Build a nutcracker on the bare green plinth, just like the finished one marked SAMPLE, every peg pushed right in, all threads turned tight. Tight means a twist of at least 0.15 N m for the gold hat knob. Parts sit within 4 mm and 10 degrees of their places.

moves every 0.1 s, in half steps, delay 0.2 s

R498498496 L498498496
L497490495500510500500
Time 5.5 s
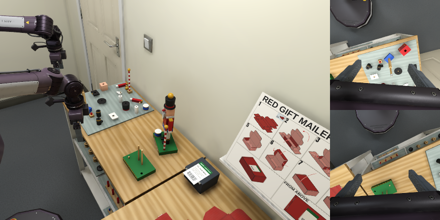C538 R422674432500600500475500597110e380582363 L372664527500600500475500597110e303589494

L493476489500526503500
R498500499 L490472484500540503500
L487480481501552506500
L485492480501558506500e504490485
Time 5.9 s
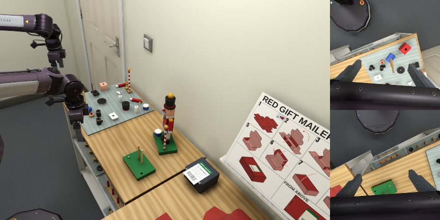C538 R422674432500600500475500597110e380582362 L372661526499600500488500599110e304588492

L485500480501560506500e498498499
L487502481501560506500e496502502
L486504483503560505500e496502499
R498498496 L487508481503560505500e491502498
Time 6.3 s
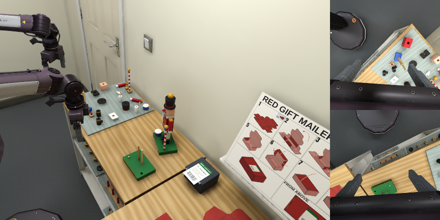C538 R422674432500600500475500597110e380582363 L369659522495600501531500595110e303585489

L488510483503558505500
L489514485505558504500
L489518485503558503500
L489520488503560503500
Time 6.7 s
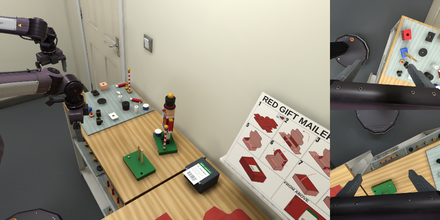C538 R422674432500600500475500597110e380582363 L367662519493599507570500571110e301586488

L491522489506560502500e479520516
L492524491506558502500e475528526
L494528492504558501500
L495530493506558499500
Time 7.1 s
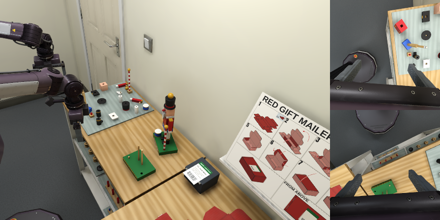C538 R422674432500600500475500597110e380582363 L365666517495599512593500538110e295588488

L495532493506560499500
L495538496506560499500e476538529
L499542502506558499500e476544535
L502550507507558498500e479534522
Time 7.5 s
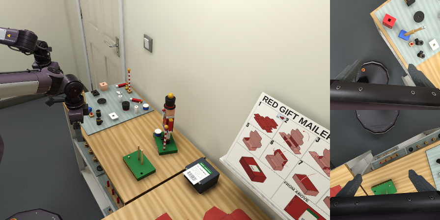C538 R422674432500600500475500597110e380582363 L364674516502598517599500488110e289593491

L504556511505558497500e480532517
L504562517505558497500e482550531
L508572525505560497500e487548534
L513578532504552495500
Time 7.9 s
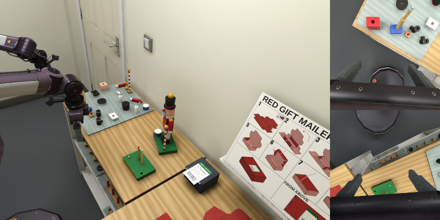C538 R422674432500600500475500597110e380582363 L365686518512598518584500446110e284602496

L513574537503538497500
L513562534504524498500e524510525
L510550529504514498500e527504520
L506530518501506498500
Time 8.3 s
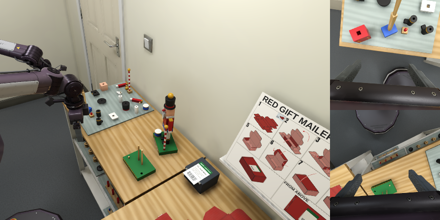C538 R422674432500600500475500597110e380582363 L368703526520597514560499420110e284610503

L501510506
hold
hold
hold
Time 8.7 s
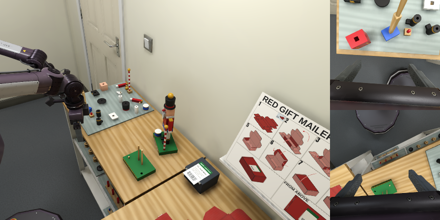C538 R422674432500600500475500597110e380582362 L369709529521597514556500417110e287610506

L498498499
hold
L497496497
hold
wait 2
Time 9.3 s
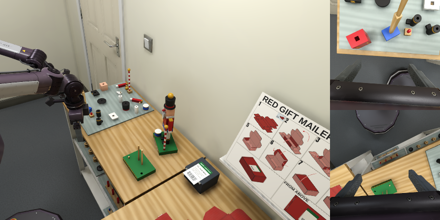C538 R422674432500600500475500597110e380582363 L369709529521597514557500418110e287610506

L500498497
R498500499
R493502502502500501500
R486506507505502504500
R478510513509504508500
R472514521512506510500
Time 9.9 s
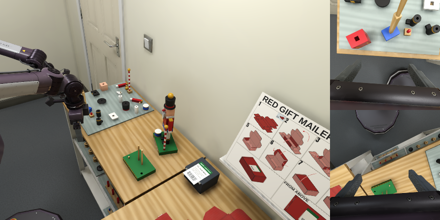C538 R422674433499600500475500597110e380582363 L369709529521597514557500418110e287610506

R465514526514508512500e544520485
R459512531516510516500e554526480
R455508535519512518500e556530477
R451502540522514521500e560536472
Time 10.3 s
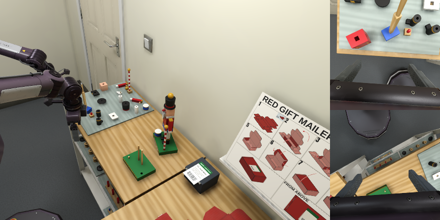C538 R417677437494600507479492597110e387584359 L369709529521597514557500418110e287610506

R451494540525518523500e562544466
R454486540526522525500e565552460
R461474538527526527500e566562456
R472462534528532532500e564570452
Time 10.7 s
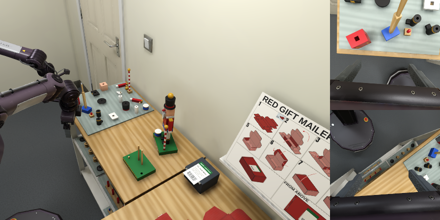C538 R406678447479594525494473596110e399592352 L369709529521597514557500418110e287610506

R488454527527536533500e560578446
R505446519527540533500e553584443
R524442509527544536500e544590438
R542442496527548536500e534594434
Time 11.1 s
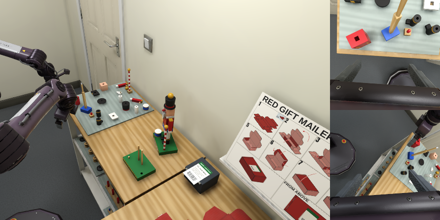C538 R400671455468581550524456586110e413607341 L369709529521597514557500418110e287610506

R563444484525552536500e524596434
R581452469522554536500e512598432
R597464453520556535500e499592429
R607476438516558534500e490588431
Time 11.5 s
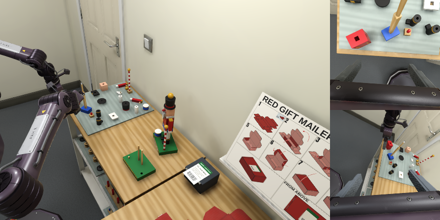C538 R410658455473560575565453560110e421627326 L369709529521597514557500418110e287610506

R609486422514560533500e478580430
R613498409513560532500e471570432
R610508396510560529500e463560435
R602518387507560526500e456552437
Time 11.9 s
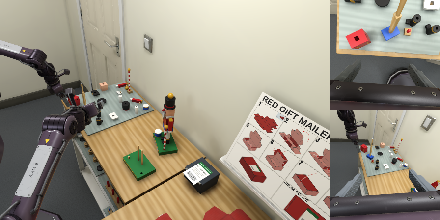C538 R433653442497544590593469519110e418646310 L369709529521597514557500418110e287610506

R592524384505556522500e455540444
R580526382503554518500e453532447
R569526383500550516500e453522450
R558524387500546513500e455514457
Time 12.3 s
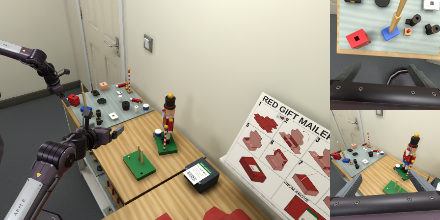C538 R456656418528542586596490474110e408658295 L369709529521597514557500418110e287610506

R546522395498542509500e458508463
R535520405496538507500e465504471
R526516415498532506500e470502477
R521512429498526506500e476500482
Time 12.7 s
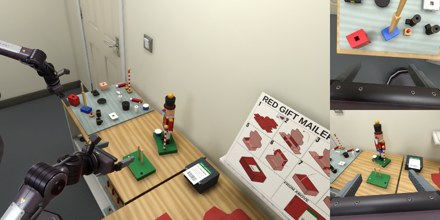C538 R468661395550545574583498444110e398661285 L369708529521597514557500418110e287610506

R513508443497522503500e482498487
R509504458497516500500e488496493
R505502473497510500500
R500502487
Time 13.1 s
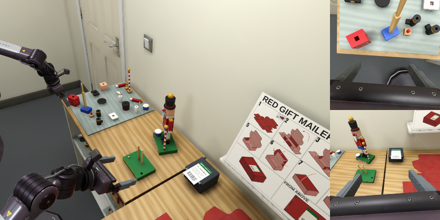C538 R475665377564549558567501426110e391661280 L369708529521597514557500418110e287610506

R498500496
hold
R498498499
hold
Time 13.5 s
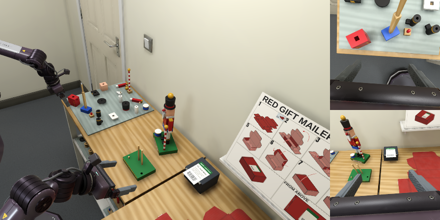C538 R475665373567550555564500423110e390660279 L369709529521597514557500418110e287610506

hold
hold
R497498497
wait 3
R496496499 L498496499
R496488499e502492501 L498486499e503490503
R498474499e502478501 L498474499e503476503
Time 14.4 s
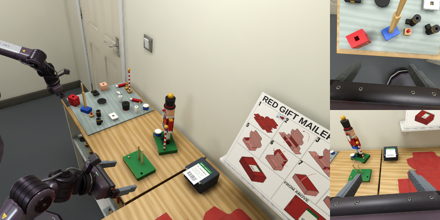C538 R475665373567550555564500423110e390660279 L369709529521597514557500418110e287610506

R498462499e503466503 L497462500e503464503
R497452497e505460504 L497452500e502458501
R497446497e506458505 L498446499e500456500
R498450499e505458504 L497452497e502458501
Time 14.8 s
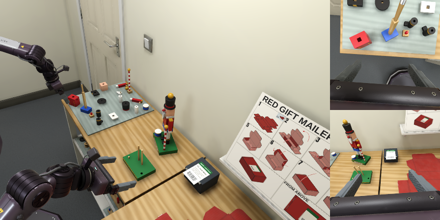C538 R475659373567550555564500423110e390655279 L369702529521597515557500418110e287605506

R498454499e503458503 L498456499e503458503
R498458499e502458501 L498456499e503460503
R498458499e502460501 L498458499e503460503
R498458499e502462501 L498460499e503460503
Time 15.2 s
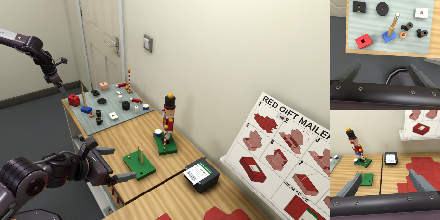C538 R475648373567550555564500423110e391646280 L369691529521597514557500418110e287595505

R497456497e503462503 L498458499e503462503
R497460497e502462501 L497458500e503462503
R498460499e502462501 L498458499e503462503
R498460499e502462501 L498460499e503462503
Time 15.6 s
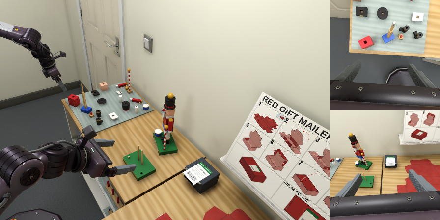C538 R475640373567550555564500423110e391637280 L369683529521597514557500418110e287586505

R498462499e502464501 L498464499e503464505
R496470499e498462499 L498470499e505466507
R496482499e497472497 L498482499e505476507
L496494499e503490505
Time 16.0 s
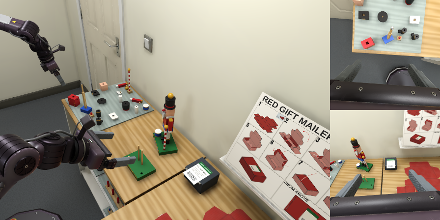C538 R475631373567550555564500423110e390628279 L369674529521597514557500418110e287578505

hold
R498498499
hold
L498496499
B502501498
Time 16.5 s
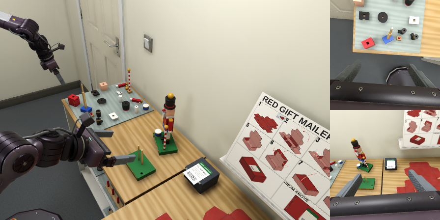C538 R475630373567550555564500423110e389624279 L369673529521597514557500418110e287574506

B508503492
B518506483
B528508473
B537511465
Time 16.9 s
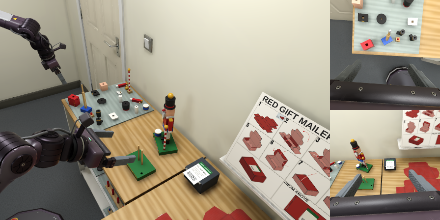C538 R476629371568550554562500422110e390624279 L372672529522597514555500417110e290574507

B543513459
B548514455
B551515452
B551515451
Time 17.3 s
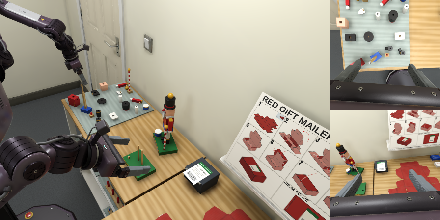C538 R489630363573550546553500415110e392624281 L404673532523597512545500411110e315574518

B549514452
B546513456
B540511462
B532509469
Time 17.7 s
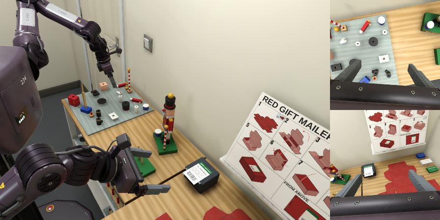C538 R504630350579550534540500408110e395624282 L444673529524597508532500405110e354574528

B524507477
B514505486
hold
hold
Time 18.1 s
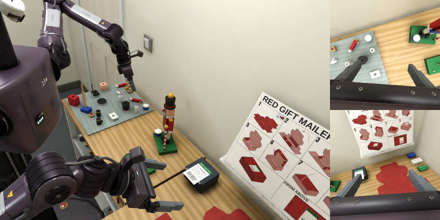C538 R511630340582550528532500405110e396623282 L468673524525597506524500403110e380574531

hold
hold
hold
hold
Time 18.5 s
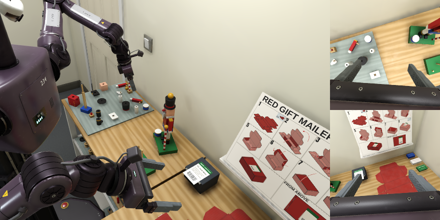C538 R510629340582550527532499405110e396623283 L467672524525597506523500403110e382574531

hold
hold
hold
hold
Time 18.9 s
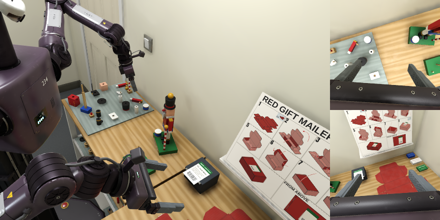C538 R511630340582550527532500405110e397624283 L468673524525597506523500403110e383574531

L472486505496494515460
L443478512493490530460
L416494516488486542460
L399518518484482547460
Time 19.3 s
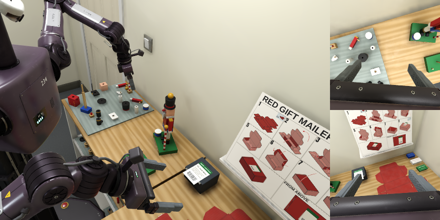C538 R511629340582550527532500405110e397624283 L465672524521598505525500403110e383574531

L398536519483482548460
L402546517483484546463
L409556515484486541500
L416564513484486538500
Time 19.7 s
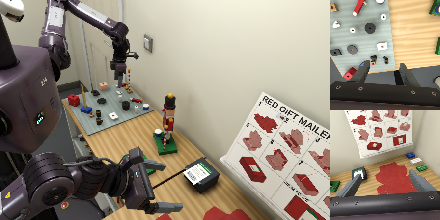C538 R511629340582550527532500405110e397624283 L443676529483598493538500408062e388571530

L424570510483488533500
L432574506484488528500
L441580502487490525500
L451586503489492522500
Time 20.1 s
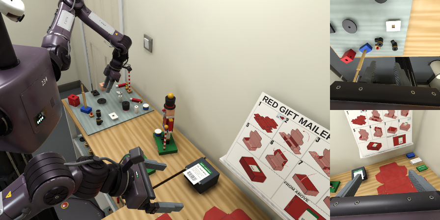C538 R511630340582550527532500405110e397624283 L426690531459588477547499412042e398577534

L463584500490494518500e540584521
L474578497494496513500
L483566496496498507500
L488550495499498502500
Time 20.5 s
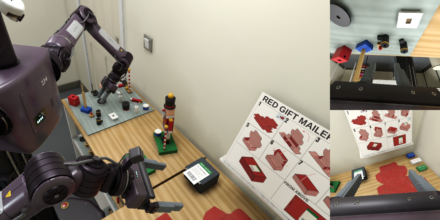C538 R511629340582550527532500405110e397624283 L417709532447578467553500415042e407594540

L491526498
hold
L498498499500500500500
hold
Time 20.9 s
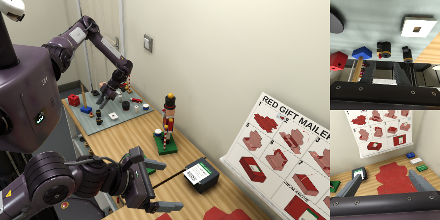C538 R511629340582550527532500405110e397623283 L415718531446577465554500416042e408606541

hold
L498516496
L495532493501502498500
L489534491
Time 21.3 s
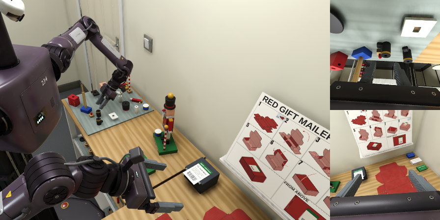C538 R511630340582550527532500405110e397623283 L415719531446576465554500416042e408606541

L490530494
L490526494
L492518494
L495508496
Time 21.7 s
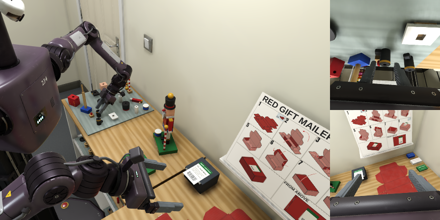C538 R511629340582550527532500405110e397623283 L413726530446577466553500415042e408613541

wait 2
L496498499500500500460
L496498499500500500460
L498498499500500500460
L498498499500500500464
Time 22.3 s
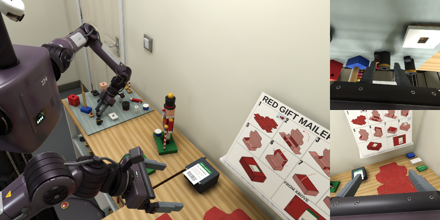C538 R511629340582550527532500405110e397623283 L413728529446577466553500415042e407615541

hold
hold
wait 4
L498476499
L498452499
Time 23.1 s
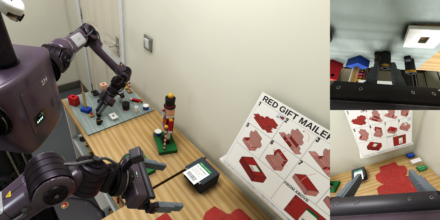C538 R511629340582550527532500405110e397623283 L413728529446577466553500415026e407615541

L498436496
L503432490500498500500
L520428470505486497500
L534426450509474495500
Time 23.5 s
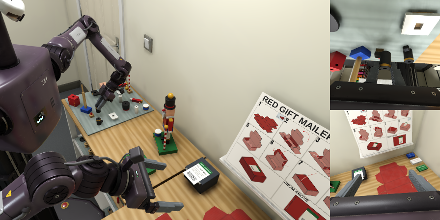C538 R511629340582550527532500405110e397623283 L413720529446577466553500415026e408605541

L547434435509468495500
L554444426508464494500
L560454422506462492500
L562462419506460492500
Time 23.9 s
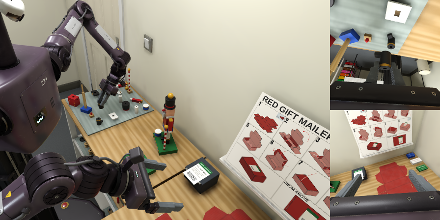C538 R511630340582550527532500405110e397623283 L420705520454581463566503425026e405588538

L565468416505460494500
L565472416505460494500
L565476416504460495500
L566478415501460496500
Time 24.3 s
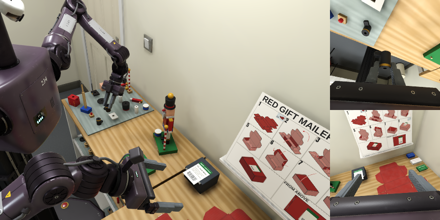C538 R511630340582550527532500405110e397623283 L436695500472585456587503451026e399584537

L566480415499458494500
L565484416499458494500
L568486416498458496500
L568488416497458497500
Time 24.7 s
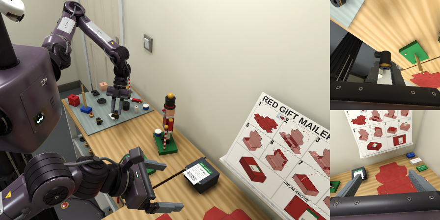C538 R511630340582550527532500405110e397624283 L449691483487587452597501476026e397590539

L566490415494458498500
L566492415493458496500
L568494416491456495500
L566498417490456497500
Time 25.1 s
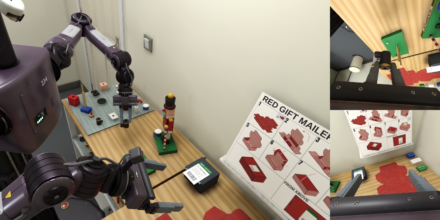C538 R511630340582550527532500405110e397623283 L466689462507585448599499511026e403602542

L563504422487458497500
L556508430487458497500
L542518447488464498500
L527526465491474498500
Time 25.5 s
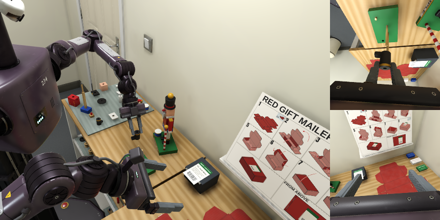C538 R511630340582550527532500405110e397623283 L479689446524581447592498539026e414621539

L513526485494486498500
L503520497
L497512503
hold
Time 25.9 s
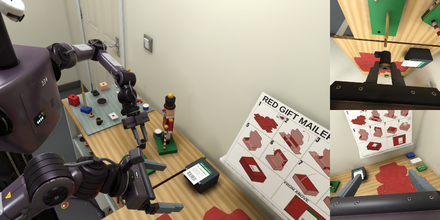C538 R511630340582550527532500405110e397623283 L487694437536577447582501557026e419631536

hold
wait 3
L496498502
hold
hold
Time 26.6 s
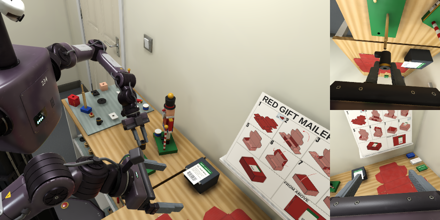C538 R511630340582550527532500405110e397623283 L487695438536577447582501557026e419632536

hold
L494508501498498499500
L492514501498496496500
L493514502
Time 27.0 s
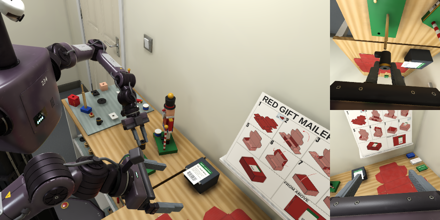C538 R511630340582550527532500405110e397623283 L486695438536577447582501557026e418632536

L496510502
L497510500
L497508500
L499508502
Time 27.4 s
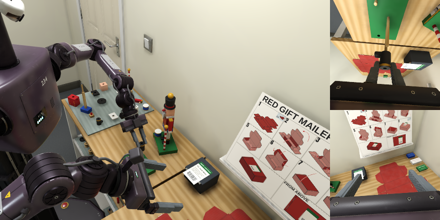C538 R511629340582550527532500405110e397623283 L485698438538576447581500558026e417632536

hold
hold
L499500502
L499492502
L498494499
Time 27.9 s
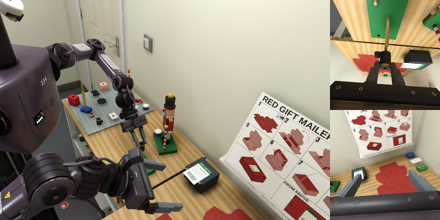C538 R511630340582550527532500405110e397623283 L485698438539575447581500558026e417632536

L498500499
L498506499
L497510500
hold
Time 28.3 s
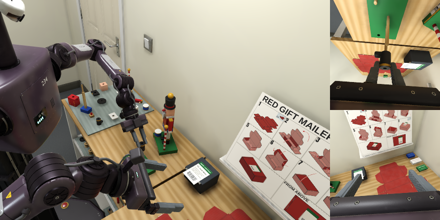C538 R511630340582550527532500405110e397623283 L486698438538576447581500558026e417632536

hold
hold
L497524500
L497548500
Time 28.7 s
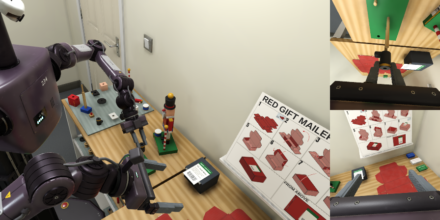C538 R511630340582550527532500405110e397623283 L486700438538576447581500558026e417633536

L499558502
L499558502
L496560502
L496558502
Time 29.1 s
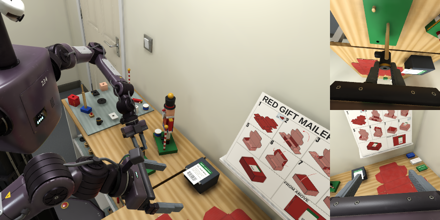C538 R511630340582550527532500405110e397623283 L486708437538576447581500558026e417636535

L496550502
L497538503
L497526500e508510494
L499516502e507506495
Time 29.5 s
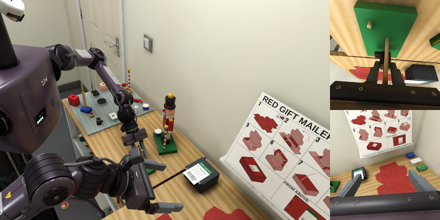C538 R511630340582550527532500405110e397623283 L486719437538576447581500558026e416642532

L499506502
hold
hold
hold
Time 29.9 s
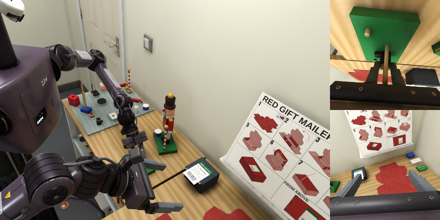C538 R511629340582550527532500405110e397623283 L486724437538576447581500558026e417644532

L499502502500500500510
L499500502500500500508
hold
hold
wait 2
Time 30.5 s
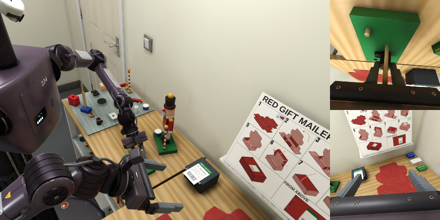C538 R511630340582550527532500405110e397624283 L486724438538576447581500558028e417644532

hold
hold
L483488520
L469478540
L465474549
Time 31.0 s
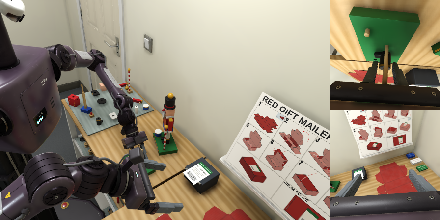C538 R511630340582550527532500405110e397624283 L485724438538576447581500558034e417644532

L461476550499500502508
L455476557501496508500
L447478563503492518500
L437482572506486531500
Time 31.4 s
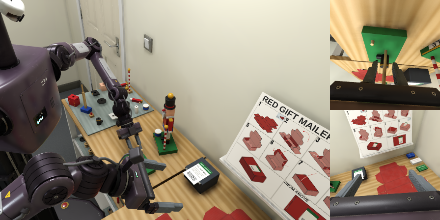C538 R511629340582550527532500405110e397623283 L479720447538576447581500558034e412631538

L428486580507482542500
L424490582511478546500
L424492585514474546500
L421492585516474547500
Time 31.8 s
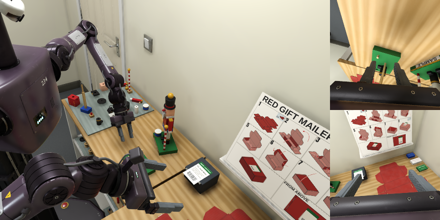C538 R511630340582550527532500405110e397624283 L463715466523586455571517568042e407611541

L421494585518472547500
L421498585522470545500
L418500585525470545500
L418502585528470544500
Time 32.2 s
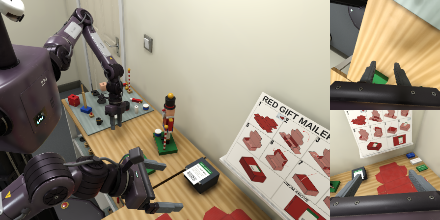C538 R511630340582550527532500405110e397624283 L449714482502594467550528582042e404598541

L419504584532468543500
L426508576533470538500
L434514567531472534500
L446522549527478527500
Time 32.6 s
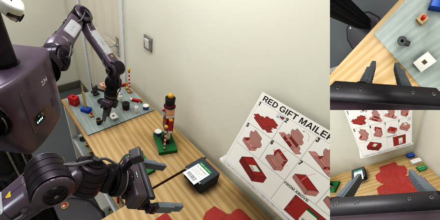C538 R511630340582550527532500405110e397624283 L431714500477596485520520596042e404594540

L462526530522484521500
L480518515514492512500
L492506504
hold
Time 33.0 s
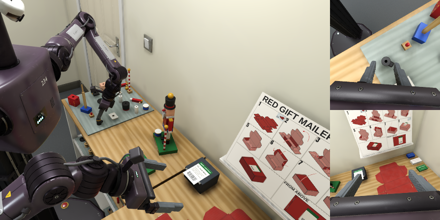C538 R511630340582550527532500405110e397624283 L419719512458591499500502600042e406602541

hold
hold
hold
L500500500
hold
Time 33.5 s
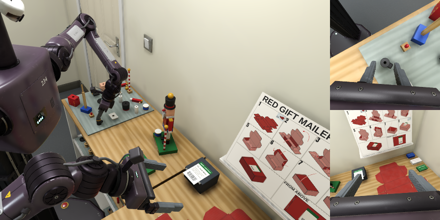C538 R511629340582550527532500405110e397624283 L419719512457590500500500600042e407603541

L498500499
hold
hold
L492514501500504500500
L487530500500508500500
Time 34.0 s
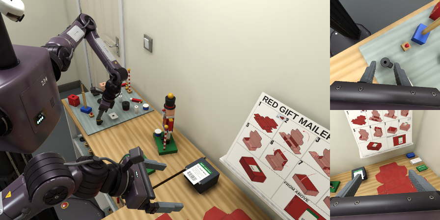C538 R511630340582550527532500405110e397624283 L419719512457590500500501600042e407604541

L487536500
L490534499501502498500
L493526499
L494518501
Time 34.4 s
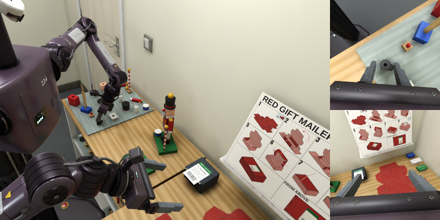C538 R511630340582550527532500405110e397624283 L417725512457590501504501600042e407608541

L494510501
hold
hold
L498498499500500500460
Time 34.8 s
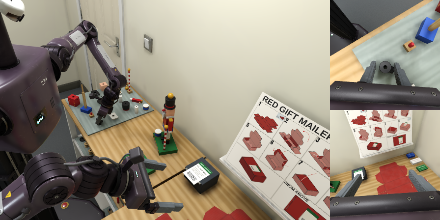C538 R511630340582550527532500405110e397624283 L417729512457590502504500600042e407612541

L498498499500500500460
L498498499500500500460
hold
hold
L497500500498500499469
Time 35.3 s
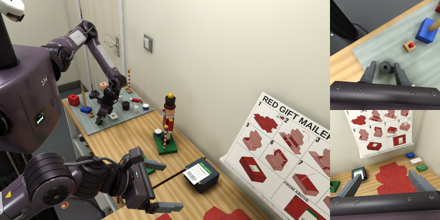C538 R511630340582550527532500405110e397624283 L416729512457590502504500600038e407612541

hold
hold
hold
hold
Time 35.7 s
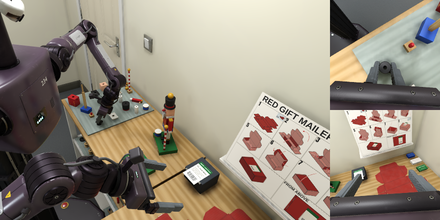C538 R511630340582550527532500405110e397624283 L416729512458591501504501600026e407611541

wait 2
L498476499
L500450497500502500500
L508432491494512498500
L515424482487526494500
L525432474479540490500
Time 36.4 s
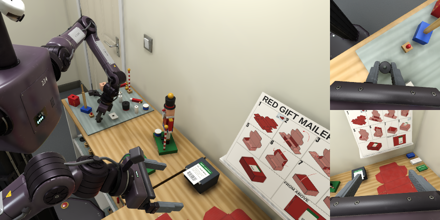C538 R511630340582550527532500405110e397624283 L417722512458591501506501600026e407606541

L528446466476550488500
L534456463476554488500
L536460463477554486500
L535466461477554486500e492500501
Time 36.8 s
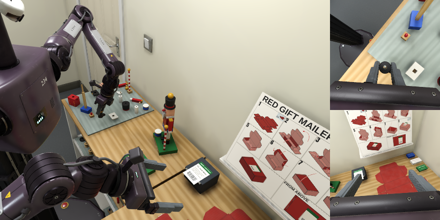C538 R511630340582550527532500405110e397624283 L423708506465594500538514591026e405594540

L536470460479556485500
L536474460482556485500
L536476460482556485500
L537478458483556483500
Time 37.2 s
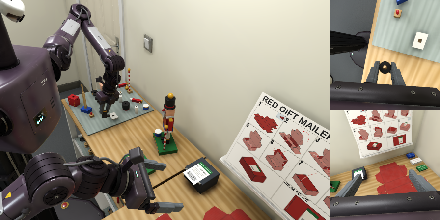C538 R511630340582550527532500405110e397624283 L430702498473596497570522568026e403593540

L537480458486556483500
L539482460487558484500
L539484460488558483500
L537484458490556481500
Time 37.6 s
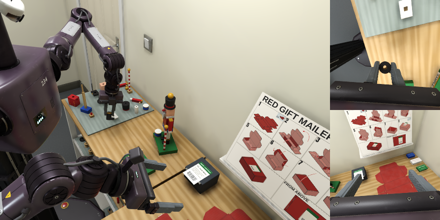C538 R511629340582550527532500405110e397624283 L440697488484599494596517524026e404597540

L536486460491556482500
L532488464493550484500
L528490469496544483500
L526492472497540485500e522542495
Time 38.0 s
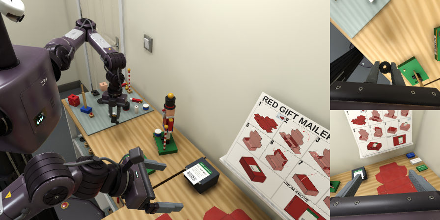C538 R511630340582550527532500405110e397624283 L448694480493599491599506485026e408608541

L522492474497538487500e526524493
L523492475497534487500e524516494
L522494474497534487500e525516492
L526494469500542484500e530516492
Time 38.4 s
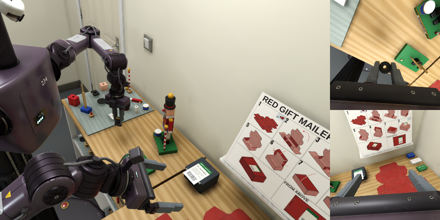C538 R511630340582550527532500405110e397624283 L455692472501599489587493452026e413617540

L534492463501550480500e536520488
L538492461501556477500e538518482
L536494460502556478500e536514485
L535494461504556477500e535508483
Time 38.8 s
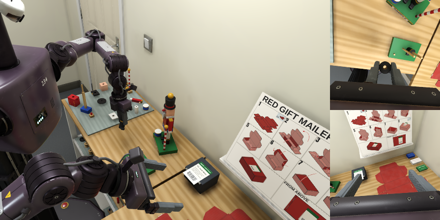C538 R511629340582550527532500405110e397624283 L462691465510599487564483425026e419620538

L535496461506556477500e536504485
L534498463508556475500
L534498463508556475500
L532502464509556476500
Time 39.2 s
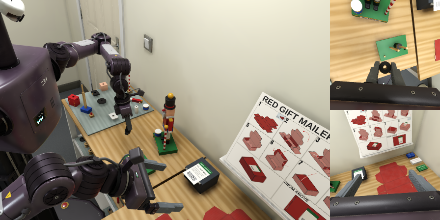C538 R511630340582550527532500405110e397624283 L470690456520597484523479405026e426622535

L531504466512554476500
L527506471513552475500
L523508475512548476500
L518512481511540481500
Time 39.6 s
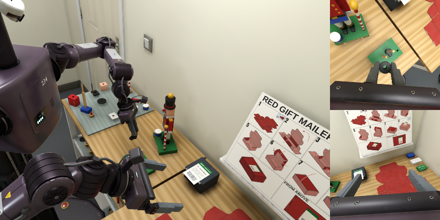C538 R511630340582550527532500405110e397623283 L478691449530594481478487403026e432626531

L512518486510532485500
L505520494506518490500
L501518498501506496500
L499512502
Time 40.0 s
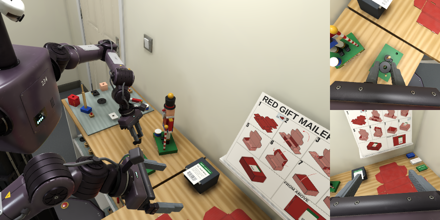C538 R511630340582550527532500405110e397623283 L482694445537591479451500413025e434629530

L497504503500500500500
hold
hold
hold
hold
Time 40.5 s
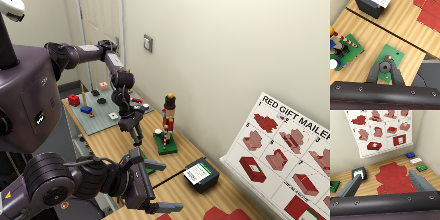C538 R511630340582550527532500405110e397623283 L482697445537590479450500413025e433629530

L494506501500502500500
L493512502500506500500
L494514501
L497510500
L497508500
L497508500
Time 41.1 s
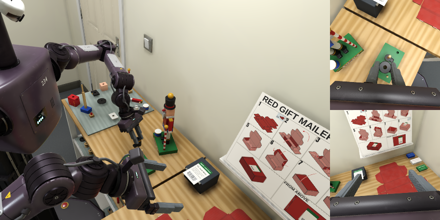C538 R511630340582550527532500405110e397623283 L481698445536591478448500415025e432630530

hold
hold
hold
hold
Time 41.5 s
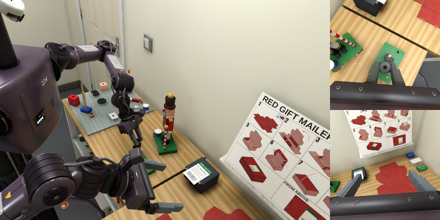C538 R511630340582550527532500405110e397623283 L481701445536591478448500415025e431630530

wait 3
L497522503
L497546503
L497558500
L497558500
L497558500e499516494
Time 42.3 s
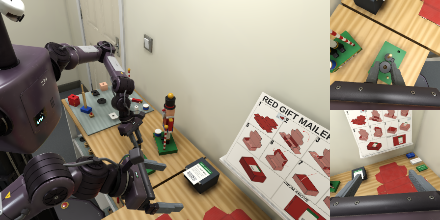C538 R511630340582550527532500405110e397623283 L481706445536591478448500415025e431632531

L499558502e502514494
L499548502
L497538500
L497526500
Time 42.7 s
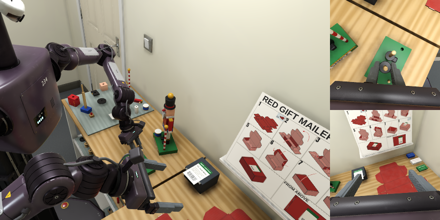C538 R511630340582550527532500405110e397624283 L481717445536591478448500415025e430635530

L496516502
L499506502
L499502502
hold
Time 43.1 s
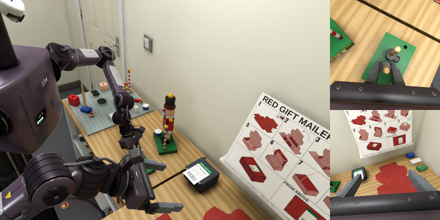C538 R511630340582550527532500405110e397624283 L481725445536591478448500415025e430638529

hold
L499500502500500500510
L499500502500500500508
hold
hold
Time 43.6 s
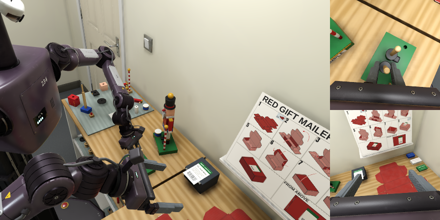C538 R511630340582550527532500405110e397624283 L481725445537590478448500415025e429638529

hold
L497498500
hold
hold
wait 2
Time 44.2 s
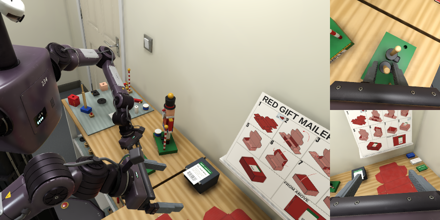C538 R511630340582550527532500405110e397624283 L481726445537590478448500415033e429638529

hold
L489476507
L480452512
L477444515
L476446519500500500507
L478450539500504500500
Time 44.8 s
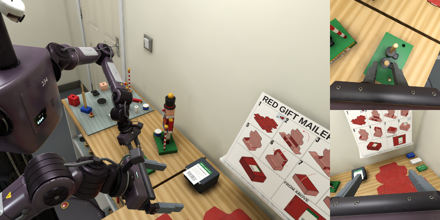C538 R511630340582550527532500405110e397624283 L478719446537590478448500415033e428635531

L480458561500510500500
L485470581498514499500
L484480594498516499500
L488488599500516497500
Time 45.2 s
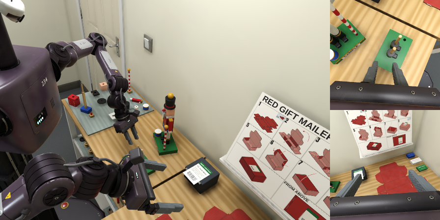C538 R511630340582550527532500405110e397624283 L474709457536590476444500417040e419624537

L490492599500516497500
L490494599498516499500
L490496599498516499500
L493500599497516497500
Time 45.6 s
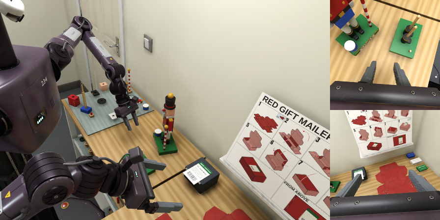C538 R511629340582550527532500405110e397624283 L472706478534590471434501425040e402607542

L493502599497516497500e470476496
L492504600498516499500
L492504600498516499500
L492508597498518499500
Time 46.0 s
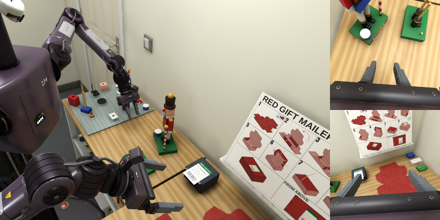C538 R511630340582550527532500405110e397624283 L471706498532589466426500432040e392598541

L492510597498518499500
L495514597498516499500
L494518594498516499500
L493522586498518499500
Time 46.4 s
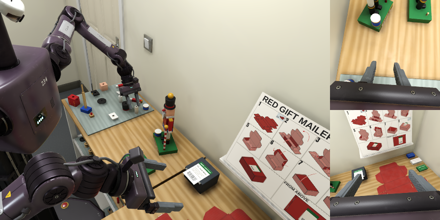C538 R511629340582550527532500405110e397624283 L469709522527587460417500444040e392596541

L494528576498516499500
L496534554500512500500
L499536533501510498500
L498522514
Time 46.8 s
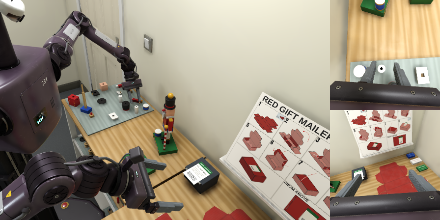C538 R511629340582550527532500405110e397624283 L468714541523586455411500455040e399601542

L499504502500502500500
hold
L497498497
hold
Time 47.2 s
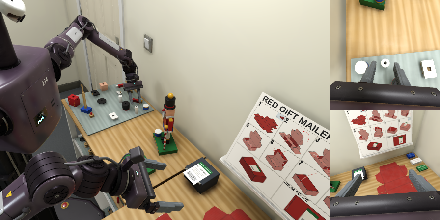C538 R511630340582550527532500405110e397624283 L469718544521586454409500458040e402606542

hold
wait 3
L501514493
L503532487
L503538487
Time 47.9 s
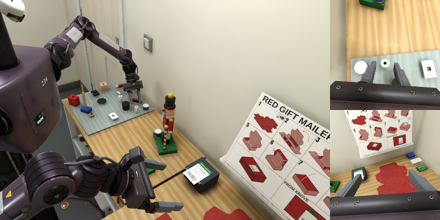C538 R511629340582550527532500405110e397624283 L469718544521586454409500458040e403606542

L502532488
L501524490
L499516494
L497508497
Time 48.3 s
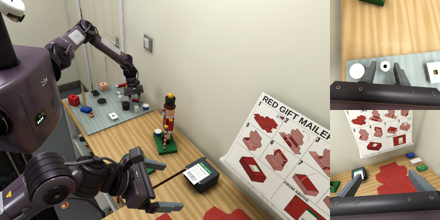C538 R511630340582550527532500405110e397624283 L470725541521586454409500458040e405611542

hold
hold
L500498497500500500460
hold
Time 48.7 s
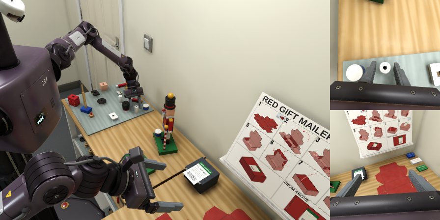C538 R511629340582550527532500405110e397624283 L470729541521586454409500458040e406613542

hold
hold
hold
hold
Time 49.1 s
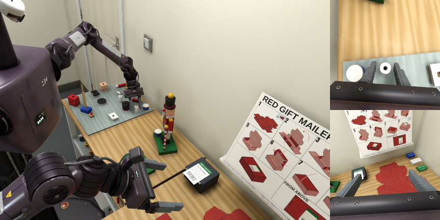C538 R511630340582550527532500405110e397624283 L470729540521586454409500458038e406613542

hold
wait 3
L497472497
L498444493
L501426477501498498500
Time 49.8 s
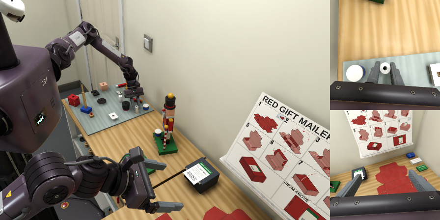C538 R511629340582550527532500405110e397624283 L470729541521586454409500458023e406613542

L505418457e464456499
L507422438500498500500
L512432424499496502500
L511444415499496502500
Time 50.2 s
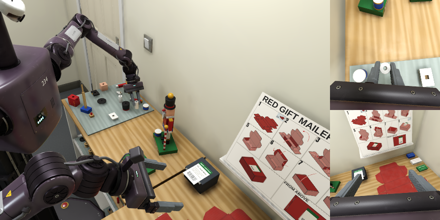C538 R511629340582550527532500405110e397624283 L470717537522587455410501457023e400603542

L513450409498496499500
L513456407498496499500
L513462404500496500500
L514468402500496500500
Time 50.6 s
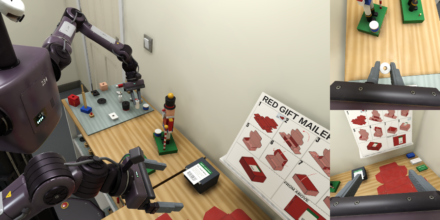C538 R511630340582550527532500405110e397624283 L473703521523587456411500455023e394597541

L514472402498496499500
L514474402498496499500
L514476399498496499500
L514480399500496500500
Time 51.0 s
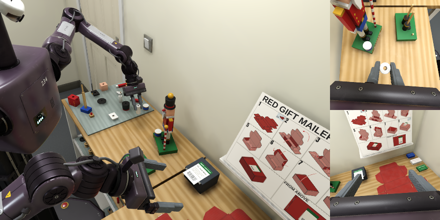C538 R511630340582550527532500405110e397624283 L477694497525587456413500451023e394598541

L514484399500494500500
L514486399
L514490399500496500500
L514494399500494500500
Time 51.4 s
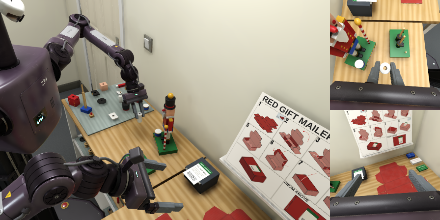C538 R511630340582550527532500405110e397624283 L480690475526587457414500448023e402605542

L514498399500494500500e583570476
L513502407500496500500e584564466
L511508418500496500500e575552463
L506518437498496499500e554546464
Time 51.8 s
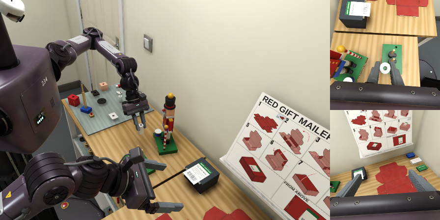C538 R511630340582550527532500405110e397624283 L484689452528587458416500445023e418620539

L505524457498496499500e536536473
L501526480e518520484
L498518496
L496510502
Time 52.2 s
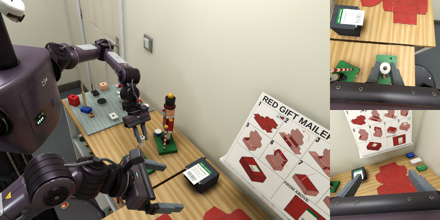C538 R511630340582550527532500405110e397624283 L486693438529586459418500443023e430630532

hold
hold
hold
L497506503
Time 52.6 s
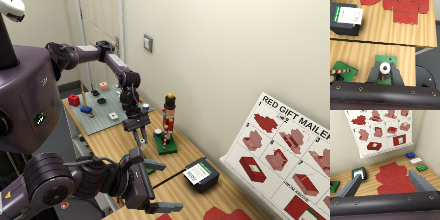C538 R511630340582550527532500405110e397624283 L486696437529586459418500442023e430631531

L496514505
L496514505
L497510503
L497510500
L497508500
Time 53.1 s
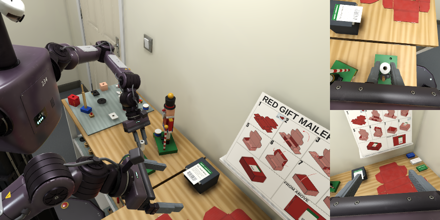C538 R511630340582550527532500405110e397624283 L486698438529586459418500442023e429631531

hold
hold
hold
hold
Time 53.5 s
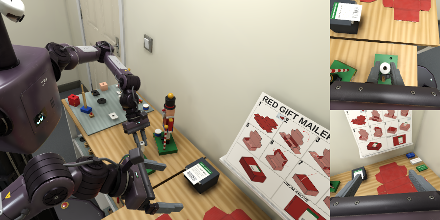C538 R511630340582550527532500405110e397624283 L486700438529586459418500443023e429632531

hold
hold
L497498503
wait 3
L499520502
L497540503
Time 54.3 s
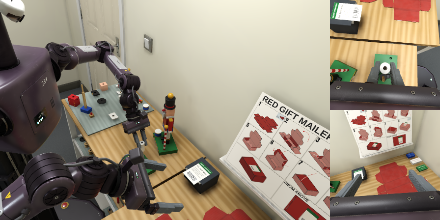C538 R511630340582550527532500405110e397624283 L486700438529586458418500442023e429632532

L497548503
L497548503503500500500
L497542503
L496530502
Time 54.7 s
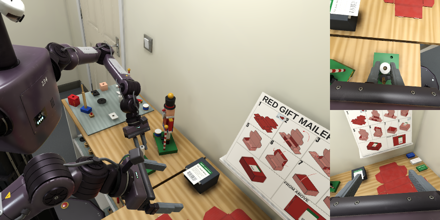C538 R511630340582550527532500405110e397624283 L486707438529586458418500443023e428634531

L496520502
L497514500
hold
hold
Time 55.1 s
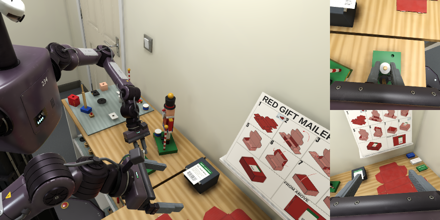C538 R511630340582550527532500405110e397624283 L486714438529587459418501443023e428637530

hold
L497502500500500500510
L497500500500500500508
hold
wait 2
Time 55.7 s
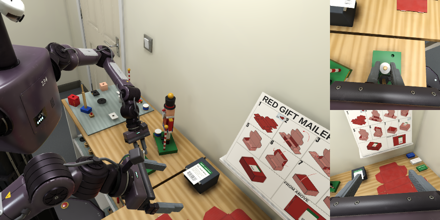C538 R511630340582550527532500405110e397624283 L486715438529587459418501442023e429637530

hold
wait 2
L499472502
L499446502
L499436502
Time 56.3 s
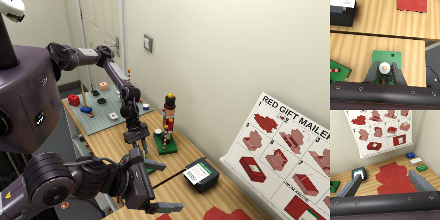C538 R511630340582550527532500405110e397624283 L486715438529587459418501443031e429637530

L494436508500500500509
L485446537502502501500
L475460570503502503500
L467474590503504503500
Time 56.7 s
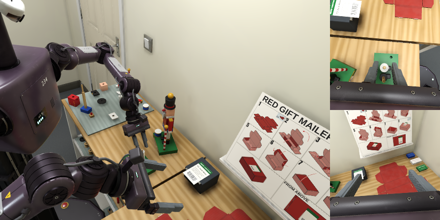C538 R511630340582550527532500405110e397624283 L486702438529587459418501442031e428632532

L462486599505506504500
L462494601505504504500
L464496600505504504500
L465498598505504504500
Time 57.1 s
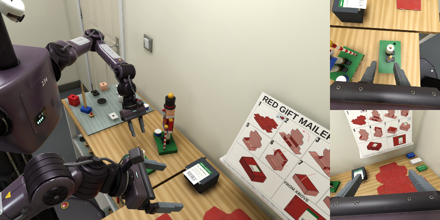C538 R511629340582550527532500405110e397624283 L479696457526588461417501445040e414618540

L466500600505504504500
L465502601504504501500e439446496
L462504601504504501500e448452490
L462506601505504504500e459456489
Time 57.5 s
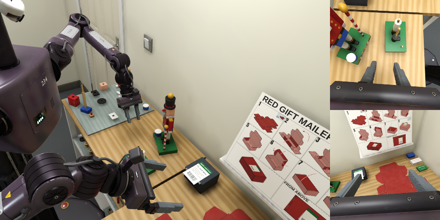C538 R511630340582550527532500405110e397624283 L472696479523590464415500447040e399602542

L462508601505504504500e468464489
L464508600506504502500
L464508600506504502500
L464510600505504504500
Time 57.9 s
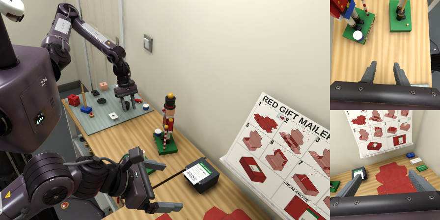C538 R511630340582550527532500405110e397624283 L464697501520592466414500450040e388592539

L464512600505504504500
L464514600506504502500
L464516600506502502500
L463518597506504502500e510506503
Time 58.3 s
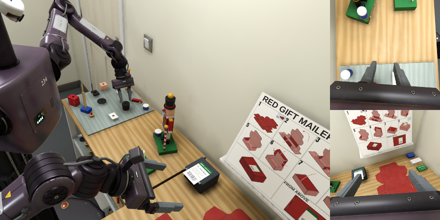C538 R511629340582550527532500405110e397624283 L456699523517593468412500453040e385586537

L463522597506504502500e513514506
L466526597506504502500
L466532594506504502500
L468538585506504502500
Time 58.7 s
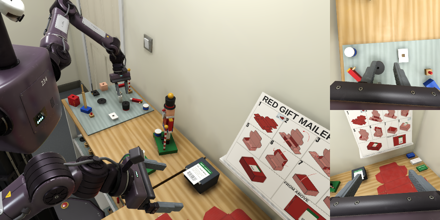C538 R511630340582550527532500405110e397624283 L449704546515595472411500455040e387586538

L473542573506504502500
L479546550506502502500
L487542528504502501500
L493524512
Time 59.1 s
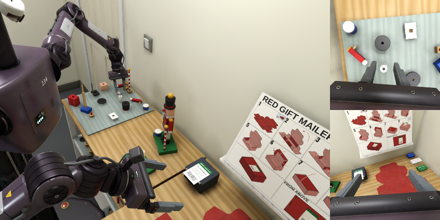C538 R511629340582550527532500405110e397624283 L442712565512596475409500458040e393592540

L496506502
hold
hold
hold
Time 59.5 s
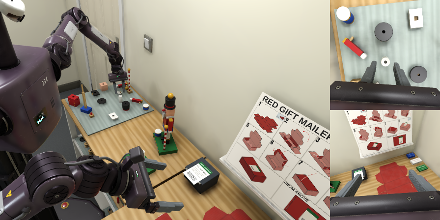C538 R511629340582550527532500405110e397624283 L441718569511596476409500459040e396597541

hold
L500498497
hold
hold
hold
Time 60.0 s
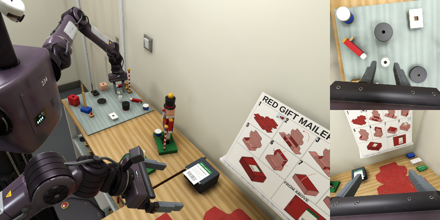C538 R511629340582550527532500405110e397624283 L441718569511596476409500459040e396596541

L499516494
L499532492
L499538492
L498532496
L499526494
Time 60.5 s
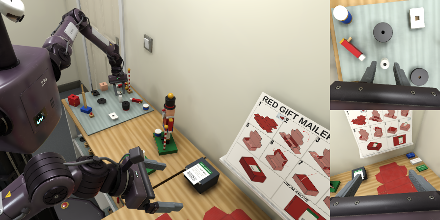C538 R511629340582550527532500405110e397624283 L441722568511596476409500459040e397599541

L498518496
L500508497
hold
hold
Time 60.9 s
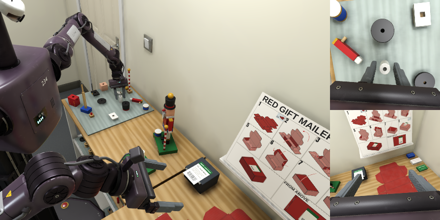C538 R511629340582550527532500405110e397624283 L441728567511596476409500459040e400603542

L497498497500500500460
hold
hold
hold
hold
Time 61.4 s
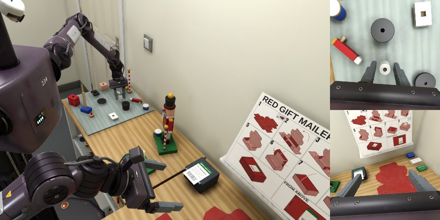C538 R511630340582550527532500405110e397624283 L441729567511596476409500459039e400603542

hold
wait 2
L498474499
L499450494
L504430483e470454493
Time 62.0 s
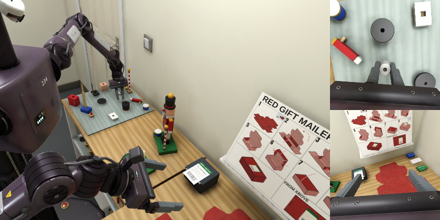C538 R511629340582550527532500405110e397624283 L441729567511596476409500459023e400603542

L508422465500498500500e464452490
L515424445500496500500
L520436426
L526446415499496502500
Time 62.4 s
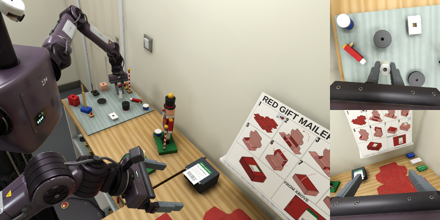C538 R511629340582550527532500405110e397624283 L443715563512597477409501458023e393593540

L528452411
L527460408500496500500
L527466405500496500500
L528468404498496499500e490504499
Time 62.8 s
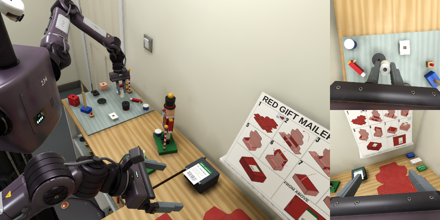C538 R511630340582550527532500405110e397624283 L448703546511597477410500455023e387585537

L528472404498496499500e495512503
L530474402498496499500e506514505
L530478402500496500500e518524510
L531480401500496500500
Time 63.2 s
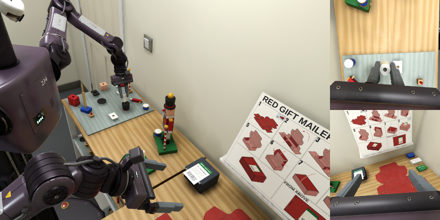C538 R511630340582550527532500405110e397624283 L455696525512597478412500453023e384584537

L531482401
L530484402497496500500
L530486402
L530490402500496500500
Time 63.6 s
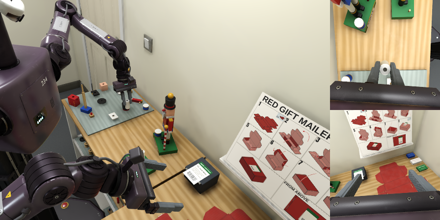C538 R511630340582550527532500405110e397624283 L462692503513597478413500450023e389590539

L530492402500496500500
L531492401500496500500
L531494401501496498500
L529498399500494500500e605600465
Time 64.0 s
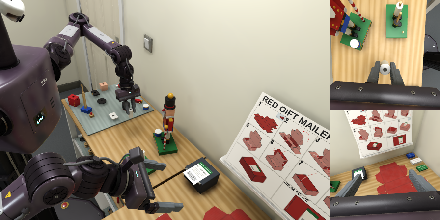C538 R511630340582550527532500405110e397624283 L469690482513597478415500447023e403605542

L528500401500494500500e608570452
L527504408e600540448
L524510418500496500500e586518450
L517518436e564508457
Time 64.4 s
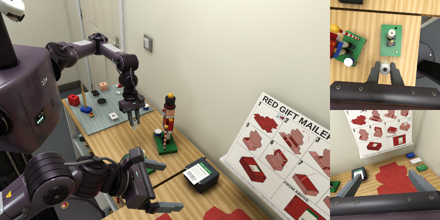C538 R511630340582550527532500405110e397624283 L475689462514597478417499444023e425625535

L510524456498498499500e540502471
L504524480498498499500e518502484
L501518496e505498497
L496510502
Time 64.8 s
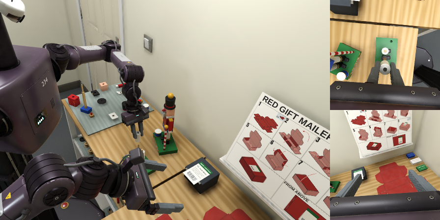C538 R511630340582550527532500405110e397624283 L481693445514597479418500442023e440627526

L497502503
hold
hold
hold
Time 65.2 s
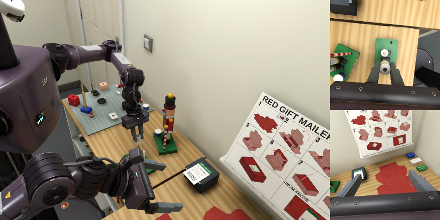C538 R511630340582550527532500405110e397624283 L481696445515597479419500442023e440627526

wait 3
L496508505
L496516507e497496503
L498514506e500496500
L499510502e503494500
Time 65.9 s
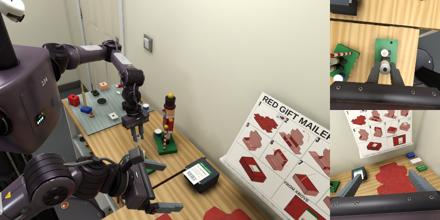C538 R511630340582550527532500405110e397624283 L481697445515597479419500442023e440627526

L497510500
L497510500
L497512500
hold
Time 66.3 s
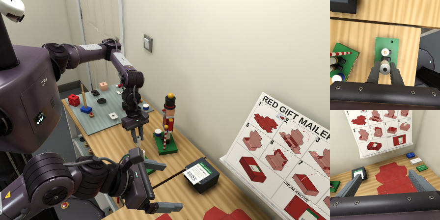C538 R510629340582550527532500405110e397624283 L481699445515596479419500442023e439626527

hold
hold
L496496502
hold
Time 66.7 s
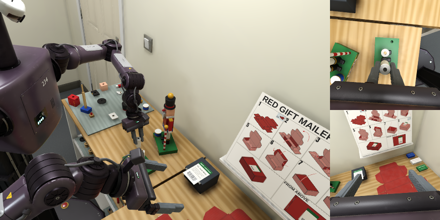C538 R511630340582550527532500405110e397624283 L481701445515597479419500442023e440626526

hold
L497498503
hold
hold
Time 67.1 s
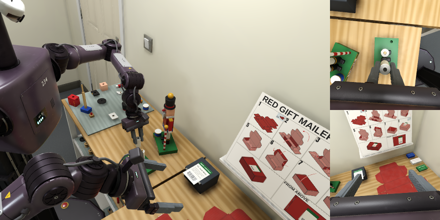C538 R511630340582550527532500405110e397624283 L481700445515597479419500442023e439626526

hold
L497518500
L497538500
L497548500
L497548500500500500500
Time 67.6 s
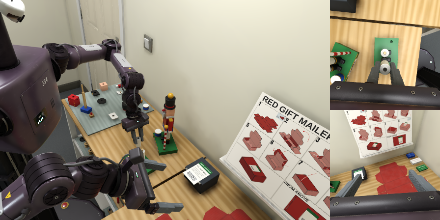C538 R511630340582550527532500405110e397624283 L481701445515596479419500442023e439627527

L496540502
L494530501
L497522500
L497514500
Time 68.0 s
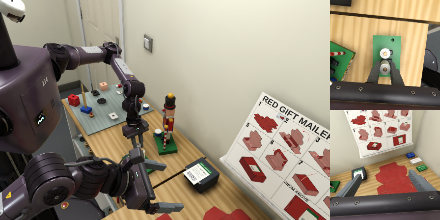C538 R511630340582550527532500405110e397624283 L481712446515597479419500442023e439630526

L497506500
hold
hold
L497502500500500500510
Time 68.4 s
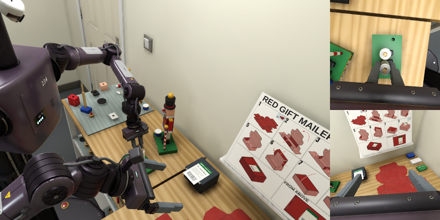C538 R511629340582550527532500405110e397624283 L481715445515597479419500442023e439631526

L497500500500500500508
hold
hold
hold
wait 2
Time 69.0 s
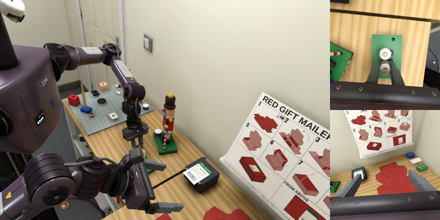C538 R511630340582550527532500405110e397624283 L480715445515597479419500442030e439632526

hold
hold
hold
L500500500
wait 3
L494474508
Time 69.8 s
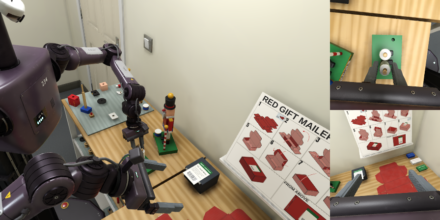C538 R511630340582550527532500405110e397624283 L481715445515597479419500442031e439632525

L490448512
L490436515
L490436521500496500523
L493448546500478500500
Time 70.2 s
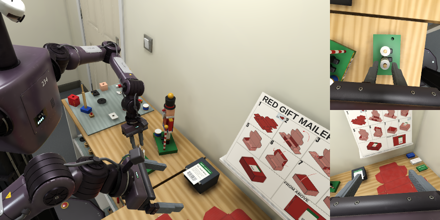C538 R511630340582550527532500405110e397624283 L480708447515597479419500442031e438629527

L497462576498458499500
L500476597498446499500
L500488607498442499500
L503496609498440499500
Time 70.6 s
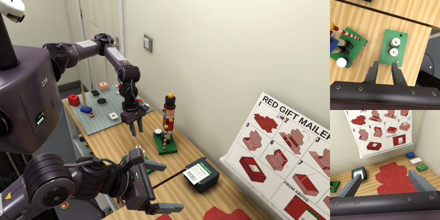C538 R511630340582550527532500405110e397624283 L479698459520596482433500425035e429623533

L504500610500440497500
L506504612500440497500
L504508610500440497500
L504510610500440497500
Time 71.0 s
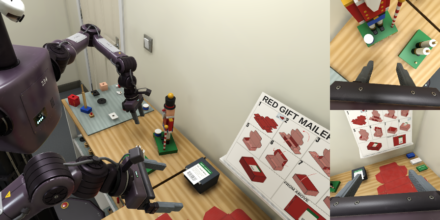C538 R511629340582550527532500405110e397624283 L480697481527596491468500405054e413615540

L501512611500442497500
L501516611501442496500
L503520609503440497500
L502524606501440498500
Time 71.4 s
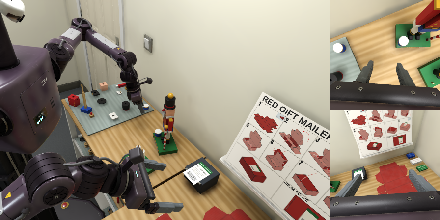C538 R511629340582550527532500405110e397624283 L481700508530595505519500402054e402608542

L501530605501440498500
L499536604503440497500
L499542598503440497500
L501548587503444497500
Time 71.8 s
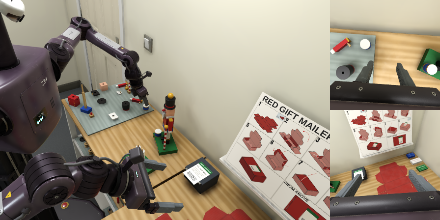C538 R511630340582550527532500405110e397624283 L482705529526595518556500417054e401607542

L499554572503450500500
L499554548503464500500
L499548526503478500500
L498526509501490498500
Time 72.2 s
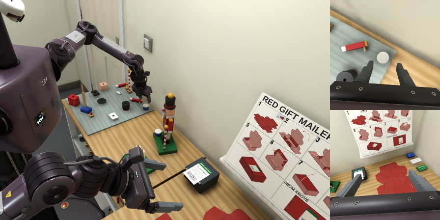C538 R511629340582550527532500405110e397624283 L482718550516594529587500452054e407612542

L496506502
hold
hold
hold
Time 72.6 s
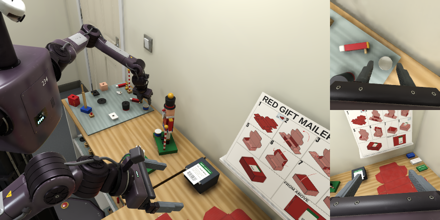C538 R511630340582550527532500405110e397624283 L482723553514594531591500458054e410616541

hold
L501498496
hold
L498498496
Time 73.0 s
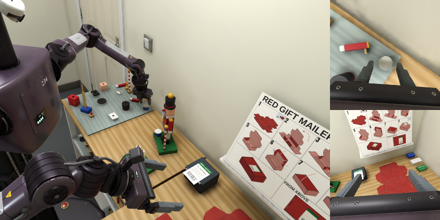C538 R511630340582550527532500405110e397624283 L482723552515594531591500457054e410616541

hold
hold
hold
L500514503
L502530504
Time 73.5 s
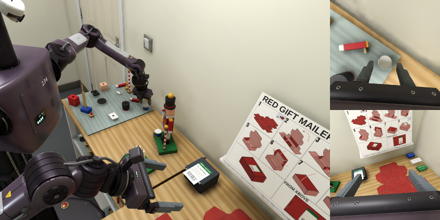C538 R511629340582550527532500405110e397624283 L482723552515594531590500457054e410616541

L502536504
L502532504
L501526506
L499518502
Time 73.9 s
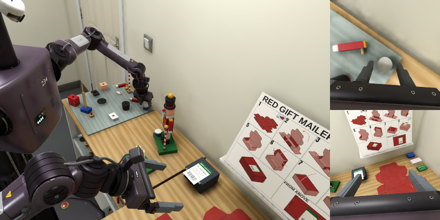C538 R511630340582550527532500405110e397624283 L483730553514594531591500457054e413618540

L497508500
hold
hold
L498498499500500500460
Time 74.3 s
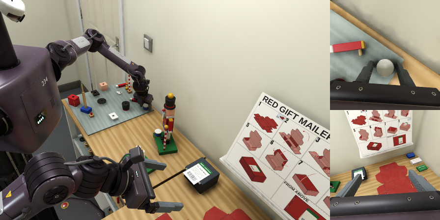C538 R511629340582550527532500405110e397624283 L483733554515594531590500457054e414621539

L498498499500500500460
L498498499500500500460
hold
L498498499500500500460
L498498499500500500490
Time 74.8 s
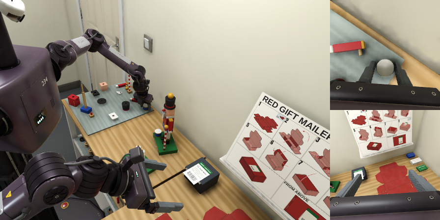C538 R511630340582550527532500405110e397624283 L483733554514594531590500457045e415621539

L498498499500500500490
L498498499500500500490
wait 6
L496498499
hold
hold
hold
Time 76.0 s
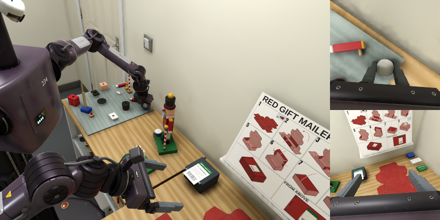C538 R511629340582550527532500405110e397624283 L483733554514594531590500457037e415621539

L497472495
L496448483500504500500
L492440457501518498500
L491446427501534498500
L487458406500540500500
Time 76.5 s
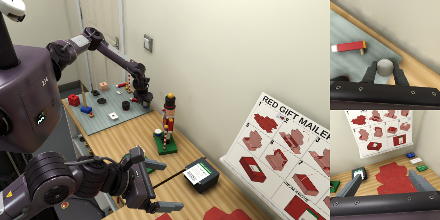C538 R511630340582550527532500405110e397624283 L483728552515594530590500456037e412618540

L485468399499540502500
L487476398500540500500
L486482395500542500500
L483486395500542500500
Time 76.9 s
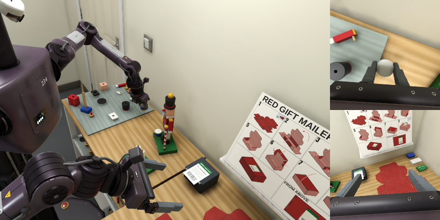C538 R511629340582550527532500405110e397624283 L481719536522594526577500436037e407612542

L483488395500540500500
L485490393500538500500
L485492393499540502500
L483494395499540502500
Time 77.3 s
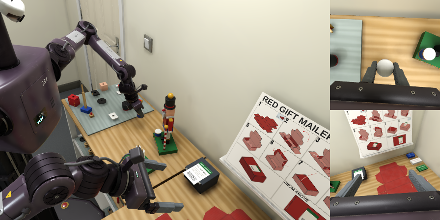C538 R511630340582550527532500405110e397624283 L478715510530594518550500413037e407612542

L483498395500540500500
L483500392498540499500
L482500394498542499500e544538482
L482504394500542500500e556540477
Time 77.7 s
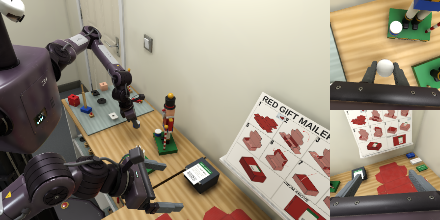C538 R511630340582550527532500405110e397624283 L474714487533594508521501402037e413618540

L483508395500544500500
L483512402500544500500
L484516413500540500500
L487524434500534500500
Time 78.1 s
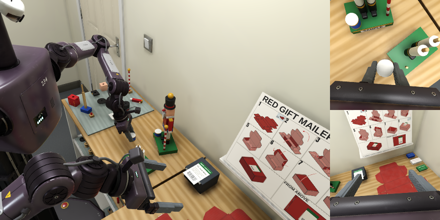C538 R511630340582550527532500405110e397624283 L471715463534594496488500401037e424627535

L490528455497526500500
L494526479497514500500
L495520493
L499510502
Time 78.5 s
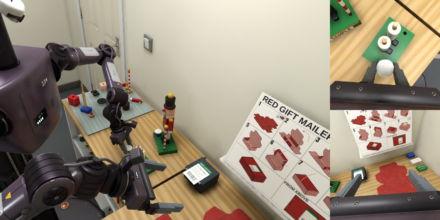C538 R511630340582550527532500405110e397624283 L469720449532594489465501406037e431635529

hold
hold
hold
L497508500500500497500
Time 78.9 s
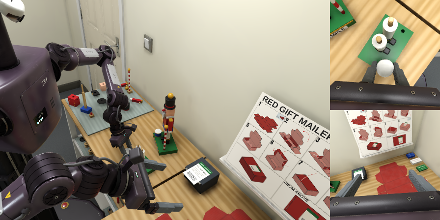C538 R511630340582550527532500405110e397624283 L468723447531594486461500408037e430636529

L497514500501500496500
L499514502501500496500
L499512502
L499510502
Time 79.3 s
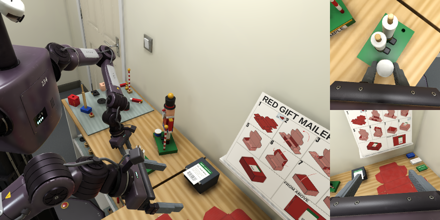C538 R511630340582550527532500405110e397624283 L468725447533593487461501408037e430637529

L497508500
L497504500
hold
hold
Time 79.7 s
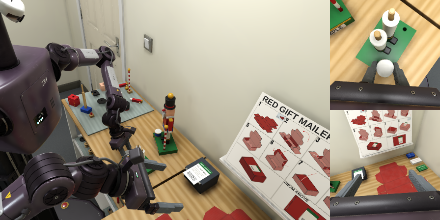C538 R511630340582550527532500405110e397624283 L468728447534593487461501408037e430638529

hold
hold
L499498502
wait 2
L499504502
L499510502
L499510502
L499508502
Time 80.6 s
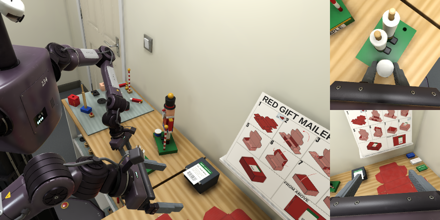C538 R511630340582550527532500405110e397624283 L468728447534593487461501408037e429638529

hold
hold
hold
L499504502500500500510
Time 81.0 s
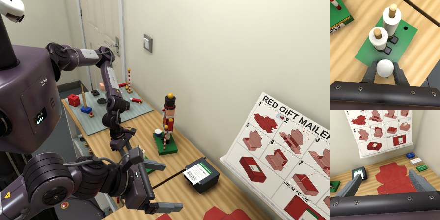C538 R510629340582550527532500405110e397624283 L468729447534593487461501408037e429638529

L499502502500500500508
hold
hold
hold
L497498500
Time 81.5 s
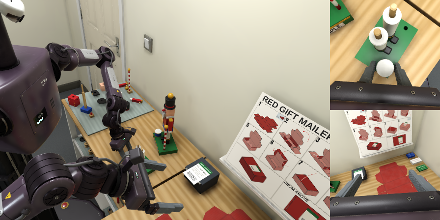C538 R511630340582550527532500405110e397624283 L468729447533593487461501408044e429638529

hold
hold
hold
L491476505
L480452509
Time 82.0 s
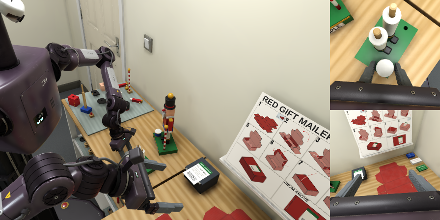C538 R511629340582550527532500405110e397624283 L468730447533593487461501408045e429638529

L474442512
L471444520500500503511
L457456545505500512500
L442470569509500520500
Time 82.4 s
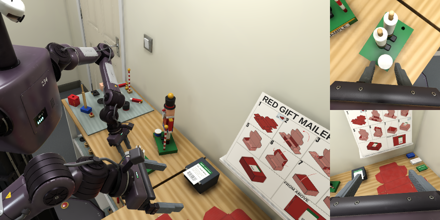C538 R511630340582550527532500405110e397624283 L465721449534593487461501408045e427634532

L436482582511500525500
L434490588512500526500
L434496591511500527500
L434498591509500526500
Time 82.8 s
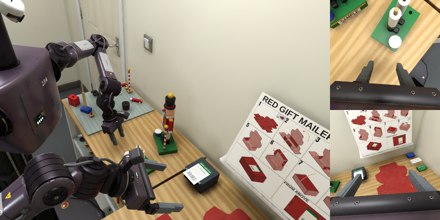C538 R511630340582550527532500405110e397624283 L454714462521597492461501408056e419624537

L434500591511500525500
L434502588511500525500
L436504590511500525500
L436504590511500525500
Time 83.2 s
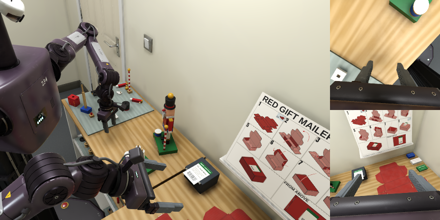C538 R511630340582550527532500405110e397624283 L442713480504600499461501408056e406612542

L434506588511500525500
L434508588511500525500e476482498
L434510588512500526500
L435512587512500526500
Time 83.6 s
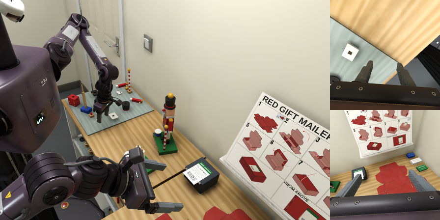C538 R511630340582550527532500405110e397624283 L426714502483598508461500408056e397603542

L435514587509500526500
L437518585511500525500
L437522578511500525500
L442526566509500523500
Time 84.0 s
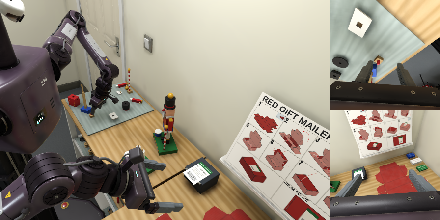C538 R511630340582550527532500405110e397624283 L412717521464592515461500408056e395601542

L455530551509500518500
L466530534508500512500
L482518516503500505500
hold
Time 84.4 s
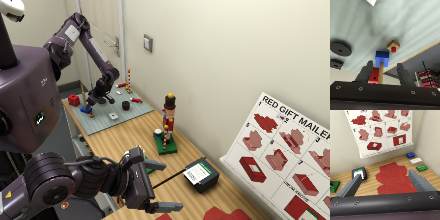C538 R511629340582550527532500405110e397624283 L400723536449584521461500408056e399604542

hold
hold
hold
hold
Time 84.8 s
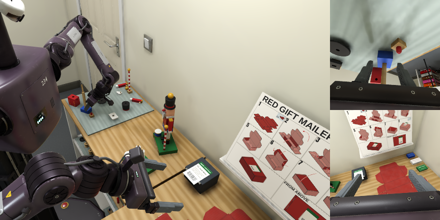C538 R511629340582550527532500405110e397624283 L398725538447582522461500408056e400606542

hold
L500500497
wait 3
L491514505
L482528509
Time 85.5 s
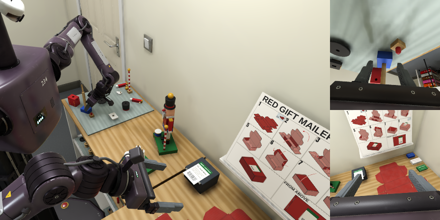C538 R511630340582550527532500405110e397624283 L398725538447582522461500408056e400606542

L480530509
L481526507
L485520506
L486514504
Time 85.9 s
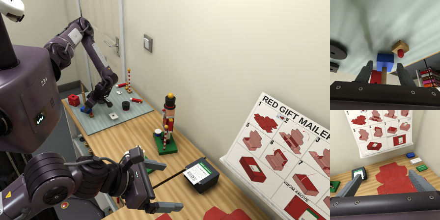C538 R511630340582550527532500405110e397624283 L395730539447582522461500408056e402608542

L492508501
hold
hold
L498498499500500500460
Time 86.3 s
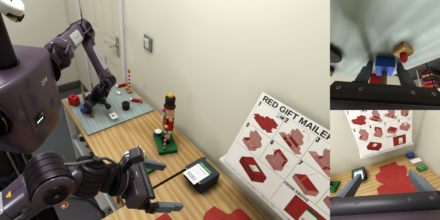C538 R511629340582550527532500405110e397624283 L393734540447582522461500408056e403610542

L498498499500500500460
L498500499500500500460
hold
L497498500500500500460
L497498500500500500460
hold
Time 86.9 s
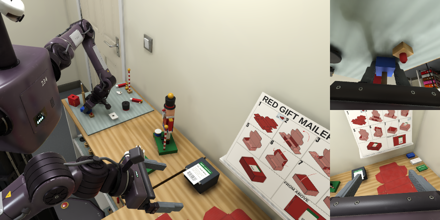C538 R511630340582550527532500405110e397624283 L393734540447582522461500408040e403610542

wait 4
L501474498
L505448494500496500500
L514430477500484500500
L525422461500470500500e470470498
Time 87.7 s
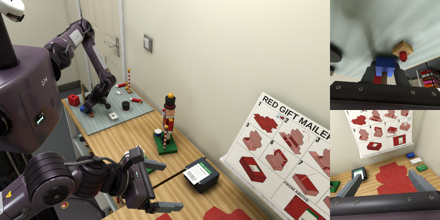C538 R511630340582550527532500405110e397624283 L393732540447582522461500408039e402608542

L541426445502458501500
L551436433502448501500
L556448427499444502500e514496499
L560456422499444502500e521494500
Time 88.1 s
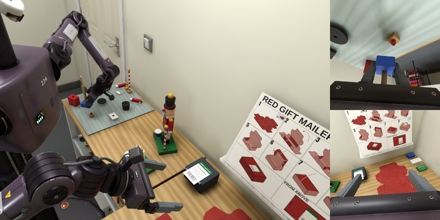C538 R511629340582550527532500405110e397624283 L397718534445582514476500403039e396602542

L561460418499444502500e525496498
L565464416498444499500e517496498
L566470417498442499500e518498497
L569474417499442502500e518496500
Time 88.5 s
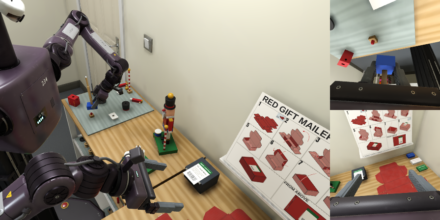C538 R511630340582550527532500405110e397624283 L412706516444582488523501403039e399600541

L571476416497442500500e511504499
L573478415498442499500
L573480415498442499500
L572482417498442499500
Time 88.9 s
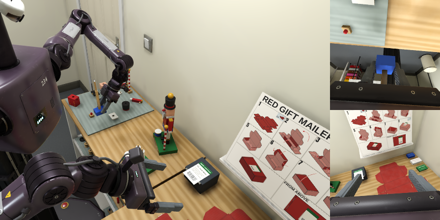C538 R511630340582550527532500405110e397624283 L428700498454582465561501421039e402599541

L574486418498442499500
L575488419498440499500
L578488419498438499500
L579490420498438499500
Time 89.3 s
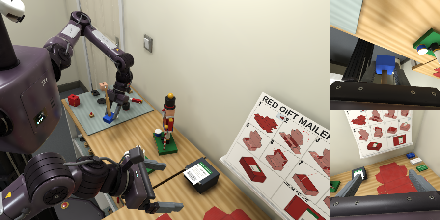C538 R511629340582550527532500405110e397624283 L444696480473582449589501454039e402602541

L578492422500440497500
L576496425500438497500
L573498428498438499500
L571502434498438499500
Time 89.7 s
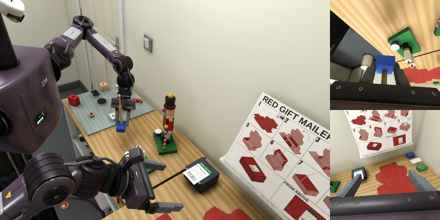C538 R511630340582550527532500405110e397624283 L461694463498582443600501498039e405607542

L563506443500442497500
L551510451501448498500
L538516464500456500500
L526522478500468500500
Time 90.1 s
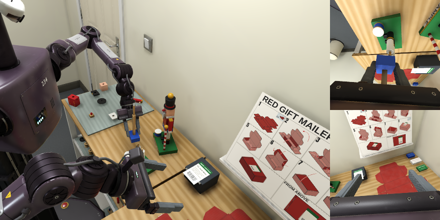C538 R511630340582550527532500405110e397624283 L476695449524582448591501542039e413619540

L511522491501482498500
L501518498
L499510502
L497504500
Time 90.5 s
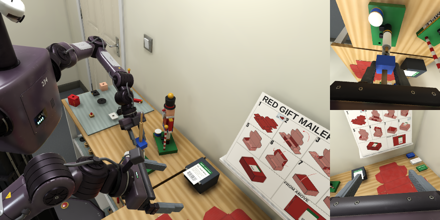C538 R511630340582550527532500405110e397624283 L483700443536582456578501563039e418628537

L497500500
hold
hold
hold
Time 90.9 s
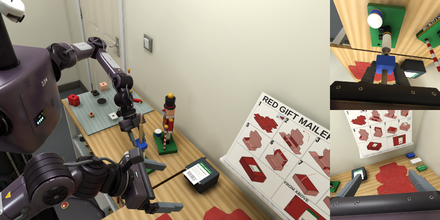C538 R511629340582550527532500405110e397624283 L483701443536582456577500563039e418629537

hold
L497498503
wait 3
L494502501495500496500
L493504502492500494500
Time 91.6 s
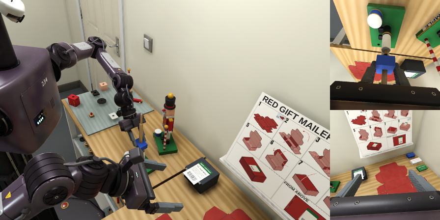C538 R511630340582550527532500405110e397624283 L483701443536582456577500563039e418629537

L495506503
L497508503
L499510502
L500510500
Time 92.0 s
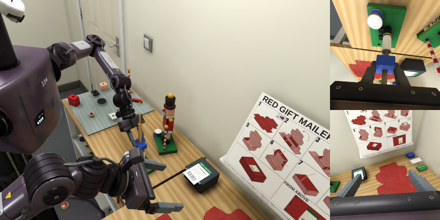C538 R511629340582550527532500405110e397624283 L482702443538580453577500563039e416627538

hold
L497500500
hold
hold
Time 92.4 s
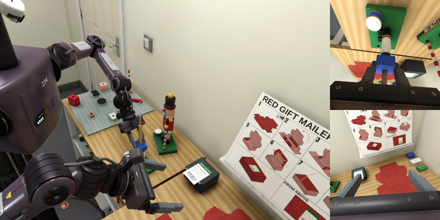C538 R511630340582550527532500405110e397624283 L482704444538580453577500563039e416628538

L497506500
L497512500
L497512500
L497508500
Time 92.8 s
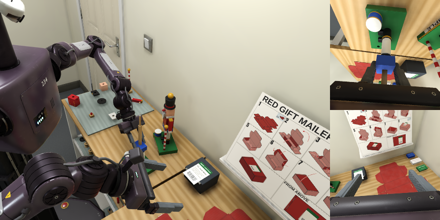C538 R511629340582550527532500405110e397624283 L482705444538580453577500563039e416628538

L497504500
hold
hold
L497502500499500502510
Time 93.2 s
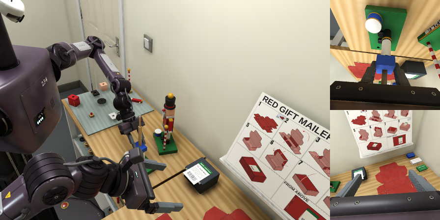C538 R511629340582550527532500405110e397624283 L482706444539579453577500563039e416629538

L497502500500500500508
L497502500500500500500
hold
hold
hold
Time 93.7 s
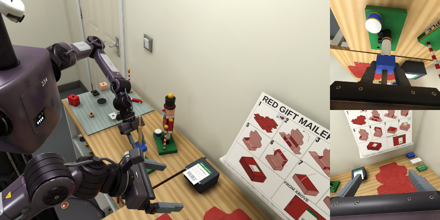C538 R511630340582550527532500405110e397624283 L482706444539579453577500563040e416629538

hold
hold
L488478511
L478458523
L476448529
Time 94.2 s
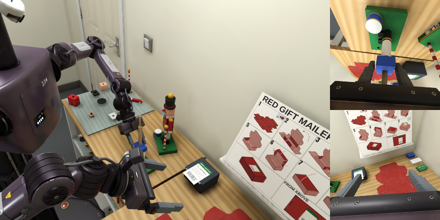C538 R511629340582550527532500405110e397624283 L482707444538579453577500563047e416629538

L478442526
L486426520
L492412516498500499500
L497404519497502497500
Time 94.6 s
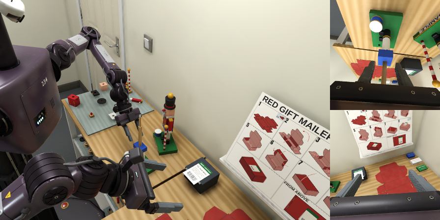C538 R511629340582550527532500405110e397624283 L478696449539579453577500564047e410616541

L502402523494504495500
L505402528492504494500e444444495
L510402532491504492500
L516404537489504491500
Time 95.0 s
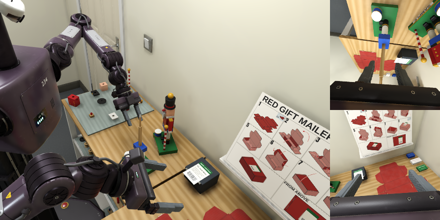C538 R511630340582550527532500405110e397624283 L477676453540577451578500563047e401601542

L522410542486504491500
L528414547485504490500
L533420551482506487500
L538434555480508486500
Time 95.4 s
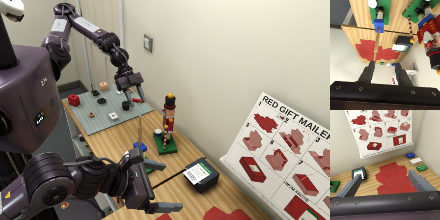C538 R511630340582550527532500405110e397624283 L480657460542572445579500561047e387591539

L539452556479508485500
L532482545482506487500
L521510531486504488500
L510514513
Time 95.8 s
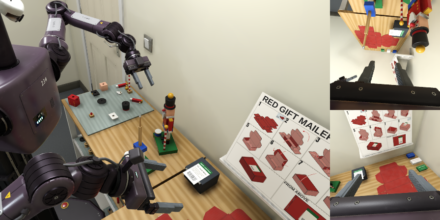C538 R511630340582550527532500405110e397624283 L489640473546557432583501556047e381590538

L500504503497500497500
hold
hold
hold
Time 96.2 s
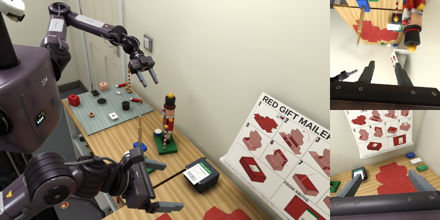C538 R511630340582550527532500405110e397624283 L493642477547550427584500555047e382592538

hold
R497494500 L498494499
R497482500e504486501 L498482499e504486501
R498464499e504470501 L497464500e504470501
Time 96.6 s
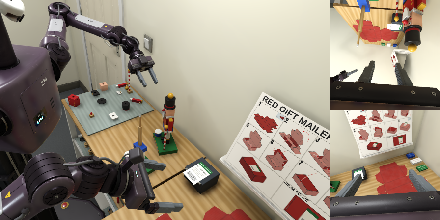C538 R511630340582550527532500405110e397624283 L492642477547550427584500555047e382592538

R497454497e506460502 L497452500e502460501
R496452499e507462501 L496452499e503462500
R496460499e506468502 L496460499e504466501
R497462500e503466503 L498462499e506464502
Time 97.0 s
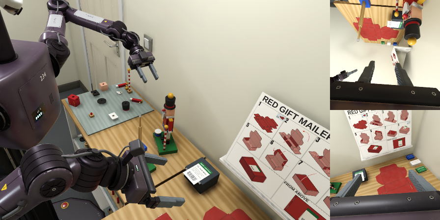C538 R511623340582550527532500405110e397618283 L493635477547550427584500555047e381586538

R497472500e497460500 L498470499e509462502
R498486499e497476500 L497486500e506478502
hold
hold
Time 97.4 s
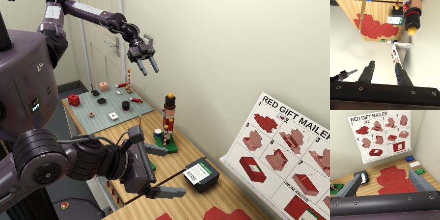C538 R511615340582550527532500405110e397609283 L493627477547550427584500555047e382577538

hold
hold
B500500501
B497504509
B493511525
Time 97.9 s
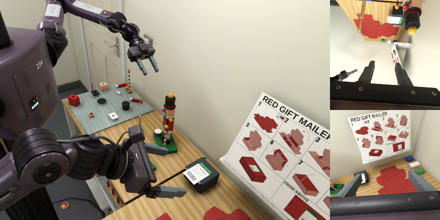C538 R511615340582550527532500405110e397609283 L493627477547550427584500555047e382577538

B488518541
B483523554
B480526562
B479527566
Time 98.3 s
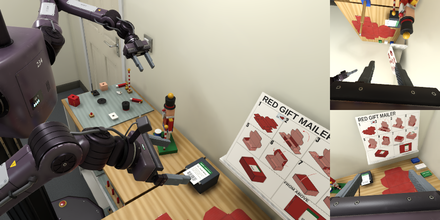C538 R514615353580550533538500408110e403609289 L486627488552550431580500560047e370576543

B480527563
R499500492 B483524556
B487518544
B491511529
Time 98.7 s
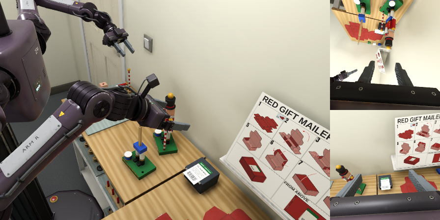C538 R514614391573550546554499416110e419609310 L463627520563550441568501573047e337576553

B496505512
hold
hold
hold
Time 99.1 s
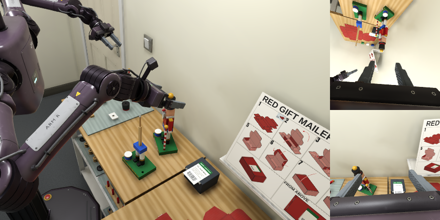C538 R511614416567550554563499422110e425609321 L446627538570550449559501581047e321577556

hold
hold
hold
hold
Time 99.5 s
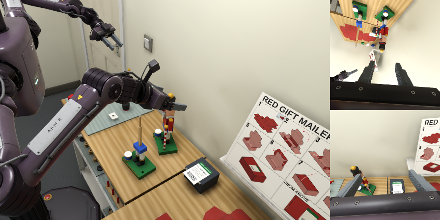C538 R512615414567550554563500422110e425609321 L447627536570550449559500581047e321577555

hold
hold
L471488510502504501509
L438480524505508504500
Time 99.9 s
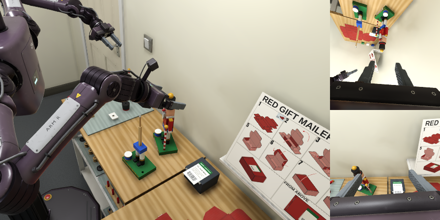C538 R511614415567550554563500422110e425609321 L446627537570550449559500581047e321577555

L415494536505510507500
L407518540506512508500
L409536544506512508500
L415546546505510507500
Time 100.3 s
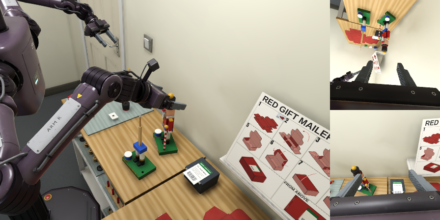C538 R512614415567550554563500422110e425609321 L436625542566553447563500578056e315572549

L419556547505510507500
L422562547506510505500
L424568544506510505500
L430572543506510505500
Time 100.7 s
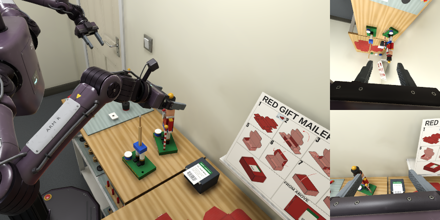C538 R512614415567550554563500422110e425609321 L417635552559558444569500573056e313564543

L437576544506510505500
L443580543505508507500
L451586543505508507500
L457590542506508505500
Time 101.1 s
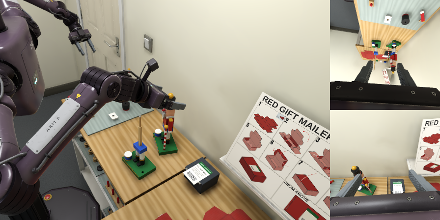C538 R511614415567550554563500422110e425609321 L401651562553563442574500567056e319561546

L464592540507506504500
L471594538506506502500
L479596537505506504500
L486598535505504504500
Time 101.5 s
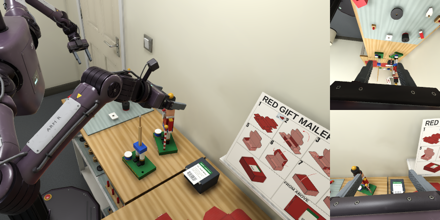C538 R512614415567550554563500422110e425609321 L392670572547567442578500563056e328568556

L496598533505504504500
L503598531
L510598529504502501500
L514596527504504501500
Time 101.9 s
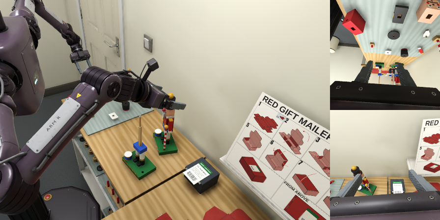C538 R511614415567550554563500422110e425609321 L389692580543569442581500559056e337584564

L515584523503502503500
L517570514
L518552507
L513536500
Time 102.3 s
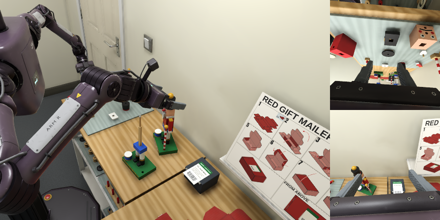C538 R511614415567550554563500422110e425609321 L392714587541570442582500558056e347607567

L504516498
hold
hold
hold
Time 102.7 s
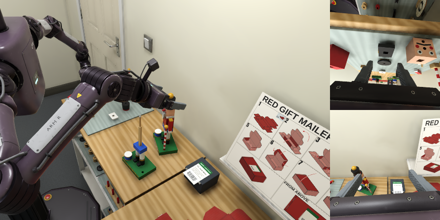C538 R512614415567550554563500422110e425609321 L395722588541570442582500558056e353617566

hold
L500498497
hold
L499498494
hold
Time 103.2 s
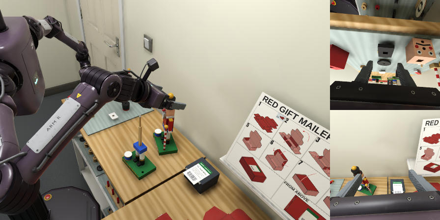C538 R512614415567550554563500422110e425609321 L395722588541571442582500558056e353617566

hold
hold
L501516493
L503532490
L505536488501500498500
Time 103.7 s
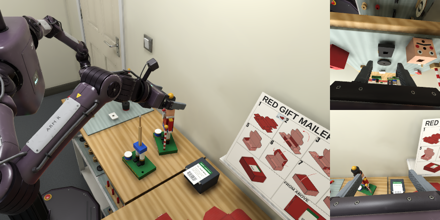C538 R511614415567550554563500422110e425609321 L395722588541571442582500558056e353617566

L505530488
L505522488
L502514491
L499508494
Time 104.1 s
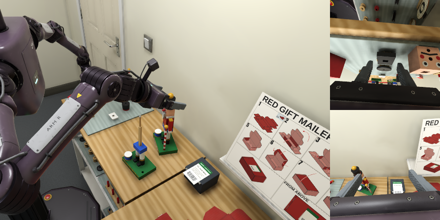C538 R512614415567550554563500422110e425609321 L396730586541571442582500558056e356623564

L500502497
hold
L500498497500500500460
L500498497500500500460
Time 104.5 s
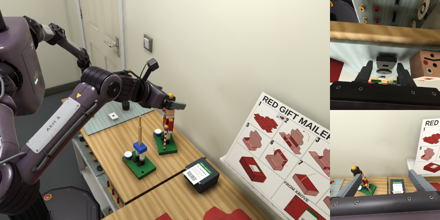C538 R511614415567550554563500422110e425609321 L396732585541571442582500558056e357625563

L500496497500500500460
L497496497
L497498497500498500460
hold
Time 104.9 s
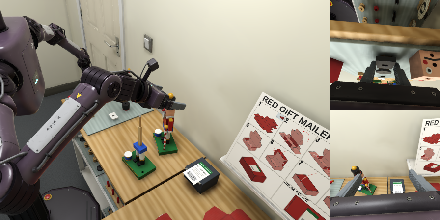C538 R512614415567550554563500422110e425609321 L397732585541571442582500558040e357625563

hold
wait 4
L498474499
L500450497
L498434496
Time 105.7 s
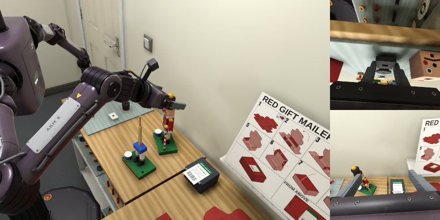C538 R512614415567550554563500422110e425609321 L397732585541571443581500558039e357625563

L501428490
L503416484
L512404473
L522402461
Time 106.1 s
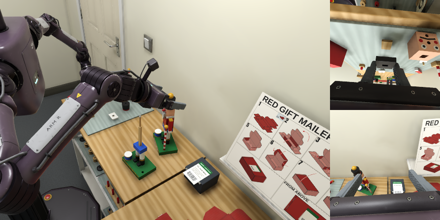C538 R511614415567550554563500422110e425609321 L397720585541571443581500559039e349612566

L529406446
L534414437e476424488
L537422434
L539428428
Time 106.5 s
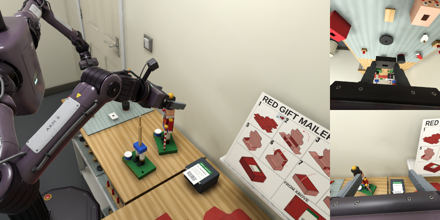C538 R511614415567550554563500422110e425609321 L401702579541571443581500558039e342589566

L540434424500498500500
L544440422
L547444419
L548448418498500499500
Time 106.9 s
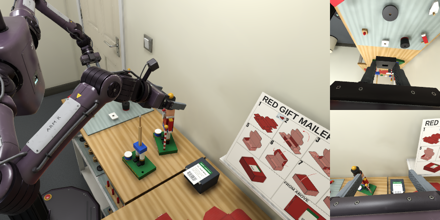C538 R512614415567550554563500422110e425609321 L411684562542571444581500559039e337577562

L549452416
L549454416
L548456415
L549460413500498500500
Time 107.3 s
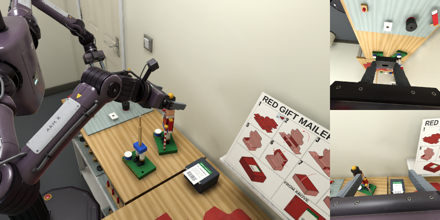C538 R512614415567550554563500422110e425609321 L422673544542571443580500560039e334573560

L549464413
L552464413
L552466413
L550470412498498499500
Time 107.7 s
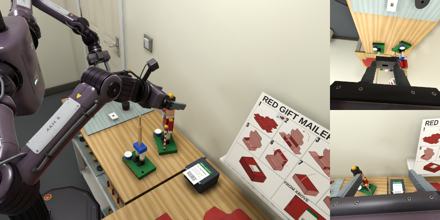C538 R512614415567550554563500422110e425609321 L433664525542571444580500560039e335577562

L550472412
L550472412
L552472410
L552476410500498500500
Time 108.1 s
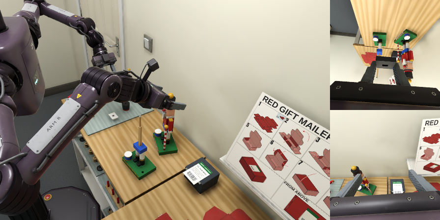C538 R512614415567550554563500422110e425609321 L445657506543571444579500561039e343592567

L552478410
L553480409e625570466
L554480407
L551482407501498498500
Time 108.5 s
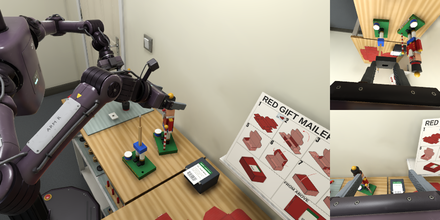C538 R512614415567550554563500422110e425609321 L457652486544571444579500562039e366617565

L550486409
L550488409
L552492410500498500500
L549496416
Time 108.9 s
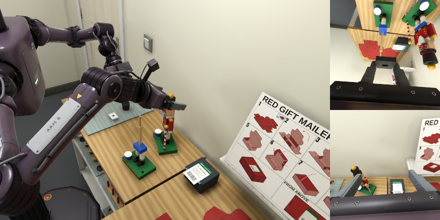C538 R512614414567550554563500422110e425608321 L469649466544571445578499562039e391626554

L543500424498498499500
L533510442
L523518460
L511520481
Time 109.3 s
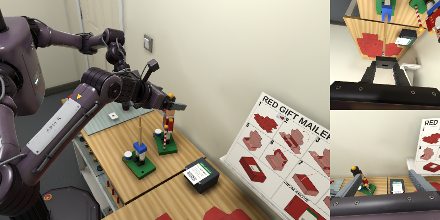C538 R512614414567550554563500422110e425608321 L480648447544571446578500563039e409627540

L500518497
L495510503
hold
hold
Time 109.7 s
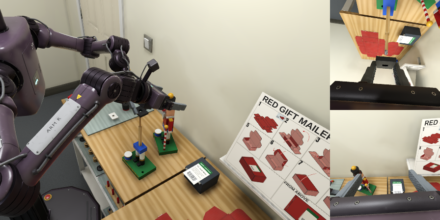C538 R512614414567550554563500422110e425608321 L484653441545571445578499563039e412629535

hold
hold
hold
L496498505
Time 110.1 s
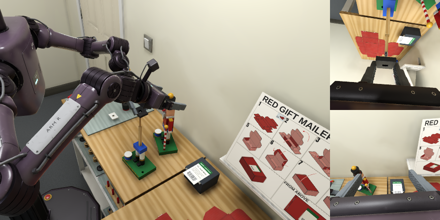C538 R512614414567550554563500422110e425608321 L484653441545571445578499563039e412629536

L495498506
hold
hold
hold
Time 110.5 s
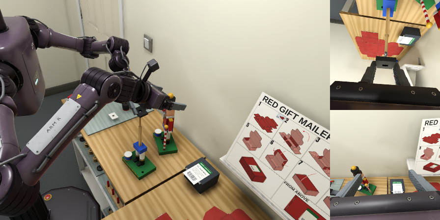C538 R512614414567550554563500422110e425608321 L484653441545571445578499563039e411630536

L497508500
L496516502500498500500
L497514503
L497510503
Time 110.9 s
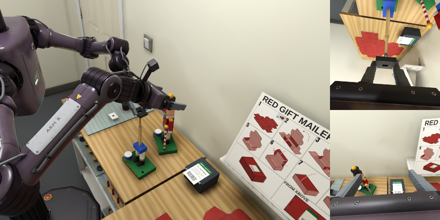C538 R512614414567550554563500422110e425608321 L484655441545571445578500563039e411630536

L497510503
L497508503
hold
hold
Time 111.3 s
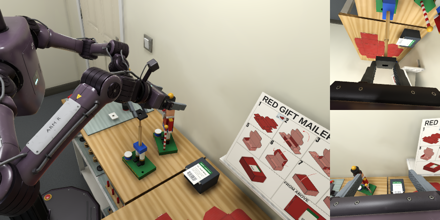C538 R512614414567550554563500422110e425608321 L484657442545571446577500564039e410631536

hold
L496522502
L496548502
L496556502
L497550500
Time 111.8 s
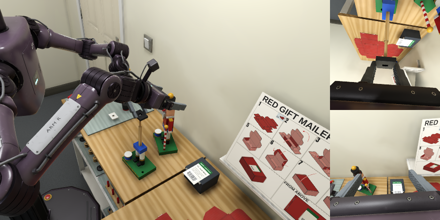C538 R512614414567550554563500422110e425608321 L484659442545571446577499564039e409632536

L497538500e493508502
L496526502e496504502
L497516503
L497512503
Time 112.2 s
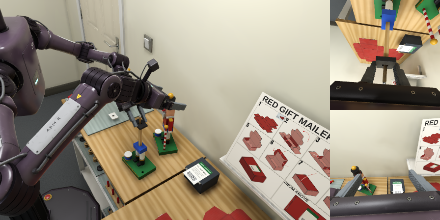C538 R512614414567550554563500422110e425609321 L484671441545571446577500564039e406637537

hold
L497500500
hold
hold
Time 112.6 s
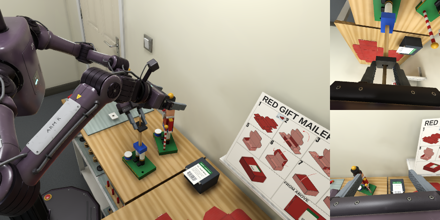C538 R512614414567550554563500422110e425609321 L484674442545571446577499564039e405637537

L497526503
L497552503
L497564503
L496564502
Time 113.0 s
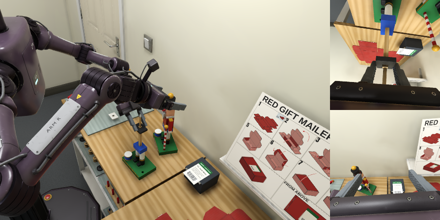C538 R512614414567550554563500422110e425609321 L484676442545571446577500564039e404638537

L497564500500500500500
L496564502
L496556502
L497546500
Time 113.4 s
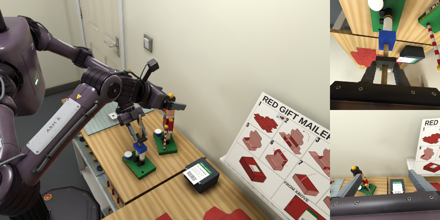C538 R512614414567550554563500422110e425609321 L484691442545571446577500563039e401643535

L497530500
L497518503
L497508503
hold
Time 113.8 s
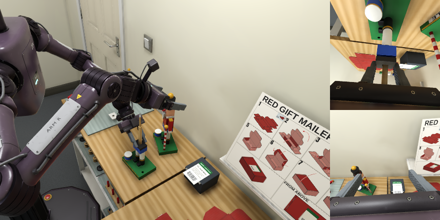C538 R512614414567550554563500422110e425609321 L484702441545571446577500564039e399646533

hold
hold
L496502502500500500510
L496500502500500500508
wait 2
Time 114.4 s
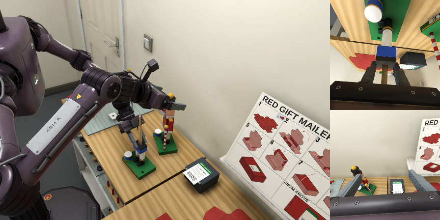C538 R512614414567550554563500422110e425609321 L484702442545571445577500564039e398646533

hold
hold
hold
hold
L499474502
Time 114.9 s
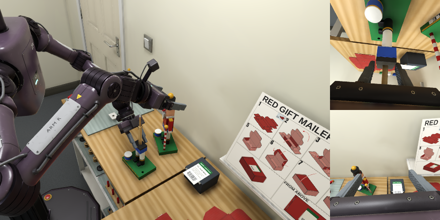C538 R512614414567550554563500422110e425609321 L483702442545571445577500564047e398647533

L499446502e514480509
L496426505e517474514
L491418508501502498500
L483412520505506497500
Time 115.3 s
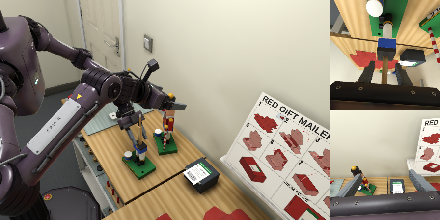C538 R512614414567550554563500422110e425608321 L484695442545571446577500564047e399645535

L474408531511510493500
L465412541513514490500
L459418549515516489500
L455426557517518488500
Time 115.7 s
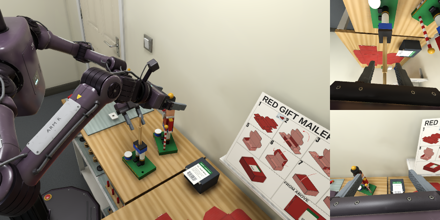C538 R512614414567550554563500422110e425609321 L480675447545572447580493559047e401638540

L452434564517520488500
L448440569519522490500
L445446572520522488500e459446549
L446452574520522488500
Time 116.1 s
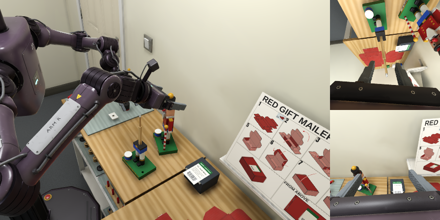C538 R512614414567550554563500422110e425609321 L470660460545574450586479546047e397628550

L445456579520524488500
L445460582520524488500
L446464583522524487500
L447468586523526488500
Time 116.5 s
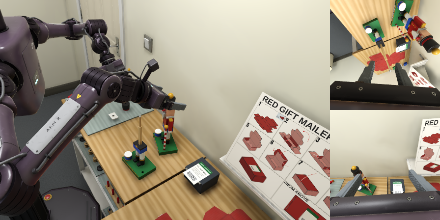C538 R512614414567550554563500422110e425608321 L459650476544578455590465527047e385617561

L445472587522528490500
L450476588522528490500
L453478591522528490500
L456482593523528488500
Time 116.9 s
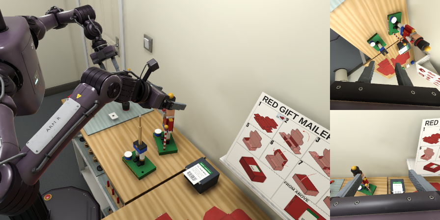C538 R512614415567550554563500422110e425608321 L449644493543580459589455506047e365606568

L462488596523528488500
L472494599525530489500
L482502600523532491500
L501512592522530492500
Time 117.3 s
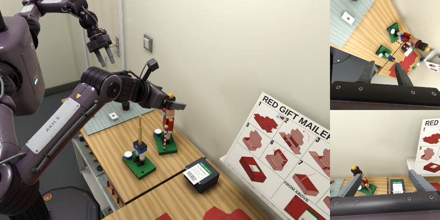C538 R511614415567550554563500422110e425608321 L439640513542583464583449479047e341592566

L520518579519524493500
L531520557515516494500
L533518535508508496500
L520510514504504498500
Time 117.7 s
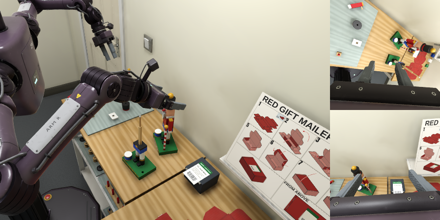C538 R512614415567550554563500422110e425609321 L441642535541586469571449452047e338588565

L504502501
hold
hold
hold
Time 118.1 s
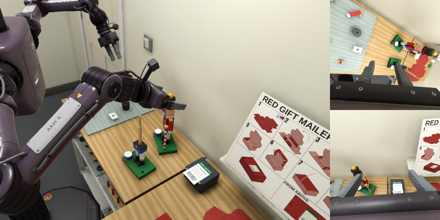C538 R512614415567550554563500422110e425608321 L445645538540586470569450448047e342592567

hold
hold
L500500497
hold
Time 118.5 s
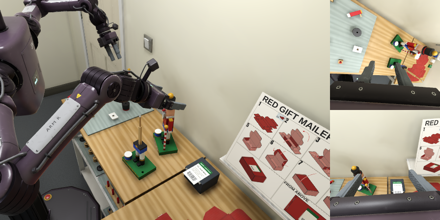C538 R512614415567550554563500422110e425608321 L445645538541586470569450448047e343592567

hold
hold
hold
R498504499 L496502499e507512501
R498514499e505520504 L497514497e507524501
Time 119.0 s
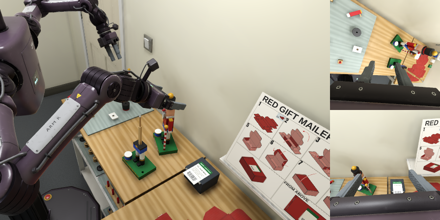C538 R512614415567550554563500422110e425608321 L445645538541586470569450448047e343592567

R497530497e503534503 L498530499e507538501
R497544497e502542501 L498544499e506544502
R497552500e498546499 L497552500e504546501
R497546500e500544500 L497548500e504544501
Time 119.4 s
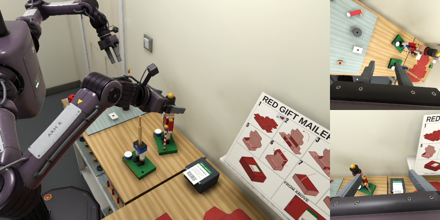C538 R512620415567550554563500422110e425612321 L445650538541586470569450448047e343596567

R497542497e502542501 L497542500e504542501
R497538497e503542503 L497536497e506542502
R497536497e503542503 L497536497e506542502
R497534497e505540504 L498534499e506540502
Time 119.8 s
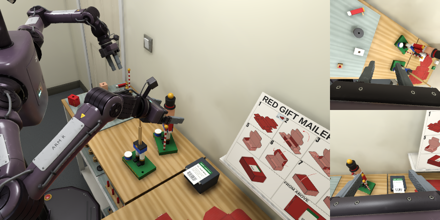C538 R512630415567550554563500422110e424621321 L445660538541586470569450449047e343606567

R498526499e509538505 L498526499e507540501
Re510526506 Le509532502
hold
hold
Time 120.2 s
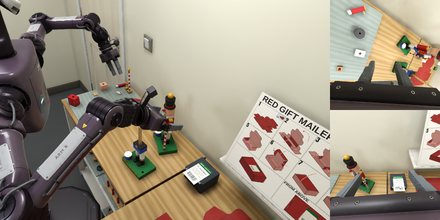C538 R512636415567550554563500422110e424630321 L445667538541586470569450448047e343614567

L496500499
hold
L493498502502502501509
L474482515507512501500
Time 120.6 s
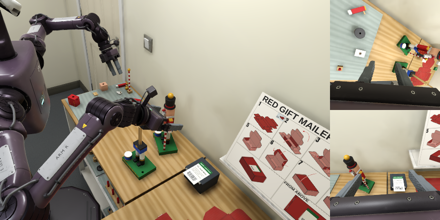C538 R512636415567550554563500422110e425631321 L445667538541586470569450448047e343615567

L450470531514522499500
L426478545521532497500
L408494554525540495500
L403508554526542493500
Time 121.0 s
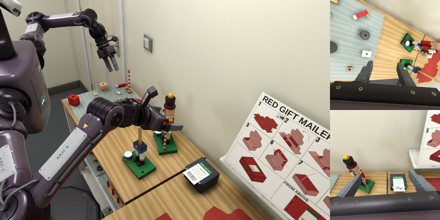C538 R512637415567550554563500422110e425631321 L438663543538588472563454437056e339613566

L407518552525540492500
L408524551523540491500
L408530548523538488500
L409536544522538487500
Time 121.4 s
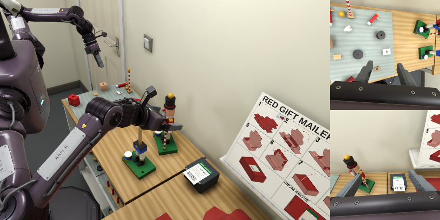C538 R511636415567550554563500422110e425631321 L417665555535591479537466414056e321600556

L408540538520538485500
L411548532518538484500
L414554528517538483500e466494456
L418562520517536483500
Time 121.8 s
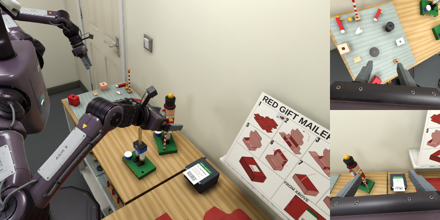C538 R511636415567550554563500422110e425631321 L397674565539590482507478403056e307592541

L421568510514534483500
L429574498513532485500
L436580486511530483500
L447584474509526486500
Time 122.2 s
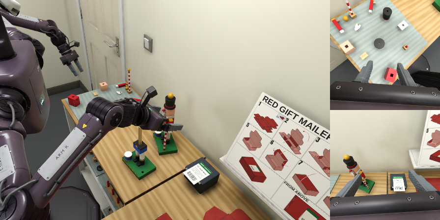C538 R511636415567550554563500422110e425631321 L380688568546586480478490403056e301591533

L459586465507522488500
L472578461505514491500
L481564463502508494500e520506529
L490548471e527496533
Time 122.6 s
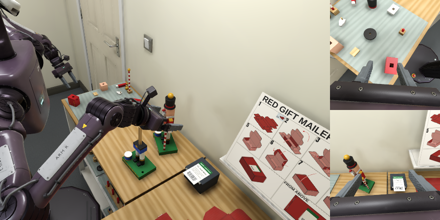C538 R512636415567550554563500422110e425631321 L369707562551583476460499408056e301593534

L495536481500502500500
L499518489
L498504496
hold
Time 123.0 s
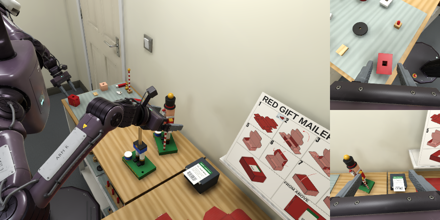C538 R512637415567550554563500422110e425631321 L368717557552582475457500410056e305595540

hold
L504516498
L508534496
L511538496
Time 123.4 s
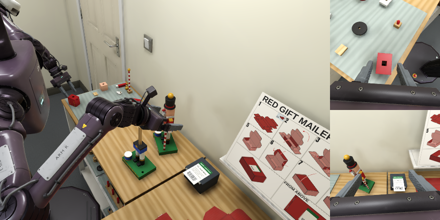C538 R511636415567550554563500422110e425631321 L368718557552582475457500410056e305595540

L509532495
L507526495
L504518495
L501508496
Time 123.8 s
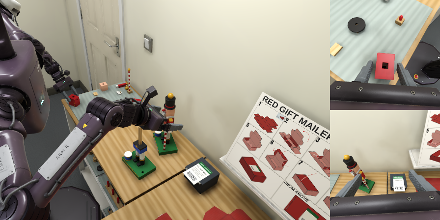C538 R512637415567550554563500422110e425631321 L370725556552582475457499410056e307601545

hold
hold
L498500499500500500460
L497500500500500500460
L498498499500500500460
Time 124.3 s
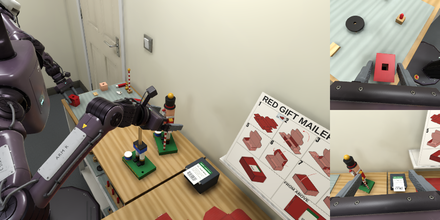C538 R512636415567550554563500422110e425631321 L371728556552582475457500410056e308603546

hold
L498498499500500500460
L498498499500500500490
L498498499501500498490
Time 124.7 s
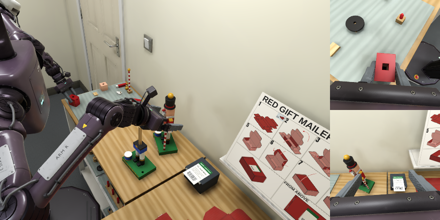C538 R512637415567550554563500422110e425631321 L371728556552582475457499410040e308602547

L498500499501500498490
hold
hold
hold
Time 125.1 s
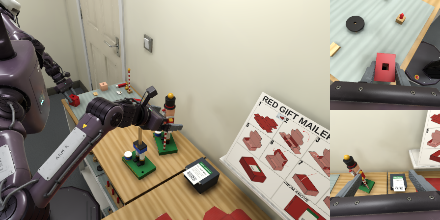C538 R512636415567550554563500422110e425631321 L371728556552582475457500410040e308602546

hold
L503472503
L510444506e485470474
L522422508e484464469
L535410508500502500500e489462470
L546406502e495464472
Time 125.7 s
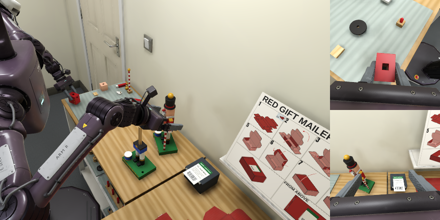C538 R512636415567550554563500422110e425631321 L372722557552582475457500410040e307599544

L550406493500504500500e496468473
L555410481500506500500e494476476
L557414472498506499500
L561418465498506499500
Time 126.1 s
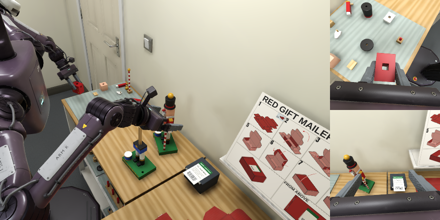C538 R512637415567550554563500422110e425631321 L382702557551582475456500410040e305591537

L563424456498506499500
L564428449501506498500
L565432445501506498500
L564438439498508499500e506518521
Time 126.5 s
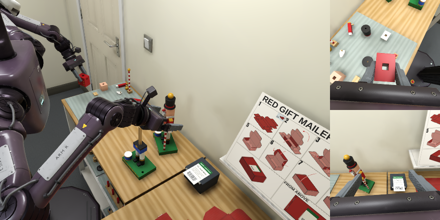C538 R512636415567550554563500422110e425631321 L395684550550582472452500412040e304587533

L565444435498508499500
L565446432498506499500
L562452432498506499500e531544560
L549462444498506499500e532590574
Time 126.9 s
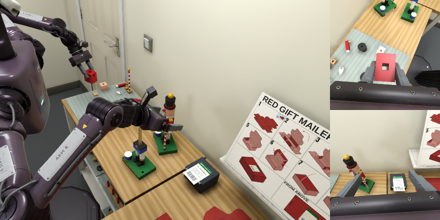C538 R512637415567550554563500422110e425631321 L410670537548582470447500415040e305590537

L536472460498504499500e541610573
L528478466500504500500e551590564
L527480465500504500500e557556550
L538474451500506500500e580532551
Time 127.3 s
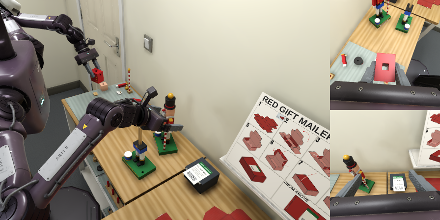C538 R512637415567550554563500422110e425631321 L421662525548582467444499417040e312606551

L555466431500506500500
L564462420501506498500
L564464418500508500500
L562466416500508500500
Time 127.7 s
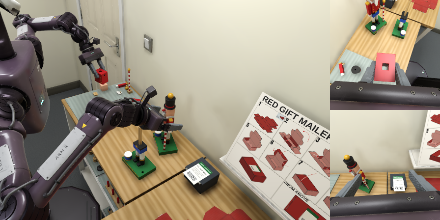C538 R511636415567550554563500422110e425631321 L428657516546582466441499419040e330615562

L561468415498508499500e653502508
L559472414500508497500e641488490
L559472414501508498500e633474478
L559474414500508500500e615452466
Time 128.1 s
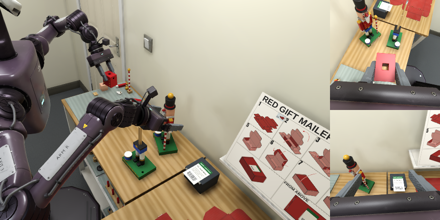C538 R512637415567550554563500422110e425631321 L443650498544582464437499422040e363617569

L560478412498508499500e594440459
L559480414498508499500e589450452
L559482414498508499500e591468444
L559486414498508499500e588474435
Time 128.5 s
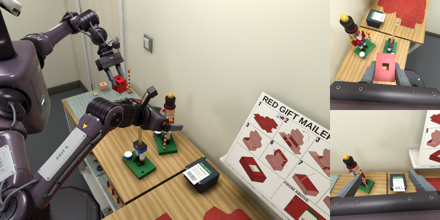C538 R512636415567550554563500422110e425631321 L457645479542582461432500426040e389607562

L559490414500508497500
L555494416500508497500
L551500420498510499500
L541510435498508499500
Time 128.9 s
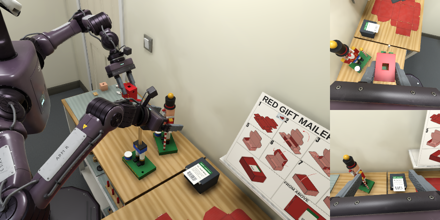C538 R512637414567550554563500422110e425631321 L473641458539582459428500431040e408600548

L528520453498506499500
L515522476498504499500
L502522494
L496514502
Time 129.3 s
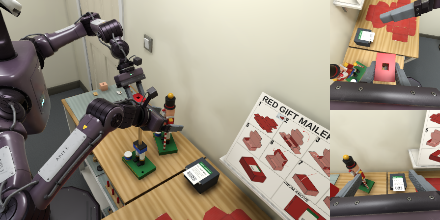C538 R512637414567550554563500422110e425631321 L482644443537582457424500435040e419599535

hold
hold
hold
hold
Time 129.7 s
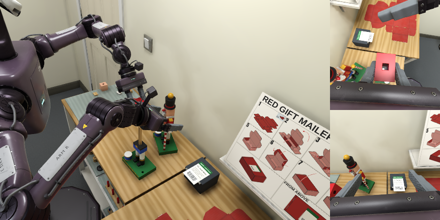C538 R512637415567550554563500422110e425631321 L483647442537582456423500436040e420601535

L497498503
L495496506
L495496506
hold
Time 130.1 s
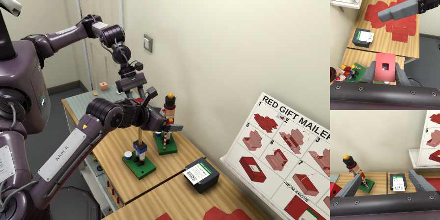C538 R512637414567550554563500422110e425631321 L483647441537582456423500436040e420601535

hold
L499508502500502500500
L500516503500504500500
L499514504
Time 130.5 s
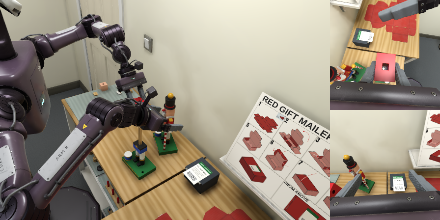C538 R512637414567550554563500422110e425631321 L483647442537582456423500436040e419601535

L497510503
L496508502
L496508502
hold
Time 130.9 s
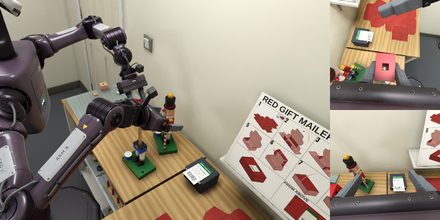C538 R512637414567550554563500422110e425631321 L483650442536582455422500437040e419603536

hold
hold
L496522502
R496498502 L496546502
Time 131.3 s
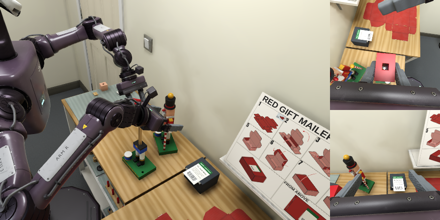C538 R512637414567550554563500422110e425631321 L483652442536582456422500437040e420604536

L497556500
L499552502
L497538503
L496524502
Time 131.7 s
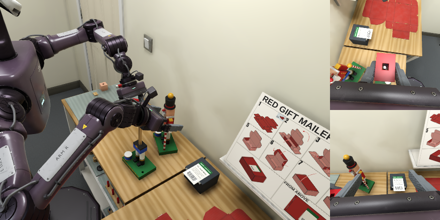C538 R512637414567550554563500422110e425631321 L483660442536582455422500437040e420608536

L496516502
L496512502
hold
L497500500
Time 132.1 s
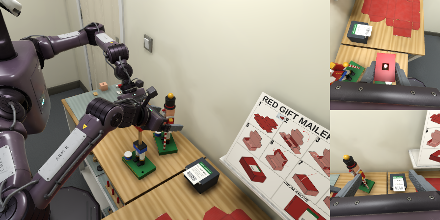C538 R512637414567550554563500422110e425631321 L483666442536582456422500437040e420611537

hold
hold
L497522503
L497546503
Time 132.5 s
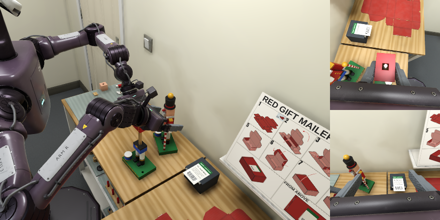C538 R512637414567550554563500422110e425631321 L483668442536582455422500437040e420612537

L497558503
L496560502
L496560502e501528498
L496558502e501522498
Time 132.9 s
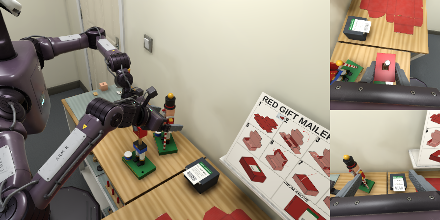C538 R512637414567550554563500422110e425631321 L483678442536582455422500437040e420616537

L496550502
L496540502
L497526500
L497516500
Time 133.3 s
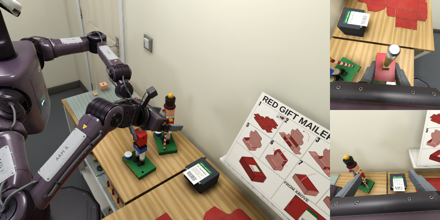C538 R512637414567550554563500422110e425631321 L483689442536582455422500437040e420622537

L497508503
hold
L497506503
hold
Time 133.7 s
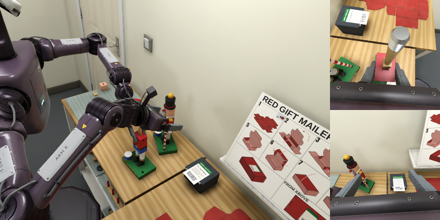C538 R511636414567550554563500422110e425631321 L483693442536582455422500437040e420624537

L497506503500500500510
L497504503500500500508
L497502503
hold
hold
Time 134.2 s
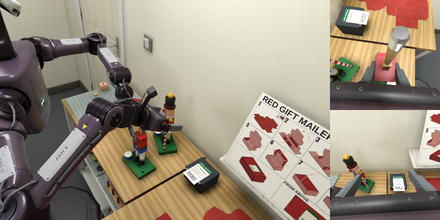C538 R512637414567550554563500422110e425631321 L483693442536582455422500438040e420624537

hold
hold
hold
hold
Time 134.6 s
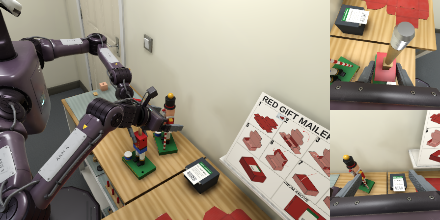C538 R512637414567550554563500422110e425631321 L483694442536582455422500438048e420624537

hold
L490476512
L478456523
L473446529
L470448532500500500508
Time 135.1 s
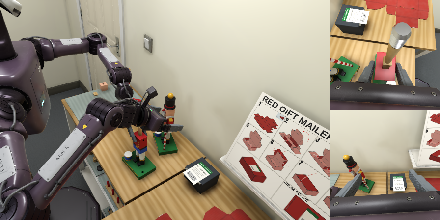C538 R512637414567550554563500422110e425631321 L483693443536582455422500438048e420623538

L468452541
L465460554498500499500
L455478572497502497500
L449490585497502497500
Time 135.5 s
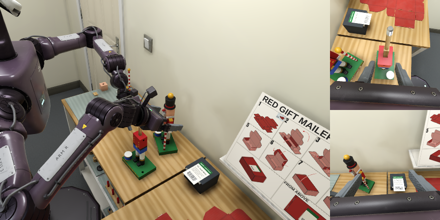C538 R512637414567550554563500422110e425631321 L477680451536582455422500437052e413618546

L447500591496502499500
L448508590496502499500
L450514588497502497500
L451516587495502496500
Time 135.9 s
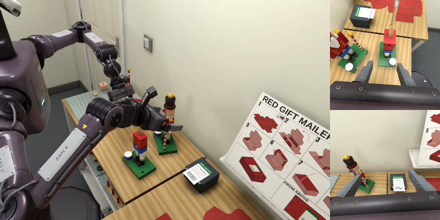C538 R512637415567550554563500422110e425631321 L467678468537580453422500438056e395618560

L450522588495502496500
L453526588497502497500
L454530586497502497500
L454534584497502497500
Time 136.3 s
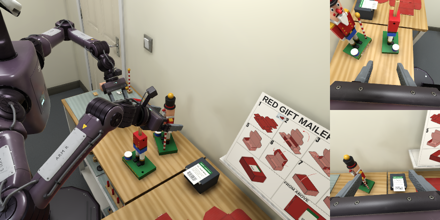C538 R512637414567550554563500422110e425631321 L456681488539577450421500439056e370621568

L455538582497502497500
L456544581496502499500
L459552578496502499500
L460560573495502496500
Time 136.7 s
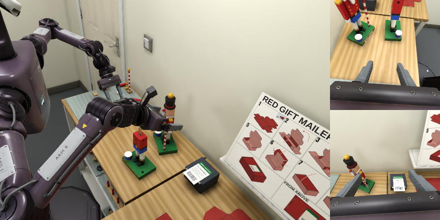C538 R511636415567550554563500422110e425631321 L446689507540575447420500440056e349620568

L463568566
L468574557497502497500
L478578542
L484578528498500499500
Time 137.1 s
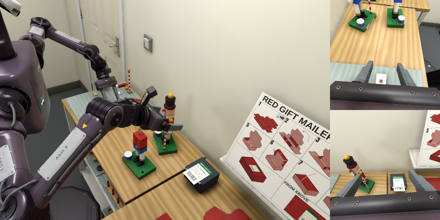C538 R511636415567550554563500422110e425631321 L438702523540572444419500441056e340619566

L491568514498500499500
L495554503
L498530499
hold
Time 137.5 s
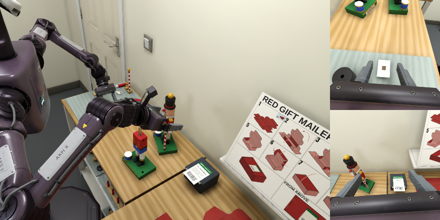C538 R512637415567550554563500422110e425631321 L434719530541571442418500442056e345622567

L498498499
hold
hold
hold
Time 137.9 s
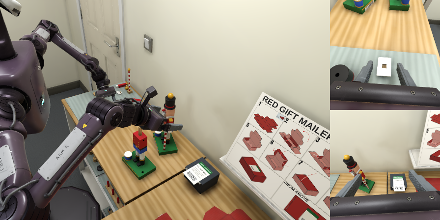C538 R512636415567550554563500422110e425631321 L434723530541571442418500442056e347623568

L500498497
L501498496
hold
hold
hold
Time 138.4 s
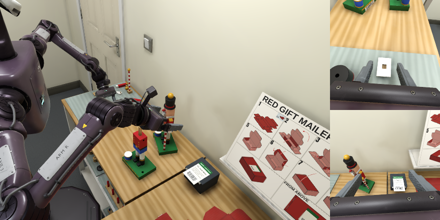C538 R512637415567550554563500422110e425631321 L435723529541571442418500442056e347623568

L501514496
L503530490
L505536488
L505532488
L505524491
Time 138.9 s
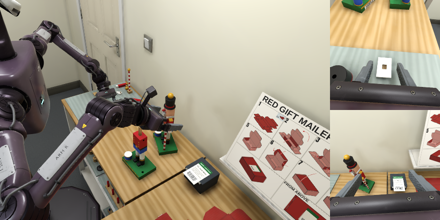C538 R511636415567550554563500422110e425631321 L435725529541571442418500442056e350624568

L504516493
L501508496
hold
hold
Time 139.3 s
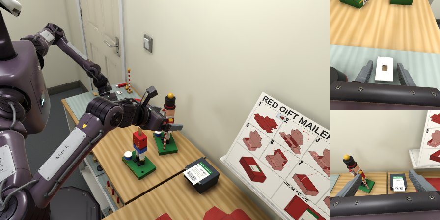C538 R512637415567550554563500422110e425631321 L437732527541571442418500442056e354627568

L498498499500500500460
L498498499500500500460
L498498499501500498460
hold
L498498499500500500460
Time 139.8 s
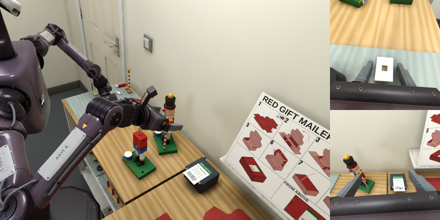C538 R512637415567550554563500422110e425631321 L437733526541571442418500442052e354627568

L498498499500500500490
L498498499500500500490
L498498499500500500490
hold
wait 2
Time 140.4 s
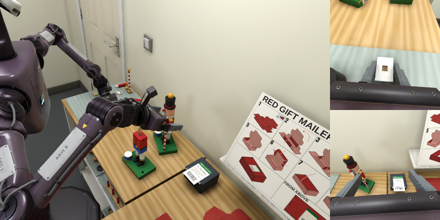C538 R512637415567550554563500422110e425631321 L437732526541571442418500442039e354627568

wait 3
L498476499
L498450499
L500430497
L502416491
L507406485
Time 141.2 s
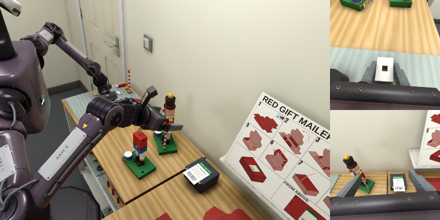C538 R512637415567550554563500422110e425631321 L437727526541571443419500442039e351625568

L511404478
L516404469
L519406461498498499500
L523410454
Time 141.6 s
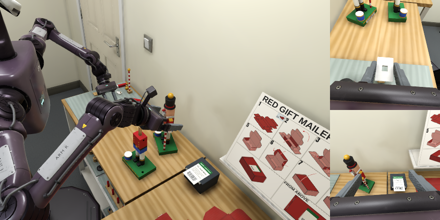C538 R511636415567550554563500422110e425631321 L438708524541571443419500442039e343620567

L525414448
L529420443499500502500
L533424439
L534430434500498500500
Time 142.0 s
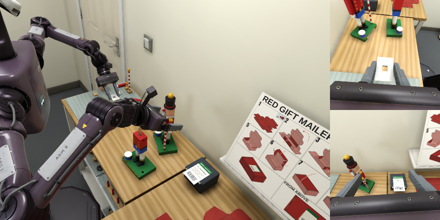C538 R511637415567550554563500422110e425631321 L443690516542571443419500441039e342618567

L535434430
L537436427e575500508
L539440426e586492504
L540446424500498500500
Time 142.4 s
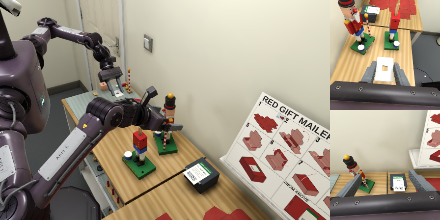C538 R512637415567550554563500422110e425631321 L451672500542571443420500440039e352620568

L540450421
L541454420498498499500
L542456418
L544462417
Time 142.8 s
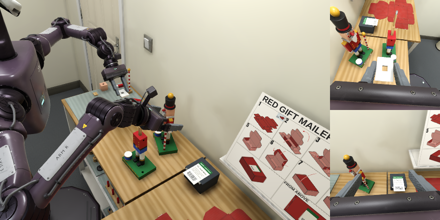C538 R512637415567550554563500422110e425631321 L461660483542571444420499439039e372618568

L545464415501498498500
L545470415
L542476415500498500500e587476442
L541484420498498499500
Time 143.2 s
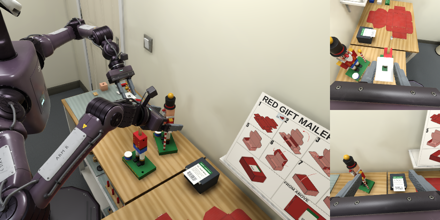C538 R512637415567550554563500422110e425631321 L471652465543571444421500439039e394615560

L536492429
L526508447498498499500
L518518466
L507522485500498500500
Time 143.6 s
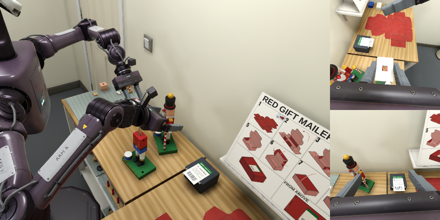C538 R512637414567550554563500422110e425631321 L480649448544571445422500438039e411611547

L500518497
hold
L496502502
hold
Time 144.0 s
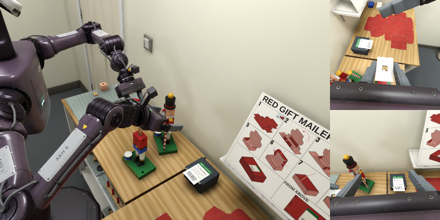C538 R512637414567550554563500422110e425631321 L484653442545571445423500437039e415613543

hold
hold
hold
L495498503
L493498505
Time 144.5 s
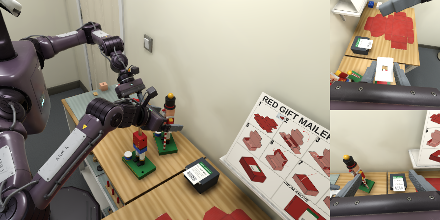C538 R512637414567550554563500422110e425631321 L484654441545571445423500437039e415613543

hold
hold
hold
L499508502
L502516501500502500500
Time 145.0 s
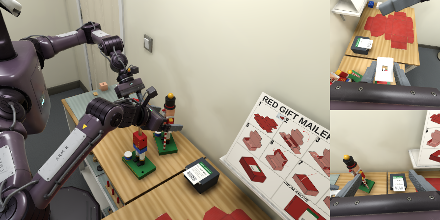C538 R512637414567550554563500422110e425631321 L483654442545571445423500437039e415613544

L502514501
L499510502
L496508502
L496506502
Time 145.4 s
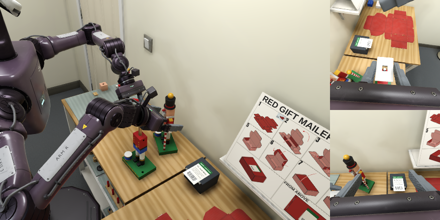C538 R512637414567550554563500422110e425631321 L484656442544571445422500437039e415614544

hold
hold
hold
L496524502
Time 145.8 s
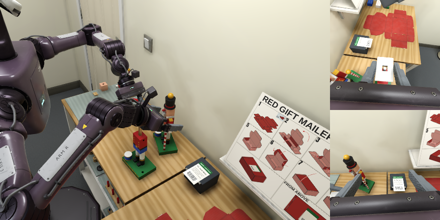C538 R512637414567550554563500422110e425631321 L484658442544571445422500437039e415615544

L496548502
L496556502
L499550502
L499540502
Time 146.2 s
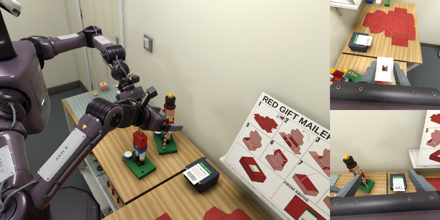C538 R512637414567550554563500422110e425631321 L484663442544571445422500438039e415618544

L496526502
L496516502
L496512502
hold
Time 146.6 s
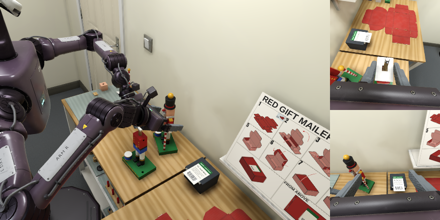C538 R512637414567550554563500422110e425631321 L484673442544571445422500438039e414623544

hold
hold
L497520500
L497542500
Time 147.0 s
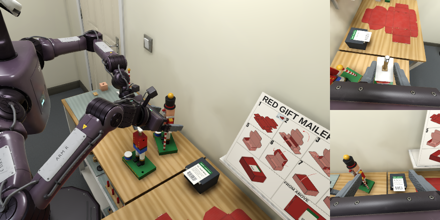C538 R512637414567550554563500422110e425631321 L484674442544571445422500438039e414623544

L497546503
L497538503e501512496
L496528502
L497516500
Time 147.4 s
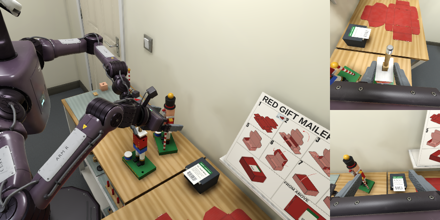C538 R512637414567550554563500422110e425631321 L484683442544571445422500438039e414627544

hold
L496506502
hold
hold
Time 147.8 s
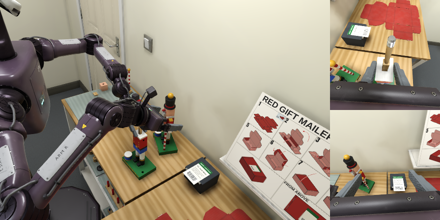C538 R511636414567550554563500422110e425631321 L484685442544571445422500438039e414628544

L496504502500500500510
L496502502500500500508
hold
hold
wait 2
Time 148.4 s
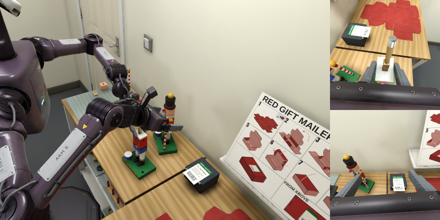C538 R512637414567550554563500422110e425631321 L484685442544570445422500438048e414628544

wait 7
L497500503502500501460
L497500503502500501460
L497500500500500500460
hold
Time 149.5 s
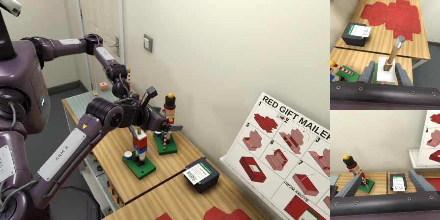C538 R512637414567550554563500422110e425631321 L484685442544570444422500438047e414628544

hold
L497502503500500500460
hold
hold
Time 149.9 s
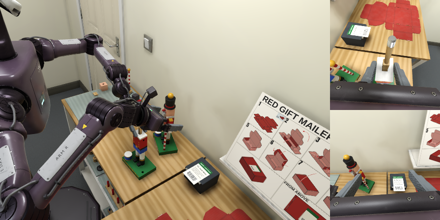C538 R512637414567550554563500422110e425631321 L484685442544571444422500437039e414628544

hold
hold
L497504503
L497506503
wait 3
L497504503503500500511
hold
hold
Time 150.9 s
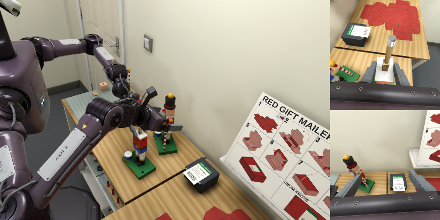C538 R512637414567550554563500422110e425631321 L484685442544570444422499438039e413628544

hold
hold
hold
hold
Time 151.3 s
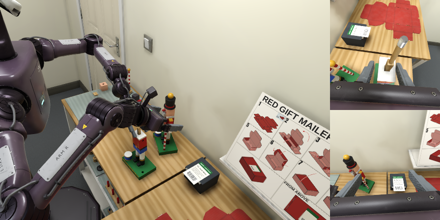C538 R512637414567550554563500422110e425631321 L484685442544570444422500438050e414628544

hold
L484484516
L473464529
L475442534
L476432532499498502500
L479418537493490505500
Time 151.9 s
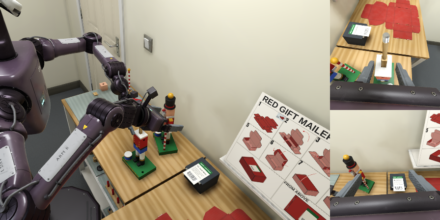C538 R512637414567550554563500422110e425631321 L481682445544571445422500438050e411626547

L482412547488480511500
L480412559483472514500
L479418569479468516500
L479428579475464518500
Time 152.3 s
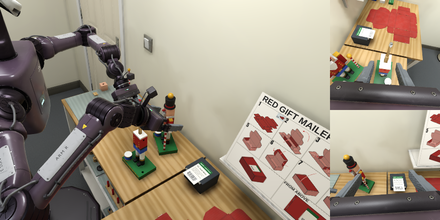C538 R512637414567550554563500422110e425631321 L478667452546570445426496433050e404620554

L479434584471462520500
L479440587469460521500
L480446590468460523500e416490529
L478452591465458523500
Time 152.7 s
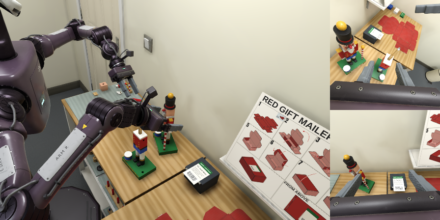C538 R512637414567550554563500422110e425631321 L473648470552566445450471418050e388617563

L479456594462458523500
L479464594461458522500
L481468594461458522500
L481474591461460522500
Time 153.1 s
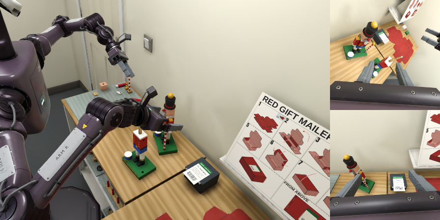C538 R512637415567550554563500422110e425631321 L469639487557562446480447418050e368616568

L482482587458462522500
L484492578459464521500
L485500568463466519500
L489512551467472517500
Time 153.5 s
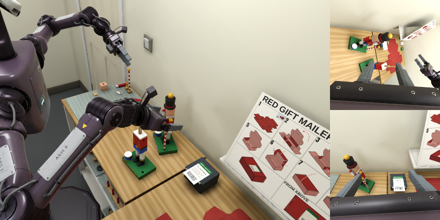C538 R511636415567550554563500422110e425631321 L465632508564556447515424437050e350617568

L493518533474480512500
L496514515486488507500
L497504503
hold
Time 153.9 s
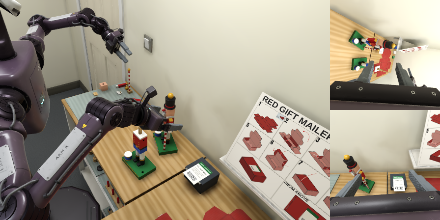C538 R511636415567550554563500422110e425631321 L463634522569550448539414469050e340617566

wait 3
L497498497
L498498496
hold
hold
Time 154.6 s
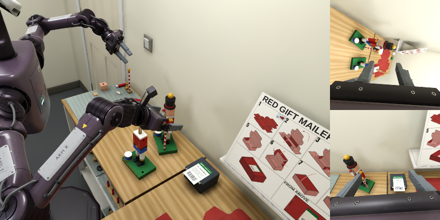C538 R512636415567550554563500422110e425631321 L463635523570550449541414471050e339616566

L497500497
hold
B501499496
B502497484
B504494466
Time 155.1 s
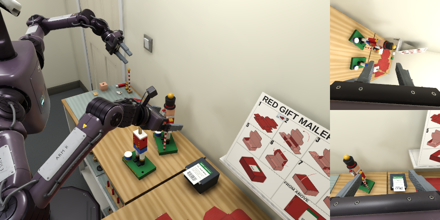C538 R512637415567550554563500422110e425631321 L463635522570550449541414471050e339616566

B506491451
B508489441
B509488436
B509488435
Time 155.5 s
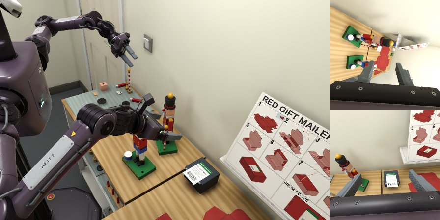C538 R511636403571550549557499418110e416631313 L470635514566550444539413468050e354617565

B507489442
B506491453
B504494468
B502497484
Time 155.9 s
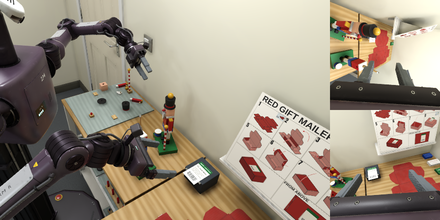C538 R507637365580550533539500408110e397631300 L490635482552551432531414460050e383616559

hold
hold
hold
hold
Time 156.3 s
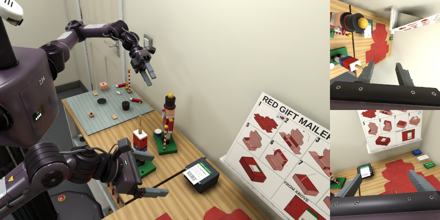C538 R503637354582550528533500406110e390631296 L493635472548551428528414458050e392616555

hold
L481488523500500500508
L462480554
L449486577
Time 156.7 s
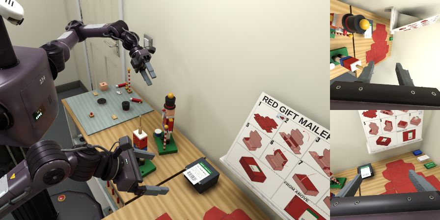C538 R503636355582550528533500406110e390631296 L493635473548550428529414459050e392616555

L444498586
L443508588
L444514586503502503500e432498488
L445518587506502505500
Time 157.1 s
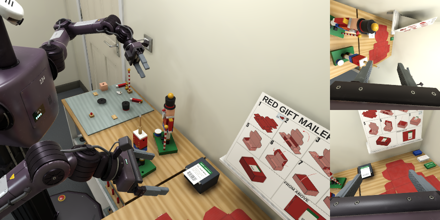C538 R503636355582550528533500406110e390631296 L484633488549550428528413459058e375615555

L445520587506502508500
L443524588509504511500
L441528586513504513500
L442530585513504516500
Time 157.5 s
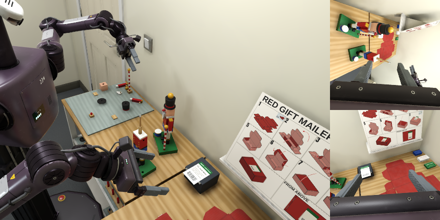C538 R503637355582550528533500406110e390631296 L472636507547554430531416456058e361613551

L442532585513504516500
L441534586516504516500
L441536586517504517500
L442538585516506518500
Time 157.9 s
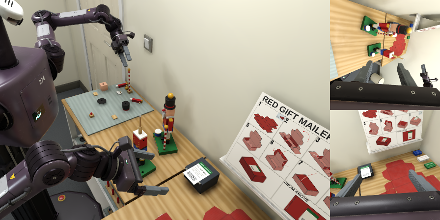C538 R503636355582550528533500406110e390631296 L459643526539564434538423448058e357603548

L442542585516506518500
L444544583516504518500e543448492
L442546582519504518500e548458496
L442548582519504518500
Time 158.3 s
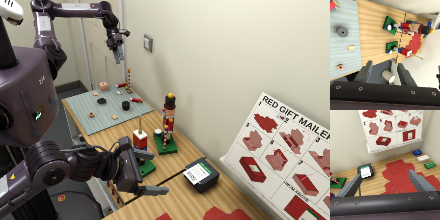C538 R503636355582550528533500406110e390631296 L447651545528576441545435438058e361588544

L442550582519504518500
L443554580517504520500
L445556579519504521500
L447560576520504519500
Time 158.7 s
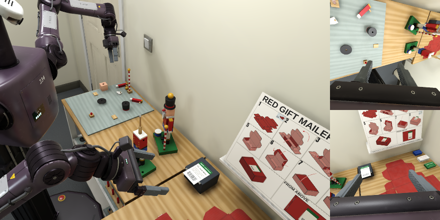C538 R503637355582550528533500406110e390631296 L436660561517584449550448431058e372580543

L447564573520504517500
L448568571520504517500
L451572568519504518500
L456578562519504518500
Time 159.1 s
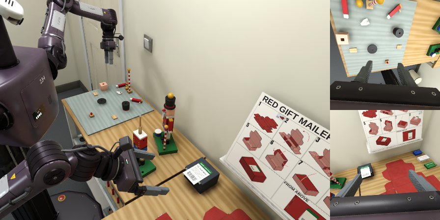C538 R503637355582550528533500406110e390631296 L424674581501593462554468422058e382581545

L460582558518502515500
L465588549517502514500
L467592540517502514500
L476590529514502512500
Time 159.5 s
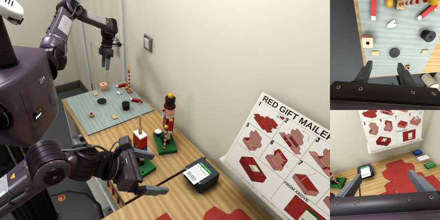C538 R503636355582550528533500406110e390631296 L414691595488596475555485418058e390589550

L483584520510502506500
L488574511507502504500
L492558504
L496530499502500501500
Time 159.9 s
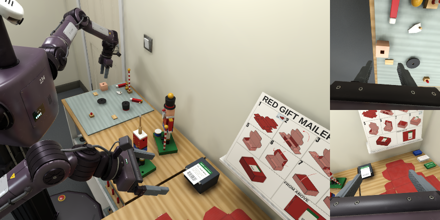C538 R503636355582550528533500406110e390631296 L409708602480597483554497416058e394602553

L498508499
hold
hold
hold
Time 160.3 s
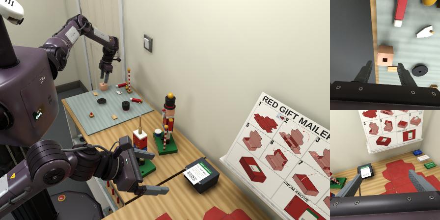C538 R503636355582550528533500406110e390631296 L408719604478596485554500416058e396609554

hold
hold
L498498496
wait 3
L493514496
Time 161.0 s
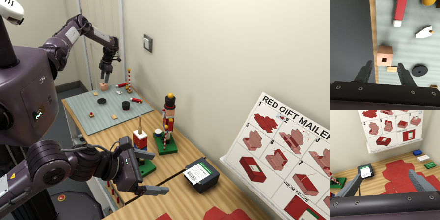C538 R503636355582550528533500406110e390631296 L408719603478597485554500416058e395609554

L491530495501498498500
L492536494
L493532496
L493526496
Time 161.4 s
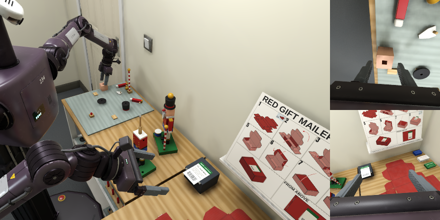C538 R503637355582550528533500406110e390631296 L407722603479597486554500416058e395610555

L495518496
L497510497
hold
hold
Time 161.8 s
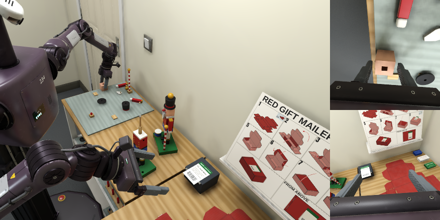C538 R503636355582550528533500406110e390631296 L406729602479597486555500416058e396614555

L497498497500500500460
L497498497500500500460
L498498496500500500460
hold
L498496499500500500460
L498498499500500500490
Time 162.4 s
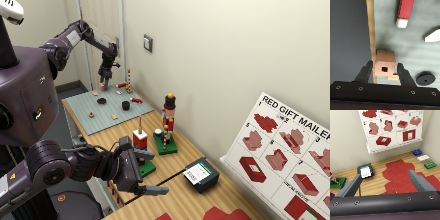C538 R503636355582550528533500406110e390631296 L406729603479597486555500416057e396615555

L497498497500500500490
L497498497500500500490
hold
hold
hold
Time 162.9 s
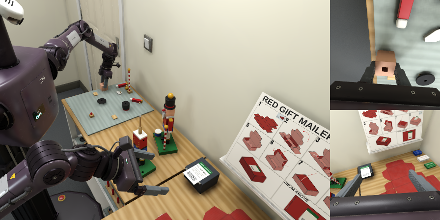C538 R503636355582550528533500406110e390631296 L407729603478597486555500416041e396616555

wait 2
L497472497
L498446496
L501422490
L504408480500498500500
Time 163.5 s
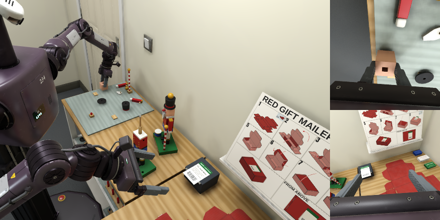C538 R503636355582550528533500406110e390631296 L407727603478597485555500416041e396614555

L511400468500492500500e474426484
L516402456500486500500
L522408445500482500500
L527414437497478500500
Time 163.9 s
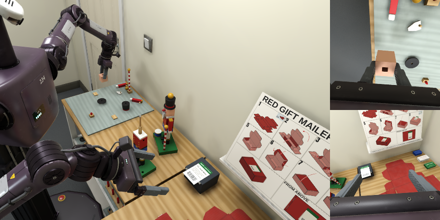C538 R503637355582550528533500406110e390631296 L409706598479597486558500419041e392597552

L531422429497478500500
L533428423500478500500
L537432419500476500500
L538436414497476500500
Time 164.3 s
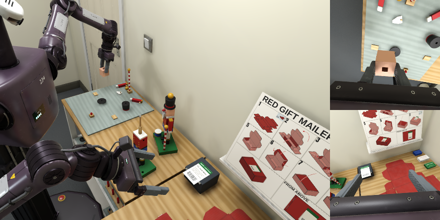C538 R503636355582550528533500406110e390631296 L415688584482597482570500429041e384583547

L539442413497476500500e477474481
L540446411498474499500e481472479
L542448410498474499500
L543452408498474499500
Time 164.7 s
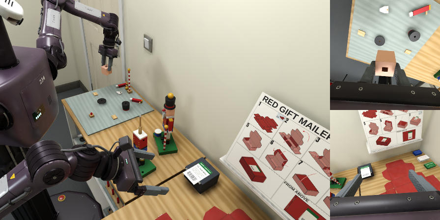C538 R503636355582550528533500406110e390631296 L424674565485597479582500443041e377576542

L541456407498474499500e489490488
L543458405499476502500e495490491
L544460404499476502500e497506503
L544462404498474499500e498514512
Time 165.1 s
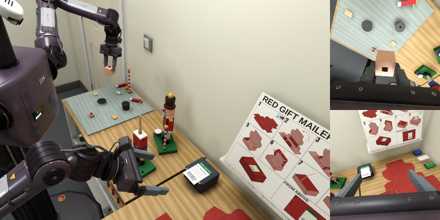C538 R503636355582550528533500406110e390631296 L433664546490597477592500460041e371573538

L544466407498474499500e506502505
L543468405498474499500e518504507
L544470401498474499500e526516516
L545470402498474499500e536522522
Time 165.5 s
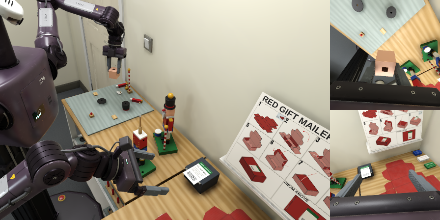C538 R503636355582550528533500406110e390631296 L443657525494597476598501478041e371573539

L547472404497474500500e550520524
L547474404496472499500e557512516
L545476402498472499500
L545478402498472499500
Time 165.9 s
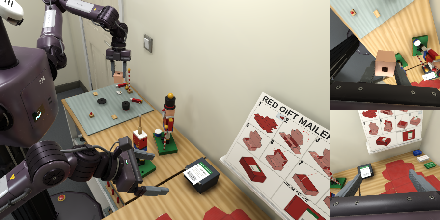C538 R503636355582550528533500406110e390631296 L453650504499597475600501498041e378577542

L546480401497472497500
L546480401497472497500
L546482401497472500500
L546484401497472500500
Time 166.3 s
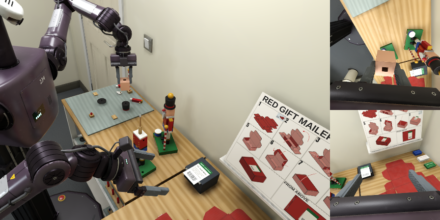C538 R503637355582550528533500406110e390631296 L463646482505597476598500520041e392574541

L546488401497470497500
L548490402497468497500e578482448
L544494407497468500500e588500451
L541500414497470500500e591512454
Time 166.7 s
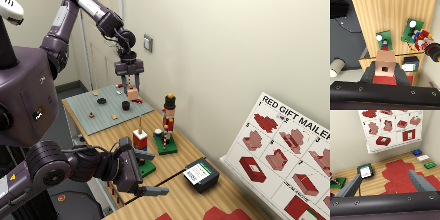C538 R503637355582550528533500406110e390631296 L472644464510597478592500539041e406565530

L534510432497474497500e576518462
L523518454498478499500e558520471
L511520478498486499500e538520485
L501518496e523516498
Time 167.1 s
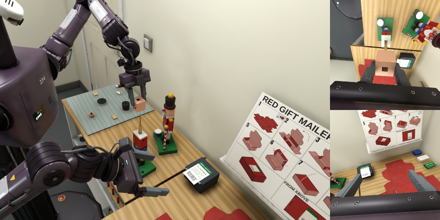C538 R503637354582550528533500406110e390631296 L482645444515597480580500560041e424567520

L497510503e512510502
hold
L497500503
hold
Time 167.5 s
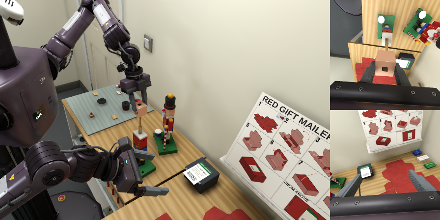C538 R503636355582550528533500406110e390631296 L483648442516597480578500563041e429570518

hold
hold
L496498505
L498498506
L498500506
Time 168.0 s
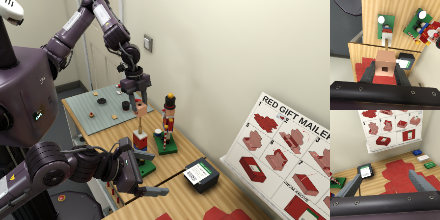C538 R503637354582550528533500406110e390631296 L483648442516597480578500563041e429570519

hold
hold
L500506503
L499514504500498500500
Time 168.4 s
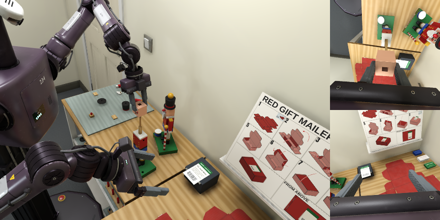C538 R503637354582550528533500406110e390631296 L483648443516597480578500563041e429570519

L499516504
L499512502
L499508502
L497508503
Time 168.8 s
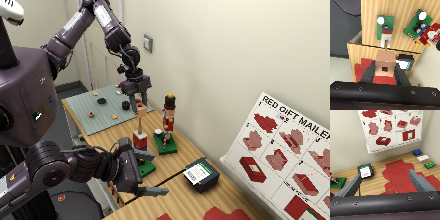C538 R503637354582550528533500406110e390631296 L483651443516597480577500564041e430571519

hold
hold
hold
L497522500
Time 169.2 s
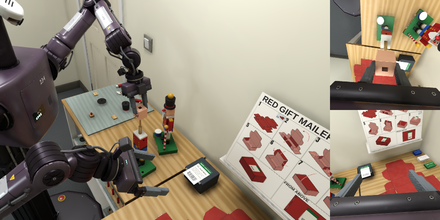C538 R503637354582550528533500406110e390631296 L483653443516597480577500564041e430571519

L497548500
L497556503
L497550503
L496538502
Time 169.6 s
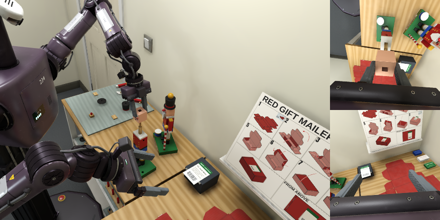C538 R503637354582550528533500406110e390631296 L483656443516597481577500564041e432573519

L496526502
L497516503
L499512502
L499506502
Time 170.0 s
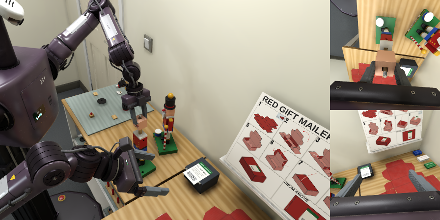C538 R503637354582550528533500406110e390631296 L483666443516597481577500564041e435576519

hold
hold
L497516503
L497536503
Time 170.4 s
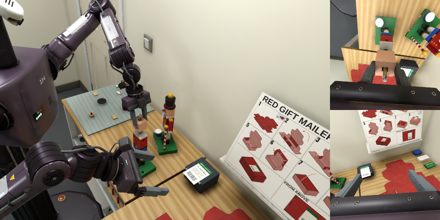C538 R503637354582550528533500406110e390631296 L483669443516597480577500564041e436576518

L497538500
L499530502
L497522503
L496512502
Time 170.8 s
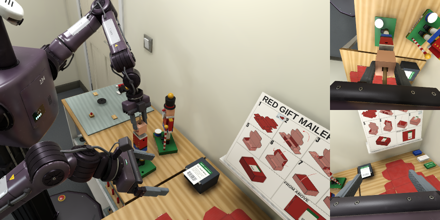C538 R503637354582550528533500406110e390631296 L483675443516597480577500564041e438578518

L496506502
hold
hold
hold
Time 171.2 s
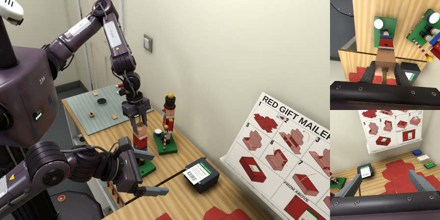C538 R503636354582550528533500406110e390631296 L483678443517597481577499564041e439579517

L497504503499500502510
L496502502499500502508
hold
L496502502
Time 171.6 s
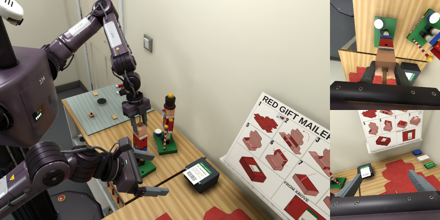C538 R503637354582550528533500406110e390631296 L483678443516597480577500564041e439580517

hold
hold
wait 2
L494474508
L488450514e477490518
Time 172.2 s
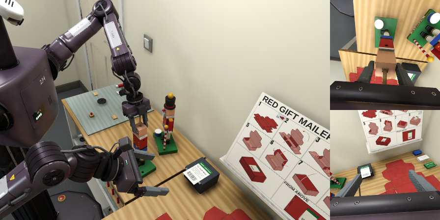C538 R503637354582550528533500406110e390631296 L483678443516597480577500564049e439580517

L484440526498502499500e468490528
L481448541500506500525e461492538
L476462566500514500500e448506556
L470480589498522499500e436526574
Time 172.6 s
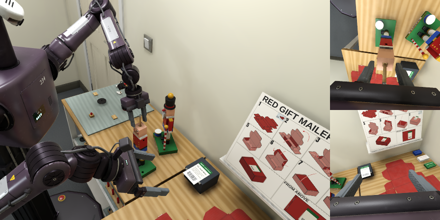C538 R503637354582550528533500406110e390631296 L482671445516597480577500564049e434578522

L466492600498526499500e430540577
L466500600500524500500e433550571
L466504600500524500500e436564564
L465508598501524498500e436574558
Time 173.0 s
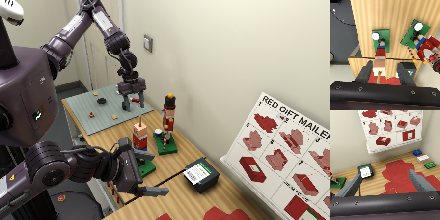C538 R503637354582550528533500406110e390631296 L476664460514596477585500553056e419583538

L465510598501522498500e435574547
L466512594500520500500e442576535
L472510568500514500500e462560520
L481508541502510501500e480526509
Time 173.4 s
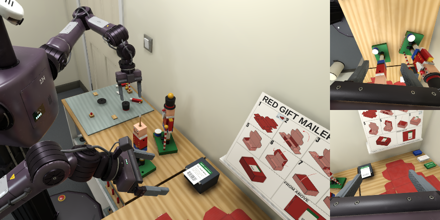C538 R503637355582550528533500406110e390631296 L469665482511596474593500537074e404600551

L488506529503506500500e483498502
L488504527503506500500e482488500
L485502527502506501500e477482502
L483506530500506500500e473474498
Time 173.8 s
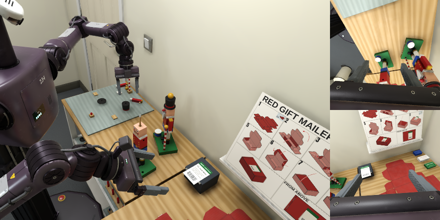C538 R503636355582550528533500406110e390631296 L464667494508596472596500527074e398610554

L483506530500506500500e471466497
L475510549500510500500e453434487
L466518575500516500500e441422480
L460522589498520499500e445438478
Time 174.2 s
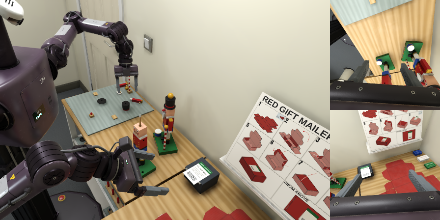C538 R503636355582550528533500406110e390631296 L462668501506596471598500522074e391604554

L457526592498522499500
L457530592500522500500
L457532589499522502500
L454534586499522502500
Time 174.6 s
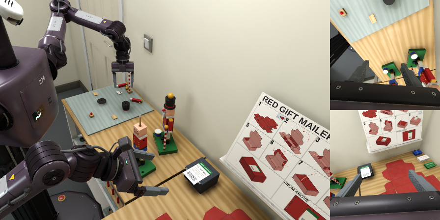C538 R503636355582550528533500406110e390631296 L454673519502595470600500508074e379589549

L454536584498524499500
L452540582500524500500
L449544580500522500500
L448548574500522500500
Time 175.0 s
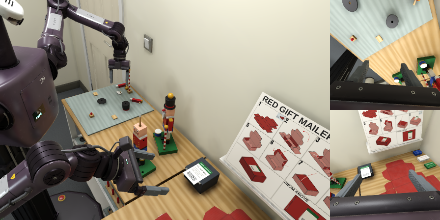C538 R503637355582550528533500406110e390631296 L445681539497595468600500490074e378584547

L448552571500522500500
L446560564500520500500
L443564556500520500500
L442568545500520500500
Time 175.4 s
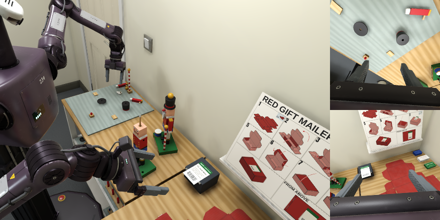C538 R503636355582550528533500406110e390631296 L434692556491594468596500473074e382584547

L441574534500518500500
L443576518500514500500
L449574505500512500500
L459562497500508500500
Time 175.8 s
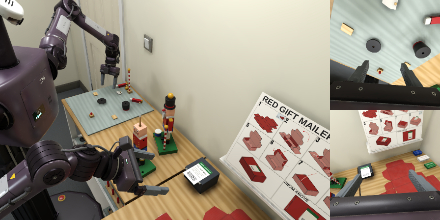C538 R503636355582550528533500406110e390631296 L422708566486594469591500459074e387590550

L467550493
L480530493503502500500
hold
hold
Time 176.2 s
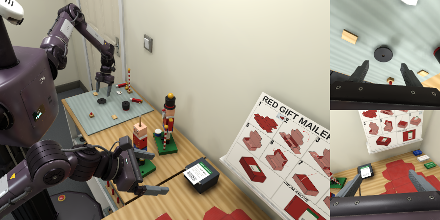C538 R503636355582550528533500406110e390631296 L412722567484594469589500454074e389596552

hold
L498498499
hold
L497498497
L498498496
L498498496
hold
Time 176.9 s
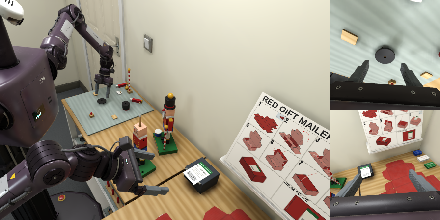C538 R503636355582550528533500406110e390631296 L411724566484594470588500453074e389597552

hold
L494516495
L492532491
L494536492
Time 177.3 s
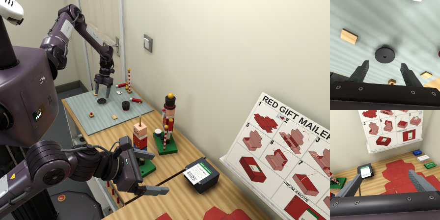C538 R503636355582550528533500406110e390631296 L411724566484594470588500453074e389597552

L494534495
L495528496
L497518495
L498508496
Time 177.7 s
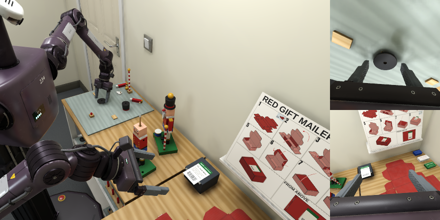C538 R503636355582550528533500406110e390631296 L410732564484594470588500453074e390602554

L497502497
hold
L498498499500500500460
L498498499500500500460
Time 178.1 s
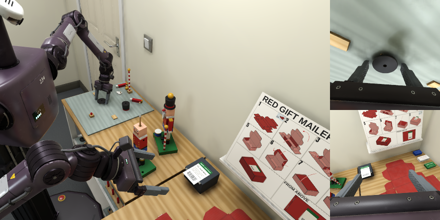C538 R503636355582550528533500406110e390631296 L410734564484594470588500453074e391604554

L498498499500500500460
L498498499500500500460
L498498499500500500460
L498498499500500500490
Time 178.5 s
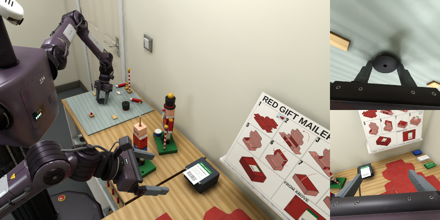C538 R503636355582550528533500406110e390631296 L410734564484594470588501453057e391604554

L498498499501500498490
L497498497501500498490
hold
hold
hold
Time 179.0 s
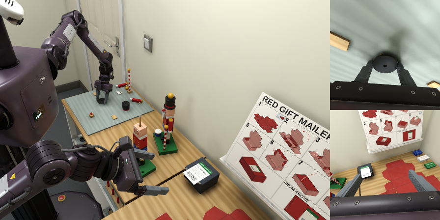C538 R503636355582550528533500406110e390631296 L410734564484594470588500453057e391604554

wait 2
L500474500
L504448501
L517428504
L530418504
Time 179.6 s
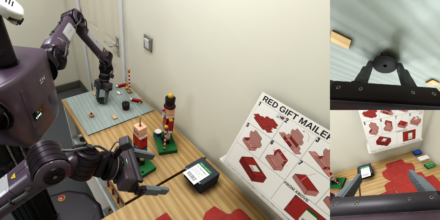C538 R503637355582550528533500406110e390631296 L410732564484594470588500453057e390602554

L541410498497496500500
L546406489497492500500
L548408477500490500500
L547410466500488500500
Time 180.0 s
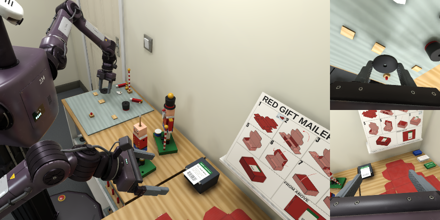C538 R503637355582550528533500406110e390631296 L418712565485594470589500455057e388592551

L547416453499488502500e480474486
L548420446499486502500
L548426439498484499500
L547430435498484499500
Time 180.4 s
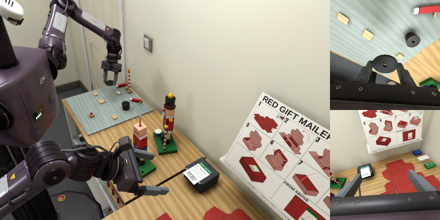C538 R503637355582550528533500406110e390631296 L429693557487594469593500463057e383583547

L546434429500486500500
L547438425500484500500
L547444419497484500500
L544448417497484500500
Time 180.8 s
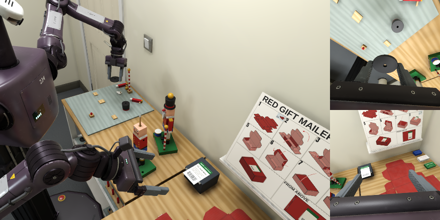C538 R503636355582550528533500406110e390631296 L440678542491594468597500475057e379580544

L542452415498482499500
L542454412498482499500
L542456410498482499500e528510507
L540460408500482500500e534500503
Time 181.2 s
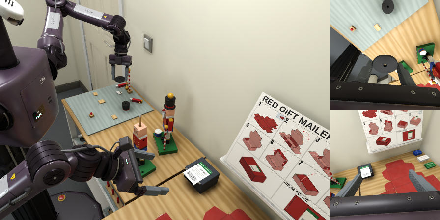C538 R503637355582550528533500406110e390631296 L450667524496594467599500488057e378582546

L539464407499482502500e542506506
L540466406497482500500e549510507
L540468406498482499500
L537470406498482499500
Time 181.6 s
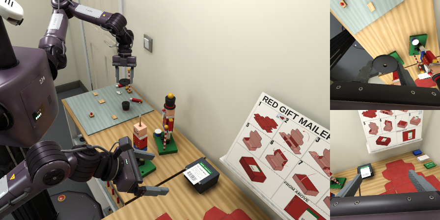C538 R503637355582550528533500406110e390631296 L460658503500594467600501502057e385584547

L538474404498480499500
L537476403498480499500
L535478402498480499500
L536482400498480499500
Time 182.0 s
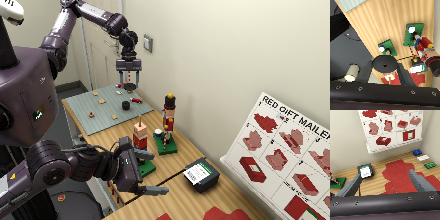C538 R503637355582550528533500406110e390631296 L467653485504594467599500514057e397581545

L536486400498480499500
L535490402498480499500
L533496405498478499500
L528504414497478500500e565490447
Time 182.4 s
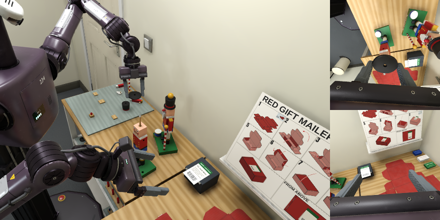C538 R503637355582550528533500406110e390631296 L477649461510594469595500531057e409572535

L521516434498482499500e562510466
L516524459498486499500e552518478
L508524481e536518491
L503520497498498499500e521518500
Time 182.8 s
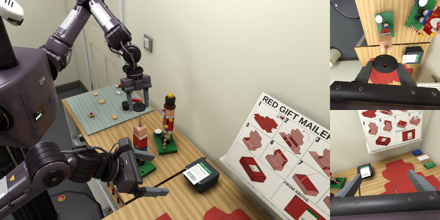C538 R503637354582550528533500406110e390631296 L482650444514594470590500544057e423569524

L497512503
hold
hold
hold
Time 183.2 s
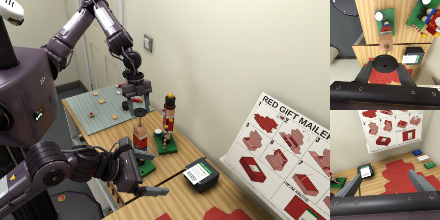C538 R503637355582550528533500406110e390631296 L483655442516594470588500547057e427572523

hold
hold
L499498504
hold
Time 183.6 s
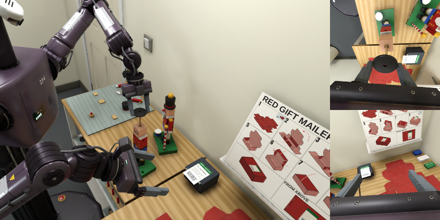C538 R503637354582550528533500406110e390631296 L483655442516594470588500547057e427572523

L499500504
hold
hold
hold
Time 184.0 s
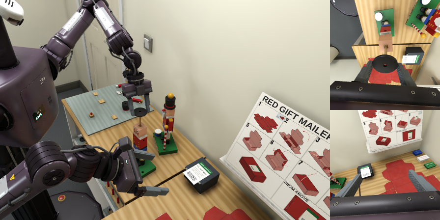C538 R503637354582550528533500406110e390631296 L483655442516594470589500547057e427572523

L496506502
L495514503
L497514503
L497512503
L497510503
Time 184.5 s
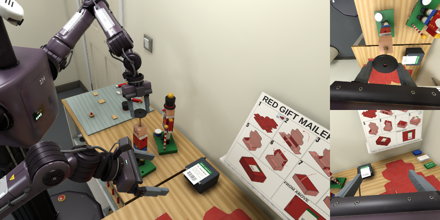C538 R503637354582550528533500406110e390631296 L483657442516594470588500547057e428573523

L496508502
hold
hold
L499498502
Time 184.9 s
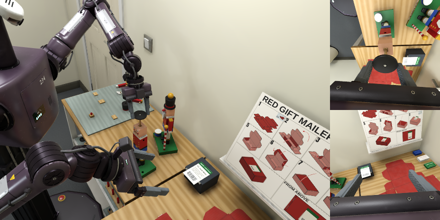C538 R503637354582550528533500406110e390631296 L483659442516594470588500547057e428574523

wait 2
L496520502
L496540502
L499548502
L499546502
L497538503
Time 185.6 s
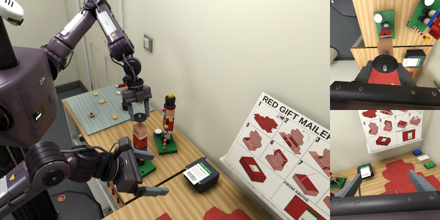C538 R503637354582550528533500406110e390631296 L483664442516594470589500547057e430575523

L497526503
L497518503
L496512502
L497506500
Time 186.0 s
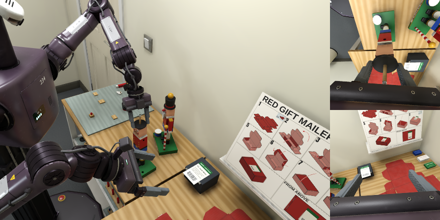C538 R503637354582550528533500406110e390631296 L483672442516594470589500546057e433578522

hold
hold
hold
L497502503500500500510
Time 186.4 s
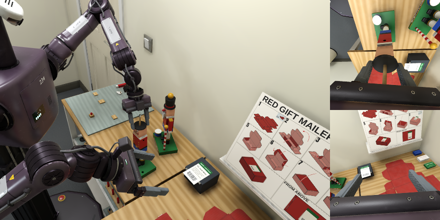C538 R503637354582550528533500406110e390631296 L483674442516594470589500546057e434578522

L497500503500500500508
hold
hold
hold
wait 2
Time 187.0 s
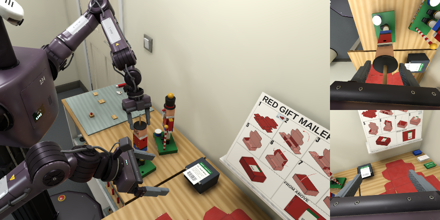C538 R503637354582550528533500406110e390631296 L483674442516594470589500546065e434578522

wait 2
L494474510
L489452522
L480450543504504501500
L472462568509508505500
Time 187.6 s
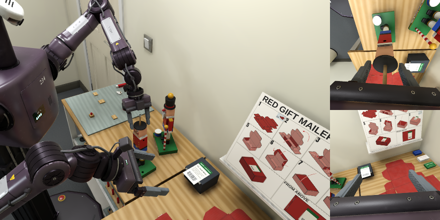C538 R503637354582550528533500406110e390631296 L483672443516594470589500546065e433577523

L470480589515514507500
L467498602519516508500e464504530
L467508605519516508500
L466514607519516508500
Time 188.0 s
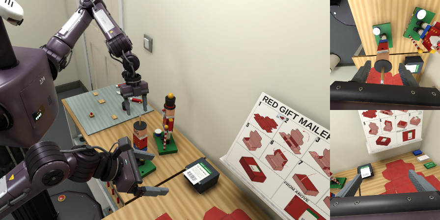C538 R503636354582550528533500406110e390631296 L479664454513596473590500543065e422576530

L466520607520516507500
L466522607519516505500
L467526605519516505500
L468530606520516504500e473506514
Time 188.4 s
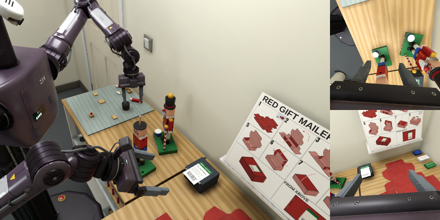C538 R503637355582550528533500406110e390631296 L471666479504599487595500530065e414578537

L470532605520516504500e472494505
L468534604520514504500e473494504
L469540602520514504500e477484496
L471544601520514501500e484488494
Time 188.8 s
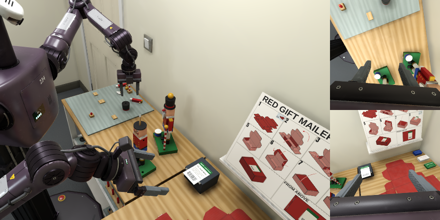C538 R503637355582550528533500406110e390631296 L465673502500600500598500518065e406580542

L472548596520514501500e487498503
L473554592520514501500e495508506
L475560589518514500500e499512507
L478566583517514498500e504520511
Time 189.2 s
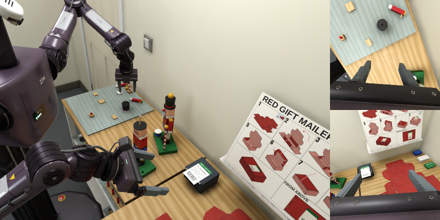C538 R503636355582550528533500406110e390631296 L459682523499599514600500507065e400579543

L478572576517514498500e509534518
L480578567516512500500
L485582552514510499500
L489580538511508499500
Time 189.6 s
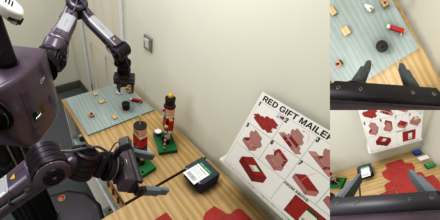C538 R503636355582550528533500406110e390631296 L454697541501597526600500496065e400584546

L494570523507504498500
L495554512504502498500
L496530505
hold
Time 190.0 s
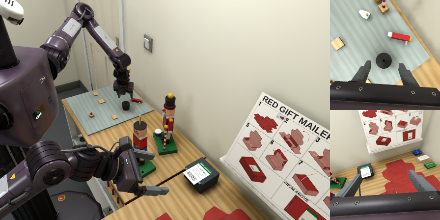C538 R503637355582550528533500406110e390631296 L452714550503594533600500490065e404595550

hold
hold
hold
hold
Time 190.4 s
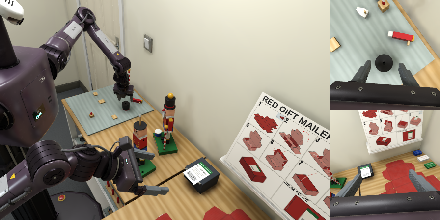C538 R503636355582550528533500406110e390631296 L452718550503594534599500490065e404599551

L497498497
hold
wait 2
L495516503
L494532508
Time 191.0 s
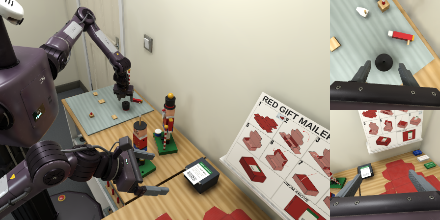C538 R503637355582550528533500406110e390631296 L452718550503594534600500490065e404599551

L495536509
L499532507
L497526503
L499518502
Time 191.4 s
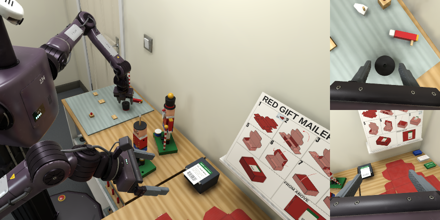C538 R503636355582550528533500406110e390631296 L452725552503594534600500490065e404604552

L497508500
hold
hold
L497498500501500498460
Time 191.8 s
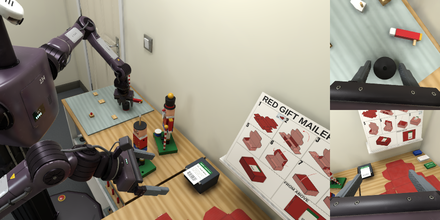C538 R503636355582550528533500406110e390631296 L452729552503594534599500490065e402611553

L497498500500500500460
L497498500500500500460
hold
hold
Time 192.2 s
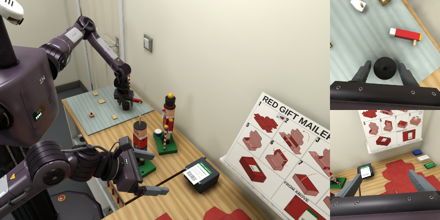C538 R503637355582550528533500406110e390631296 L452729552503594534599500490065e402610553

L497498497500500500460
L497498497500500500490
L497498500500500500490
L497498500500500500490
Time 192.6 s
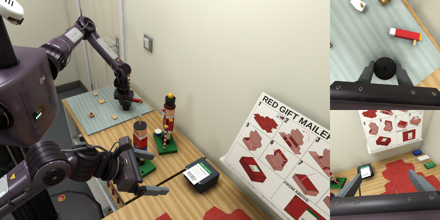C538 R503637355582550528533500406110e390631296 L452729552503594534599500490048e402611553

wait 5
L497474500
L497448497
L499426494
L501414490500502500500e503412474
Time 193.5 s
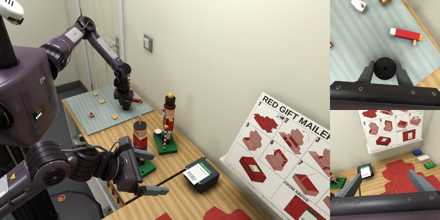C538 R503637355582550528533500406110e390631296 L452728552503594534600500490048e403608553

L501404483500508500500
L505402473500516500500
L510404464500520500500
L513406456500524500500
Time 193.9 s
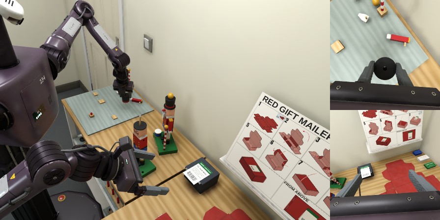C538 R503637355582550528533500406110e390631296 L453709550505594534599500487048e403588547

L514412449499528502500
L517418442499530502500
L520422436500530500500e485462472
L519426430500532500500e489470475
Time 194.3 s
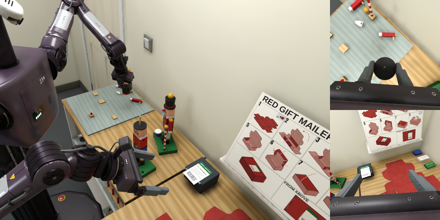C538 R503637355582550528533500406110e390631296 L455691542510594533596499472048e396575541

L522430424500536500500e493496496
L523434423500536500500
L523440420500536500500
L524446416500538500500e519490487
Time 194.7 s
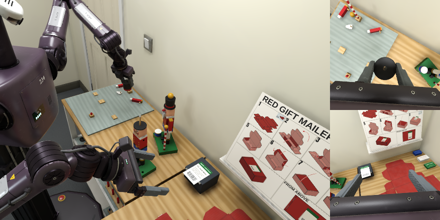C538 R503637355582550528533500406110e390631296 L460674527517594530587500450048e392569537

L526450412500538500500e526498493
L526452410499540502500e528490485
L526454410499540502500e535488483
L526458407498542499500e538488480
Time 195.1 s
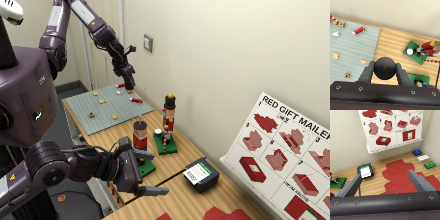C538 R503637355582550528533500406110e390631296 L466660506526594523566500425048e395567535

L527462405498542499500e544492479
L527464405498544499500e550496477
L527468402499544502500e553496474
L527472402499544502500e557498472
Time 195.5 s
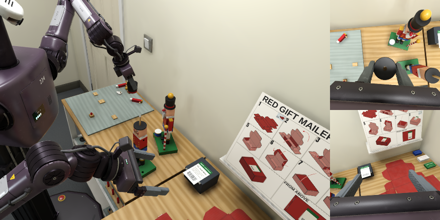C538 R503637355582550528533500406110e390631296 L472650486532594514539501408048e403565530

L525476401498548499500e560504472
L525480401498550499500e558506468
L523488407498548499500e558512468
L521498416498546499500e557518472
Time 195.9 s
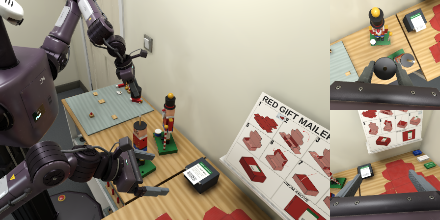C538 R503637354582550528533500406110e390631296 L478644463534594502505501400048e415564524

L516508438498538499500e551522483
L509518461498528499500e535518490
L501522483498516499500e519512495
L497518497
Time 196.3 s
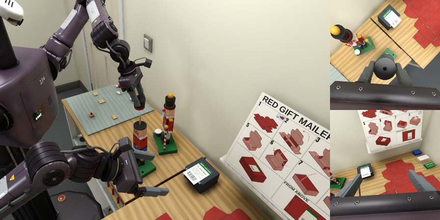C538 R503637354582550528533500406110e390631296 L483644445533594491472501404048e426567518

L496508502
L497502503
hold
hold
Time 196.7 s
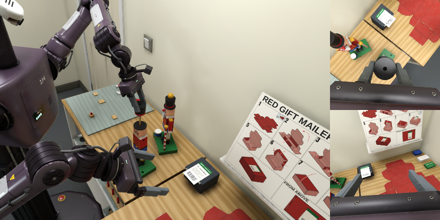C538 R503637354582550528533500406110e390631296 L484647442533594488465500406048e429569517

hold
hold
L498498506
L498500506
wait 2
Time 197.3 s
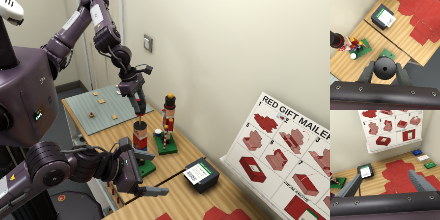C538 R503637354582550528533500406110e390631296 L484648442533594488465500406048e429569517

L497498503
hold
L497504503
L496512505
L496516505
L497514503e514514502
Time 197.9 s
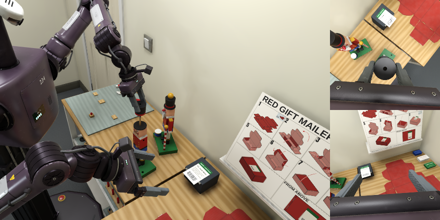C538 R503637354582550528533500406110e390631296 L484648443533594488465500406048e429569518

L497510500e519518503
L496510502e517516501
L497512503e513514500
L499512504500500503500
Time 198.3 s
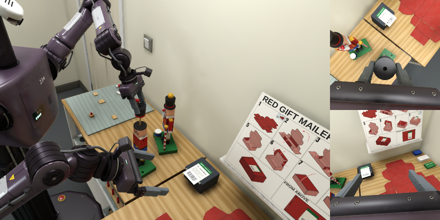C538 R503636354582550528533500406110e390631296 L484651443533594488465500406048e431571519

hold
hold
hold
hold
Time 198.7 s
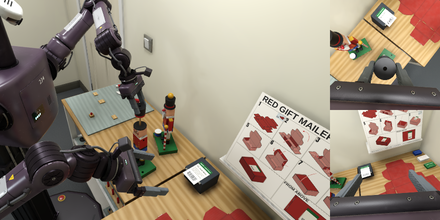C538 R503637354582550528533500406110e390631296 L484651443533594488465500406048e432573519

L497504503
L497496503
L499498502
L497502500
L496506499
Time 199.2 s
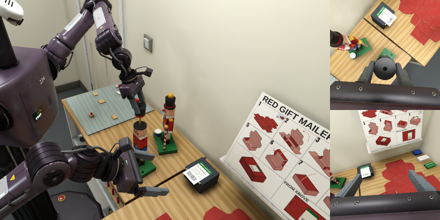C538 R503637354582550528533500406110e390631296 L484650443532594488465500406048e431573519

L496508502
L497506503
hold
hold
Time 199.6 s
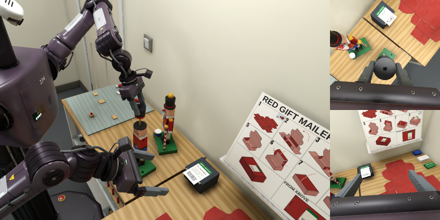C538 R503636354582550528533500406110e390631296 L484652443532594488465500406048e432573519

hold
L496524502
L496548502
L499554502
L500544503
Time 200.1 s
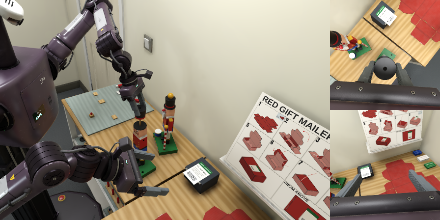C538 R503637354582550528533500406110e390631296 L484654443532594488465500406048e433573518

L497532503
L496518502
L496508502
hold
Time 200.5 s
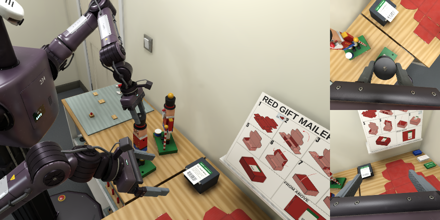C538 R503637354582550528533500406110e390631296 L484665443532594488465500406048e436576518

hold
hold
L497504503500500503510e508508499
L497502503502500501508
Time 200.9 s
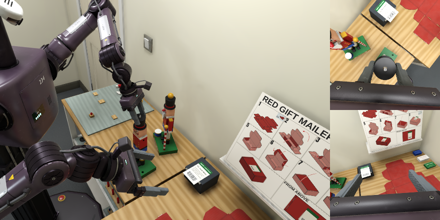C538 R503637354582550528533500406110e390631296 L484665443533594488465500406048e436576518

hold
hold
hold
hold
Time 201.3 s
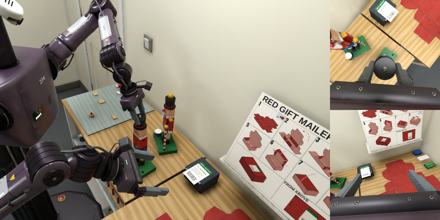C538 R503637354582550528533500406110e390631296 L484665443532594488465500406049e437577517

hold
hold
R484486528500496500462 L489472504
R471478559500492500500 L481450510
R460486582500490500500 L471444525499494502500
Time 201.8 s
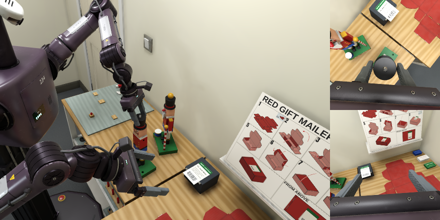C538 R503637354582550528533500406110e390631296 L484665443532594489465501406056e437577517

R456502591500488500500 L466452544500486503488
R456516596500488500500 L459472570502470507500e464506540
R457524595500488500500 L453490591502454510500e457506542
R459528593500488500500 L452502601501450511500e440494541
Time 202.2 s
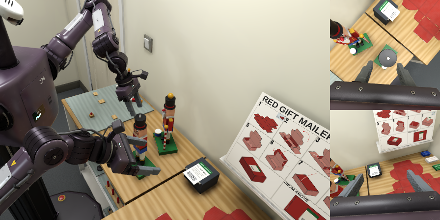C538 R496634370579550534540500408095e395632298 L478654448532594490470500405056e429574523

R460530592500488500500 L452506601501450511500e432488537
R458536590500488500500 L452510601501452511500e429496535
R460540589500490500500 L454514602499452510500e426502535
R464546587500490500500 L454516602498452512500e425508534
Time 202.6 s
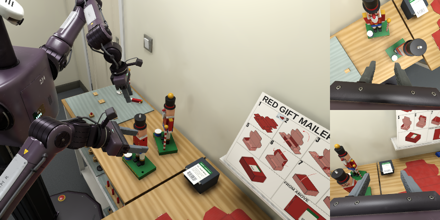C538 R487641391576550541548500412072e404637302 L468654469526597501505500400044e416574533

R466550584500490500500 L455516601498454512500e427512531
R469554581500490500500 L456518599497454510500e426514527
R471558578500490500500 L458520598496454507500e422508516
R473566573500490500500 L455522598496454507500e418494499
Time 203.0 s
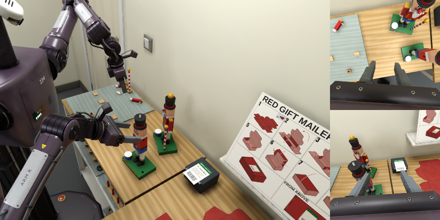C538 R479651410573550547554500416072e413646310 L459657491517598507539500408044e399577541

R478570567500490500500 L455522598496456507500e419474479
R485576558501492498500 L459520596496456507500e432472475
R491580548503492500500 L460522594495454506500e449488483
R499578533 L463526594492454506500e461500491
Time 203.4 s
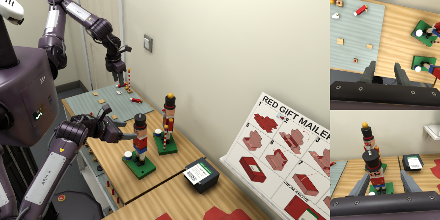C538 R475663425569550552560500420072e415657318 L451662509509599506565499424044e380576542

R506568524501496498500 L463528597493456505500e469512500
R513550519 L466528594493456505500e478516505
R518528515 L467530592493456505500e488512505
R511512509 L468532591492456504500
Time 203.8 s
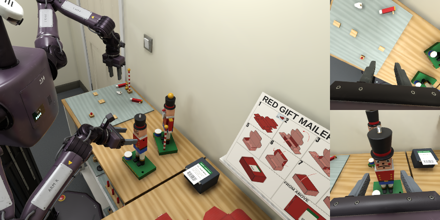C538 R473681435567551555563501423072e410664320 L443668531502600503587499451044e370576540

L471534591493456502500
L472536589492454501500
L474538590492454501500
L480542590493456499500
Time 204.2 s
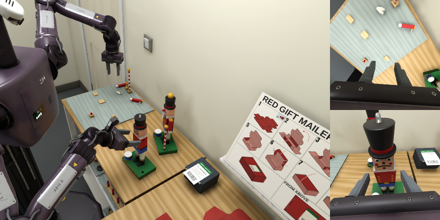C538 R477686438566550556564500423072e411666322 L436675551499600496598500482044e368579541

L484544588491456498500
R500500497 L487548588493454496500
L491550586493454496500
L496554583493454496500
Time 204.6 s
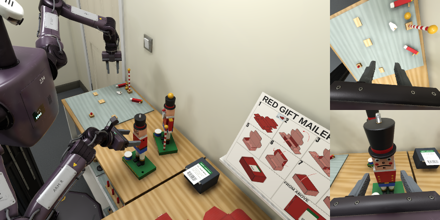C538 R477686438566550556564500423072e411666322 L432684572502599489599500517044e371585546

L500560581493456496500
L510566576492456494500
L519570568494456492500
L529576558495460493500
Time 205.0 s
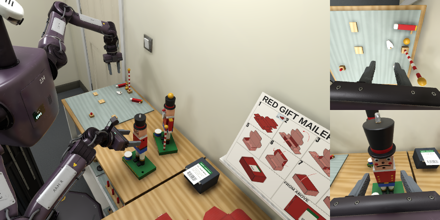C538 R477686438567550556564500423072e411665322 L431696591509598483586501550044e378596552

L537578546497464495500
L544572529498474496500
L547560513500486497500
L541536495501494498500
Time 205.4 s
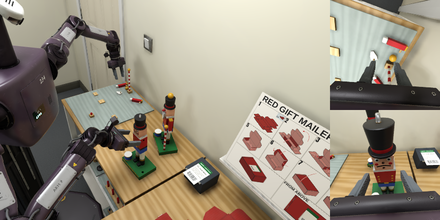C538 R477686438566550556564500423072e411665322 L435713606518597482567501575044e390613555

L533514483501498498500
L517502486
hold
hold
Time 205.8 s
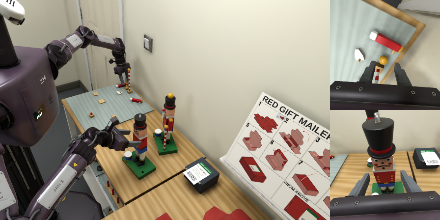C538 R477687438566550556564500423072e411665322 L446724608522596483559501581044e398623554

hold
hold
R498498499
L497496495
L495496491
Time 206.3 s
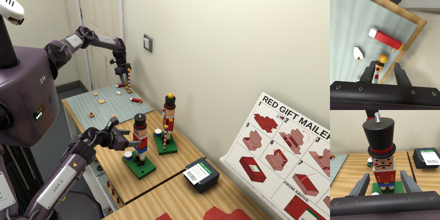C538 R477687438566550556564500423072e411665322 L447724607522596484559500581044e399623554

L495498491
L497498495
hold
hold
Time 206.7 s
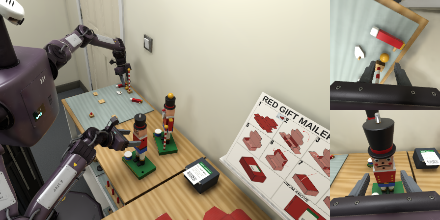C538 R477686438567550556564500423072e411665322 L446724606522596484559500581044e397622555

R509508508 L498516493
R520516517 L499532492501500498500
R522518521 L501538493
R521516518 L501532496
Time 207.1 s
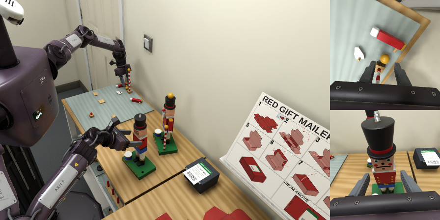C538 R478688439566550556564500423072e411666323 L447727606522596484559500581044e398623555

R515512513 L499526494
R511508509 L498518496
L498508496
hold
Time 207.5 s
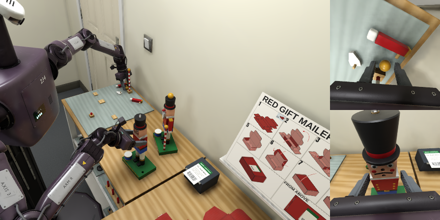C538 R483691444566550556564500423072e414668328 L447734605522596484559500581044e400626554

R498498499 L497496497
R498498499500500500460 L497496497500500500460
R498498499500500500460 L497498497500500500460
R498498499500500500460 L497498497500500500460
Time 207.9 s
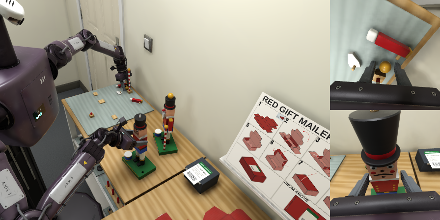C538 R484692444567550556564500423072e415668328 L447735605522596484559500581044e400627554

hold
R497500497500500500460 L497498497500500500460
R497500497500500500460
R497500497500500500490
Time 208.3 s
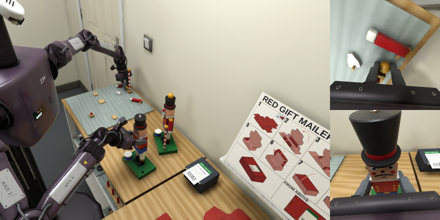C538 R484692444566550556564500423056e415668329 L447735605522596484559500581026e400627554

R497500497500500500490
R497500497500500500490
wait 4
L494474498
L493450499
L489440504
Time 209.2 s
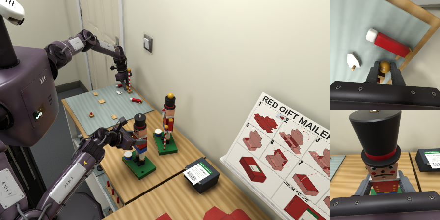C538 R484692444566550556564500423056e415668329 L447735605522596484559500581026e401628554

L482444500
L463450488
L449456468500502500500
L445462438498508499500e426430495
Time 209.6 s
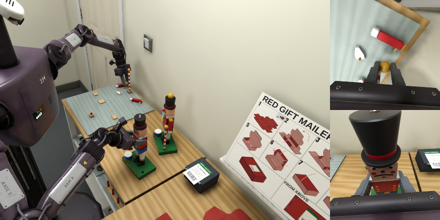C538 R484692444567550556564500423056e415668328 L446725606522596484559500581026e396620555

L450468416500514497500e424438488
L461476403500518500500e435448485
L472482396499518502500
L488490393497518500500
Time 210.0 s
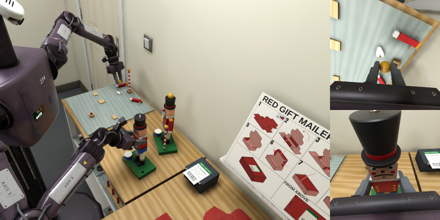C538 R484692444567550556564500423056e415668328 L435716595522596483563499578026e379604554

L500494393498520499500
L513502394500522500500
L522508396500520500500
L537514403499520502500
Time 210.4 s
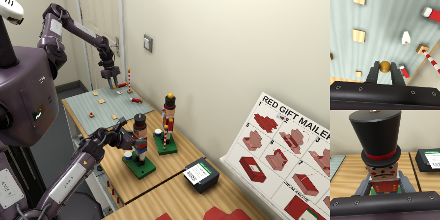C538 R484692444567550556564500423056e415668329 L432714572519596480574499568026e370596550

L550518412499520502500
L564526426498520499500
L575532445498518499500
L587536468500516500500
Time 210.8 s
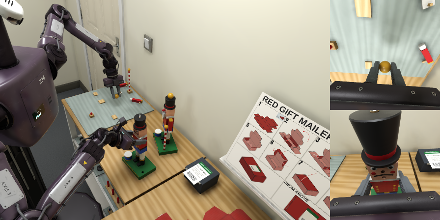C538 R484692444567550556564500423056e415668329 L440717550515596477583500555026e374599552

L590536486501512498500
L581532500501508498500
L568528510
L549524513501502498500
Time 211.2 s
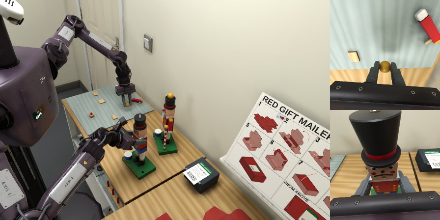C538 R484692444566550556564500423056e415668329 L458725543512596475589500545026e389612555

L531520510
L513520506
L502522501
L497518497
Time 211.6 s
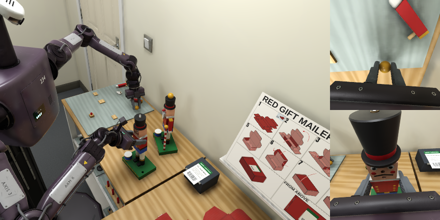C538 R484692444566550556564500423056e415668329 L470731545512596475590500543026e399622554

L497510497
hold
hold
L498500499500500500516
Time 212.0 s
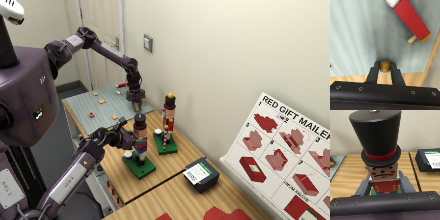C538 R484692444566550556564500423056e415668329 L471735545512596475590500543026e401624554

hold
hold
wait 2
L498498499
L498498499503500503500
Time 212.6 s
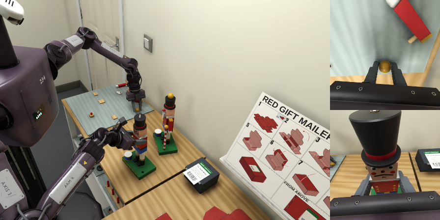C538 R484692444566550556564500423056e415668329 L471735545512596475590500543037e401624554

L498498499515500507500
L498496499527500512500
L496496499533500514500
L497496500533500514500
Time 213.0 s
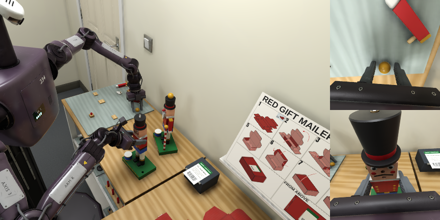C538 R484692444566550556564500423056e415668329 L471735546510597479590500543042e402625554

L498498499519500508500
hold
L497498500502500501500
hold
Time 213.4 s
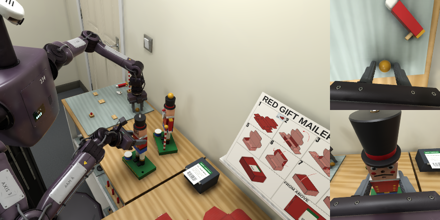C538 R484692444566550556564501423056e415668329 L471735546501600499590499543042e406628552

hold
L497498497
hold
hold
hold
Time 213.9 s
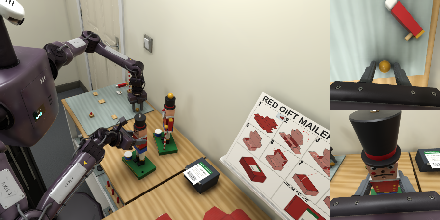C538 R484692444566550556564500423056e415668329 L471735546500600500590500543042e406628552

L497498497500500500460
L497498497500500500460
L497498497500500500460
L498498499500500500465
hold
L498498499
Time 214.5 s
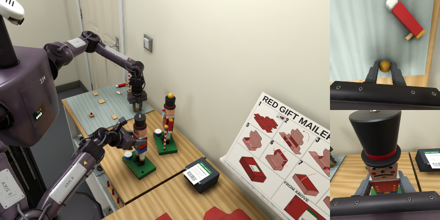C538 R484692444566550556564500423056e415668329 L470735546500600500590500543027e406628552

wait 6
L497498500
hold
hold
hold
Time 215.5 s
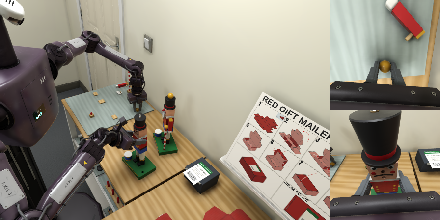C538 R484692444566550556564500423056e415668329 L470735546500600500590500543026e406628552

L500474500
L504450498
L515430497
L528420495
L535412490500498500500
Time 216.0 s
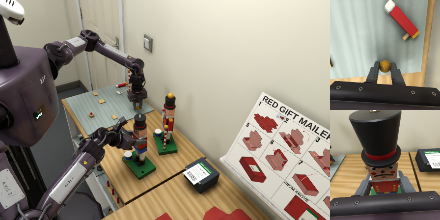C538 R484692444566550556564500423056e415668329 L471730546500600500590500543026e405626553

L534412484500496500500
L524432484502496501500
L514456483500496500500e521492497
L510466485500496500500e515484497
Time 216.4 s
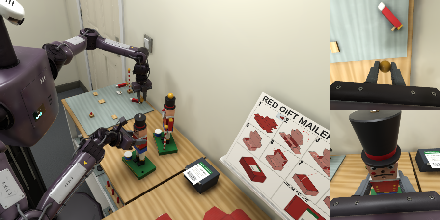C538 R484692444566550556564500423056e415668329 L477714545501600500590499544026e407625552

L510466485500496500500e518478497
Re500498503 L507470485e519472495
Re500502503 L508466484500496500500e518468494
Re502506504 L511460478500494500500e518466494
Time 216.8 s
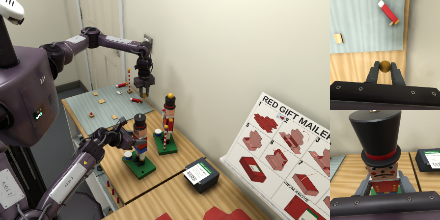C538 R484692444566550556564500423056e415667329 L481703541500600500588500547026e410622552

L509456474500494500500e519464490
L509454474500494500500e520458488
L511450468500494500500e522454487
L514438452500490500500e527444481
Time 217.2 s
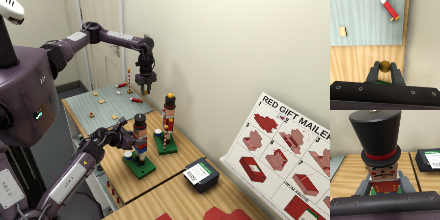C538 R484692444566550556564500423056e415668329 L484695537500600500587500550026e413614551

L513428438500486500500e529436475
L511424428500486500500e527434471
L507428423500486500500e527438468
L505434419499484502500e528440463
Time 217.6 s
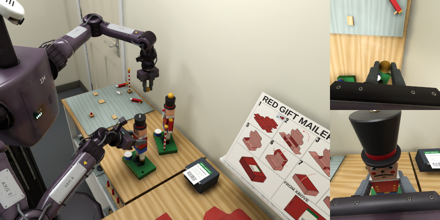C538 R484692444566550556564500423056e415668329 L487682527501600500583499556026e417603547

L504438414499484502500e529448462
L501444412500484500500e528454461
L498448409500482500500e526458459
L494450407500482500500e524450452
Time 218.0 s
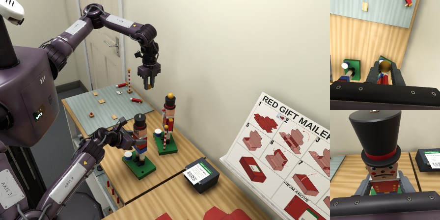C538 R484692444566550556564500423056e415668329 L489668510500600500575500566026e422590540

L493454406497482500500e519444446
L491460404497482500500e521454447
L488464402500482500500e520458441
L490468400500482500500e520460439
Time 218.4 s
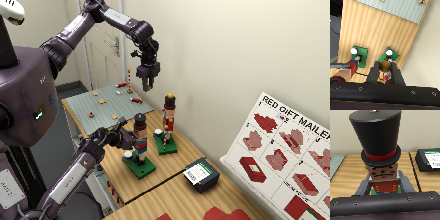C538 R484692444566550556564500423056e415668329 L488657490500600500565499576026e426579530

L488472399498480499500e523472441
L485478399497478500500e525478442
L484484401499480502500e520474436
L486492408500480500500e521482437
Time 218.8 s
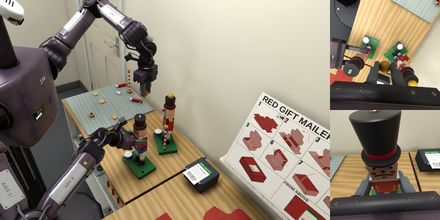C538 R484692444566550556564500423056e415668329 L486650468501600501554499584026e430570518

L486504420500480500500e525498451
L488518440497484500500e525508466
L491524464498488499500e521512481
L494524485
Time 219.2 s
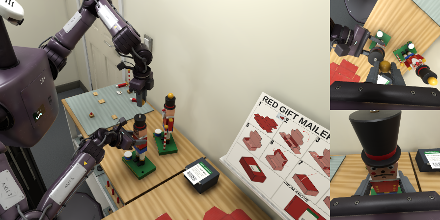C538 R484692444566550556564501423056e415668329 L484648450500600501541499591026e435567505

L495518496
L497508500
hold
hold
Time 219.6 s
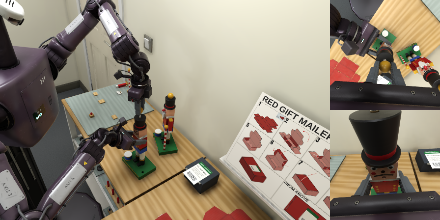C538 R484692444566550556564501423056e415668329 L482653443500600501535499594026e438569503

hold
hold
L499500502
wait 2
L497508497
L495516496
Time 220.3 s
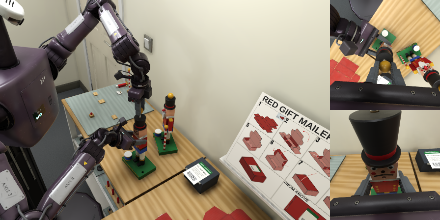C538 R484692444566550556564501423056e415668329 L483654443500600500535499594026e438569503

L497516497
L498510499
L497506500
hold
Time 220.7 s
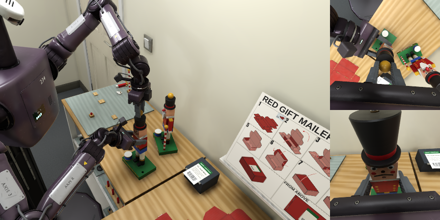C538 R484692444566550556564501423056e415668329 L482657443500600501535499594026e439570503

hold
hold
L498502499
L498506499
hold
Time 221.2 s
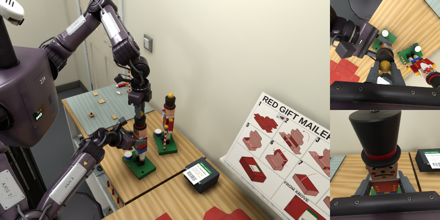C538 R484692444566550556564500423056e415668329 L483658443500600500535499594026e440571503

L496502499
hold
hold
L497502500499546502500
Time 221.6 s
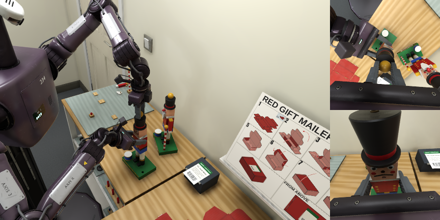C538 R484692444566550556564500423056e415668329 L483658443500600501535499594026e440571503

L497502500500594500500e491484489
L497502500500610500500
L497502500500610500500
L497502500500612500500e498496493
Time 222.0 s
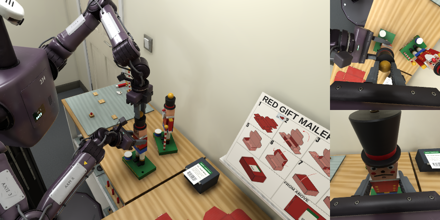C538 R484692444566550556564500423056e415668329 L483658443500600500564500577026e439569502

L497502500500612500500e503502497
L497502500500612500500
L497502500500612500500e504504498
L497502500501610498500
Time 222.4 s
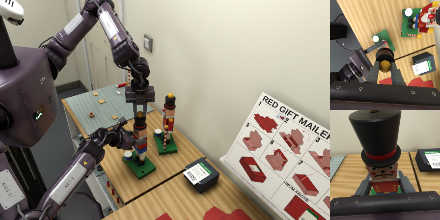C538 R484692444566550556564501423056e415668329 L483658443500600500600500503026e437567501

L497502500501610498500e506504499
L497502500500612500500
L500502500500612500500e504504498
L500502500498612499500
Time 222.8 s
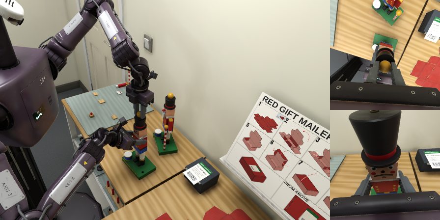C538 R484692444566550556564500423056e415668329 L482659443500600500569500428026e437567501

L498502499498612499500e506506502
L498502499498612499500
L498502499498612499500e506506499
L497502500498610499500
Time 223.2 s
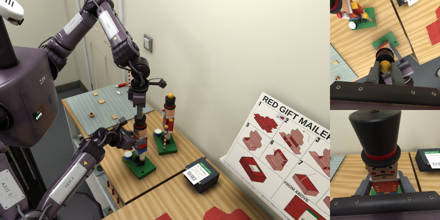C538 R484692444566550556564501423056e415668329 L482659443499600500503500400026e437567501

L498502499500612500500e504504498
L498502499500612500500
L498502499500612500500e505504497
L497502500500612500500
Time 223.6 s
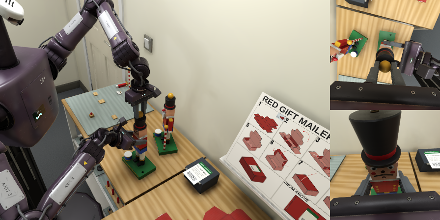C538 R484692444567550556564500423056e415668329 L482659443500600500428500431026e437567501

L497502500500610500500e506506499
L497502500500610500500
L498502499500612500500e506504499
L497502497500612500500
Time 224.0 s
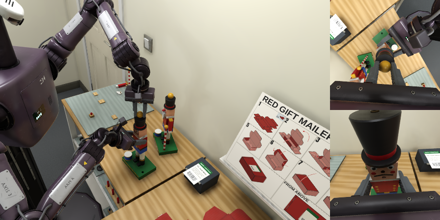C538 R484692444567549556564500423056e415668329 L482659443500600500402499519026e437567501

L498502499500604500500
L497502500498566499500
L496502499498524499500
L497502500
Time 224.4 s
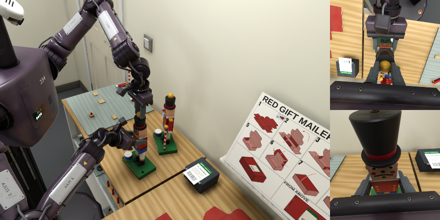C538 R484692444567550556564500423056e415668329 L483659443499600501446499584026e436566499

hold
L497502500500500500510
hold
hold
hold
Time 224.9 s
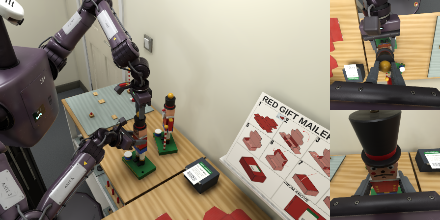C538 R484692444567550556564500423056e415668329 L483659443500600500455499590026e436565499

hold
hold
L498498499500492500500
L498498499500452500500
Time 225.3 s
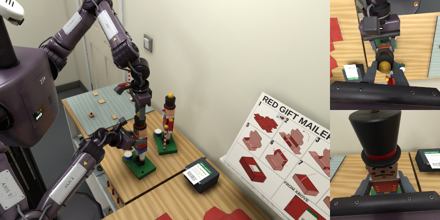C538 R484692444566550556564500423056e415668329 L482659443500600500455499590036e436565499

L498498499501410498500
L497498500501392498500
L497500500498388499500
L497500500498388499500
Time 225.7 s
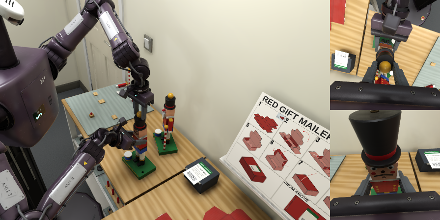C538 R484692444566550556564500423056e415668329 L483659443500600501420499560036e437567501

L497498500500388500500e514518502
L497498497500388500500
L497498497501388498500e508508496
L497500500501386498500e504502495
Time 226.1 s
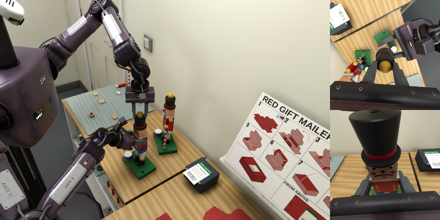C538 R484692444566550556564500423056e415668329 L483659443500600500402500479036e441572503

L497498500500388500500e501496493
L497498500500388500500e502500494
L498498499500388500500e505504497
L498500499500388500500e503502497
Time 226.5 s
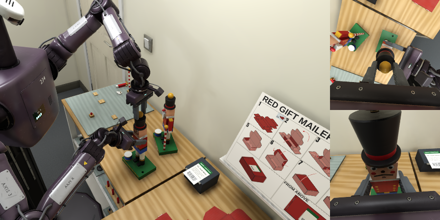C538 R484692444566550556564500423056e415668329 L483659443500600501451501413036e441573504

L497500500501388498500
L496500499501388498500e501500496
L497498500500386500500
L497498500500386500500e501498496
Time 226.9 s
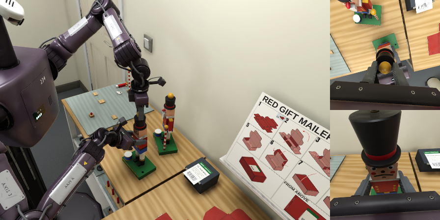C538 R484692444567550556564500423056e415668329 L483659443500600501534501406036e442574504

L497500500500388500500e501498496
L496498499501388498500e499496494
L497498500500388500500e503500497
L498498499500388500500e503502497
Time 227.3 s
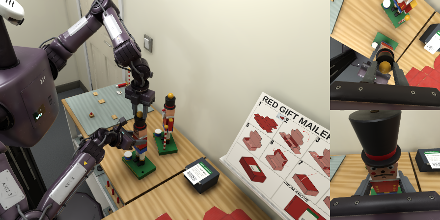C538 R484692444566550556564500423056e415668329 L482659443499600501594501465036e441573504

L498500499500388500500e504502495
L497500500500388500500e504506498
L497498500500394500500e501498496
L497498500500434500500
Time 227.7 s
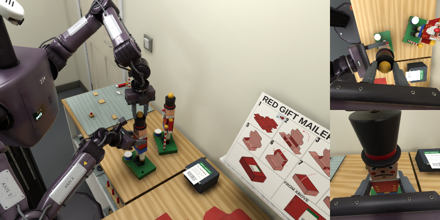C538 R484692444566550556564500423056e415668329 L483659443499600500588500547036e441573504

L498498499501478498500
hold
hold
L496498499500500500464
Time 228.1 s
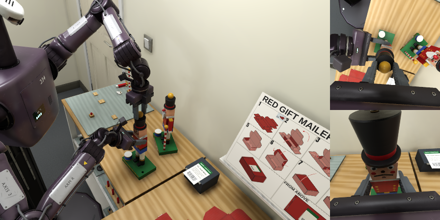C538 R484692444567550556564500423056e415668329 L483659443500600501562500578036e441573504

hold
L497498500
hold
hold
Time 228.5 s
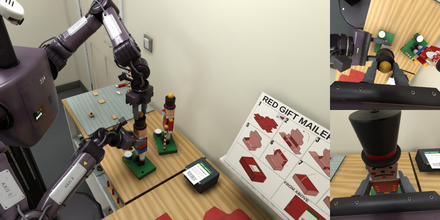C538 R484692444566550556564500423056e415668329 L482659443500600501562500578036e441573504

hold
hold
hold
L497498500500548500500
L497498500500594500500e489484488
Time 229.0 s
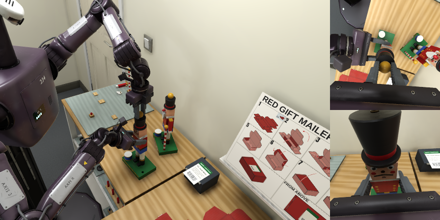C538 R484692444566550556564500423056e415668329 L482659443500600501562500578026e441573504

L497498500500608500500
L497498497500608500500e487480484
L498498499500608500500
L497498500499610502500e496492492
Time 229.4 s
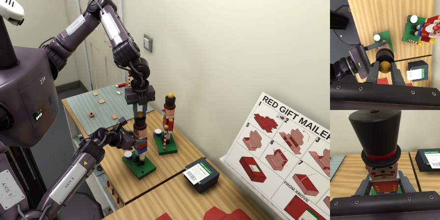C538 R484692444566550556564500423056e415668329 L483659443500600501597500524026e439570502

L497498500499610502500
L497500500500608500500e504502495
L496498499500610500500
L497498500500610500500e505504497
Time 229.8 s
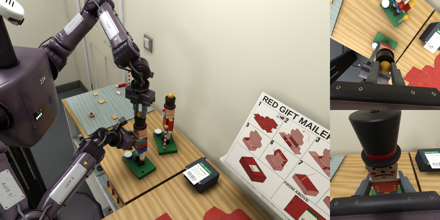C538 R484692444566550556564500423056e415668329 L483659443500600500583501444026e437567501

L497498500500610500500
L497500500500608500500e505504497
L497498500500608500500
L497498500500610500500e505504497
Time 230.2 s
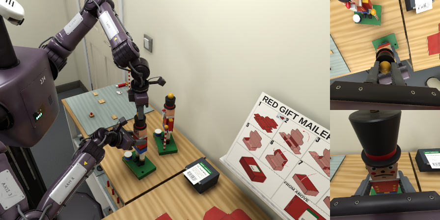C538 R484692444566550556564500423056e415668329 L483659443500600501514501401026e437567501

L497500500500610500500
L498500499500610500500e505504497
L497500500500610500500
L497500500500608500500e505504497
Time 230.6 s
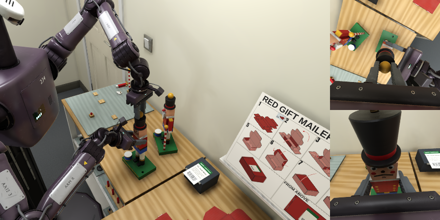C538 R484692444566550556564500423056e415668329 L483659443500600501436501423026e437567500

L497500500500608500500
L497500500500610500500e505504497
L497500500500610500500
L498500499500610500500e505504497
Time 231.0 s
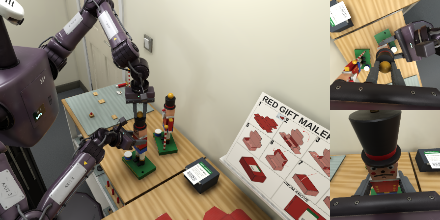C538 R484692444566550556564500423056e415668329 L483659443500600501401500485026e437566501

L498500499502610501500
L497500500502602501500
L497500500500562500500
L497500500500522500500
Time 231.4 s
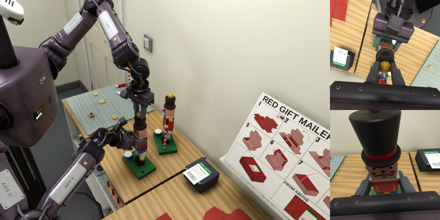C538 R484692444566550556564500423056e415668329 L483659443500600501423500563026e437566500

hold
hold
L497498500500498500510
hold
hold
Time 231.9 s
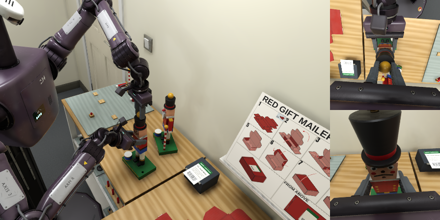C538 R484692444566550556564500423056e415668329 L483659443500600500443500582026e435565499

hold
L498500499500494500500
L498500499500454500500
L497498500500412500500
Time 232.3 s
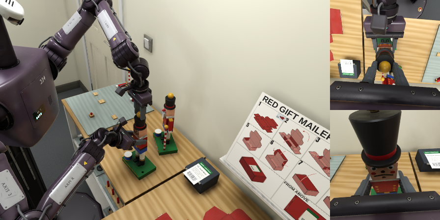C538 R484692444567550556564500423056e415668329 L483659443500600500442500582036e435565500

L497498500500394500500
L498498499500392500500
L496500499500392500500
L497500500498390499500
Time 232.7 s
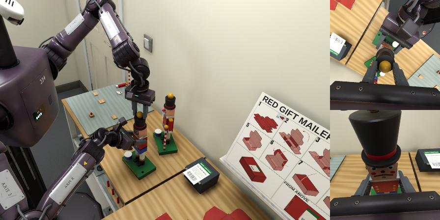C538 R484692444567550556564500423056e415668329 L483659443500600500405500530036e438568502

L497498500498390499500e512518507
L498498499500392500500
L498500499500392500500e504504495
L498500499500390500500
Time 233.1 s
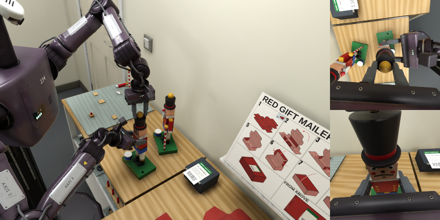C538 R484692444566550556564500423056e415668329 L483659443500600500413500450036e441573504

L496498499500390500500e501500496
L497498500500390500500e499496494
L497498500500392500500e503500497
L498498499498392499500e501500496
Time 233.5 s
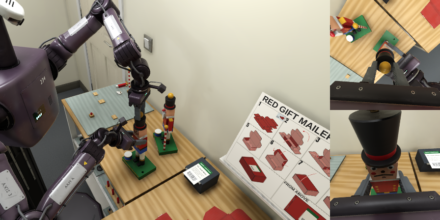C538 R484692444566550556564500423056e415668329 L483659443500600500479500402036e442574504

L497500500500390500500e501500496
L496498499500390500500e501496493
L498498499500392500500
L497498500500392500500e502500494
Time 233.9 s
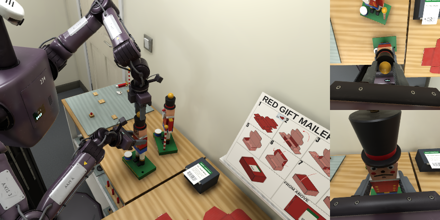C538 R484692444567550556564500423056e415668329 L483659443500600500558500419036e441573504

L497500500500390500500e502500494
L497498500500390500500e502498494
L497500500500390500500e502500494
L497498500500392500500e504504495
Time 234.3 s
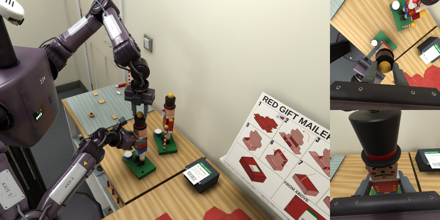C538 R484692444567550556564500423056e415668329 L483659443500600501599500488036e441573504

L497498500500390500500e501500496
L498498499500398500500
L497500497500438500500
L497500500500478500500
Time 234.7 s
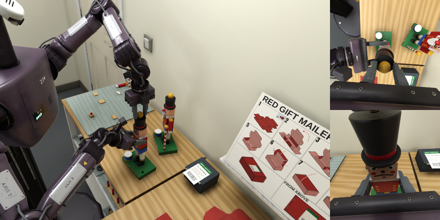C538 R484692444566550556564500423056e415668329 L483659443500600501576499565036e441573504

hold
hold
L497500500500500500464
hold
hold
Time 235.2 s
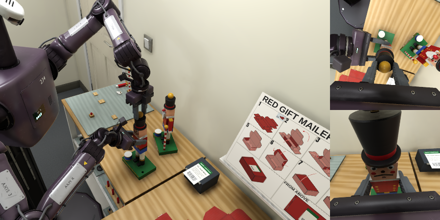C538 R484692444567550556564500423056e415668329 L483659443500600501562499578036e442574504

L497498497
hold
L497498500
hold
hold
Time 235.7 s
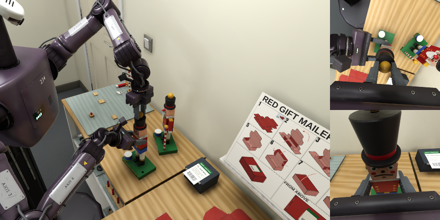C538 R484692444566550556564500423056e415668329 L483659443500600501562500578026e442574504

L497498500500546500500e494488492
L497498500500594500500
L497498500501608498500
L498498499501608498500e487480487
L498498499500610500500
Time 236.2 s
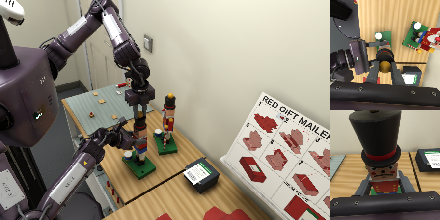C538 R484692444566550556564500423056e415668329 L482659443500600501590500543026e441572503

L497498500500610500500e486478486
L497498500500608500500e492488491
L497498500501608498500
L498498499500610500500e506506499
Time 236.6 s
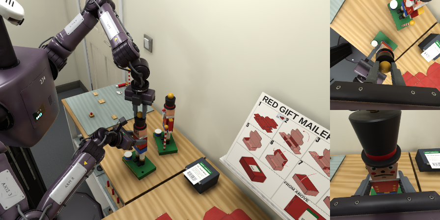C538 R484692444566550556564500423056e415668329 L483659443500600500593500462026e438568501

L498498499500610500500
L497498500500610500500e506504499
L497498500498610499500
L497498500500608500500e504504498
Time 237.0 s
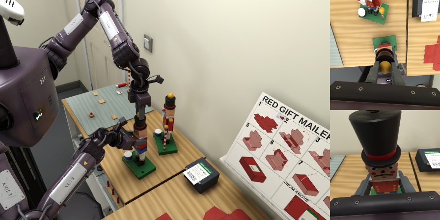C538 R484692444566550556564501423056e415668329 L483659443500600500544500410026e437567501

L498498499500608500500
L498498499500610500500e504504498
L497498500500610500500
L497498500500610500500e504502498
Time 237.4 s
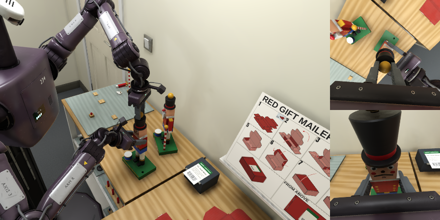C538 R484692444566550556564501423056e415668329 L483659443500600500454500411026e437567501

L497498500500610500500
L498498499500608500500e505504497
L497498497500610500500
L497498500500610500500e503502497
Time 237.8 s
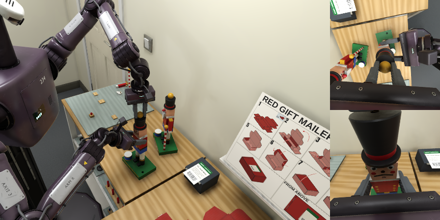C538 R484692444566550556564500423056e415668329 L483659443500600500403500475026e437567501

L497498500500610500500
L497498500500608500500
L497498500500602500500
L497498500500564500500
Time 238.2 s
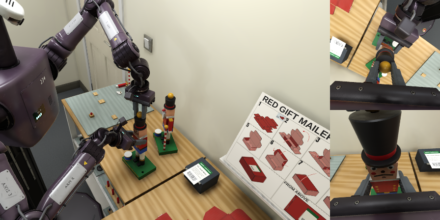C538 R484692444566550556564500423056e415668329 L483659443500600500416500555026e437567501

hold
hold
hold
L497498500500500500510
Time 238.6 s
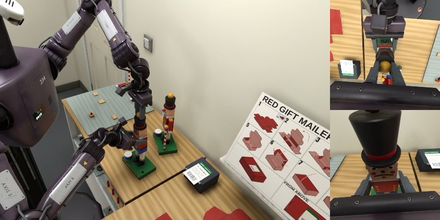C538 R484692444566550556564500423056e415668329 L483659443500600500443500582026e435564499

hold
hold
hold
L498500499500476500500
L498500499500432500500
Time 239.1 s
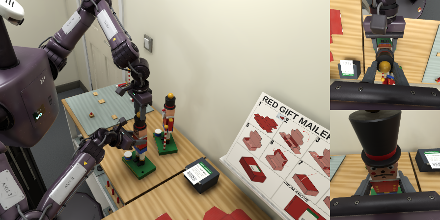C538 R484692444566550556564500423056e415668329 L483659443500600500443500582036e435564499

L497498500500400500500
L497498500500392500500
L497500500501392498500
L496500499500390500500
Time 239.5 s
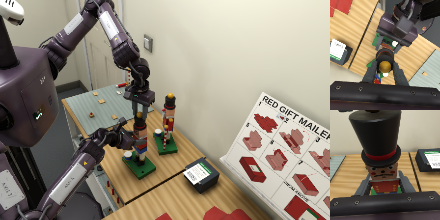C538 R484692444566550556564500423056e415668329 L483659443500600500413500550036e437567501

L498498499500390500500
L498498499500392500500e513516503
L498500499500392500500
L497500500500390500500e506506499
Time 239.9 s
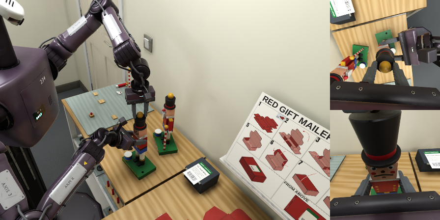C538 R484692444567550556564500423056e415668329 L483659443500600500408500460036e441572504

L497498500498390499500e501500498
L496498499501392498500e501500496
L496498499500392500500e502500494
L498498499500390500500e501498496
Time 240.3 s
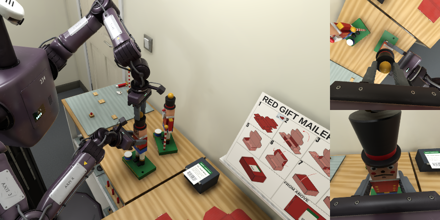C538 R484692444566550556564500423056e415668329 L483659443500600500468500405036e442574505

L498498499500390500500e499496494
L497500500500392500500
L497500500500392500500e501500496
L497498500500390500500
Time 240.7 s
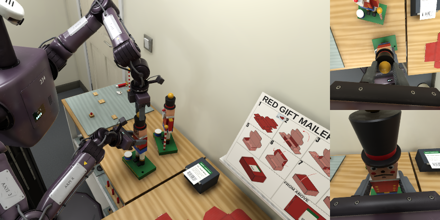C538 R484692444567550556564500423056e415668329 L483659443500600500549500413036e441573504

L497498500500390500500e499496494
L497500500500392500500
L498498499500392500500e504500495
L498498499500390500500e499498494
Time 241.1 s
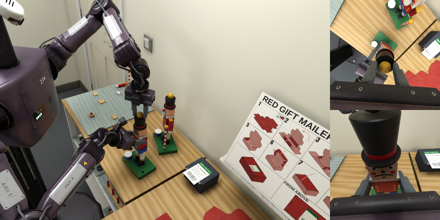C538 R484692444566550556564500423056e415668329 L483660443500600500594500467036e441573504

L497498500500390500500e503502497
L497500500500392500500e501500496
L497500500500416500500
L496498499500460500500
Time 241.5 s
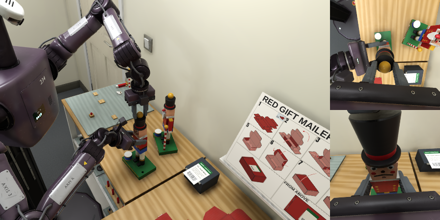C538 R484692444567550556564500423056e415668329 L483659443500600501582500557036e442574504

hold
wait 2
L497498500500500500464
hold
hold
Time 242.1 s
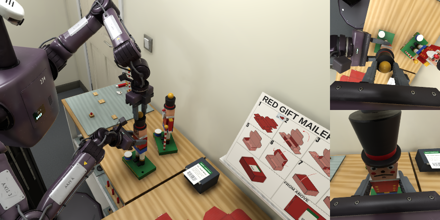C538 R484692444566550556564500423056e415668329 L482659443500600501564500577036e442574504

hold
hold
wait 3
L498500499501546498500e495488491
L498500499501592498500
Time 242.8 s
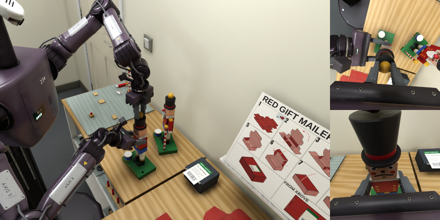C538 R484692444566550556564500423056e415668329 L482659443500600501564500577026e442574504

L498500499500608500500e489480488
L498500499500610500500
L497500500500610500500
L497500500500608500500
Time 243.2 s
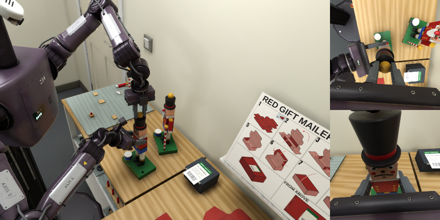C538 R484692444567550556564500423056e415668329 L483659443500600501595500532026e440570502

L497500500500608500500
L497500500500610500500e497496495
L497500500500610500500e504506501
L498500499500610500500e509508502
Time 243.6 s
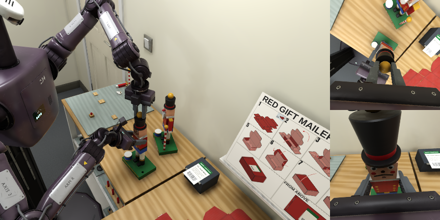C538 R484692444567550556564500423056e415668329 L483659443500600501592500461026e437567501

L498500499500610500500
L497500500498608499500e503504500
L496500499498608499500
L498500499500610500500e506504499
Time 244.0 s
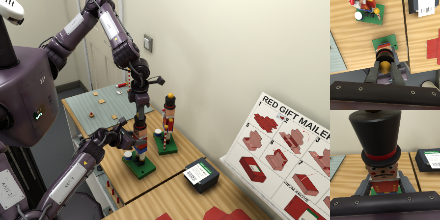C538 R484692444566550556564500423056e415668329 L483659443500600501523501403026e437567501

L498500499500610500500
L497500500500608500500e504506501
L497500500500610500500
L497500500500610500500e504504498
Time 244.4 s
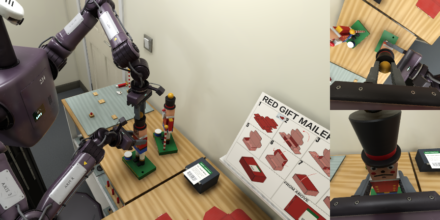C538 R484692444566550556564500423056e415668329 L483659443500600500443500418026e437567501

L497500500500610500500
L497500500500608500500e505504497
L497500500500608500500
L497500500500610500500e505504497
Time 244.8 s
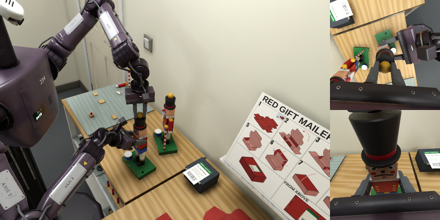C538 R484692444566550556564500423056e415668329 L483660443500600500401500487026e437567501

L497500500500610500500
L497500500500602500500e499496489
L497500500500564500500
hold
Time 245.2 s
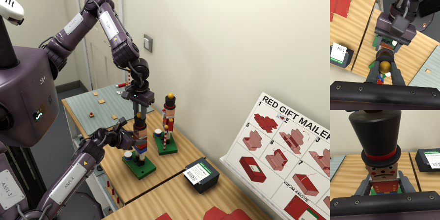C538 R484692444566550556564500423056e415668329 L482660443500600500423500564026e437567501

hold
hold
L498500499500500500510
hold
hold
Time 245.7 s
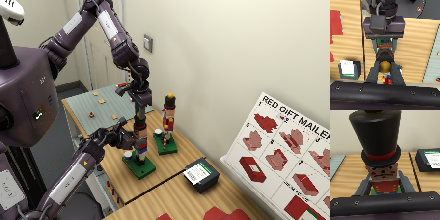C538 R484692444566550556564500423056e415668329 L482660443500600500444500583026e436566500

hold
L497498500
hold
L497498500500474500500
L497498500500430500500
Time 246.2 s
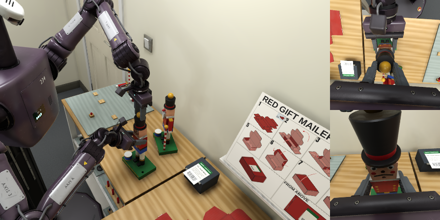C538 R484692444566550556564500423056e415668329 L483660443500600500444500583036e436566500

L498498499500400500500
L498500499500392500500
L497500500500390500500
L497498500500390500500
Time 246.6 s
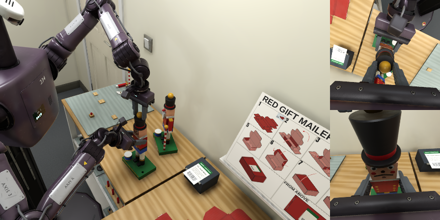C538 R484692444567550556564500423056e415668329 L483660443500600500414500550036e438569502

L498498499500392500500e513516503
L498500499501390498500
L497500500501390498500e503502497
L497498500498390499500
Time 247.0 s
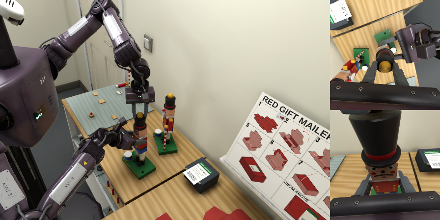C538 R484692444566550556564500423056e415668329 L482660443500600500402499480036e441573504

L496498499498392499500e500498497
L497500500500390500500e501496493
L498498499500390500500e504500493
L498498499500390500500e502500494
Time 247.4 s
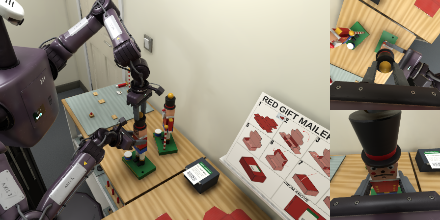C538 R484692444566550556564500423056e415668329 L482660443501600500458500409036e442574505

L497498500500390500500e501498496
L497498500500390500500e501498496
L498498499498390499500e505504497
L498500499500390500500e502500494
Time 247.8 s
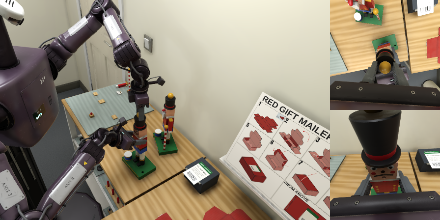C538 R484692444566550556564500423056e415668329 L483660443500600500540500408036e442574504

L497500500500390500500
L497498500500392500500e501500496
L497498500500390500500e499496494
L496498499500390500500e502500494
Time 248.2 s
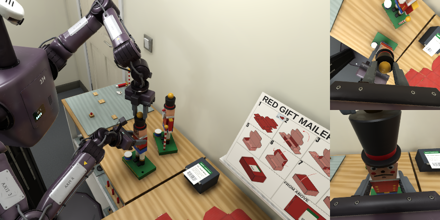C538 R484692444567550556564500423056e415668329 L483660443500600501591500459036e442574504

L496500499500390500500e503500497
L497500500500390500500e504504498
L498498499500416500500e503504497
L498498499500460500500
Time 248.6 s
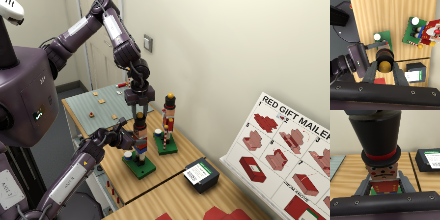C538 R484692444567550556564500423056e415668329 L482660443500600501587499549036e442573504

hold
hold
L497500500500500500464
hold
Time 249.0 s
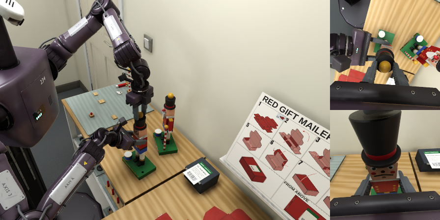C538 R484692444566550556564500423056e415668329 L483660443500600501562499579036e442574504

hold
L497498500
hold
hold
hold
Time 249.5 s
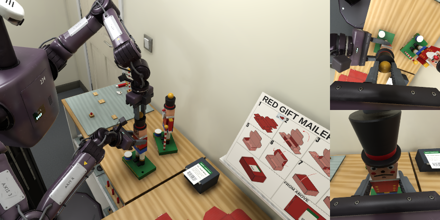C538 R484692444566550556564500423056e415668329 L483660443500600501562499579027e442574504

hold
L497498500500548500500
L497498500500594500500e491482489
L497498500500608500500
L497498500500608500500e487480487
L497498500500608500500
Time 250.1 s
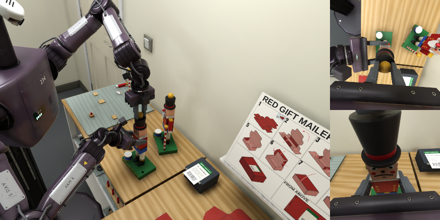C538 R484692444566550556564500423056e415668329 L483660443500600501585500553026e441572503

L497498500501610498500
L497498500501610498500e498494493
L497498500500610500500
L498498499500610500500e503502497
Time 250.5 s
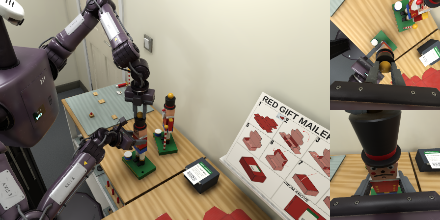C538 R484692444566550556564500423056e415668329 L483660443500600500599500483026e438568501

L498498499500608500500
L498498499500608500500e504502498
L497498500500610500500
L497498500500610500500e504504498
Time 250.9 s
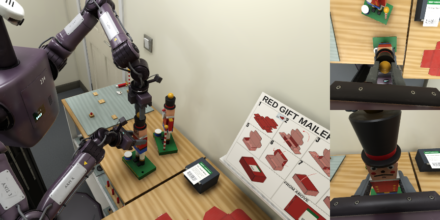C538 R484692444566550556564500423056e415668329 L483660443500600500554500416026e437567501

L497498500500610500500
L498498499500608500500e504504498
L498498499500608500500
L497498500500610500500e504502498
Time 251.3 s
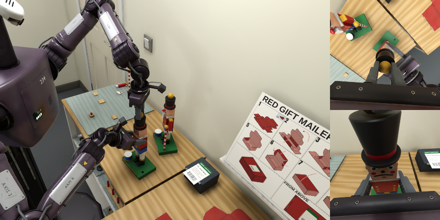C538 R484692444566550556564500423056e415668329 L483660443500600500464500407026e437567501

L497498500500610500500
L497498500500610500500e504504498
L497498500500610500500
L498498499500608500500e505504497
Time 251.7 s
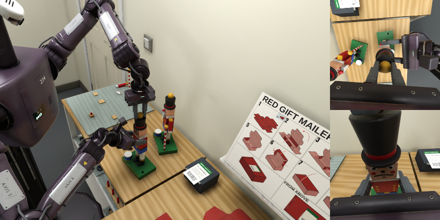C538 R484692444566550556564500423056e415668329 L483660443500600500411500455026e437567501

L497498497500610500500e508508499
L497498500500610500500e504504498
L497498500500602500500
L497498500500564500500
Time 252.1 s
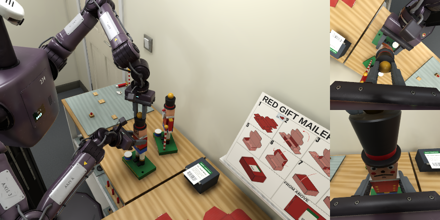C538 R484692444567550556564500423056e415668329 L483660443500600500406500535026e438568501

hold
hold
hold
L497498500500500500510
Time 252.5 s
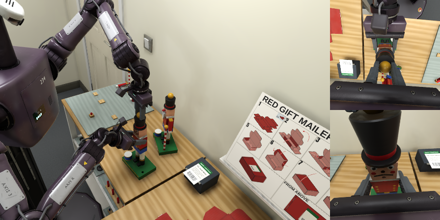C538 R484692444567550556564500423056e415668329 L483660443500600500442500582026e437567500

hold
hold
hold
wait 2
L498500499500476500500
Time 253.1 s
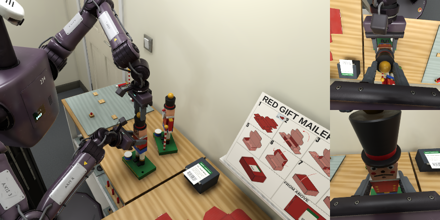C538 R484692444566550556564500423056e415668329 L483660443500600500442500582036e437567500

L497500497500430500500
L497500500500398500500
L497498500500390500500
L497498500500390500500
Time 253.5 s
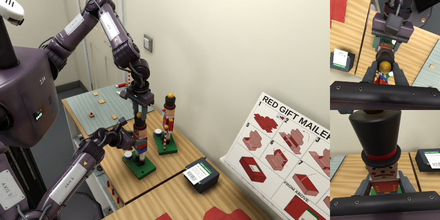C538 R484692444566550556564500423056e415668329 L483660443500600500418500557036e438568501

L497498500500388497500e513518506
L497500500501388498500
L497500497500390500500e510512501
L498500499498390499500e503502497
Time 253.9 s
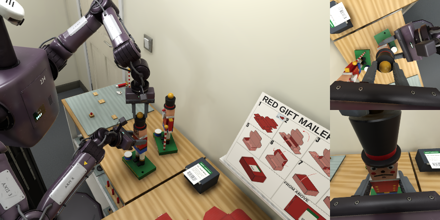C538 R484692444566550556564500423056e415668329 L483660443500600500403501476036e441573504

L497498500498388499500
L497498500500388500500e501498496
L497498500500390500500
L497498497500390500500e501496493
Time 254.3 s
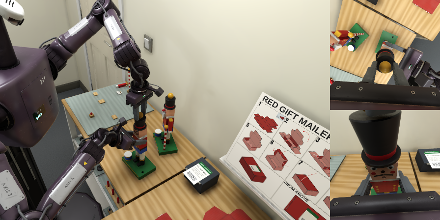C538 R484692444566550556564500423056e415668329 L482660443500600500454500411036e442575505

L498500499500388500500e502498494
L497498500500388500500e502500494
L497498500498388499500e501500496
L497498500500388500500e499498494
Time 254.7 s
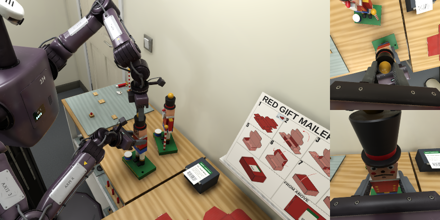C538 R484692444566550556564500423056e415668329 L483660443500600500526500403036e442574504

L497498500500390500500e502500494
L498498499500390500500e505504497
L497500500500388500500e502500494
L497500500500388500500
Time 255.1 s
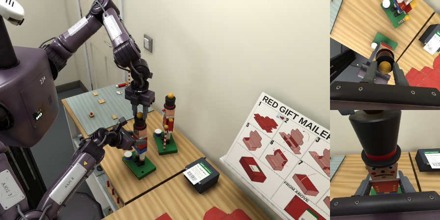C538 R484692444566550556564500423056e415668329 L483660443500600501594500465036e442574504

L496498499500388500500e501498496
L497498500500388500500
L497498500500390500500e501498496
L498500499498390499500e499498494
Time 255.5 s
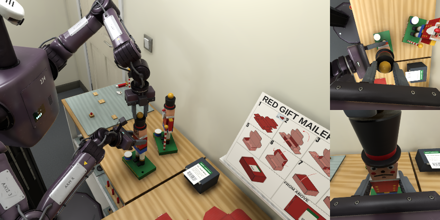C538 R484692444566550556564500423056e415668329 L483660443500600501588499548036e442574504

L498498499500388500500
L497498500500414500500
L497500500500460500500
hold
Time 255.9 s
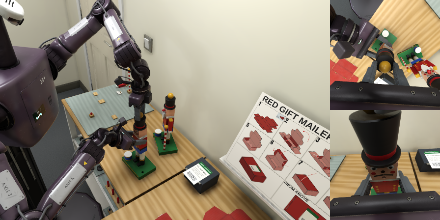C538 R484692444567550556564500423056e415668329 L483660443500600501533499595036e442575504

hold
hold
hold
L497498500500500500464
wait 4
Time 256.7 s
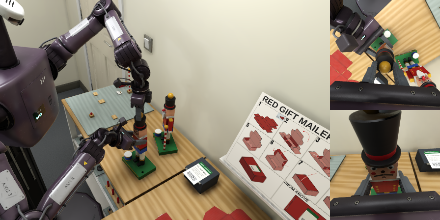C538 R484692444566550556564500423056e415668329 L483660443500600501515499599036e443576505

hold
hold
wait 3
L497498500500542500500e495488491
L497498500500584500500
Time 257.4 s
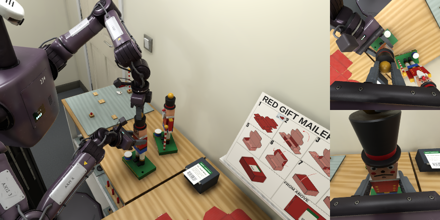C538 R484692444566550556564500423056e415668329 L483660443500600501515499599026e443576505

L497498500501600498500
L497498500501602498500e490482487
L498498499500602500500
L498498499500600500500e489480485
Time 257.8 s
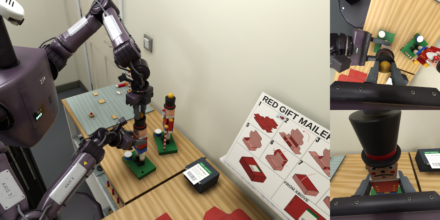C538 R484692444567550556564500423056e415668329 L483660443500600501569500573026e441573504

L497498500500600500500
L496498499501602498500
L496498499501602498500e499496494
L497498500500594500500
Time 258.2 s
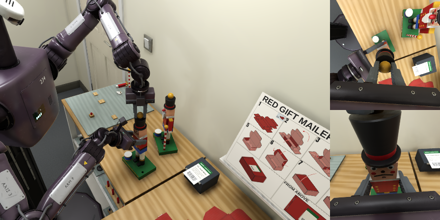C538 R484692444567550555564500423056e415668329 L483660443500600500600500505026e438569502

L499500502500558500500
hold
L497498500500504500500
hold
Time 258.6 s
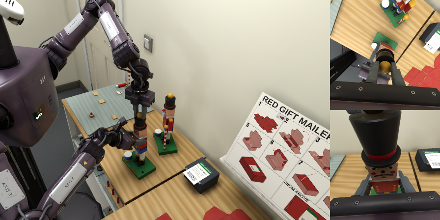C538 R484692444567550555564500423056e415668329 L483660443500600500588500453026e438567501

hold
L496498499500540500500e504506498
L496498499501578498500
L497500500500590500500e501500496
L498500499500586500500e507506501
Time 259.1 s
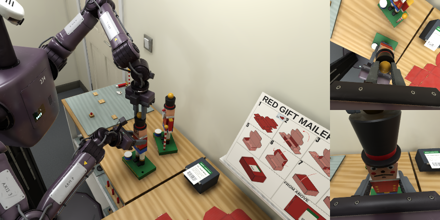C538 R484692444567550555564500423056e415668329 L483660443500600500581500442026e438568501

L498500499500554500500
L497498500500520500500
hold
hold
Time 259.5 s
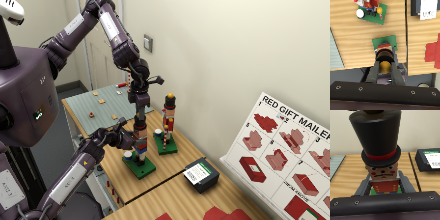C538 R484692444567550555564500423056e415668329 L483660443500600500540500408026e438568501

L497500500500538500500
R497498500500500500500 L497500500500578500500e504502495
L496500499501592498500
L496500499500588500500e507506501
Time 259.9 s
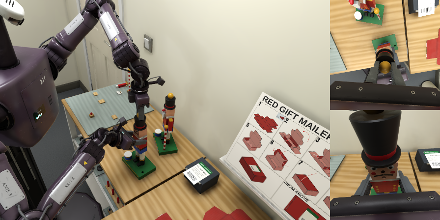C538 R484692444567550555564500423056e415668329 L483660443500600500533500406026e437567501

R496498499 L497498497500556500500
L498498499
hold
hold
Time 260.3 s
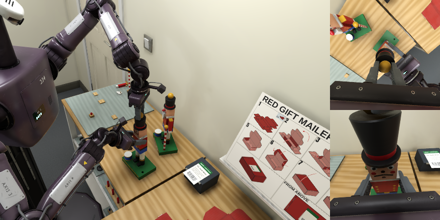C538 R484692444567550555563500423056e415668329 L482660443500600500469500405026e438568502

hold
hold
L498500499500540500500
L498500499500578500500e502502494
L496500499500592500500e504504498
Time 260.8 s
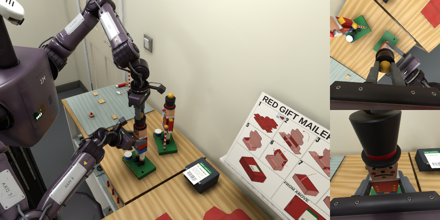C538 R484692444567550555564500423056e415668329 L482660443500600500468500405026e438568502

L497500500500588500500
L497498500500556500500
hold
hold
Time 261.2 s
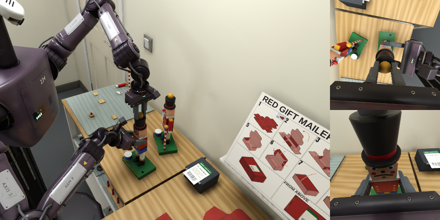C538 R484692444567550555563500423056e415668329 L483660443500600500419500441027e437567501

hold
L497498500500502500510
L497498500500502500508
hold
hold
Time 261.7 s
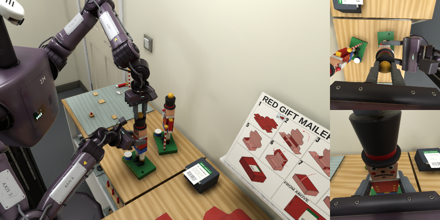C538 R484692444567550555563500422056e415668329 L483660443500600500415500447026e437567501

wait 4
R498498499500500500514
hold
hold
hold
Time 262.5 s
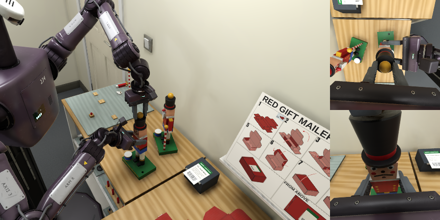C538 R484692444567550556564500423056e415668329 L483660443500600500415500448034e437567501

hold
hold
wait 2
R480486486 L497474500
R462474471 L498448499
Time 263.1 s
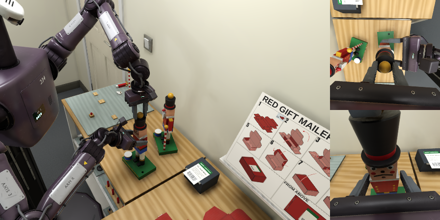C538 R484692444567550556564500423070e415668329 L483660443500600500415500448034e437567501

R454466464 L500430500499496502500
R456462466 L502426504496490505506
R467444467 L515434513488474514500
R482422472 L526446522482456521500
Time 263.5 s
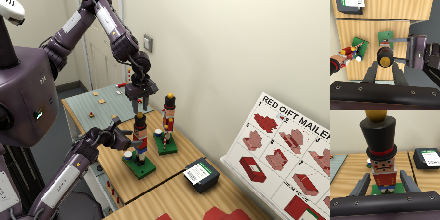C538 R479688440567550555564500423070e411666323 L483653443500600500415500448034e434564501

R493412465 L534458528477450525500
R497412451500498500500 L535468529475448524500
R496416436 L531474528473448519500
R495422428499498502500 L529476527472450515500
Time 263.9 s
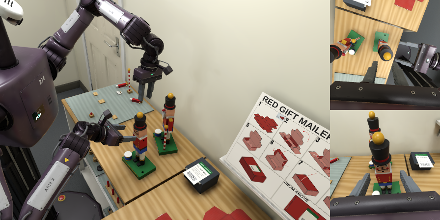C538 R473674432567549556564500423070e411660318 L487639446490599488431484429035e433565504

R499428423 L528478529471450513500
R505432419 L529482527468450510500
R507438414500498500500 L528488529468448507500
R509444411 L527490533468448504500
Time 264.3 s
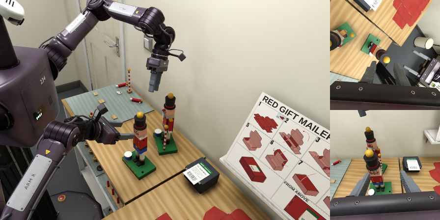C538 R472655416566550557565500424070e409647309 L496633453486590459471457415040e435573516

R509448408500496500500 L521492534466450500500
R510452407 L516494534467450496500
R511458405500498500500 L507498535467448493500
R513462404500498500500 L498500537466448490500
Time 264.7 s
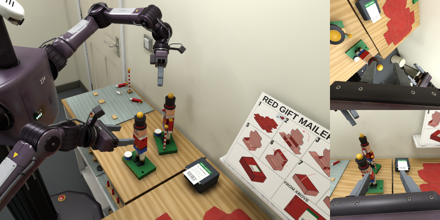C538 R474644399565550557566500425070e393634297 L502631459501578438501438422040e428590536

R512468401 L481508539471452488500
R512474401500496500500 L464512537475458489500
R513482404 L454514527482472490500
R515492411501498498500e465470505 L456514515490484494500
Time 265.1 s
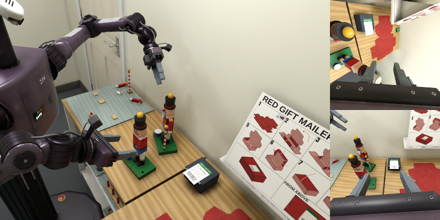C538 R477635378564550559567500426070e372618293 L503631467532560427524420444040e409609551

R512510429501498498500e481484505 L474510507
R508520450500498500500
R503516474
R499506492
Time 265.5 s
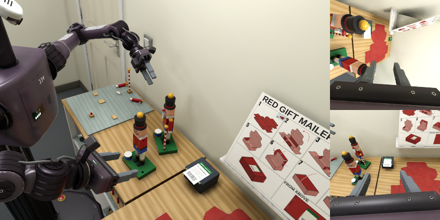C538 R480632358563550560569500428070e363609295 L494635473549549428528413459040e394620555

hold
hold
R496498502
hold
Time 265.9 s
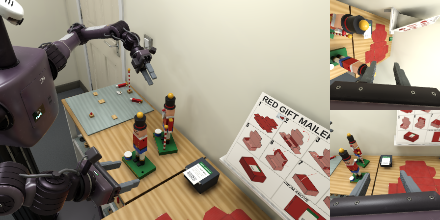C538 R482635353562550561570500428070e362607295 L494635473549550428529413459040e394620555

R497496500 L498496499
R497486500e503490500 L497486500e503490500
R497472500e503476500 L497472500e506474499
R497460500e504470498 L496460502e506464499
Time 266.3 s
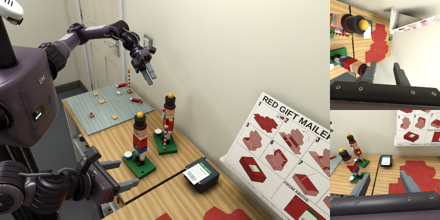C538 R481635353562550560570500428070e362608295 L494635473549550428528413459040e394620555

R497456500e507472498 L497456500e506462499
R494460501e507474498 L497460500e506464499
R497462500e504470498 L497464500e503462500
R497462500e504466498 L499460502e503460500
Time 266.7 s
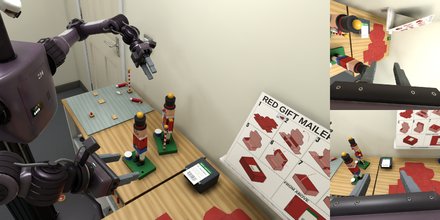C538 R481627353562550560570500428070e363601295 L494627473549550428528413459040e394614555

R497464500e504466498 L497464500e503460500
R497462500e504466498 L497460500e503460500
R496460499e504466498 L497460500e503460500
R496460499e503464500 L497460500e503458500
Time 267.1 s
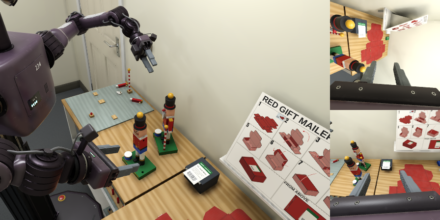C538 R482618353562550560570500428070e363593295 L494619473549550428528413459040e394606555

R497462500e504464498 L497462500e503458500
R497460500e504464498 L497460500e503458500
R497460500e504464498 L497458500e503458500
R497460500e504464498 L497460500e503458500
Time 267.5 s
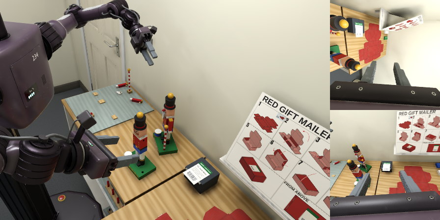C538 R481611353562550560570500428070e363584295 L494611473549550428528413459040e394597555

R496464502e503464500 L497466500e503460500
R496476499e501466498 L497476500e500466500
R496490499
R497496500
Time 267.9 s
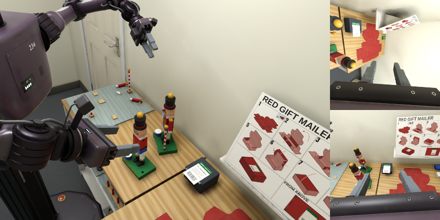C538 R482602353562550560570500428070e362575295 L494602473549550428528413459040e394588555

hold
hold
L497496500
R496496505502500501460 L493496505502500501540
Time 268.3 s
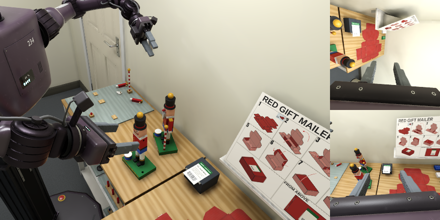C538 R481600353562550560570500428070e362573295 L494601473549550428529413459040e394586555

R499492523511502512460 L478490526505496509540
R505490544524504525460 L462486552509492520540
R510506563533506535500 L450502573514488527540
R512526576538506542460 L442526585517486533540
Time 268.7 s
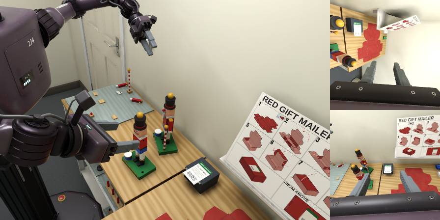C538 R482600355561550562569506428070e365576294 L492600475548553430532415458040e393587555

R513540584537506546460 L441540589517486533536
R512548586534506547466 L445546584515486528500
R509542567526504537500 L455540567513490522500e483498502
R503532547517502527500 L466530547510492516500e480484502
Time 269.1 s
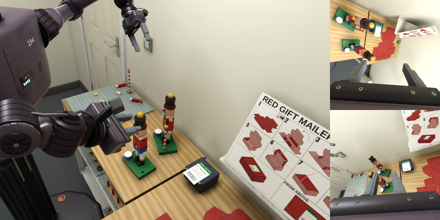C538 R485605371548549573558545432030e384595295 L481604492541569441553429454092e389589555

R500528534512502520500 L471526538510494513500e480474502
R501528533513502519500e515512507 L473526535508494512500e479472500
R505538544515502526500e537532521 L472536547508490515500e474470499
R509554557517502535500 L463552563513488519500e469470497
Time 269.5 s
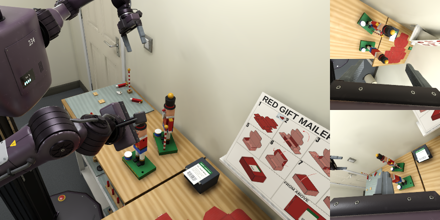C538 R487612382539547579544566439000e394604299 L474611504536578448564439453099e384588555

R510568569521504541500 L461564574515486520500e465464495
R508574569519504542500 L461572577516486521500e471458494
R506578565516502540500 L463574576516486518500e478456492
R504580561515502538500 L467576571516484518500e488452493
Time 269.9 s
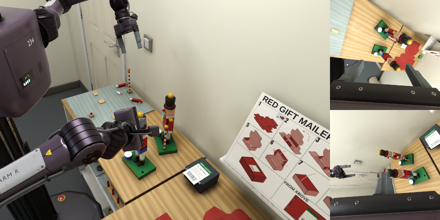C538 R489623393530545584526581448000e403612305 L467621516529586457574452454099e376581555

R502582557513502537500 L470578567514484517500e501450493
R503586552510502535500 L473582563516486516500e512458495
R504588548508500530500 L477584562515486513500e523478498
R501590545508500528500 L483586561515486513500
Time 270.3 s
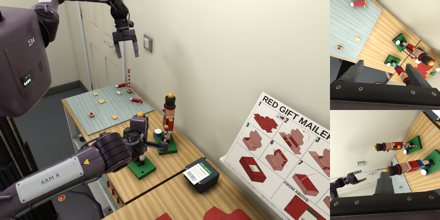C538 R491643410517541590495591460000e411622315 L460640534519594472586470459099e372570553

R499592541507502526500 L487588557514488512500
R499594536505502525500 L490590552512490510500
R497592529505500519500 L496592549512490510500
R495588522503500515500 L500594544514490509500
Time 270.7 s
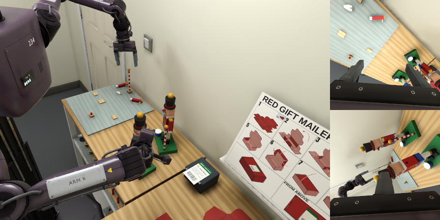C538 R492663420508538592474590465000e417629326 L457660548511598483593484466099e378568553

R494576516501500511500 L504594539512490507500
R495562512501500506500 L508594538510490506500
R496540507 L511596533510492506500
R496516502 L517596530509494505500
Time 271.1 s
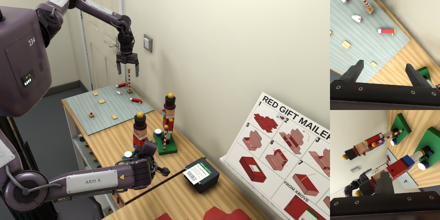C538 R492681426503536593463587468000e422633336 L457678557505599491595492471099e388576555

L521596525507494504500
L526594519
L524590518503498500500
L519580521
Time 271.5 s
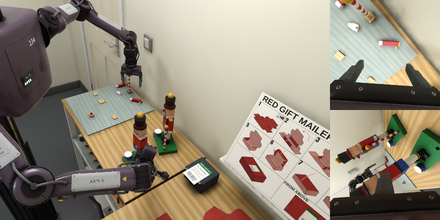C538 R492688427503536593462587468000e423633339 L461703566500600498597499477099e401590554

L513564522503500500500
L507546519
L503528513
hold
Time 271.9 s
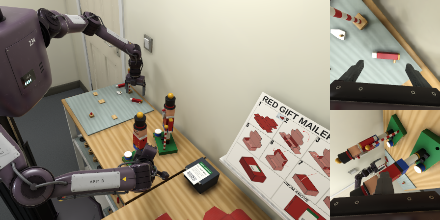C538 R492688427503536593462587468000e423633339 L465721571499600500598500478099e411605548

hold
hold
hold
R498498499
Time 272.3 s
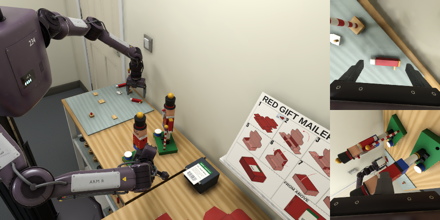C538 R492688427503536593462587468000e423633339 L466725573500600500597500478099e413608546

hold
L498496496
hold
hold
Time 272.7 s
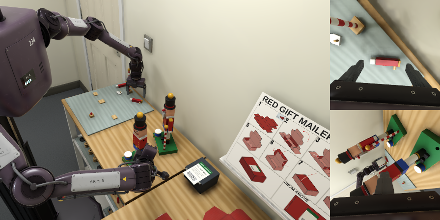C538 R492688427503536593462587468000e423633339 L466725573500600500598500478099e413608546

hold
R493502518 L497516497
R489508535 L495532496500498500500
R485510540 L497538495
R487508531 L498534499
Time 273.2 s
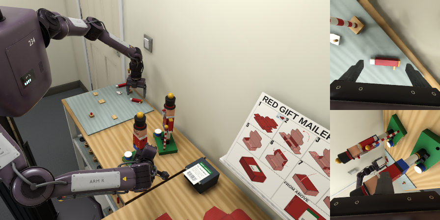C538 R491688429503536593462587468000e423634340 L466726573500600500598500478099e414609546

R490502521 L497526497
R494500510 L495516496
R496500505 L495506496
R495500503 L498500496
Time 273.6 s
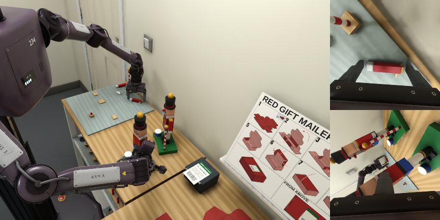C538 R489690436502536593462587468000e423636343 L466735573500600500598500479099e418616541

hold
hold
hold
L497496497500500500460
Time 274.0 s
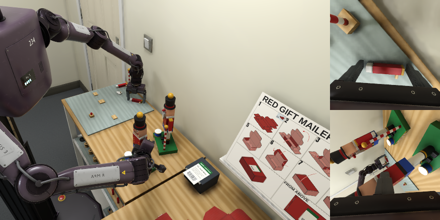C538 R489691437503536593462587468000e423636344 L466736572500600500598500479099e419617540

L497496497500500500460
L495496496501500498460
hold
L496496499500500500500
L497498497500500500460
L497498497500500500490
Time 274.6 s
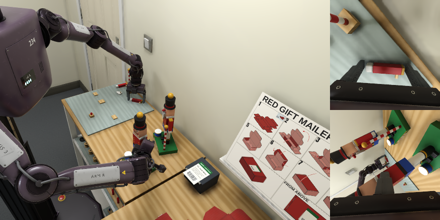C538 R489691437503536593462587468000e423636344 L466736572500600501598500479095e418616541

L497498497500500500490
L497498497500500500490
hold
hold
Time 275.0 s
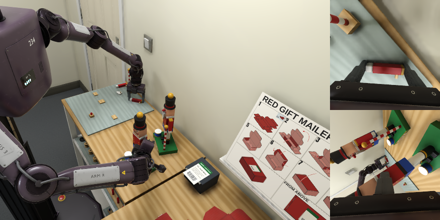C538 R489691437503536593462587468000e423636344 L466736572500600500598500479084e418617540

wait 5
L493492489500484500500
L491486480500468500500
L489486473500456500500
L487490468500448500500e487488513
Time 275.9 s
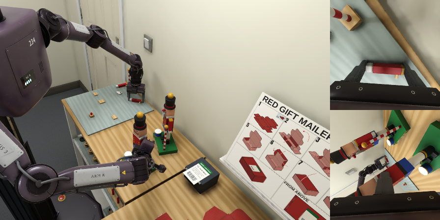C538 R489691437503536593462587468000e423636344 L466735571500600500599500487084e417616541

L487492466500444500500
L490494465498444499500
L489498467500444500500
L487500468500446500500
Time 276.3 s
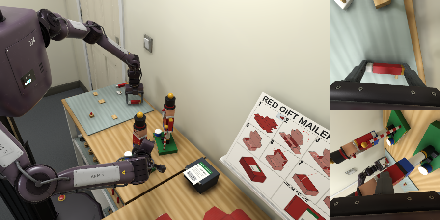C538 R489691437503536593462587468000e423636343 L464733565500600501597500526084e412613545

L487500471500452500500
L489500475500458500500
L494502479500468500500
L494504485498476499500
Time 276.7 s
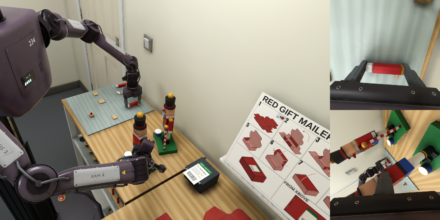C538 R489691437503536593462587468000e423636343 L462734558500600500579500561084e409612546

L495506488498484499500
L496504492500492500500
L495502496
L497500500500498500500
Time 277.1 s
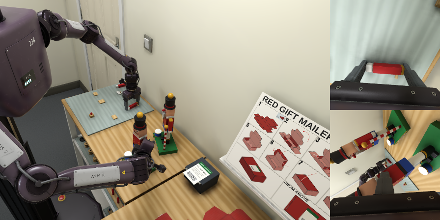C538 R489691437503536593462587468000e423636344 L461735556500600500569500573084e408613546

L497498500
hold
L497498497500500500515
hold
hold
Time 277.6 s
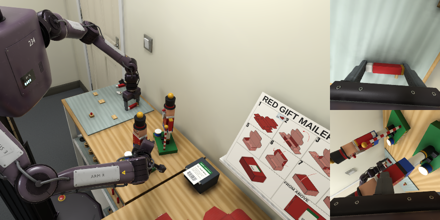C538 R489691437503536593462587468000e423636344 L461736556500600500567500574084e408614546

hold
hold
hold
L498496499500500497500
L497492500491500489500
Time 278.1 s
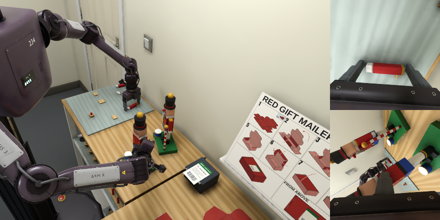C538 R489691437503536593462587468000e423636344 L461736556500600500567500574099e408614546

L493486502481500479500
L491482505472500468500
L491478505464500459500
L492478504462500455500
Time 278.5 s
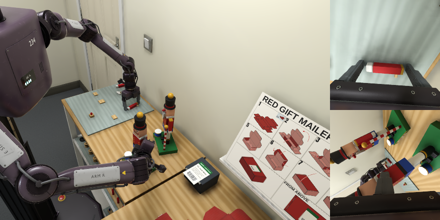C538 R489691437503536593462587468000e423636344 L461735556507599493567500574099e404611548

L492480504462500458500
L492484504468502463500
L492486504473502467500
L492490504478500476500
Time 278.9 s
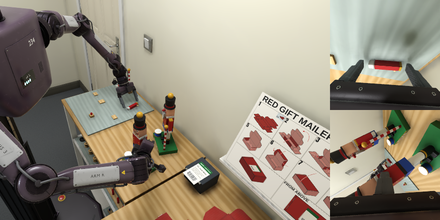C538 R489691437503536593462587468000e423636344 L459731557536587467567500574099e396607551

L492492501484500482500
L496494499
hold
hold
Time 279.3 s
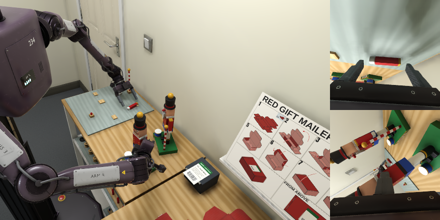C538 R489691437503536593462587468000e423636344 L458729558550574454568500574099e392614549

hold
hold
L506510490498498499500
L515522482498496499500
L517522480
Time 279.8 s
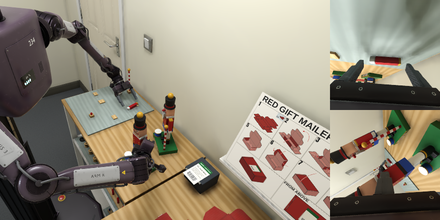C538 R489691437503536593462587468000e423636344 L458729558552571453568500574099e392615549

L512514486
L504508493502500501500
hold
L498496499
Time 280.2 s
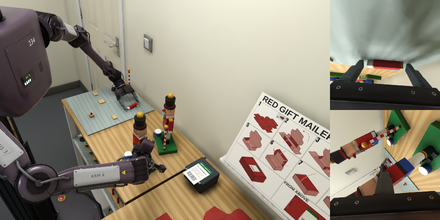C538 R489691437503536593462587468000e423636344 L461734555553571453566500575099e394620546

L498496499500500500460
L498496499500500500460
L497498497500500500460
hold
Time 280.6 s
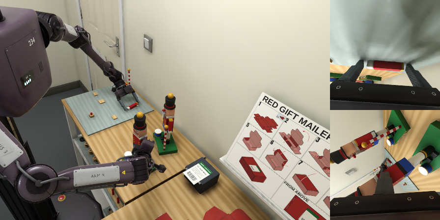C538 R489691437503536593462587468000e423636344 L462734555552571453567500575099e394620546

L497498497501500498460
L498496499501500498490
L498498499500500500490
L498498499500500500490
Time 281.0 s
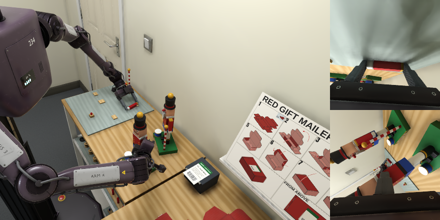C538 R489691437503536593462587468000e423636344 L462734555553571453567500575084e394620546

hold
hold
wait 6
L497472497
L497446495501500498500
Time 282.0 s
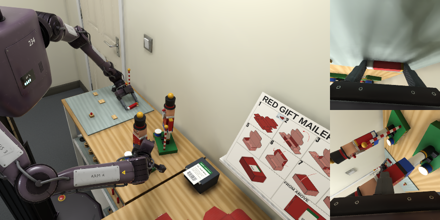C538 R489691437503536593462587468000e423636344 L462734555553571453567500575084e394620546

L498426480505502491500
L499418460507506482500
L501420436512508471500
L504430414516510462500
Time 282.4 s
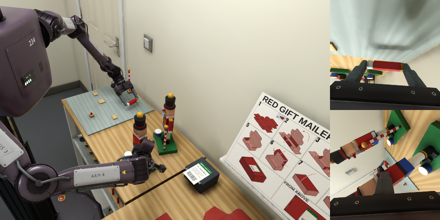C538 R489691437503536593462587468000e423636344 L462722552555570455567495574084e391609551

L505444403521510460500
L505454400525508458500
L504462399525506458500
L502468398526506459500
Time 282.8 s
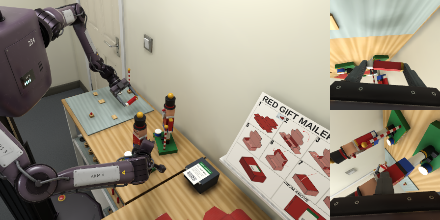C538 R489691437503536593462587468000e423636344 L463710537567561458568471567084e391595555

L502474398528506461500e476550491
L503478396528504463500e470562486
L505480395531500463500e462578476
L503482396532498464500e459590465
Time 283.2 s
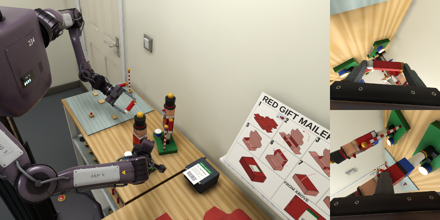C538 R489691437503536593462587468000e423636344 L464703512584544466555435553084e388600554

L505484395532498464500
L505488397534498466500
L506488396535496467500
L508490397535494467500
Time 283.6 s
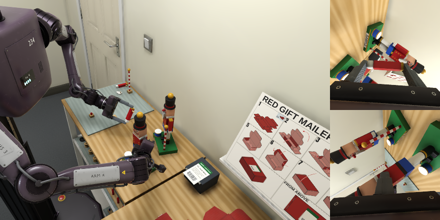C538 R489691437503536593462587468000e423636344 L465699489593526476534413535084e379619546

L510492401534492469500
L512492411533490473500
L513494428527492481500
L515496445519494487500
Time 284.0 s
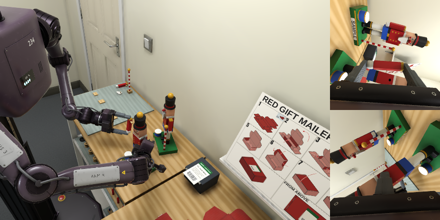C538 R489691437503536593462587468000e423636344 L468697467599508486509401512084e374641528

L514498465509498492500
L512500479503500497500
L506500490
L500498497
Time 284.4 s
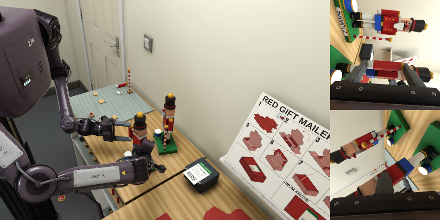C538 R489691437503536593462587468000e423636344 L471697456600500490500400500084e375650514

hold
hold
hold
hold
L499500502
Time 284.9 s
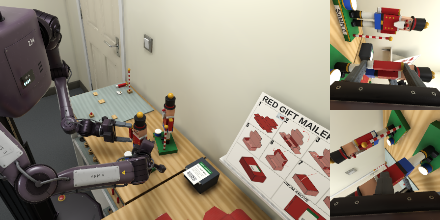C538 R489691437503536593462587468000e423636344 L472697455600500490500400500084e376651513

hold
L499500502
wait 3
L503498490
L507498482
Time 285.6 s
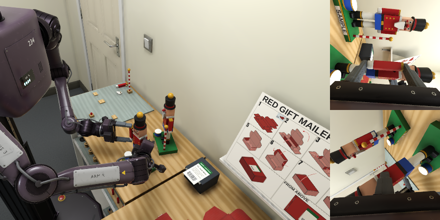C538 R489691437503536593462587468000e423636344 L472697456600500490500400500084e376651513

L506498487
hold
hold
hold
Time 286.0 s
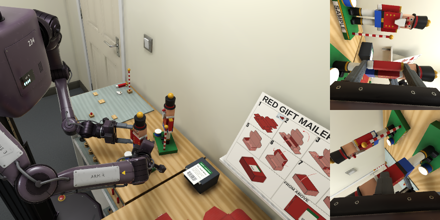C538 R489691437503536593462587468000e423636344 L474697453600500490500400500084e376652512

L500498497501498498500
L505498494
L506500492500498500500
L505500491
hold
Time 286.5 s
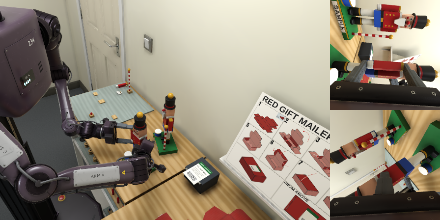C538 R489691437503536593462587468000e423636344 L474697453600500491500400500084e377652510

hold
hold
L502498494
L507498488
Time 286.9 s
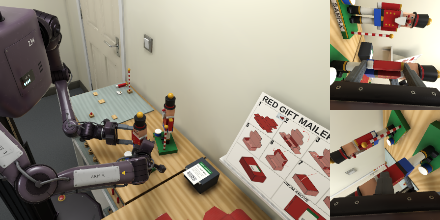C538 R489691437503536593462587468000e423636344 L475697451600500492500400500084e377653509

L507498488
L506500492
L504500495
L501498496
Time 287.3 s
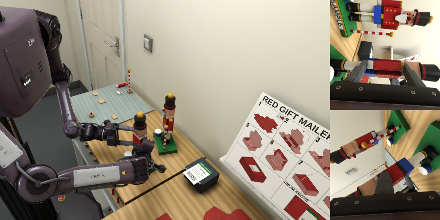C538 R489691437503536593462587468000e423636344 L477697450600500492500400500084e378654508

hold
R497498500502500501500
hold
hold
R496498502 L500498497500502500510
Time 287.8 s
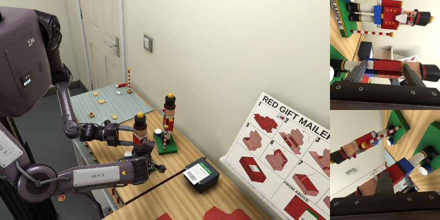C538 R489691437503536593462587468000e423636344 L477697450600500492500400499084e378654507

L498498499500502500508
hold
hold
hold
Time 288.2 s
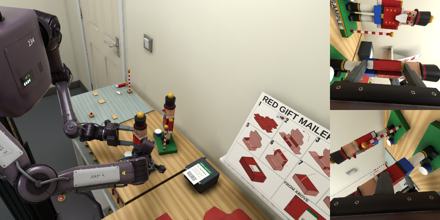C538 R489691437503536593461587468000e423636344 L477697449600500491500400500091e378654508

hold
hold
hold
hold
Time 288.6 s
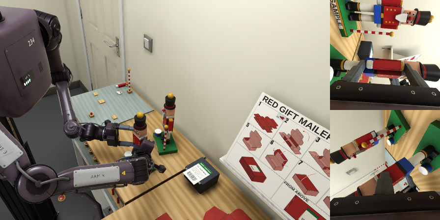C538 R489691437503536593461587468000e423636344 L477697449600500491500400500092e378654508

L477500502
L458500504
L462498508
L481496510
L500496518497498500500
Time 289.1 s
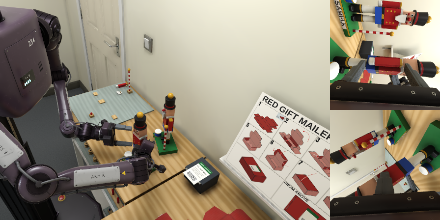C538 R489691437503535593461587468000e423636344 L473697450600500491500400500092e376653509

L514496527493498502460
L515496536491498505460e511490525
L508498546486496507460e507484532
L501498564480492509460
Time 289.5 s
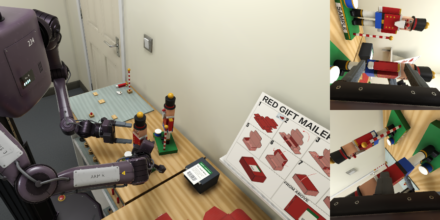C538 R489691437503535593461587468000e423636344 L472697454600501492501400502092e375652512

L495498581474490512460
L489498595472490515474
L486498601470488514500
L482500602470486514500
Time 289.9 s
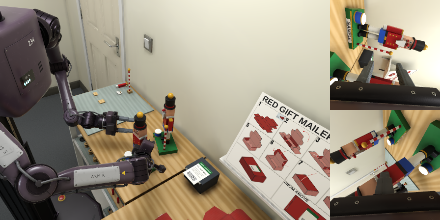C538 R489691437503536593461587468000e423636344 L473696470600509497509402520052e374646521

L478502601470486514500
L475502602471486513500
L474502600470484511500e502440551
L472502599470484511500
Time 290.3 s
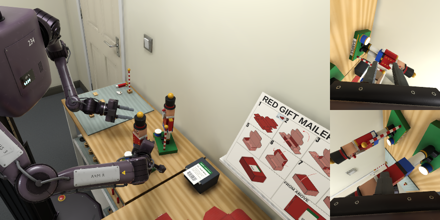C538 R489691437503536593461587468000e423636344 L470697490598519503517410540034e370634534

L470504598473484511500
L469504599473482511500
L469504599473480511500
L468506598474480509500
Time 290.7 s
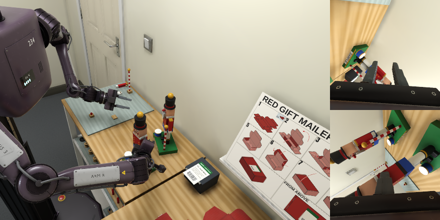C538 R489691437503536593461587468000e423636344 L464698513595530508519423561034e371620545

L466508597474480507500
L466508597472478508500
L466508597474478509500e554448519
L466510597475478508500e561454514
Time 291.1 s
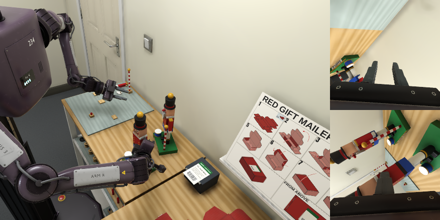C538 R489691437503536593461587468000e423636344 L456700538590540516512441580034e375606551

L466510600474476507500e550464508
L465512598474474507500e537470505
L465512598476474506500
L462514596476474506500
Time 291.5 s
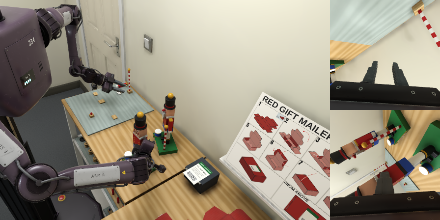C538 R489691437503536593461587468000e423636344 L449703560584550521501459591034e386596555

L463516594476474506500
L465520595476472506500
L465524595475470505500
L464528593475468505500
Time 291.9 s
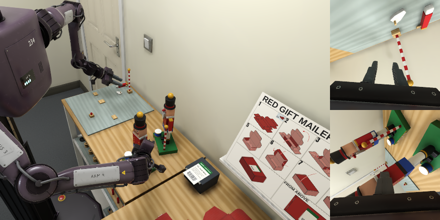C538 R489691437503536593461587468000e423636344 L442707582576558528484476596034e390592555

L466532591478468505500
L469540581481468505500
L474546569481470505500
L485546550485478503500
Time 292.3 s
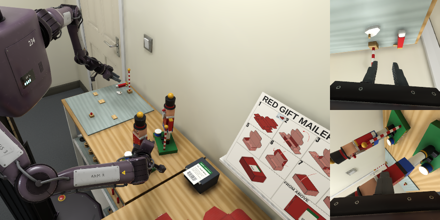C538 R489691437503536593461587468000e423636344 L435714603567566533462492592034e386596555

L493542528492486501500
L497526510
L497506500500498503500
hold
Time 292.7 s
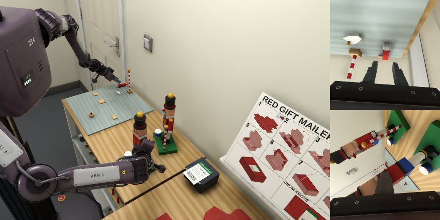C538 R489691437503536593461587468000e423636344 L432724613561571536449501586034e380608551

hold
hold
hold
hold
L498496496
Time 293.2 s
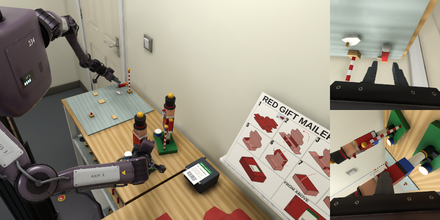C538 R489691437503536593461587468000e423636344 L432724613560571536449500586034e380609551

hold
hold
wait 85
L502512501
L506530505
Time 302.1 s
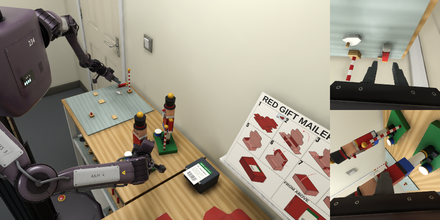C538 R489691437503536593461587468000e423636344 L432724612560571536449500586034e380608551

L508534506
L509530505501498498500
L507522504
L504516501
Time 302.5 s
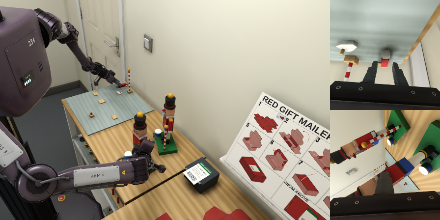C538 R489691437503536593461587468000e423636344 L434730614560571536449500586034e380616548

L502506501500500500500
hold
L497498497
L497498497500500500466
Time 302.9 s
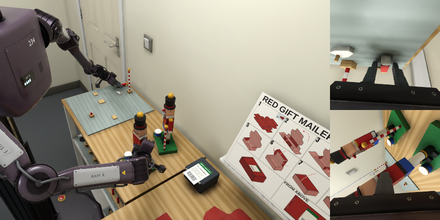C538 R489691437503536593461587468000e423636344 L435734615560571537448500586034e381623544

hold
hold
hold
hold
hold
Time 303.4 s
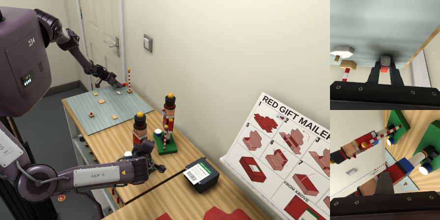C538 R489691437503536593461587468000e423636344 L435734614560571536448500586018e381624544

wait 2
R498490475 L497474497
R494480451 L491450495
R477478437 L474434484498502499500e499414538
R456482437503502503540 L460430467495506496500e510410535
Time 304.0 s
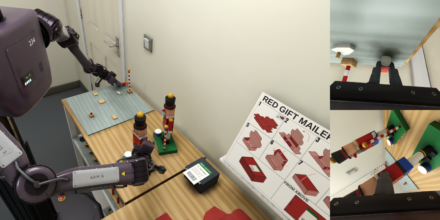C538 R489690436502536593461587468000e422636342 L435732614560571537448500585017e380621546

R434484448506508508540 L460428448486512491500
R417484465513514513540 L469432427479518488500
R412486499520520519540 L484438413473524485500
R416490534525526523540 L494444404470526483500
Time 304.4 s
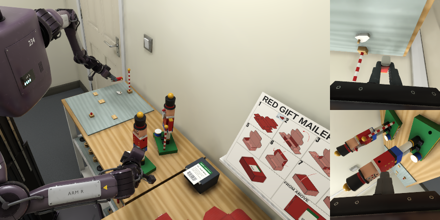C538 R478686422505533594457586472000e411637330 L428716606565571528453508588017e382601554

R427494562526526522540 L504452399469528482500
R440496575527526520540 L511456397469528482500
R451498584527524517540e424544556 L516460393467528483500
R459502586526524516538 L519466390467530483500
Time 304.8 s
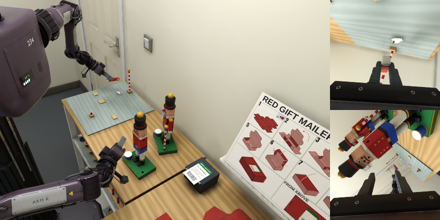C538 R461684431519518597440580497054e388645327 L427705585575566499473532591017e386593555

R465504588527524515500 L523468389469530484500
R470506589525522513500 L523470389469530484500
R478506586522520511500 L524472390469530484500e495518496
R487506578521518510500 L526476391467530486500
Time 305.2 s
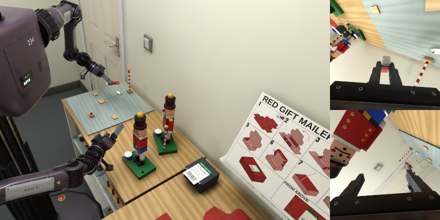C538 R453685451535502594433570524099e373654340 L431698562578554469496555583017e387593555

R496506564518514507500 L531478391467530486500
R503506549512510505500 L529480391469530487500
R502504525506506502500 L529480394470532486500
L529480394469532487500
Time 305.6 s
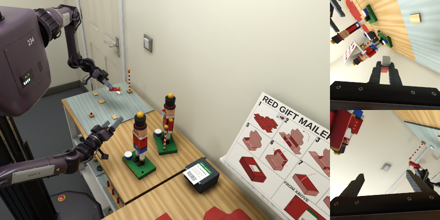C538 R452686467546491588432561542099e368658357 L437693538573535442518573566017e385597554

L529482394469532487500
L529484394469532487500
L529486397469532487500
L529486399469534487500
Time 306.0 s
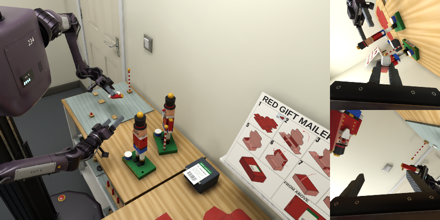C538 R452687469548490587433560544099e368659361 L443689515559512420538583541017e383606552

L530486402471534488500
L528488404471534488500
L526490412472532490500
L522492424475530492500
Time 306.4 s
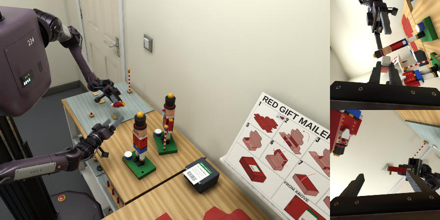C538 R452687469548490587433560544099e368659361 L449687496540490409551585513017e384621546

L513494441480524493500e533556452
L507496457485518493500e526544456
L502496476493510496500
hold
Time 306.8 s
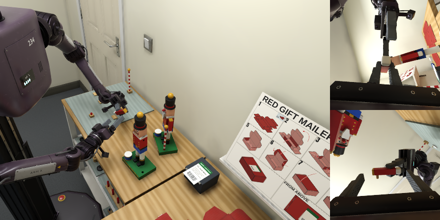C538 R452687469548490587433560544099e368659361 L455685479517467407556581482017e391635535

hold
hold
hold
hold
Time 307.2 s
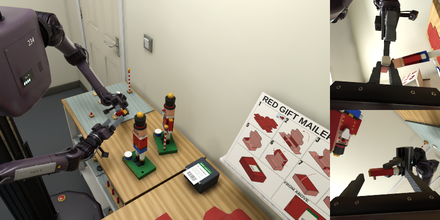C538 R452687469548490587433560544099e368659361 L455685477514465407556580479017e393638533

L498500499
R498498496 L498500499
hold
hold
hold
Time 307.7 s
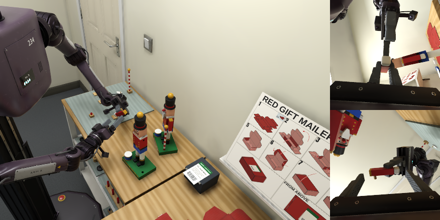C538 R452687469548490587433560544099e368659361 L455685477514466407556580479017e393638532

R507496514501498498500
R517494530501496498500
R520492532
R517496530
R510496522
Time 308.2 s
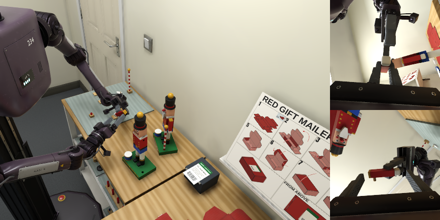C538 R454686472546489588432560543099e371659363 L455685477514466407556580479017e393638532

R506494515 L497498497
R502496507
R499498502
hold
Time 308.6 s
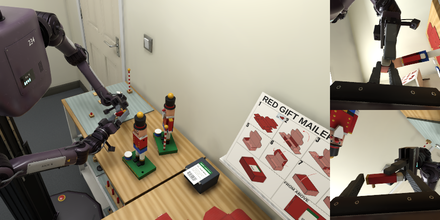C538 R457686478546489588432560543099e375659368 L455685477514466407556580479017e393638532

R497498497500500500460
R497498497500500500460
R498498499500500500460
R498498499
hold
R497498497500498500460
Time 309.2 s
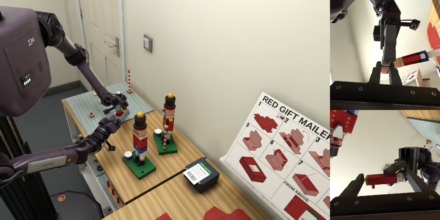C538 R457686478546490588432560543099e375659368 L455686477514466407556580479017e393638532

R497498497500498500490
R496500499501500498490
R496500499501500498490
L500498497500502500500
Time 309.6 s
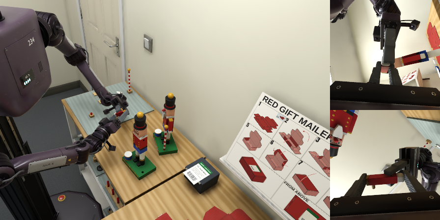C538 R458685478546490588432560542084e375659368 L455686477514465407556580479017e393638532

R497498497
hold
hold
hold
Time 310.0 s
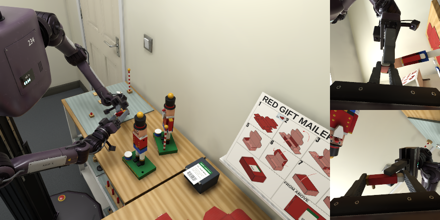C538 R458685478547489588433560543084e375659368 L455686477513466407556580479017e393638532

R496498499500498500500 L497498497500500500513
hold
hold
hold
hold
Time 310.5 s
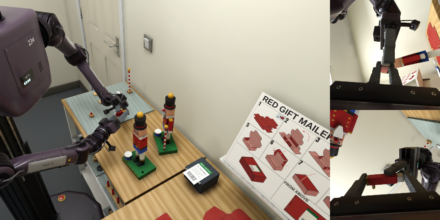C538 R458685478546489588433560543084e375659368 L455686477514466407556580479017e393638532

hold
hold
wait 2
R486502476 L494506523
R476504454 L493516549500500500470
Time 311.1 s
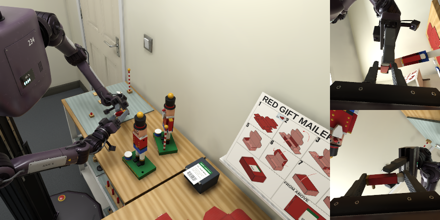C538 R457685478546489588432560542084e375659368 L455686477513466407556580479030e393638532

R473504441 L499514557502500504500
R480500436498502496500 L516506550505500512500
R501500420492508485500 L554498529511498527500
R521500406485514474500 L590492505515498541500
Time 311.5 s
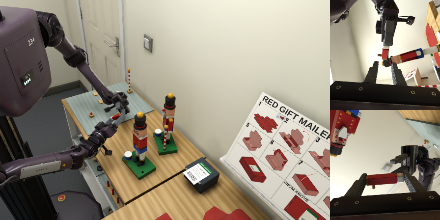C538 R454686470546489588432560542084e371659361 L455688486514466407555581479028e392639531

R535500399480518471500 L601494475519500549500
R542504400478518471500 L589498449520498554500
R550506403476518469500 L542502425520498548500
R555506406473520470500 L491506411515498538500
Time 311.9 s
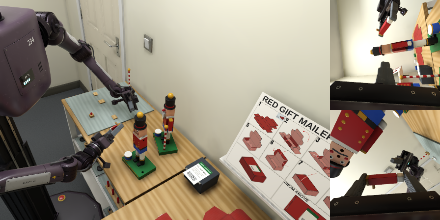C538 R457687451552491585447574541084e367656349 L472688487521481404530595488000e401632536

R560508412472520471500e511494478 L457508417511498525500e510462522
R568512421470520470500 L447506430505500512500e505476512
R581518435466522469500 L462502442502500504500e503492503
R591522454465524471500 L482500453e505502497
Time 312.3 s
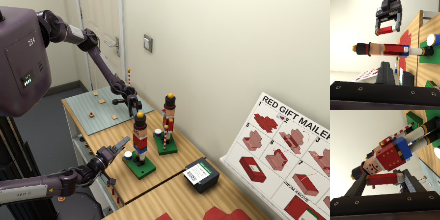C538 R468688433561495579468589531084e368654341 L476689472525497403504600498000e407621543

R587526489468520476500 L492500472
R573528522473516483500
R548522540484510492500 L496498499500500500500
R525514542493506496500
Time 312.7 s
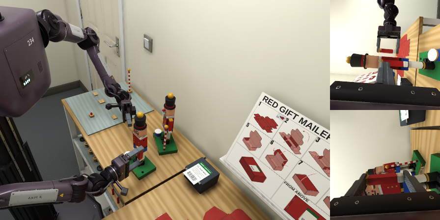C538 R487693421572498569493599510084e377655344 L469690461526500403500600500000e408620543

R504506529
R490502518
R489500507
hold
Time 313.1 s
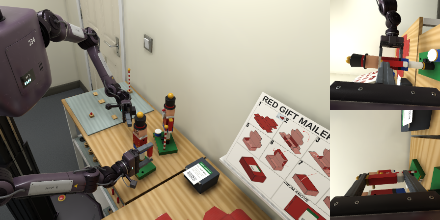C538 R497697429577500564500600500084e384657352 L469690461526500403500600500000e407620543

hold
R497498500
L501498496
L508498478
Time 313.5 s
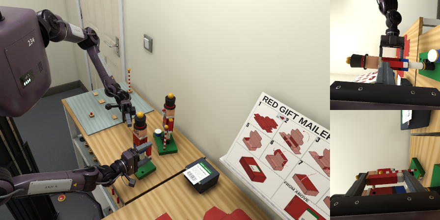C538 R495697430577500564500600500084e384657353 L469690461526500403500600500000e408620543

L516500462
L518500460
L511500468
L507498480
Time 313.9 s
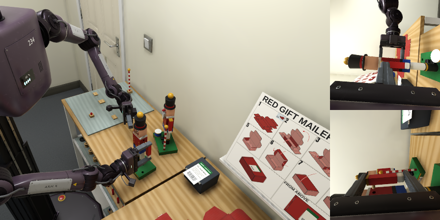C538 R495697431577500564500600500084e383657353 L471690457526500403500600500000e409622541

L502498488
hold
hold
hold
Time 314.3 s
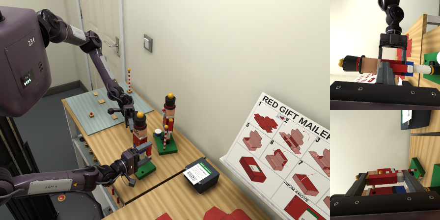C538 R495697430577500564500600500084e383657353 L474690452526500403500600500000e411623540

R493498505
R488496514
R490496512
hold
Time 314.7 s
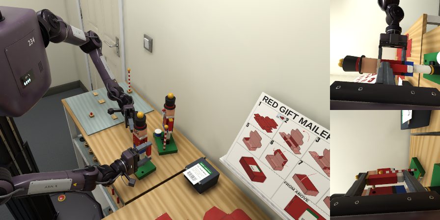C538 R495697431577500564500600500084e383657353 L474690452526500403500600500000e411623540

hold
L498498496
hold
R494498501
R493498505
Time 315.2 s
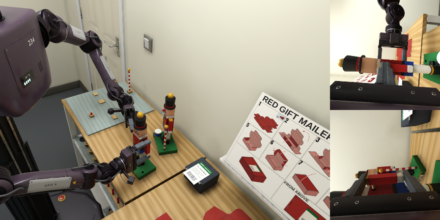C538 R494697433577500564500600500084e383657354 L474690452526500403500600500000e411623540

R491498508500502500500
R489498507
hold
hold
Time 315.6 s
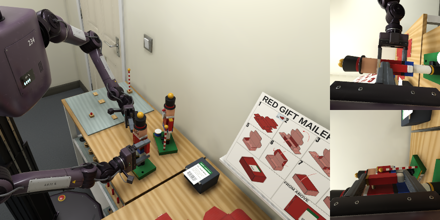C538 R493697434577501564500600500084e382657354 L474690452526500403500600500000e411623540

R498498499
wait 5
R497498500
hold
hold
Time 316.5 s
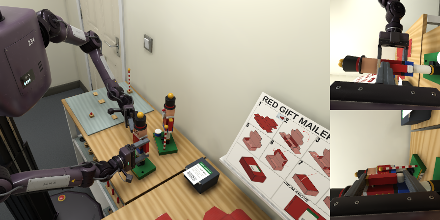C538 R492697435577501564500600500084e381658354 L474690452526500403500600500000e411623540

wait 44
R493498502
R489498507
R487498510
R489498509
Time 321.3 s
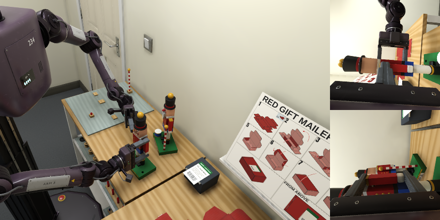C538 R492697435577501564500600500084e381658355 L474690452526500403500600500000e411623540

hold
hold
R493500505500498500510
R495500503500498500508
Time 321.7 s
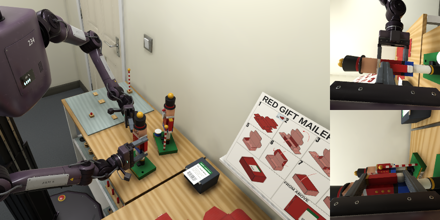C538 R491697436578501563500600499084e380658355 L474690452526500403500600500000e411623540

hold
hold
R497498500
hold
hold
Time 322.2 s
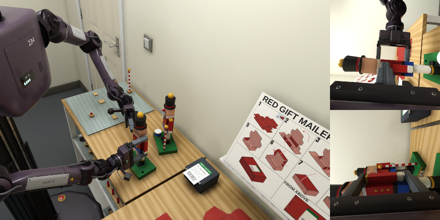C538 R490697437577501563500600499092e380658355 L474690452526500403500600500000e411623540

hold
hold
hold
hold
hold
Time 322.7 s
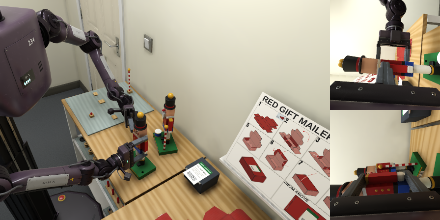C538 R490697437577501564500600499092e380658355 L474690452526500403500600500000e411623540

hold
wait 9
R479498482 L492498522
R459498465 L482498547502500501528
R450490461 L466500566505504512500
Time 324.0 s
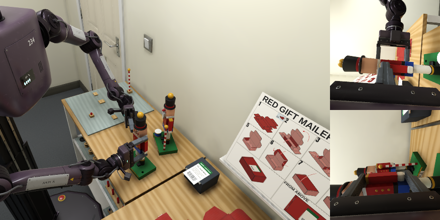C538 R490697437577501564500600499092e380658355 L474690452526500403500600500000e411623540

R456474466500498497471 L453502572508510525500
R469450474487492487500 L443506578510512535500
R481428482472484474500 L437508578514514540500
R489430491464478465500 L435508578517516543500
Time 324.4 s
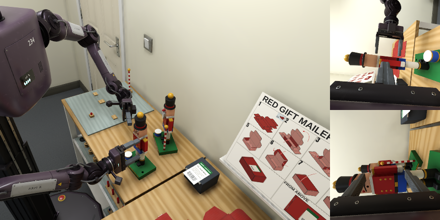C538 R481694430577501564500600499092e372656347 L467690465522506403490599504000e407616545

R494442495464476459500 L433508577519516542500
R497450497465474458500 L432512579521516541500
R497458500466474456500 L429514579521516541500
R496466502469474453500 L427516578521516541500
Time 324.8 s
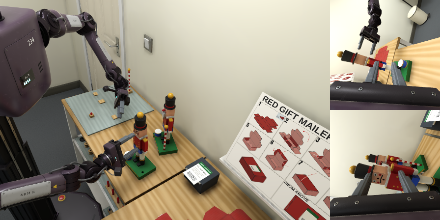C538 R479680427567500574526594476063e375650333 L453692483508523403461590518028e404603551

R497468503470476452500 L426518576524516540500
R502470504473476451500 L426520576526518540500
R502474504474474450500 L424524575526518540500e543506486
R502478507477476450500 L426528573526518540500
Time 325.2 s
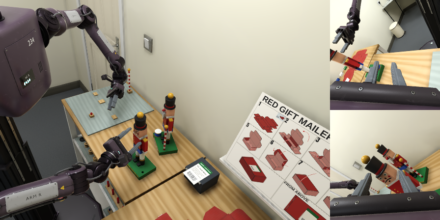C538 R479673428553500585557574464063e386644324 L440695499491536407441573534028e404597552

R502480510480476449500 L426532573529518540500
R501482511483476449500 L425538571530520538500
R503484513486478452500 L429546566532520537500
R502488517489482460500 L438556552531518534500
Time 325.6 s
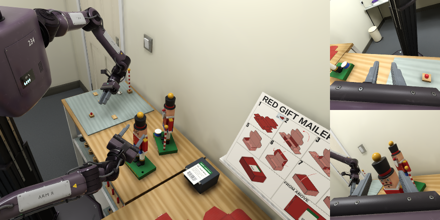C538 R480668430534500594588534468063e397638321 L422702518465548420427540556028e413599549

R500492518492486470500 L448560537527514527500
R498496512496490483500 L462558520519510518500
R497498503499496494500 L476550506512508510500
L487528500
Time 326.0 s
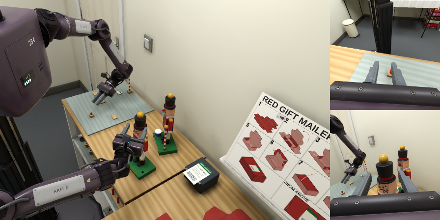C538 R481665434521500598598502479063e406634323 L409714530443552436428507569028e423610541

hold
hold
hold
R504498517 L491516492
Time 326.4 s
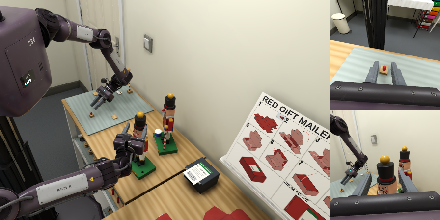C538 R481665435519500598598500481063e408634323 L406720531439552441430500572028e425617536

R510498532 L486530486
R509498536 L484532484
R504500532 L486530486
R502498525 L486524488e498516490
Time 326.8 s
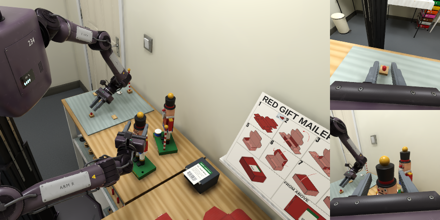C538 R481665437519500598598500481063e410635326 L405723530439552441430500572028e424619535

R502498517 L489516491
R499498507 L494506495
hold
hold
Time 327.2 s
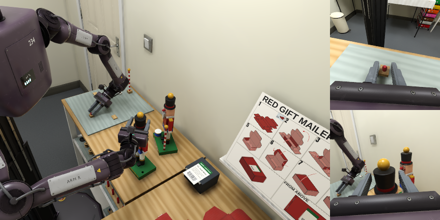C538 R483665445519500598598500481063e412636330 L402730528439552441430500572028e423623533

R497498497500500500460 L497498497500500500472
R497498497500500500460
R497498497500500500460
hold
R498498499500500500460
R498498499500500500490
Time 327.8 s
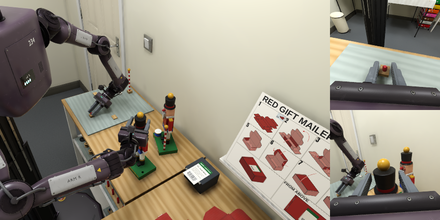C538 R483665445519500598598500481059e412636330 L402730528439552441430500572028e423623533

R497498497500500500490
R497498497500500500490
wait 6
L498498499
Le501510493
Le499516489
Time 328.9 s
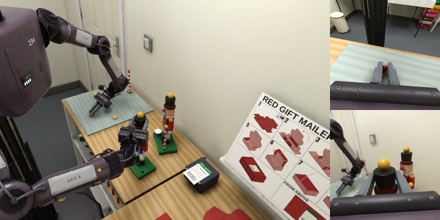C538 R483665445519500598598500481048e412636330 L402730528439552441430500572011e423623533

L497486497
L497462497
L504444501
L513438503
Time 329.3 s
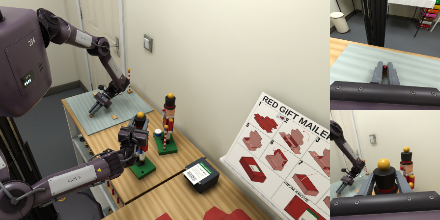C538 R483665445519500598598500481048e412636330 L402730528439552441431500572011e423624533

L530434499496494499500
L552424491490486497500
L564420473481476495500
L569422451474466491500
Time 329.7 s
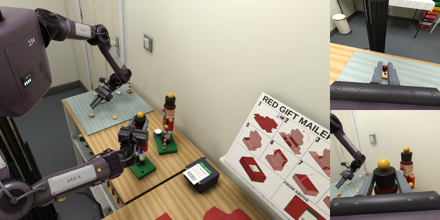C538 R483665445519500598598500481048e412636330 L406716528440552439429501571011e421612541

L564434433471460488500
L554448426472458484500
L547456428474460484500
L540464442480468486500
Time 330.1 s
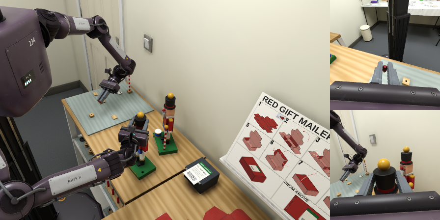C538 R483665445519500598598501481048e412636330 L421700519460544420416517551011e417605546

L533474452485474487500
L530480455487476487500
R498498499 L529480456487476487500
L522482461489480488500
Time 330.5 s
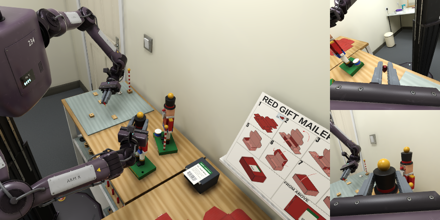C538 R483665445519500598598500481048e412636330 L430693506484533407409532527011e402598553

L512488471492486494500
L508494481495490496500e482508500
L507494485497492495500e479512500
L503494484497492495500e476514501
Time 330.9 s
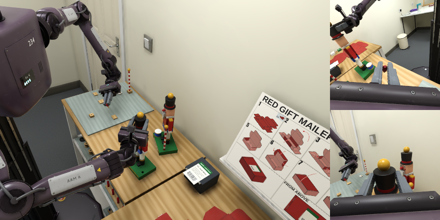C538 R483665445519500598598500481048e412636330 L435690499499527404409541512011e397593554

L504492483497492495500e476514501
L504494485497492495500e477512499
L506492487497492495500e480508499
L506492487497492495500e480508499
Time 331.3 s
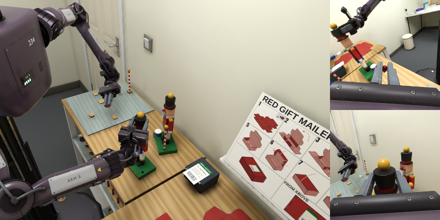C538 R483665445519500598598500481048e412636330 L437689495505524403410544506011e392596554

L504494485498492496500
L504494485497492497500
L506492484497494495500
L506492484497494495500
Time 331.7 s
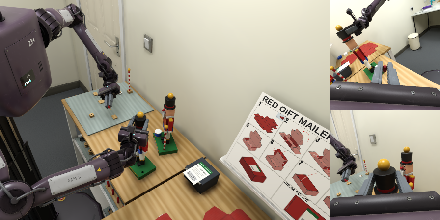C538 R483665445519500598598500481048e412636330 L438688493512522403412547500011e388597554

L504492485497492495500
L510490472495486491500e464526493
L527482439491470480500e420560477
L542476412487458468500e389590455
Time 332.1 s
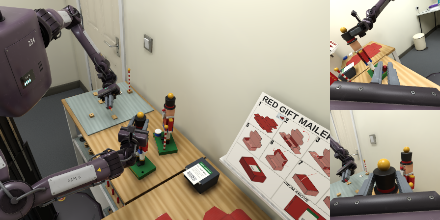C538 R483665445519500598598500481048e412636330 L440687490518519403414550494011e385599554

L544476404488452464500e390602432
L544478404491450464500e410598420
L544480407495450462500
L543482408498450462500
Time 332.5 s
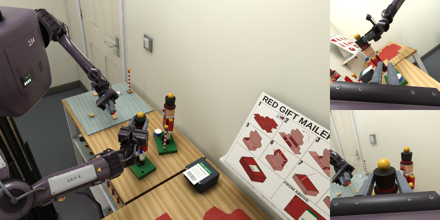C538 R483665445519500598598500481048e412636330 L448683473546504411431565467011e365616545

L540484408502450460500
L539486410506450461500
L535490415510450464500
L533492420511452465500
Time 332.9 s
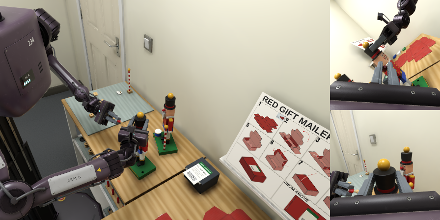C538 R483665445519500598598500481048e412636330 L458679453574484435470579446011e353635524

L531494432514454467500
L529496446516458472500
L528500469515466479500
L525500489511476483500
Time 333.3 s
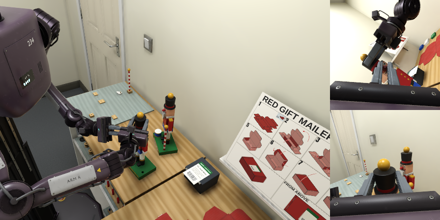C538 R483665445519500598598500481048e412636330 L466678436586466463512586450011e353649498

L519500505506488492500
L512500510
L504498508
L499498504
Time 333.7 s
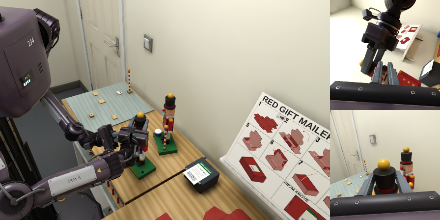C538 R483665444519500598598501481048e412636330 L472678432587457476532587462011e359654486

hold
hold
hold
hold
hold
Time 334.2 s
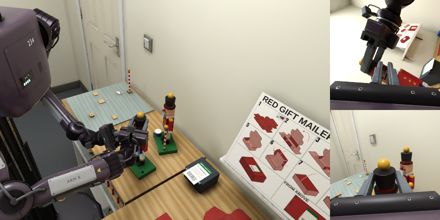C538 R483665444519500598598500481048e412636330 L473678433587458476531587462011e359654486

L497500503
hold
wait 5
L506496502500504500500
L512496505
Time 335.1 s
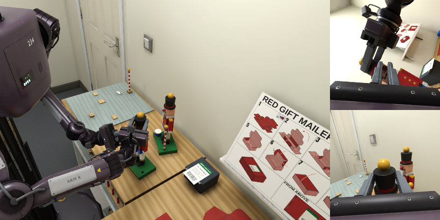C538 R483665444519500598598500481048e412636330 L473678434587458476531587462011e359654486

L507498504500504500500
L500500503500502500500
hold
L497498500
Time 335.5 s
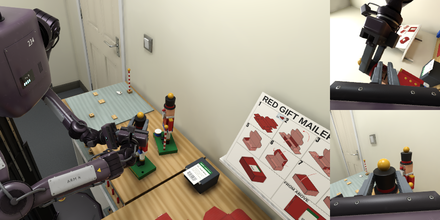C538 R483665445519500598598500481048e412636330 L475678434587458474530587461011e360654487

hold
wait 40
L500498503
L503500505500498500500
L506500508
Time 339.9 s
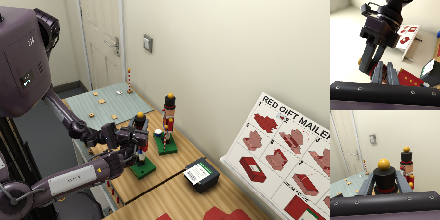C538 R483665444519500598598500481048e412636330 L475678434587458474530587461011e360654488

L506498508
L503498505
hold
hold
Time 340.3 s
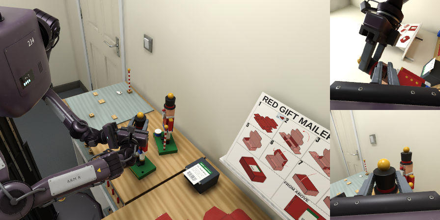C538 R483665444519500598598500481048e412636330 L476678435587458474531587461011e361654487

hold
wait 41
L502500504
L505500507
L506500508
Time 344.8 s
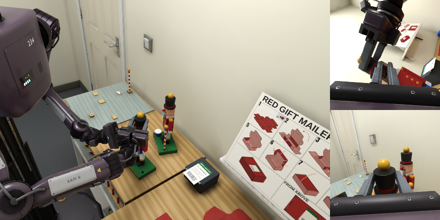C538 R483665444519500598598500481048e412636330 L476678436587458474531587461011e361654488

L505500507
hold
R497500500500500500500
hold
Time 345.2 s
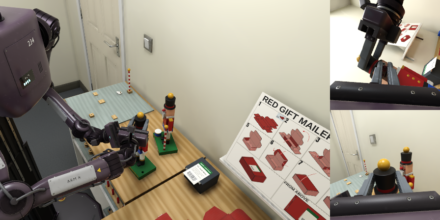C538 R483665445519500598598500481048e412636330 L478678437587458474531587461011e362655488

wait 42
L500500503500500500510
L499500502500500500508
hold
hold
hold
hold
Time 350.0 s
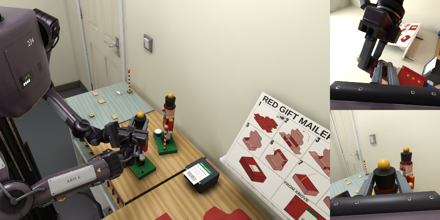C538 R483665445519500598598500481048e412637330 L478678437587458474531587461013e362655488

hold
hold
R497500500500500500514
hold
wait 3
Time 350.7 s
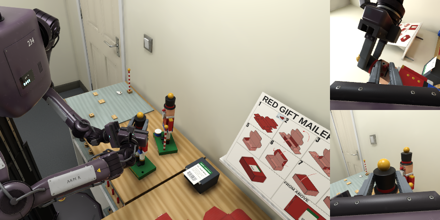C538 R483665445519500598598500481048e412637330 L478678437587458474531587461019e362655488

R499496502
L497498500
hold
hold
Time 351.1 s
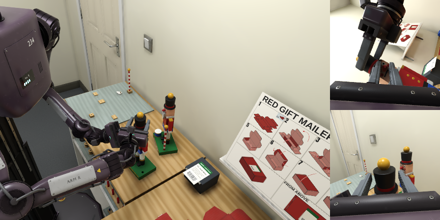C538 R483666444519500598598500481062e412637330 L478678437587458474531587461019e362655488

hold
hold
R499498502
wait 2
L476508506
L453520516
R496498502 L444524529503496503500
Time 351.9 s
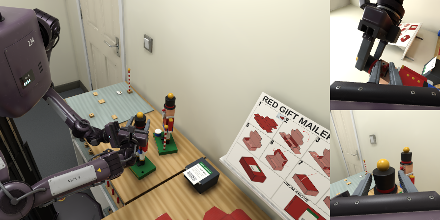C538 R483665445519500598598500481062e412637330 L478678437587458474531587461018e362655488

L447522544506492508536
L457520571514486517500e451470537
L466516594521480525500
L472514605522480529500
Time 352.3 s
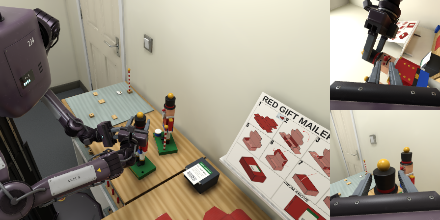C538 R483665445519500598598500481062e412637330 L467683443589461476529589464019e354651490

L474512606524480531500
L474512606524482531500
L475512604522484529500
L477512606522486529500
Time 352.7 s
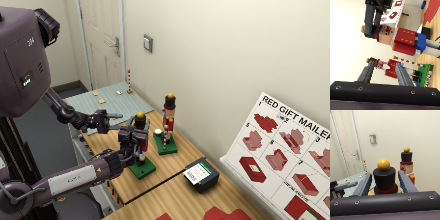C538 R483665445519500598598500481062e413637330 L461686465598485485513598483055e341641501

L477512606524486531500e477448546
L477512606524488531500e484448547
L477514606524488531500e487448544
L477514606523490532500
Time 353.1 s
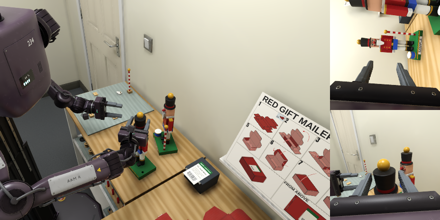C538 R483665445519500598598500481062e413637330 L456689488599510495490599502055e334629511

L478514601521492531500
L482512587519494527500e488468511
L482510574516494524500e470494462
L482510568515496523500e470506449
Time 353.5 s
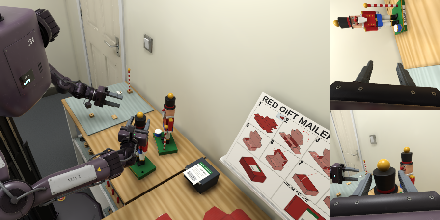C538 R483665445519500598598500481062e413636330 L452692509595531504469594516055e332617521

L479512579517496527500e484504469
L477516596520496532500e496506486
L477520606519498537500e505516494
L477522606519500537500e513526497
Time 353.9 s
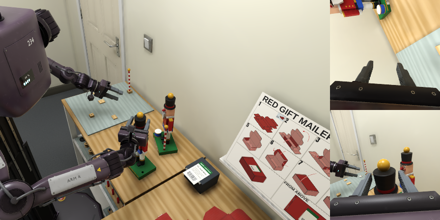C538 R483665445519500598598500481062e413636330 L448695529586550514449581527055e327616514

L475524604519500539500e523534504
L474524603519500539500e532538511
L475528602516502540500e543544517
L475532599515502541500e551536532
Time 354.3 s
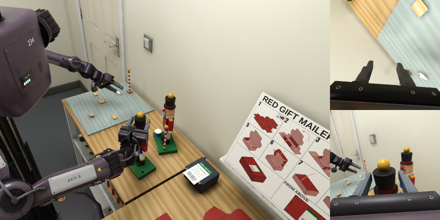C538 R483665445519500598598500481062e413637330 L443701552569569523428559537055e330621513

L476538597514502543500
L477544593514504543500
L479550581511504540500
L482554568509504536500
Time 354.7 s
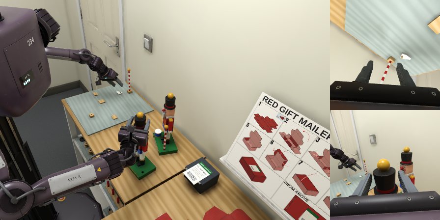C538 R483665445519500598598500481062e413636330 L438708575545584531415530544055e340628521

L487552547507504526500
L491546524504502517500
L494528508
hold
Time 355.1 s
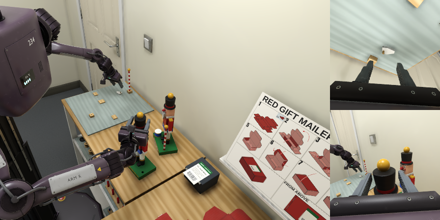C538 R483665445519500598598500481062e412636330 L435721590524590536413504549055e354628532

L498498499500500500500
hold
L498500499
L500514497
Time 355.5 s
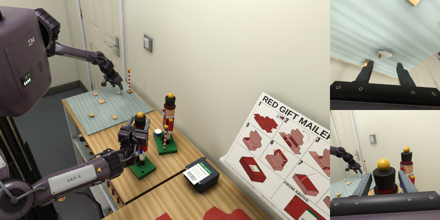C538 R483665445519500598598500481062e412636330 L434724592520591536413500549055e357629533

L501530498500502500500
L500534503
L502532504
L502526504
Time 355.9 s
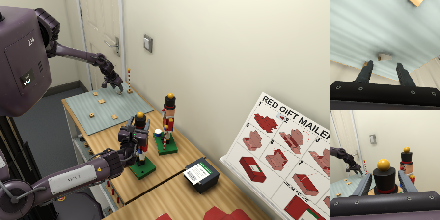C538 R483665445519500598598500481062e412636330 L435728592520591536413500549055e359631533

L500518503
hold
L498500499
L497498497500500500460
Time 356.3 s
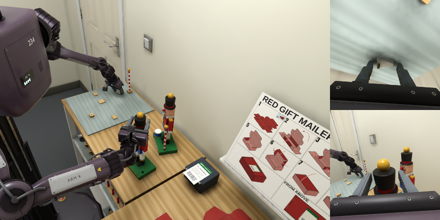C538 R483665445519500598598500481062e412636330 L435734593521591536413500550055e363633533

L497498497500500500460
L497498497500500500460
L498498499
L498498499501500498460
L498498499501500498462
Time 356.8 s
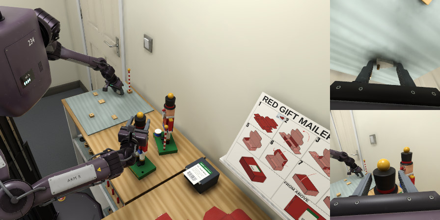C538 R483665445519500598598500481062e412636330 L435735593521591536413500550052e363633533

hold
hold
hold
hold
hold
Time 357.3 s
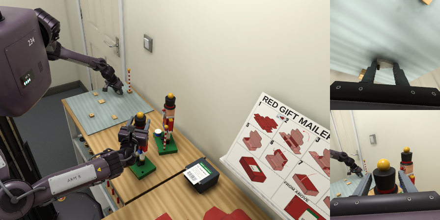C538 R483665445519500598598500481062e412636330 L435735593521591536413500550038e363633532

hold
L498496496
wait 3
R493498474 L497474497e492486509
R487498450500500500478e476496472 L491450495
R476496438503502500500e465496463 L474432484498502499500
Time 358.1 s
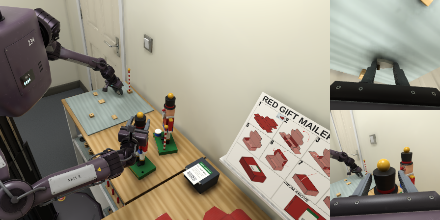C538 R483665445519500598598500481062e412636330 L435735593521591536413500550038e363633532

R462496442507502498500 L459426468497506495500
R438500462514506496500 L459422453492514488500
R416508485522508492500 L472422437487522481500e422482450
R407516506526510491500 L486428423484530476500e437512426
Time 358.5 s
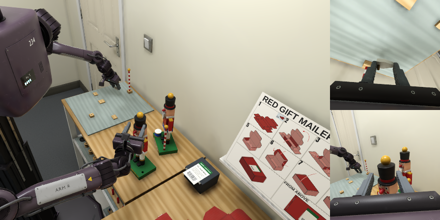C538 R479665434520498598598500480045e405635322 L431721589523591535414502551038e352626532

R409518518526510491500 L499436411481534473500e457532420
R415524530525510492500 L511442400475536474500e478538432
R421528538526510491500 L519450393472538474500e490526455
R432532550526510491500 L527458390471538476500e501516477
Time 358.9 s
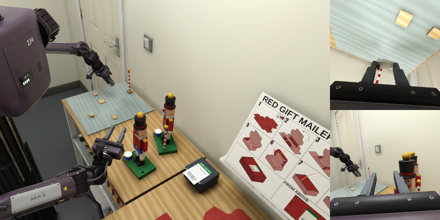C538 R462667433526482595596498474040e390640321 L427707576541589521426519564038e337627518

R445536563523510491500 L530462387470540477500e507510495
R467540574520510491500e500548597 L532464386465540479500
R489540579519508493500e521540609 L534468385464540480500
R511536574514506493500e531528612 L537472385464540483500e521490541
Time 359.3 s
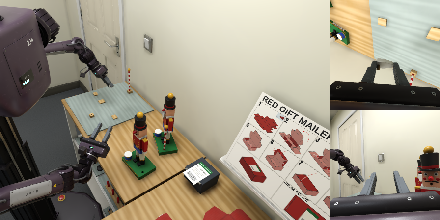C538 R445675445531461586594497465040e382651334 L432696550559579486455547576038e336631512

R525530567509504495500e529518605 L537474385462540486500e525478560
R527524552 L535476386462540489500e539480566
R526518537501502498500 L535478386461540491500e554484569
R514510517 L535480383460540495500e573486572
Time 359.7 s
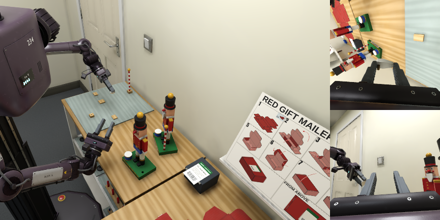C538 R446683462533449580592497460040e388657359 L439689526558563449484571569038e340629520

L534482388460540498500e591492568
L534484390459540499500e611490567
L530486395461540504500e626496555
R498498499 L525490414465536507500e625508531
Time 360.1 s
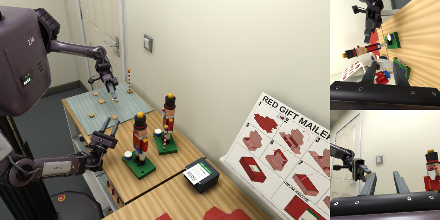C538 R450686467533448579591496459040e391657368 L446686504543544421502587550038e355626534

L521492429471530507500e617516509
L515494442476526506500e605512499
L509498455482522506500e593504497
L503500474489514504500e564500496
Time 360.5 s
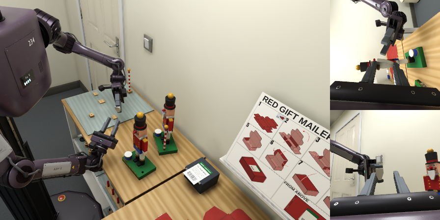C538 R450686467533449579591496459040e390658367 L454683482514517402509598519038e381628542

L501498490e527498499
Le506498499
hold
L497498497
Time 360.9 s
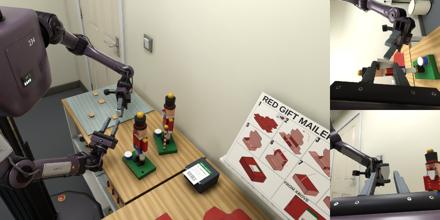C538 R450686467533448579591496459040e390658367 L455683476502508400507599509038e394628541

hold
L498498496
R501500496 L498498496
hold
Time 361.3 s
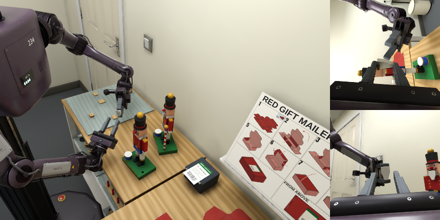C538 R450686467533448579591496459040e390658367 L455683476502509400507599509038e394628541

R497498497
L497498497
hold
R499496502
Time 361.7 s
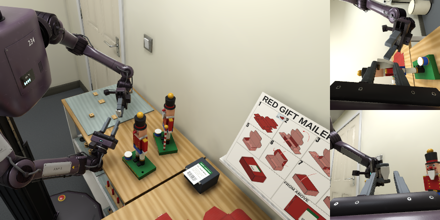C538 R450686467533448579591496459040e391658367 L455683475502508400508599509038e394628541

R504488514501502498500
R509480526
R511480527500502500500
R509482523
R506484518
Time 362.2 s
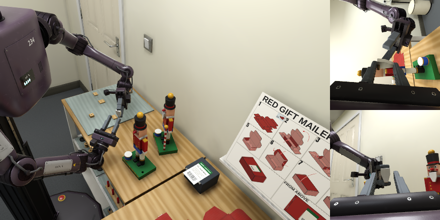C538 R452684470533448578591496459040e391657369 L455684475502509400508599509038e394628541

R504488511
hold
hold
R496498499500500500460
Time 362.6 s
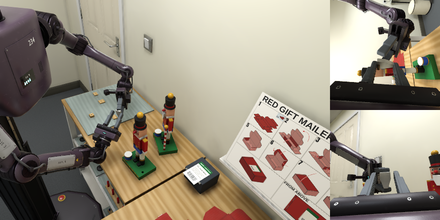C538 R454681474534448578591496458040e393657371 L455684475502509400508599509038e394628541

hold
hold
hold
hold
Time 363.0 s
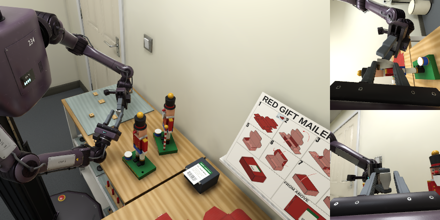C538 R454680475534448578591496458040e393657371 L455684475502508400507599509038e394628541

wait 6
R496498499
hold
hold
L498498496500500500513
hold
hold
hold
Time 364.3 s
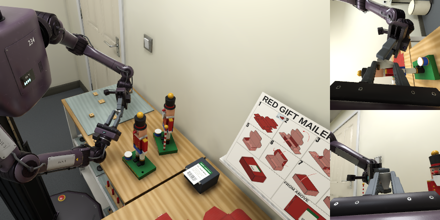C538 R454681475534448578591496458025e393657371 L455684475502508400507599509038e394628541

hold
L497498497
hold
hold
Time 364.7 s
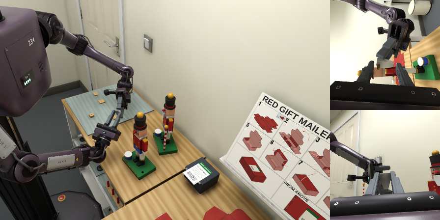C538 R453680475534448578591496458025e393657371 L455684475502508400507599509051e394628541

hold
hold
L496498499
hold
L496496499
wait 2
R491510480 L496496523e514478514
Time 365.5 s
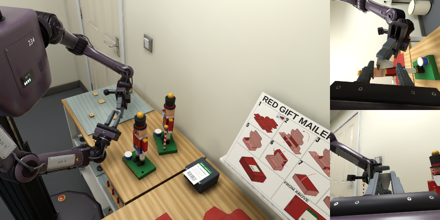C538 R453680475534448578591496458025e393657371 L455683475502508400507599509051e394628541

R485522459500502500500 L497494550500498500460e525458526
R489520436500508500500 L506490562500496500460e531450526
R499512421499516502500 L519488552499494502460e535464514
R513506409496524505500 L552488515496488502500e526504493
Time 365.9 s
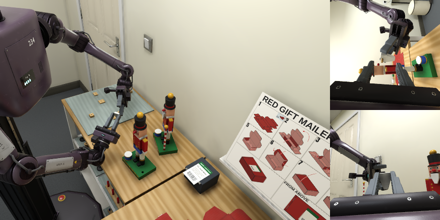C538 R452682472534448578591496458025e391658369 L455683479502508400507599509051e396623544

R525498401496528505500 L584490474495482503460
R534494400498532506500e467496452 L595492446493480505500
R540492403498534506500e468494463 L592494436493480505500
R545492418498534506500 L587496430495480503500
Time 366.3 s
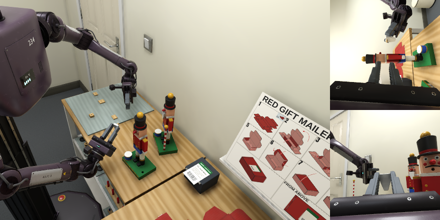C538 R455685452548452573583497444025e383658356 L466681486511506401505600506012e401623543

R550492435498532506500 L580496429495480503500
R547492466498522506500 L562496426495482503500
R539496496497512503500 L539498426496486502500
R531496510500506500500 L514500436499492502500
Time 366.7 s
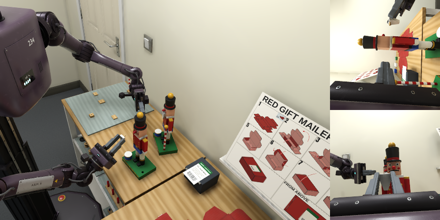C538 R464684435565456562568499427025e377657350 L484680473523502403502600502000e403635533

R517498511 L499498452
R505498507 L495498472
hold
hold
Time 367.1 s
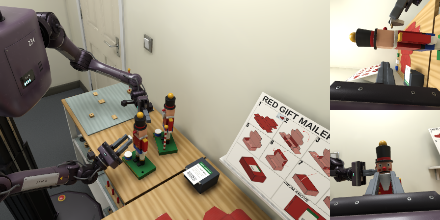C538 R472683434571457556562500421025e379658354 L491680457531500405500600500000e401642525

hold
L494500476
L489500457
L489500454
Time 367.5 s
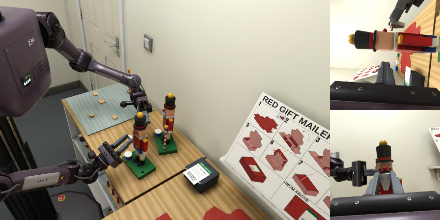C538 R472683435571458556562500421025e379658354 L491680456531500405500600500000e401643525

L492498462
L493498474
L496498486
hold
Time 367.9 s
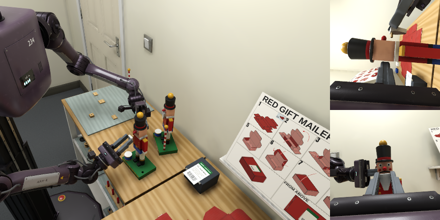C538 R472683434571458556562500421025e379658354 L489680447531500405500600500000e399646521

hold
hold
R506498502501500498500
R510496506504500498500
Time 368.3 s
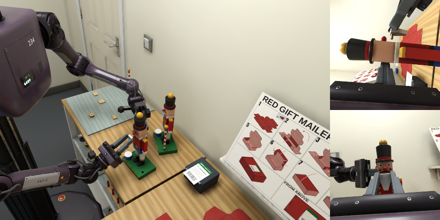C538 R472683435571458556562500421025e379658354 L489680446531500405500600500000e399646521

R511496509504500498500
R508498506
R505500504
R503498503
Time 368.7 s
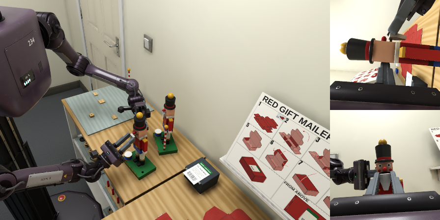C538 R475682437570455555562501422025e381658357 L489680446531500405500600500000e398646521

R502498501
hold
hold
R502498501
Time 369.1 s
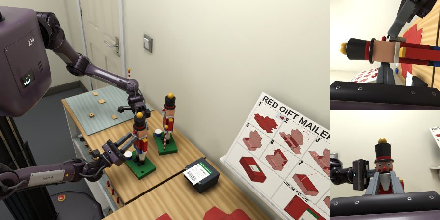C538 R476683437571456555562501421025e382658358 L489680446531500405500600500000e398646521

R507498504
R509498505
R505500504
R503500503 L495500496500500500500
hold
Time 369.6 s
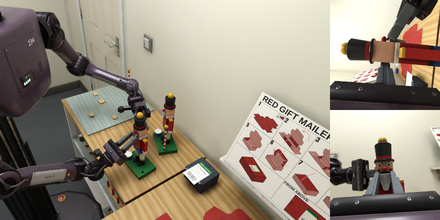C538 R477682438570455555562500422025e383658360 L489680446531500405500600500000e399646521

hold
R500498500500500500510
R498498499500500500508
hold
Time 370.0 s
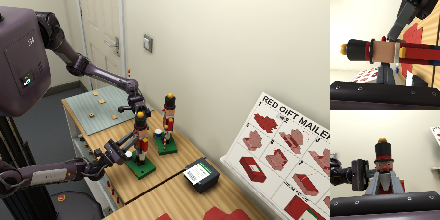C538 R477682438570455555562500422025e383658360 L490680447532500405500600500000e398646521

hold
hold
hold
R497500497
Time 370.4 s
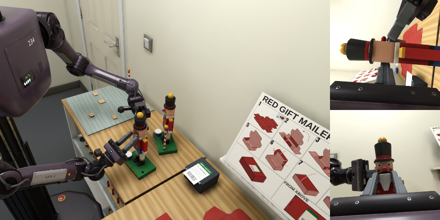C538 R477682438570455555562500422033e383658360 L489681446531500405500600500000e398646521

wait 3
R497498497500500500540
R498498499500500500540
R498498499500500500540
R497498497500500500540
R497498497500500500540
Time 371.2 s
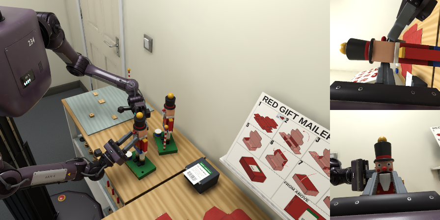C538 R477683438570455555562500422033e383658360 L489681446531500405500600500000e398646521

R497498497500500500540
R498498499500500500533
hold
hold
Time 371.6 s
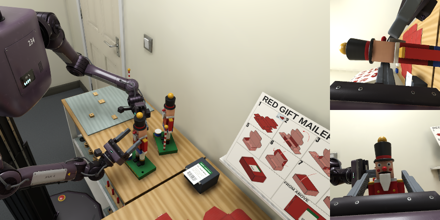C538 R477682438570456555562501422084e383658359 L489681446531500405500600500000e398646521

hold
R503504503
R514514512
R523520516500498500500
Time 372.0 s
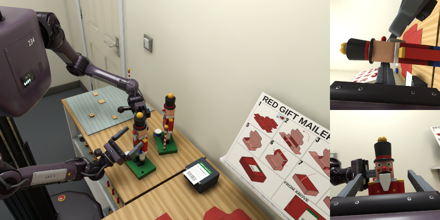C538 R477683439571456555562501422106e383658360 L489681446531500405500600500000e398646521

R524520518
R520518517500498500500
R515514513
R509510508
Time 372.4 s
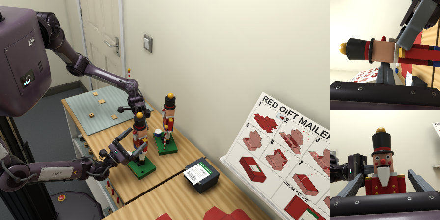C538 R482687442570456556563500422106e388658367 L489681446531500405500600500000e398646521

hold
hold
hold
R497498497500500500481
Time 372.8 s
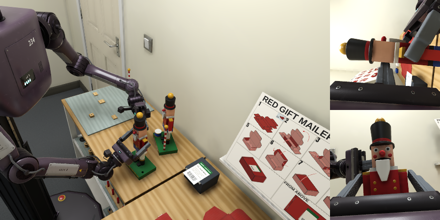C538 R485689444569455556563500423106e391657373 L489681446531500405500600500000e398646521

hold
hold
hold
hold
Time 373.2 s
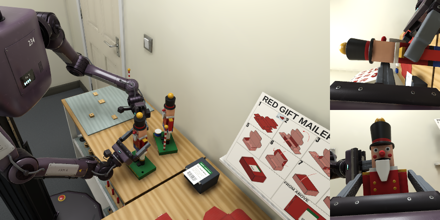C538 R485689444570456557563500422106e391657372 L489681446531500405500600500000e398646521

hold
hold
hold
R498498496500500500505
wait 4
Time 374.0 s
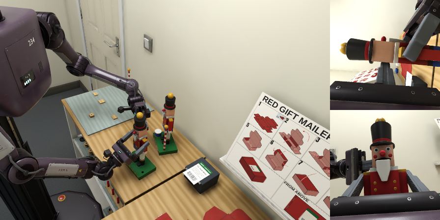C538 R485689444570456557563501423092e391657372 L489681446531500405500600500000e398646521

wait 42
R498498499498500499515
hold
hold
hold
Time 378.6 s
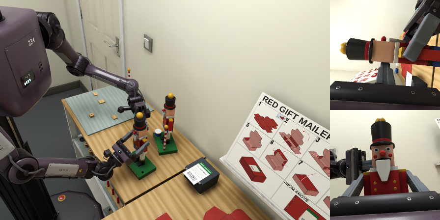C538 R485689444569456557563500423092e391657372 L489681446531500405500600500000e398646521

hold
hold
hold
hold
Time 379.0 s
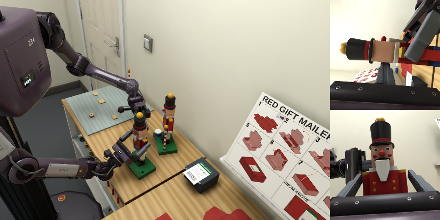C538 R485689444569456557563500423107e392657372 L489681446531500405500600500000e398646521

R497498497
hold
hold
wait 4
R479510482 L489498522
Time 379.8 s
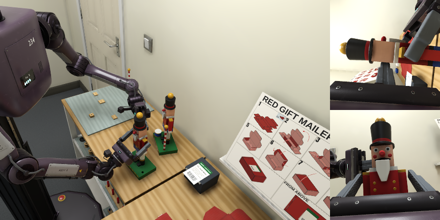C538 R485689444569456557563500423107e391657372 L489681446531500405500600500000e398646521

R462520468 L480498549
R456512466 L475498565504496498500
R462490468 L475498573509490495526
R473452464499500502500 L472502586521480494500
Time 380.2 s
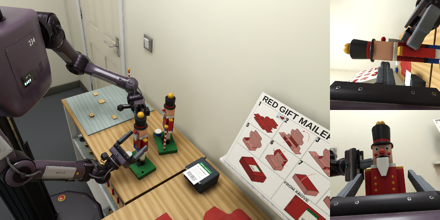C538 R481692441569456557563500423107e389658370 L487681452531500405500600500000e397645523

R484420460496500505500 L473504598530472492500
R489408451492498509500e491470370 L472504602535468493500
R492410444488498514500e497456370 L472502605534466494500
R497416435489498517500e495444378 L474504606535464495500
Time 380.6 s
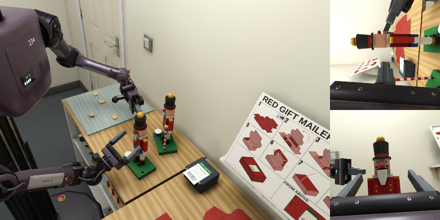C538 R475682433570458558563500423107e382657352 L482681471544512411503599515000e381640531

R500420432487498515500 L476506607535466498500
R501424428486498517500 L474506609536466501500
R503430424486498517500 L471508609534466503500
R505434419485496518500 L469508609535466505500
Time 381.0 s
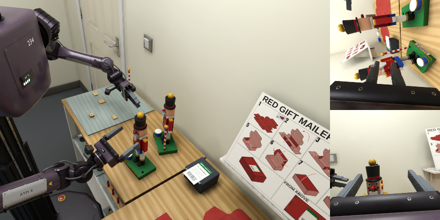C538 R475664420574473562564500423107e380645325 L476683495565532432499591542026e360632532

R505438416483496520500 L470508611535464508500e448472485
R507442414482498519500 L470510611535464511500e456480481
R509446411482498519500 L469510612534464513500e465506463
R509450408481498520500 L466510612533464514500e475528448
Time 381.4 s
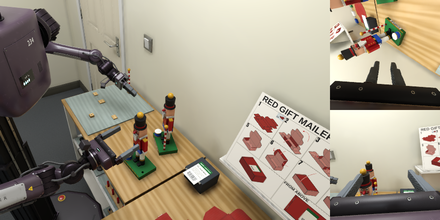C538 R476650402575492566566500425107e378624305 L470684519578550462482576562026e347625529

R509452406479498522500 L465514611533464517500e485522462
R510458404479496525500 L465516611530464520500
R511462405477496525500 L465516614530464523500
R511470405477498525500 L465520614529464524500
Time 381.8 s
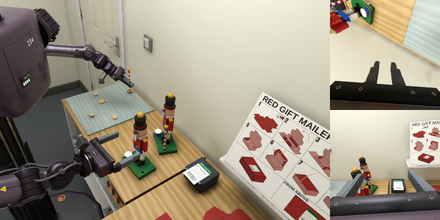C538 R478640385574511566567500425107e373595294 L464687541578562493459559570026e340628521

R509480411477498525500 L465522611527462527500
R508500425479496522500 L464528608527462530500e531502528
R505514444482498519500 L467532602524462531500e540502536
R503512471 L475536586520466529500
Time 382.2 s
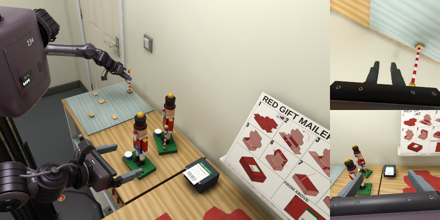C538 R480633361567539563569500427107e367576294 L456691569560574532429530564026e342628523

R499502492496500502500 L483540567515472526500
L490538546510482516500
L498532527505492507500
R496498499500500500500 L500518513
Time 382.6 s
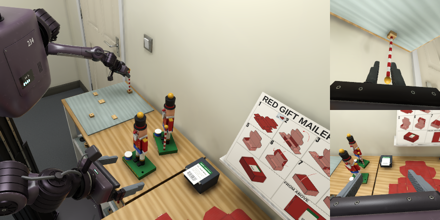C538 R482635354563550560569500428107e367576294 L450699589532577555412504547026e352629530

hold
L500498497500500500500
hold
L500502500
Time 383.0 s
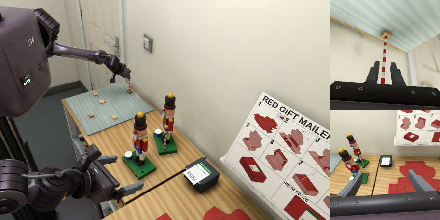C538 R481635354562550560569500428107e367576294 L450704593528577558410500544026e355630531

L505514509
L510524516
L510528519
L507526519
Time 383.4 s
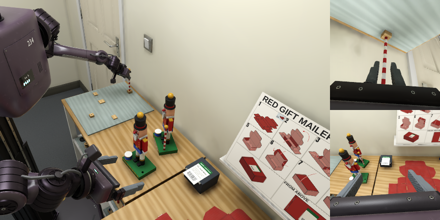C538 R482635354562550560569500428107e367576294 L450704593528577558410500543026e357630532

R497500500 L507520516
L504514511
L501506506
L497502500
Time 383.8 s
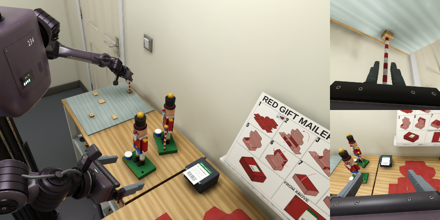C538 R482635354562550560569500428107e367576294 L453711597528577558410500544026e362632533

hold
L498498499500500500474
hold
hold
hold
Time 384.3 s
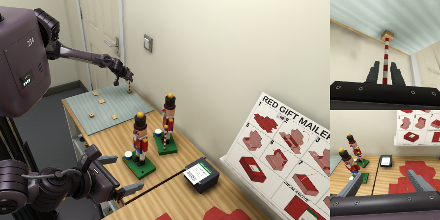C538 R482635354562550560569500428107e367576294 L454712598528577558410500544026e363632533

hold
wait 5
L500500500
hold
hold
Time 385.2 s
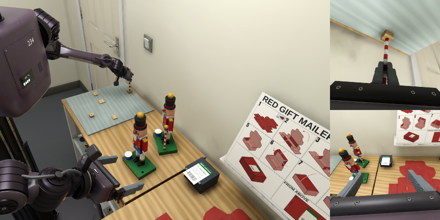C538 R482635354562550560569500428107e367576294 L454712598528577558410500543008e363632533

hold
L500476500e493490505
L500452497e485486506
L499440489
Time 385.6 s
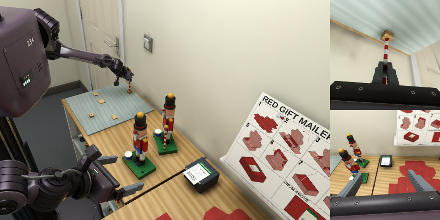C538 R482635354562550560569500428107e367576294 L454712598527577558410499543008e363632533

L496442476
L495452446500504500500
L497462417500508500500e463494485
L497472401500508500500e463490485
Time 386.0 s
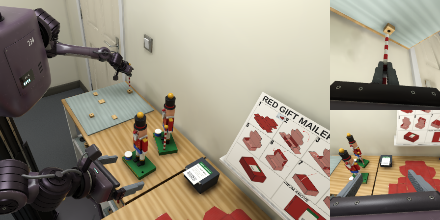C538 R482635354562550560569500428107e367576294 L454699594528577558410500544008e359630533

L498478397500506500500e469490487
L499484395500506500500e475486495
L499488395500508500500e482482503
L499490395500508500500e491476514
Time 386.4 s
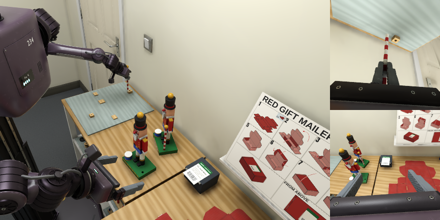C538 R482635354562550560569500428107e367576294 L454694572532577556413500549008e351629529

L501492396500508500500e507468529
L501492396500508500500e525462545
L502494395498506499500e546458557
L502496395498506499500e575460563
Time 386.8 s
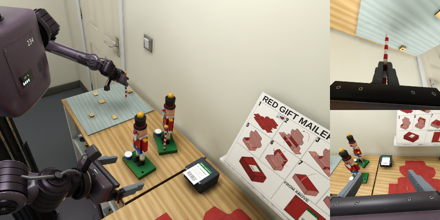C538 R481635354563550560569500428107e367576294 L454691549535577554416500554008e349623533

L502498395499508502500e598462561
L502498398499508502500
L504496404500506500500
L503498412500506500500
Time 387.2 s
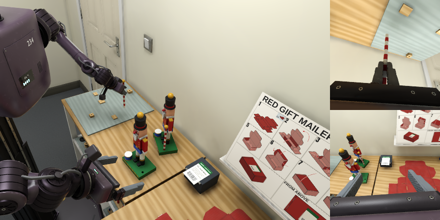C538 R482635354563550560569500428107e367576294 L454691526538577552419500559008e365613547

L504498414497506500500
L505498413497506500500
L507500404498506499500
L511500397500506500500
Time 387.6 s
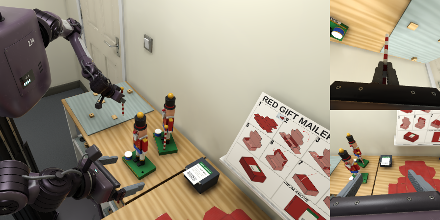C538 R482635354562550560569500428107e367576294 L455690507539577551421500562008e386613550

L512502392499508502500
L512502392499508502500
L512502395498508499500
L513502397498508499500
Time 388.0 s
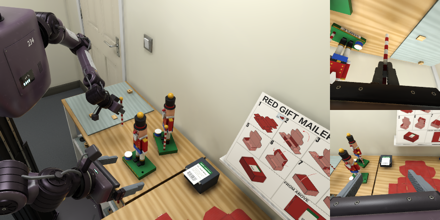C538 R482635354563550560569500428107e367576294 L458690484542577549425499566008e398628540

L515504398500508500500
L518504398500508500500
L522506399499508502500
L527508402497508500500
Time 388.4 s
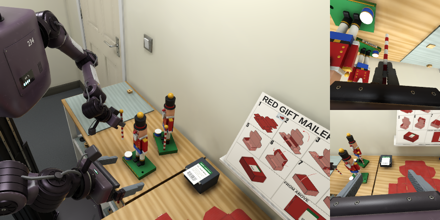C538 R482635354563550560569500428107e367575294 L461691461545576546429500570008e409641524

L531510403498508499500
L539512407498508499500
L551514415499510502500
L560518428499510502500
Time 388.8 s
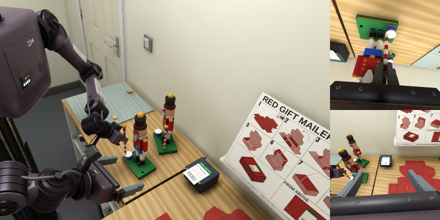C538 R482635353562550560569500428107e367575294 L468693438547576544433500574008e419648504

L570520457498508499500
L570524485
L550532508
L529536519
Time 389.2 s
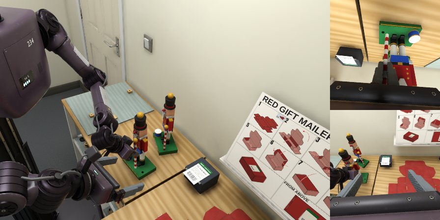C538 R482635353563550560569500428107e367575294 L482697425550576541437499578008e427647489

L510530516
L501518506
L499508502
hold
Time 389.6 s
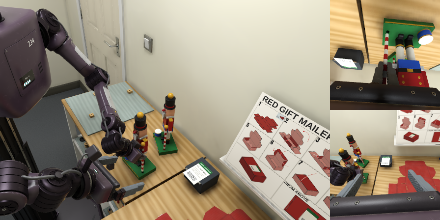C538 R482635354562550560569500428107e367575294 L488704427550577540437500578008e430645488

hold
hold
hold
hold
L496498505
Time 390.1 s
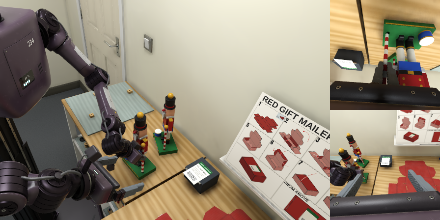C538 R482635353562550560569500428107e367575294 L488705427550577540437500578008e430645488

hold
hold
L499500504
L501506506
L499514507
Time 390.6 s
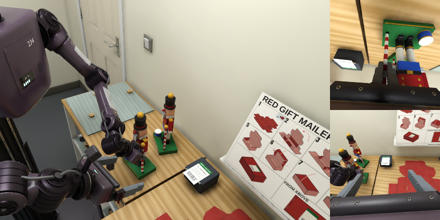C538 R482635353562550560569500428107e367575294 L488705427550577540437500578008e430645488

L499514504
L500510503
L499508502
L497508503
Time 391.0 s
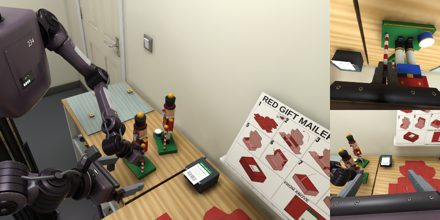C538 R482635353562550560569500428107e367575294 L488708428550577540437500578008e430645488

hold
hold
hold
L499508502
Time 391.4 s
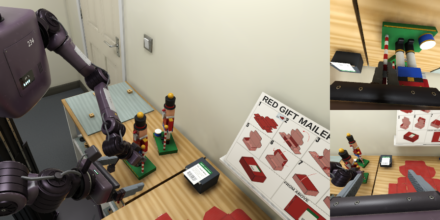C538 R482635353562550560569500428107e367575294 L488709428550577540437500578008e430645488

L499514502
L497514503
L497510503
hold
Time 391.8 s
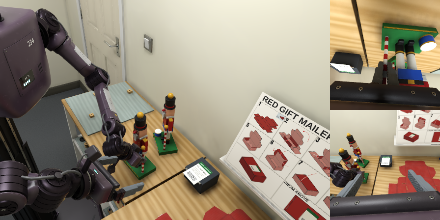C538 R482635353562550560569500428107e367575294 L488711428550577540437500578008e430645487

hold
L500500503500502500512
hold
hold
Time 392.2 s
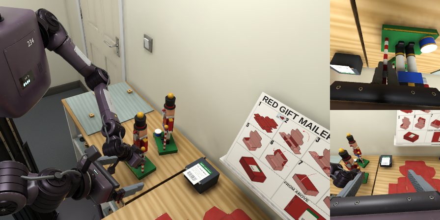C538 R481635353563550560569500428107e367575294 L488712428550577540437500578008e430645487

L497500503
hold
hold
hold
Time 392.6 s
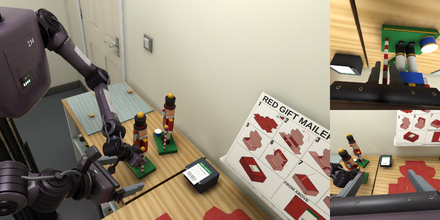C538 R482635353562550560569500428107e367575294 L488712428550577540438500578020e430645487

hold
hold
L499498502500500500509
hold
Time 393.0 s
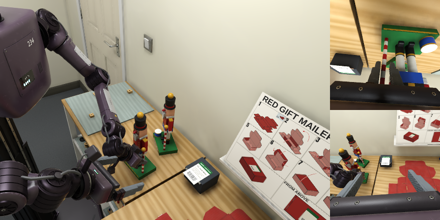C538 R482635353562550560569500428107e367575294 L488712428550577540438500578020e430645487

hold
hold
hold
hold
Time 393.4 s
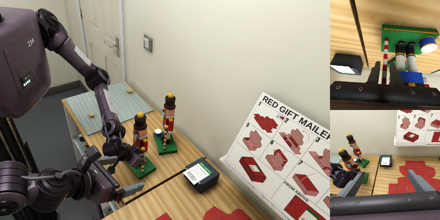C538 R482635353562550560569500428107e367575294 L488712428550577540438500578029e430645487

L491488498
L479470488
L467456477497500500500
L461450472497502500500
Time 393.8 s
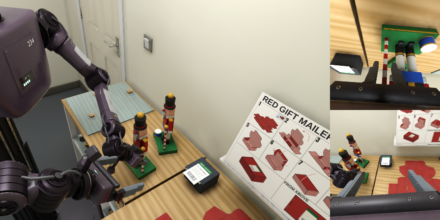C538 R482635353562550560569500428107e367575294 L488712428550577540438500578029e430645487

L445458469491512505500
L421474463480526515500
L409490463472536521511
L406506466471538522500
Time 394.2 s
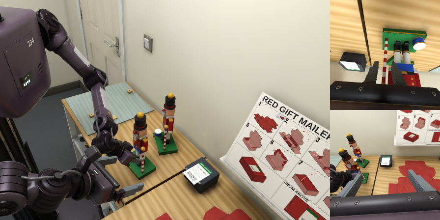C538 R482635353562550560569500428107e367575294 L479702421550579535441502581029e427647488

L421520473475534521500
L444530479480528517500
L468528489488518511500e475508505
L485514496e494502498
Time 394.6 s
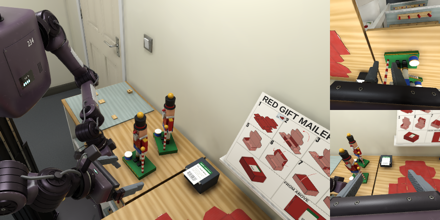C538 R481635354562550560569500428107e367575294 L459703413542591505464512593029e413652498

Le498500496
hold
L497498503500500500500
hold
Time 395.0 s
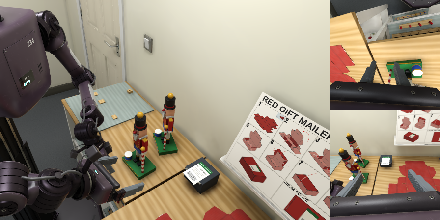C538 R482635353562550560569500428107e367576294 L455707411537593497471515595040e410653499

hold
hold
hold
hold
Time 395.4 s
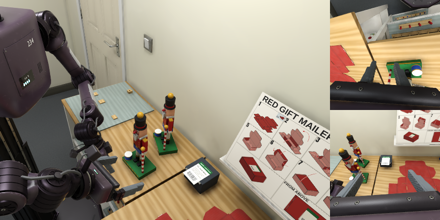C538 R482635353563550560569500428107e367575294 L455706411537593497471515595040e410653499

L500500503
hold
L500500503
hold
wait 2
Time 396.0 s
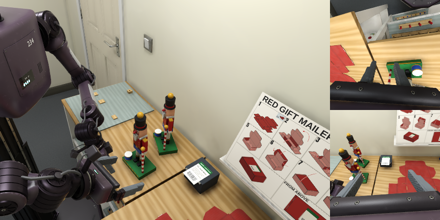C538 R482635353562550560569500428107e367576294 L456707411537593497471515595040e410653499

hold
hold
hold
hold
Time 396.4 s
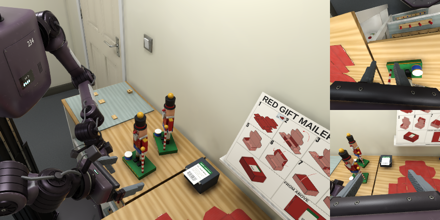C538 R482635353562550560569500428107e367576294 L456707411537593497471515595040e410653499

hold
hold
hold
hold
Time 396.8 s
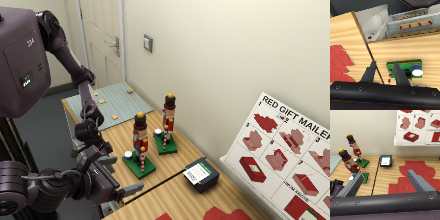C538 R482635353562550560569500428107e367576294 L456707411537593497471515595040e410653499

done
